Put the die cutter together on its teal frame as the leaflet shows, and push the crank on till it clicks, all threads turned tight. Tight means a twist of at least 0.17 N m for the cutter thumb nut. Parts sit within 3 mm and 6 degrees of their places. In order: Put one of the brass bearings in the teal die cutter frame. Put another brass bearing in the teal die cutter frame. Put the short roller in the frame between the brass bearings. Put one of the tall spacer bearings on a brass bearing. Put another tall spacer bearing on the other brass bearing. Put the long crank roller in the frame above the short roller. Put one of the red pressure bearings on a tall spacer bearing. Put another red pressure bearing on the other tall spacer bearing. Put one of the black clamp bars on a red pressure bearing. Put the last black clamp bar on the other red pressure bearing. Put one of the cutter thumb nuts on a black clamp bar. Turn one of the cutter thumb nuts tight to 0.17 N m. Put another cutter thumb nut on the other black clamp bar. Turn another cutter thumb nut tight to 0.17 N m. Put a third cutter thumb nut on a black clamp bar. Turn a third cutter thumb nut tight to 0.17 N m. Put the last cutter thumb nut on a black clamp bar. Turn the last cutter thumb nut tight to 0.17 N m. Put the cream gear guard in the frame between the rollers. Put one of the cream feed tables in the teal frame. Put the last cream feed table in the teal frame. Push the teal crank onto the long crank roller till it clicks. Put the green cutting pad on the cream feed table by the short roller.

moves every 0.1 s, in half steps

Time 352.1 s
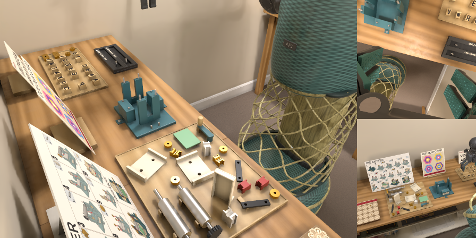C538 R468569502500600500448500585112e517494611

hold
R500500500 B500500505
B500500518
R501500496 B500500535
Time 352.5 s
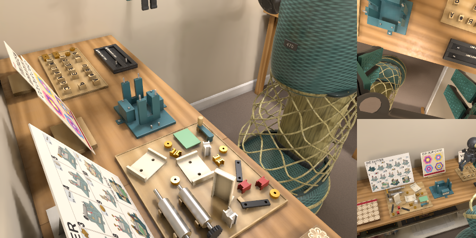C538 R470569497500600499445501584112e515494609

B500500550
R502500493 B500500561
B500500567
B500500566
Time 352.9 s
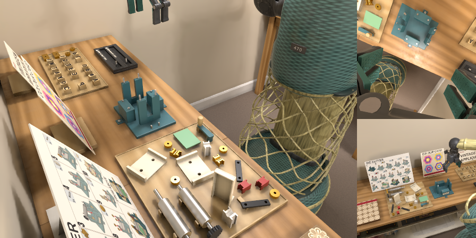C538 R479569464500600500431500572112e504494584

B500500561
B500500549
B500500534
B500500516
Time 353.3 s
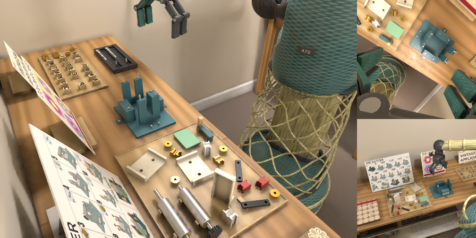C538 R490569442500600500422500563112e498494562

R500498504
R498498505
R499500503
hold
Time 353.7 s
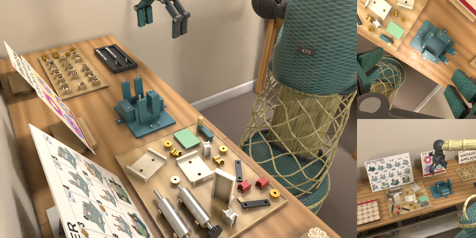C538 R490569443500600500422500563112e498494561

hold
hold
R513502480502504499500
R528504457504508498500
R548506425505516496500e519480415
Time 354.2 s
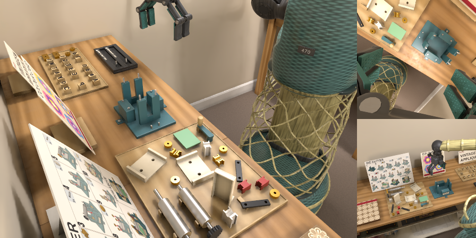C538 R492570439501600501424500565112e499492556

R564506402506522495500e524480388
R570510388509528491500e530484370
R573512384508532489500e534490368
R568510393506530490500e532498382
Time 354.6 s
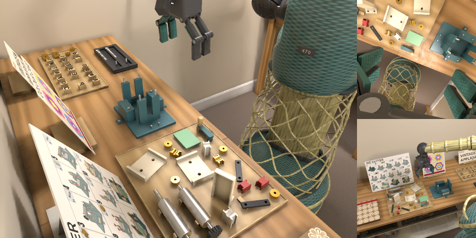C538 R507572417507600506438499579112e506489530

R561508406505524491500e529504399
R551506422503520492500e525508419
R541506438502514495500
R530504456500508496500
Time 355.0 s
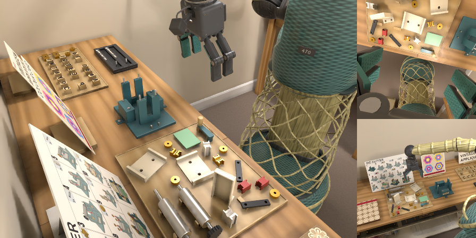C538 R518574399514599509451499587112e512490512

R520502472498504496500
R509500487
R501500497500502500500
hold
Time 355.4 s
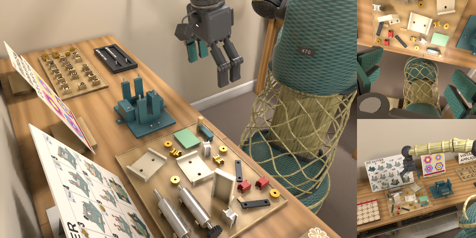C538 R521574396515599508453500588112e514490508

hold
R504518500498488501460
R508538498498476501460
R512560497497460504460e481526483
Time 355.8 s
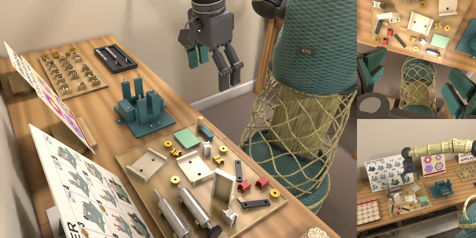C538 R521578396514599509445500584094e513491507

R513572498496446506460e476532483
R515574499495438504460e476534483
R514572497495434503473e478534482
R514568497493434504500e477536485
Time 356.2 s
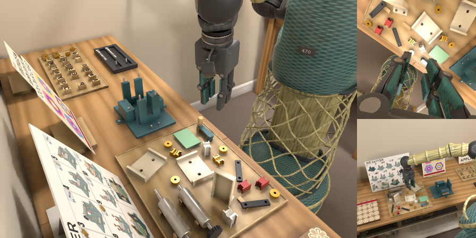C538 R524593395506599510415500552030e508499503

R513568498493434504500e475536490
R511566499493434504500e473538491
R513566498494434501500e471540492
R514568497493434499500e471542492
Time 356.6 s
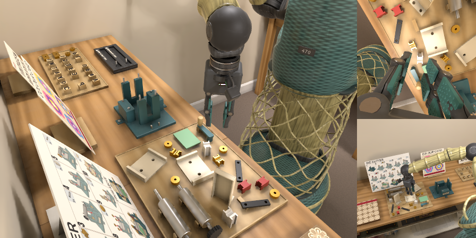C538 R527608395500600507400500506030e502507500

R514568497493434499500e471544492
R513566498493442499500e472544493
R511564499495448498500e474544493
R508558498495456498500e479540493
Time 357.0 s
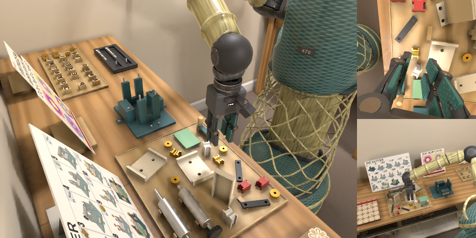C538 R529622394499600502407500462030e497516498

R508552498495466498500e483534493
R504538500497480499500e488524495
R503528501500488500500
R500514500
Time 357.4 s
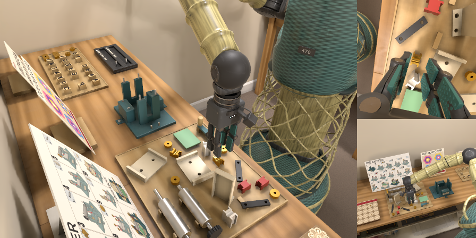C538 R530631394500600500416500446030e494522496

hold
hold
hold
R501518502499500498496
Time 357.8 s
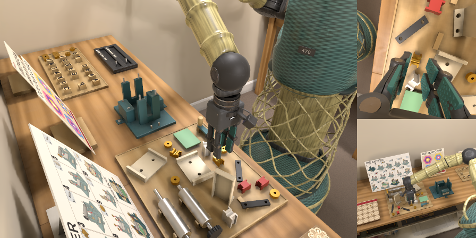C538 R530632394500600500416500445030e494522496

R501536502
R500546500
R501542497498502501500e496522487
R502534499
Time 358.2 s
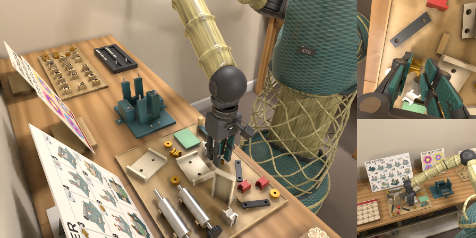C538 R530641394500600499416500446026e493526494

R501524502
hold
hold
hold
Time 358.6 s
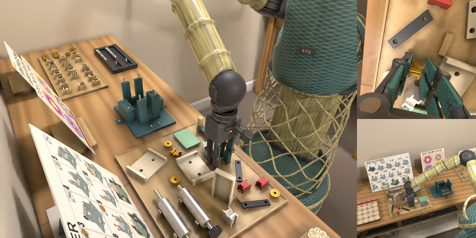C538 R530643394500600499416500446026e493528493

R500500500
R500500500500500500485
hold
hold
hold
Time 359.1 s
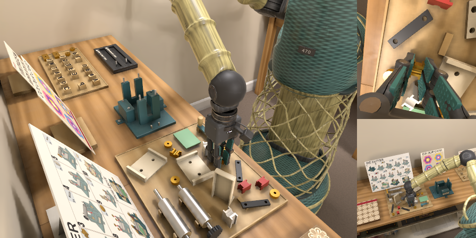C538 R530643394500600499416500446019e493528493

R500498500
R500480500
R498456501500502500500
R493426508500514500500e503464530
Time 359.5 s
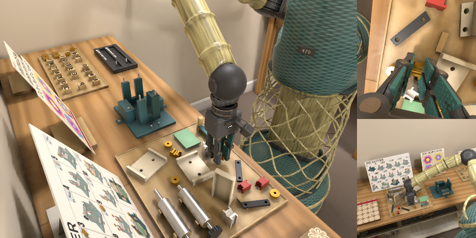C538 R530637395500600499415500447019e494525495

R478410519500532500500e500454547
R450418544500548500500e494450570
R427442565502560499500e488458584
R420458573502566499500e486464589
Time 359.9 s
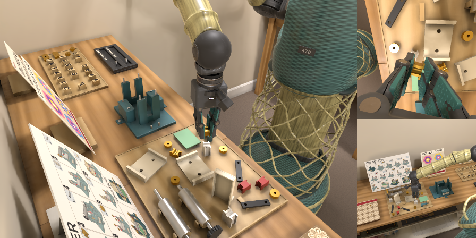C538 R518622405500600499402500483019e492515509

R423462571502566499500e490466585
R426462567503566501500e496468578
R428462566503566501500e498470574
R427464565501566502500e500472573
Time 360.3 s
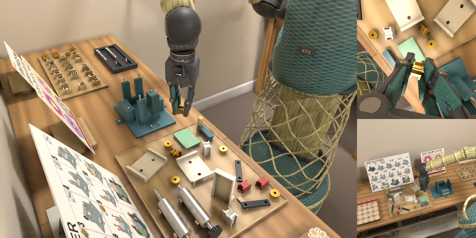C538 R502614419500600499405500531019e490509527

R425464565500568500500e503474574
R423464571502566499500e504478576
R418466573503564501500e503482574
R421484572503556501500e501490566
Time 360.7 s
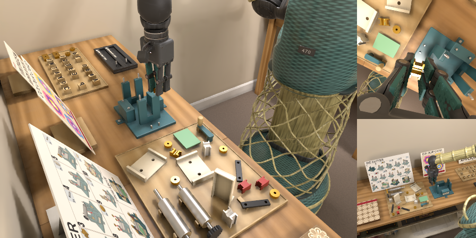C538 R485607434500600499430501572019e490504544

R431504560501546502500e498500550
R458532536501530502500
R485548514501514502500
R499546503
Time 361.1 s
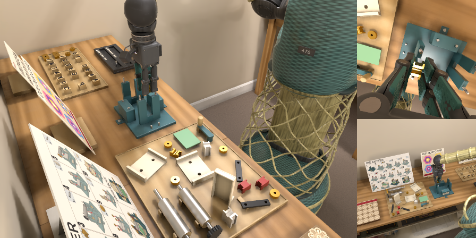C538 R477614441500600500445500584019e489505550

R501530497
R502514499500500500500
hold
hold
hold
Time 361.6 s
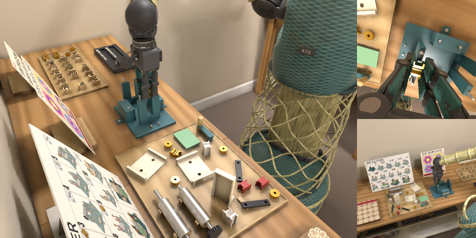C538 R477617441500600500445500584019e488506548

hold
hold
hold
R502498499
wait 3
R500502500
R500508500
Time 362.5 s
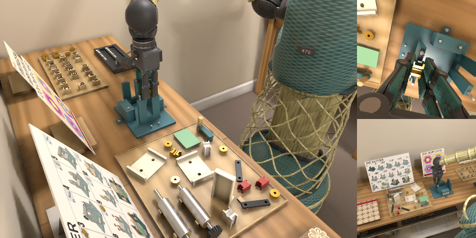C538 R477617441500600500445500584019e488506548

R501514502
R501518502e492510497
R502528499e490514494
R502540499e491516486
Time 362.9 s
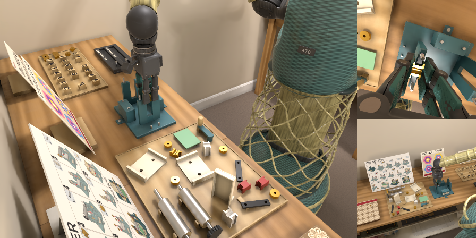C538 R477623441500600500445500584019e487508547

R502548499e489518483
R502548499e489518483
R502546499e491518482
R502540499e492516484
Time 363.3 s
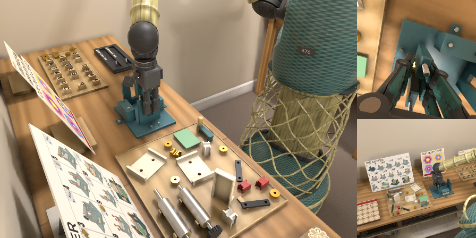C538 R477633441500600500445500584019e485512543

R502528499e495512489
R502518499e496508493
R502508499
hold
hold
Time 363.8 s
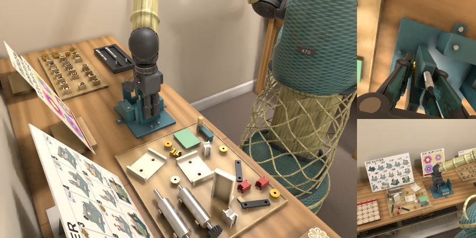C538 R477637441500600500445500584019e484513541

R502500499500500500513
hold
hold
hold
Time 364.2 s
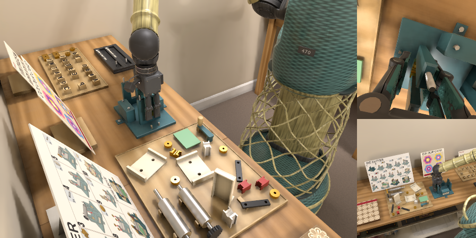C538 R477637440500600500445500584032e484513541

R502488499
R502468499
R502438499e510478524
R500406500e515470535
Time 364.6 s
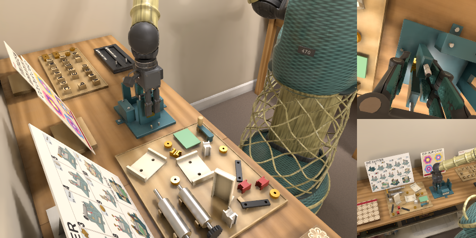C538 R477630440500600500445500584032e486511543

R505392491497508504500e527456527
R512396474495524509500e543442506
R526428452493540517500e556432464
R535472430494550523500e567430414
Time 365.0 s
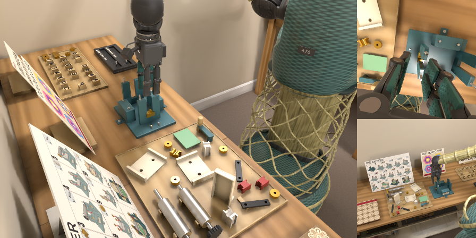C538 R480610435493600496460500592032e494499544

R539510421494552525500e566446384
R537528424495552527500e569460373
R531536436497552526500e577468367
R531538440499552525500e586478358
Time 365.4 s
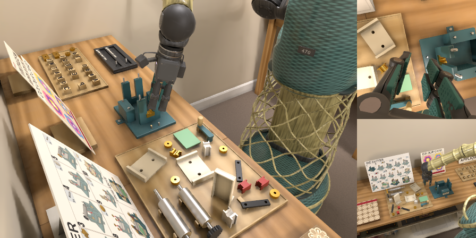C538 R487614420474596500498499600032e510489518

R533540440501550524500e591492353
R531542440503548525500e588510357
R528546444506544522500
R524548453506538517500
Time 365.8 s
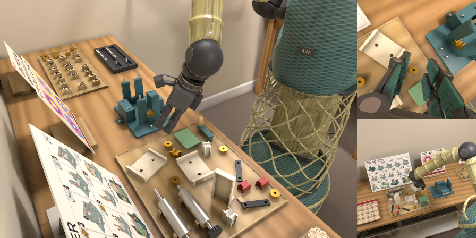C538 R494624408460590515533500594032e528491488

R518548464504530513500
R514540478503518510500
R507528492503508505500e510522466
R502514499501504502500
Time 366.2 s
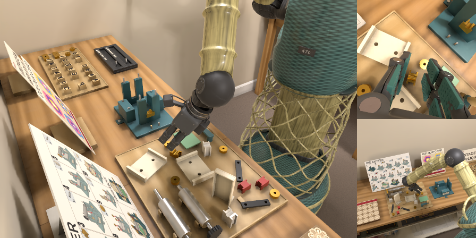C538 R497632402456587524548500588032e535498473

hold
hold
R499498503
R499500503500500500496
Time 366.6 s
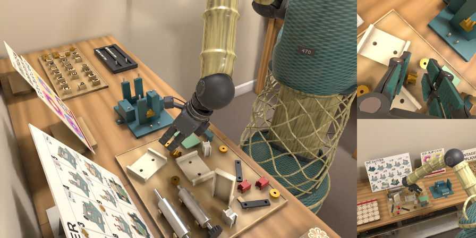C538 R497633402456587524548500588032e535499473

R498510501
R501524502498502501500
R501532502
R501532502
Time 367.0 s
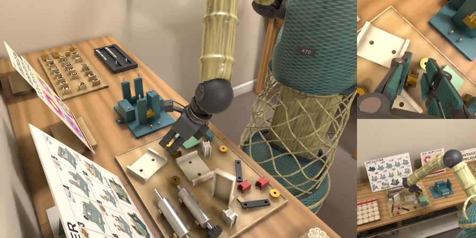C538 R497637403456587524549501587028e535501471

R500526500e493518490
R500518500
R500510500
hold
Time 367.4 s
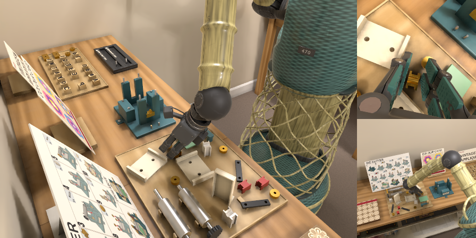C538 R497642403456587524549501587028e534503469

hold
hold
R500498500500500500482
hold
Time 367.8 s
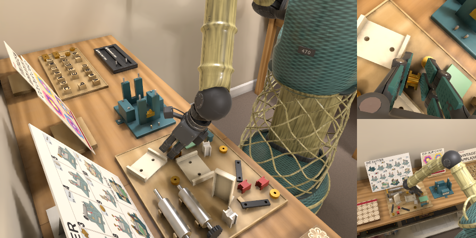C538 R497642403456587524549501587019e534503469

hold
hold
R500492500
R501474502
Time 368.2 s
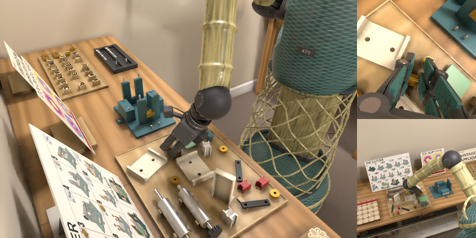C538 R497641403456587524549501587019e535503470

R494448510500494500500e500466531
R480422532500482500500e491442564
R465410557500470500500e487426596
R455408576502458499500e481420621
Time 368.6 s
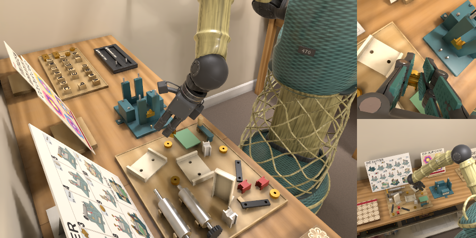C538 R491624411453587516534501594019e533492482

R448414585502452499500e474426637
R444420590502448499500e467434652
R442436595500446500500e462452659
R435458605500444500500e453470668
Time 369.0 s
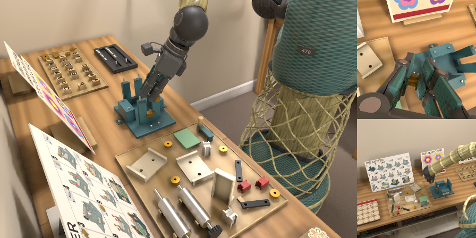C538 R479609431450587496494501600019e526478514

R434478612500446500500e447490670
R431490614502448499500e446506673
R435498608502452499500e450520667
R443502597501460502500e459530649
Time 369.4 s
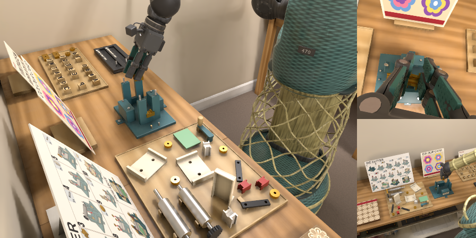C538 R464607454455587479458501591019e514479551

R453510581501470502500e468532618
R467528556501478502500
R480536532501486502500
R493536512
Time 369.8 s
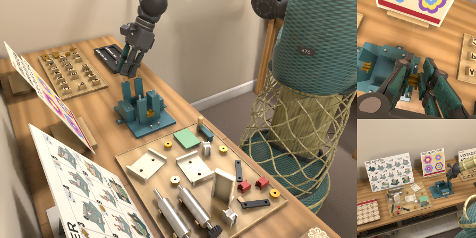C538 R457613465458586472445500583019e508485568

R501524502502500499500
R504510498
hold
hold
R500500500
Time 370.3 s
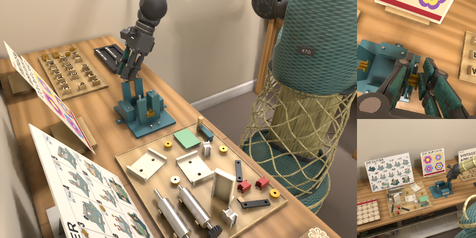C538 R457615465458587473445500584019e507486567

R500504500
R500510500
R500518500e488512497
R500530500
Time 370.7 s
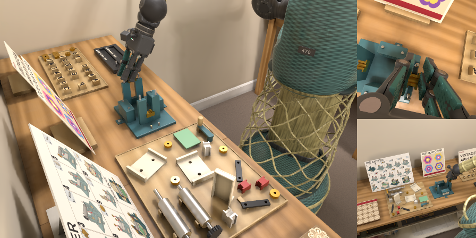C538 R457617465458587473445500584019e505487566

R500542500
R500546500
R500550500
R500548500
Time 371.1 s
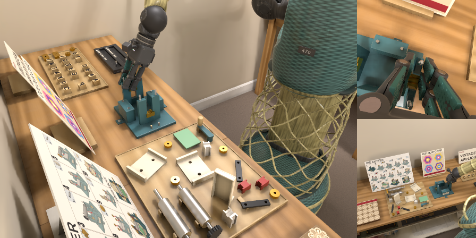C538 R457627465458587473445500584019e500491562

R500540500498500501500
R500528500
R500518500
R500510500
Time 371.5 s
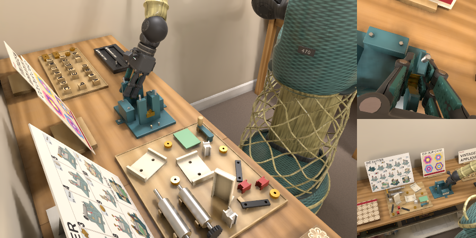C538 R457634465458586472445501584019e496496562

hold
hold
R500500500500500500512
hold
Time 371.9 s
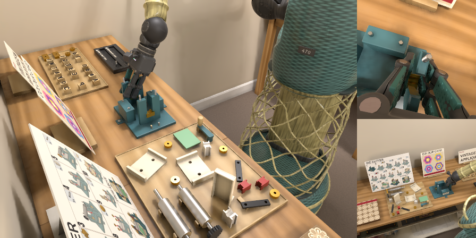C538 R457634465458586472445501584020e496497562

hold
hold
R502486499
R502464499
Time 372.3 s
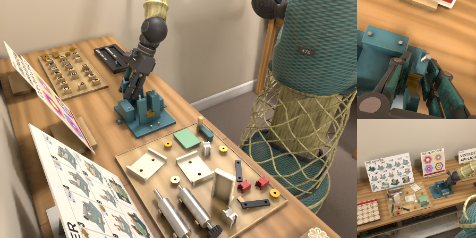C538 R457634465458586472445501584031e496496562

R502432499e542454513
R502398499e559440525
R511390481502494499500e556446524
R526406447505484496500e533470508
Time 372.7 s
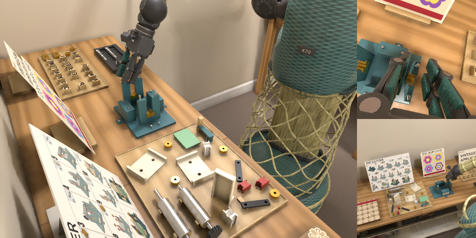C538 R458615464459586471444501583031e507485566

R539442412507474492500e498500483
R549478385508466489500e470524457
R557500374508458489500e454540438
R560506373511454490500e448550430
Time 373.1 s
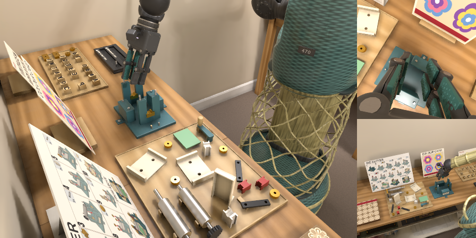C538 R468608442472591469426500567031e503488558

R562506372513452489500e447556423
R562508372514448491500e451560413
R560508373514446491500e461560401
R560510373514446493500e471560390
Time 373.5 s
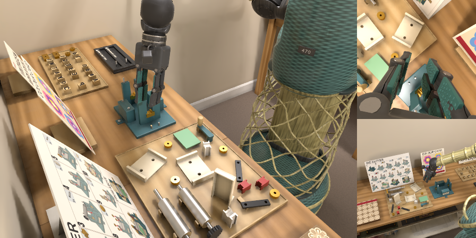C538 R481609415489595472407499536031e494500539

R561510370515446495500e482560377
R560510373516446497500e495558371
R560510373517446498500e509556364
R559510375516448501500e524552362
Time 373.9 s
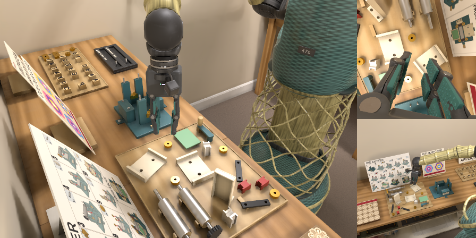C538 R495610388501599483400500496031e494512511

R559510375514450502500e537552362
R559510375512452503500e549554363
R553522385511458504500e553556372
R543542406510464506500e549558391
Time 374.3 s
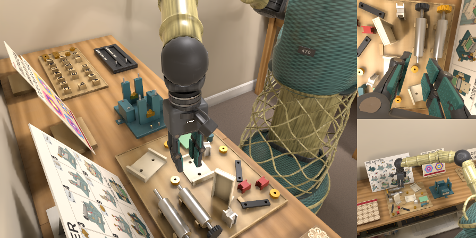C538 R507613363503600495407501462031e504524482

R529558437507472505500
R515566466504480505500
R504558489502486504500
R503542496
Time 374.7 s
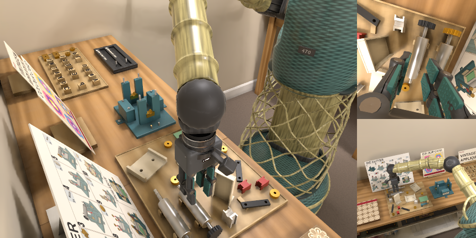C538 R512626353501600500415501447031e509534469

R502524499
R501510502500498500500
R497500504
hold
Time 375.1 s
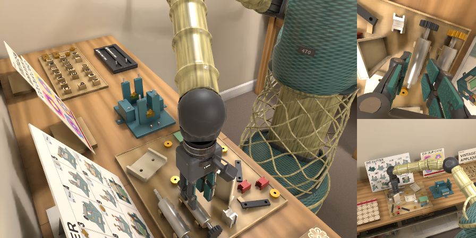C538 R512629353501600500416500446031e509535468

hold
hold
R500518500499502503508
R499536498e495522494
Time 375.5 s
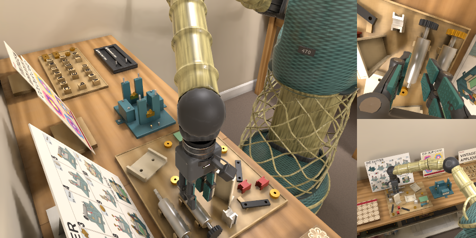C538 R512630353500600499416500446032e509535468

R499546498e492530493
R497544499e495524494
R501534502
R503522501
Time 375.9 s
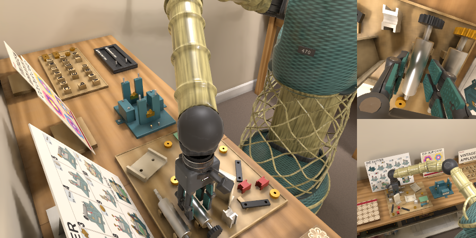C538 R511639353500600500416499446039e508540466

R500510500
hold
hold
hold
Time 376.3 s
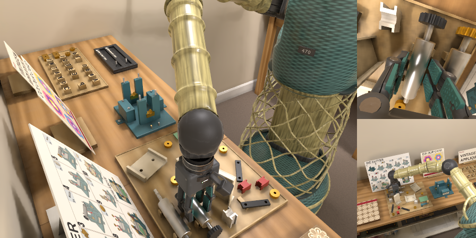C538 R511641353499600499416499446039e508541466

R502500499500500500482
hold
hold
hold
R500496500
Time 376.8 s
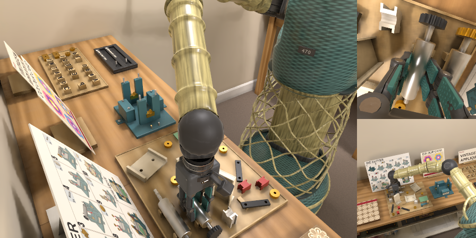C538 R511641353499600499416499446029e508541466

R500478500
R501452502
R500414504
R495386513e499446530
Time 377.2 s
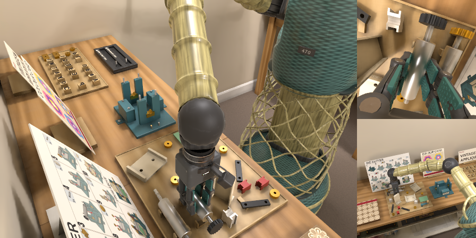C538 R511632354499600499416499446029e509536468

R484384537
R473402564
R461438594e456446593
R453470614e443460608
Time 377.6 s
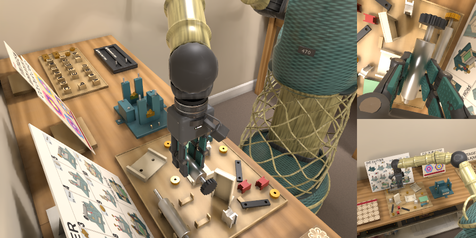C538 R506612366499600499416498446029e503523483

R449488623e443470615
R450488625501498497500
R450488627
R450488625e461482617
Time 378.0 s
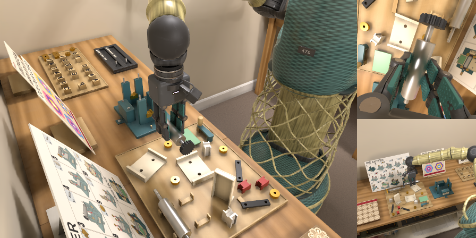C538 R495610392500600498416499445029e492516508

R450490625e464490618
R450492625e467494620
R451490624e472500620
R452490626e475506623
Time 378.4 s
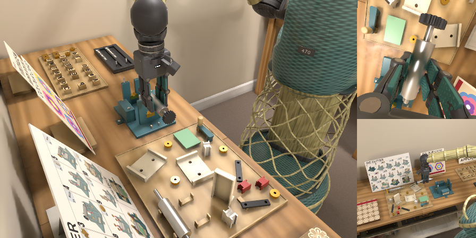C538 R483608418500600498416499445029e485515534

R450492625e480512623
R450496625e484518621
R450504622e487526620
R457520612e490534607
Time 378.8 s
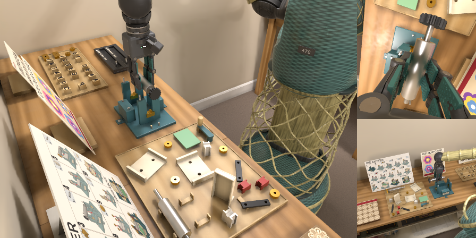C538 R472608444500600498416499445029e481518561

R473552573e488536562
R488580530e486532511
R498582505e486526485
R502566499e488522484
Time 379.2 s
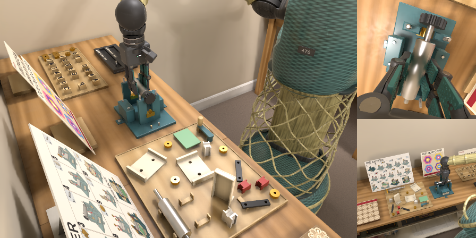C538 R468623453500600500416500445029e478525567

R503544501e492516488
R504528503500500500500e495512494
R502512499e496506497
R502500499
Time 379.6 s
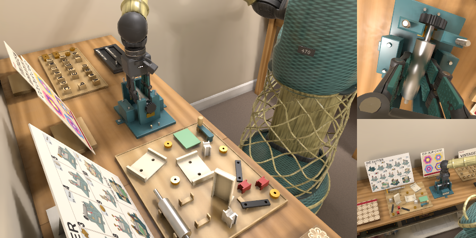C538 R468630454500600500416500445029e476528565

hold
R502496499
hold
R502500499
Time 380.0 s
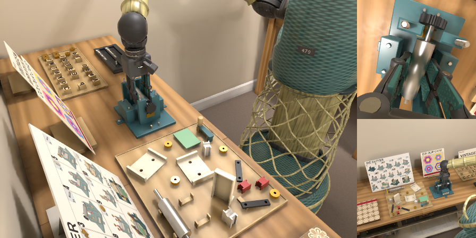C538 R468630454500600500416500445029e476528565

R503504501
R503510501
R502516499
R502520499
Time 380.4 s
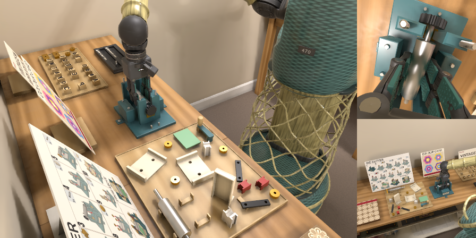C538 R468633454500600500416500445029e476529564

R502518499
hold
R500500500
hold
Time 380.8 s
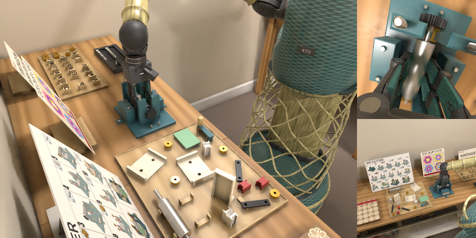C538 R468636454500600500416500445029e475529563

hold
R503500501501500502510
R503498501501500502505
hold
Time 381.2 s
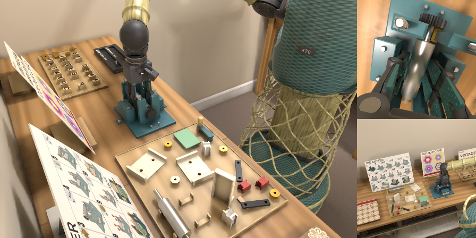C538 R468636454499600500416499446034e476529563

hold
R500498500
R502476499
R502448499e508488516
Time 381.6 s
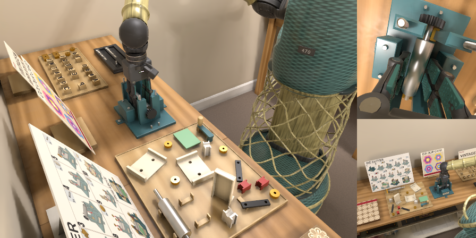C538 R468632454499600500416499445034e476528564

R502412499e514478524
R506388495e519466520
R533400466500506500500
R567434436500512500500
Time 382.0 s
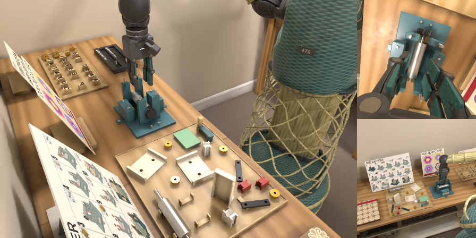C538 R473612450499600499415499448034e479521566

R589472412502518499500e521452410
R599498405502522499500e520462395
R600516404499522498500e523470387
R600528404499524498500e525474383
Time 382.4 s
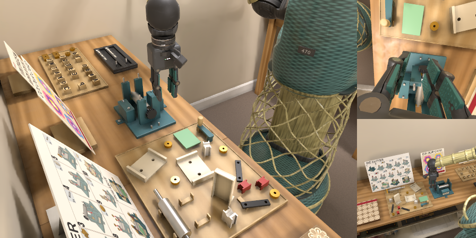C538 R494612430500600500408500462034e485512545

R600534404499524498500e528482380
R599542407498524501500e532488380
R589542414498520501500e534496388
R580540423497518499500e533502399
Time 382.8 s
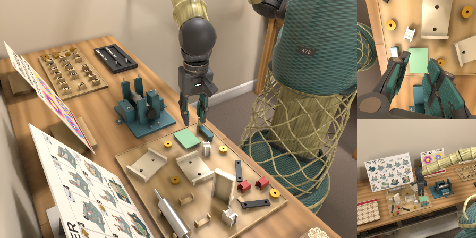C538 R514621411499600501403499477034e492509519

R562542441497514499500e526508421
R544542458497508499500
R526538476499504498500
R511530490
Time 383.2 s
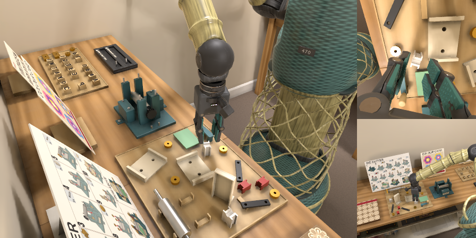C538 R523629404500600500401500483034e497511505

R502516499
R499504503498502501500
hold
R500500500
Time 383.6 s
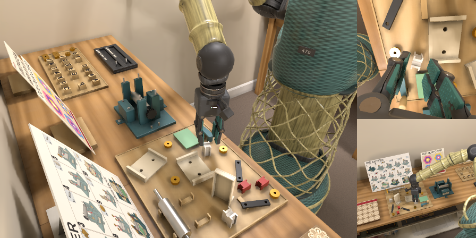C538 R523630404500600500401500484034e497511504

hold
hold
hold
R498500501
hold
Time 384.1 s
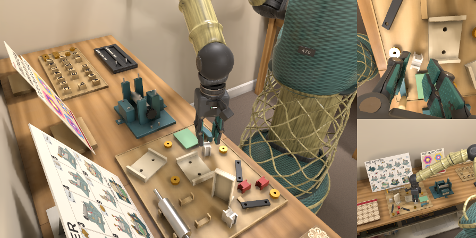C538 R522631404500600500401500484034e497511504

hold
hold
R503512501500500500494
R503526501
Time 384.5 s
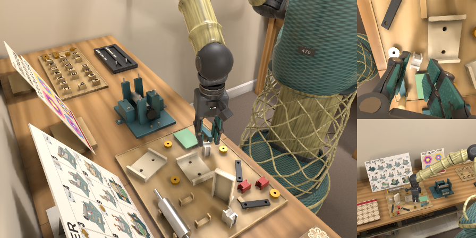C538 R522631404500600500401500484034e497512504

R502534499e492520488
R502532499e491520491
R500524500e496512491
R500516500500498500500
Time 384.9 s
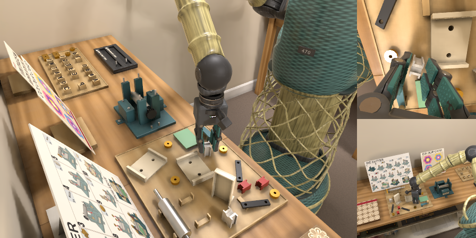C538 R522638404500600500401500484028e496515501

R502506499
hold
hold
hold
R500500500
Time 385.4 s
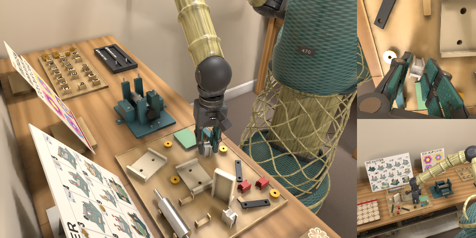C538 R522639404500600500401500483028e496516501

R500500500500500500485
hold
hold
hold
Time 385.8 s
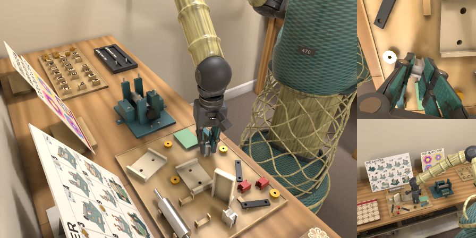C538 R522639404500600500401500483019e496516501

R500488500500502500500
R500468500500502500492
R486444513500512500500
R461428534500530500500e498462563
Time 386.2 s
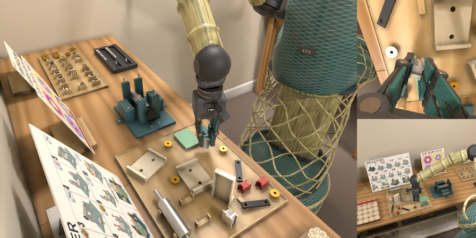C538 R520631406500600500401500490019e497512504

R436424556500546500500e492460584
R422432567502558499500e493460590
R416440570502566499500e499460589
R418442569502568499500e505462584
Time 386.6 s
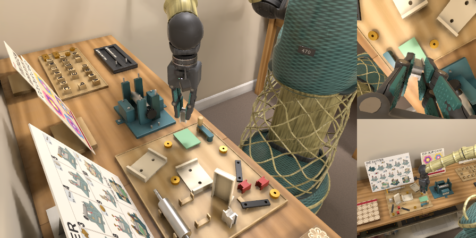C538 R503617419501600499406501533019e495503523

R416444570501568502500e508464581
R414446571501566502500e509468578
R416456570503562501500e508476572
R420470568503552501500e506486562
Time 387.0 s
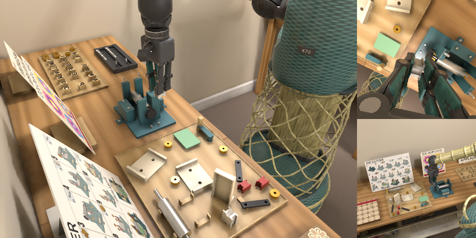C538 R485606434500600499431501572019e496497541

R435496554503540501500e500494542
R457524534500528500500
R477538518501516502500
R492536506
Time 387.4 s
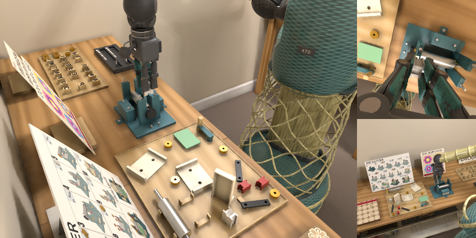C538 R477611441500600499445501584019e495498547

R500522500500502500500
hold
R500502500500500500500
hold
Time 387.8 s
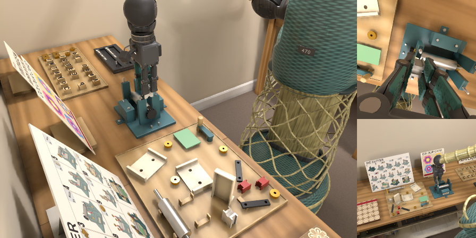C538 R477613441500600499445501584019e495498545

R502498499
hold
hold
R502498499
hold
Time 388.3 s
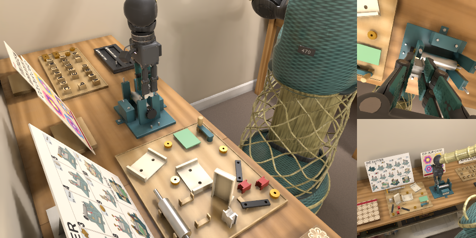C538 R477613441500600499445501584019e495498545

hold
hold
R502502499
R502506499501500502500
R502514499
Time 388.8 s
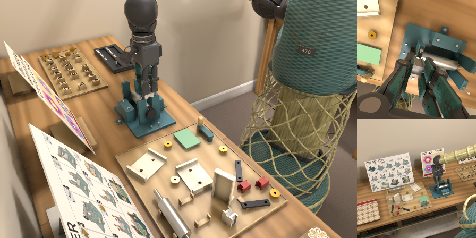C538 R477614441500600500445500584019e495498545

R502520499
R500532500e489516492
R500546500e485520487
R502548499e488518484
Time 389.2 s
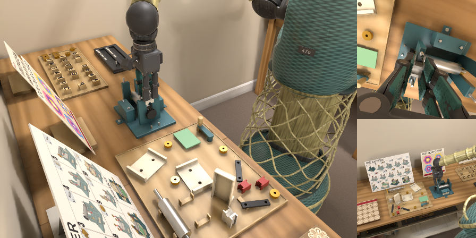C538 R477620441499600500445500584019e493500542

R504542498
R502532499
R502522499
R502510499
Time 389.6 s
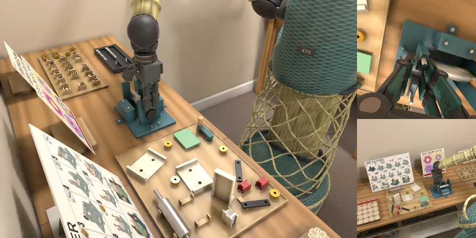C538 R477628441499600500445500584019e492503539

hold
hold
R502498499500500500513
hold
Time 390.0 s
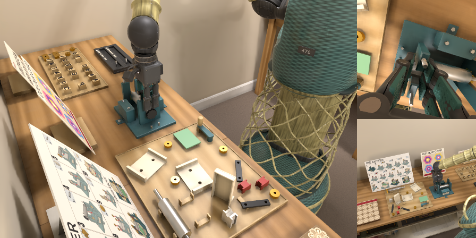C538 R477628441499600500445500584023e492503539

hold
hold
R500496500
R500478500
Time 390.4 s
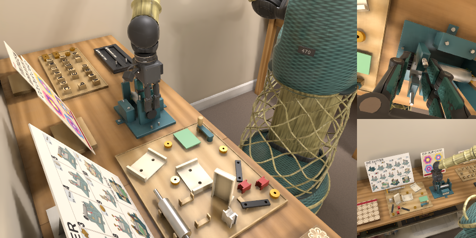C538 R477628441499600500445500584032e492503539

R501454497e509486518
R508422489500506500500e518474518
R518408473500512500500e529464504
R537430435500526500500e537464453
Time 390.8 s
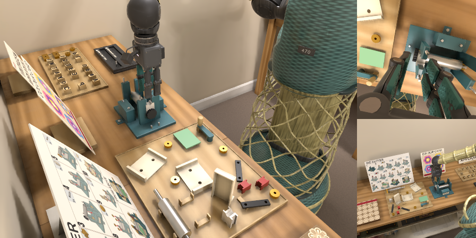C538 R480611437499600499451500587032e496497542

R556468399502538499500e543472401
R566494379502548499500e551478375
R568500380500554500500e557484374
R569498382498558501500e562488376
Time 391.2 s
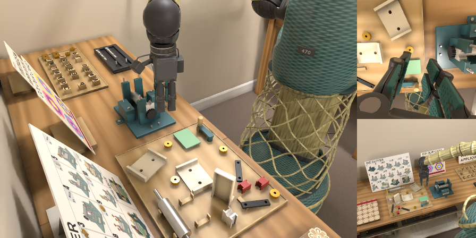C538 R494609412500600501486499599032e507492518

R567498383498560501500e567494381
R566502381498562501500e572500383
R566502381499562498500e575506385
R569498382497562499500e577512389
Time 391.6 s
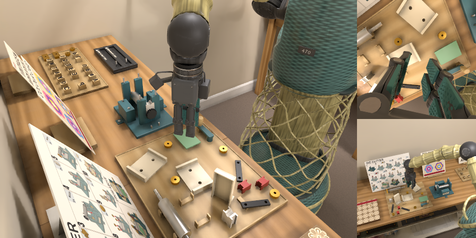C538 R508609387501600501531499595032e523492493

R569500382498562501500e580520394
R567502383498560501500e577528398
R564500384498556501500e575536403
R557500394498546501500e568540416
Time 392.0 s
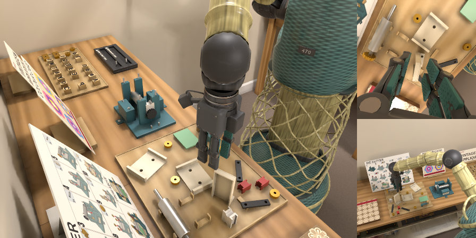C538 R523609362500600501568499574032e540498471

R552504406498538501500e557544425
R542514426498530501500
R529524446498520501500
R516528470498512501500
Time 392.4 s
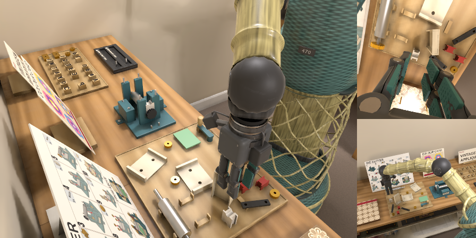C538 R532613348500600501581500559032e550507457

R505524488497506499500
R500514500
hold
hold
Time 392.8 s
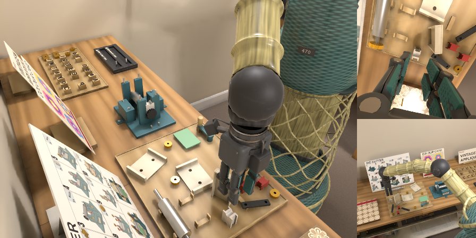C538 R532615347500600500582500558032e551509456

hold
R500516500500500500496
R500534500
R500552500501498502500
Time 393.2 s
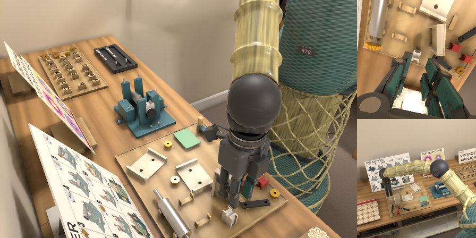C538 R532620347500600500581500558028e550510455

R500556500e492524488
R501558502500498500500
R499556503500498500500
R500552500
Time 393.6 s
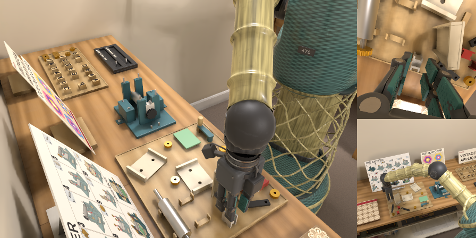C538 R532633347500600500581500559028e549516451

R502544499
R500530500
R498518501
R501510502
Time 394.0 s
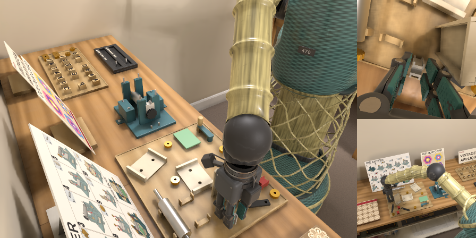C538 R532639347500600500581500559028e549520449

hold
hold
hold
R500498500500498500485
hold
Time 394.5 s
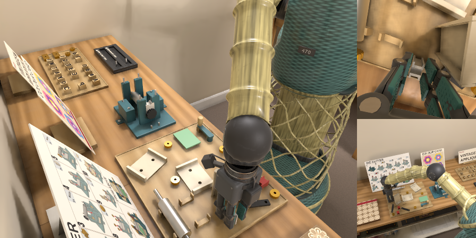C538 R532639347500600500580500560019e549520449

R500500500
hold
R500488500
R500466500500500500492
R501432502e499466521
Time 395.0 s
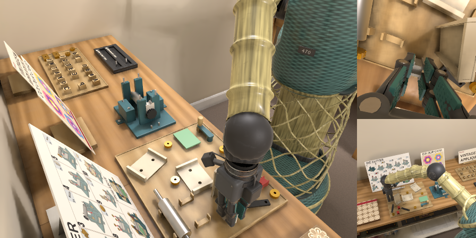C538 R532636347500600500580500560019e549518450

R499398503500496500500e500452531
R495376507500488500500e500442540
R494368514500480500500e496440546
R478382537500472500500
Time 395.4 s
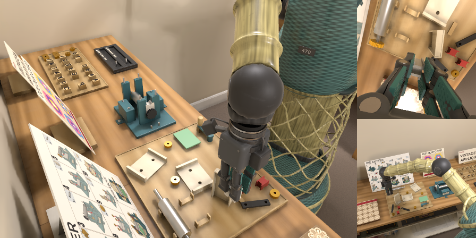C538 R531612349499600499575501566019e549506458

R457412572502468499500
R440448600502464499500
R433476613501462497500e432448598
R431490618502460499500e425460601
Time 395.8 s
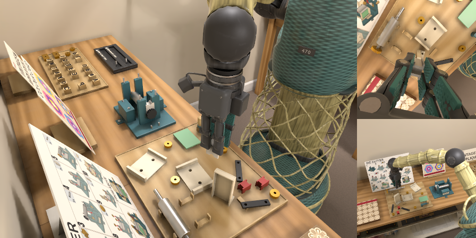C538 R520598368500600499555501583019e539493477

R430496621502458499500e427468605
R430496621502458499500e432476607
R431494618502458499500e434482608
R432494620503456501500e434488612
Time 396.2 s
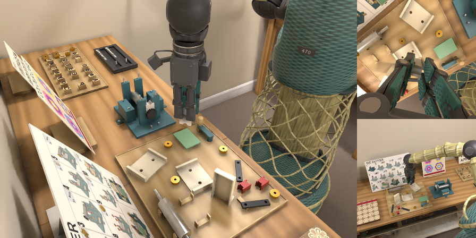C538 R505597393500600499527501596019e523487500

R430494621503454501500e436494616
R429496619502456499500e439502617
R429496619502456499500e442508619
R430494621501458502500e449512623
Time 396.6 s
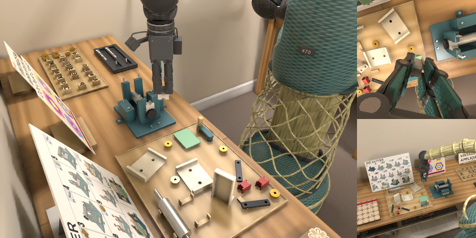C538 R489596418500600499494501600019e510487525

R432494620501460502500e453518623
R431496618502460499500e457524621
R429498619502462499500e463528620
R429498619503466501500e469532620
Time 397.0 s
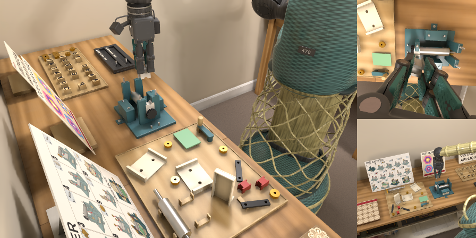C538 R474595443500600499465501594019e500491552

R432498620503468501500e474538620
R441516602503474501500e477540598
R456548575503480501500
R472570543503488501500
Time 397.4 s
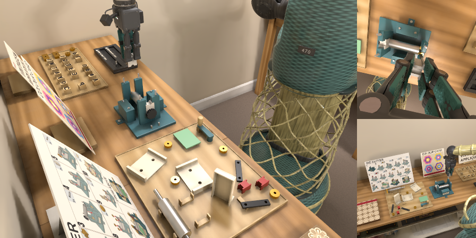C538 R462599465500600499447501585019e494500573

R488572517
R500558504e484520490
R503540501
R500524500
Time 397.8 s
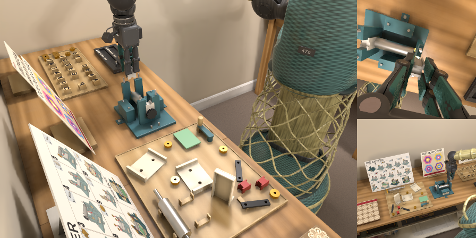C538 R460611467500600500445500584019e491504572

hold
R502500499
hold
hold
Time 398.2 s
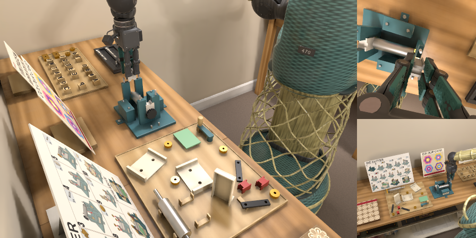C538 R460613467500600500445500584019e491505572

R500502500
R502506499
R502512499
R500520500
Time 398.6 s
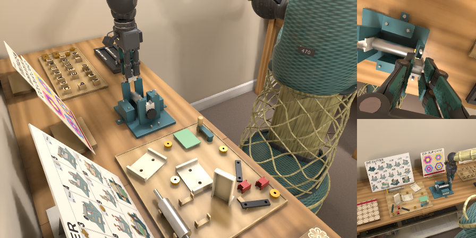C538 R460614467500600500445500584019e490505571

R500532500
R500544500e488514488
R500546500e486518489
R500544500e488516488
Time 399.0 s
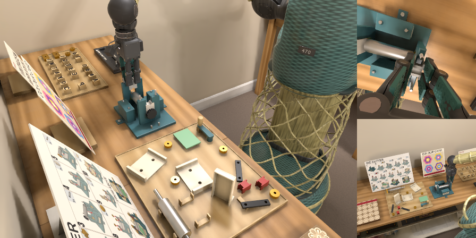C538 R460623467500600500445500584019e488507569

R500534500e490510489
R500522500e494506492
R500510500e498504496
Re500502500
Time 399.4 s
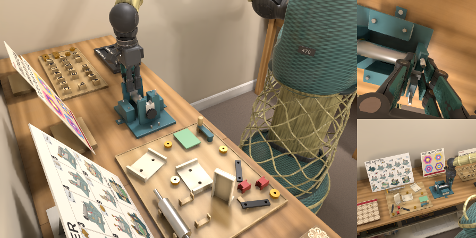C538 R460628467500600500445500584019e487509567

hold
hold
R500500500500500500524
hold
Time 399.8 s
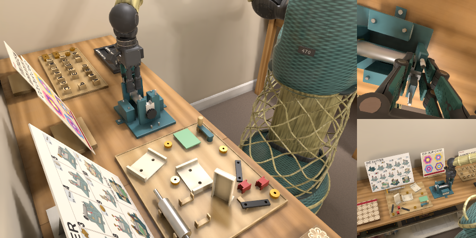C538 R460628467500600500445500584031e487509567

hold
hold
R503486501
R503464501
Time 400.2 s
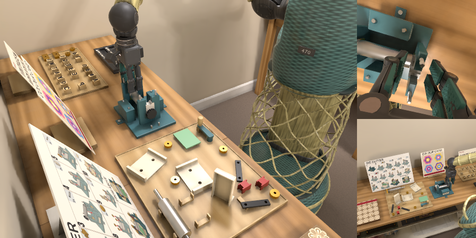C538 R460626467500600500445500584043e487509567

R505436491500496500500e514480511
R509410473501492502500e518476505
R519420439501482502500
R531456398500470500500
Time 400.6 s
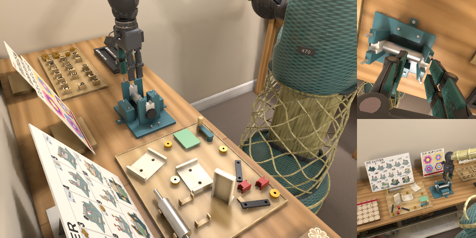C538 R463610458499600499437500578043e490504567

R540492372502462499500e492498388
R542506362502456499500e491510380
R542506366499452498500e494518383
R542506366497448499500e498524385
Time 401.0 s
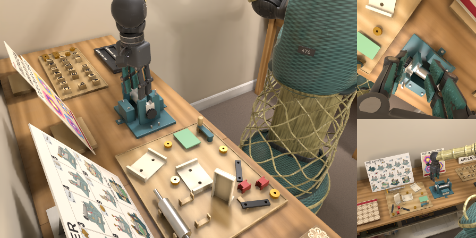C538 R472611430500600501415500553043e490505542

R543510365498446501500e499530385
R542516364498444501500e503536383
R542520364497444499500e507542383
R543522365497442499500e512548383
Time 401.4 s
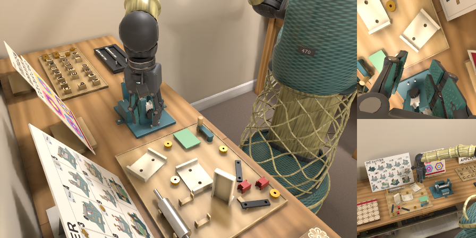C538 R481614401500600501401500515043e491512516

R541524369498444501500e517552385
R540524367498446501500e524556384
R542522366498448501500e530560383
R542522366498450501500
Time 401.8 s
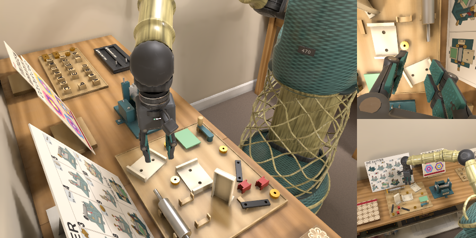C538 R490618373500600501403500475043e496524491

R540522372498454501500
R536522382498462501500
R530526401496470502500
R523532424496478502500e535558434
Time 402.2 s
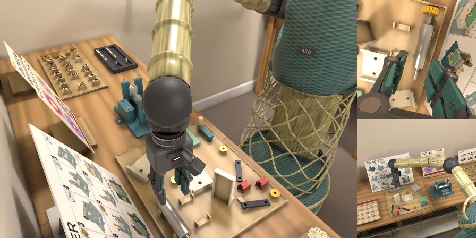C538 R498623350500600501413500451043e508537468

R514534451498484501500
R505532478498492501500
R501522493498496501500
R500510500
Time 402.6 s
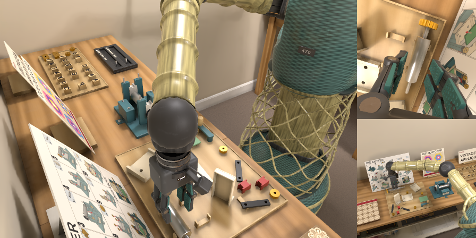C538 R499629346500600500416500446043e511545462

hold
hold
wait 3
R498500501
hold
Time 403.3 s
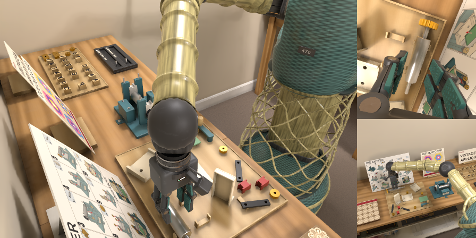C538 R499629346500600500416500446043e511545462

hold
hold
R502518499500500500496
R502536499
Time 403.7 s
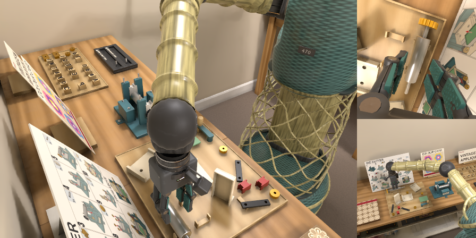C538 R499630346500600500416500446040e511545462

R502546499
R500542500
R501532502498500501500
R500522500
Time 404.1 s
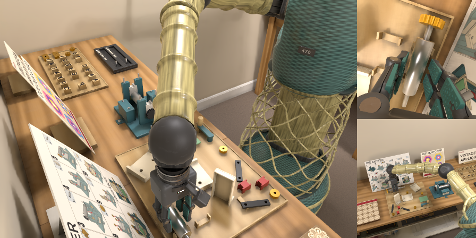C538 R499639346500600500416500446039e510549461

hold
hold
hold
hold
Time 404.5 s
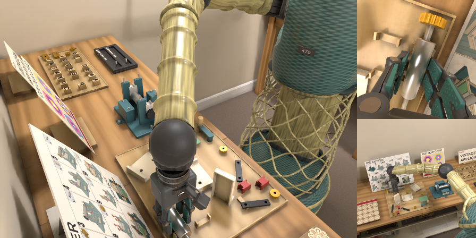C538 R499641346500600499416499446039e510550461

hold
R500500500500500500482
hold
R503500501
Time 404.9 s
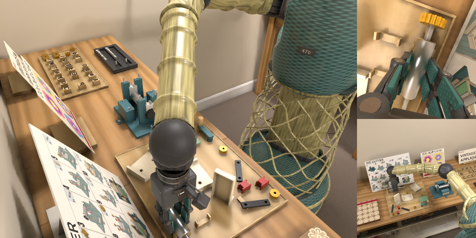C538 R499641346500600499416499446029e510550461

hold
R503490501
R500470500e496492506
R494446516
R487428546
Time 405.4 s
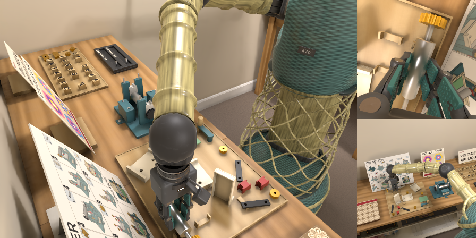C538 R499636347500600500416499446029e509547463

R479424579
R473438604
R468452618e441440611
R468458622
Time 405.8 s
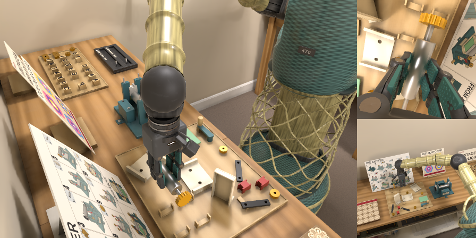C538 R493623367499600499416499446029e498531483

R468458622
R467456625e457456617
R467456625
R467460623
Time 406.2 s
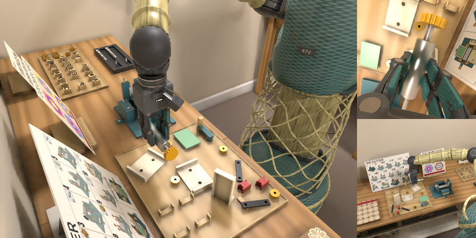C538 R486615393499600498416499446029e489521508

R468462622e472476620
R469466624e474486624
R467474628e478492624
R466484628e482500627
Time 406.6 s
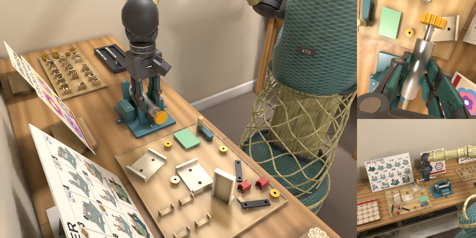C538 R478609419499600499416499446029e483518535

R466490626e484508626
R467492625e488514626
R469502615502498499500e493520613
R475520599e493528595
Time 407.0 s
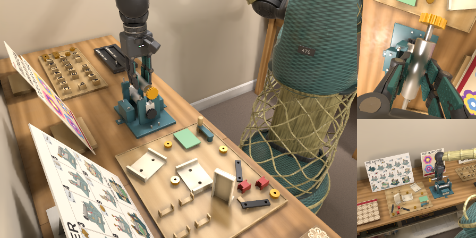C538 R471608445500600498416499445029e480521562

R484538568e491530560
R493550530
R501550506
R501536497
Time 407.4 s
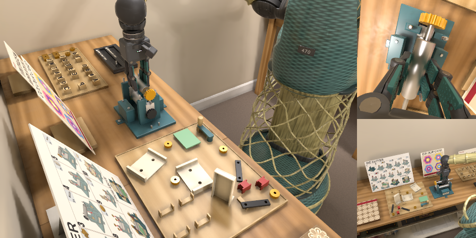C538 R468618454500600499416500445029e478526569

R502518499
R501504502
hold
R502496499
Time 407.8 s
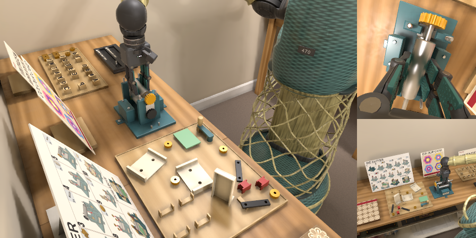C538 R468621454500600499416500445029e477526568

hold
hold
R502500499
R502504499
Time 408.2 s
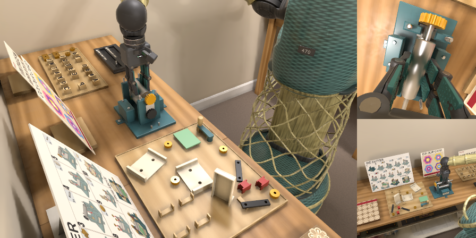C538 R468621454500600499416500445029e477526568

R502510499
R503516501
R503520501
R502518499e496512495
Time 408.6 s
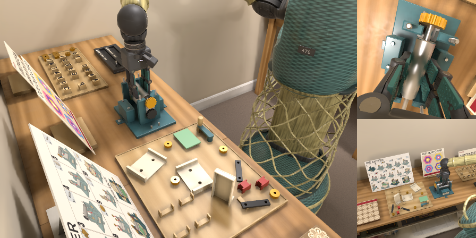C538 R468625454500600500416500445029e477527567

R502508499
hold
hold
R502498499
R502498499500502500500
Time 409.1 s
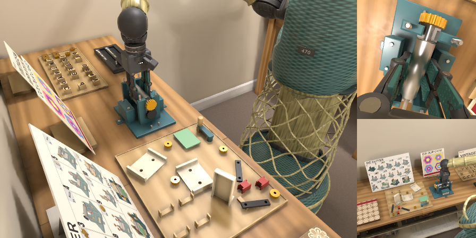C538 R468627454500600499416499445029e476528567

hold
R502500499500500500510
R500500500500500500505
hold
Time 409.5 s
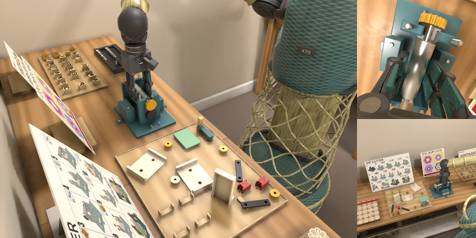C538 R468627454500600499416500446039e476528567

hold
hold
hold
R502488499
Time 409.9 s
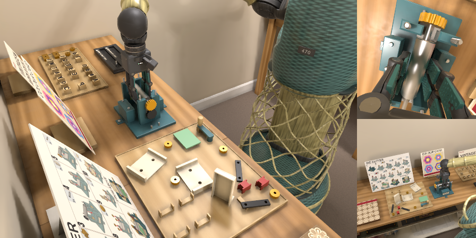C538 R468627454500600499416500446034e476528567

R502468499
R507440492500502500500
R520416481500508500500e514468497
R545424460500518500500e515460472
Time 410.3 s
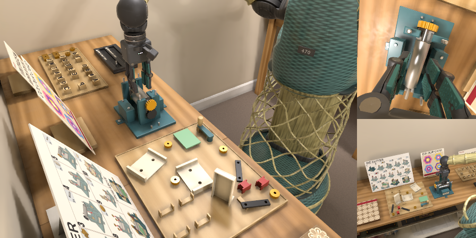C538 R470615452500600499415499448034e479524568

R574462433502528499500e518454431
R591496413503536501500e521452401
R598510408503544501500e524454390
R598514410500548500500e529458390
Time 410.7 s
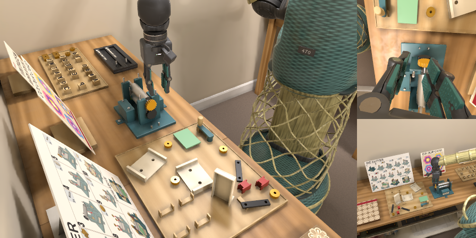C538 R488611436499600501404500472034e483514549

R599518412497550499500e536462387
R598524410497552499500e541468384
R598524408499554498500e547472381
R598524410499556498500e553474381
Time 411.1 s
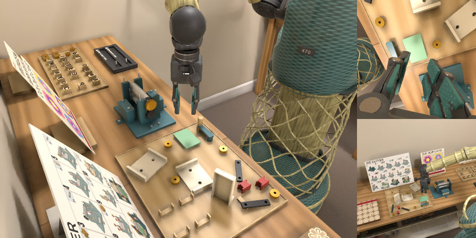C538 R509616417500600500400500510034e493506524

R597526411498556501500e559478384
R595526411498554501500e566484385
R597524411497552499500e572488387
R597524411497550499500e574494391
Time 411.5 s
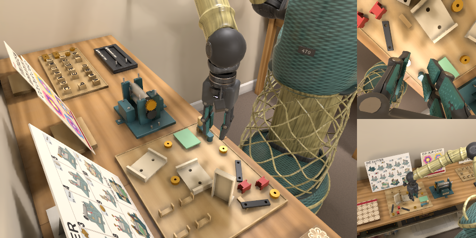C538 R530621398500600500412500548034e507502499

R597524411498548501500e579500393
R590526416500544500500e577506402
R581524425497536499500e570510415
R567526436497528499500e556514433
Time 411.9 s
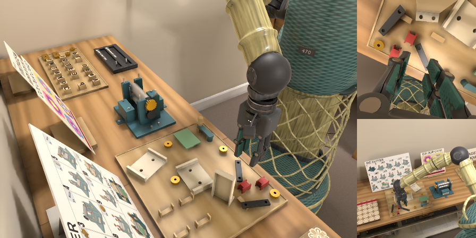C538 R550627381500600500432499573034e524503478

R551532453497520499500e542520444
R532534469497514499500
R514530487497508499500
R504520498
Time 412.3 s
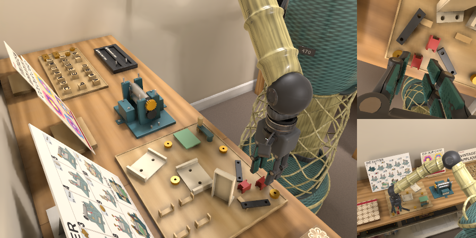C538 R558633374500600500440500580034e531507469

R498508501500500500500
hold
hold
R500514500500500500494
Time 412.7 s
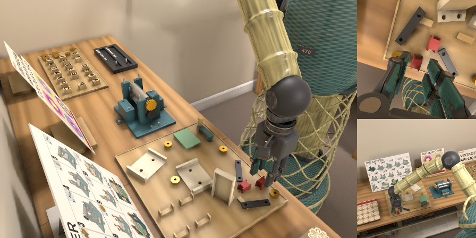C538 R557635374500600500440500580034e531507468

R500530500
R502532499
R502522499
R501510502
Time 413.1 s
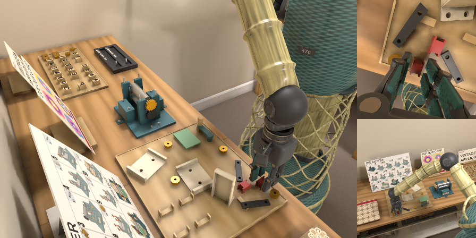C538 R557640374500600500440500580028e532510466

R501504502
hold
hold
R500498500500502500484
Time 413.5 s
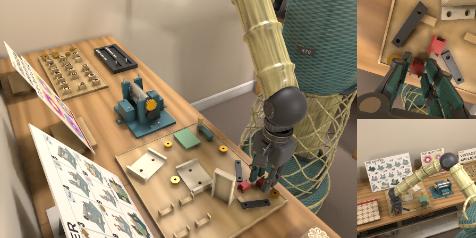C538 R557641374500600500441500580028e532510466

hold
hold
hold
R502498499
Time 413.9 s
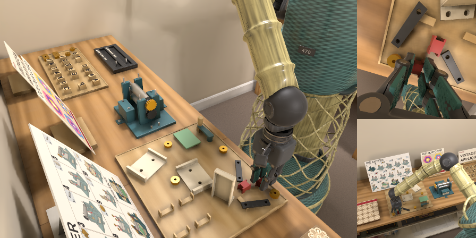C538 R557641374500600500441500581019e532510466

R500480500e495494509
R495460504500500500490e491482522
R471444527e478468546
R442440550e464458569
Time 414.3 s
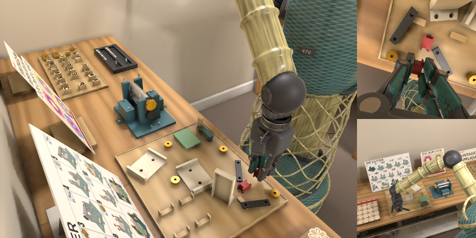C538 R553632377500600499441500581019e530506470

R418448569e448460585
R407460579500502500500e444468590
R404466582e444474594
R406466581e449478592
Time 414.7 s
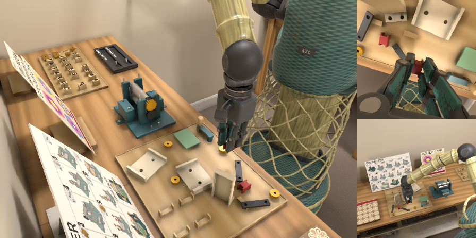C538 R533623394500600498442501581019e518498490

R404466582503502501500e453480594
R404468582503504501500e455484595
R404468582e457488599
R404466582501502502500e461492599
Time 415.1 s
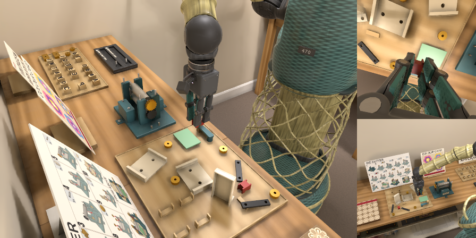C538 R513616411500600499443501582019e507495511

R404466582e465496597
R403466580503502501500e469498597
R403468580503502501500e472502594
R405470580e474506593
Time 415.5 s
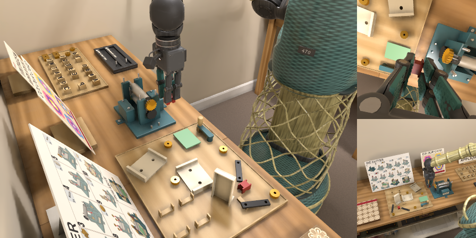C538 R492609428500600499444501583019e499495532

R413478573500502500500e478510582
R424492564e482512564
R448514543e485514534
R469534524e485516510
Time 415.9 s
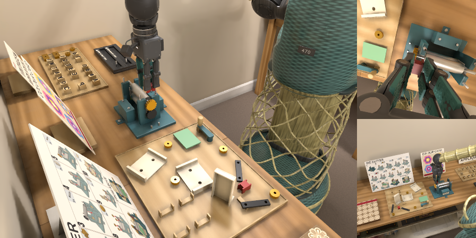C538 R478609440501600499445501584019e495498547

R487538511e490514494
R496530502501502502500e493510490
R502514499
hold
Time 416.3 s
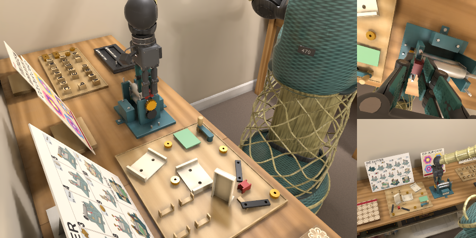C538 R477615441500600499446501584019e493500546

hold
hold
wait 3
R501498497
hold
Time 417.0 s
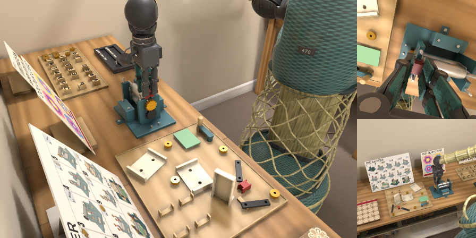C538 R477615441500600499446501584019e493500546

hold
hold
R500504500
R500508500502498499500
R500514500
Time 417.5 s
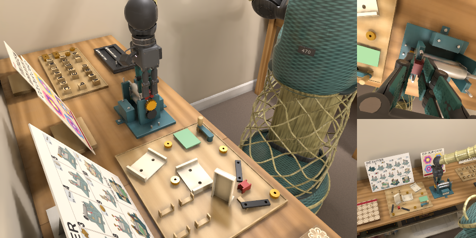C538 R477616441500600500445500584019e493500545

R502518499
R502522499
R502520499
R502512499
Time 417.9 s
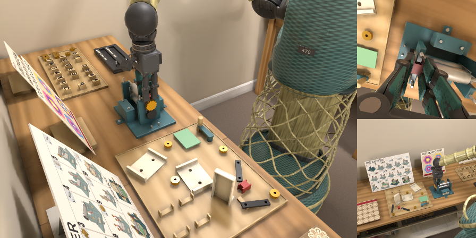C538 R477620441500600500445500584019e492501543

hold
hold
R502498499500500500510
R502498499500500500504
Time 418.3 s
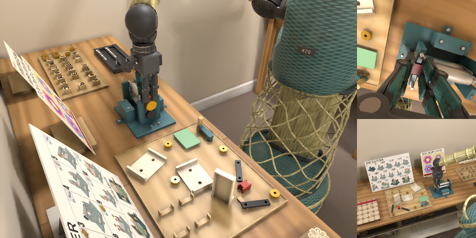C538 R477620441500600500445500584023e492502543

hold
hold
R500496500
R500478500
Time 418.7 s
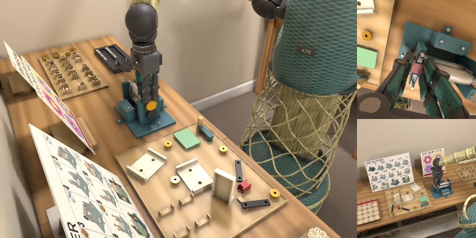C538 R477620441500600500445500584023e492501543

R505460496e506490513
R528454471e514484491
R554464442e523480456
R576490419e527482422
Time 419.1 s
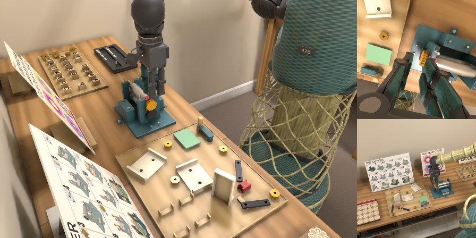C538 R485611432500600500445500584023e495498540

R590514407e528490402
R591526404e529496395
R591528404e532502396
R591526404497498499500e536506396
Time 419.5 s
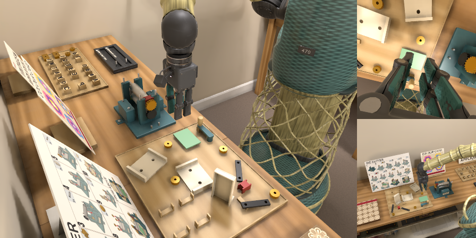C538 R504617412500600501445500584023e502497518

R593526403e539510397
R591528404e541514398
R592528402498498501500e545520396
R591526404e547524401
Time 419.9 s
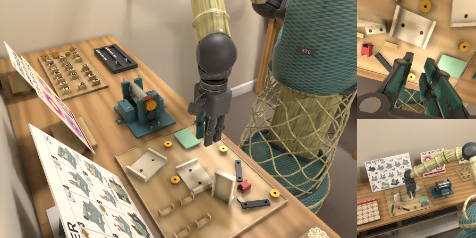C538 R524622392500600500444500583023e512500496

R590526407e549526405
R581526416e547528415
R572528425e544528425
R554532442e533530440
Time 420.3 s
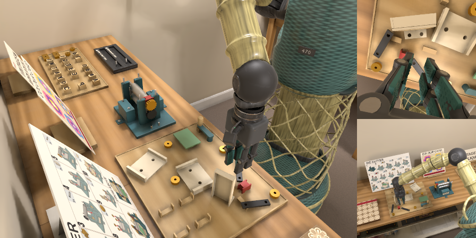C538 R541628375500600500444500583023e523506477

R540534458
R520532477
R507526492
R502514499
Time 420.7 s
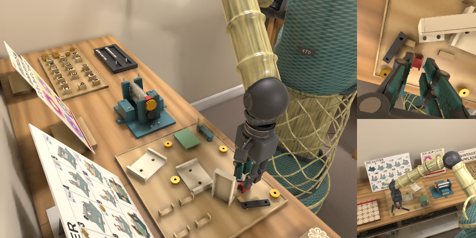C538 R545635371500600500444500583023e526510469

R500504500
hold
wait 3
R499500503
hold
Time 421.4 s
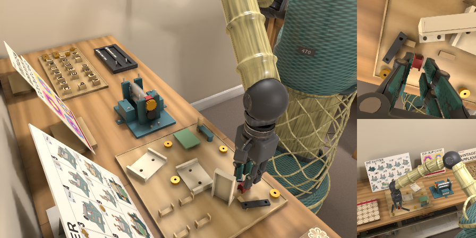C538 R545635371500600499444500583023e526510469

hold
hold
R500514500500500500505
R500528500
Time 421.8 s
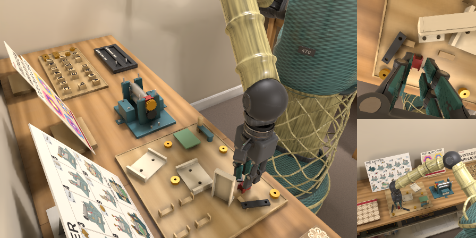C538 R545636371500600499444501583025e526511469

R500532500
R500522500
R501512502
hold
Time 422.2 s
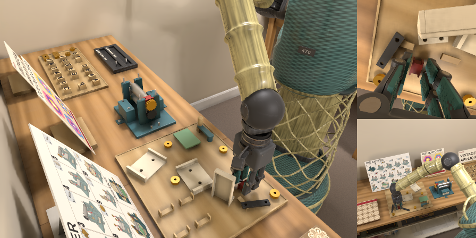C538 R545641371500600499444500583028e526513467

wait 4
R502500499
hold
hold
hold
R502498499500498500484
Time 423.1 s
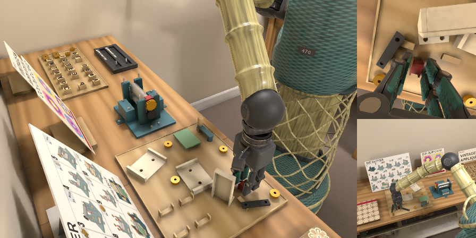C538 R545641371500600499444500583028e526513467

hold
R500500500500500500500
hold
R500488500e494498505
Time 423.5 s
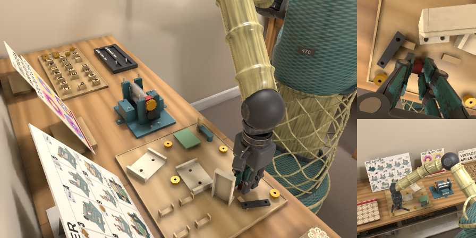C538 R545641371500600499443500582019e526513467

R500468500e495488513
R485448519500500500490e490470534
R459438549e473458562
R435440576e457452585
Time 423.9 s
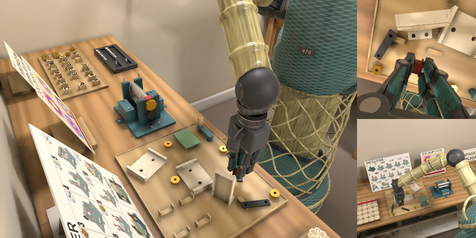C538 R540630378500600499443501582019e523507475

R419450593e450456598
R414458598e447464601
R415462599503502501500e451470604
R414462602e454474607
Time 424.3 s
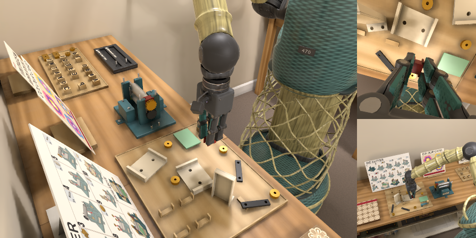C538 R521621398500600499444501583019e512499496

R412462603e459478611
R412462603e461482612
R411462601e464486613
R413462600502502499500e468492613
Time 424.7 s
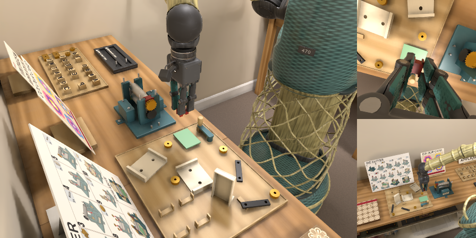C538 R502613420500600499444501583019e503495521

R412464603e474496615
R410470604e475504612
R410478604e476510610
R409488605e478516606
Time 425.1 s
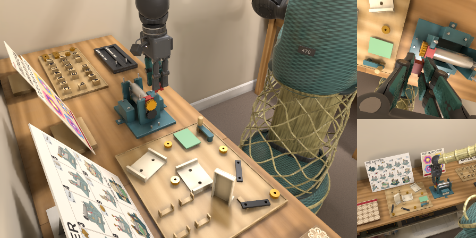C538 R483607441501600499444501583019e497496546

R409492605e481522603
R413496600503502501500e484526595
R421500590e488526581
R436512574e490524561
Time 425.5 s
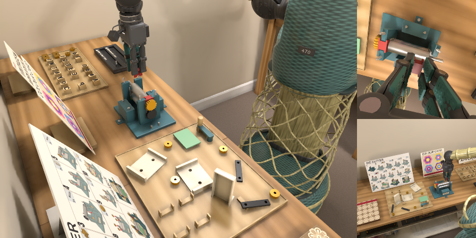C538 R465607461501600499445501584019e492501567

R456530551e488522535
R476538527e488518512
R489536510e490512498
R498522501e496506495
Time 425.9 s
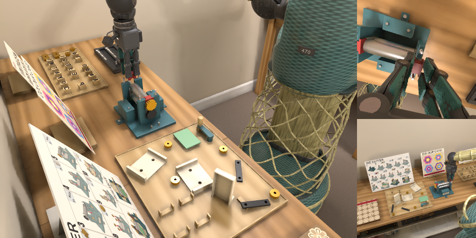C538 R460614467501600500445501584019e490506572

hold
hold
R500498500
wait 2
R502502499
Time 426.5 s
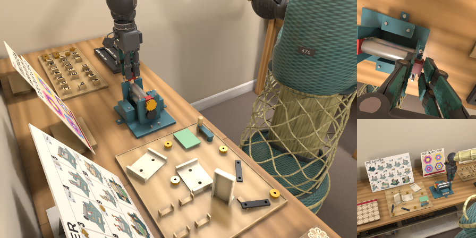C538 R460615467500600500445500584019e490506572

R500506500
R500510500
R500514500
R502518499
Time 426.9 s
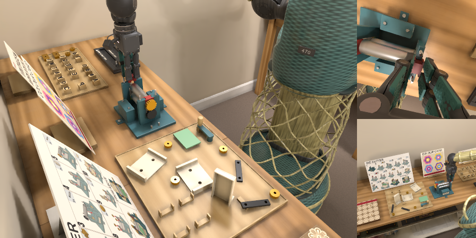C538 R460616467500600500445500584019e489506571

R502526499
R500520500
R500512500
hold
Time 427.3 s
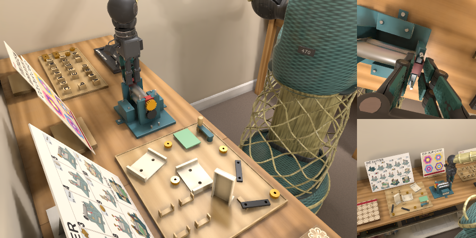C538 R460621467500600500445500584019e488507569

hold
hold
R502500499500500500510
R502500499500500500504
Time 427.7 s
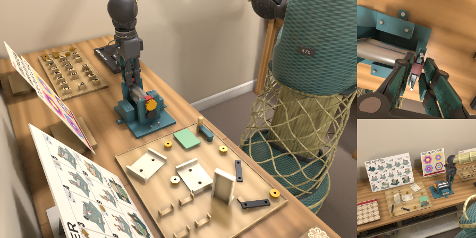C538 R460621467500600500445500584027e488507569

hold
R500500500
hold
hold
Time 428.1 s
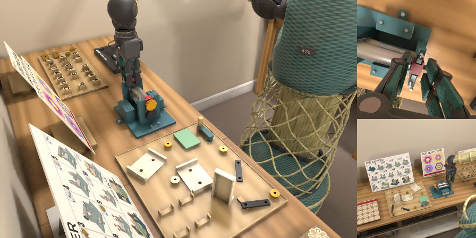C538 R460621467500600500445500584027e488507569

hold
hold
R502486499e501500506
R502464499e507492514
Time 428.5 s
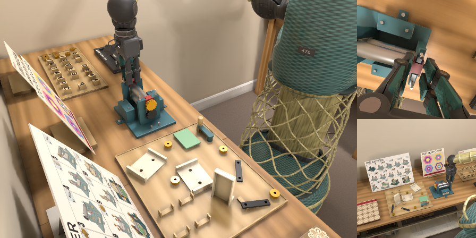C538 R460619467500600500445500584023e488507570

R518450482500496500500e512482501
R548448452500488500500e515472472
R575464426501482502500e515470444
R591484409501476502500e513474422
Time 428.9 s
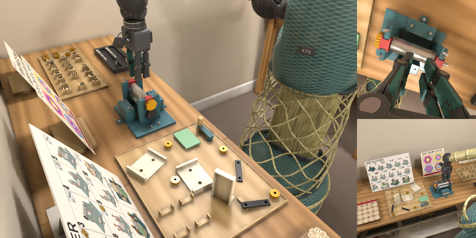C538 R471610456499600500437500578023e491502565

R598500404500472500500e510482411
R600506400499470498500e509486404
R599512401499468498500e510492402
R599522403499466498500e510500397
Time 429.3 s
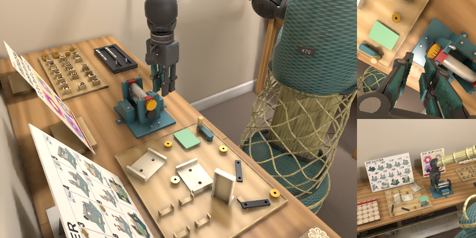C538 R493612435500600500421499562023e494498544

R598532403499466498500e511508395
R598536403497464499500e512514392
R598538403498464501500e515518390
R596538404498466501500e520522390
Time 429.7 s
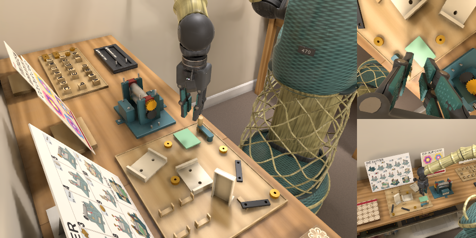C538 R514620415499600501408499539023e498501520

R596540404499468498500e524526390
R596540404499468498500e529530390
R591538409497472499500e531532396
R584536417497476499500e532532406
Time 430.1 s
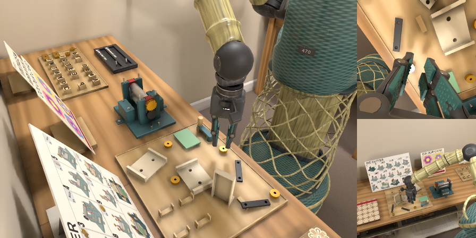C538 R534628396500600501402500518023e505507496

R567536432497482499500e529532422
R551540449497486499500e523532438
R533540466497490499500e514528455
R514534484e505522473
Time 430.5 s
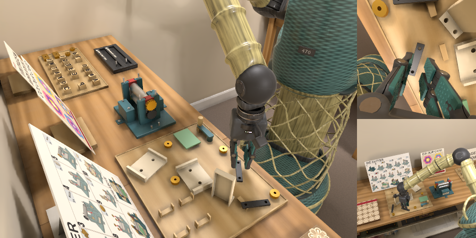C538 R544636386500600500400500509023e510513482

R505522496500498500500
hold
hold
hold
hold
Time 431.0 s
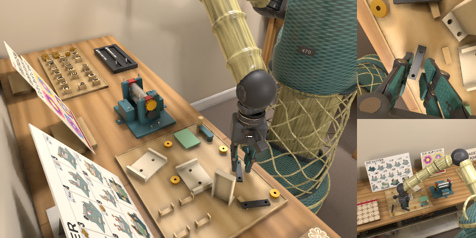C538 R544638386500600500400500508023e511515480

hold
R499516503498500501503
R499530503
R499532503
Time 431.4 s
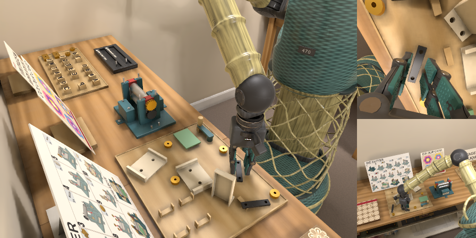C538 R544642386500600499400500509026e511516480

R500524500
R503514501
hold
R500500500
hold
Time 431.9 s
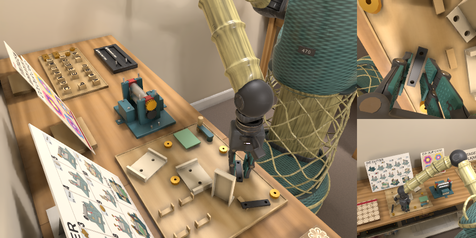C538 R544644386500600499400500508026e511517478

R500500500500500500483
hold
hold
hold
R500496500
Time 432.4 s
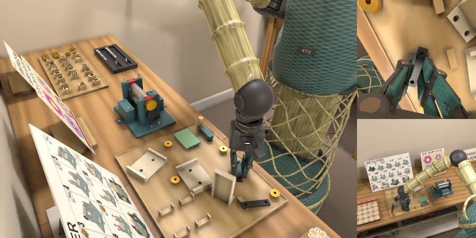C538 R544644386500600499400500509015e511517478

R499478503500502500500e494494514
R491456509500504500500
R462442532500514500500
R430440557500524500500e471458581
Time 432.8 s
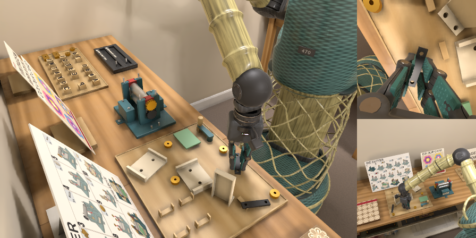C538 R540637389499600499401499513015e509512485

R412444574499532498500e461462597
R404452580502536499500e466464599
R403454583502540499500e473464600
R401454584503544501500e477468603
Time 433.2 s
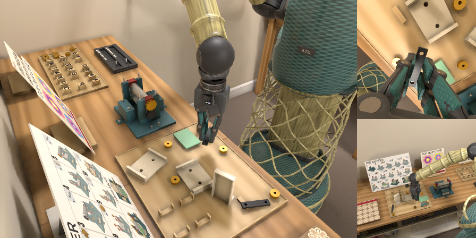C538 R520626405500600499408501538015e501504506

R399452585503546501500e480470601
R398454583503544501500e486474598
R400454582501542502500e489478596
R404456582501540502500e492482593
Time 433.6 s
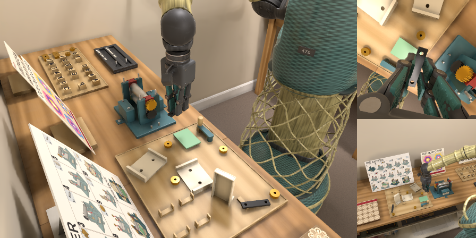C538 R498616423500600499425501566015e497499528

R409460578503536501500e492486584
R418468569502530499500e495494572
R433486555503522501500e494500552
R449504541501516502500
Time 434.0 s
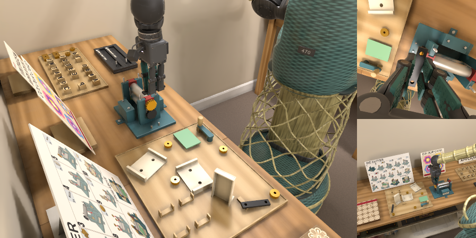C538 R481610438501600499441501581015e495498545

R470516521501510502500
R488522508
R498516501
hold
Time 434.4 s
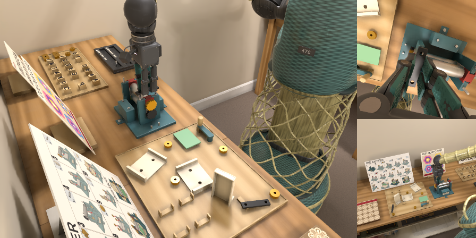C538 R477614441500600500445500583015e494499546

R502498499
hold
hold
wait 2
R501498497
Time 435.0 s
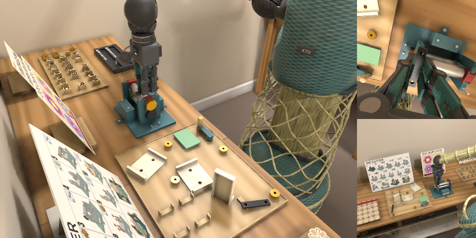C538 R477613441500600500445500583015e494499546

hold
hold
hold
R501504502500502500500
R501506502
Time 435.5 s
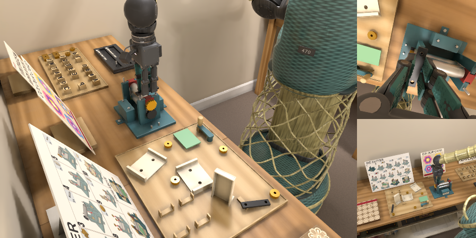C538 R477614441500600500445500584015e494499545

R501506502
R502506499
R502514499
R502522499
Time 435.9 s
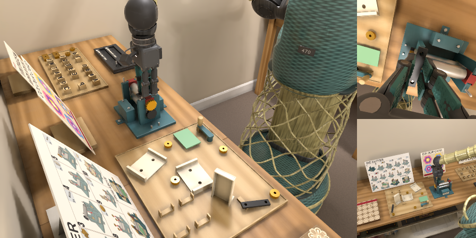C538 R477616441500600500446500584015e494499544

R500522500
R500518500
hold
hold
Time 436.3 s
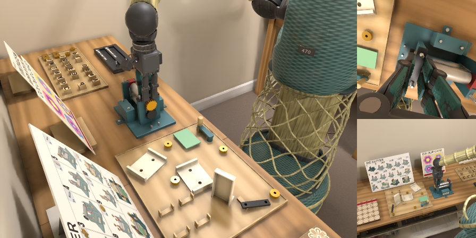C538 R477619441500600500446500584015e493500543

Re497504504
hold
hold
R500500500501500502510
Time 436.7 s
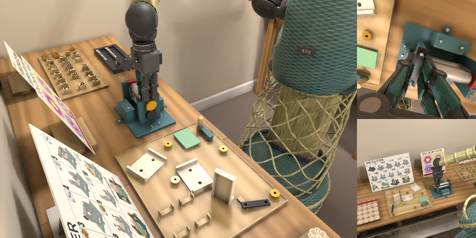C538 R477619441500600500446500584015e493501543

R500500500501500502504
R502500499500500500500
hold
R501496502
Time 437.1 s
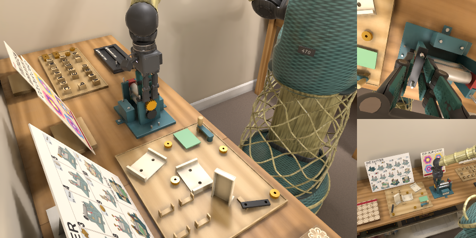C538 R477620441500600500446500584020e493501543

R502478499
R507458492
R535454463500502500500e517480480
R563464429500504500500e526478443
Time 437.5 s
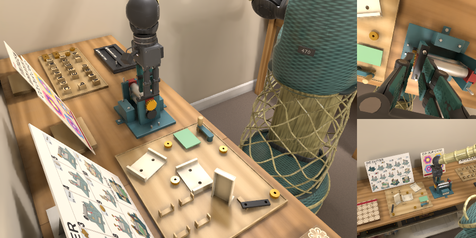C538 R480613438500600499446500584020e495498542

R583484406500506500500e532478411
R592500397500508500500e536484396
R594508396500508500500e540492391
R594508396500508500500e543498392
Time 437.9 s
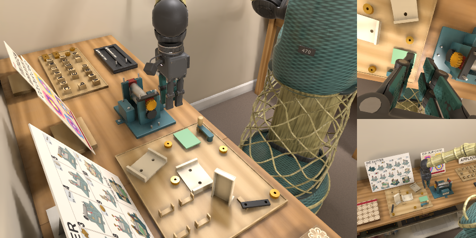C538 R499611417499600500451500587020e503494521

R594508396500508500500e547500395
R594508396497510499500e549502396
R592508397497510499500e551508399
R596508395497510499500e556514399
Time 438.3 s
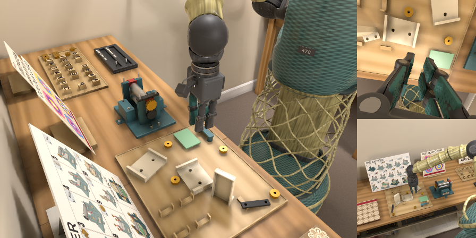C538 R519613396500600500457500590020e515495499

R593508394497510499500e557518403
R592508397500508500500e560522404
R591514400500508500500e559528407
R587526404497508499500e558536409
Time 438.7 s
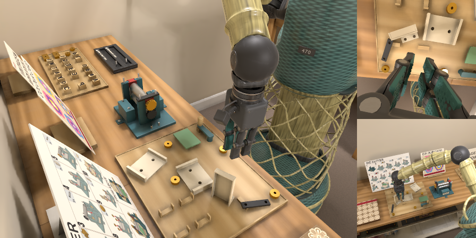C538 R539615374500600501463499593020e528500478

R570550419497508499500e548544421
R550572442e534550432
R532578465498504501500e519546448
R516568479
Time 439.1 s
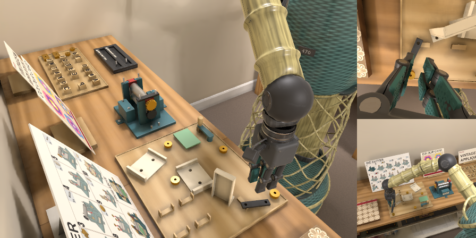C538 R552629360500600501467499594020e537510462

R505548493497502499500
R502532499
R498516501
hold
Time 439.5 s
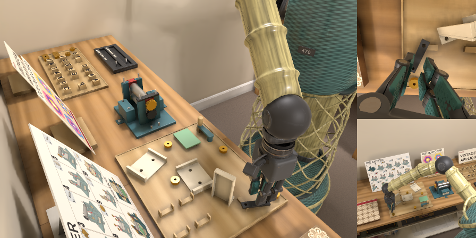C538 R553636359500600500468500595020e537514459

hold
hold
hold
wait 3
R503516501500508500505
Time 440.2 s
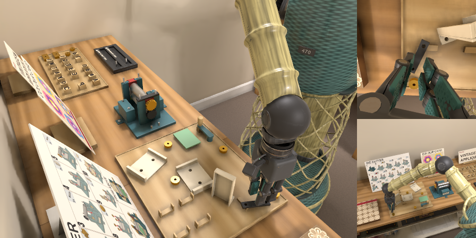C538 R552637359500600499468501595020e537514459

R504530500501516502500
R504532500
R502522499500504500500
R500512500
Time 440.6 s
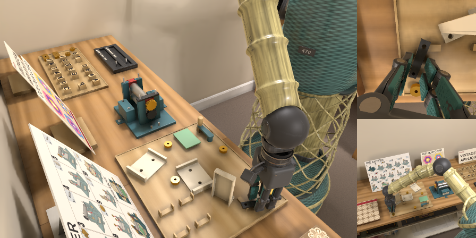C538 R553643359500600500475500597025e539516457

hold
hold
hold
R501498502500500500484
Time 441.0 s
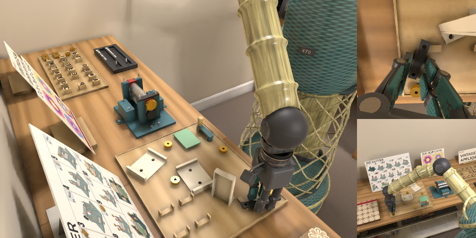C538 R553643359500600500475500597025e539516457

hold
R500500500
hold
R500496500
R500478500
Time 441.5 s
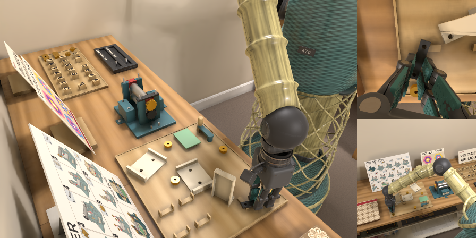C538 R553642359500600500475500597015e539516457

R499456503e495478518
R492422511500498500500e488462535
R480400523500494500500e485446552
R464394544500494500500e476436570
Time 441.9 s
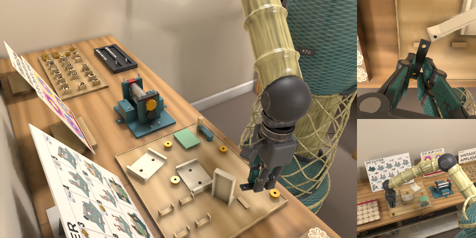C538 R550625363500600499472501596015e537508464

R452408561500494500500e465440579
R435442581502494499500e452452584
R422474596502492499500e443464588
R417490603502492499500e440472592
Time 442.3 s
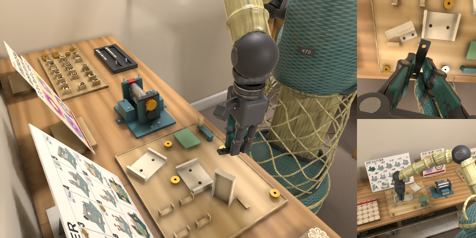C538 R536614380500600499467501594015e527496482

R417492603502492499500e442478591
R417494603503492501500e444482594
R417494603503492501500e446486595
R417494603502492499500e451490600
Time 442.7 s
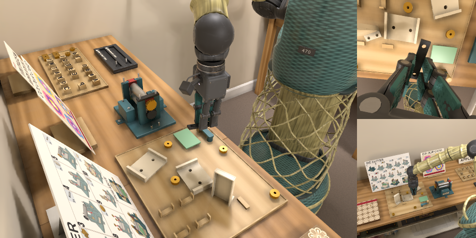C538 R517612402500600499461501592015e515492502

R417494603500490500500e453494601
R417494603501490502500e456498602
R417492603503492501500e457502603
R417492603503492501500e462506605
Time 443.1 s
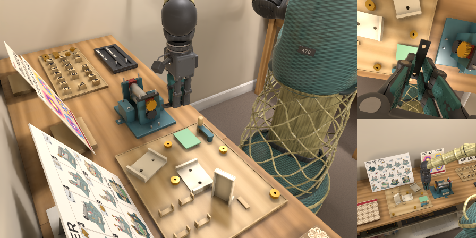C538 R499611424500600499455501589015e504492525

R417494603503492501500e465510606
R417494603503492501500e469514606
R416492601501492502500e474516606
R418494602500492500500e477520604
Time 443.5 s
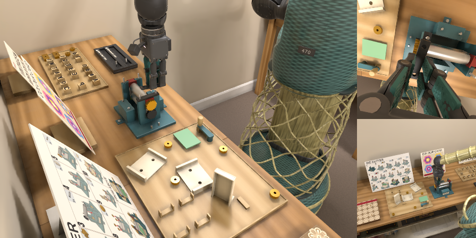C538 R481609445500600499450501586015e497495548

R421494598502494499500e482522600
R427496591503494501500e486524589
R434498579e488524577
R447508564503496501500
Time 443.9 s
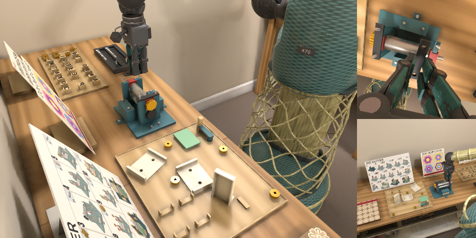C538 R466609463500600499446501584015e493500568

R461520548
R477526527
R491522509501500502500
R500512500
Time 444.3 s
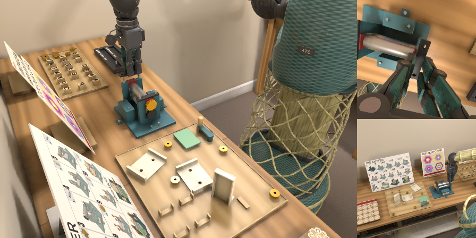C538 R462613468500600500445500584015e492503573

hold
hold
hold
R501504502504500494500
R503504501508500489500
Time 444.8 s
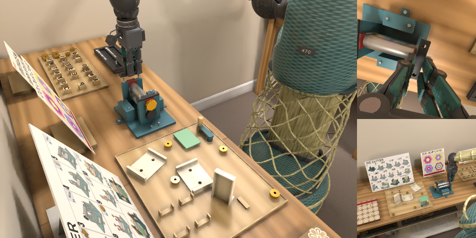C538 R462613468502600501445500584015e491504572

R502502499508500489500
R502502499505500491500e489512492
R502504499
R501506502
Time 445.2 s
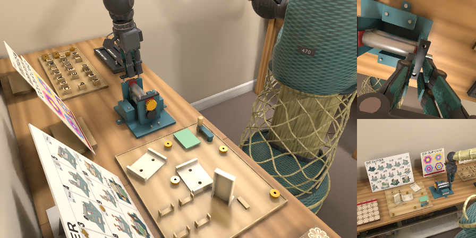C538 R462614469508600505445500584015e489506570

R502514499
R502520499
R500520500
R500516500
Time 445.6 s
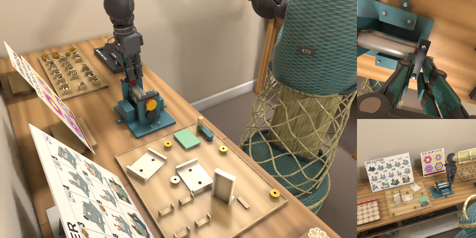C538 R462618468508600505445500584015e489506569

hold
R502504499
hold
hold
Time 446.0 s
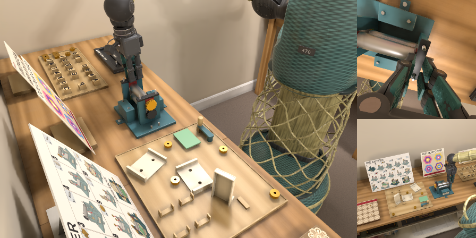C538 R462619468508600505445500584015e489506568

R502504499500500500520
hold
hold
hold
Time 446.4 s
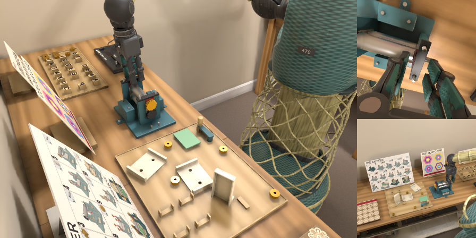C538 R462619468508600505445500584035e488507568

R501486502e501500506
R502466499500498500500e508494512
R513454476501486502500e508488494
R534456437499464503500
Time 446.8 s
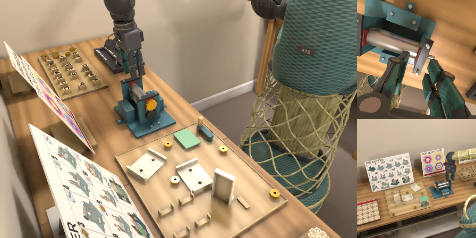C538 R464612465507600505439500579035e489506568

R547470406499446503500
R552490397497436504500e495498418
R552500401496432502500e491510422
R548504407496432500500e492514428
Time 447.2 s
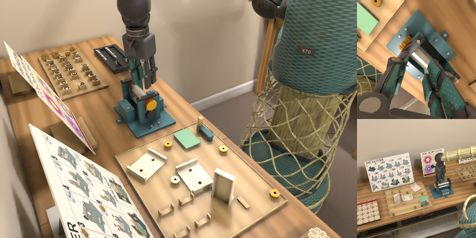C538 R475610444502600506410499543035e489504552

R547508408494432501500e493516430
R547516410494432501500e493520430
R544532416494432501500e490528429
R541550420496432500500e485540429
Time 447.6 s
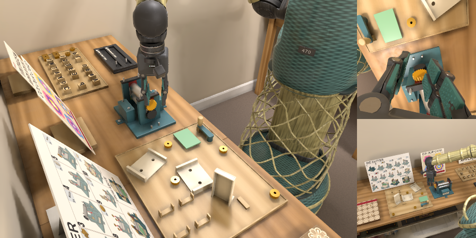C538 R485615426499600503400500493035e488509536

R536562427495436498500
R535568434495440498500
R529566446495450498500
R522562458496462500500
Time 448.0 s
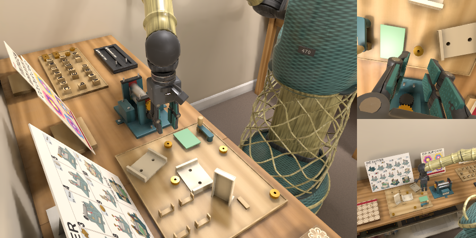C538 R492629413500600501411500454035e486518521

R514554473496474500500e490536469
R506538490497486499500e489528487
R501522497
R500508500
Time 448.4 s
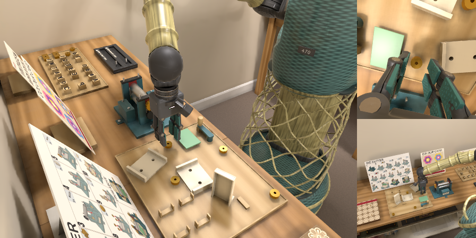C538 R493636410500600500416500446035e484523517

hold
hold
hold
R500520500500498500496
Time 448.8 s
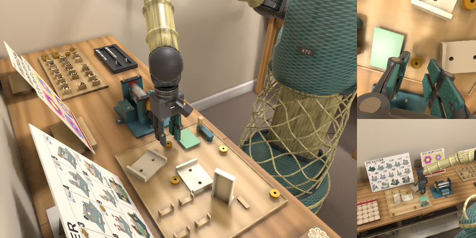C538 R493636410500600499416500446035e484523517

R500536500
R500540500
R502528499
R503514501
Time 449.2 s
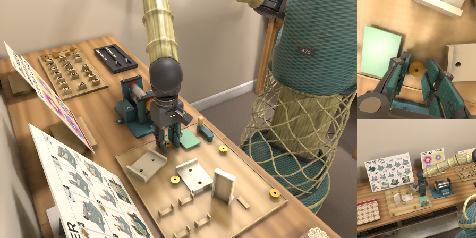C538 R493644410500600500416500445031e484526514

hold
R500500500
hold
R500500500500500500483
hold
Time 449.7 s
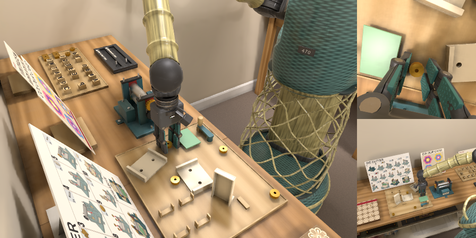C538 R493644410500600499416500445022e484526514

hold
hold
R500496500
R500480500500496500500e496498511
R501462502500486500490e496494520
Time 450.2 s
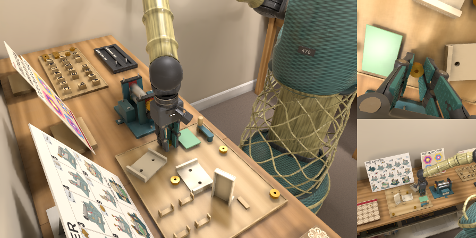C538 R493641410500600499418500443020e483526515

R497448512500464500500e494490534
R494442523500444500500e490492547
R493446530500432500500e486498554
R491450531502428499500e485504552
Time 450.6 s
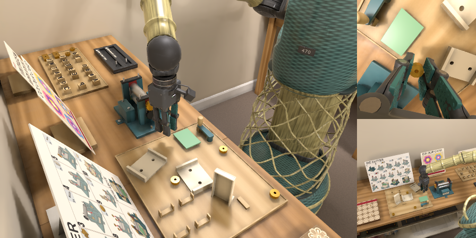C538 R492630415500600499448499414020e481525524

R491454531502426499500e487504551
R491458531500426500500e488506548
R492462533500426500500e488508548
R491462531502426499500e489510546
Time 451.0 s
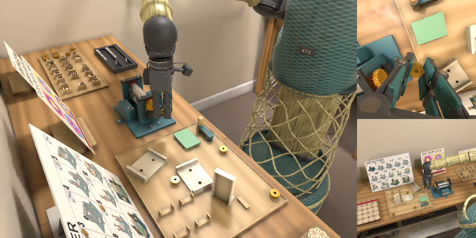C538 R489621422500600499501499400020e478526535

R493462530502424499500e490510543
R491462531500424500500e491510545
R490462534500426500500e491510546
R490466538500426500500e492512548
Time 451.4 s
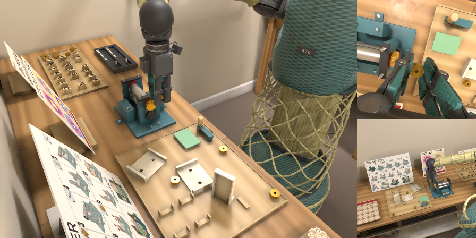C538 R487613429500600499553499415020e476528545

R490472543500426500500e491514551
R487478546500428500500e491518554
R485484547500434500500e492520553
R487492546500440500500e494520552
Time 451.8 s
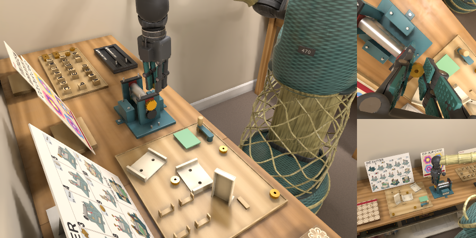C538 R484609439500600499588499453020e474532557

R490504538503452501500e494520538
R493514528503462501500
R496522515500476500500
R498520505500486500500
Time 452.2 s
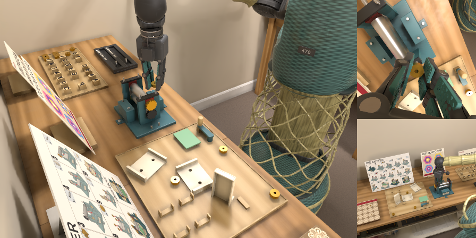C538 R482612445500600499597500476020e473536563

R501512502
hold
hold
R502498499
hold
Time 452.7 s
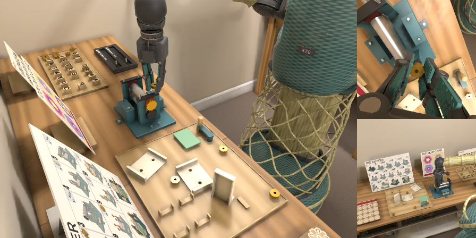C538 R482613445500600500597500477020e473536563

hold
R502498499
R503498496
hold
hold
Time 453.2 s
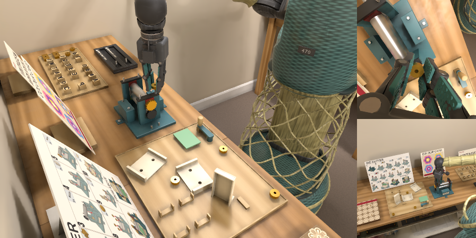C538 R483613444500600500597500477020e473536563

hold
R501502502497500499500
R501506502495500498500
R501512502
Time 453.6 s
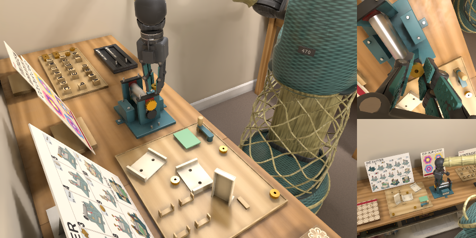C538 R483614445500600498597499477020e473537564

R501514502
R500514500
R502512499
hold
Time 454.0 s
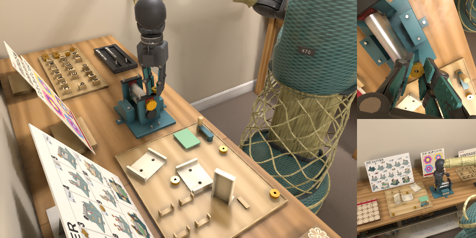C538 R483616445500600497597499477020e472538564

hold
R500504500500542500500e501498502
R500504500502584499500
R500504500501604497500e505486497
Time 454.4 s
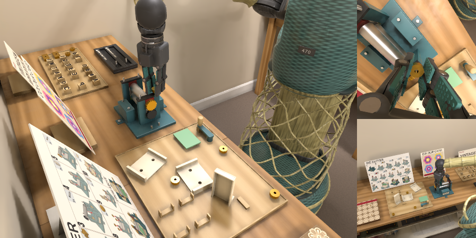C538 R483616445500600497587499450020e473537564

R500504500501606497500
R500504500501608497500e505484497
R500504500501610497500
R500504500501610497500e506482495
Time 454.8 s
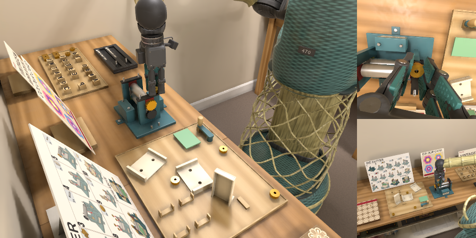C538 R483617445500600498525498403020e474533563

R500502500501608497500
R500502500501608497500e508480494
R500502500501610497500
R500502500501608497500e511474495
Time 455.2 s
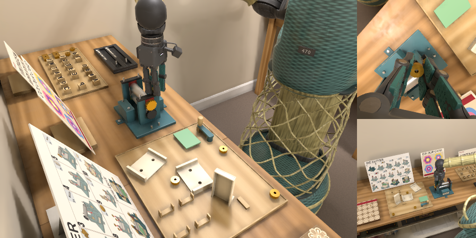C538 R483617445500600497448498414020e476528562

R500502500501608497500
R500502500501608497500e511476490
R500502500501608497500
R500502500500608496500e514472491
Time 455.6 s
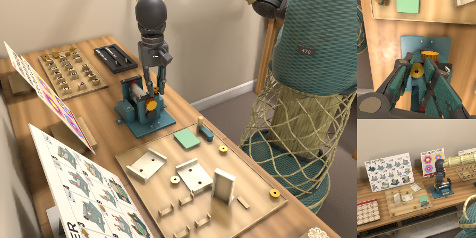C538 R483617445500600497403499478020e479522560

R500502500500606496500e515472490
R500502500501608497500e516470488
R500502500501608497500
R500502500501608497500e522462485
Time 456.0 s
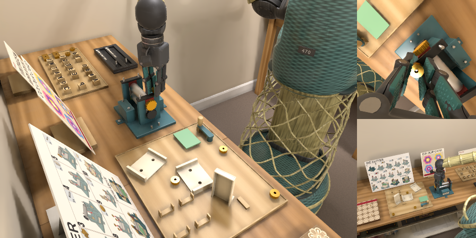C538 R483617445500600497416501554020e483514557

R500502500501610497500
R500500500500612496500e524460481
R500500500501612497500e526460481
R500500500501614497500
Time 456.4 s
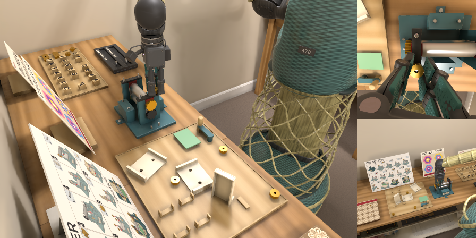C538 R483617445500600498482502598020e489506553

R500500500501614497500e539450470
R500500500501614497500
R500500500501612497500e546448462
R500500500502606499500e545452460
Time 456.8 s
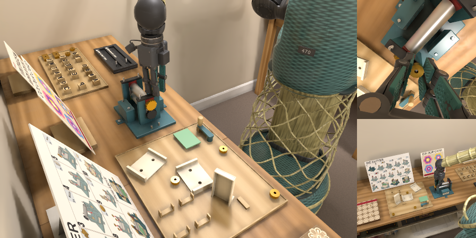C538 R483617445501600497561502579020e498494546

R500500500502566499500
R498500501502524499500
hold
hold
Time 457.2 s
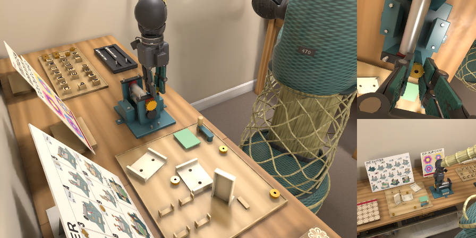C538 R483617445500600497582502557020e502491543

R500500500500452500510
R500500500501406502508e456546537
R500500500501388502500
R500500500501386502500e452556539
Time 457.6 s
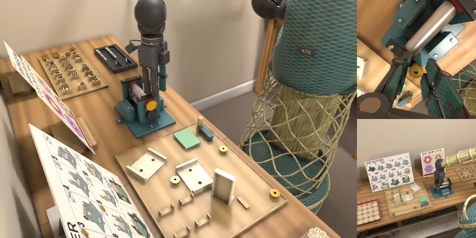C538 R482617445500600498541502591028e495498548

R502500499499386503500
R502500499499388503500e460552533
R502500499499388503500
R500500500501388502500e469548524
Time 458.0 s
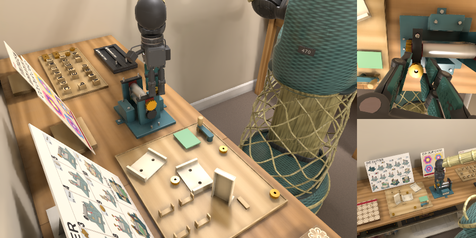C538 R482617445500600497459502591028e486508555

R502500499501390502500
R502500499499392503500e476542519
R502498499499392503500
R500500500501394502500e479538512
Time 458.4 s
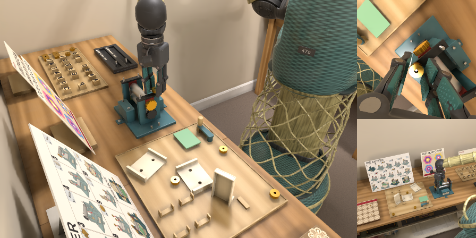C538 R482617445500600497406501533028e481517559

R502500499501392502500
R502502499498392501500e484534512
R502500499498394501500
R500500500499394503500e486530509
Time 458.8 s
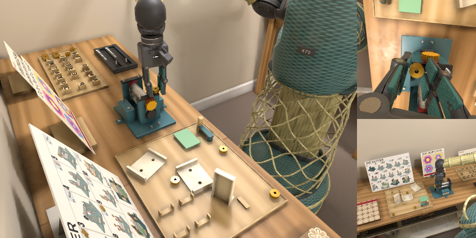C538 R483617445501600497411499455028e478524561

R500498500499394503500
R502500499501394502500e487528506
R502500499499392503500
R502502499499392503500e490526507
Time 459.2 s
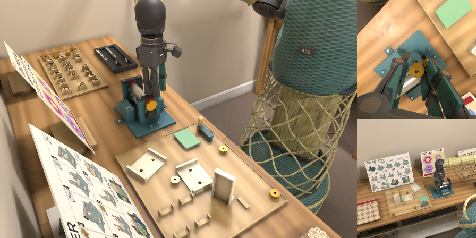C538 R482617445500600497469498405028e475530562

R503498501499392503500
R502498499499394503500e491522504
R501498497499392503500
R500502500501392502500e491522504
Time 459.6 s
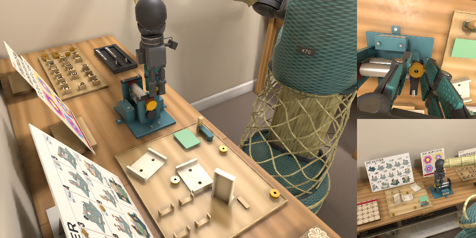C538 R483617445500600497546497411028e473534563

R501500502501392502500
R500500500499396503500e494520505
R502500499499404503500
R502500499500440500500
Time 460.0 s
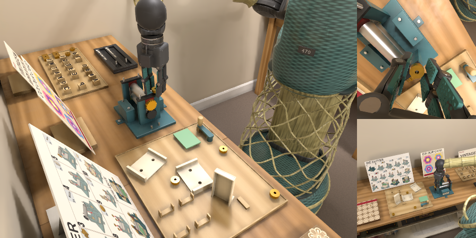C538 R482617445500600497595499468028e472538564

R502498499500478500500
hold
hold
R500500500500542500484e500498500
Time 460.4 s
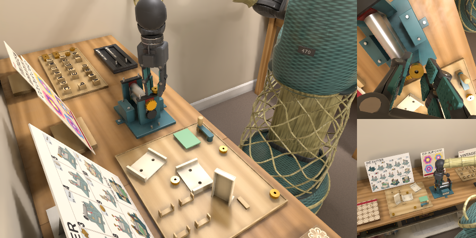C538 R482617445500600497597499478028e472538564

R500500500501586497500
R502500499501604497500e505484497
R500498500501606497500
R500498500501606497500e507482496
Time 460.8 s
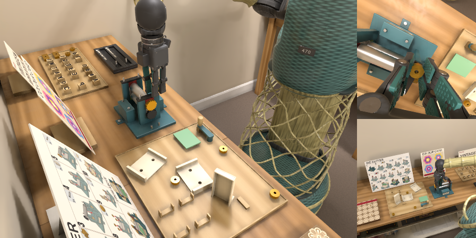C538 R483617445501600497560498420020e473535564

R500498500501606497500
R500498500499608498500e507480496
R500498500499608498500
R500498500501608497500e508480494
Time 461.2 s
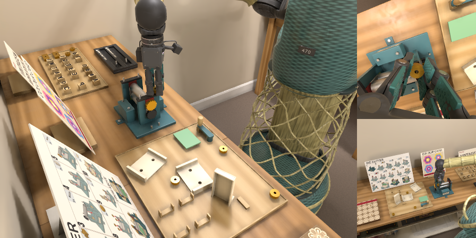C538 R483617445500600497485497401020e475531563

R500498500501608497500
R500498500501608497500e511476495
R500498500502606499500
R500498500502608499500e512474492
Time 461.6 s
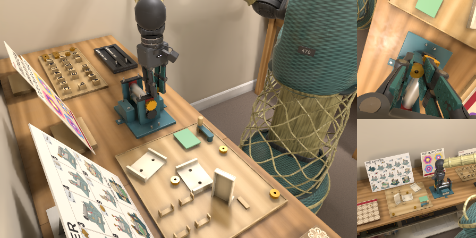C538 R483617445500600497419499441020e477525561

R500498500501608497500
R500498500501608497500e514470491
R500498500501608497500
R500498500501608497500e517466489
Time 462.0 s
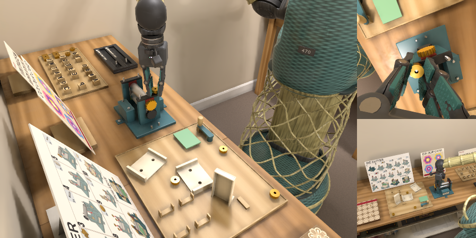C538 R483617445500600497401500517020e480519559

R500498500501608497500
R500498500501608497500e520464486
R500496500500610496500
R500496500500610496500e524460481
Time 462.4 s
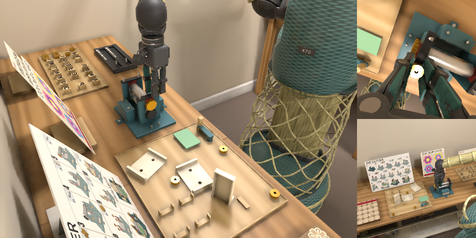C538 R483617445500600497444502583020e485511556

R500496500501614497500
R500496500501612497500e532454475
R500496500501614497500
R500496500501614497500e539452470
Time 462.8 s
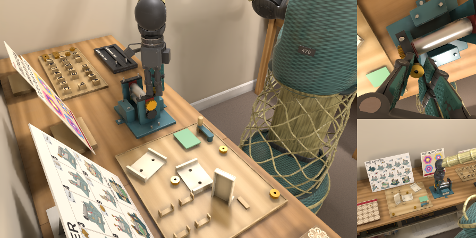C538 R483617445500600498524502597020e492501550

R500496500501612497500
R500496500499604498500e543452466
R500496500500566500500
R498496501500524500500
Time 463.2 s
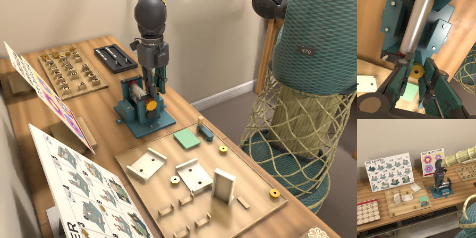C538 R483617445500600497581501559020e500492544

hold
hold
R500496500501452502510e480522519
R500496500501406502508
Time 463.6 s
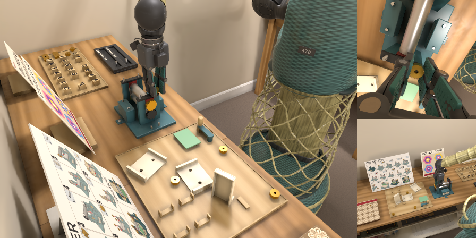C538 R483617445500600497574501568021e498494545

R500496500499388503500e453552541
R502500499499388503500
R502502499499388503500e460554533
R503502501501388502500e463554529
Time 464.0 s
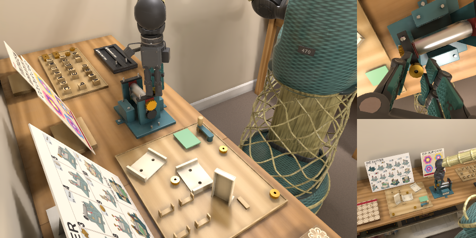C538 R483617445500600497500503600028e489504553

R501500502499388503500
R500500500499388503500e470546521
R502500499499390503500
R502500499501390502500e477542516
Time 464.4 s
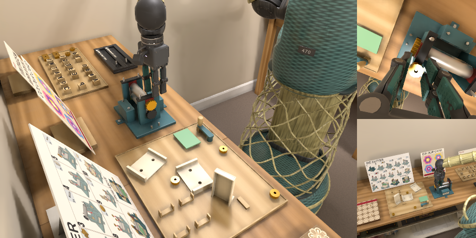C538 R482617445500600497426502567028e483514558

R502500499501392502500
R500500500499394503500e480536514
R502498499499394503500
R502500499499392503500e483534511
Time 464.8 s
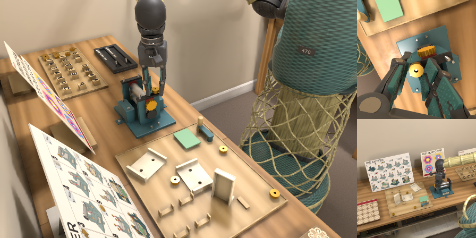C538 R482617445500600497400500494028e479521560

R502500499499394503500
R500500500501392502500e486530509
R500500500501392502500
R502500499499392503500e489528505
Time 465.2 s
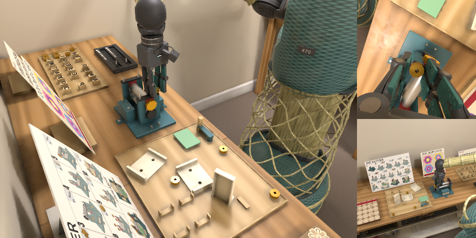C538 R482617445500600498435498424028e476528562

R502500499499392503500
R502498499498392501500e490526507
R502498499501394502500
R500500500499392503500e491524504
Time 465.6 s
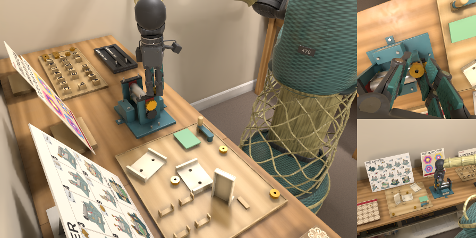C538 R482617445500600498508498400028e474533563

R502500499499392503500
R501500502499396503500e494520505
R500500500499398503500
R502500499501398502500e493520504
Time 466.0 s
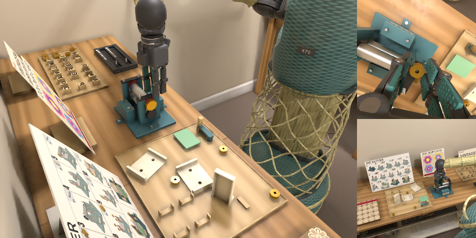C538 R482617445500600497576498435028e473537564

R502500499501402502500
R502500499500436500500
R502500499500476500500
hold
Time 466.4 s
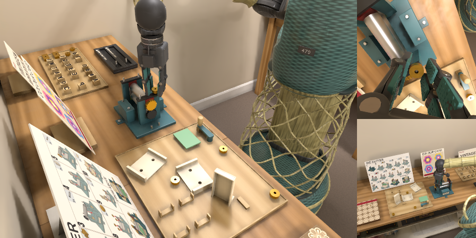C538 R482617445500600498597499478028e472539564

hold
R500498500500542500484e501498502
R500498500499586498500
R502498499501602497500
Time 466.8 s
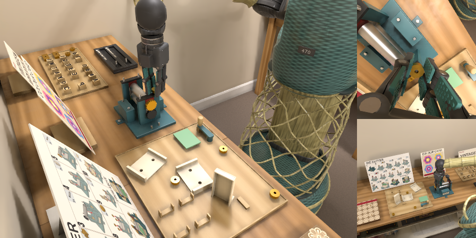C538 R483617445500600497586498449020e472538564

R500500500501602497500e505484497
R500498500501604497500
R500498500501606497500e505484497
R500498500502608499490
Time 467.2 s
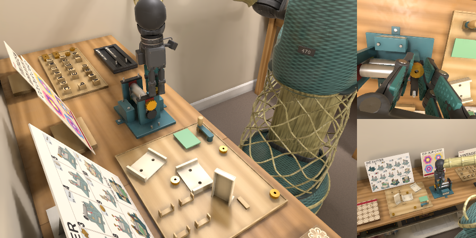C538 R483617445501600497527497404020e474534563

R500498500502608499500e507480496
R500498500501608497500
R500498500501608497500
R500498500501608497500e510476493
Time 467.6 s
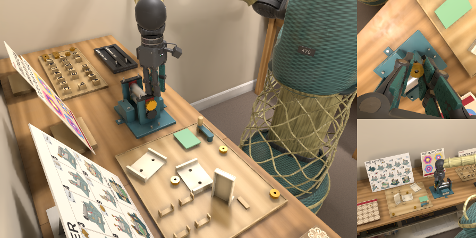C538 R483617445500600497450498414020e476529562

R500498500501608497500
R500498500501606497500e510476493
R500498500501608497500
R500498500501606497500e514472491
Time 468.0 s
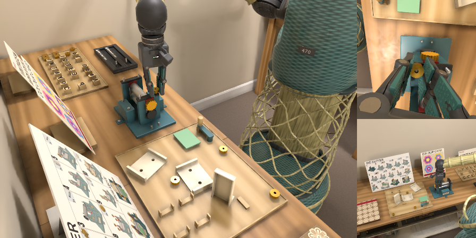C538 R483617445499600497403499476020e478523561

R500498500500606496500
R500498500500608496500e515470490
R500498500500610496500
R500498500500608496500e518466487
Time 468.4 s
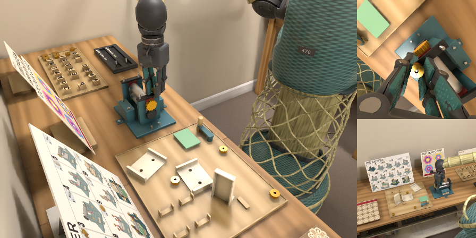C538 R483617445500600497415501552020e482516558

R500498500501608497500e520466486
R500498500501606497500
R500496500501610497500e527458482
R500496500501612497500
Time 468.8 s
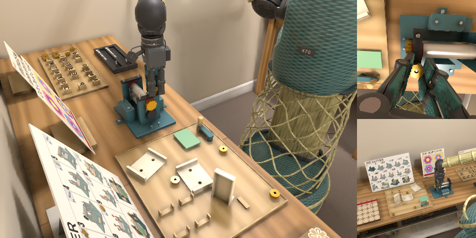C538 R483617445500600497478502598020e487508555

R500496500501614497500e534452474
R500496500501614497500
R500496500501612497500e541448466
R500496500501608497500
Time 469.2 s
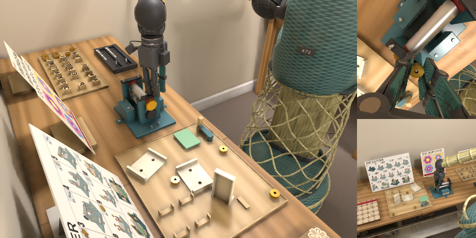C538 R483617445500600497558502581020e495498548

R500496500502574499500e532466473
R500496500502532499500
hold
hold
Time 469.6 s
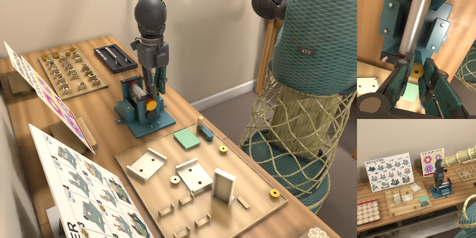C538 R483617445500600497582501557020e499493545

R500496500500452500510
R500496500501406502508e461542534
R500496500499386503500
R501502502499386503500e456554537
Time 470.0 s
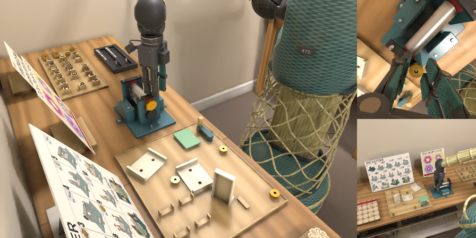C538 R482617445500600497540502591028e493500550

R502502499499388503500
R502500499501388502500e464552526
R502500499501390502500
R500500500499392503500e473544522
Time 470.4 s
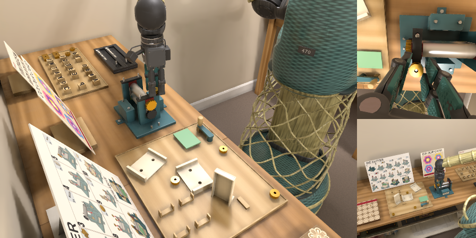C538 R482617445500600498460502591028e485511556

R502500499499392503500
R502500499499392503500e477540518
R502500499501394502500
R500500500501394502500e482536513
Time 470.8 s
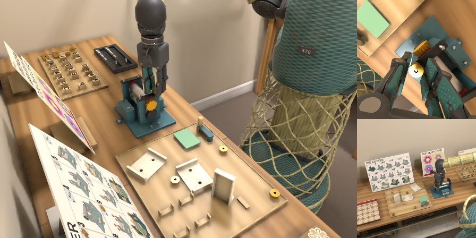C538 R482617445500600498406501535028e480519559

R502500499499394503500
R503500501499392503500e484534512
R502498499499392503500
R500500500501392502500e486530509
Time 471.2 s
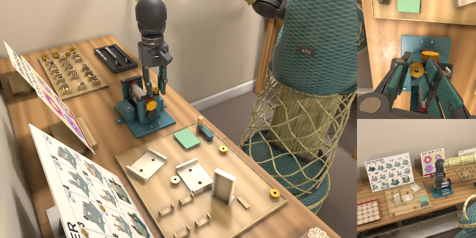C538 R482617445500600497410499457028e477525562

R500500500501392502500
R500500500499394503500e490526507
R502500499499394503500
R502500499501392502500e489524505
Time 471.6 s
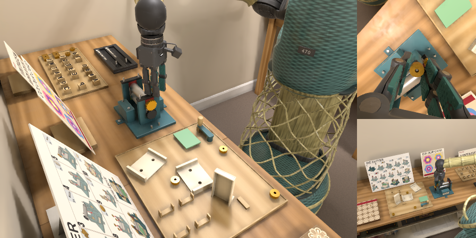C538 R482617445500600497467498406028e475531563

R502498499501392502500
R502500499498394501500e492524506
R503500501498394501500
R500500500499394503500e493522504
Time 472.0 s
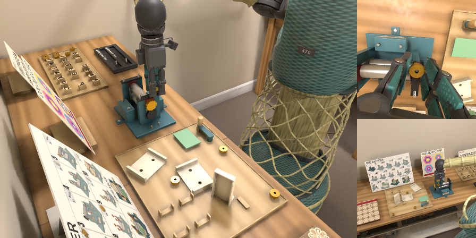C538 R483617445501600497544497410028e473536564

R499498498499396503500
R502500499499398503500e494518501
R503500501499400503500
R502500499501432502500
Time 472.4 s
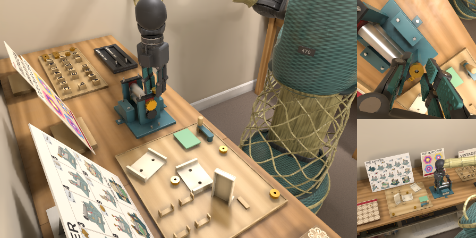C538 R482617445500600497594499466028e472539564

R500500500500472500500
R502498499500494500500
hold
hold
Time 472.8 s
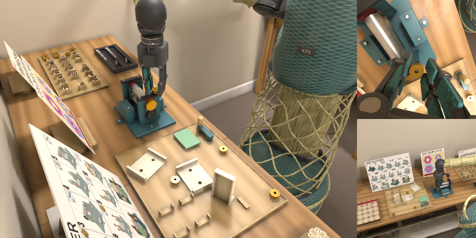C538 R483617445500600497598499478028e472539564

hold
R500500500500542500484e500500500
R500500500501584497500
R502500499501602497500e505486496
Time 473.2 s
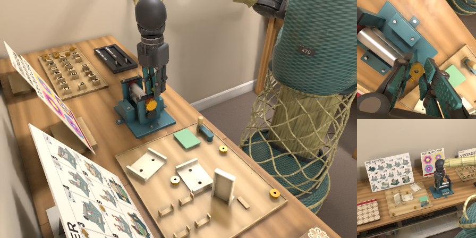C538 R483617445501600498582498442022e472538564

R500500500501604497500
R500500500499604498500e505486497
R500500500501606497500
R500500500501608497500e507480496
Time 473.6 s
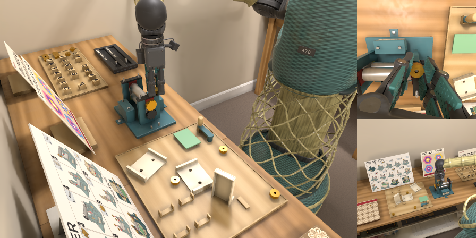C538 R483617445500600498517498401021e473534563

R500498500501608497500
R500498500499606498500e508480498
R500498500499608498500
R500498500501608497500e509478496
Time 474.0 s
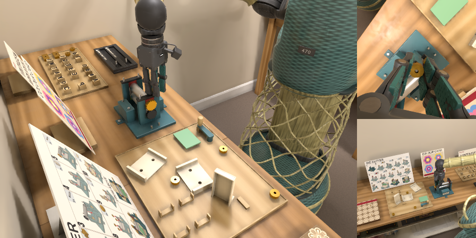C538 R483617445500600497441498419021e475530562

R500498500501608497500
R500498500501606497500e511476495
R500498500501606497500
R500498500501608497500e513472489
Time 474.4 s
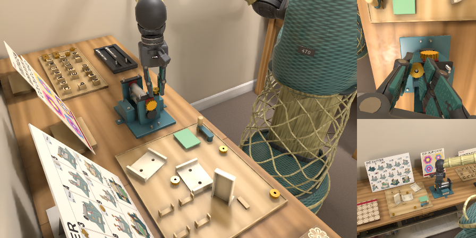C538 R483617445500600497401499485021e478524561

R500498500503608496500
R500498500503608496500e514470489
R500498500503608496500
R500498500500608496500e517468489
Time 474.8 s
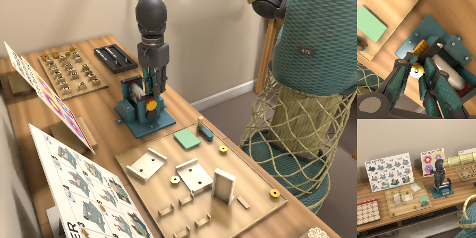C538 R483617445500600498420501561021e481517558

R500498500500608496500
R501498502500606496500e521464488
R501498502501610497500e523462484
R501498502501612497500
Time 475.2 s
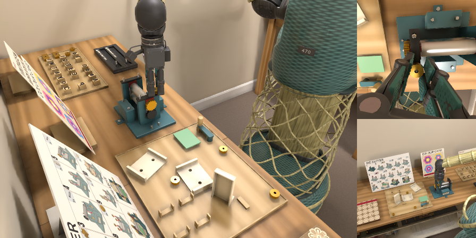C538 R483617445500600498489502599021e486509555

R500498500501612497500e532454478
R500496500501612497500
R500496500501614497500e541450469
R500496500501610497500
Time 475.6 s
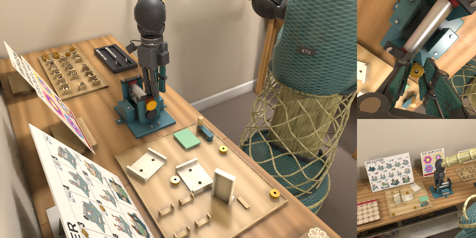C538 R483617445501600497566502575021e494499549

R500496500500576500500e532464475
R500496500501532502500
hold
R500496500500500500500
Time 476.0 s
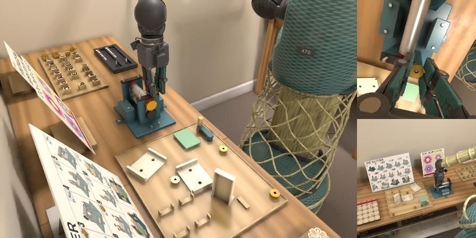C538 R483617445500600497582501557021e498494546

R500496500500496500510
R500496500501460502507
R500496500501418502500e465538528
R501502502501394502500
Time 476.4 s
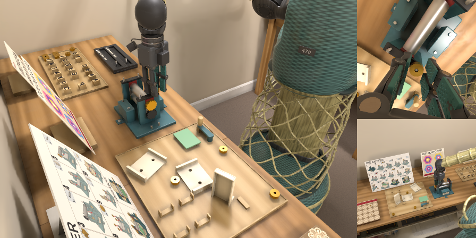C538 R483617445500600498553502584028e495498549

R500502500501388502500e457556534
R502500499499386503500
R502498499498386501500e465550528
R502500499501388502500e468546522
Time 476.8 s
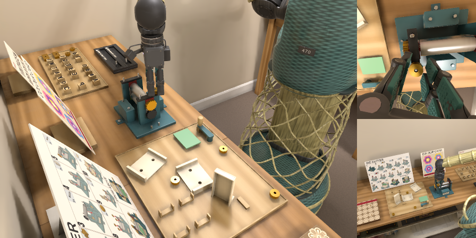C538 R483617445500600497472503596028e486509555

R500502500499392503500
R502502499499394503500e477540518
R502498499499394503500
R502498499501392502500e482536513
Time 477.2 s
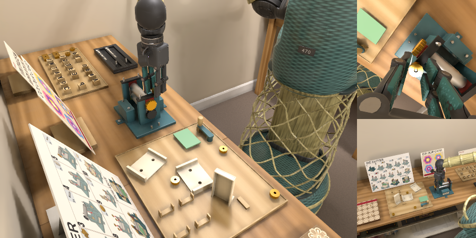C538 R482617445500600497412501547028e481517559

R502500499501394502500
R500502500499394503500e483534511
R502500499499394503500
R502500499499392503500e486530509
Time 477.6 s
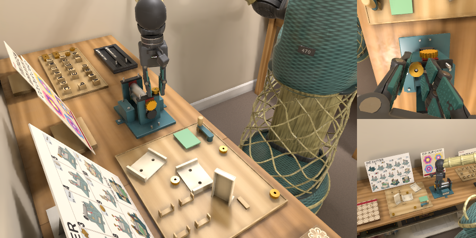C538 R482617445500600497404499470028e478524561

R502498499501392502500
R500500500501394502500e487530506
R500498500499394503500
R502500499498394501500e489526510
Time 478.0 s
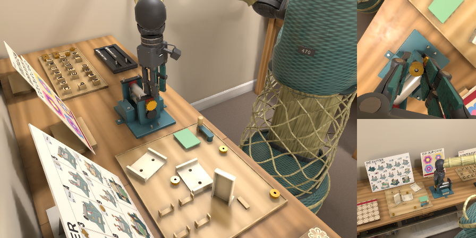C538 R482617445500600497454498411028e475530562

R503500501499392503500
R502502499499392503500e491522504
R502498499499392503500
R500500500501394502500e493522504
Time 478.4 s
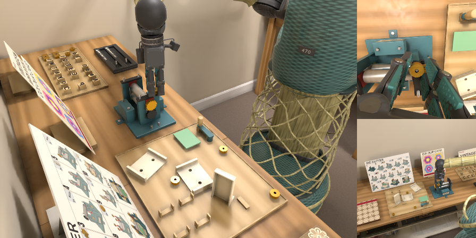C538 R482617445500600497532497405028e473534564

R500500500501394502500
R502500499499396503500e493520504
R502498499499398503500
R502500499499398503500e495518503
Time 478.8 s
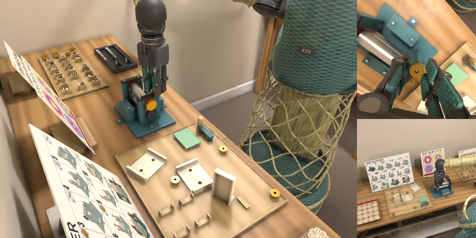C538 R482617445500600497589499454028e472538564

R502500499500424500500
R500500500500464500500
hold
hold
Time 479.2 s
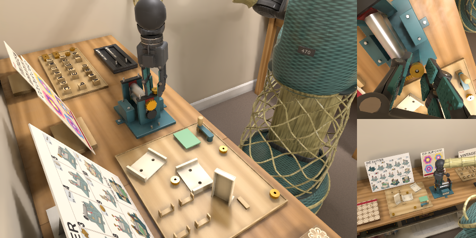C538 R482617445500600497598499478028e472540564

R502500499500508500484
R502500499500544500500
R503498501501584497500e504488498
R500498500501604497500
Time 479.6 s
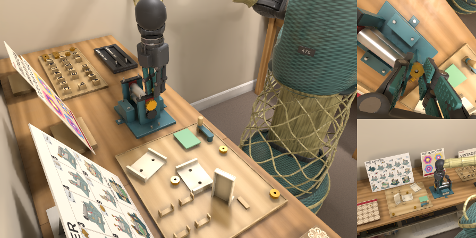C538 R483617445501600497580498441020e472539564

R500498500501608497500e505484497
R500498500501608497500
R500498500501606497500e505484497
R500498500501606497500
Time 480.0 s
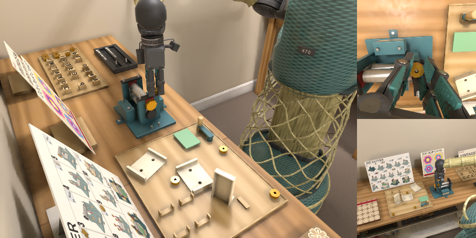C538 R483617445500600498514498401020e473535563

R500498500501606497500e507482496
R500498500501608497500
R500496500499608498500e509478496
R500496500502608499500
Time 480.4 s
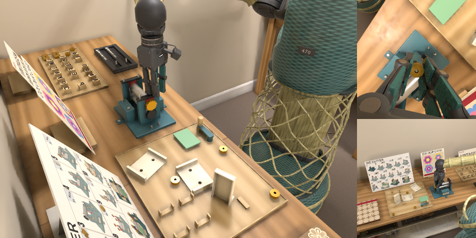C538 R483617445500600497439498421020e475530563

R500496500501606497500e509476496
R500496500501606497500
R500496500501608497500e512476492
R500496500501608497500
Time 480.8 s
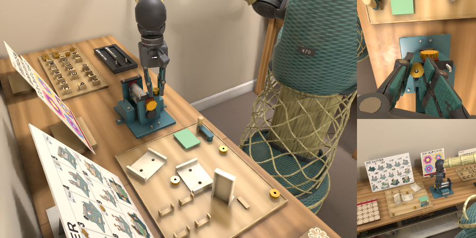C538 R483617445500600497401500488020e477525561

R500496500501606497500e514472491
R500496500501606497500
R500496500501608497500e516468488
R500496500501608497500
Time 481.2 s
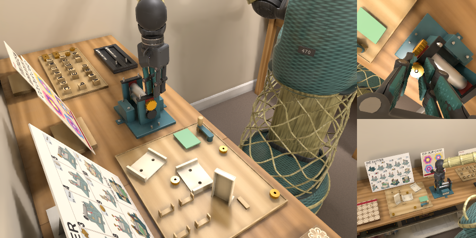C538 R483617445500600497422502563020e481518559

R500496500501606497500e519466484
R500496500500608496500
R500496500500610496500e523460484
R500496500501604497500
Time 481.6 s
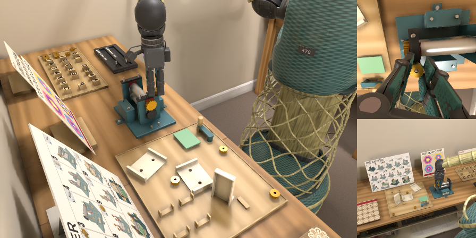C538 R483618445501600498490502599021e485510555

R500494500500566500500e517474489
R500496500500526500500
hold
hold
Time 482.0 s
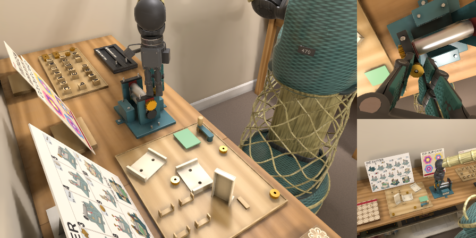C538 R483618445501600498510502600020e487507554

R500496500500548500500
R500496500500586500500e531458481
R500496500500566500500
R500494500500528500500
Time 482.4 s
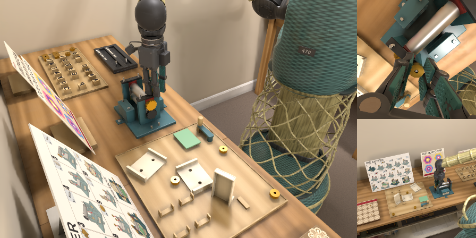C538 R483618445500600498548502588021e491502551

hold
hold
R500494500500502500511
hold
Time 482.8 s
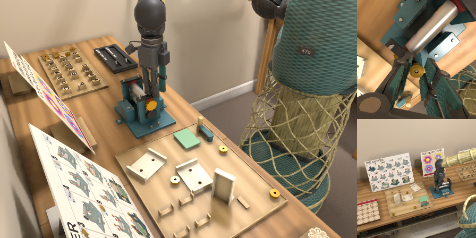C538 R482617445500600497549502587031e492502551

hold
hold
R500498500
R503480501500498500500
R507460496500490500500
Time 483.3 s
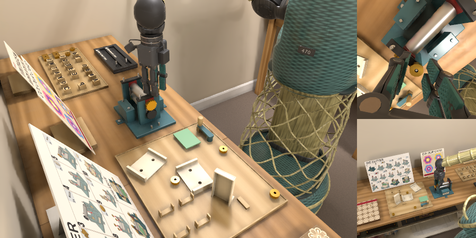C538 R482615445500600497549502587032e492501552

R532460478500464500500e501500497
R555474458500436500500e493510477
R566498448500422500500e487518460
R566514448503416501500e483524451
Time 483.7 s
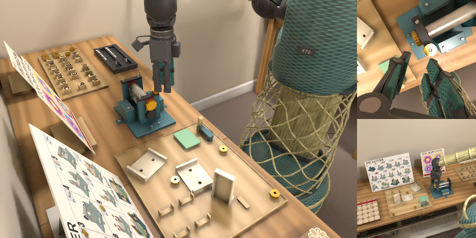C538 R492610438501600498511502599032e491502548

R561522452500414500500e482530449
R558524454500414500500e483532452
R553524458500416500500e484532454
R551526459500416500500e486532453
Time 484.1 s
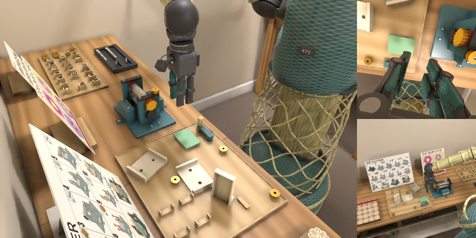C538 R505615428501600500449501586032e488508537

R553526458500414500500e488530452
R554526460500414500500e490532452
R554526460499414498500e492532451
R553526458497416499500e494532447
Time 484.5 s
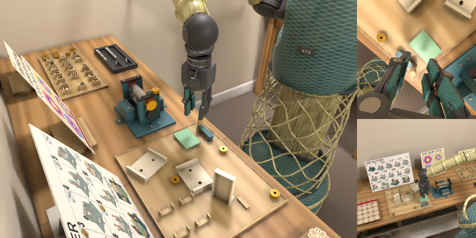C538 R516620420501600500408500539032e487515525

R555526458498416501500e497532444
R557528457498416501500e501532442
R555532458500422500500e502534441
R550532460500432500500e502532445
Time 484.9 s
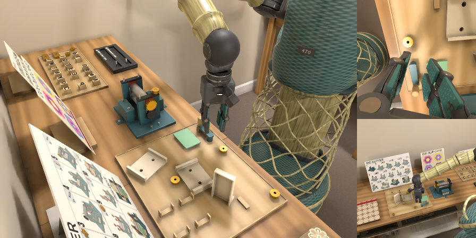C538 R528627411500600500402500479032e487521513

R542534468497444499500
R532536475497456499500
R518534487499472498500
R506528495500486500500
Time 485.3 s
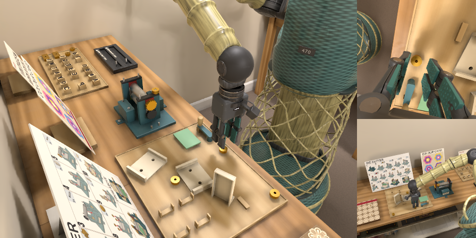C538 R535634405500600500415500448032e488527504

R503516501
hold
hold
hold
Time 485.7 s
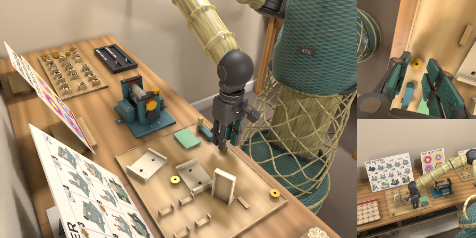C538 R535636405500600500416500446032e488528503

hold
hold
R500498500500498500500
hold
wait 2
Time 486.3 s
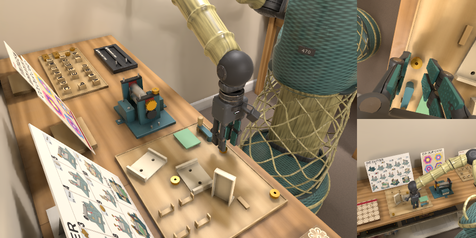C538 R535636405500600500416500445032e488528503

R500520500500502500496e494516496
R500538500
R500540500
R502528499
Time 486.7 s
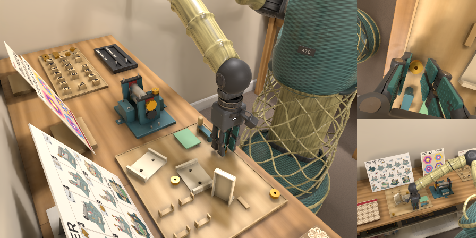C538 R535642405500600500416500446028e487531502

R503514501
hold
hold
hold
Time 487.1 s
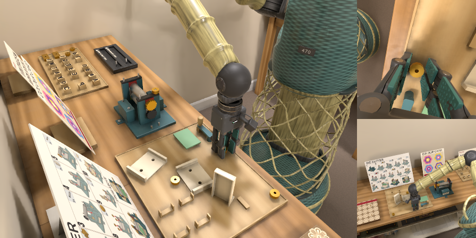C538 R535644405500600500416500446028e487532501

R500500500500500500486
R500500500
hold
hold
R500496500
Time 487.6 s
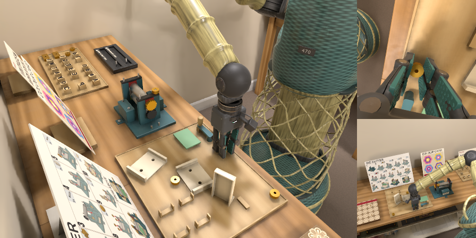C538 R535644405500600500416500446020e487532501

R500476500500496500500
R495454504500488500490e496486524
R469436524500472500500e480488559
R438430546500454500500e468492589
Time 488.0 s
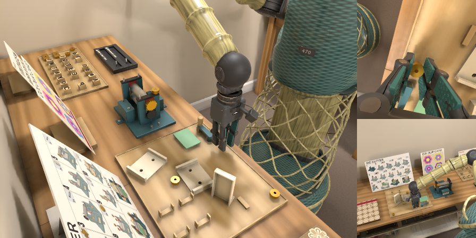C538 R533636407500600499422500438020e485529507

R414430562500440500500e462498610
R411438568500432500500e465508611
R414444564502428499500e470512603
R418448560503428501500e477514594
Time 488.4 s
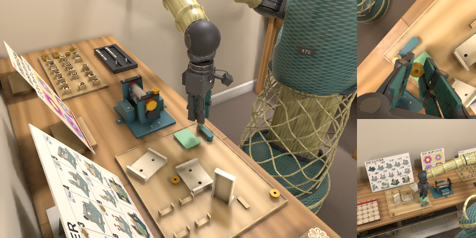C538 R514622421501600499460499408020e477530531

R420450559501428502500e480516592
R420452559501428502500e484518586
R418458560501428502500e487522582
R418470560503430501500e489524579
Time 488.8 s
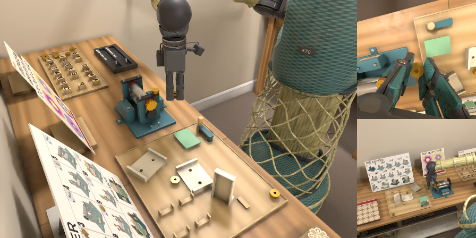C538 R496612433500600499512499401020e473535550

R414480562503428501500e490530576
R412488565500428500500e492534580
R409492569500428500500e495536576
R404494571501430502500e498534574
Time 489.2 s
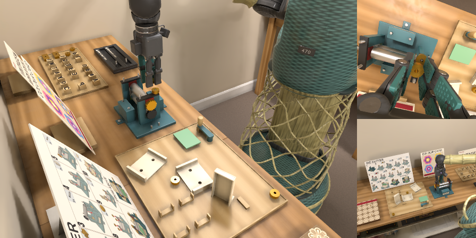C538 R477608447501600499561499421020e471542567

R406494568501436502500e500534569
R414498562501444502500e501530557
R430508552501456502500e501526544
R448518539501470502500e501522530
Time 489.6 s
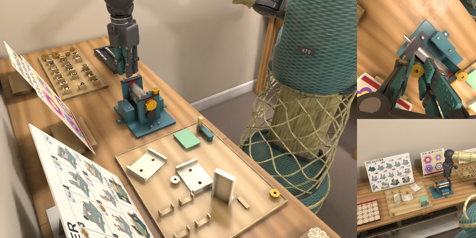C538 R458608460500600499588499452020e471549580

R470524521501482502500
R488522508500490500500
R500512500
R502504499
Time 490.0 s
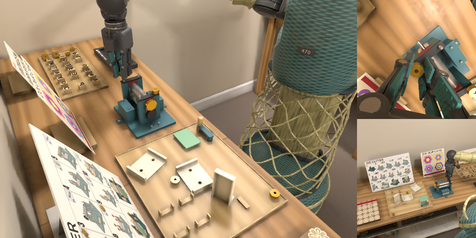C538 R454613463500600499592500460020e471551583

hold
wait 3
R504498498
R503496496
hold
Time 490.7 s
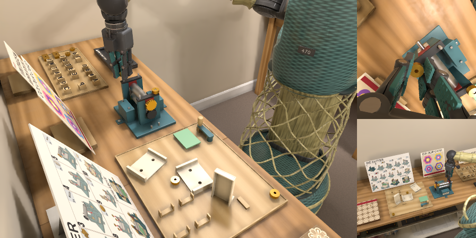C538 R454613463500600499592500460020e471551583

hold
hold
R502502499
R502506499499498503500
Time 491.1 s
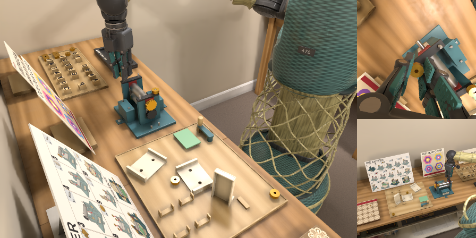C538 R454613463500600499592500460020e471551582

R503510501
R501514502
R500514500
R500512500
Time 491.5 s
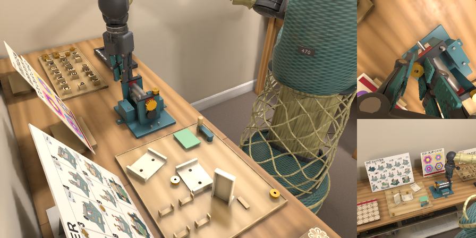C538 R454616463499600499592500461020e471552583

R502506499
hold
hold
R502502499500542500500
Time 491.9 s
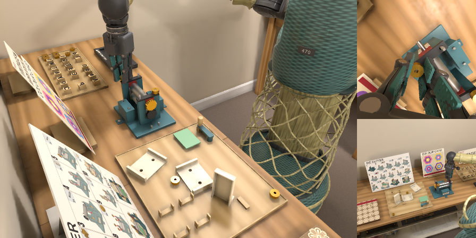C538 R454616463499600499591500458020e471552583

R502502499499584498500e500500500
R502502499499602498500
R502502499499604498500
R502502499499604498500e501498502
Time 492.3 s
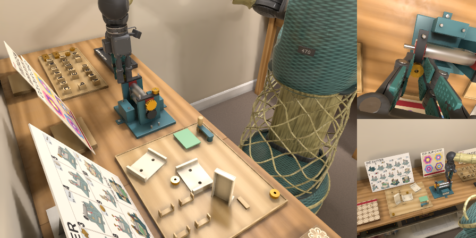C538 R454616463499600499538499407020e471550582

R502502499499604498500
R502502499499602498500
R502502499499602498500e502494504
R502502499499604498500
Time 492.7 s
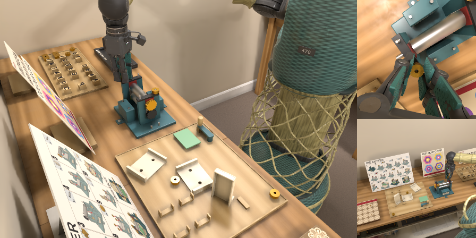C538 R454616463499600499464499407020e472549582

R502502499499604498500
R502502499499602498500e502496504
R502502499500602500500
R502502499499604498500
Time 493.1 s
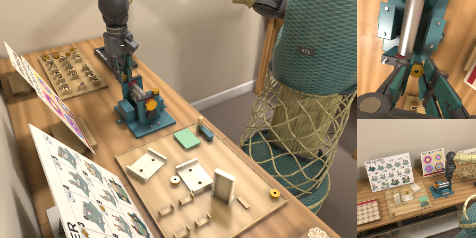C538 R454617463499600499409499458020e472547582

R502502499497602499500e503492501
R502502499500602500500e501498502
R502502499500602500500
R502502499499602498500
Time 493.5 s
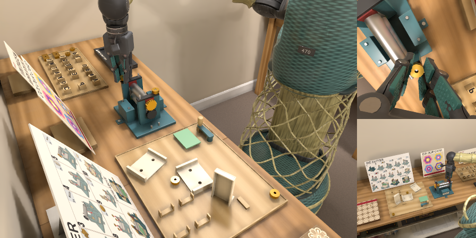C538 R454617463499600499405500532020e473545582

R502502499499602498500e502492499
R502502499499602498500
R502502499499602498500e502492499
R502502499499602498500
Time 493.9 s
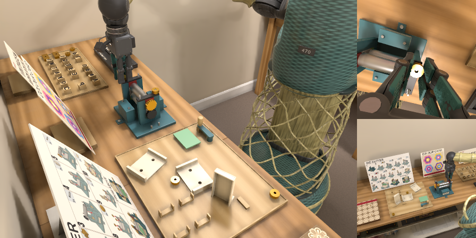C538 R454617463499600499453500588020e473543581

R500502500499602498500e503492501
R500500500499602498500
R500500500499602498500e503494501
R502500499497602499500
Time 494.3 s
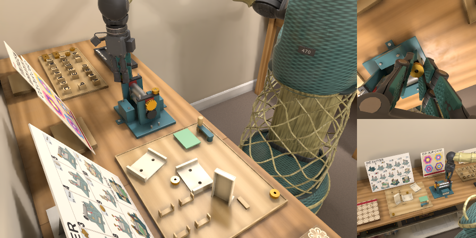C538 R454617463499600499527501596020e474540581

R502500499497602499500
R502500499499602498500e504486498
R500500500500604500500
R500500500500584500500e503492501
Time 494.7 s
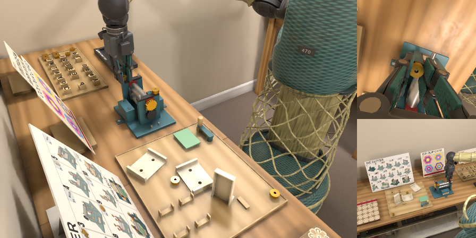C538 R454617463499600499585501552020e475537580

R500500500500544500500
hold
R500500500498502501500
hold
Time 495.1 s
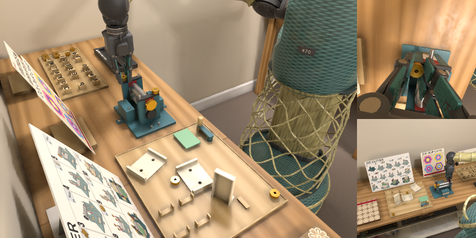C538 R454617463499600499591501542020e475536580

hold
R500500500500456500510
R502500499500414500508e497512504
R502500499500400500500
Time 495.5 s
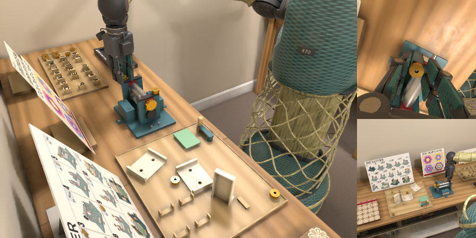C538 R454617463500600499567501574028e475537580

R503500501501398502500e495520507
R502498499499398503500
R500500500500398500500
R500498500500398500500e496512502
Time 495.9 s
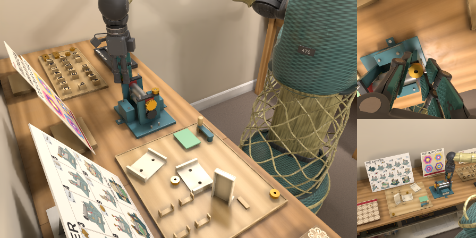C538 R454617463500600499498501600028e474540581

R502498499501398502500
R502500499501398502500e496516500
R502500499500398500500
R500500500500398500500
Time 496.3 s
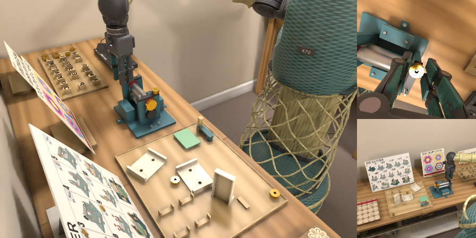C538 R454617463500600499429501571028e473544582

R500498500501398502500e496512502
R502498499501398502500
R502500499500398500500
R502498499500398500500e497512504
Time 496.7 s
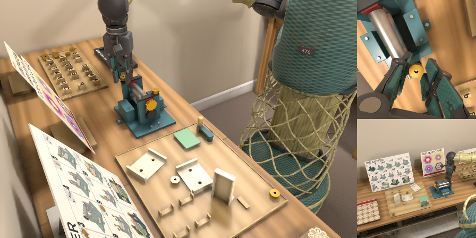C538 R454617463500600499400500503028e473545582

R502498499501398502500
R502500499501396502500
R502500499501398502500e498510501
R502500499500398500500
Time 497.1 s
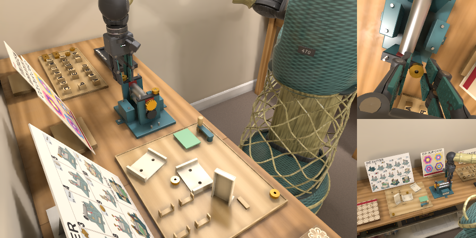C538 R454617463499600499425499433028e472547582

R500500500500398500500
R500498500501396502500e497510504
R502498499501398502500
R502500499500398500500
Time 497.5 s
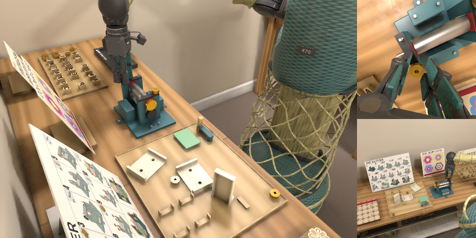C538 R454617463499600499492499400028e472549582

R502498499500398500500e498510501
R502498499500398500500
R501500502501398502500
R502500499501398502500e498508501
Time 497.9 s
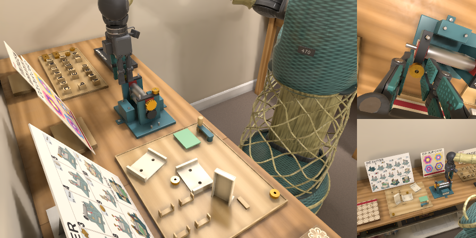C538 R454617463499600499563500422028e471551583

R502500499500398500500
R500500500500416500500
R500498500500456500500
hold
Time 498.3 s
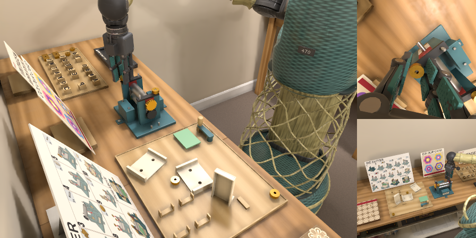C538 R454617463500600499592500461028e471552583

hold
hold
R502500499500542500484e499502498
R502500499500584500500
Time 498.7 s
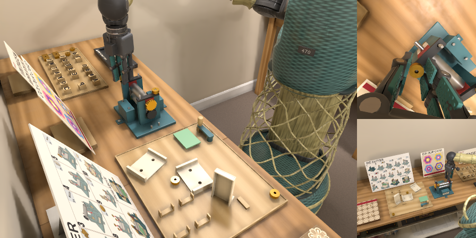C538 R454617463500600499582500442020e471552583

R502498499500602500500e501496502
R502498499500602500500
R502498499500604500500
R502498499500602500500e502492499
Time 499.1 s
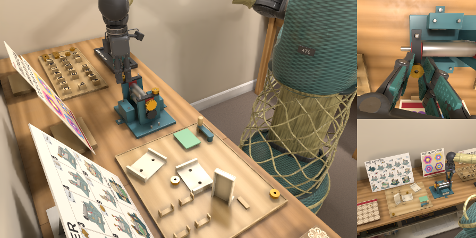C538 R454617463499600499519499402020e471550582

R502498499499602498500
R500498500497602499500e502498504
R502498499500602500500
R502498499500602500500
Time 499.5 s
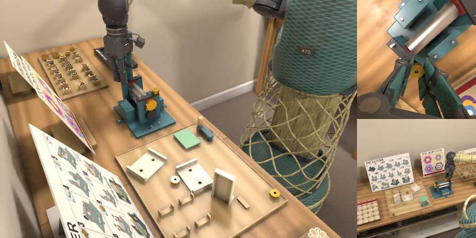C538 R454617463499600499447499415020e472549582

R502498499500602500500e502494504
R502498499500602500500
R500498500499604498500
R502498499499604498500e503492501
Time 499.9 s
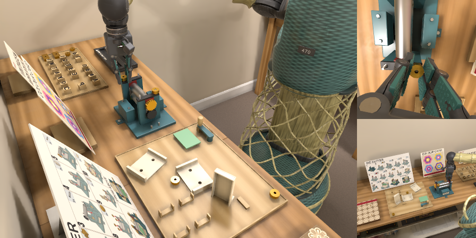C538 R454617463500600499403499476020e472546582

R502498499500602500500
R502498499500602500500e502492499
R502498499500604500500
R502498499499604498500e503492501
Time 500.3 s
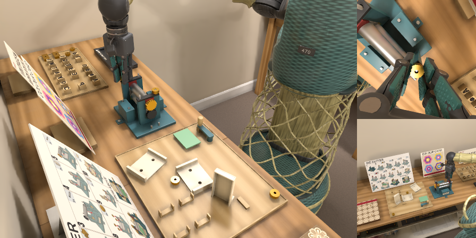C538 R454617463499600499413500550020e473545581

R502498499497602499500
R502498499497602499500e503492501
R502498499499602498500
R502498499499602498500e503492501
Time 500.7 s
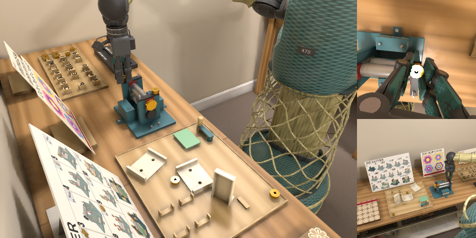C538 R454617463499600499471501596020e473542581

R502498499499602498500
R502498499499602498500e503490501
R502498499498604501500
R502496499500602500500e504488500
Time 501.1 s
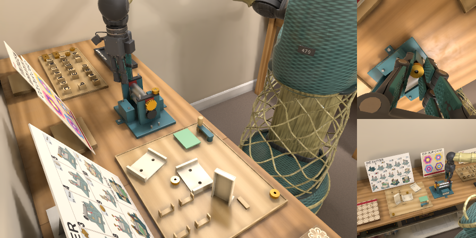C538 R454617463499600499545501589020e474539580

R502496499500602500500
R502496499498602501500e504488500
R502496499498584501500
R500496500499544498500
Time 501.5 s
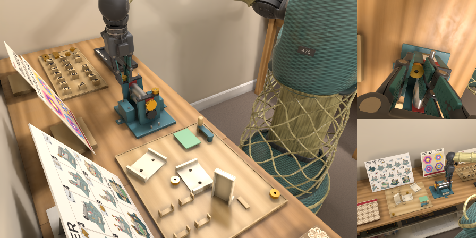C538 R454617463499600499590501544020e475537580

hold
hold
R502496499500458500510
R502496499499414503508e496514506
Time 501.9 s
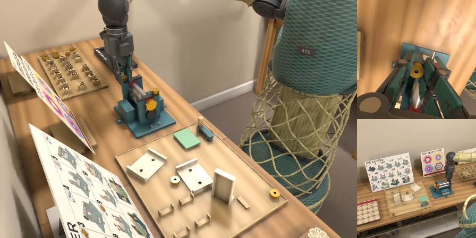C538 R454617463499600499580501560026e475537580

R502496499500398500500
R501502502500398500500e494520505
R500500500500396500500
R501500502501396502500e495518504
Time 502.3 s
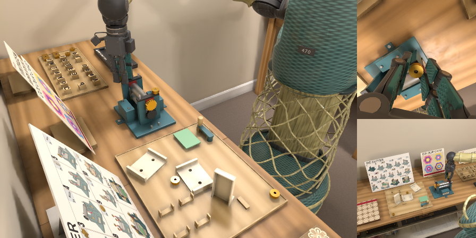C538 R454617463500600499517501599028e474540581

R502498499501398502500
R502500499501398502500e496514502
R501498497500398500500
R502500499500398500500e496514502
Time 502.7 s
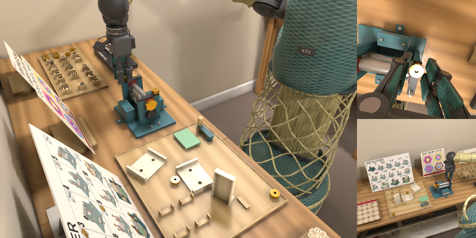C538 R454617463500600499444501583028e473543581

R502500499501398502500
R500500500501398502500e496512502
R502498499501398502500
R502500499500398500500e497512504
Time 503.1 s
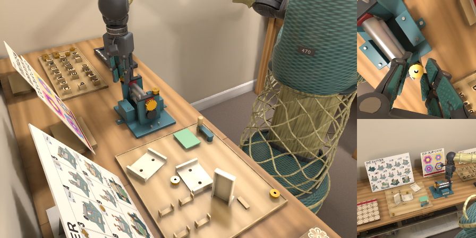C538 R454617463499600499402499522028e473545582

R502498499500398500500
R500500500501396502500e497512504
R502498499501398502500
R503500501501398502500
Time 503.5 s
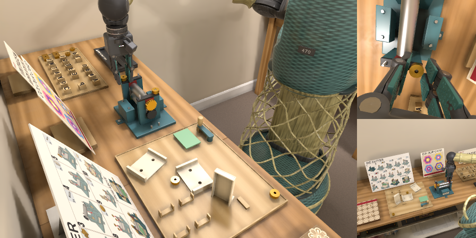C538 R454617463499600499414499448028e472547582

R502498499500398500500e497512499
R502498499500398500500
R500500500501398502500
R500500500501396502500e497510499
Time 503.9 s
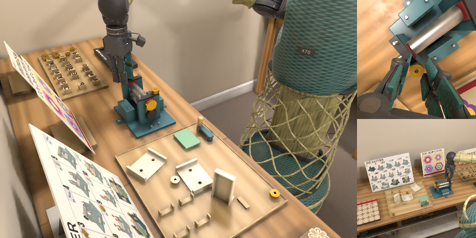C538 R454617463499600499474499404028e472549582

R502498499500398500500
R502500499500398500500
R503500501501398502500e498508501
R502498499501396502500
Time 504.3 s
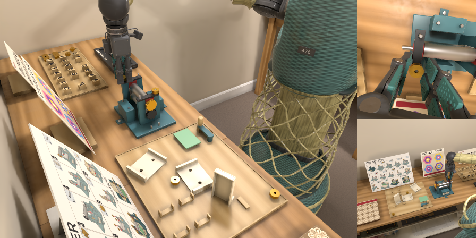C538 R454617463499600499548499412028e471551583

R500498500500396500500
R500498500500398500500e498510501
R502500499500418500500
R502500499500456500500
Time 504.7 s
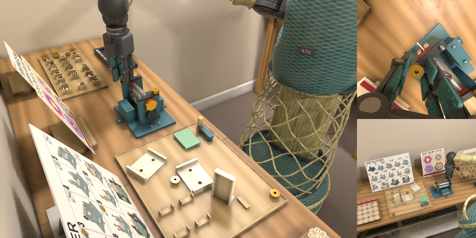C538 R454617463500600499591500459028e471553583

hold
hold
hold
R502500499500542500484
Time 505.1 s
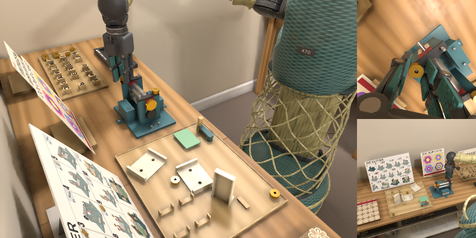C538 R454617463500600499590500457028e471552583

R502498499500584500500e501496502
R502498499500602500500
R502498499500602500500
R502498499500602500500e501494497
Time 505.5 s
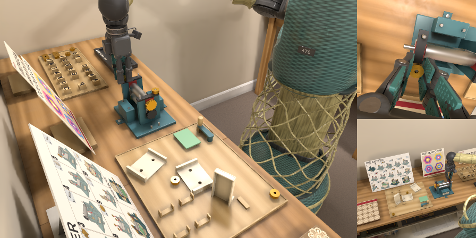C538 R454617463499600499538499408020e471551583

R502498499500604500500
R502498499500604500500
R502498499499604498500e502492499
R502498499499602498500
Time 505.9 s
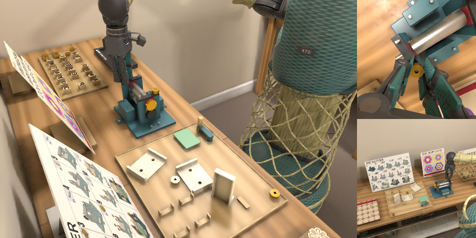C538 R454617463499600499463499407020e472549582

R500498500499602498500e501496502
R502498499500602500500
R502498499500602500500e502494499
R502498499500604500500
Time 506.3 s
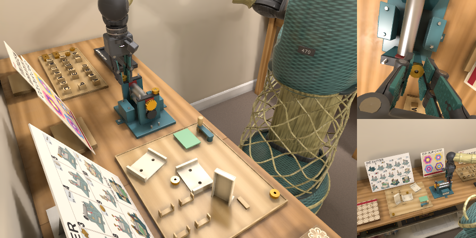C538 R454617463500600499409499458020e472547582

R502496499500602500500e502494499
R502496499500602500500
R502496499498604501500
R502496499498604501500e503492501
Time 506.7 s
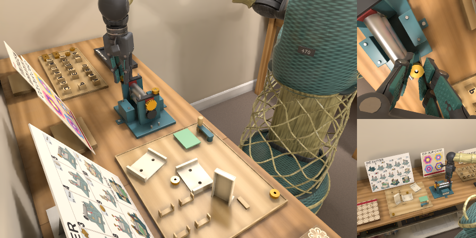C538 R454617463499600499405500532020e473545582

R502496499499602498500
R502496499499602498500
R502496499500604500500e503490501
R502496499500602500500
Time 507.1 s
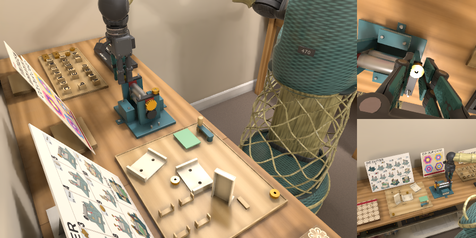C538 R454617463499600499454501589020e473543581

R502496499499602498500
R502496499499602498500e503490501
R502496499500602500500
R502496499498602501500e504488500
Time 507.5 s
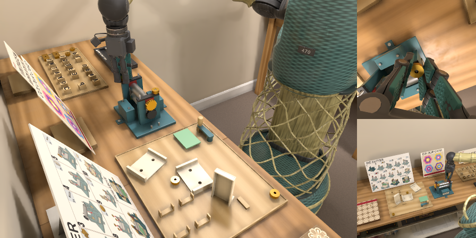C538 R454617463499600499527501596020e474541581

R502496499497604499500
R502496499497602499500e504488500
R502496499499602498500
R502496499500584500500e502492499
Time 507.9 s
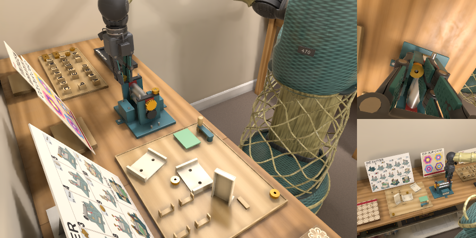C538 R454617463500600499585501552020e475537580

R502496499500544500500
hold
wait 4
R501494502
hold
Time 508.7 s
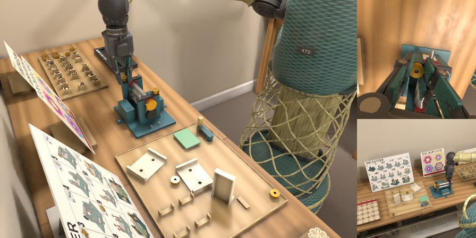C538 R454617463499600499591501542020e475537580

hold
R502494499500458500510
R502494499500416500508
R502494499501398502500e496514506
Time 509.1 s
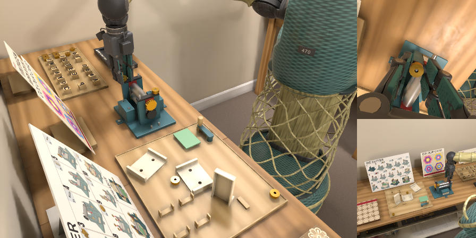C538 R454616463500600499567501574028e475538580

R501498502501398502500
R500500500500398500500e495518504
R502500499500398500500
R502500499501398502500e496514502
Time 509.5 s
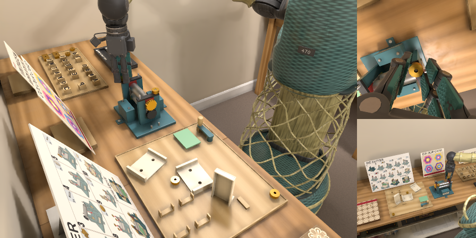C538 R454617463499600499498501600028e474541581

R502498499501398502500
R502500499500398500500e496514502
R502500499500396500500
R501500502501396502500e496514502
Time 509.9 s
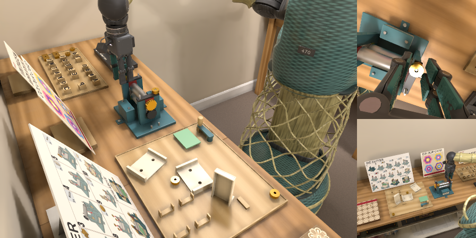C538 R454617463500600498429501571028e473544582

R500498500501398502500
R502500499501398502500e496512502
R502498499500398500500
R502498499500398500500
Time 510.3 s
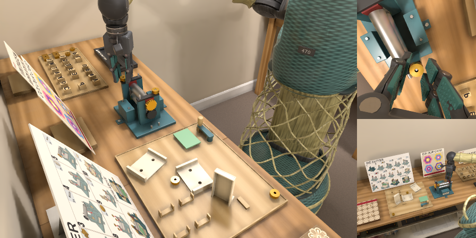C538 R454617463500600499400500503028e472546582

R502498499501396502500e497512504
R502500499501398502500
R500500500501398502500
R500498500500398500500e498508501
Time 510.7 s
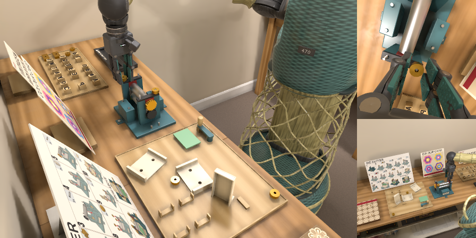C538 R454617463499600499426499433028e472548582

R502498499500398500500
R502500499501398502500e497512504
R502500499501396502500
R502500499500398500500
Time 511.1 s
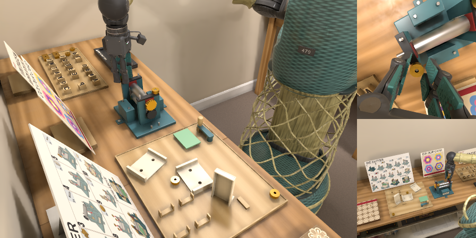C538 R454617463499600499492499400028e471550582

R502498499500398500500e498510501
R502498499501398502500
R501500502501396502500
R502498499500396500500e498508501
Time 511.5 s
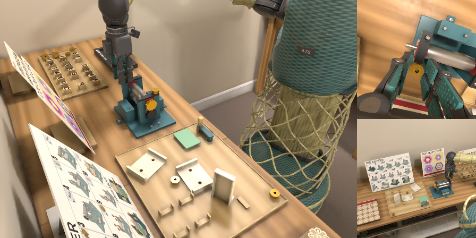C538 R454617463499600499564500423028e471551583

R502498499500398500500
R500500500500418500500
R502500499500456500500
R502498499
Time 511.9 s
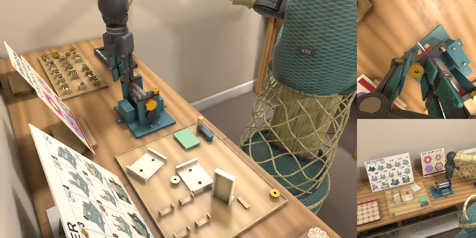C538 R454617463500600499592500461028e471552583

hold
hold
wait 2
R502502499
hold
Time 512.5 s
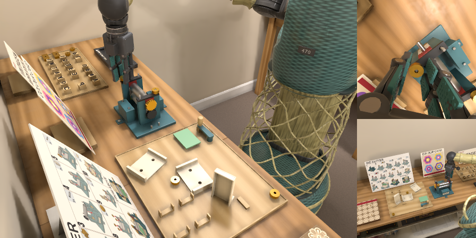C538 R454617463500600499592500460028e471552583

hold
hold
R502498499500542500484e499502498
R500498500500584500500
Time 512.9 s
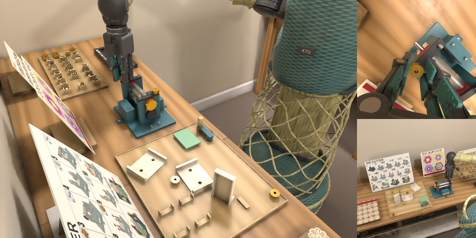C538 R454617463500600499582500442021e471552583

R500500500500602500500e501498502
R500500500500602500500
R500500500500602500500
R500500500500602500500e501494497
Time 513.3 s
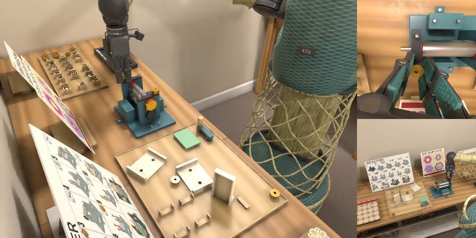C538 R454617463499600499520499402020e471551583

R500500500500602500490
R500500500500604500500
R500500500500602500500e501494497
R500498500499604498500
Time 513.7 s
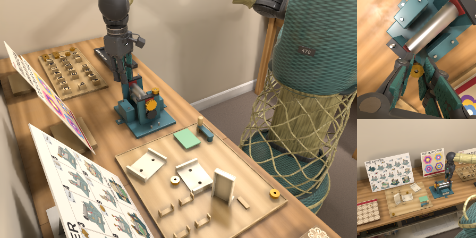C538 R454617463499600499447499416020e472549582

R501498502499602498500
R501498502500602500500e502492499
R501498502500604500500
R501498502500604500500
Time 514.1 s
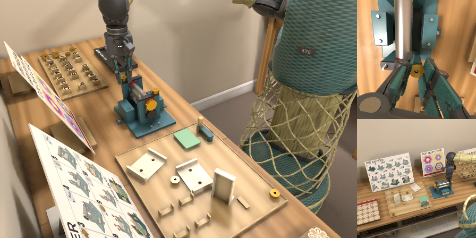C538 R454617463499600498403499476020e472547582

R501498502499602498500e502492499
R501498502499602498500
R501498502499602498500e503492501
R501498502501602497500
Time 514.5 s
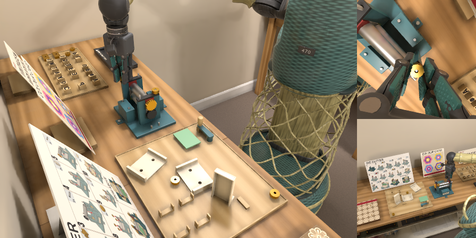C538 R454617463499600498413500549020e473545582

R501498502499602498500e502492495
R501498502499604498500
R501498502499604498500e502492499
R501498502499602498500
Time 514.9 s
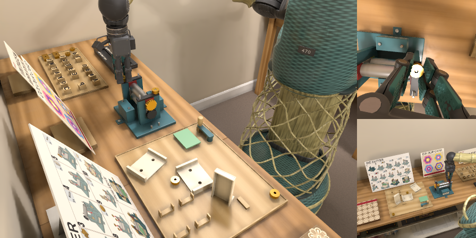C538 R454617463499600499471501596020e473543581

R501498502499602498500e504490498
R501498502499604498500
R501498502499602498500e504490498
R501498502499602498500
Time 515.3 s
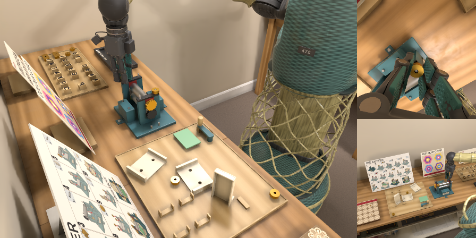C538 R454617463499600499545501589020e474540581

R501498502500602500500e504488498
R501498502500604500500
R500498500500584500500
R500498500500542500500e500498500
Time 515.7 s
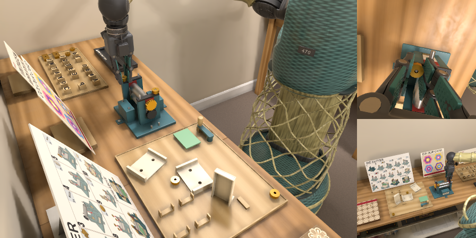C538 R454617463499600499590501544020e475537580

R500498500500512500500
hold
hold
R500498500500458500510
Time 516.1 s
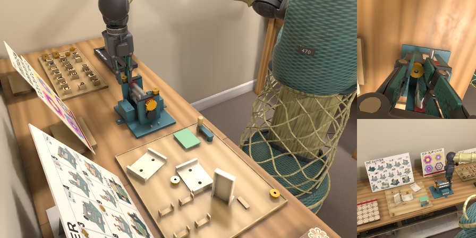C538 R454617463499600499589501545020e475538580

R500498500500414500508
R502496499500398500500e495516504
R502498499501398502500
R502500499501398502500e495518503
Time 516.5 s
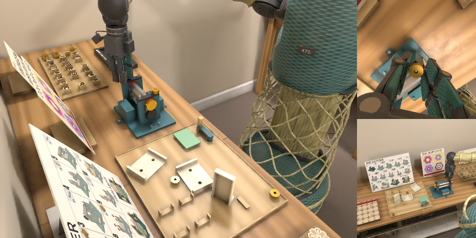C538 R454617463499600499535502594028e474540581

R502498499501398502500
R503498501500398500500
R502498499500396500500e496512502
R502500499501398502500
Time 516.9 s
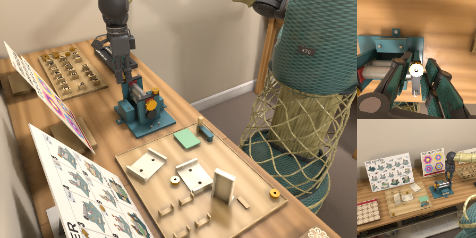C538 R454617463500600498461501592028e473543582

R500502500501398502500e496514502
R500498500501398502500
R502498499501398502500e497512504
R502500499500398500500
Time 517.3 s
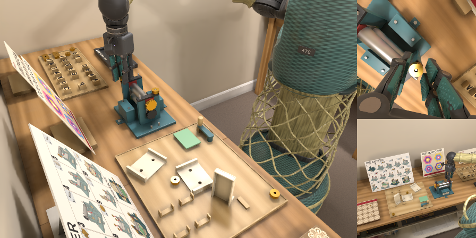C538 R454617463499600498408500540028e473545582

R502500499500398500500e497512504
R502498499501396502500
R502500499501398502500e497510499
R502498499501398502500
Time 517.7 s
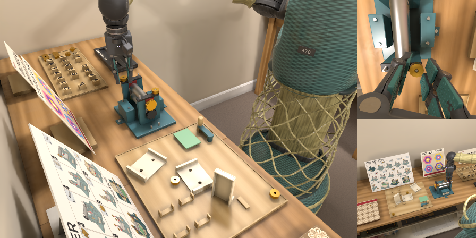C538 R454617463499600499406499465028e472547582

R500500500501398502500e497510499
R500498500501398502500
R502500499500398500500e497510499
R502500499500398500500
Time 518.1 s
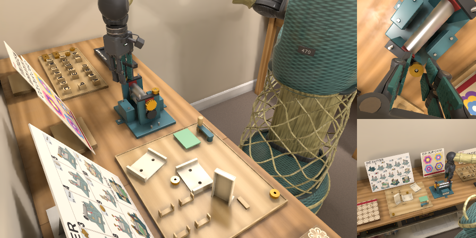C538 R454617463500600499456499410028e472549582

R503500501501398502500e497512499
R502498499501396502500
R502498499500398500500
R500498500500398500500e498510501
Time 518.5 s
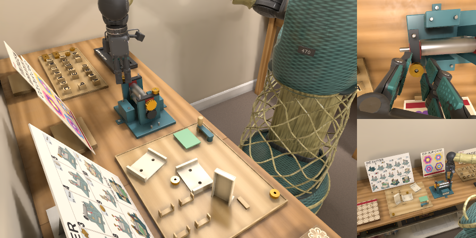C538 R454617463499600499530499405028e471550583

R501500502501398502500
R502500499501396502500
R502498499500398500500e497508499
R502498499500418500500
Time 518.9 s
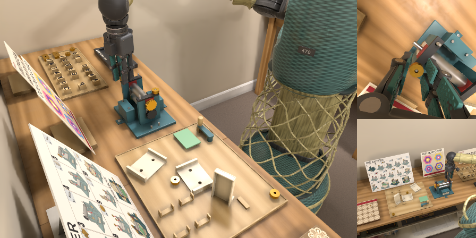C538 R454617463500600499587500450028e471552583

R500500500500456500500
hold
hold
hold
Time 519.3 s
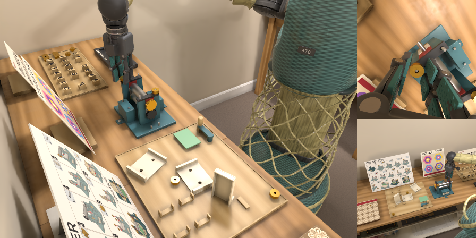C538 R454617463500600499592500460028e471553583

R502498499500542500484
R502500499500584500500e501496497
R502498499500600500500
R500498500500602500500
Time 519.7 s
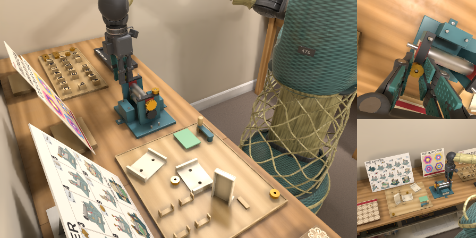C538 R454617463500600499555499417021e471552583

R500498500500604500500e501496502
R500498500500604500500
R500498500500602500500
R500498500500602500500e502492499
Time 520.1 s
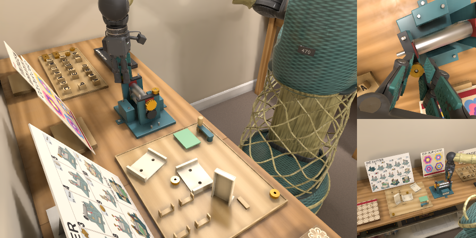C538 R454617463499600499483499402021e471550582

R501498502500602500500
R501498502499602498500
R501498502499604498500e502492499
R501498502500604500500
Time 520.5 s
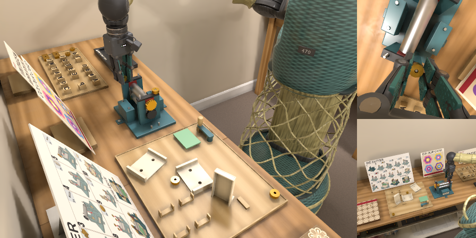C538 R454617463499600499419499441021e472548582

R501498502500602500500e502494499
R501498502499602498500
R501498502499602498500e502494499
R501498502499602498500
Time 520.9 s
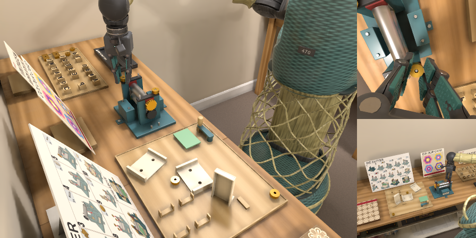C538 R454617463499600499401499512021e472547582

R501498502499602498500e502492499
R501498502499602498500
R501498502499602498500e502492499
R501498502499602498500
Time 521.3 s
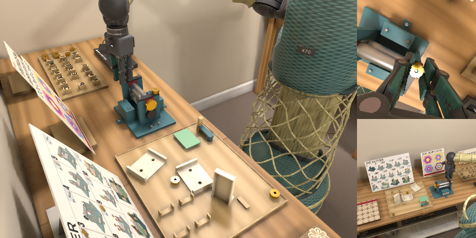C538 R454617463499600499436500577021e473544582

R501496502499602498500e503492501
R501496502499602498500
R501496502499602498500
R501496502497600499500e504492503
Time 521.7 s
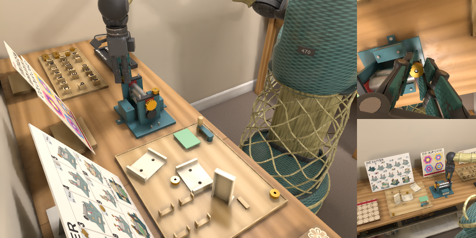C538 R454617463499600499506501600021e474541581

R501496502498570501500
hold
R500496500500508500500
hold
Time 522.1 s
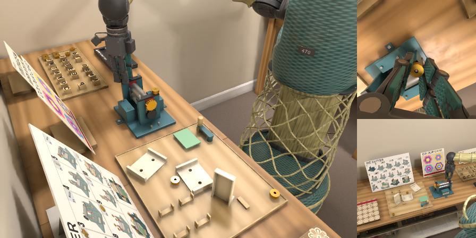C538 R454617463499600499527501596021e474541581

R500496500500504500500
R501496502500534500500
R501496502500576500500e504488498
R501496502500574500500
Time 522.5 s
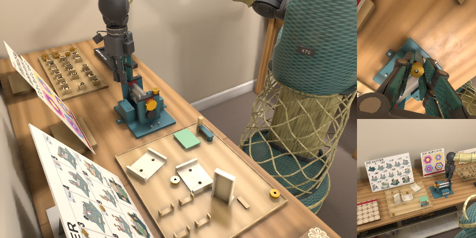C538 R454617463499600499556502583021e474540581

R501496502500538500500
hold
hold
R500496500500506500514
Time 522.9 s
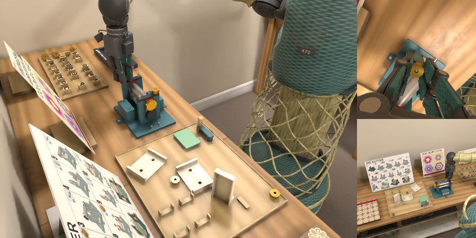C538 R454617463499600499563502578021e474539581

hold
hold
hold
R497488499
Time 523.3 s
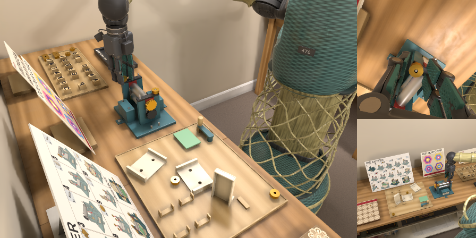C538 R454617463499600499564501577035e474539581

R502474499500498500500
R513458489500494500500
R545458460500480500500e501478470
R576472432500466500500e499474443
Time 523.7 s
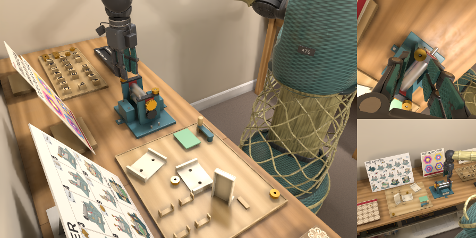C538 R460609458500600498556502583035e475536579

R594490414503454501500e498470423
R600502409500448500500e499472411
R604508407500442500500e500478404
R602510408500440500500e503484401
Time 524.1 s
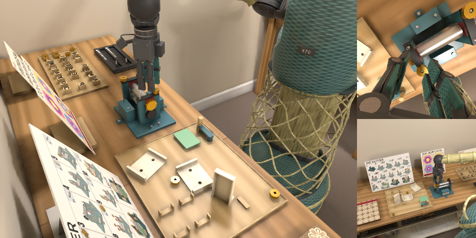C538 R481610439499600499520501598035e475530560

R601514406499436498500e505490395
R601518406499432498500e506494395
R602522408499430498500e509500391
R602526408500430500500e513506389
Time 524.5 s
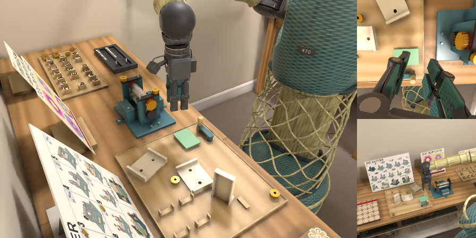C538 R503614420500600500470500595035e477528537

R600526409500428500500e518512387
R598526410499428498500e522516389
R600526409499430498500e527520387
R599526407497432499500e532522389
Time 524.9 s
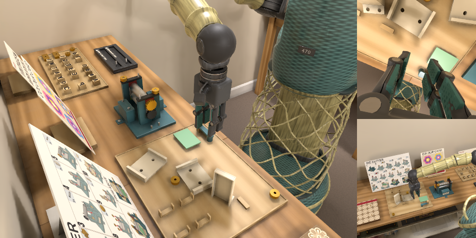C538 R525620400500600500426500567035e483531512

R599526407497432499500e537526389
R598526408498434501500e542528390
R598526410498440501500e549530391
R598526410497444499500e554532396
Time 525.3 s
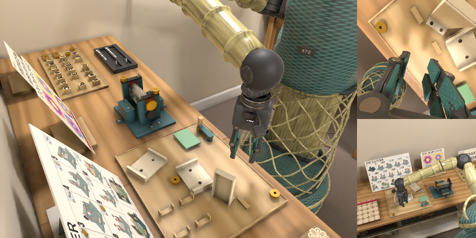C538 R546625381500600500404500527035e492537488

R588526417497452499500e555528407
R577526429498460501500e551530417
R560530444498470501500e540532436
R541534460497478499500
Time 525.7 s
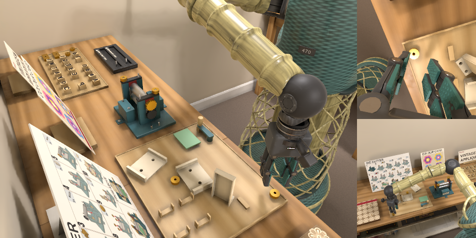C538 R562632367500600500400500499035e504543470

R519532480499488498500
R505526493500494500500
R499514498
hold
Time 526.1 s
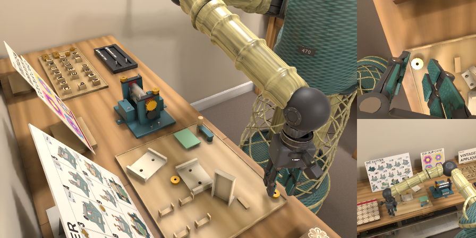C538 R564636366500600500400500495035e506546466

hold
hold
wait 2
R499500503
hold
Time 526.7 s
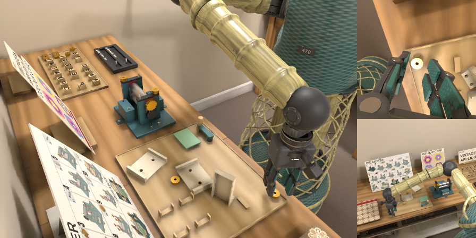C538 R564636366500600500400500495035e506546466

hold
hold
R501518497500500500496
R501536497e497524495
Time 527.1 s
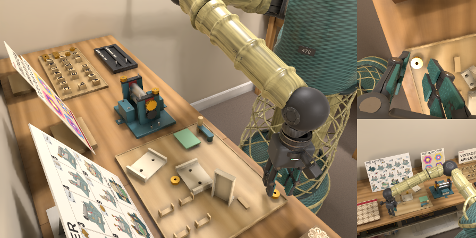C538 R563637366500600500400500495035e506547466

R499540498
R500530500
R501514502498502501500
hold
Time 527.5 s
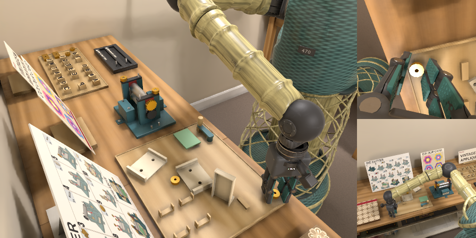C538 R563644366500600499400500495031e506550465

R500502500500500500500
hold
R500502500500500500483
hold
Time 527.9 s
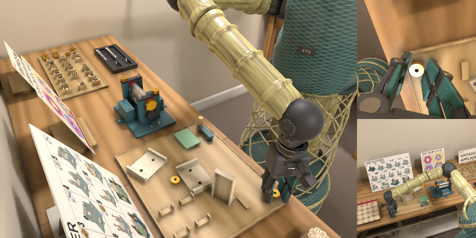C538 R563644366500600499400500495029e505550465

hold
hold
R500498500
R498482501500496500500
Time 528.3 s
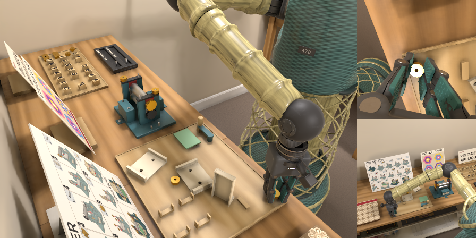C538 R563643366500600499400500495021e505550465

R492462506500488500490e492484515
R465448528500470500500e470482539
R432446553500452500500e445484569
R410452571502434499500e432490589
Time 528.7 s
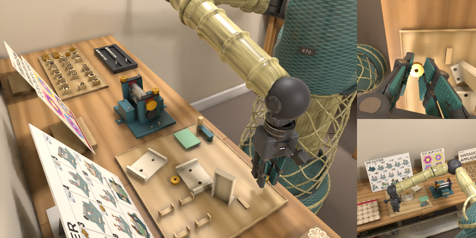C538 R553633373500600499405500469021e499547474

R404464578502422499500e431498596
R406470577502414499500e436506596
R407468574503412501500e442508595
R409470573501412502500e450508593
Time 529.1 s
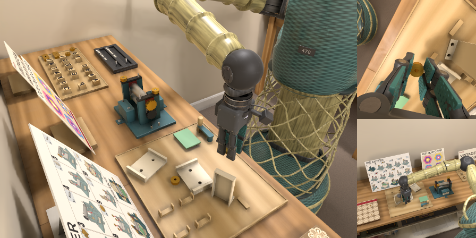C538 R533626389500600499442500419021e484547494

R410472571500412500500e454508593
R413472569502410499500e460510591
R415472568503410501500e466512586
R415474568501410502500e470512588
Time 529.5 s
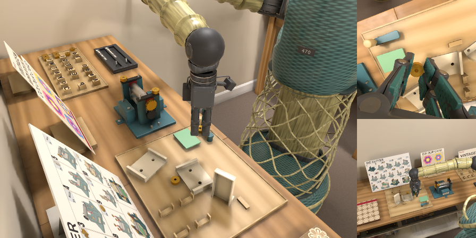C538 R514620404500600500505500400021e475550514

R414472566500412500500e474510588
R413472569500414500500e478510587
R415472568501416502500e481512585
R413472569501416502500e485512583
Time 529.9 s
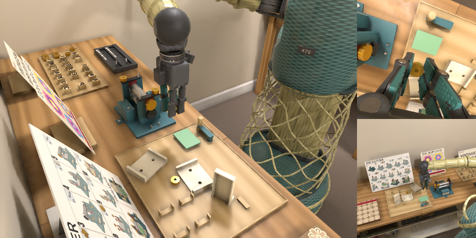C538 R495614418500600499563500422021e470552534

R411472572503418501500e488510586
R413472569500428500500e492512580
R420476564500438500500e495512572
R434490552501452502500e497512553
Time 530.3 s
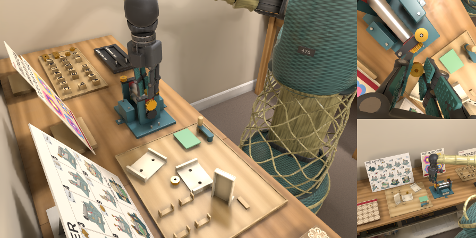C538 R476609433500600499593500463021e467555551

R450504540501464502500e498512541
R469516524500478500500e498512523
R487520511500488500500e498512510
R498514501
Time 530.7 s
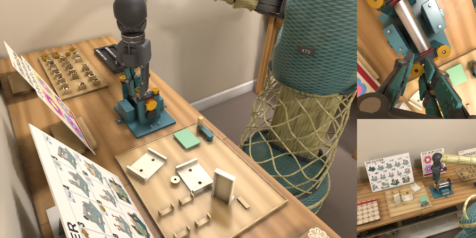C538 R470613437500600499597500477021e467557558

hold
R502498499
hold
hold
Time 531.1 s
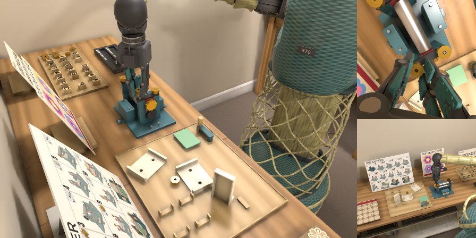C538 R470613437500600499597500477021e467558558

R502502499
R502504499
R502508499
R502512499
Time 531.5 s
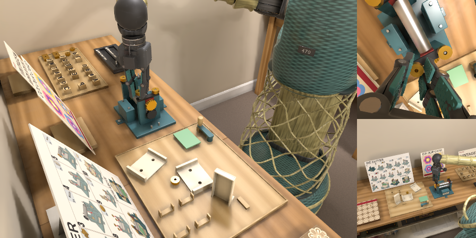C538 R471614437500600499597500477021e467558558

R502514499
R502514499
hold
hold
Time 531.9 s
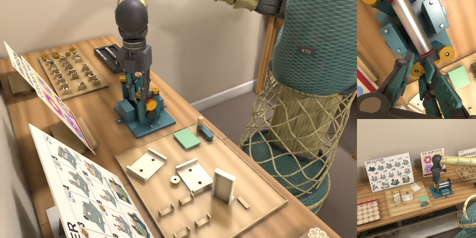C538 R471616437500600499597500477021e467559558

R500502500500540500500
R500502500500584500500e500500500
R500502500500602500500
R500502500500604500500
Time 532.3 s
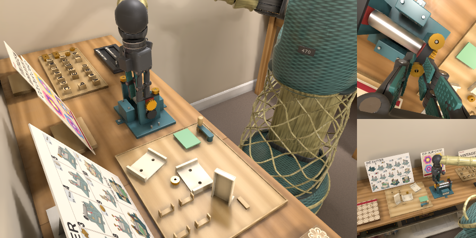C538 R471616437500600499569500428020e467558558

R502502499500604500500e501496497
R502502499500602500500
R500502500500602500500
R500502500500604500500e501494502
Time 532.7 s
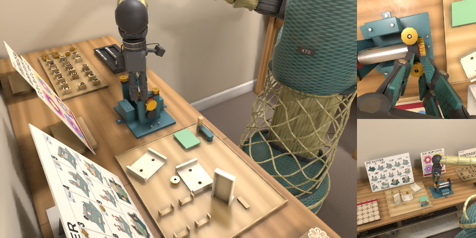C538 R471616437499600499500499400020e467556557

R500502500500604500500
R500502500500602500500e501494502
R502502499500602500500
R502502499500602500500e501496502
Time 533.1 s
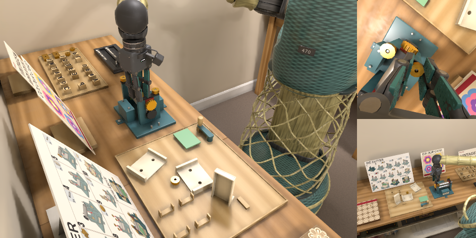C538 R471616437500600500431499428020e467554557

R502502499500602500500
R500502500500604500500
R500502500498604501500e502492499
R500502500498602501500
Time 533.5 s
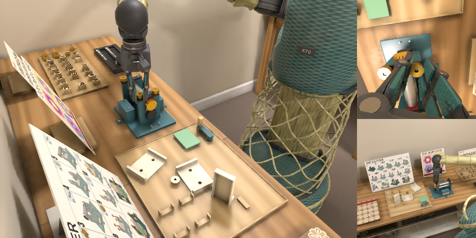C538 R471616437500600499400500496020e468552557

R500502500500602500500e501496502
R500502500500602500500
R500502500500604500500
R500502500500604500500e502492499
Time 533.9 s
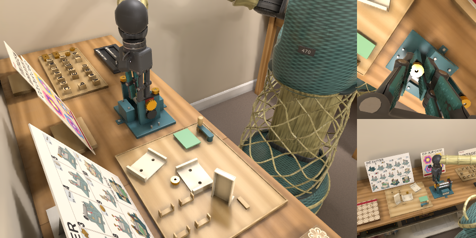C538 R471616437500600499425500566020e469549557

R500502500500602500500
R500502500500602500500e503490501
R500502500500602500500
R500502500500602500500e503490501
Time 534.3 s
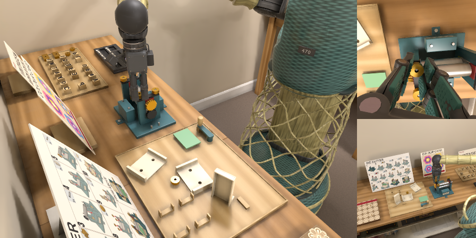C538 R471616437500600499490501600020e469547557

R500502500500604500500
R500502500500602500500e503490501
R500502500500604500500
R500502500500604500500e503490501
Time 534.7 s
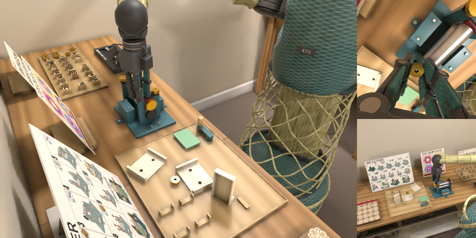C538 R471616437500600500562501579020e470544557

R500502500500584500500
R500500500500544500500
hold
hold
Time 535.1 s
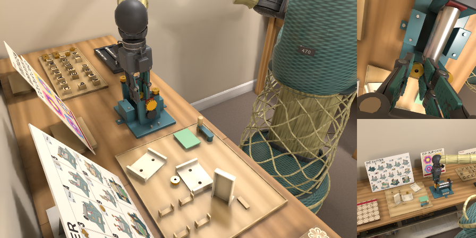C538 R471616437500600499582500557020e470543556

R500500500500458500510e497510504
R500502500500414500507
R500500500500398500500e495516504
R502498499498396501500
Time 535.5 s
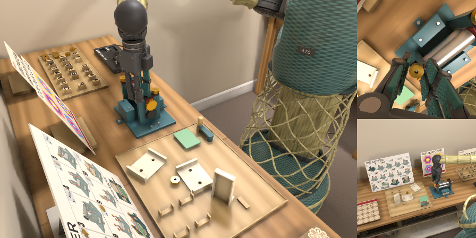C538 R471617437500600499536501593028e470545557

R502498499500398500500e496514502
R502498499501398502500
R502500499501398502500e496514502
R502500499500398500500
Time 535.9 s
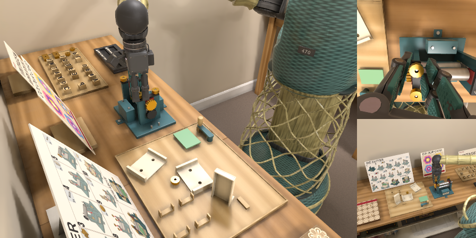C538 R471617437499600499462500592028e469548557

R500500500500398500500e496514502
R500498500500398500500
R503500501500396500500e496514502
R502498499500396500500
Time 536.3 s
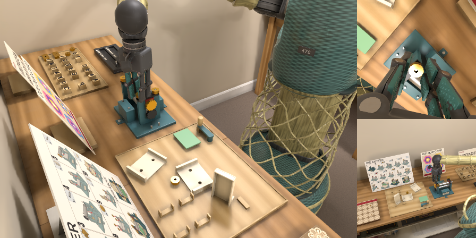C538 R471616437500600499408500540028e468550558

R502500499501398502500e497512499
R502500499501398502500
R502500499500398500500e497512499
R500498500500398500500
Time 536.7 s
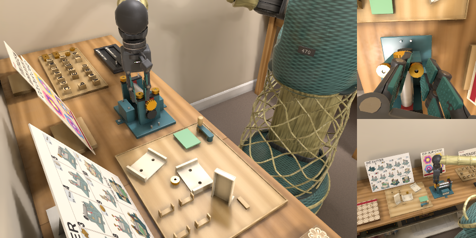C538 R471616437500600499406499467028e468552557

R500500500500396500500e497512499
R502500499500398500500
R502500499500398500500e497514499
R502498499500396500500
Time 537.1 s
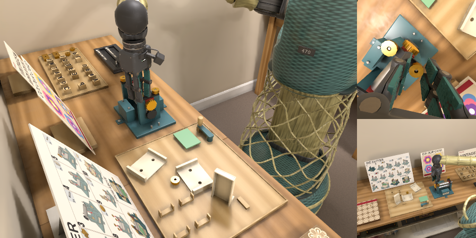C538 R471617437500600499455499411028e467555557

R500500500500398500500e498510501
R500498500500398500500
R503500501500398500500e498510501
R502498499500398500500
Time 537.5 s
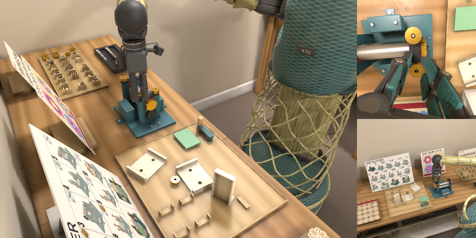C538 R471617437500600499529499404028e467556558

R502500499500398500500e498510501
R502498499498398501500
R501500502498396501500e498510501
R500500500501396502500
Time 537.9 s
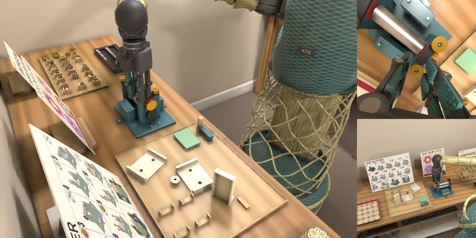C538 R471617437500600499587500451028e467558558

R502500499501418502500e498510496
R501498497500458500500
R500500500500488500500
hold
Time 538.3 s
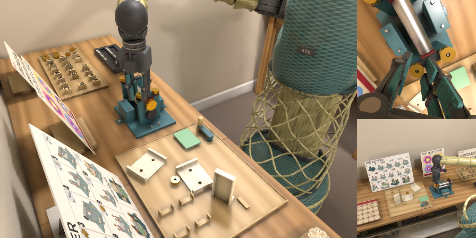C538 R470617437499600499598500478028e467559558

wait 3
R502498499
R504498498
hold
hold
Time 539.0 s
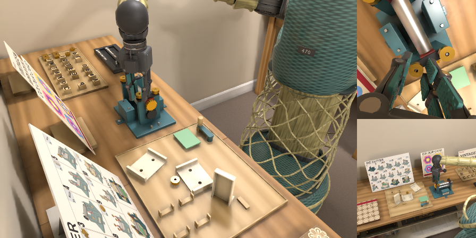C538 R471617437499600499597500477028e467559557

hold
R500500500500542500484
R500500500500584500500e501494502
R502498499500602500500
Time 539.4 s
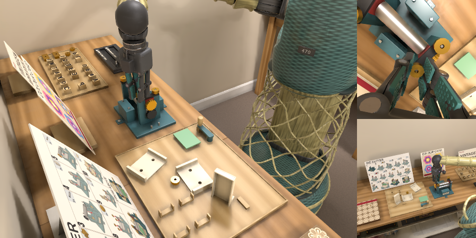C538 R471617437499600500581500442020e467558557

R502498499500604500500e501494502
R502498499500604500500
R502498499500602500500e502490504
R502498499498602501500e501496502
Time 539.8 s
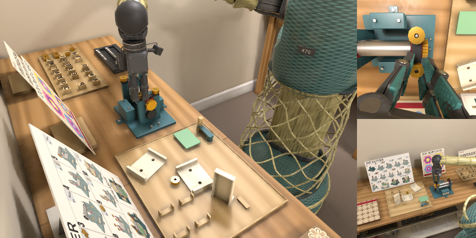C538 R471617437500600500518500402020e467556557

R502498499498602501500
R502496499500602500500
R502496499500602500500e502490499
R502496499498602501500
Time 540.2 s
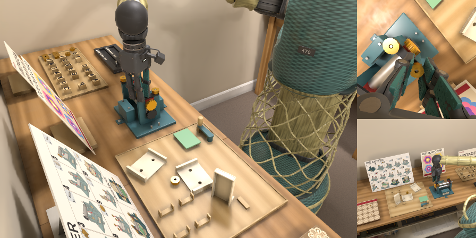C538 R471617437500600500446500416020e467554557

R502496499498602501500e501496502
R502496499500604500500
R502496499500604500500e502492499
R502496499498602501500
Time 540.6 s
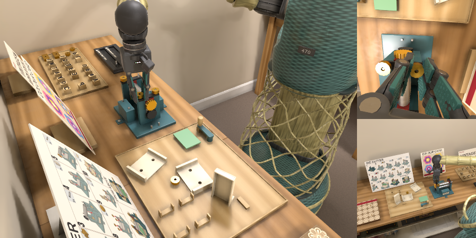C538 R471617437500600500403500477020e468553557

R502496499500602500500e502490499
R502496499500602500500
R502496499500602500500e502492499
R502496499500602500500
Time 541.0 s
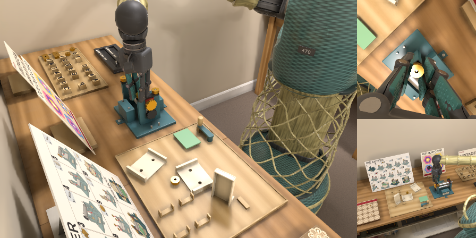C538 R471617437500600500413500550020e468551557

R502496499500602500500e503490501
R502496499500602500500
R502496499500602500500e503490501
R502496499500602500500
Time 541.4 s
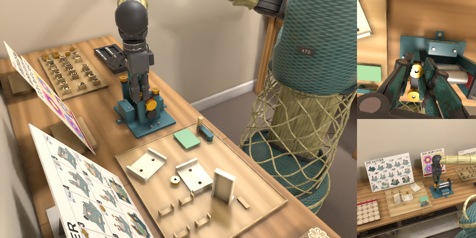C538 R471617437500600500471500596020e469548557

R502496499500602500500e504486498
R502496499500604500500e504486498
R502496499500604500500e503490501
R502496499500602500500
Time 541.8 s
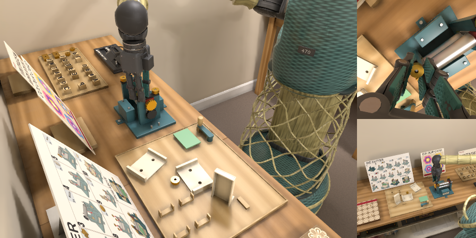C538 R471617437500600499546501589020e470546557

R502496499500602500500e504484500
R502496499500584500500
R502496499500544500500
hold
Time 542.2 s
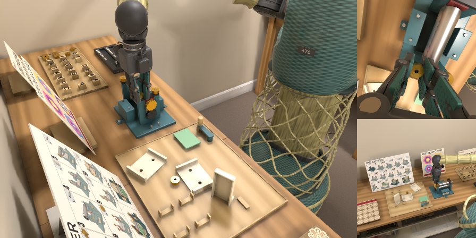C538 R471617437500600499582500558020e470543556

hold
R502496499500458500510e496512502
R502496499500416500508
R502496499500398500500e495516504
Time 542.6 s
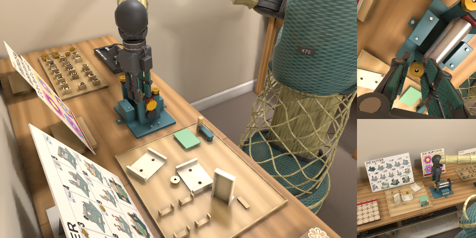C538 R471616437500600499553501585028e470544556

R500498500500398500500
R501502502500398500500e496514502
R501502502500396500500e496514502
R502500499500398500500e496514502
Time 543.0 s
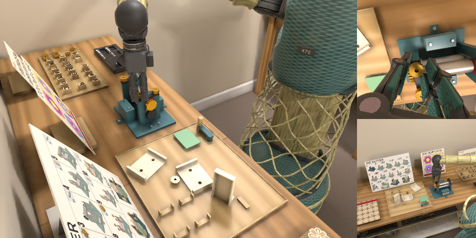C538 R471617437500600499480501598028e469547557

R502498499500398500500
R502500499501398502500e496514502
R502498499501398502500
R500500500500398500500e496514502
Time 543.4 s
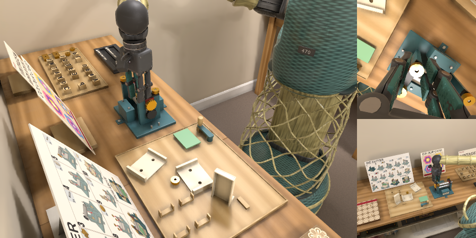C538 R471616437499600500418500557028e468550557

R502498499500396500500
R502500499500398500500e497512504
R502498499500398500500
R500500500500398500500e497512499
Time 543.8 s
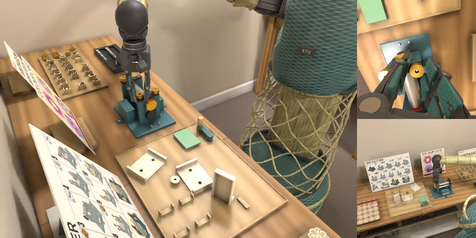C538 R471616437500600499401500485028e468552557

R500500500500398500500
R500500500500398500500e498510501
R502498499500398500500
R502498499501398502500e497512499
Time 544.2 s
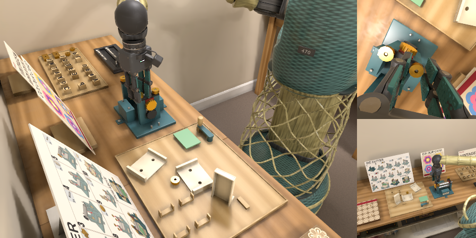C538 R471617437500600499439500421028e468554557

R502498499501398502500
R502500499500398500500e497514499
R502500499500398500500
R501500502500398500500
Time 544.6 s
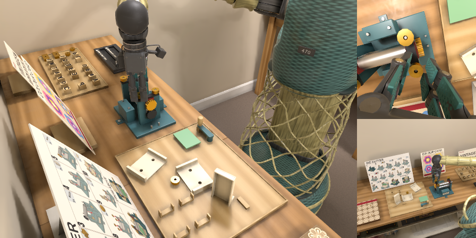C538 R471617437499600499510500401028e467556557

R500498500500398500500e498508501
R502498499500398500500
R500500500500398500500e498512501
R500500500500396500500
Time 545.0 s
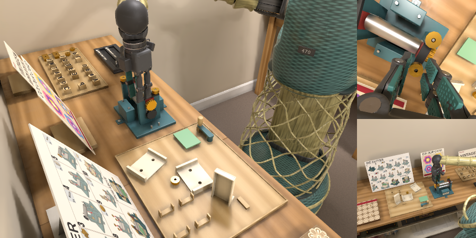C538 R471617437500600499576500435028e467558557

R502500499500398500500e498510501
R502498499500416500500
R502500499500456500500
hold
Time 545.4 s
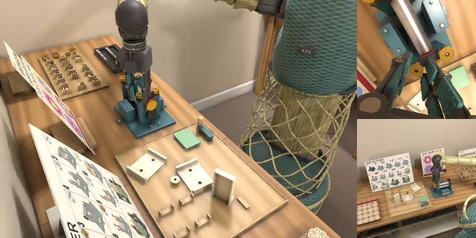C538 R471617437500600499598500478028e467559558

hold
R500500500500544500484e500500500
R500500500500586500500
R502498499500602500500e501494502
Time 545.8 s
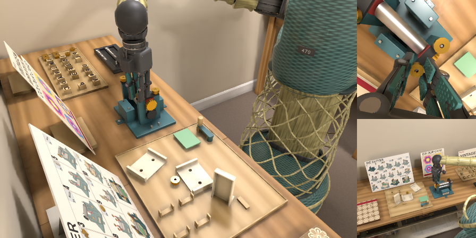C538 R471617437500600499581500441022e467558558

R502498499500600500500
R502498499500602500500e501496497
R502498499500602500500
R502498499500602500500
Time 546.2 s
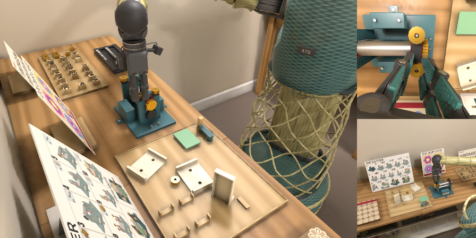C538 R471617437500600499519500402021e467557557

R502498499500604500500e502490504
R504498498500604500500
R504498498500602500500e501496502
R504498498500602500500
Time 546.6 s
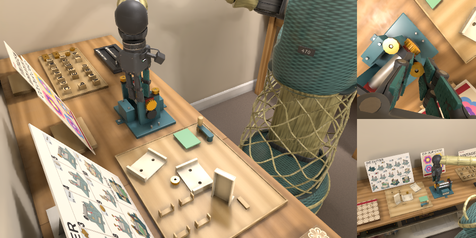C538 R471617437500600500445499416021e467555557

R504498498500602500500e501494502
R504498498500602500500
R502498499500602500500e502492499
R502498499500602500500
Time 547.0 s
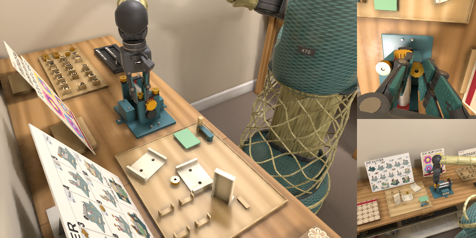C538 R471617437500600500403500477021e468553557

R502498499500602500500e502492499
R502498499500602500500
R501498497500602500500e502490499
R501498497500602500500
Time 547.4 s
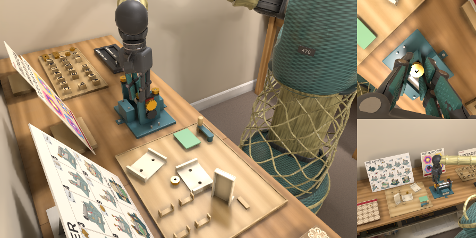C538 R471617437500600500413500550021e468551557

R501498497500604500500e502492499
R502498499500602500500
R502498499498602501500e503490501
R502496499500602500500
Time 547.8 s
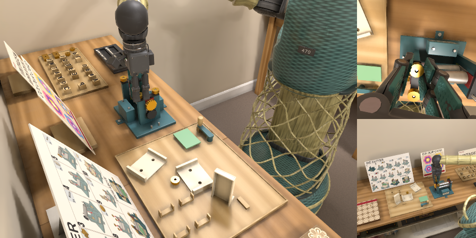C538 R471617437500600499472500596021e469548557

R502496499500602500500e503490501
R502496499500602500500
R502496499500604500500e503490501
R502496499500604500500
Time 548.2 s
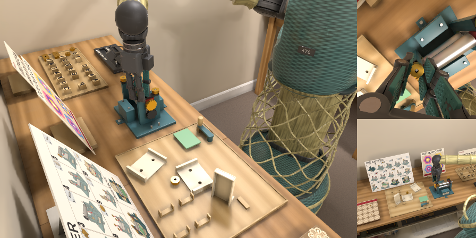C538 R471617437500600500546501589021e469546557

R502496499500602500500e504488498
R502496499500582500500
R502496499500544500500
hold
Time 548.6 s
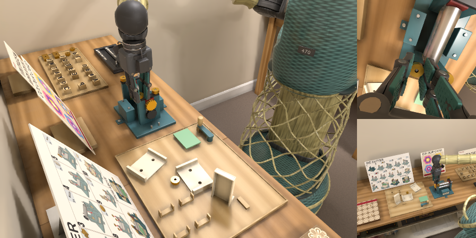C538 R471617437500600500582500557021e470543556

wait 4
R502494499
hold
hold
R502494499500458500510e497508504
R502494499500416500507
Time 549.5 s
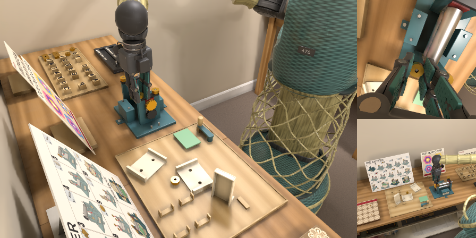C538 R471617437500600499575501567024e470544556

R503492501500398500500e497510504
R503498501500396500500e495516504
R500502500500398500500
R500502500500398500500e496514502
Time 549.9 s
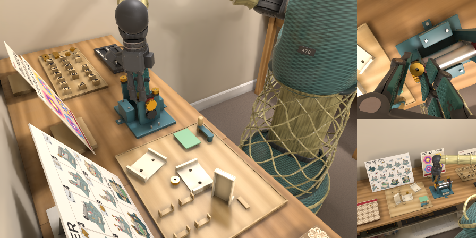C538 R471616437500600499509501600028e469546557

R502498499500398500500
R503500501501396502500e496516502
R502500499501396502500
R500500500500398500500e496514502
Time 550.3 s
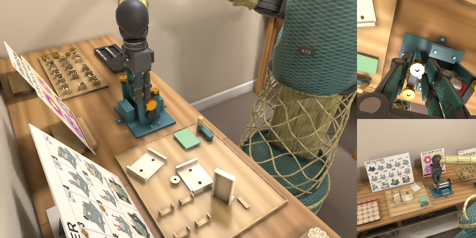C538 R471616437499600499437500578028e469549557

R500498500500398500500
R502500499500396500500e497512499
R502500499500396500500
R502500499500398500500e497512499
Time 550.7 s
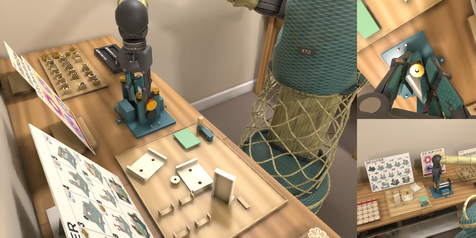C538 R471616437500600499401500513028e468551557

R502498499500398500500
R502498499501398502500e497512499
R500500500501398502500
R500500500500398500500e497512499
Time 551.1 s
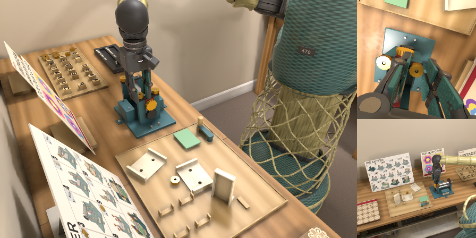C538 R471616437499600500419499441028e468554557

R500498500500396500500
R502500499500398500500e498510501
R502500499500398500500
R502500499500398500500e497514499
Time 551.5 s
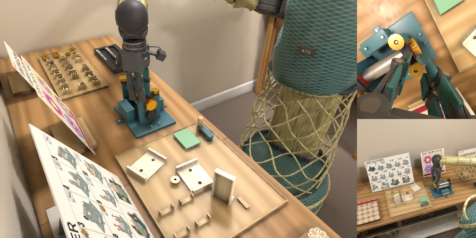C538 R471616437500600499482499402028e467555557

R501498502500398500500
R501500502500398500500e498510501
R502498499500398500500
R502500499500398500500e498508501
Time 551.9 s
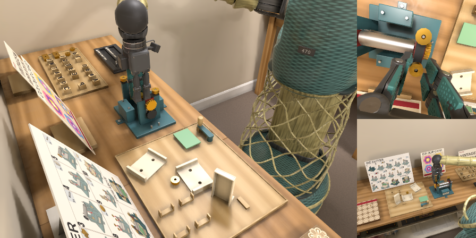C538 R471616437500600499555500416028e467557557

R502500499500398500500
R500500500500398500500e498510501
R502498499498416501500
R502498499500456500500
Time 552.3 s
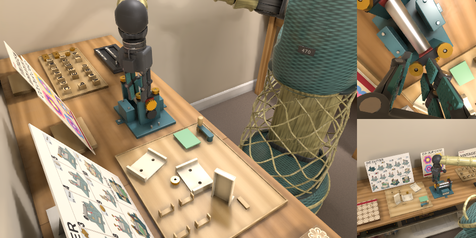C538 R471616437500600499596500473028e467559558

hold
hold
hold
hold
R500500500
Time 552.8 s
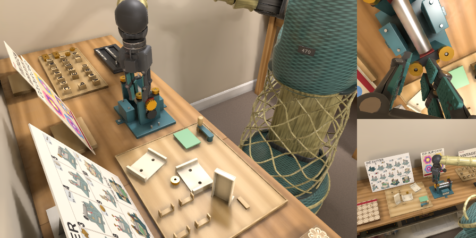C538 R471616437500600499597500478028e467559557

R500502500
hold
hold
hold
R502500499500542500484e500502500
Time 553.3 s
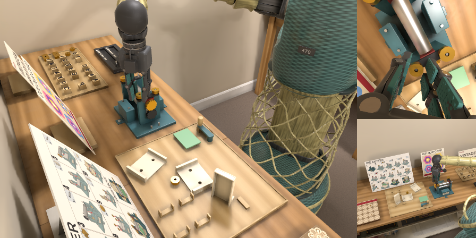C538 R471616437500600499597500478028e467559557

R500500500500584500500
R500500500500602500500e501494502
R502498499500602500500
R502498499500604500500e501494502
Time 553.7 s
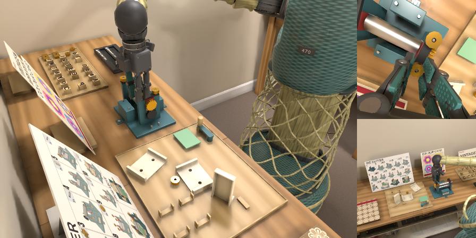C538 R471617437500600499562499421020e467558558

R502498499501602502500
R502498499500602500490e502492499
R502498499500604500500
R502498499500602500500e501496497
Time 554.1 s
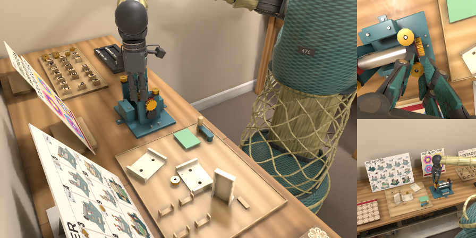C538 R471617437500600499490499401020e467556558

R502498499500602500500
R502498499500602500500e502492499
R502498499500602500500
R502498499500602500500e502492499
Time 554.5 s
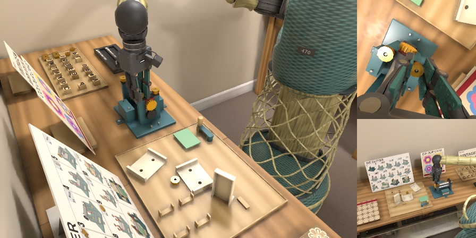C538 R471617437500600499424499435020e468554558

R502498499500604500500
R502498499500602500500e502490499
R502496499500602500500e501494497
R502496499500602500500
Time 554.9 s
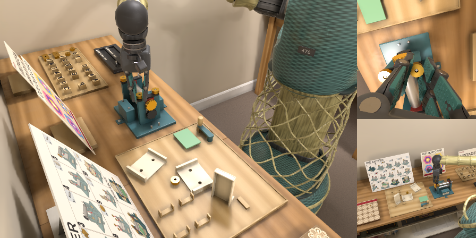C538 R471617437500600499400500505020e468552557

R502496499500602500500e502490499
R502496499500602500500
R502496499500604500500e503490501
R502496499500602500500
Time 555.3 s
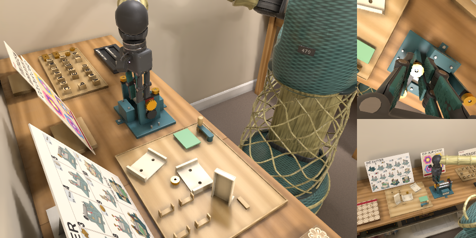C538 R471617437500600500431500573020e468550557

R502496499500602500500e503490501
R502496499500602500500
R502496499500602500500e503490501
R502496499500602500500
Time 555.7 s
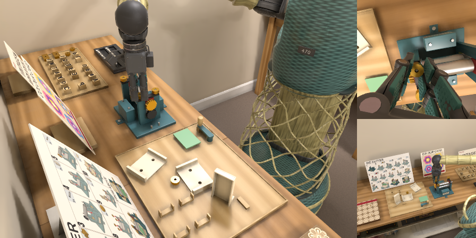C538 R471617437500600500500500600020e469547557

R502496499498602501500e503488501
R502496499498602501500
R502496499500604500500e503490501
R502496499500584500500
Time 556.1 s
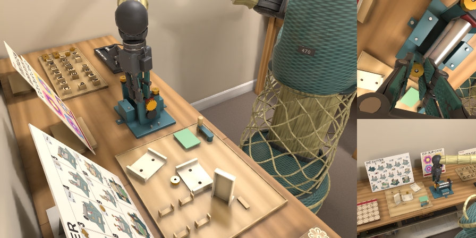C538 R471617437500600500569500572020e470545556

R502496499500544500500
hold
hold
R502496499500456500510
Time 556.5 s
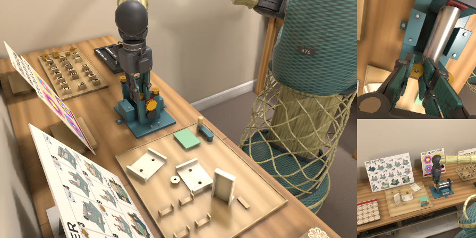C538 R471617437500600500582500557020e470544556

R502496499500414500508e497510504
R502496499500398500500
R500498500500400500500e495518504
R501502502500398500500
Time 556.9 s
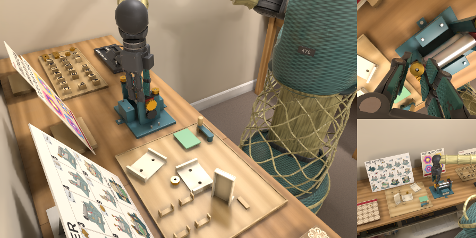C538 R471616437500600499527501596028e469546557

R501502502500398500500e495516504
R502498499500398500500
R502500499500396500500e496514502
R502500499501396502500
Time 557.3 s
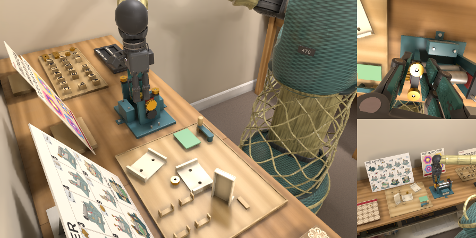C538 R471616437500600499453501588028e469549557

R500500500501398502500e497512499
R502498499500398500500
R502500499500398500500e496514502
R502500499500396500500
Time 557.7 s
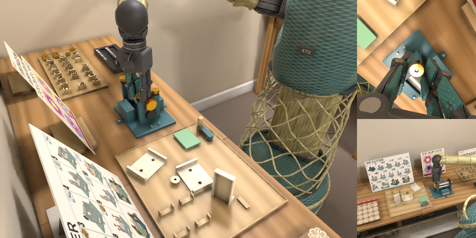C538 R471617437500600499405500532028e468551557

R500500500500396500500e497512499
R500498500500398500500
R502500499501398502500e498510501
R502498499501398502500
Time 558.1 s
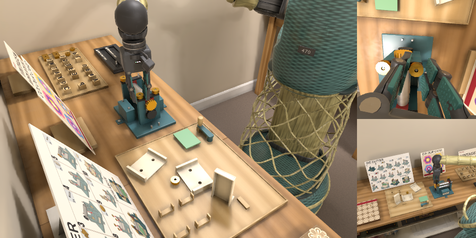C538 R471617437500600499410499457028e468553557

R502500499500398500500e497512499
R500498500500398500500
R501500502500398500500e497514499
R502498499500398500500
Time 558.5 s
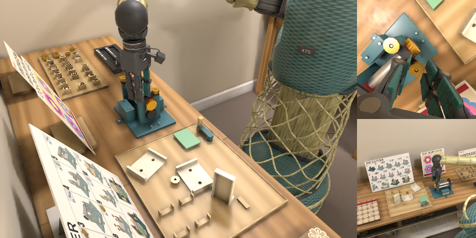C538 R471616437500600499464499407028e467555558

R502500499500398500500e498510501
R502498499500398500500
R501500502500398500500e498510501
R500498500500398500500
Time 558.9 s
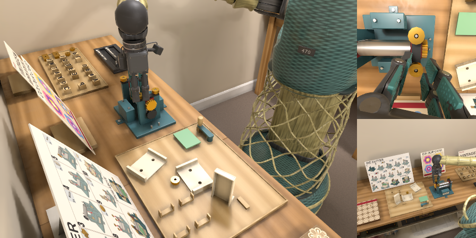C538 R471616437500600499538499407028e467557558

R500500500500398500500e498510501
R502500499500398500500
R502500499500398500500e498510501
R502498499498416501500
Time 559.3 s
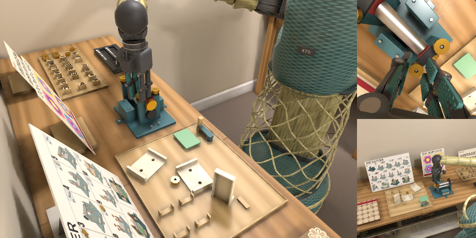C538 R471617437500600499591500459028e467559557

R502500499500456500500
hold
R502498499500498500500
hold
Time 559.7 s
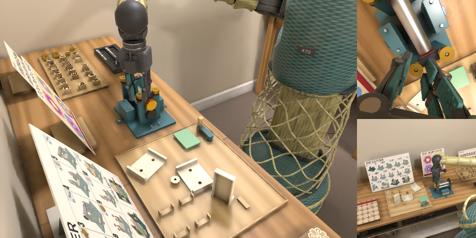C538 R471617437500600499598500478028e467559558

hold
R500500500500544500484e500500500
R500500500500586500500
R502500499500600500500e501496497
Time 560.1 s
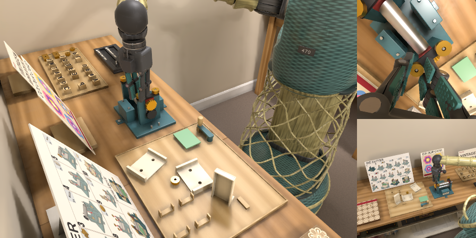C538 R471617437500600499586500449021e467558558

R502500499500602500500
R502500499500602500500e501494497
R502500499500604500500
R502498499500602500500e501494497
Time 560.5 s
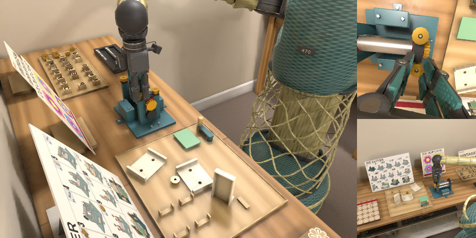C538 R471617437500600499528499404021e467557558

R502498499500602500500
R502498499500602500500e502492499
R502498499500602500500
R502498499500602500500e501496497
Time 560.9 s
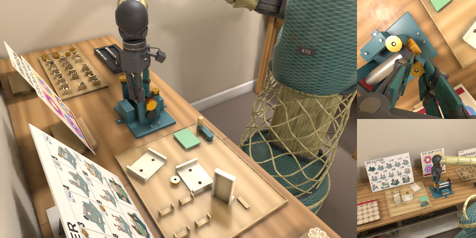C538 R471617437499600499455499411021e467555558

R502498499500604500500
R502498499500604500500
R502498499500602500500e502492499
R502498499500602500500
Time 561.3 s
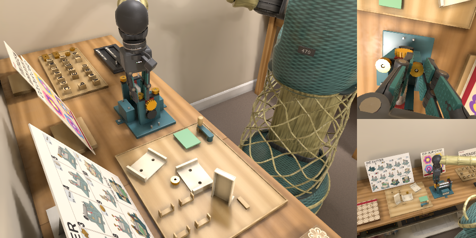C538 R471617437499600499406499467021e468553557

R502498499500600500500e501494502
R502498499500602500500
R502498499500602500500e502492499
R502498499500602500500
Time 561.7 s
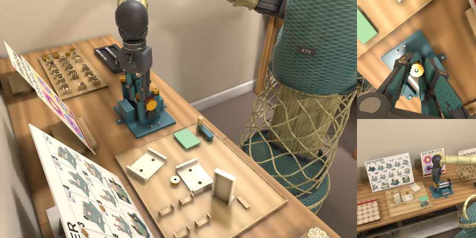C538 R471617437500600500409500540021e468551557

R502498499498602501500e503490501
R502498499498602501500
R502498499500602500500e502492499
R502498499499602498500
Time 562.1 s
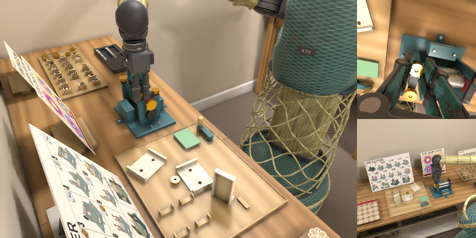C538 R471617437499600500461500592021e469549557

R502498499499600498500e503490501
R502498499500568500500
R502498499500528500500
R502498499500508500500
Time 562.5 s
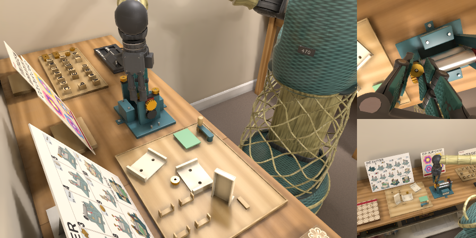C538 R471617437500600500509500600021e469547557

hold
hold
hold
hold
R502498499500544500500e501496502
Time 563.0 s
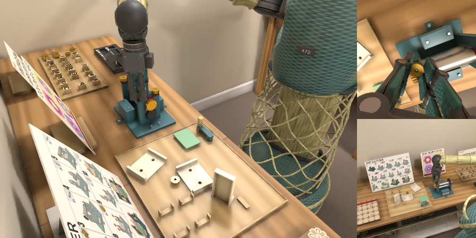C538 R471617437500600500513500599021e469547557

R502498499500582500500
R502498499500568500500e501496502
R502498499500532500500
hold
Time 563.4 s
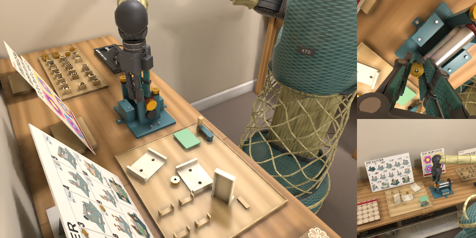C538 R471617437500600500549500587021e469546557

hold
R502498499500544500500
R502498499500582500500e503490501
R502498499500570500500
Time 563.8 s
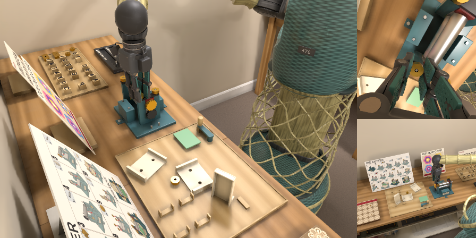C538 R471617437500600500575500566021e470545557

R502498499500532500500
hold
hold
hold
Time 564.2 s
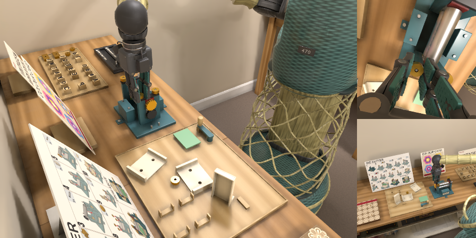C538 R471617437500600500580500560021e470544557

R502498499498544501500
R502498499500580500500e504488498
R502498499500562500500
hold
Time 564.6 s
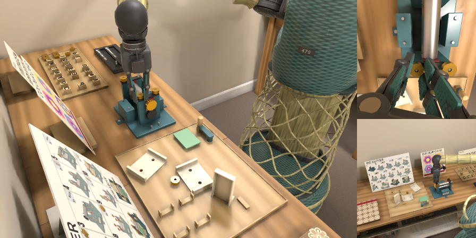C538 R471617437500600499597500526020e470543556

hold
hold
R502498499500458500510
R502498499500416500508e496512502
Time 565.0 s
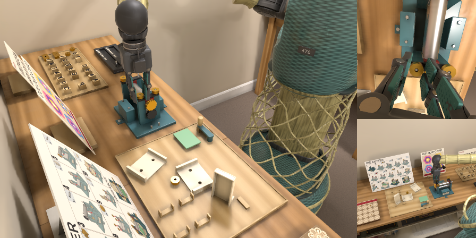C538 R471616437500600499589501545030e470543556

R502500499500400500500
R500502500500400500500e495518503
R500498500500396500500
R501498502500396500500e495518504
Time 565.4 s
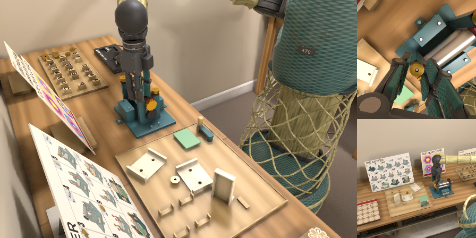C538 R471616437500600499534501594028e469546557

R502500499500418500500
R500500500500458500500
hold
hold
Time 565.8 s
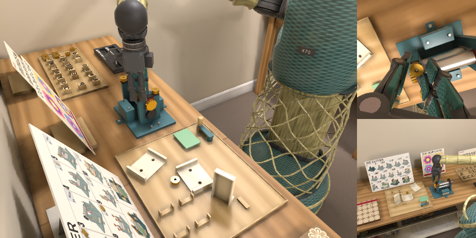C538 R471616437500600499507501600028e469547557

hold
R502500499500542500484
R502500499500580500500e503490501
R502498499500568500500
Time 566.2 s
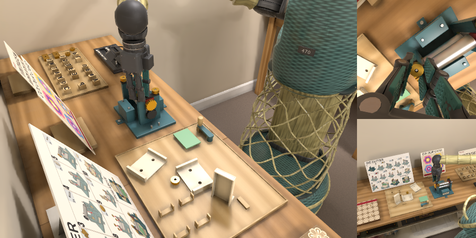C538 R471617437500600499541501591021e469546557

R502498499500528500500
hold
hold
R502498499500500500490
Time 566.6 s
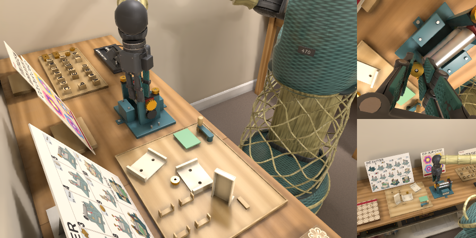C538 R471617437500600499546501589020e470546557

hold
hold
R502498499500500500515
hold
hold
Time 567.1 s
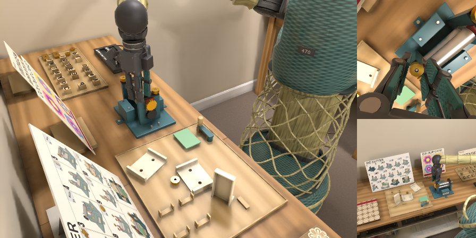C538 R471617437500600499546501589035e470546557

hold
R500492500
R502472499500496500500
R508460485500482500500e503488488
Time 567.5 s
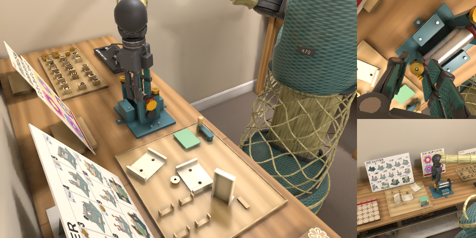C538 R471614437500600499545501589035e470545557

R522466454501458502500e502490454
R533486426501438502500e503494428
R538506417500428500500e504500420
R537516424500426500500e503508425
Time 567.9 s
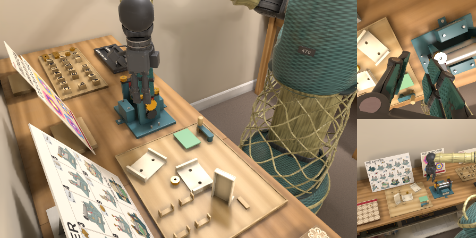C538 R477611424500600500506500600035e471543544

R532522433500424500500e503514429
R530524434500424500500e505516433
R529526437500424500500e507514437
R530524439500424500500e508516438
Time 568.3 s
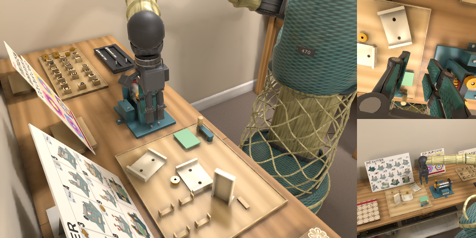C538 R483616410500600500452500587035e472546529

R528524439498426501500e508520438
R527526438498424501500e510522442
R528526439499424498500e512522438
R531526436500424500500e514524438
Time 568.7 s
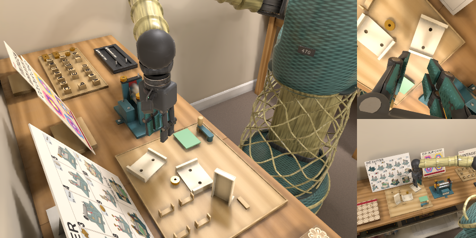C538 R490621397500600500412500548035e475551515

R530526434498426501500e517524434
R532528433498428501500e519524435
R527530438498434501500e519526439
R527532445498444501500e518526447
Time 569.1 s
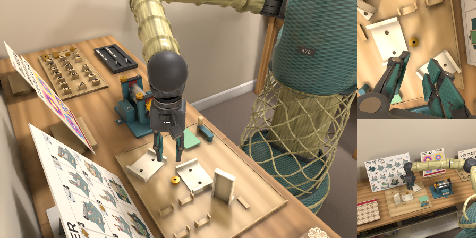C538 R496627383500600500400500497035e479556501

R521534456500454500500
R516536470500466500500
R507532483498480501500
R502524495498490501500
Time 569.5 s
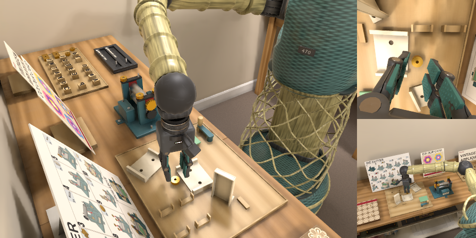C538 R500635376500600500404500471035e482560494

R500510500
hold
hold
hold
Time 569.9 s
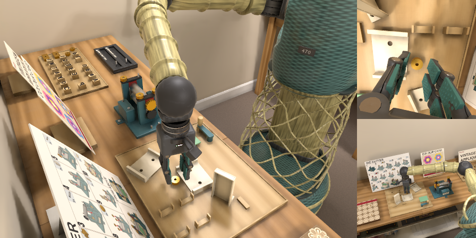C538 R500636376500600500405500470035e482561493

R498516501500500500496
R498530501e497520499
R500534500e497522499
R500524500e497518499
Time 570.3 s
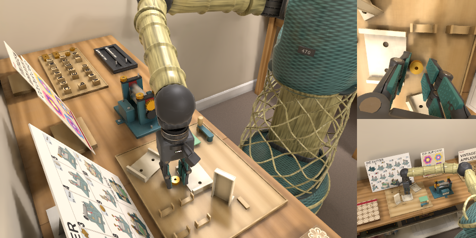C538 R499642376500600500405500469031e481564493

R502512499e499510498
hold
hold
hold
R500500500500500500483
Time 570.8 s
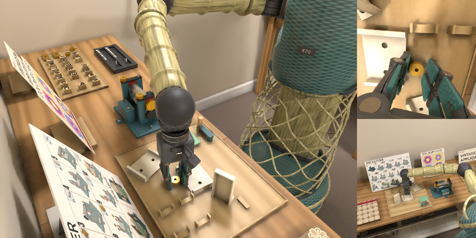C538 R499643376500600500405500469031e481565493

hold
hold
hold
R501488502500498500500
R500466504500494500500
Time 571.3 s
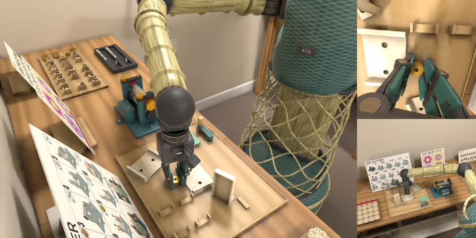C538 R499642376500600500405500469020e481565493

R493444526500478500490
R480430563500454500500e473468569
R470430593499436498500e462476596
R463434607501424497500e461484608
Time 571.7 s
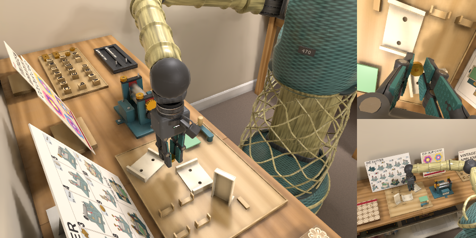C538 R495629388500600499418499442020e476558506

R466442603502418499500e469484604
R469448600502414499500e474488602
R469450600503416501500e478492597
R468452598503416501500e483496593
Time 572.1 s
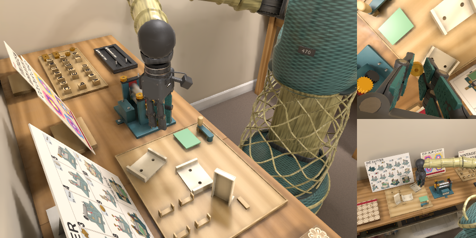C538 R488617409499600499467499406020e470556529

R468456594502414499500e487496593
R469462595504414498500e490502594
R467470601502414499500e492512597
R466482603502416499500e495514605
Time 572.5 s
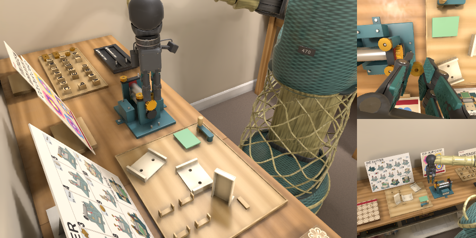C538 R480609430500600499529499404020e467557550

R463488607502416499500e500518605
R461492612502414499500e504522609
R462492614502420499500e509526609
R464494609500430500500
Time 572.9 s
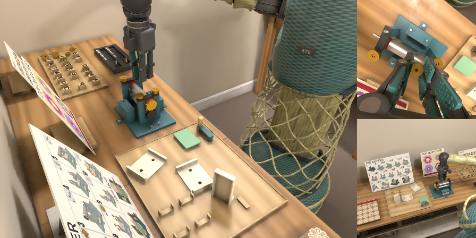C538 R472607453500600499579500439020e468561573

R470502593500442500500
R477512576503456501500
R484522550503470501500
R492526524502482499500
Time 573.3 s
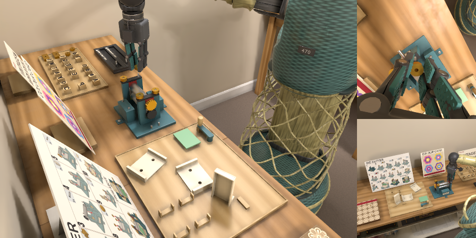C538 R466609470500600499595500469020e470565589

R497520508
R500508500500498500500
R502500499
hold
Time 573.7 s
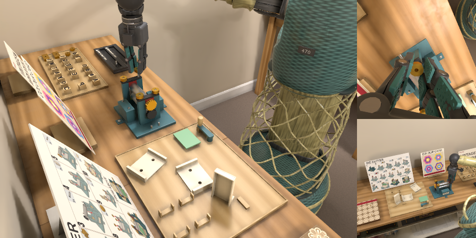C538 R465612471500600499596500472020e471566591

hold
R502502499
R504504498499500503500
R502510499
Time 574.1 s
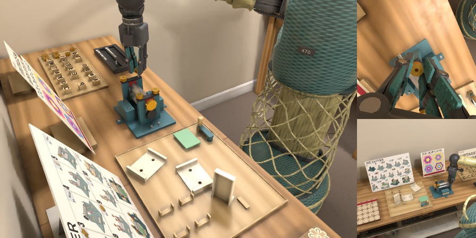C538 R466613471499600499596500472020e471566591

R502512499
R502514499
R502512499
hold
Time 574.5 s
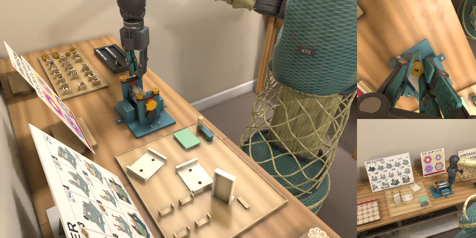C538 R466615471499600499596501472020e471567591

hold
R500502500499542498500e500504500
R500502500499586498500
R500502500500604500500e500504504
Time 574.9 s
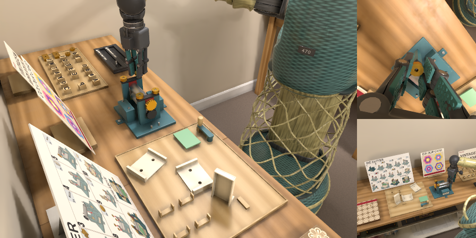C538 R466615471499600499583500445020e471567591

R502502499500602500500
R500502500499604498500
R500502500499604498500
R500502500499604498500e500504500
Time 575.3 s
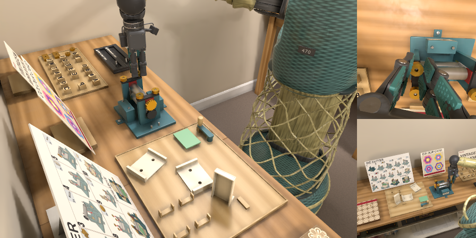C538 R466615471499600499522499402020e471566591

R500502500500602500500
R500502500500602500500
R500502500497602499500
R500502500497602499500e501502502
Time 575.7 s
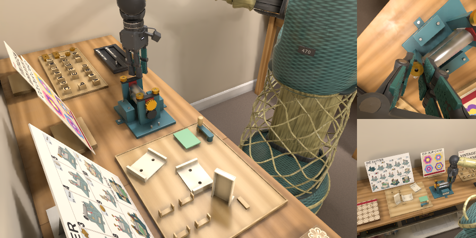C538 R466615471499600499449498414020e471566591

R500502500500602500500
R500502500500604500500
R500502500499602498500e501500502
R500502500499602498500
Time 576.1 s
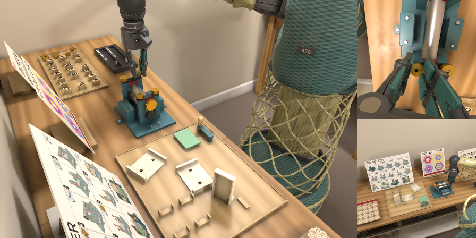C538 R466615471499600499404499473020e471565592

R500502500500604500500
R502502499500604500500e500498500
R500502500499602498500
R500502500499602498500e500502500
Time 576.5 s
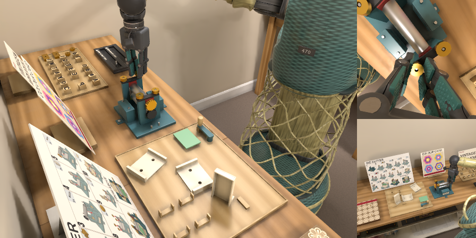C538 R466615471499600498412500547020e471565592

R500502500499602498500
R500500500499602498500
R502500499499604498500e500500500
R500500500500604500500
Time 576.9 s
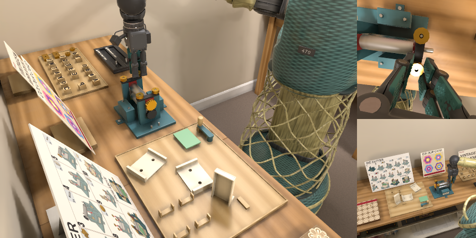C538 R466616471499600498469501595020e471564592

R500500500499602498500
R500500500499602498500e500500500
R500500500499602498500
R500500500499602498500
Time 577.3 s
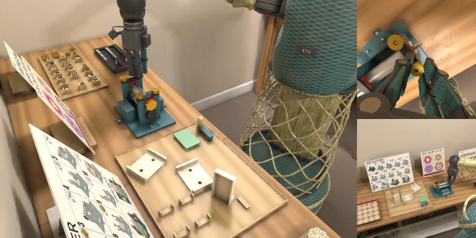C538 R466616471499600499542502591020e471564592

R502500499500602500500e500498500
R502500499500584500500
R500500500500544500500
hold
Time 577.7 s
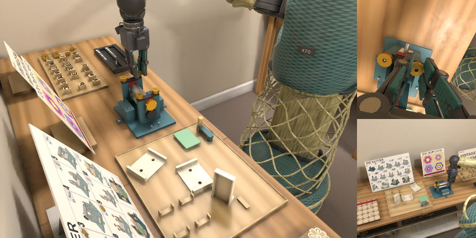C538 R466616471499600499585501553020e471563592

hold
R500500500500500500500
hold
R500500500500480500510
R500500500500440500508
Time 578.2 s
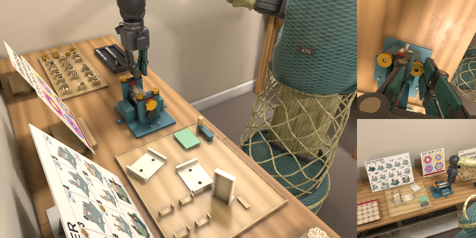C538 R466616471499600499582501557025e471563592

R502500499500410500500e499506498
R502500499501400502500
R502500499501398502500
R502498499501398502500e499504498
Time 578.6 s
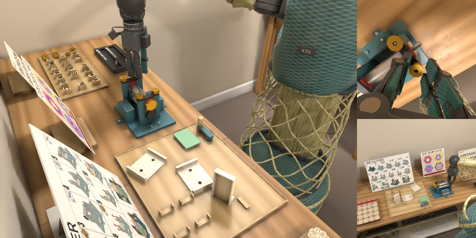C538 R465616471499600499525501597028e471564592

R502498499500398500500
R502500499500398500500
R502498499501398502500e499504498
R502498499501396502500
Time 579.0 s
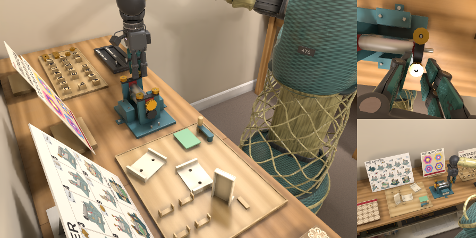C538 R466616471499600499452501588028e471565591

R502500499500398500500
R500500500500398500500
R500498500501398502500e499504498
R502498499501398502500
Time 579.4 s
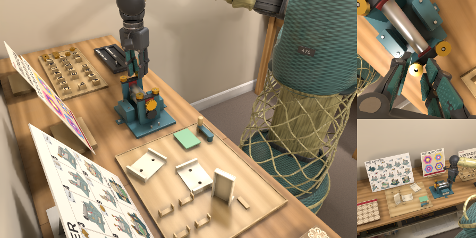C538 R465616471499600499405500530028e471565591

R502500499501396502500
R502500499500398500500e499508503
R502498499500398500500
R500500500501398502500
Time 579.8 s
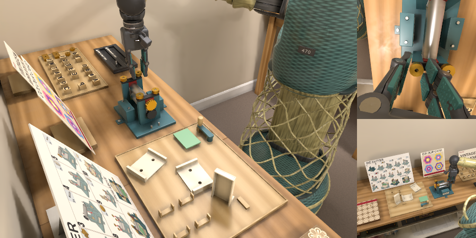C538 R466616471500600499410499456028e471566591

R502498499501398502500
R503498501500398500500e500504500
R502498499500398500500
R500500500501398502500e499506498
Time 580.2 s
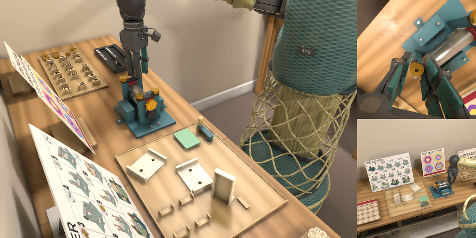C538 R466616471500600499465499406028e471566591

R502500499501398502500
R502500499500398500500
R502498499500398500500e500506504
R500500500501396502500
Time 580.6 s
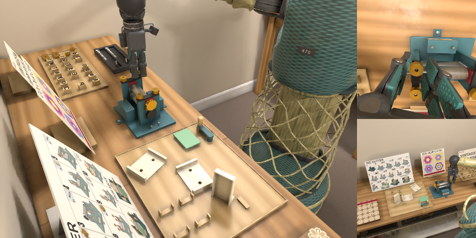C538 R466616471499600499539499408028e471567591

R500500500501398502500
R502498499500398500500e499504498
R503498501500400500500
R502500499500430500500
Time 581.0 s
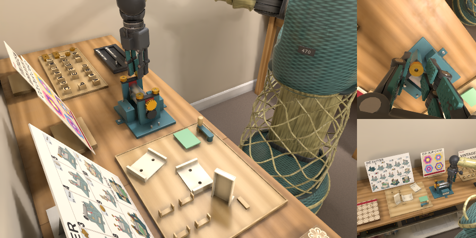C538 R466616471500600499592500460028e471567591

R502500499
hold
hold
R500498500500542500484
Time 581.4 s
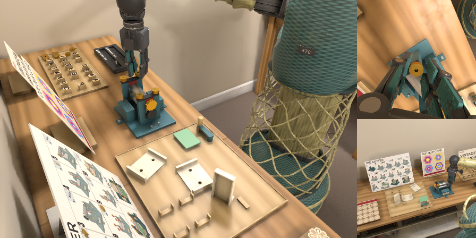C538 R466616471500600499596500472028e471567591

R500498500500584500500e500502500
R502498499500602500500
R502498499500602500500
R502498499500602500500e500496500
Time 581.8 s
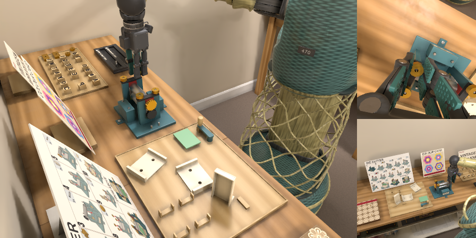C538 R466616471499600499557499418020e471567591

R502498499500602500500
R500498500499604498490
R500498500499604498500e500502500
R500498500500602500500
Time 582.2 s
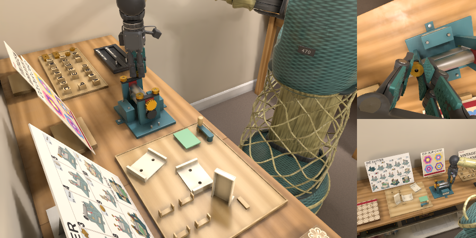C538 R466616471500600499485499401020e471566591

R502498499500602500500
R502498499500602500500e500500500
R502498499500604500500
R500498500499604498500
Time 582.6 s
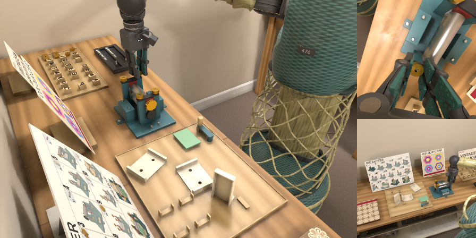C538 R466616471499600499420499440020e471566591

R500498500499602498500
R500498500500602500500e500498500
R500498500500602500500
R502498499499602498500
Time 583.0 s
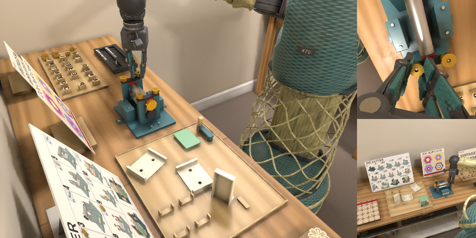C538 R466616471499600499401500511020e471565591

R502498499500602500500e500498500
R500498500500602500500
R500498500499602498500e500502500
R500498500497602499500
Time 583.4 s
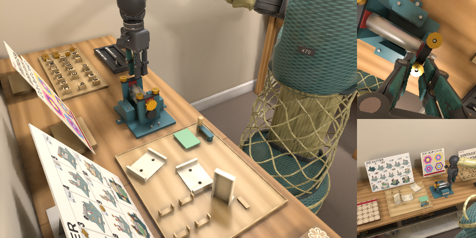C538 R466616471499600499435500576020e471565591

R500498500497602499500
R500498500499604498500e501498502
R502498499500604500500
R502498499500602500500
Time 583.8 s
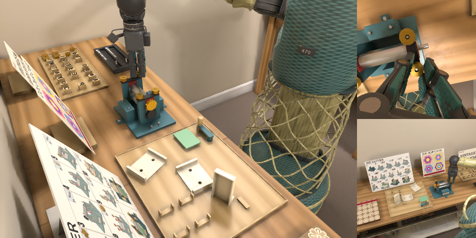C538 R466616471499600499506501600020e471564591

R500496500499602498500e500500500
R500496500499602498500
R500496500500602500500
R502496499500584500500e500500500
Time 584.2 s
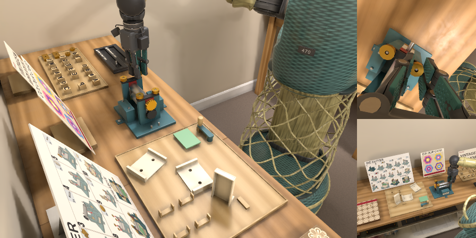C538 R466616471500600499573501569020e471563591

R502496499500544500500
hold
R500496500500502500500
hold
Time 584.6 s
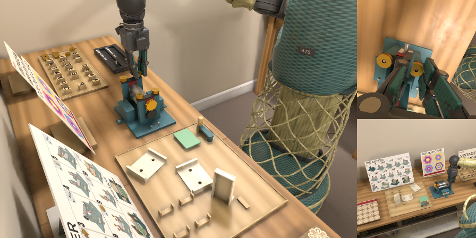C538 R466616471500600499585501553020e471564591

hold
R502496499500458500510
R502496499500416500508
R502496499501398502500
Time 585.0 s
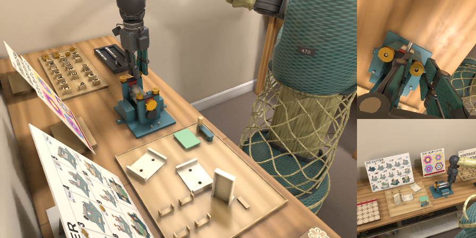C538 R466616471500600499565501576028e471563591

R502500499501398502500e499508503
R500500500500396500500
R501502502500398500500
R502498499501398502500e499502498
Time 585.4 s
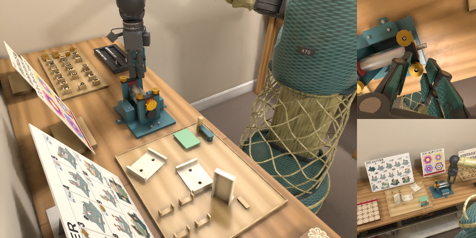C538 R465616471500600498495501600028e471564592

R502498499501398502500
R502500499500398500500
R500500500500398500500e499506498
R500498500501396502500
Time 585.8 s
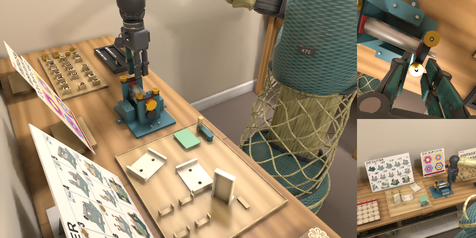C538 R466616471500600499428501569028e471565592

R502500499501398502500
R504498498501398502500e499504498
R502498499500398500500
R500500500500398500500
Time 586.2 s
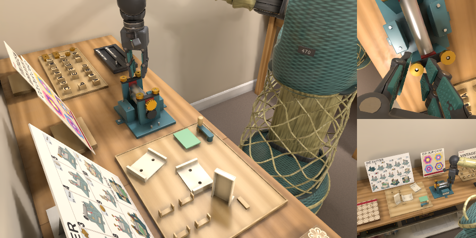C538 R466616471499600499400499501028e471566591

R500500500501396502500
R502498499501396502500e499506503
R502498499500398500500
R502500499500398500500
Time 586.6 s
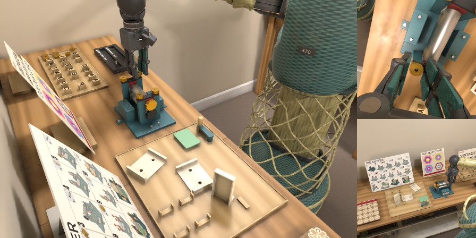C538 R466616471499600499427499431028e471566591

R502500499501396502500e499504498
R502498499501396502500
R502500499500398500500
R501498502500398500500e500504500
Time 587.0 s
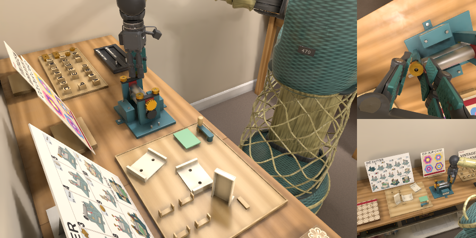C538 R466616471499600499495499400028e471566591

R501500502501398502500
R502500499501398502500
R502498499500398500500e500502500
R502498499500398500500
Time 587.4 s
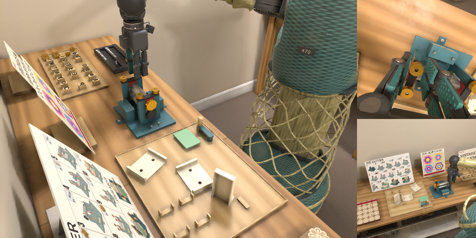C538 R466616471499600499566499425028e471567591

R500500500500398500500e499506498
R502498499501416502500
R502498499501456502500
hold
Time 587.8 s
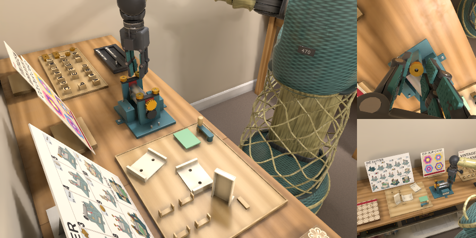C538 R466616471499600499596501472028e471567591

hold
hold
R502500499499542498484
R502500499499584498500e500502500
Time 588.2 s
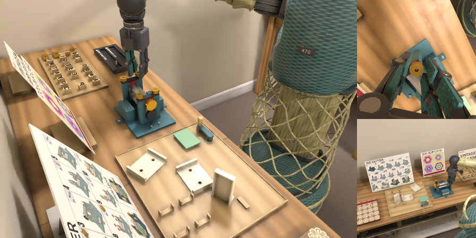C538 R466616471499600499592500461028e471567591

R502498499500602500500
R502498499500604500500
R502498499500602500500e500498500
R500498500500602500500
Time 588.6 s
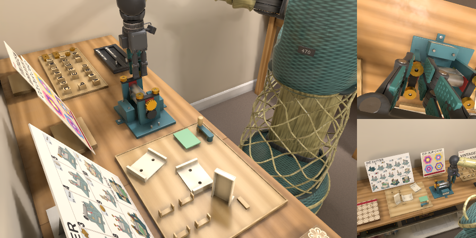C538 R466616471499600499540499408021e471567591

R500498500500602500500
R502498499500604500500e500498500
R502498499497602499500
R502498499497602499500
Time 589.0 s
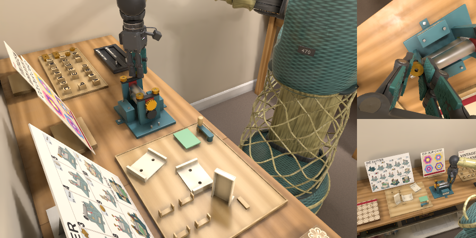C538 R466616471499600499466499406021e471566591

R500498500500602500500e500500500
R502498499500602500500
R502498499499602498500
R500498500499602498500e500500500
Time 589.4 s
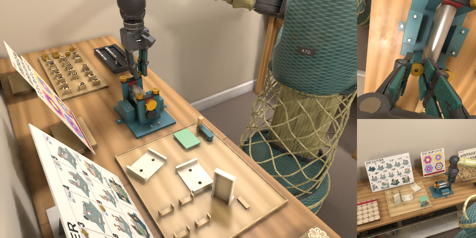C538 R466616471499600499410499455020e471565591

R500498500500602500500
R502498499500602500500
R502498499499604498500e501496502
R500498500499604498500
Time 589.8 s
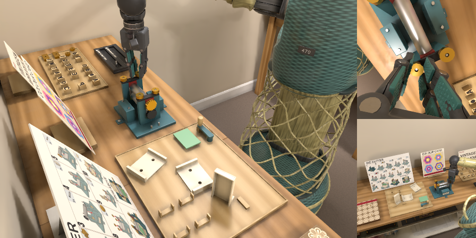C538 R466616471499600499404500529020e471565592

R500498500499602498500e500502500
R500498500500602500500
R500498500499604498500
R500498500499602498500e501496502
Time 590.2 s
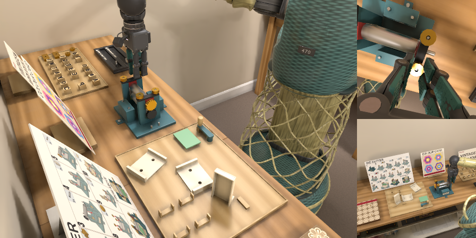C538 R466616471499600499451501587020e471564592

R502498499499602498500
R502498499499604498500e500500500
R502498499499602498500
R500498500499602498500
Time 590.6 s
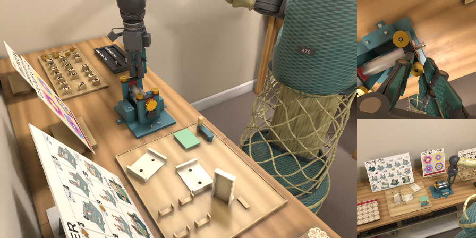C538 R466616471499600499525501597020e471564591

R500498500500602500500e500500500
R500498500500602500500
R500498500500584500500
R502498499500544500500
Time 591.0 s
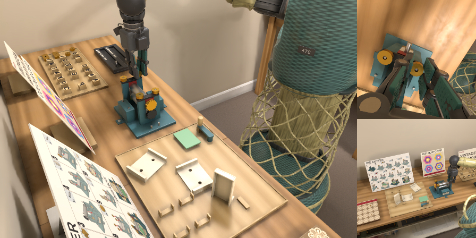C538 R466616471499600499582501558020e471563591

hold
R502496499500502500500
hold
hold
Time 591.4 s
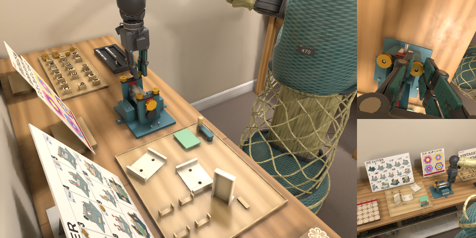C538 R466616471499600499585501553020e471563591

hold
hold
R502494499
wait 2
R502494499500458500510
R502494499500414500507e499504498
R502494499501398502500
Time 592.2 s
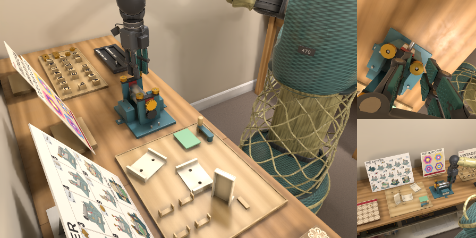C538 R466615471500600499558501582027e471563591

R502500499501398502500e499508503
R502500499500396500500
R500500500500398500500
R500498500501398502500e499504498
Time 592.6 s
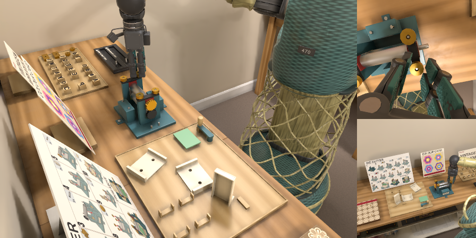C538 R466615471499600498486502599027e471564591

R502500499501396502500
R502500499501398502500
R502498499500398500500e499506498
R502498499500398500500
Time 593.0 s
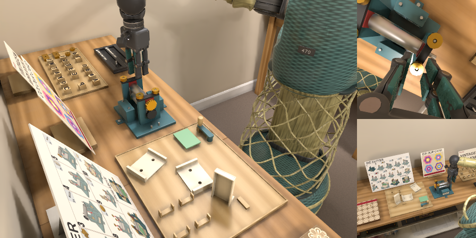C538 R466615471500600499421501562027e471565591

R500500500501398502500
R500500500501398502500
R502500499501398502500e499504498
R502498499500398500500
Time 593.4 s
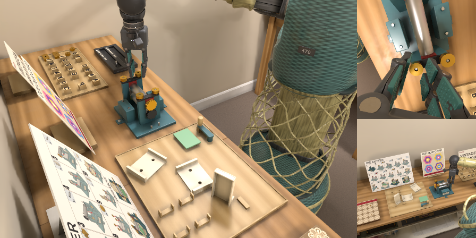C538 R466615471499600499400499491027e471565591

R503500501500396500500
R502498499501398502500e499504498
R502498499501398502500
R502500499500398500500
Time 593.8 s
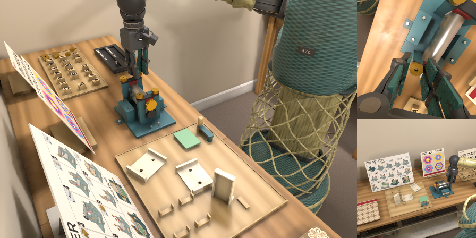C538 R466615471499600499434499425027e471566591

R500498500500398500500e500506504
R500498500501396502500
R502500499501398502500
R502500499501398502500e499504498
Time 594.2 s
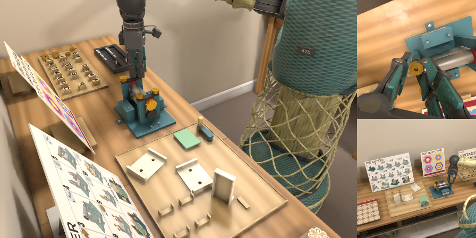C538 R466615471499600499504499400027e471566591

R503498501500398500500
R503500501500398500500
R502498499500396500500e499506498
R502498499501396502500
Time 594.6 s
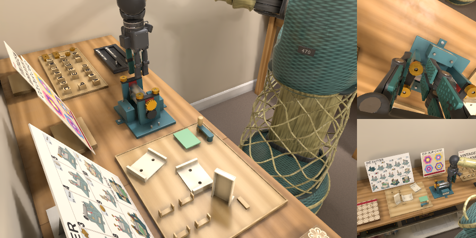C538 R466615471500600499572499431027e471567591

R500500500501398502500
R500500500500418500500
R502498499500456500500
hold
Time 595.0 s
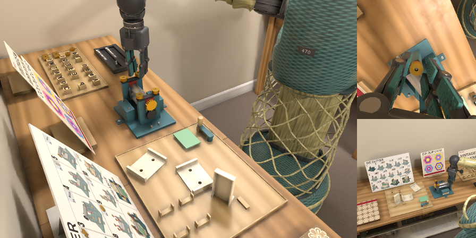C538 R466615471499600499596500472027e471567591

hold
R502500499500500500500
hold
hold
R500498500
hold
R500500500
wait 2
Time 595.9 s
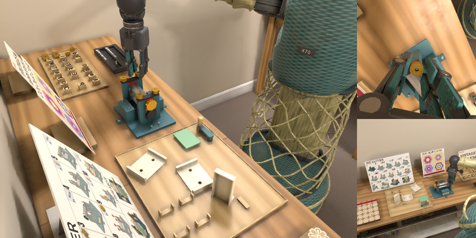C538 R466616471499600499596500472027e471567591

hold
R500500500500542500485e499506498
R500500500500584500500
R502500499499602498500
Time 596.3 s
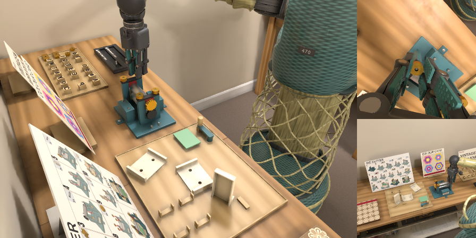C538 R466616471499600499578500438020e471567591

R500500500499602498500
R500500500500604500500e500500500
R500500500500604500500
R500500500500604500490
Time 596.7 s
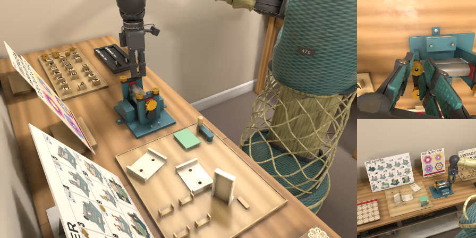C538 R466616471500600499512499401020e471567591

R500500500500602500500e500498500
R500500500500602500500
R500500500500602500500
R500500500499602498500e500502500
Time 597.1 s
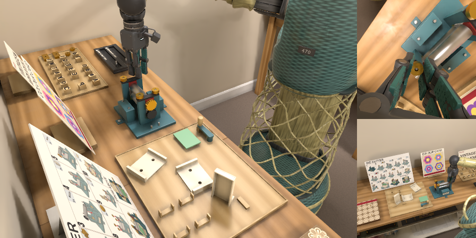C538 R466616471499600499441499419020e471566591

R500498500499602498500
R500498500499602498500
R500498500500602500500e500498500
R500498500500602500500
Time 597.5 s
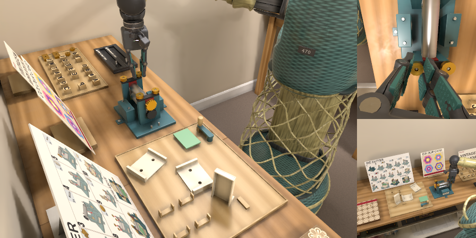C538 R466616471499600498402499482020e471566592

R500498500500602500500
R500498500500604500500e500498500
R500498500499604498500
R500498500499602498500
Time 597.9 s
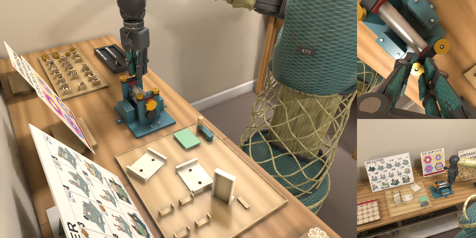C538 R466616471499600499416500555020e471565592

R500498500499602498500e501496502
R500498500500604500500
R500498500500602500500e500500500
R500498500499602498500
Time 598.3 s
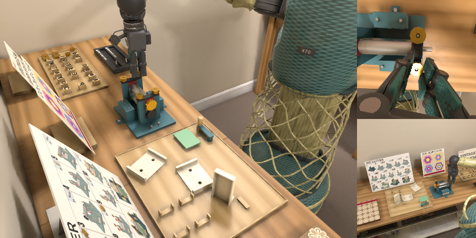C538 R466616471499600499477501597020e471564591

R500498500499602498500
R500498500500602500500e500498500
R500498500500604500500
R500498500500602500500
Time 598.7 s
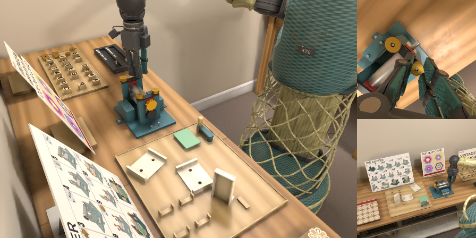C538 R466616471500600499551501586020e471564592

R500498500500602500500e500498500
R500498500500582500500
R500498500500544500500
hold
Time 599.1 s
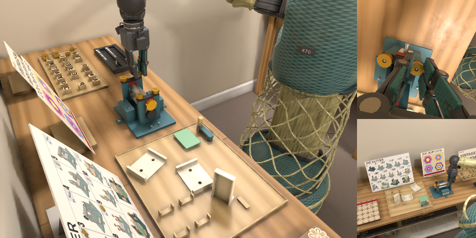C538 R466616471499600499585501553020e471563592

hold
R500498500500456500510
R500498500500414500508e500504500
R500498500501396502500
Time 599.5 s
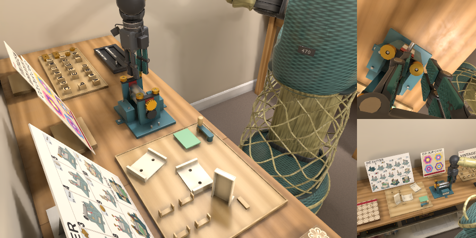C538 R465616471500600499558501581028e471564592

R502500499501398502500
R502498499501398502500e499502498
R502498499501398502500
R502500499500396500500e499504498
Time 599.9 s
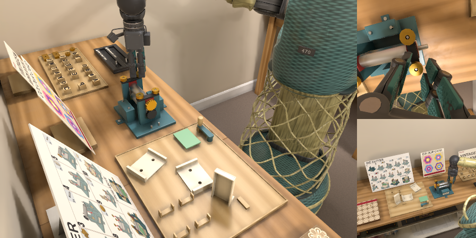C538 R465616471499600499486501599028e471564592

R502500499500396500500
R500500500501398502500e499506498
R500498500501398502500
R502498499501398502500
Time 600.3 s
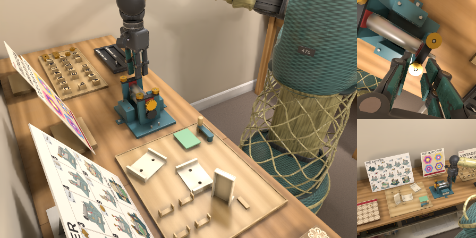C538 R465616471499600499421500562028e471565592

R502498499500398500500e499504498
R502498499500398500500
R502500499501398502500
R502500499501398502500e499504498
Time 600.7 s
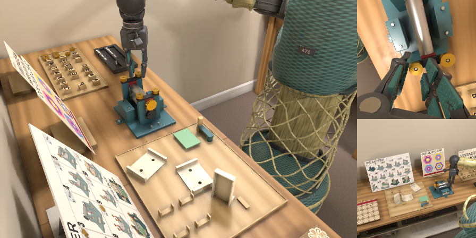C538 R465616471499600499400499490028e471565592

R502498499501398502500
R500500500500398500500
R500498500500398500500e499506498
R502498499501398502500
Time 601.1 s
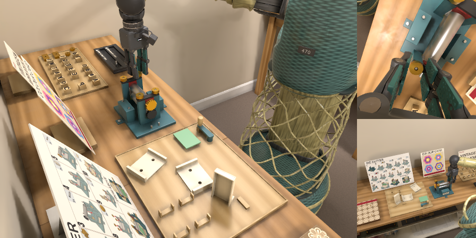C538 R465615471500600499434499425028e471566591

R502500499501398502500
R503500501501398502500
R503498501500398500500e500506504
R502498499500398500500
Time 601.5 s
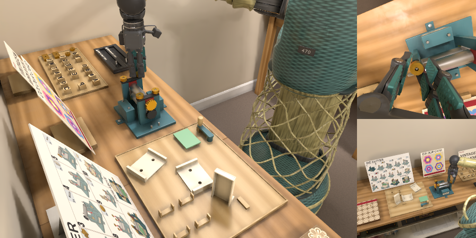C538 R466615471499600499504499400028e471566592

R500500500501396502500
R502498499501396502500e499506498
R502498499500398500500
R500500500500398500500
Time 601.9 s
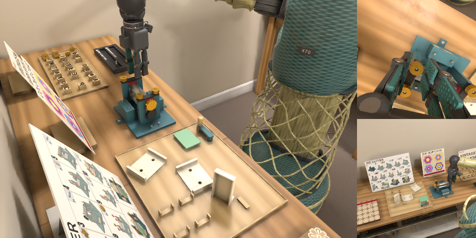C538 R465615471499600498572499431028e471567591

R500500500501398502500
R502500499501416502500e499504498
R502498499500456500500
hold
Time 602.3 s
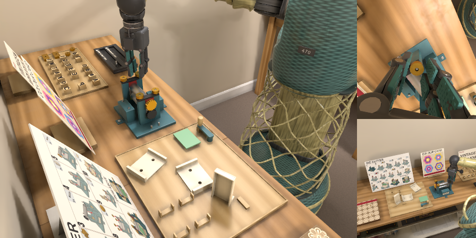C538 R465616471499600499596500472028e471568591

hold
R502500499500500500500
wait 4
R504500498
hold
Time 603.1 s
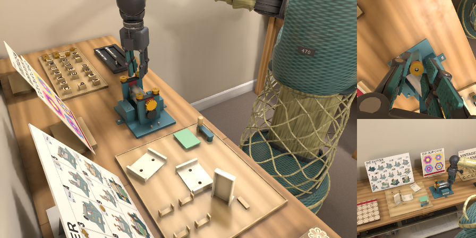C538 R466616471499600498596500472028e471568591

hold
hold
R502498499500542500484
R502498499500584500500
R502498499500602500500e500498500
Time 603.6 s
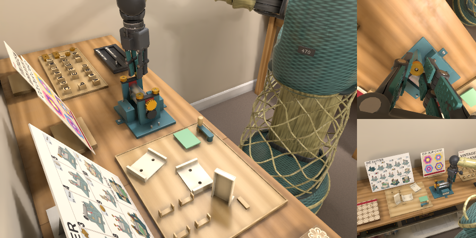C538 R466616471499600499583500445021e471567591

R502498499500602500500
R502498499499602498500
R502498499499602498500e500502500
R502498499500604500500
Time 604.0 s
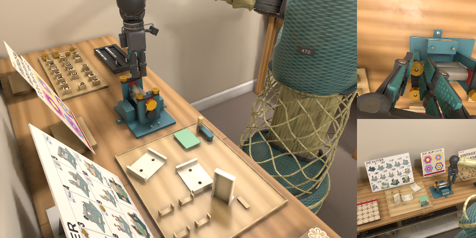C538 R466616471500600499522499403021e471567591

R502498499500602500500
R502498499500602500500e500498500
R502498499500602500500
R502498499499602498500
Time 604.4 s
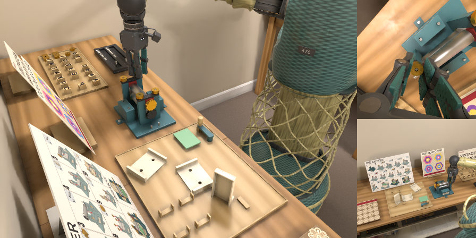C538 R466616471499600499449499414021e471566591

R502498499499602498500e500500500
R502498499500602500500
R502498499500602500500
R502498499499602498500e500502500
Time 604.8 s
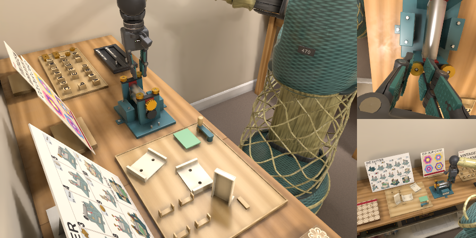C538 R466616471499600499404499472021e471565591

R502498499499602498500
R502498499499602498500
R502498499500602500500
R502498499500604500500e500500500
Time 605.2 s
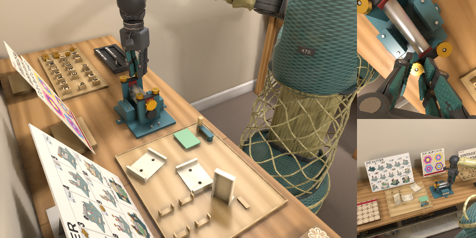C538 R466616471499600499411500546021e471565591

R502498499499602498500
R502498499499602498500
R502498499500602500500e500496500
R502498499500602500500
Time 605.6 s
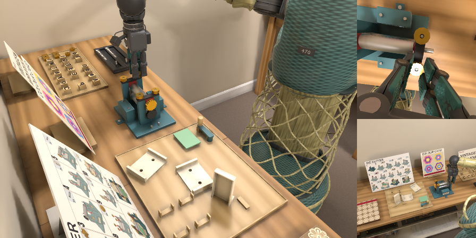C538 R466616471499600499467501594021e471564591

R502498499499598498500
R502498499498568501500e501500502
R502498499500530500500
hold
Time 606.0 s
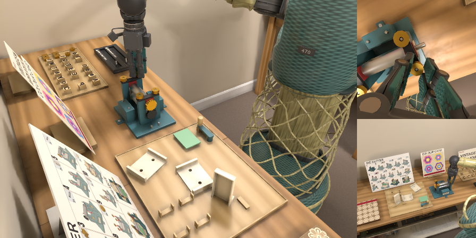C538 R466616471499600499515501599021e471564591

hold
R502498499500544500500
R502498499500582500500e500498500
R502498499500568500500
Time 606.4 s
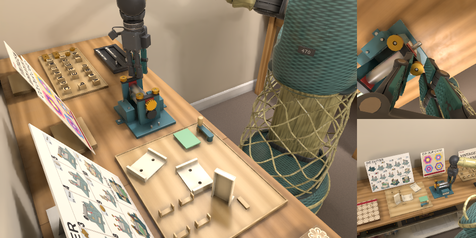C538 R466616471499600499542501591022e471564591

R502498499500532500500
hold
hold
R502498499498542501500
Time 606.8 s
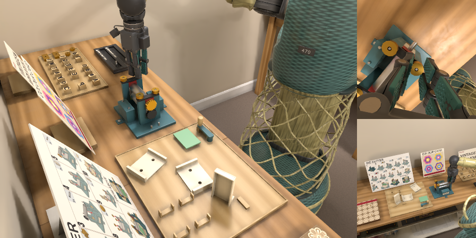C538 R466616471499600499555501584021e471564591

R502498499497580499500e501502502
R502498499499566498500
R500498500500528500500
hold
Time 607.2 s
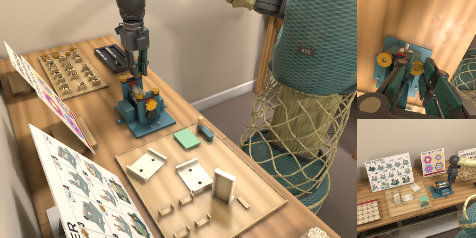C538 R466616471499600499583501555020e471564592

R502498499500502500500
hold
R502498499500504500500
R502498499500536500500
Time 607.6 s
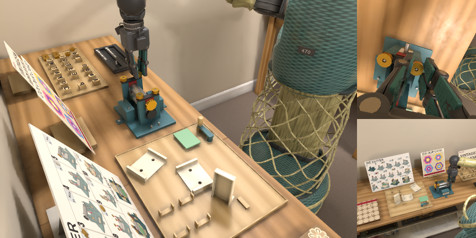C538 R466616471499600499585501552021e471564592

R502498499500572500500
R502498499500562500500
R502498499500530500500
hold
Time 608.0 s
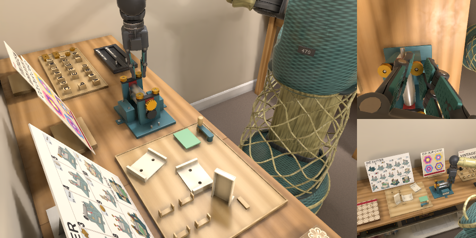C538 R466616471499600499598501520021e471563591

hold
R502498499500500500525
hold
hold
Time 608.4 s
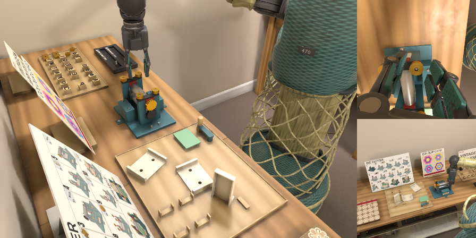C538 R466616471499600499598501520046e471562591

hold
R500498500
R503484496500498500500
R507464492500492500500e498496492
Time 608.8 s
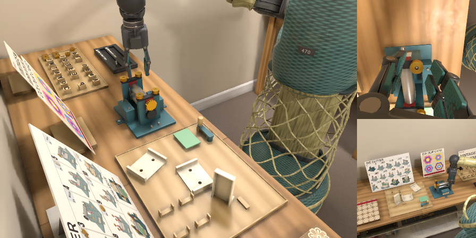C538 R466613470499600499598501521046e471562591

R525460461500478500500e491486464
R546470426500462500500e485474427
R560484400500448500500e483468401
R568496389500440500500e484474390
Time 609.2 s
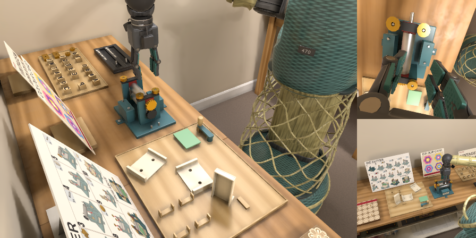C538 R476608454500600499587501550046e469557578

R568500389500434500500e489476385
R567500392500428500500e493482381
R565500392500426500500e498488385
R566500394500426500500e503490387
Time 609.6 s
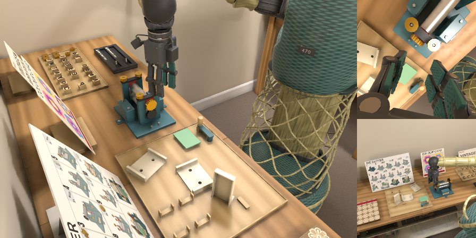C538 R491608431500600500549500587046e468553552

R564500398500426500500e508494389
R563500400500426500500e514494391
R563502400498426501500e517498394
R562500399497426499500e522502394
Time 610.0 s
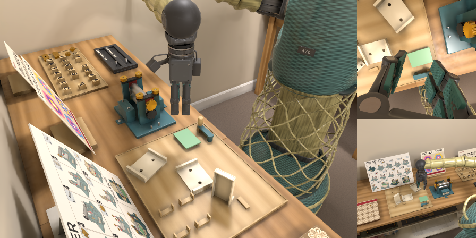C538 R504608410500600500496500600046e471552528

R564500398497426499500e527504391
R565502395500426500500e533508386
R567500392498428501500e541504384
R567500392498432501500e546508389
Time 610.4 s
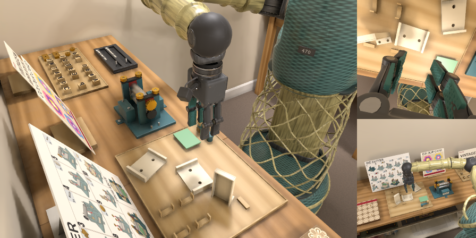C538 R519609387500600500445500583046e478553504

R562502399498440501500e548506399
R555506408498450501500e547508410
R543514428498462501500e539512430
R532522447498472501500e529516450
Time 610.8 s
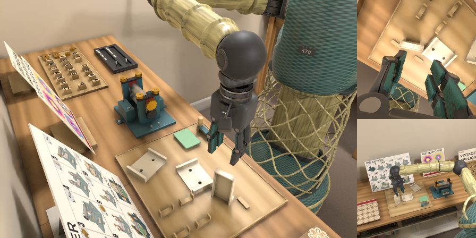C538 R530611369500600501420500560046e489555484

R516526470498484501500e515516472
R507526488498492501500
R501516497
hold
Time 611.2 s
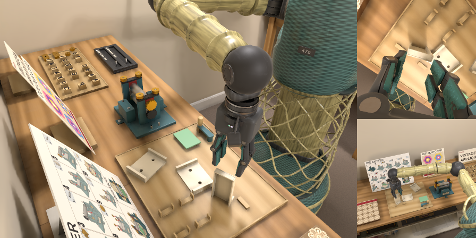C538 R532615366500600500416500555046e491557479

hold
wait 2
R499500503
hold
hold
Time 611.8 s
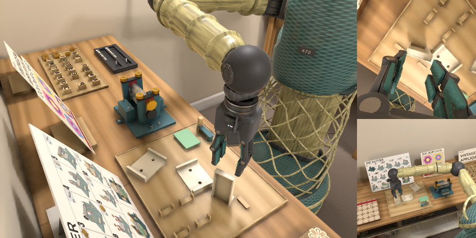C538 R531615367500600500417500555046e491557480

hold
R500516500500500500513
R500532500
R500540500e496524500
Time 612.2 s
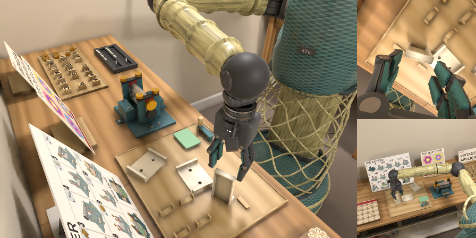C538 R531620367500600500417500555059e491559480

R500536500
R500528500
R502520499
R503510501
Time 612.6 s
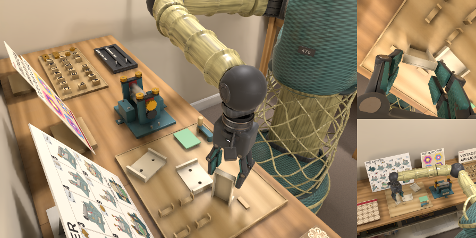C538 R531625367500600500417500555059e490562480

hold
hold
hold
R500500500499500498486
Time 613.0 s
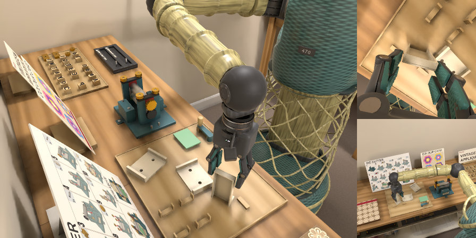C538 R531625367500600500417500555059e490562480

hold
R500500500500500500500
hold
R502496499
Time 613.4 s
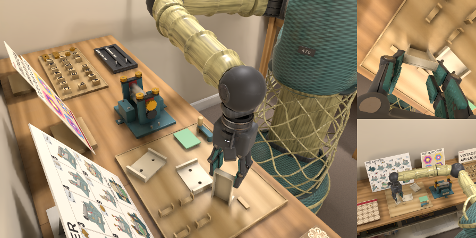C538 R531625367500600500417500555050e490562480

R500478500500504500493
R495460507500510500504e497484508
R476456534500530500500e481480534
R456466559500552500500e465478561
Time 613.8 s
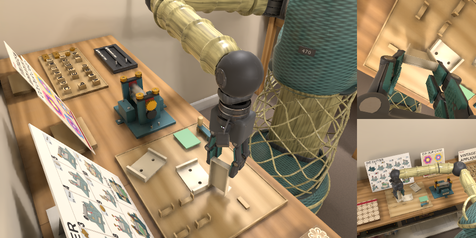C538 R528618371500600499426500568050e488559483

R446480571500564500500e460484573
R447494570502568499500e462492572
R453500563502568499500e468490567
R455500562502568499500e472490565
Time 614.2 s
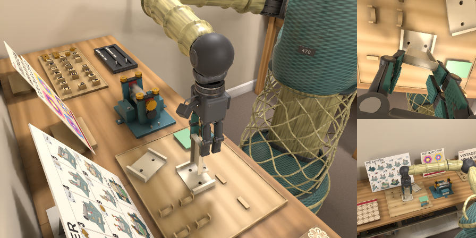C538 R517617385500600499468501595050e480556498

R456500561500568500500e473494564
R456500561500570500500e476492565
R456500559502568499500e478496564
R456498559502568499500e480496563
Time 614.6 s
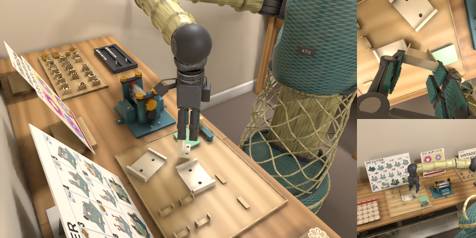C538 R507617398500600499519501598050e474555513

R456498559500568500500e482494564
R455500562501568502500e484492568
R451500568503568501500e484498572
R447498570500566500500e485498579
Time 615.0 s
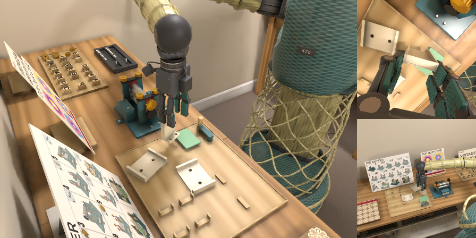C538 R496617412500600499564501577050e470554528

R446504573500560500500e487500582
R447506575500550500500e488506581
R455510567502528499500e490514571
R465514555
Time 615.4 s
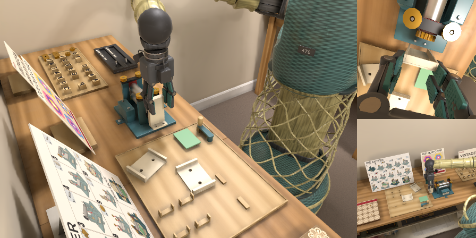C538 R485619427500600499584500555050e468555545

R475514539
R485508525
R495502512
R499500503
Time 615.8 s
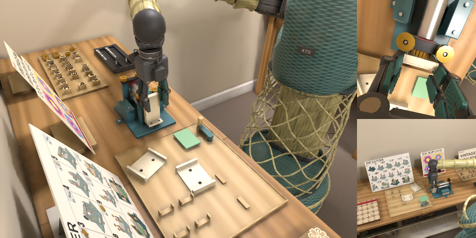C538 R482620432500600500584500555050e467557551

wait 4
R502498499
R504498498
hold
hold
hold
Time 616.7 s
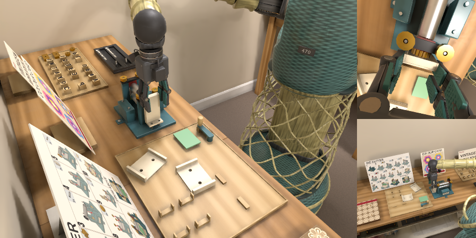C538 R483620432500600500584500555050e467556551

R499502503500502500500
R497504504
R499506503
R500506500
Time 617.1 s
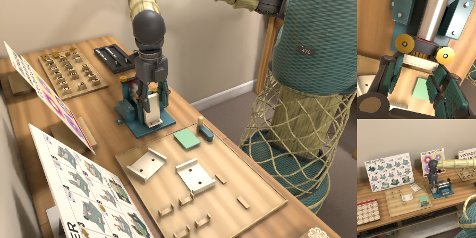C538 R482622432500600500584500554050e467557551

R502510499
R502512499
R500512500
R500510500
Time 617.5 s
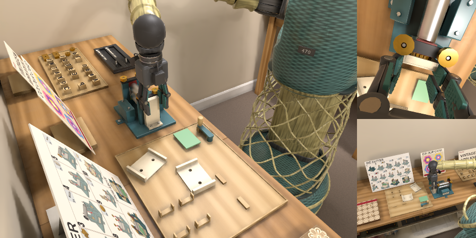C538 R482624432500600500584500554050e467557551

hold
hold
R502500499500500500540
R502500499500500500540
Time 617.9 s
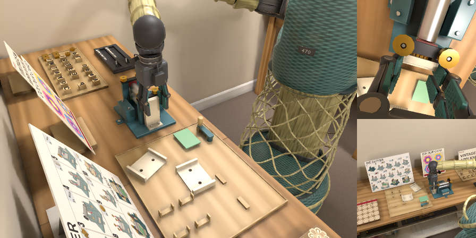C538 R482624432500600500584500554054e467558551

R502500499500500500540
R502500499500500500540
R500500500500500500523e498510501
Re498510501
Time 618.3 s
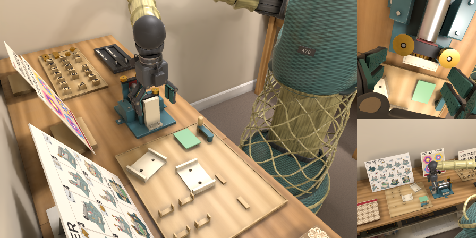C538 R482625432500600500584500554108e467558551

hold
hold
R503494501
R503478501
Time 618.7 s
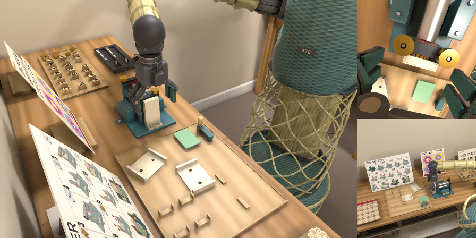C538 R482624432500600500584500554109e467559551

R502460495500498500500
R502448468500494500500
R500450436500488500500e507480437
R500484404500482500500e509490409
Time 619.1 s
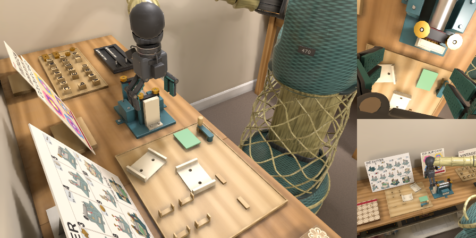C538 R482614423501600500580500560109e468554545

R498522387501476502500e512506387
R499548385499474503500e515520384
R499562389498474501500e517528394
R498566405498476501500e518532409
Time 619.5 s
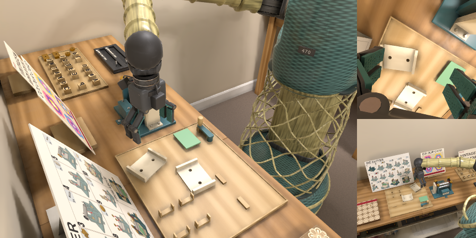C538 R482624399501600500568499573109e471557521

R499562420498480501500e518532422
R501556442496486502500e513530445
R502550459497490504500e509526464
R501540479499494503500
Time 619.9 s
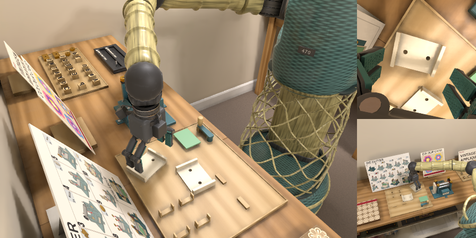C538 R482636388500600500560500580109e475564508

R500528491
R500516500
R500504504
R499500503
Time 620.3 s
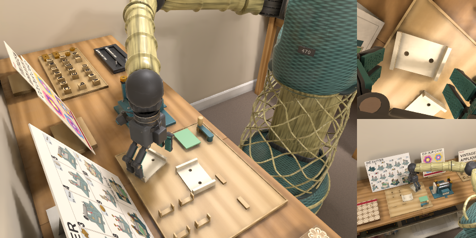C538 R482639388500600500560500580109e475565507

hold
hold
hold
R501516502500500500496
R501532502
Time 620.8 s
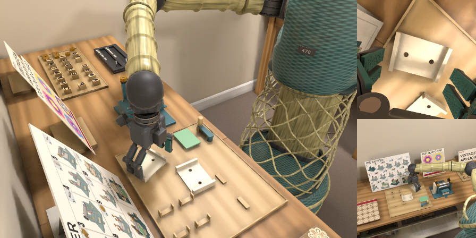C538 R482641388500600500560500580106e475566507

R500534500e498520501
R502522499
R502512499
hold
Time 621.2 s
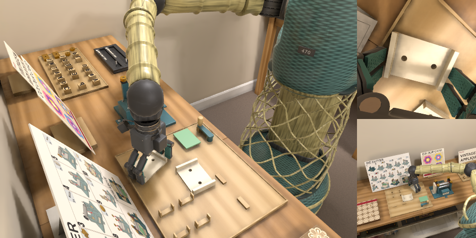C538 R482646388500600500560500580105e475568506

hold
hold
R500498500500500500485
hold
hold
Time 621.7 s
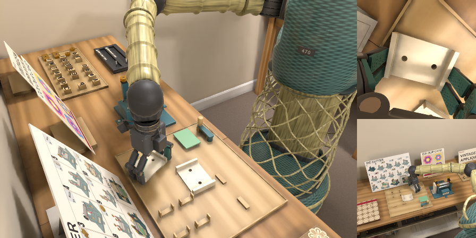C538 R482645388500600500560500580096e475568506

hold
hold
R501500502500500500492
R501488502
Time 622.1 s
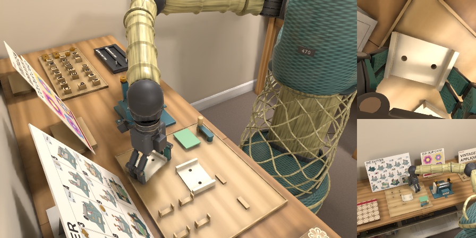C538 R482645388500600500560500580095e475568506

R500468500
R503440514500490500500e495474522
R506416544500476500500e486466554
R506404573500464500500e480460579
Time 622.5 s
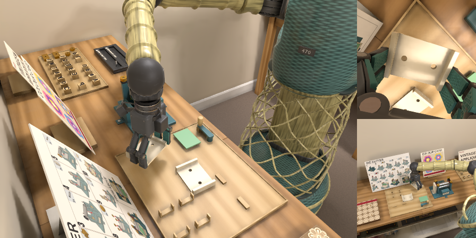C538 R483632394499600499550501587095e473563512

R507408592502456499500e479464595
R509416605502448499500e481466603
R510424611502442499500e484474608
R511438619502440499500e485488616
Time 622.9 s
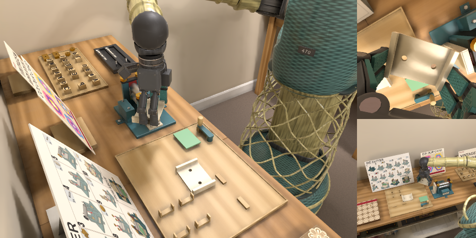C538 R484614416499600498513502599095e469556533

R511462628504440498500e488500622
R510482635504440498500e492510631
R510492635504442498500e499518625
R512496634502446499500e506520631
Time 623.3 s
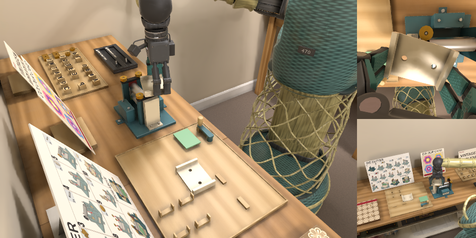C538 R486611445499600499470501595095e467558561

R512500634502450499500e512526630
R511522615502460499500
R508554576502474499500
R505574538504486498500
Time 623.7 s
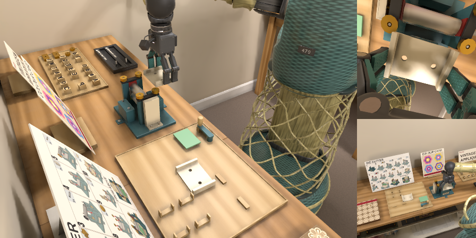C538 R487618465500600499447501585095e469564584

R502574513
R501558502500498500500e498522505
R503540501
R503522501
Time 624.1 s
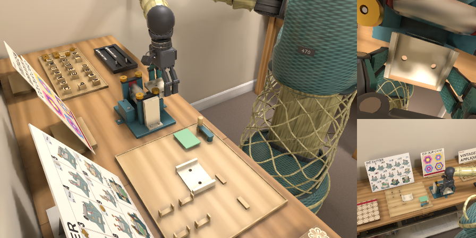C538 R487629466500600499446501584095e469568586

hold
R502500499
hold
hold
R489500492
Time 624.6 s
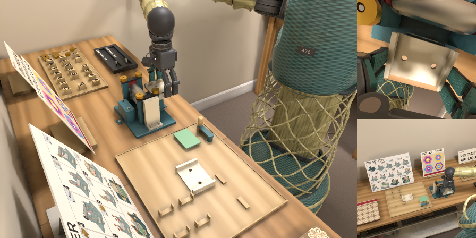C538 R487630466500600499446501584095e469568586

R480502485
R480502485
R484502490
R493502495
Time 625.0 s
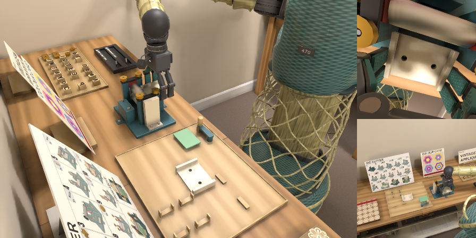C538 R483631464500600499446501584095e469568583

R498504496
R499508498
R500510500
hold
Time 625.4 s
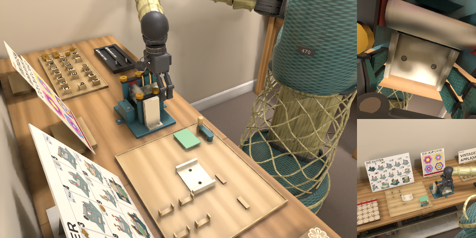C538 R483632463500600499446501584095e468568583

hold
hold
R502502499500500500510
R502502499500500500506
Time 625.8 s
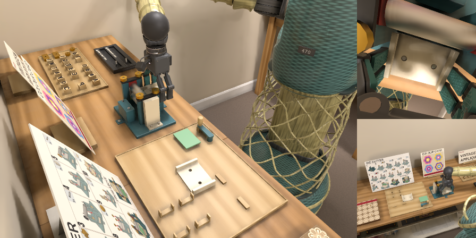C538 R483633463500600499446500584099e468568583

hold
hold
R500488500
R500472500
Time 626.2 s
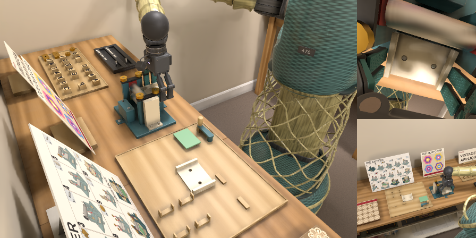C538 R483631463500600499446500584101e468568583

R502462499e501494502
R502462499e500498500
R500472500e501492497
Re501494497
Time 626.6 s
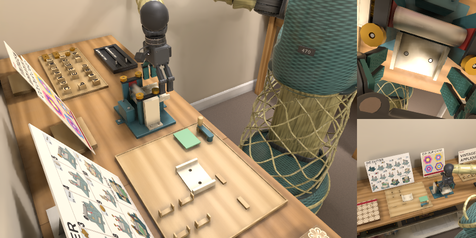C538 R483625463500600499446501584101e469567583

R502496499
hold
hold
R502480499500500500460
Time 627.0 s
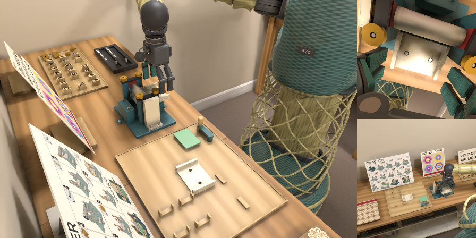C538 R483624463500600499446501584101e469567583

R501456497500500500460
R505428487500500500460
R510416466500502500460e496470460
R520438428502502499460e489470418
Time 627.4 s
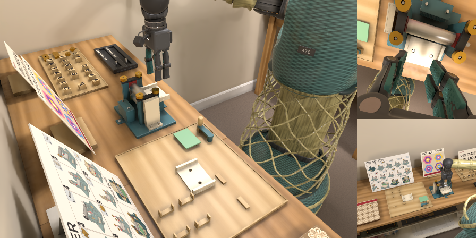C538 R484609458500600499446501584034e469562580

R528474393e488468388
R534496374501502502500e491474371
R535500372e497478370
R534508374500502500500e503486369
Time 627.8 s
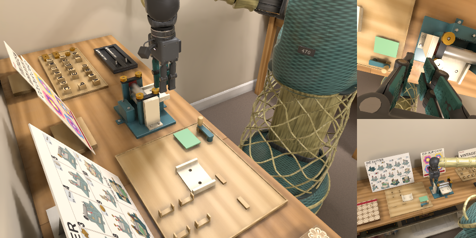C538 R491607433500600500447500585021e467556554

R533518375500504500500e508490376
R532532378e513500380
R534542379498502501500e517510380
R532550384e522516385
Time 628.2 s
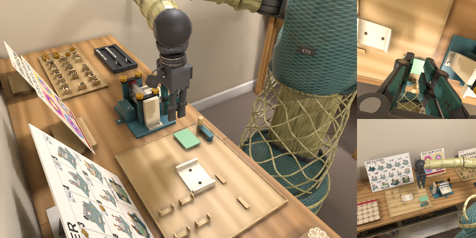C538 R499614407500600501449499586021e470555527

R531552389498502501500e525520392
R525556405e523526411
R520560426496502502500e519530430
R511562459e509532460
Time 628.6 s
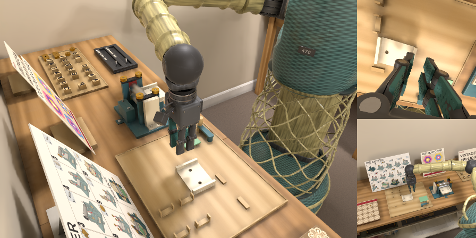C538 R504626388500600500450500587021e476560506

R504558485
R500548500
R500532500
R498516501
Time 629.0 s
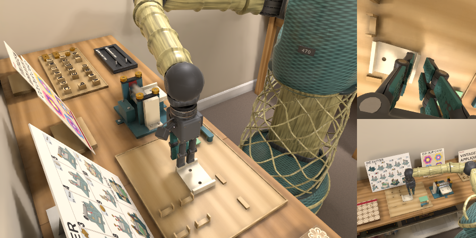C538 R504635388500600500450500587021e476564504

R500504500
hold
hold
R501518502500500500496
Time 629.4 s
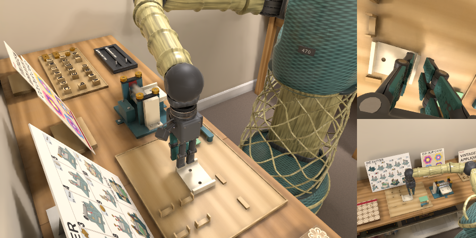C538 R504635388500600499450500587021e476564504

R501536502e497524499
R501538502
R500528500
R502514499
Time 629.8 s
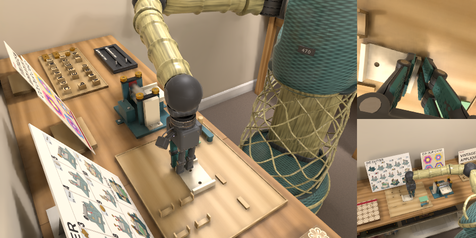C538 R504643388500600500450500587017e476568504

hold
hold
hold
R501498502500500500483
hold
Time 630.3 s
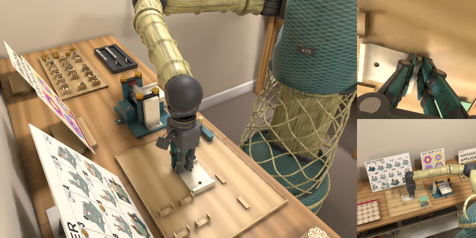C538 R504643388500600499450500587008e476568504

R500500500
hold
R502490499
R502470499
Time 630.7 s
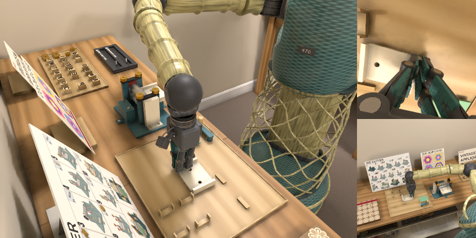C538 R504641388500600499450500587007e476568504

R491442509e497474517
R474418528e490468538
R455408549e484462559
R441410562501498497500e481466571
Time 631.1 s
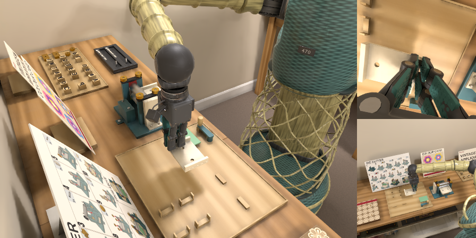C538 R497624395500600499450501586007e474561511

R432418571e481470580
R429422577502498499500e483472584
R424438582e485480588
R418460587501498502500e486492589
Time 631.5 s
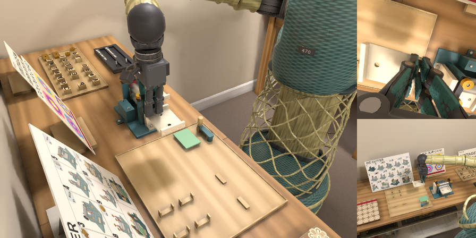C538 R481610412500600499448501586007e470555529

R412482594e486506594
R410490595502498499500e488514590
R412494594502496499500e493512590
R412496594e496510589
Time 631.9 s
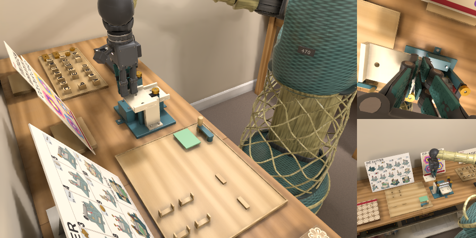C538 R461608432500600499446501584007e467558550

R415498595e499512585
R414502593e502516581
R429524577500498500500e502520564
R456556546e500526542
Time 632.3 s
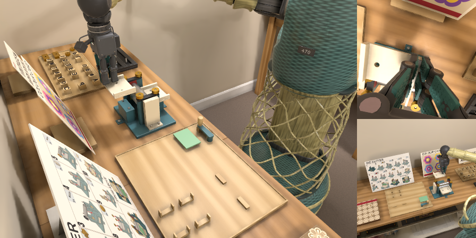C538 R444611450501600499446501584007e467561567

R483574519e498528519
R495570504e497522504
R501554502501500502500e497520499
R504536500e499512503
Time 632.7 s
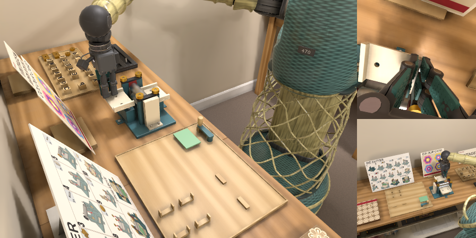C538 R443625451500600500446500584007e466566569

R504520498
hold
R502500499
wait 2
R512500505
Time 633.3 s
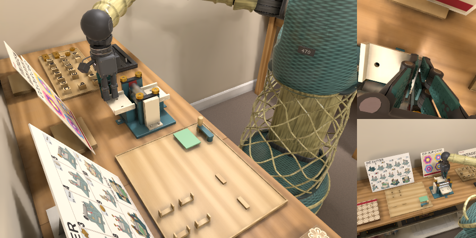C538 R443627451500600500446500584007e466567569

R521502512
R525502515
R519500511499500498500
R509502505
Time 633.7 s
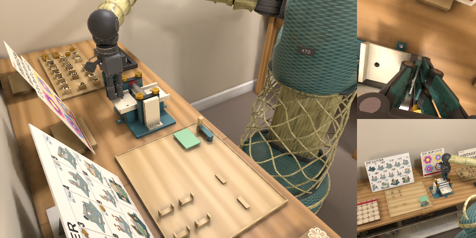C538 R447628454500600499446500584007e467567573

R503504501
R502508499
R502510499
hold
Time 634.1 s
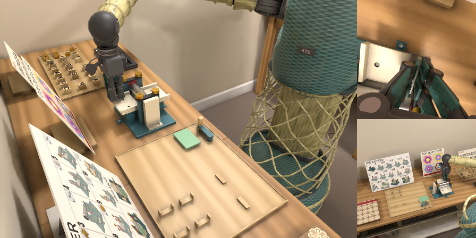C538 R447629454500600499446501584007e467567573

hold
R502500499500500500524
hold
hold
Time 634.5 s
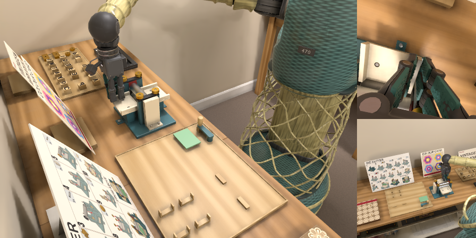C538 R447630454500600499446501584021e467567573

hold
R502496499
R500478500
R500452500e501492502
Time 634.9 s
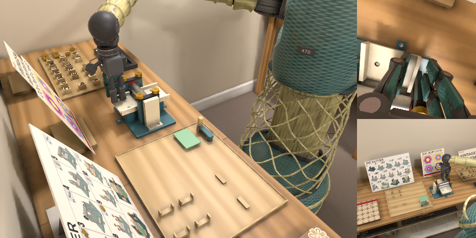C538 R447628454501600499446501584031e467567573

R502414499499506503500e503478501
R509390496498514505500e504466500
R538394482497528508500e505460491
R570418466497544512500e503462479
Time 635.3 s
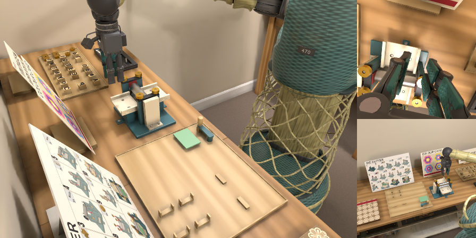C538 R450608453497600498455501589031e467561573

R597454453495556518500e501464462
R613482445496560520500e500468445
R620498444499564521500e500468422
R618500445502566521500e503462405
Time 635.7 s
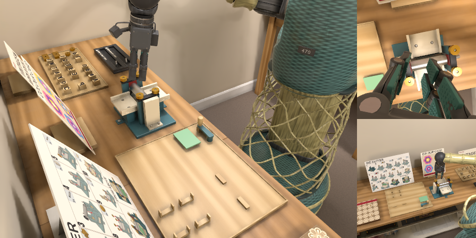C538 R473602442482598500497500600031e468553561

R614504447503566521500e508460389
R612510447505566520500e520440377
R610528451507564519500e533434366
R606538453510562520500e536454360
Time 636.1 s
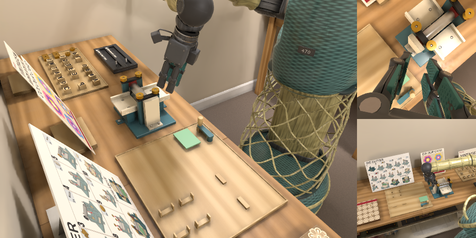C538 R497605432470594515544500590031e472541535

R606552453511562517500e537482357
R602556453511558513500e541498360
R575544466509540509500e536496400
R543528483506520504500e531474445
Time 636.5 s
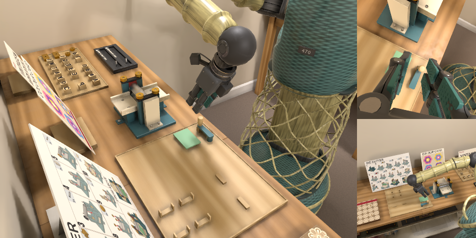C538 R518616423470589534575500566031e481539507

R525518492503510501500e550420462
R519514493500510500500e575380461
R517512489501510502500e577392462
R515512490501510502500e568420462
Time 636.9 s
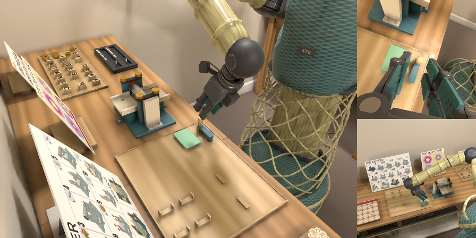C538 R523620421471588539580500560031e495519499

R513516496501510502500e562440463
R512522497501510502500e558450463
R510540497501508502500e553468459
R504552498e542486459
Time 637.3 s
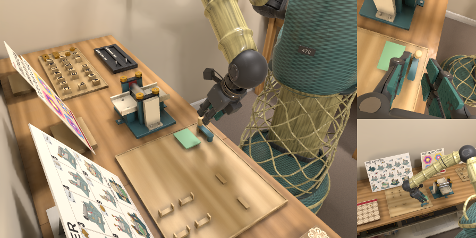C538 R525625420473587542584500554031e508509490

R499546498500502500500e525498470
R500526500e512502483
R503510501
R502502499
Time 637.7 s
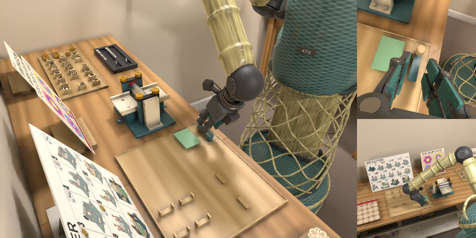C538 R525632420473587542585500553031e511509486

hold
hold
R503514501500498500497e516492488
R503528501e532488473
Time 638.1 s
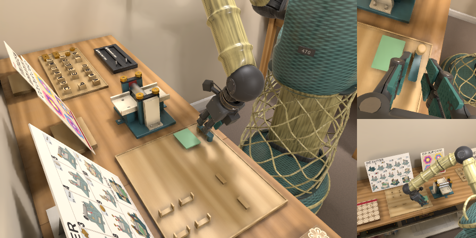C538 R525634420473587542584500553028e513508485

R502534499502498499500e540486467
R502532499e541488469
R500526500e534490474
R500518500e525492483
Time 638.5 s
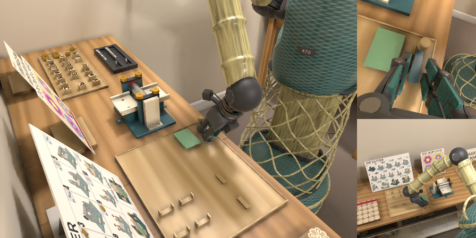C538 R525640420473587542584499554028e521506478

Re514494491
hold
hold
hold
R500500500498500501483
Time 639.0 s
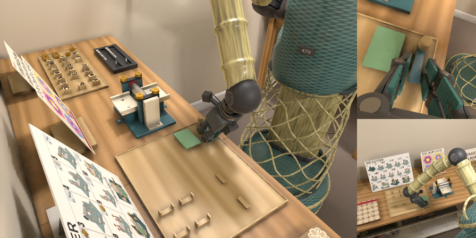C538 R525641420473587542584499554028e523505477

hold
R501500502500500500500
hold
hold
hold
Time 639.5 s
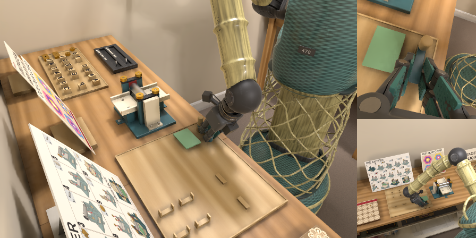C538 R525642420473587542584500554019e523505477

R500488500e510488502
R500468500e529468506
R492440506494500496500e543436528
R479416521484500490500e546408567
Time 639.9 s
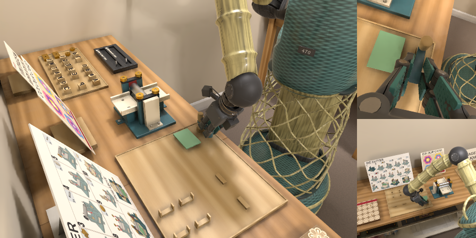C538 R524635420474588540584500554019e528498480

R457402539474500484500e539394603
R440404554468500480500e529398628
R430410561464500477500e515412640
R428412562461500475500e504428649
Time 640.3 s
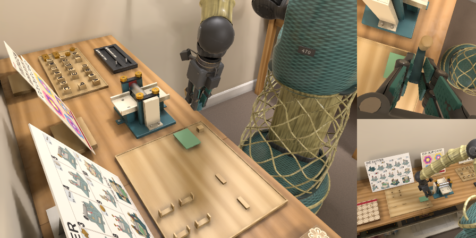C538 R513615431487597519584500555019e534477505

R423422566458502474500e488450657
R417442576458502474500e466478659
R408466580456500473500e444504663
R404486582455498471500e429528659
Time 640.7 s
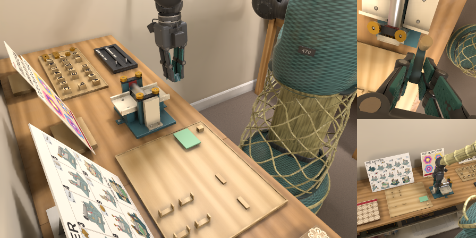C538 R495602446508599487584500554019e526471540

R403496585455500471500e422548656
R403500585456500473500e424562650
R404500587456500473500e433570637
R404500587456500473500e445572616
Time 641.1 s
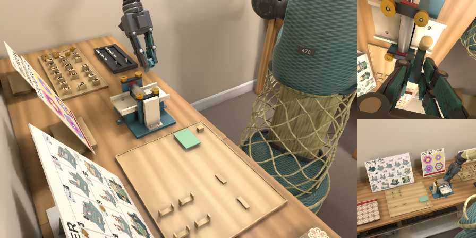C538 R473602464529585456584500554019e510484573

R405502584459500475500e453568587
R405506584460500477500e456562557
R418530573464500480500e450566531
R436568556469498482500e433596535
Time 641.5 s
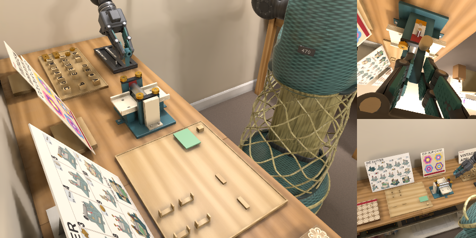C538 R453604482542562434584500554019e499498587

R459596534477498485500e428612539
R481606516487500491500e441600524
R502590499495502498500e459570507
R514566484e472544493
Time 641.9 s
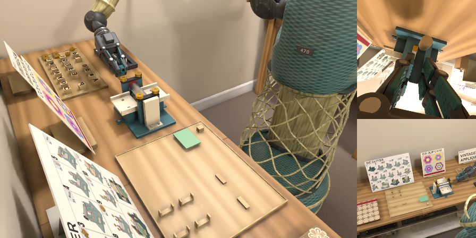C538 R447626487547549427584500554019e487519592

R521538474501500502500
R524516471
R521500474
R514496484
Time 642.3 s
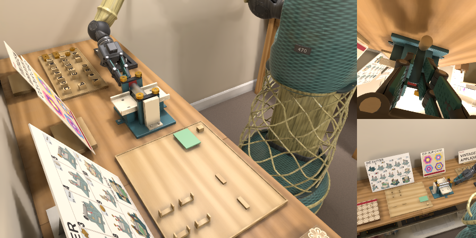C538 R450631482547550427584500554019e485520589

hold
R502502499
R497504504
hold
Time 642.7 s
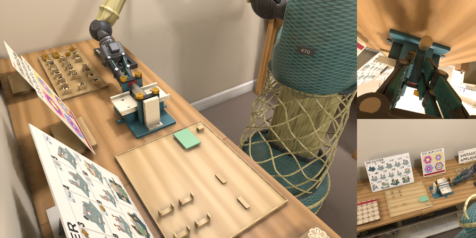C538 R452630480547550427584501554019e484521589

R492506511
R490508512
R494502505
R498500501
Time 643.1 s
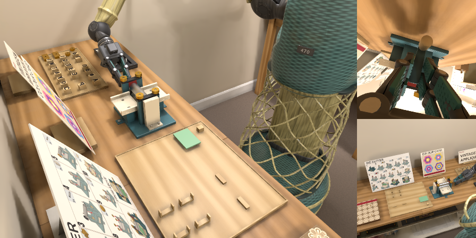C538 R449632483547549427584500554019e484522590

R502498499
R502498499
hold
hold
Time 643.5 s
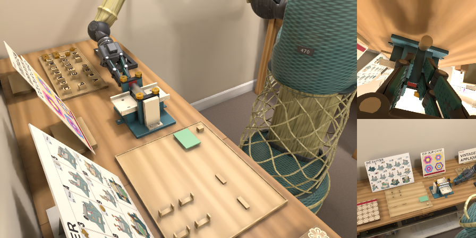C538 R449632483547550427584501554019e484522590

hold
hold
hold
hold
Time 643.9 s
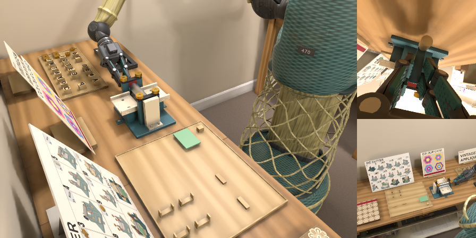C538 R449632483547550427584500554019e484523590

hold
hold
R504498498
hold
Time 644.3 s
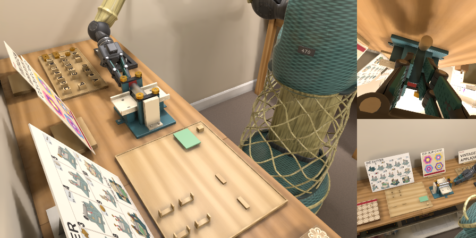C538 R449632483547550427584500554019e484523590

R504498498
R505496496
R507494492
R510494493
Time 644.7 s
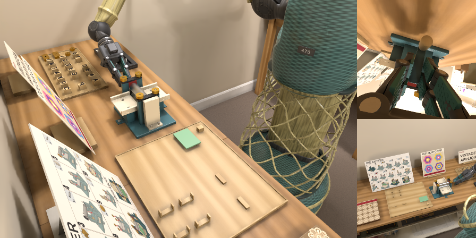C538 R450631482547550427584500554019e484522590

hold
hold
hold
hold
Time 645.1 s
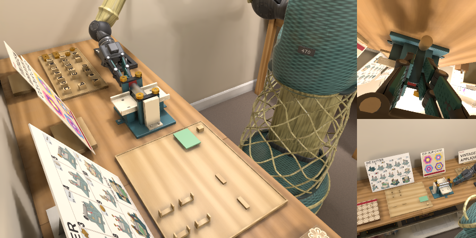C538 R450631482547550427584500554019e484522590

R504498494
R506498490503500501500
R506498490
R507496492501500502500
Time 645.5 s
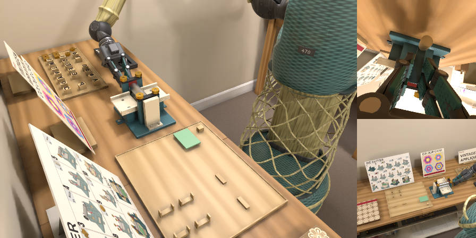C538 R451631480547551428584500554019e484521588

R508498489
R509498487
R512500483
R512498483
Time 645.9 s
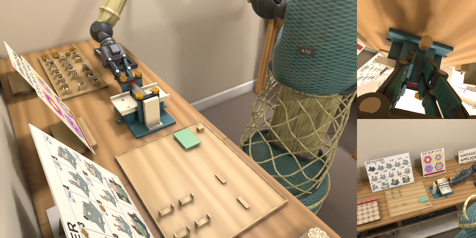C538 R453631478547551428584501554019e484521587

R512498483
R510498484
hold
R511498486
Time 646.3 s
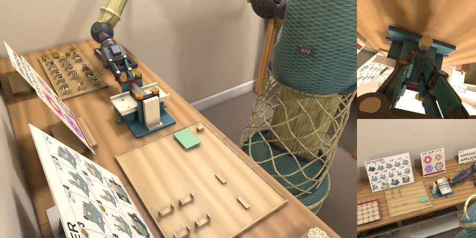C538 R454631476547551427584501554019e484520586

R511498486
hold
hold
R507498492
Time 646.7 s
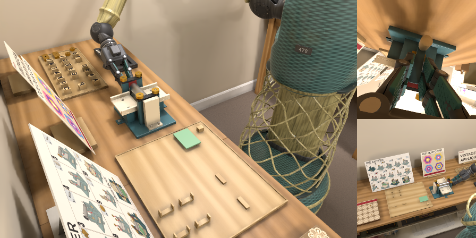C538 R453631476547550427584500554019e484519585

R504498498
R502498504
R498498510
hold
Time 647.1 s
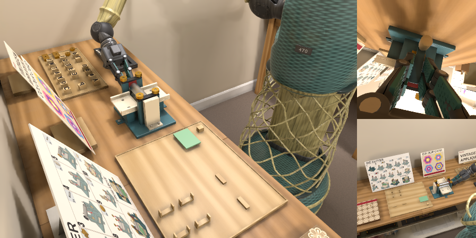C538 R454631477546551428584501554019e485519586

hold
hold
hold
hold
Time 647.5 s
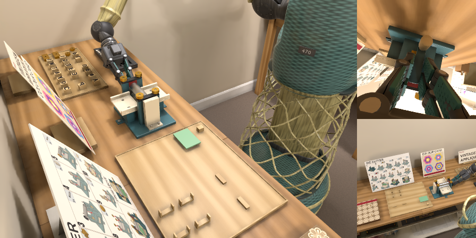C538 R453631477546551428584501554019e484520587

hold
hold
R500498500
R503498496
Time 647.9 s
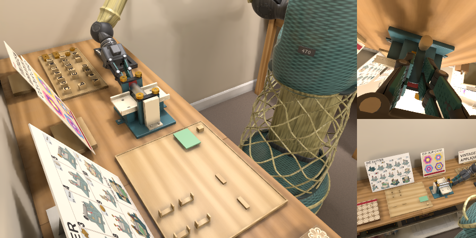C538 R453631477547551428584501554019e484520587

hold
hold
hold
R503498496500500500540
R503498496500500500540
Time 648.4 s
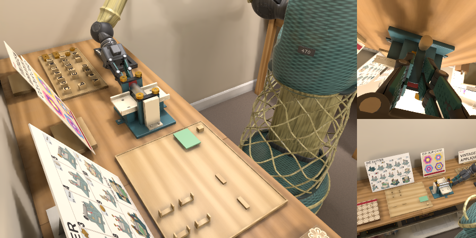C538 R453631477547551428584501554022e484520586

R502500499500500500540
R502500499500500500526
R501500502
hold
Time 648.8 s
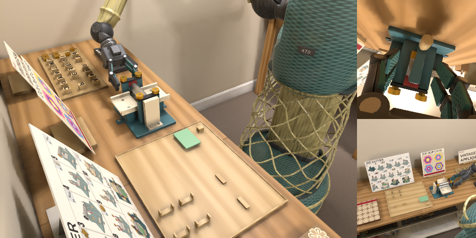C538 R453631477547551428584500554068e484520586

R502488499
R502468499
R502438499501500502500
R502406499504500503500
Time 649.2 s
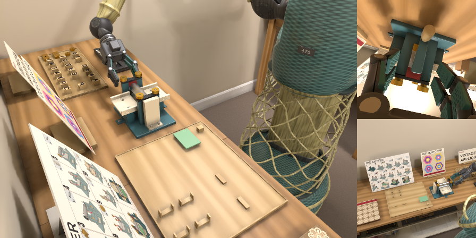C538 R453625477546551428584501554068e487516587

R517402480510500506500
R544424449519500511500
R567456423525500515500
R577482411528500517500e556408391
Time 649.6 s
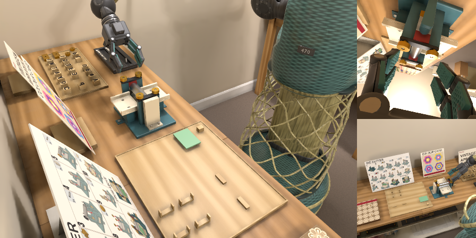C538 R461609468542563434584500554068e498496576

R582496409532500520500e556422386
R584500408535500521500e553438394
R584502408536500523500e552450397
R583500406536500523500e558452387
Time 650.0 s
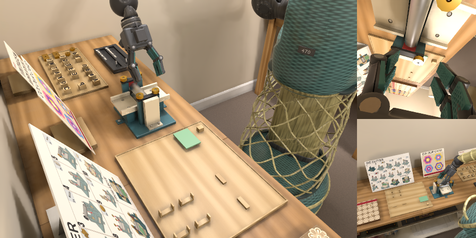C538 R479609449530583453584500554068e510482552

R585500405536500523500e567458372
R587506404537500522500e573468362
R578524413535500521500e575482357
R562554430532502520500e578498344
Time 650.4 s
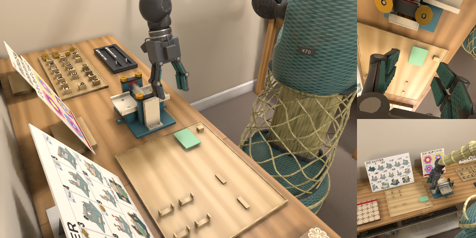C538 R497611429515596477584500554068e526475523

R547576446527502518500e575514343
R539584457522500514500e566526357
R531578467519500511500e556534377
R520568477513500509500e541534406
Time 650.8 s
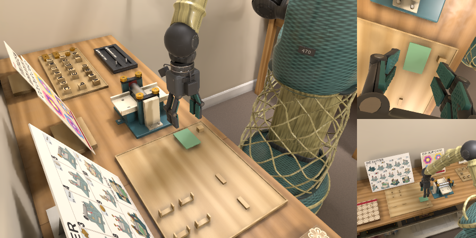C538 R506628419504600495584500554068e541480492

R514554487510500506500e526530434
R506538495506500504500e512522461
R502524499
R500510500
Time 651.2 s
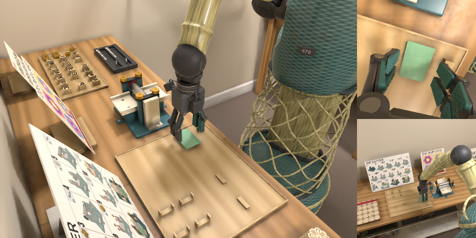C538 R508637417501600500584499554068e544485482

hold
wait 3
R500500500
R498500501
hold
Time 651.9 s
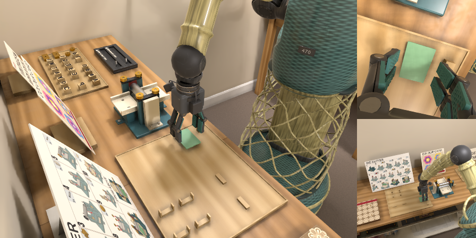C538 R508638417501600500584500554068e544485482

hold
hold
R502514499501500502495
R502528499
R502530499
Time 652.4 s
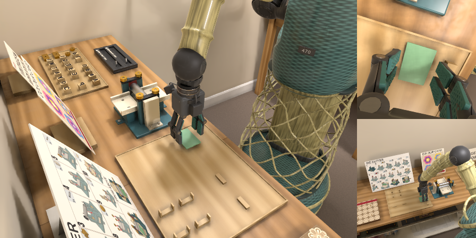C538 R508641417500600500584500554063e544487480

R500520500
R500508500
hold
R502500499
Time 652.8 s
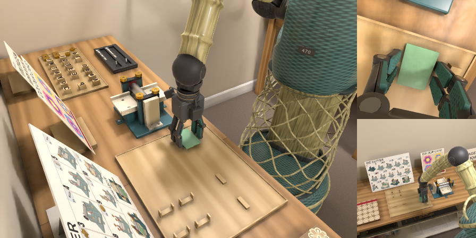C538 R508643417500600500584500554063e543489478

hold
R501500502500500500486
hold
hold
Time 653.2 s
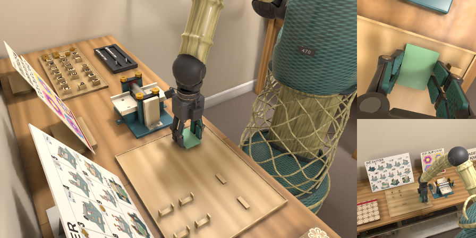C538 R508643417500600500584500554054e543489478

hold
R500496500
R500478500500500500493
R496452506500500500504
R486422527e508452558
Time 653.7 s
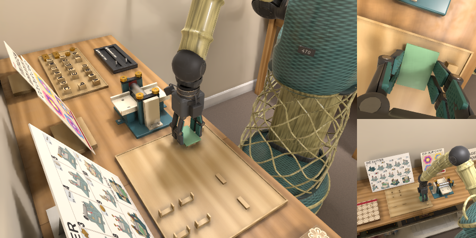C538 R508639418500600500584500554054e545486481

R476400547e505440582
R466390563
R460394573500498500500
R452420588
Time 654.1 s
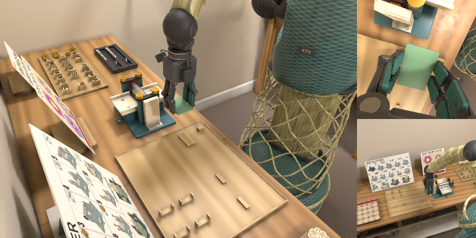C538 R501617430500600499584501554054e546473501

R442450604e482468596
R434476617
R433494617
R447520597
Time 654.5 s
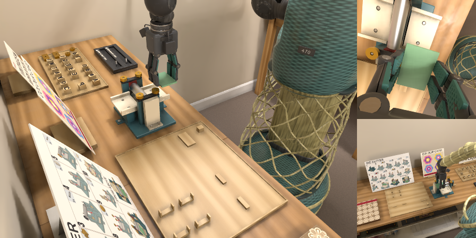C538 R487610453500600499584501555054e541467520

R463546569e458514523
R478564537
R491566513
R501552502
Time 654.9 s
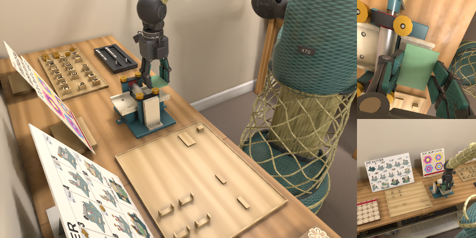C538 R482622463500600500584500555054e532471521

R504534498
R502516499
hold
hold
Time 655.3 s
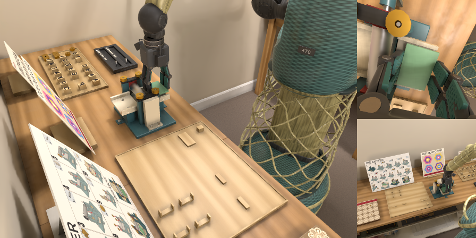C538 R482626463500600500584500555054e531473518

hold
hold
R499502498502500499500
R498506496
R498512496
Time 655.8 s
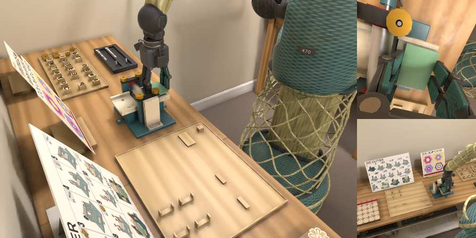C538 R482627462500600500584500555054e530474517

R499514498
R500514500
R501512502
R502508499
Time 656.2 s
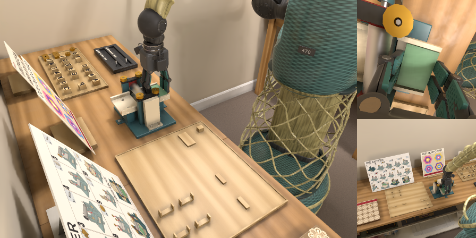C538 R482630462500600500584500555054e529476515

hold
hold
hold
R501500502502500499510
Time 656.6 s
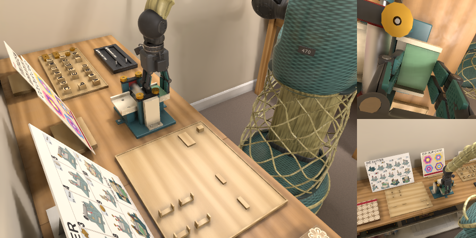C538 R482630462500600500584500554055e529476515

R501500502500500500504
hold
hold
hold
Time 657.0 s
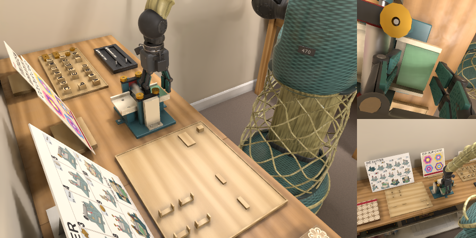C538 R482630462500600500584500554060e529476515

hold
hold
hold
R502500499499500503500
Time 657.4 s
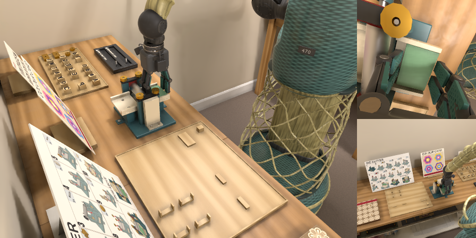C538 R482630462500600500584500554058e529476515

R502496499496500506500
R503494501495500512500
R504494503491500513500
R503494501491500513500
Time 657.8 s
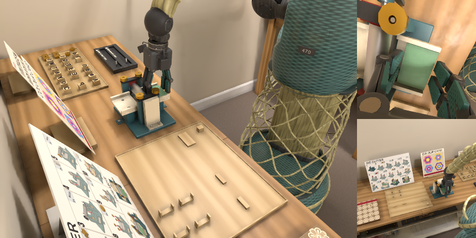C538 R482630463492600495583510554059e533473514

R501496502494500510500
R503496501496500506500
hold
hold
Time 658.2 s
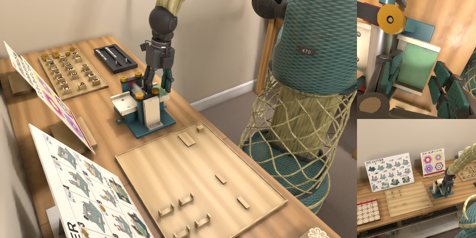C538 R482629463488599492583514554059e536472514

hold
R494502496500498500491
R490500494
R493500495499500498500
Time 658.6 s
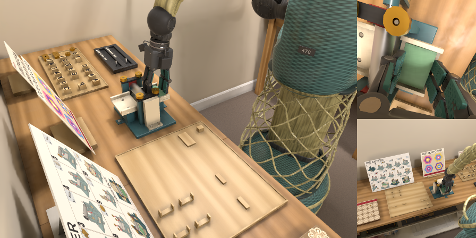C538 R481629462488599492583514555050e535472514

R499498498
R506486504e507492514
R512470507e519482522
R512458507e525478528
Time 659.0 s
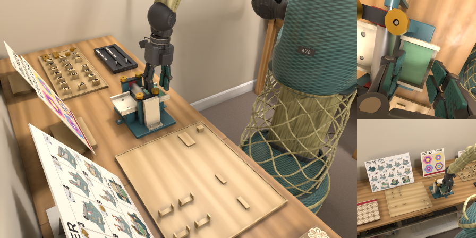C538 R482625463489599492583514554050e536471517

R509454505e527476529
R505462502e522482523
R505474502e514488515
R503488501e506494508
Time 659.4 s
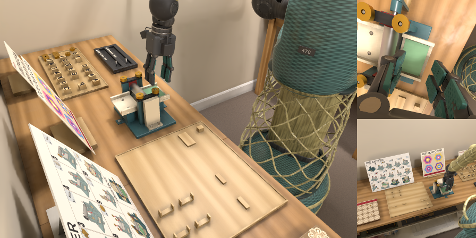C538 R484618463489599492583514554050e541467522

Re502500504
hold
hold
R509480505502500499540
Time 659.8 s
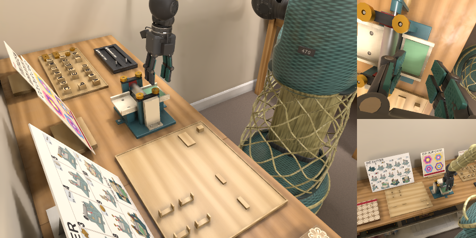C538 R484618464489599492583514554050e541467522

R517458507502500499540
R521430506503500496540
R519410498504500494540e536472551
R506400479505500491523e527480542
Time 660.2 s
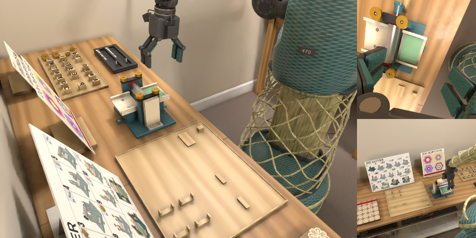C538 R487602464492599494583510555111e549461530

R493402463506500490500e516490523
R489410454506500490500e507496505
R486416453505500493500e503500496
R487428460504500494500
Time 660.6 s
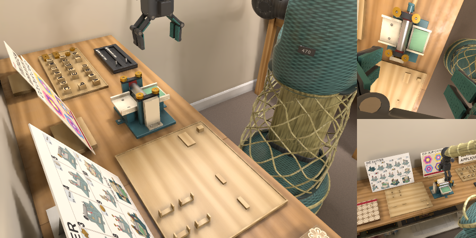C538 R485583455498600498583503555112e551460533

R490444469502500495500
R491462478503500496500
R495474485
R498486492
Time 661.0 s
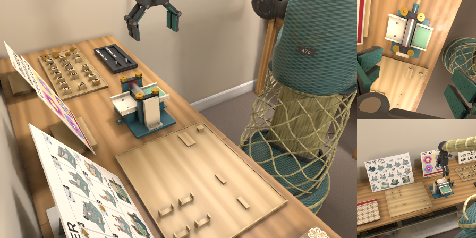C538 R484575451500600500584500555112e552460531

hold
R500500500
hold
hold
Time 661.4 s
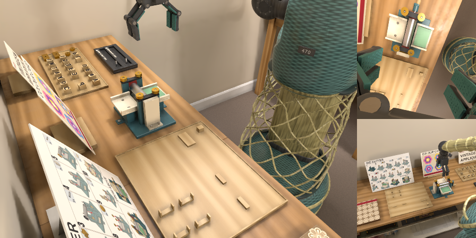C538 R484575451500600500583500555112e552460531

hold
hold
hold
hold
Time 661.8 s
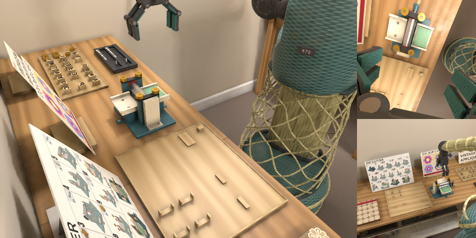C538 R484575451500600500583500555112e552460531

hold
hold
hold
hold
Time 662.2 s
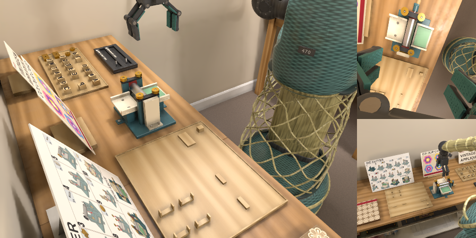C538 R484575451500600500583500555112e552460531

done
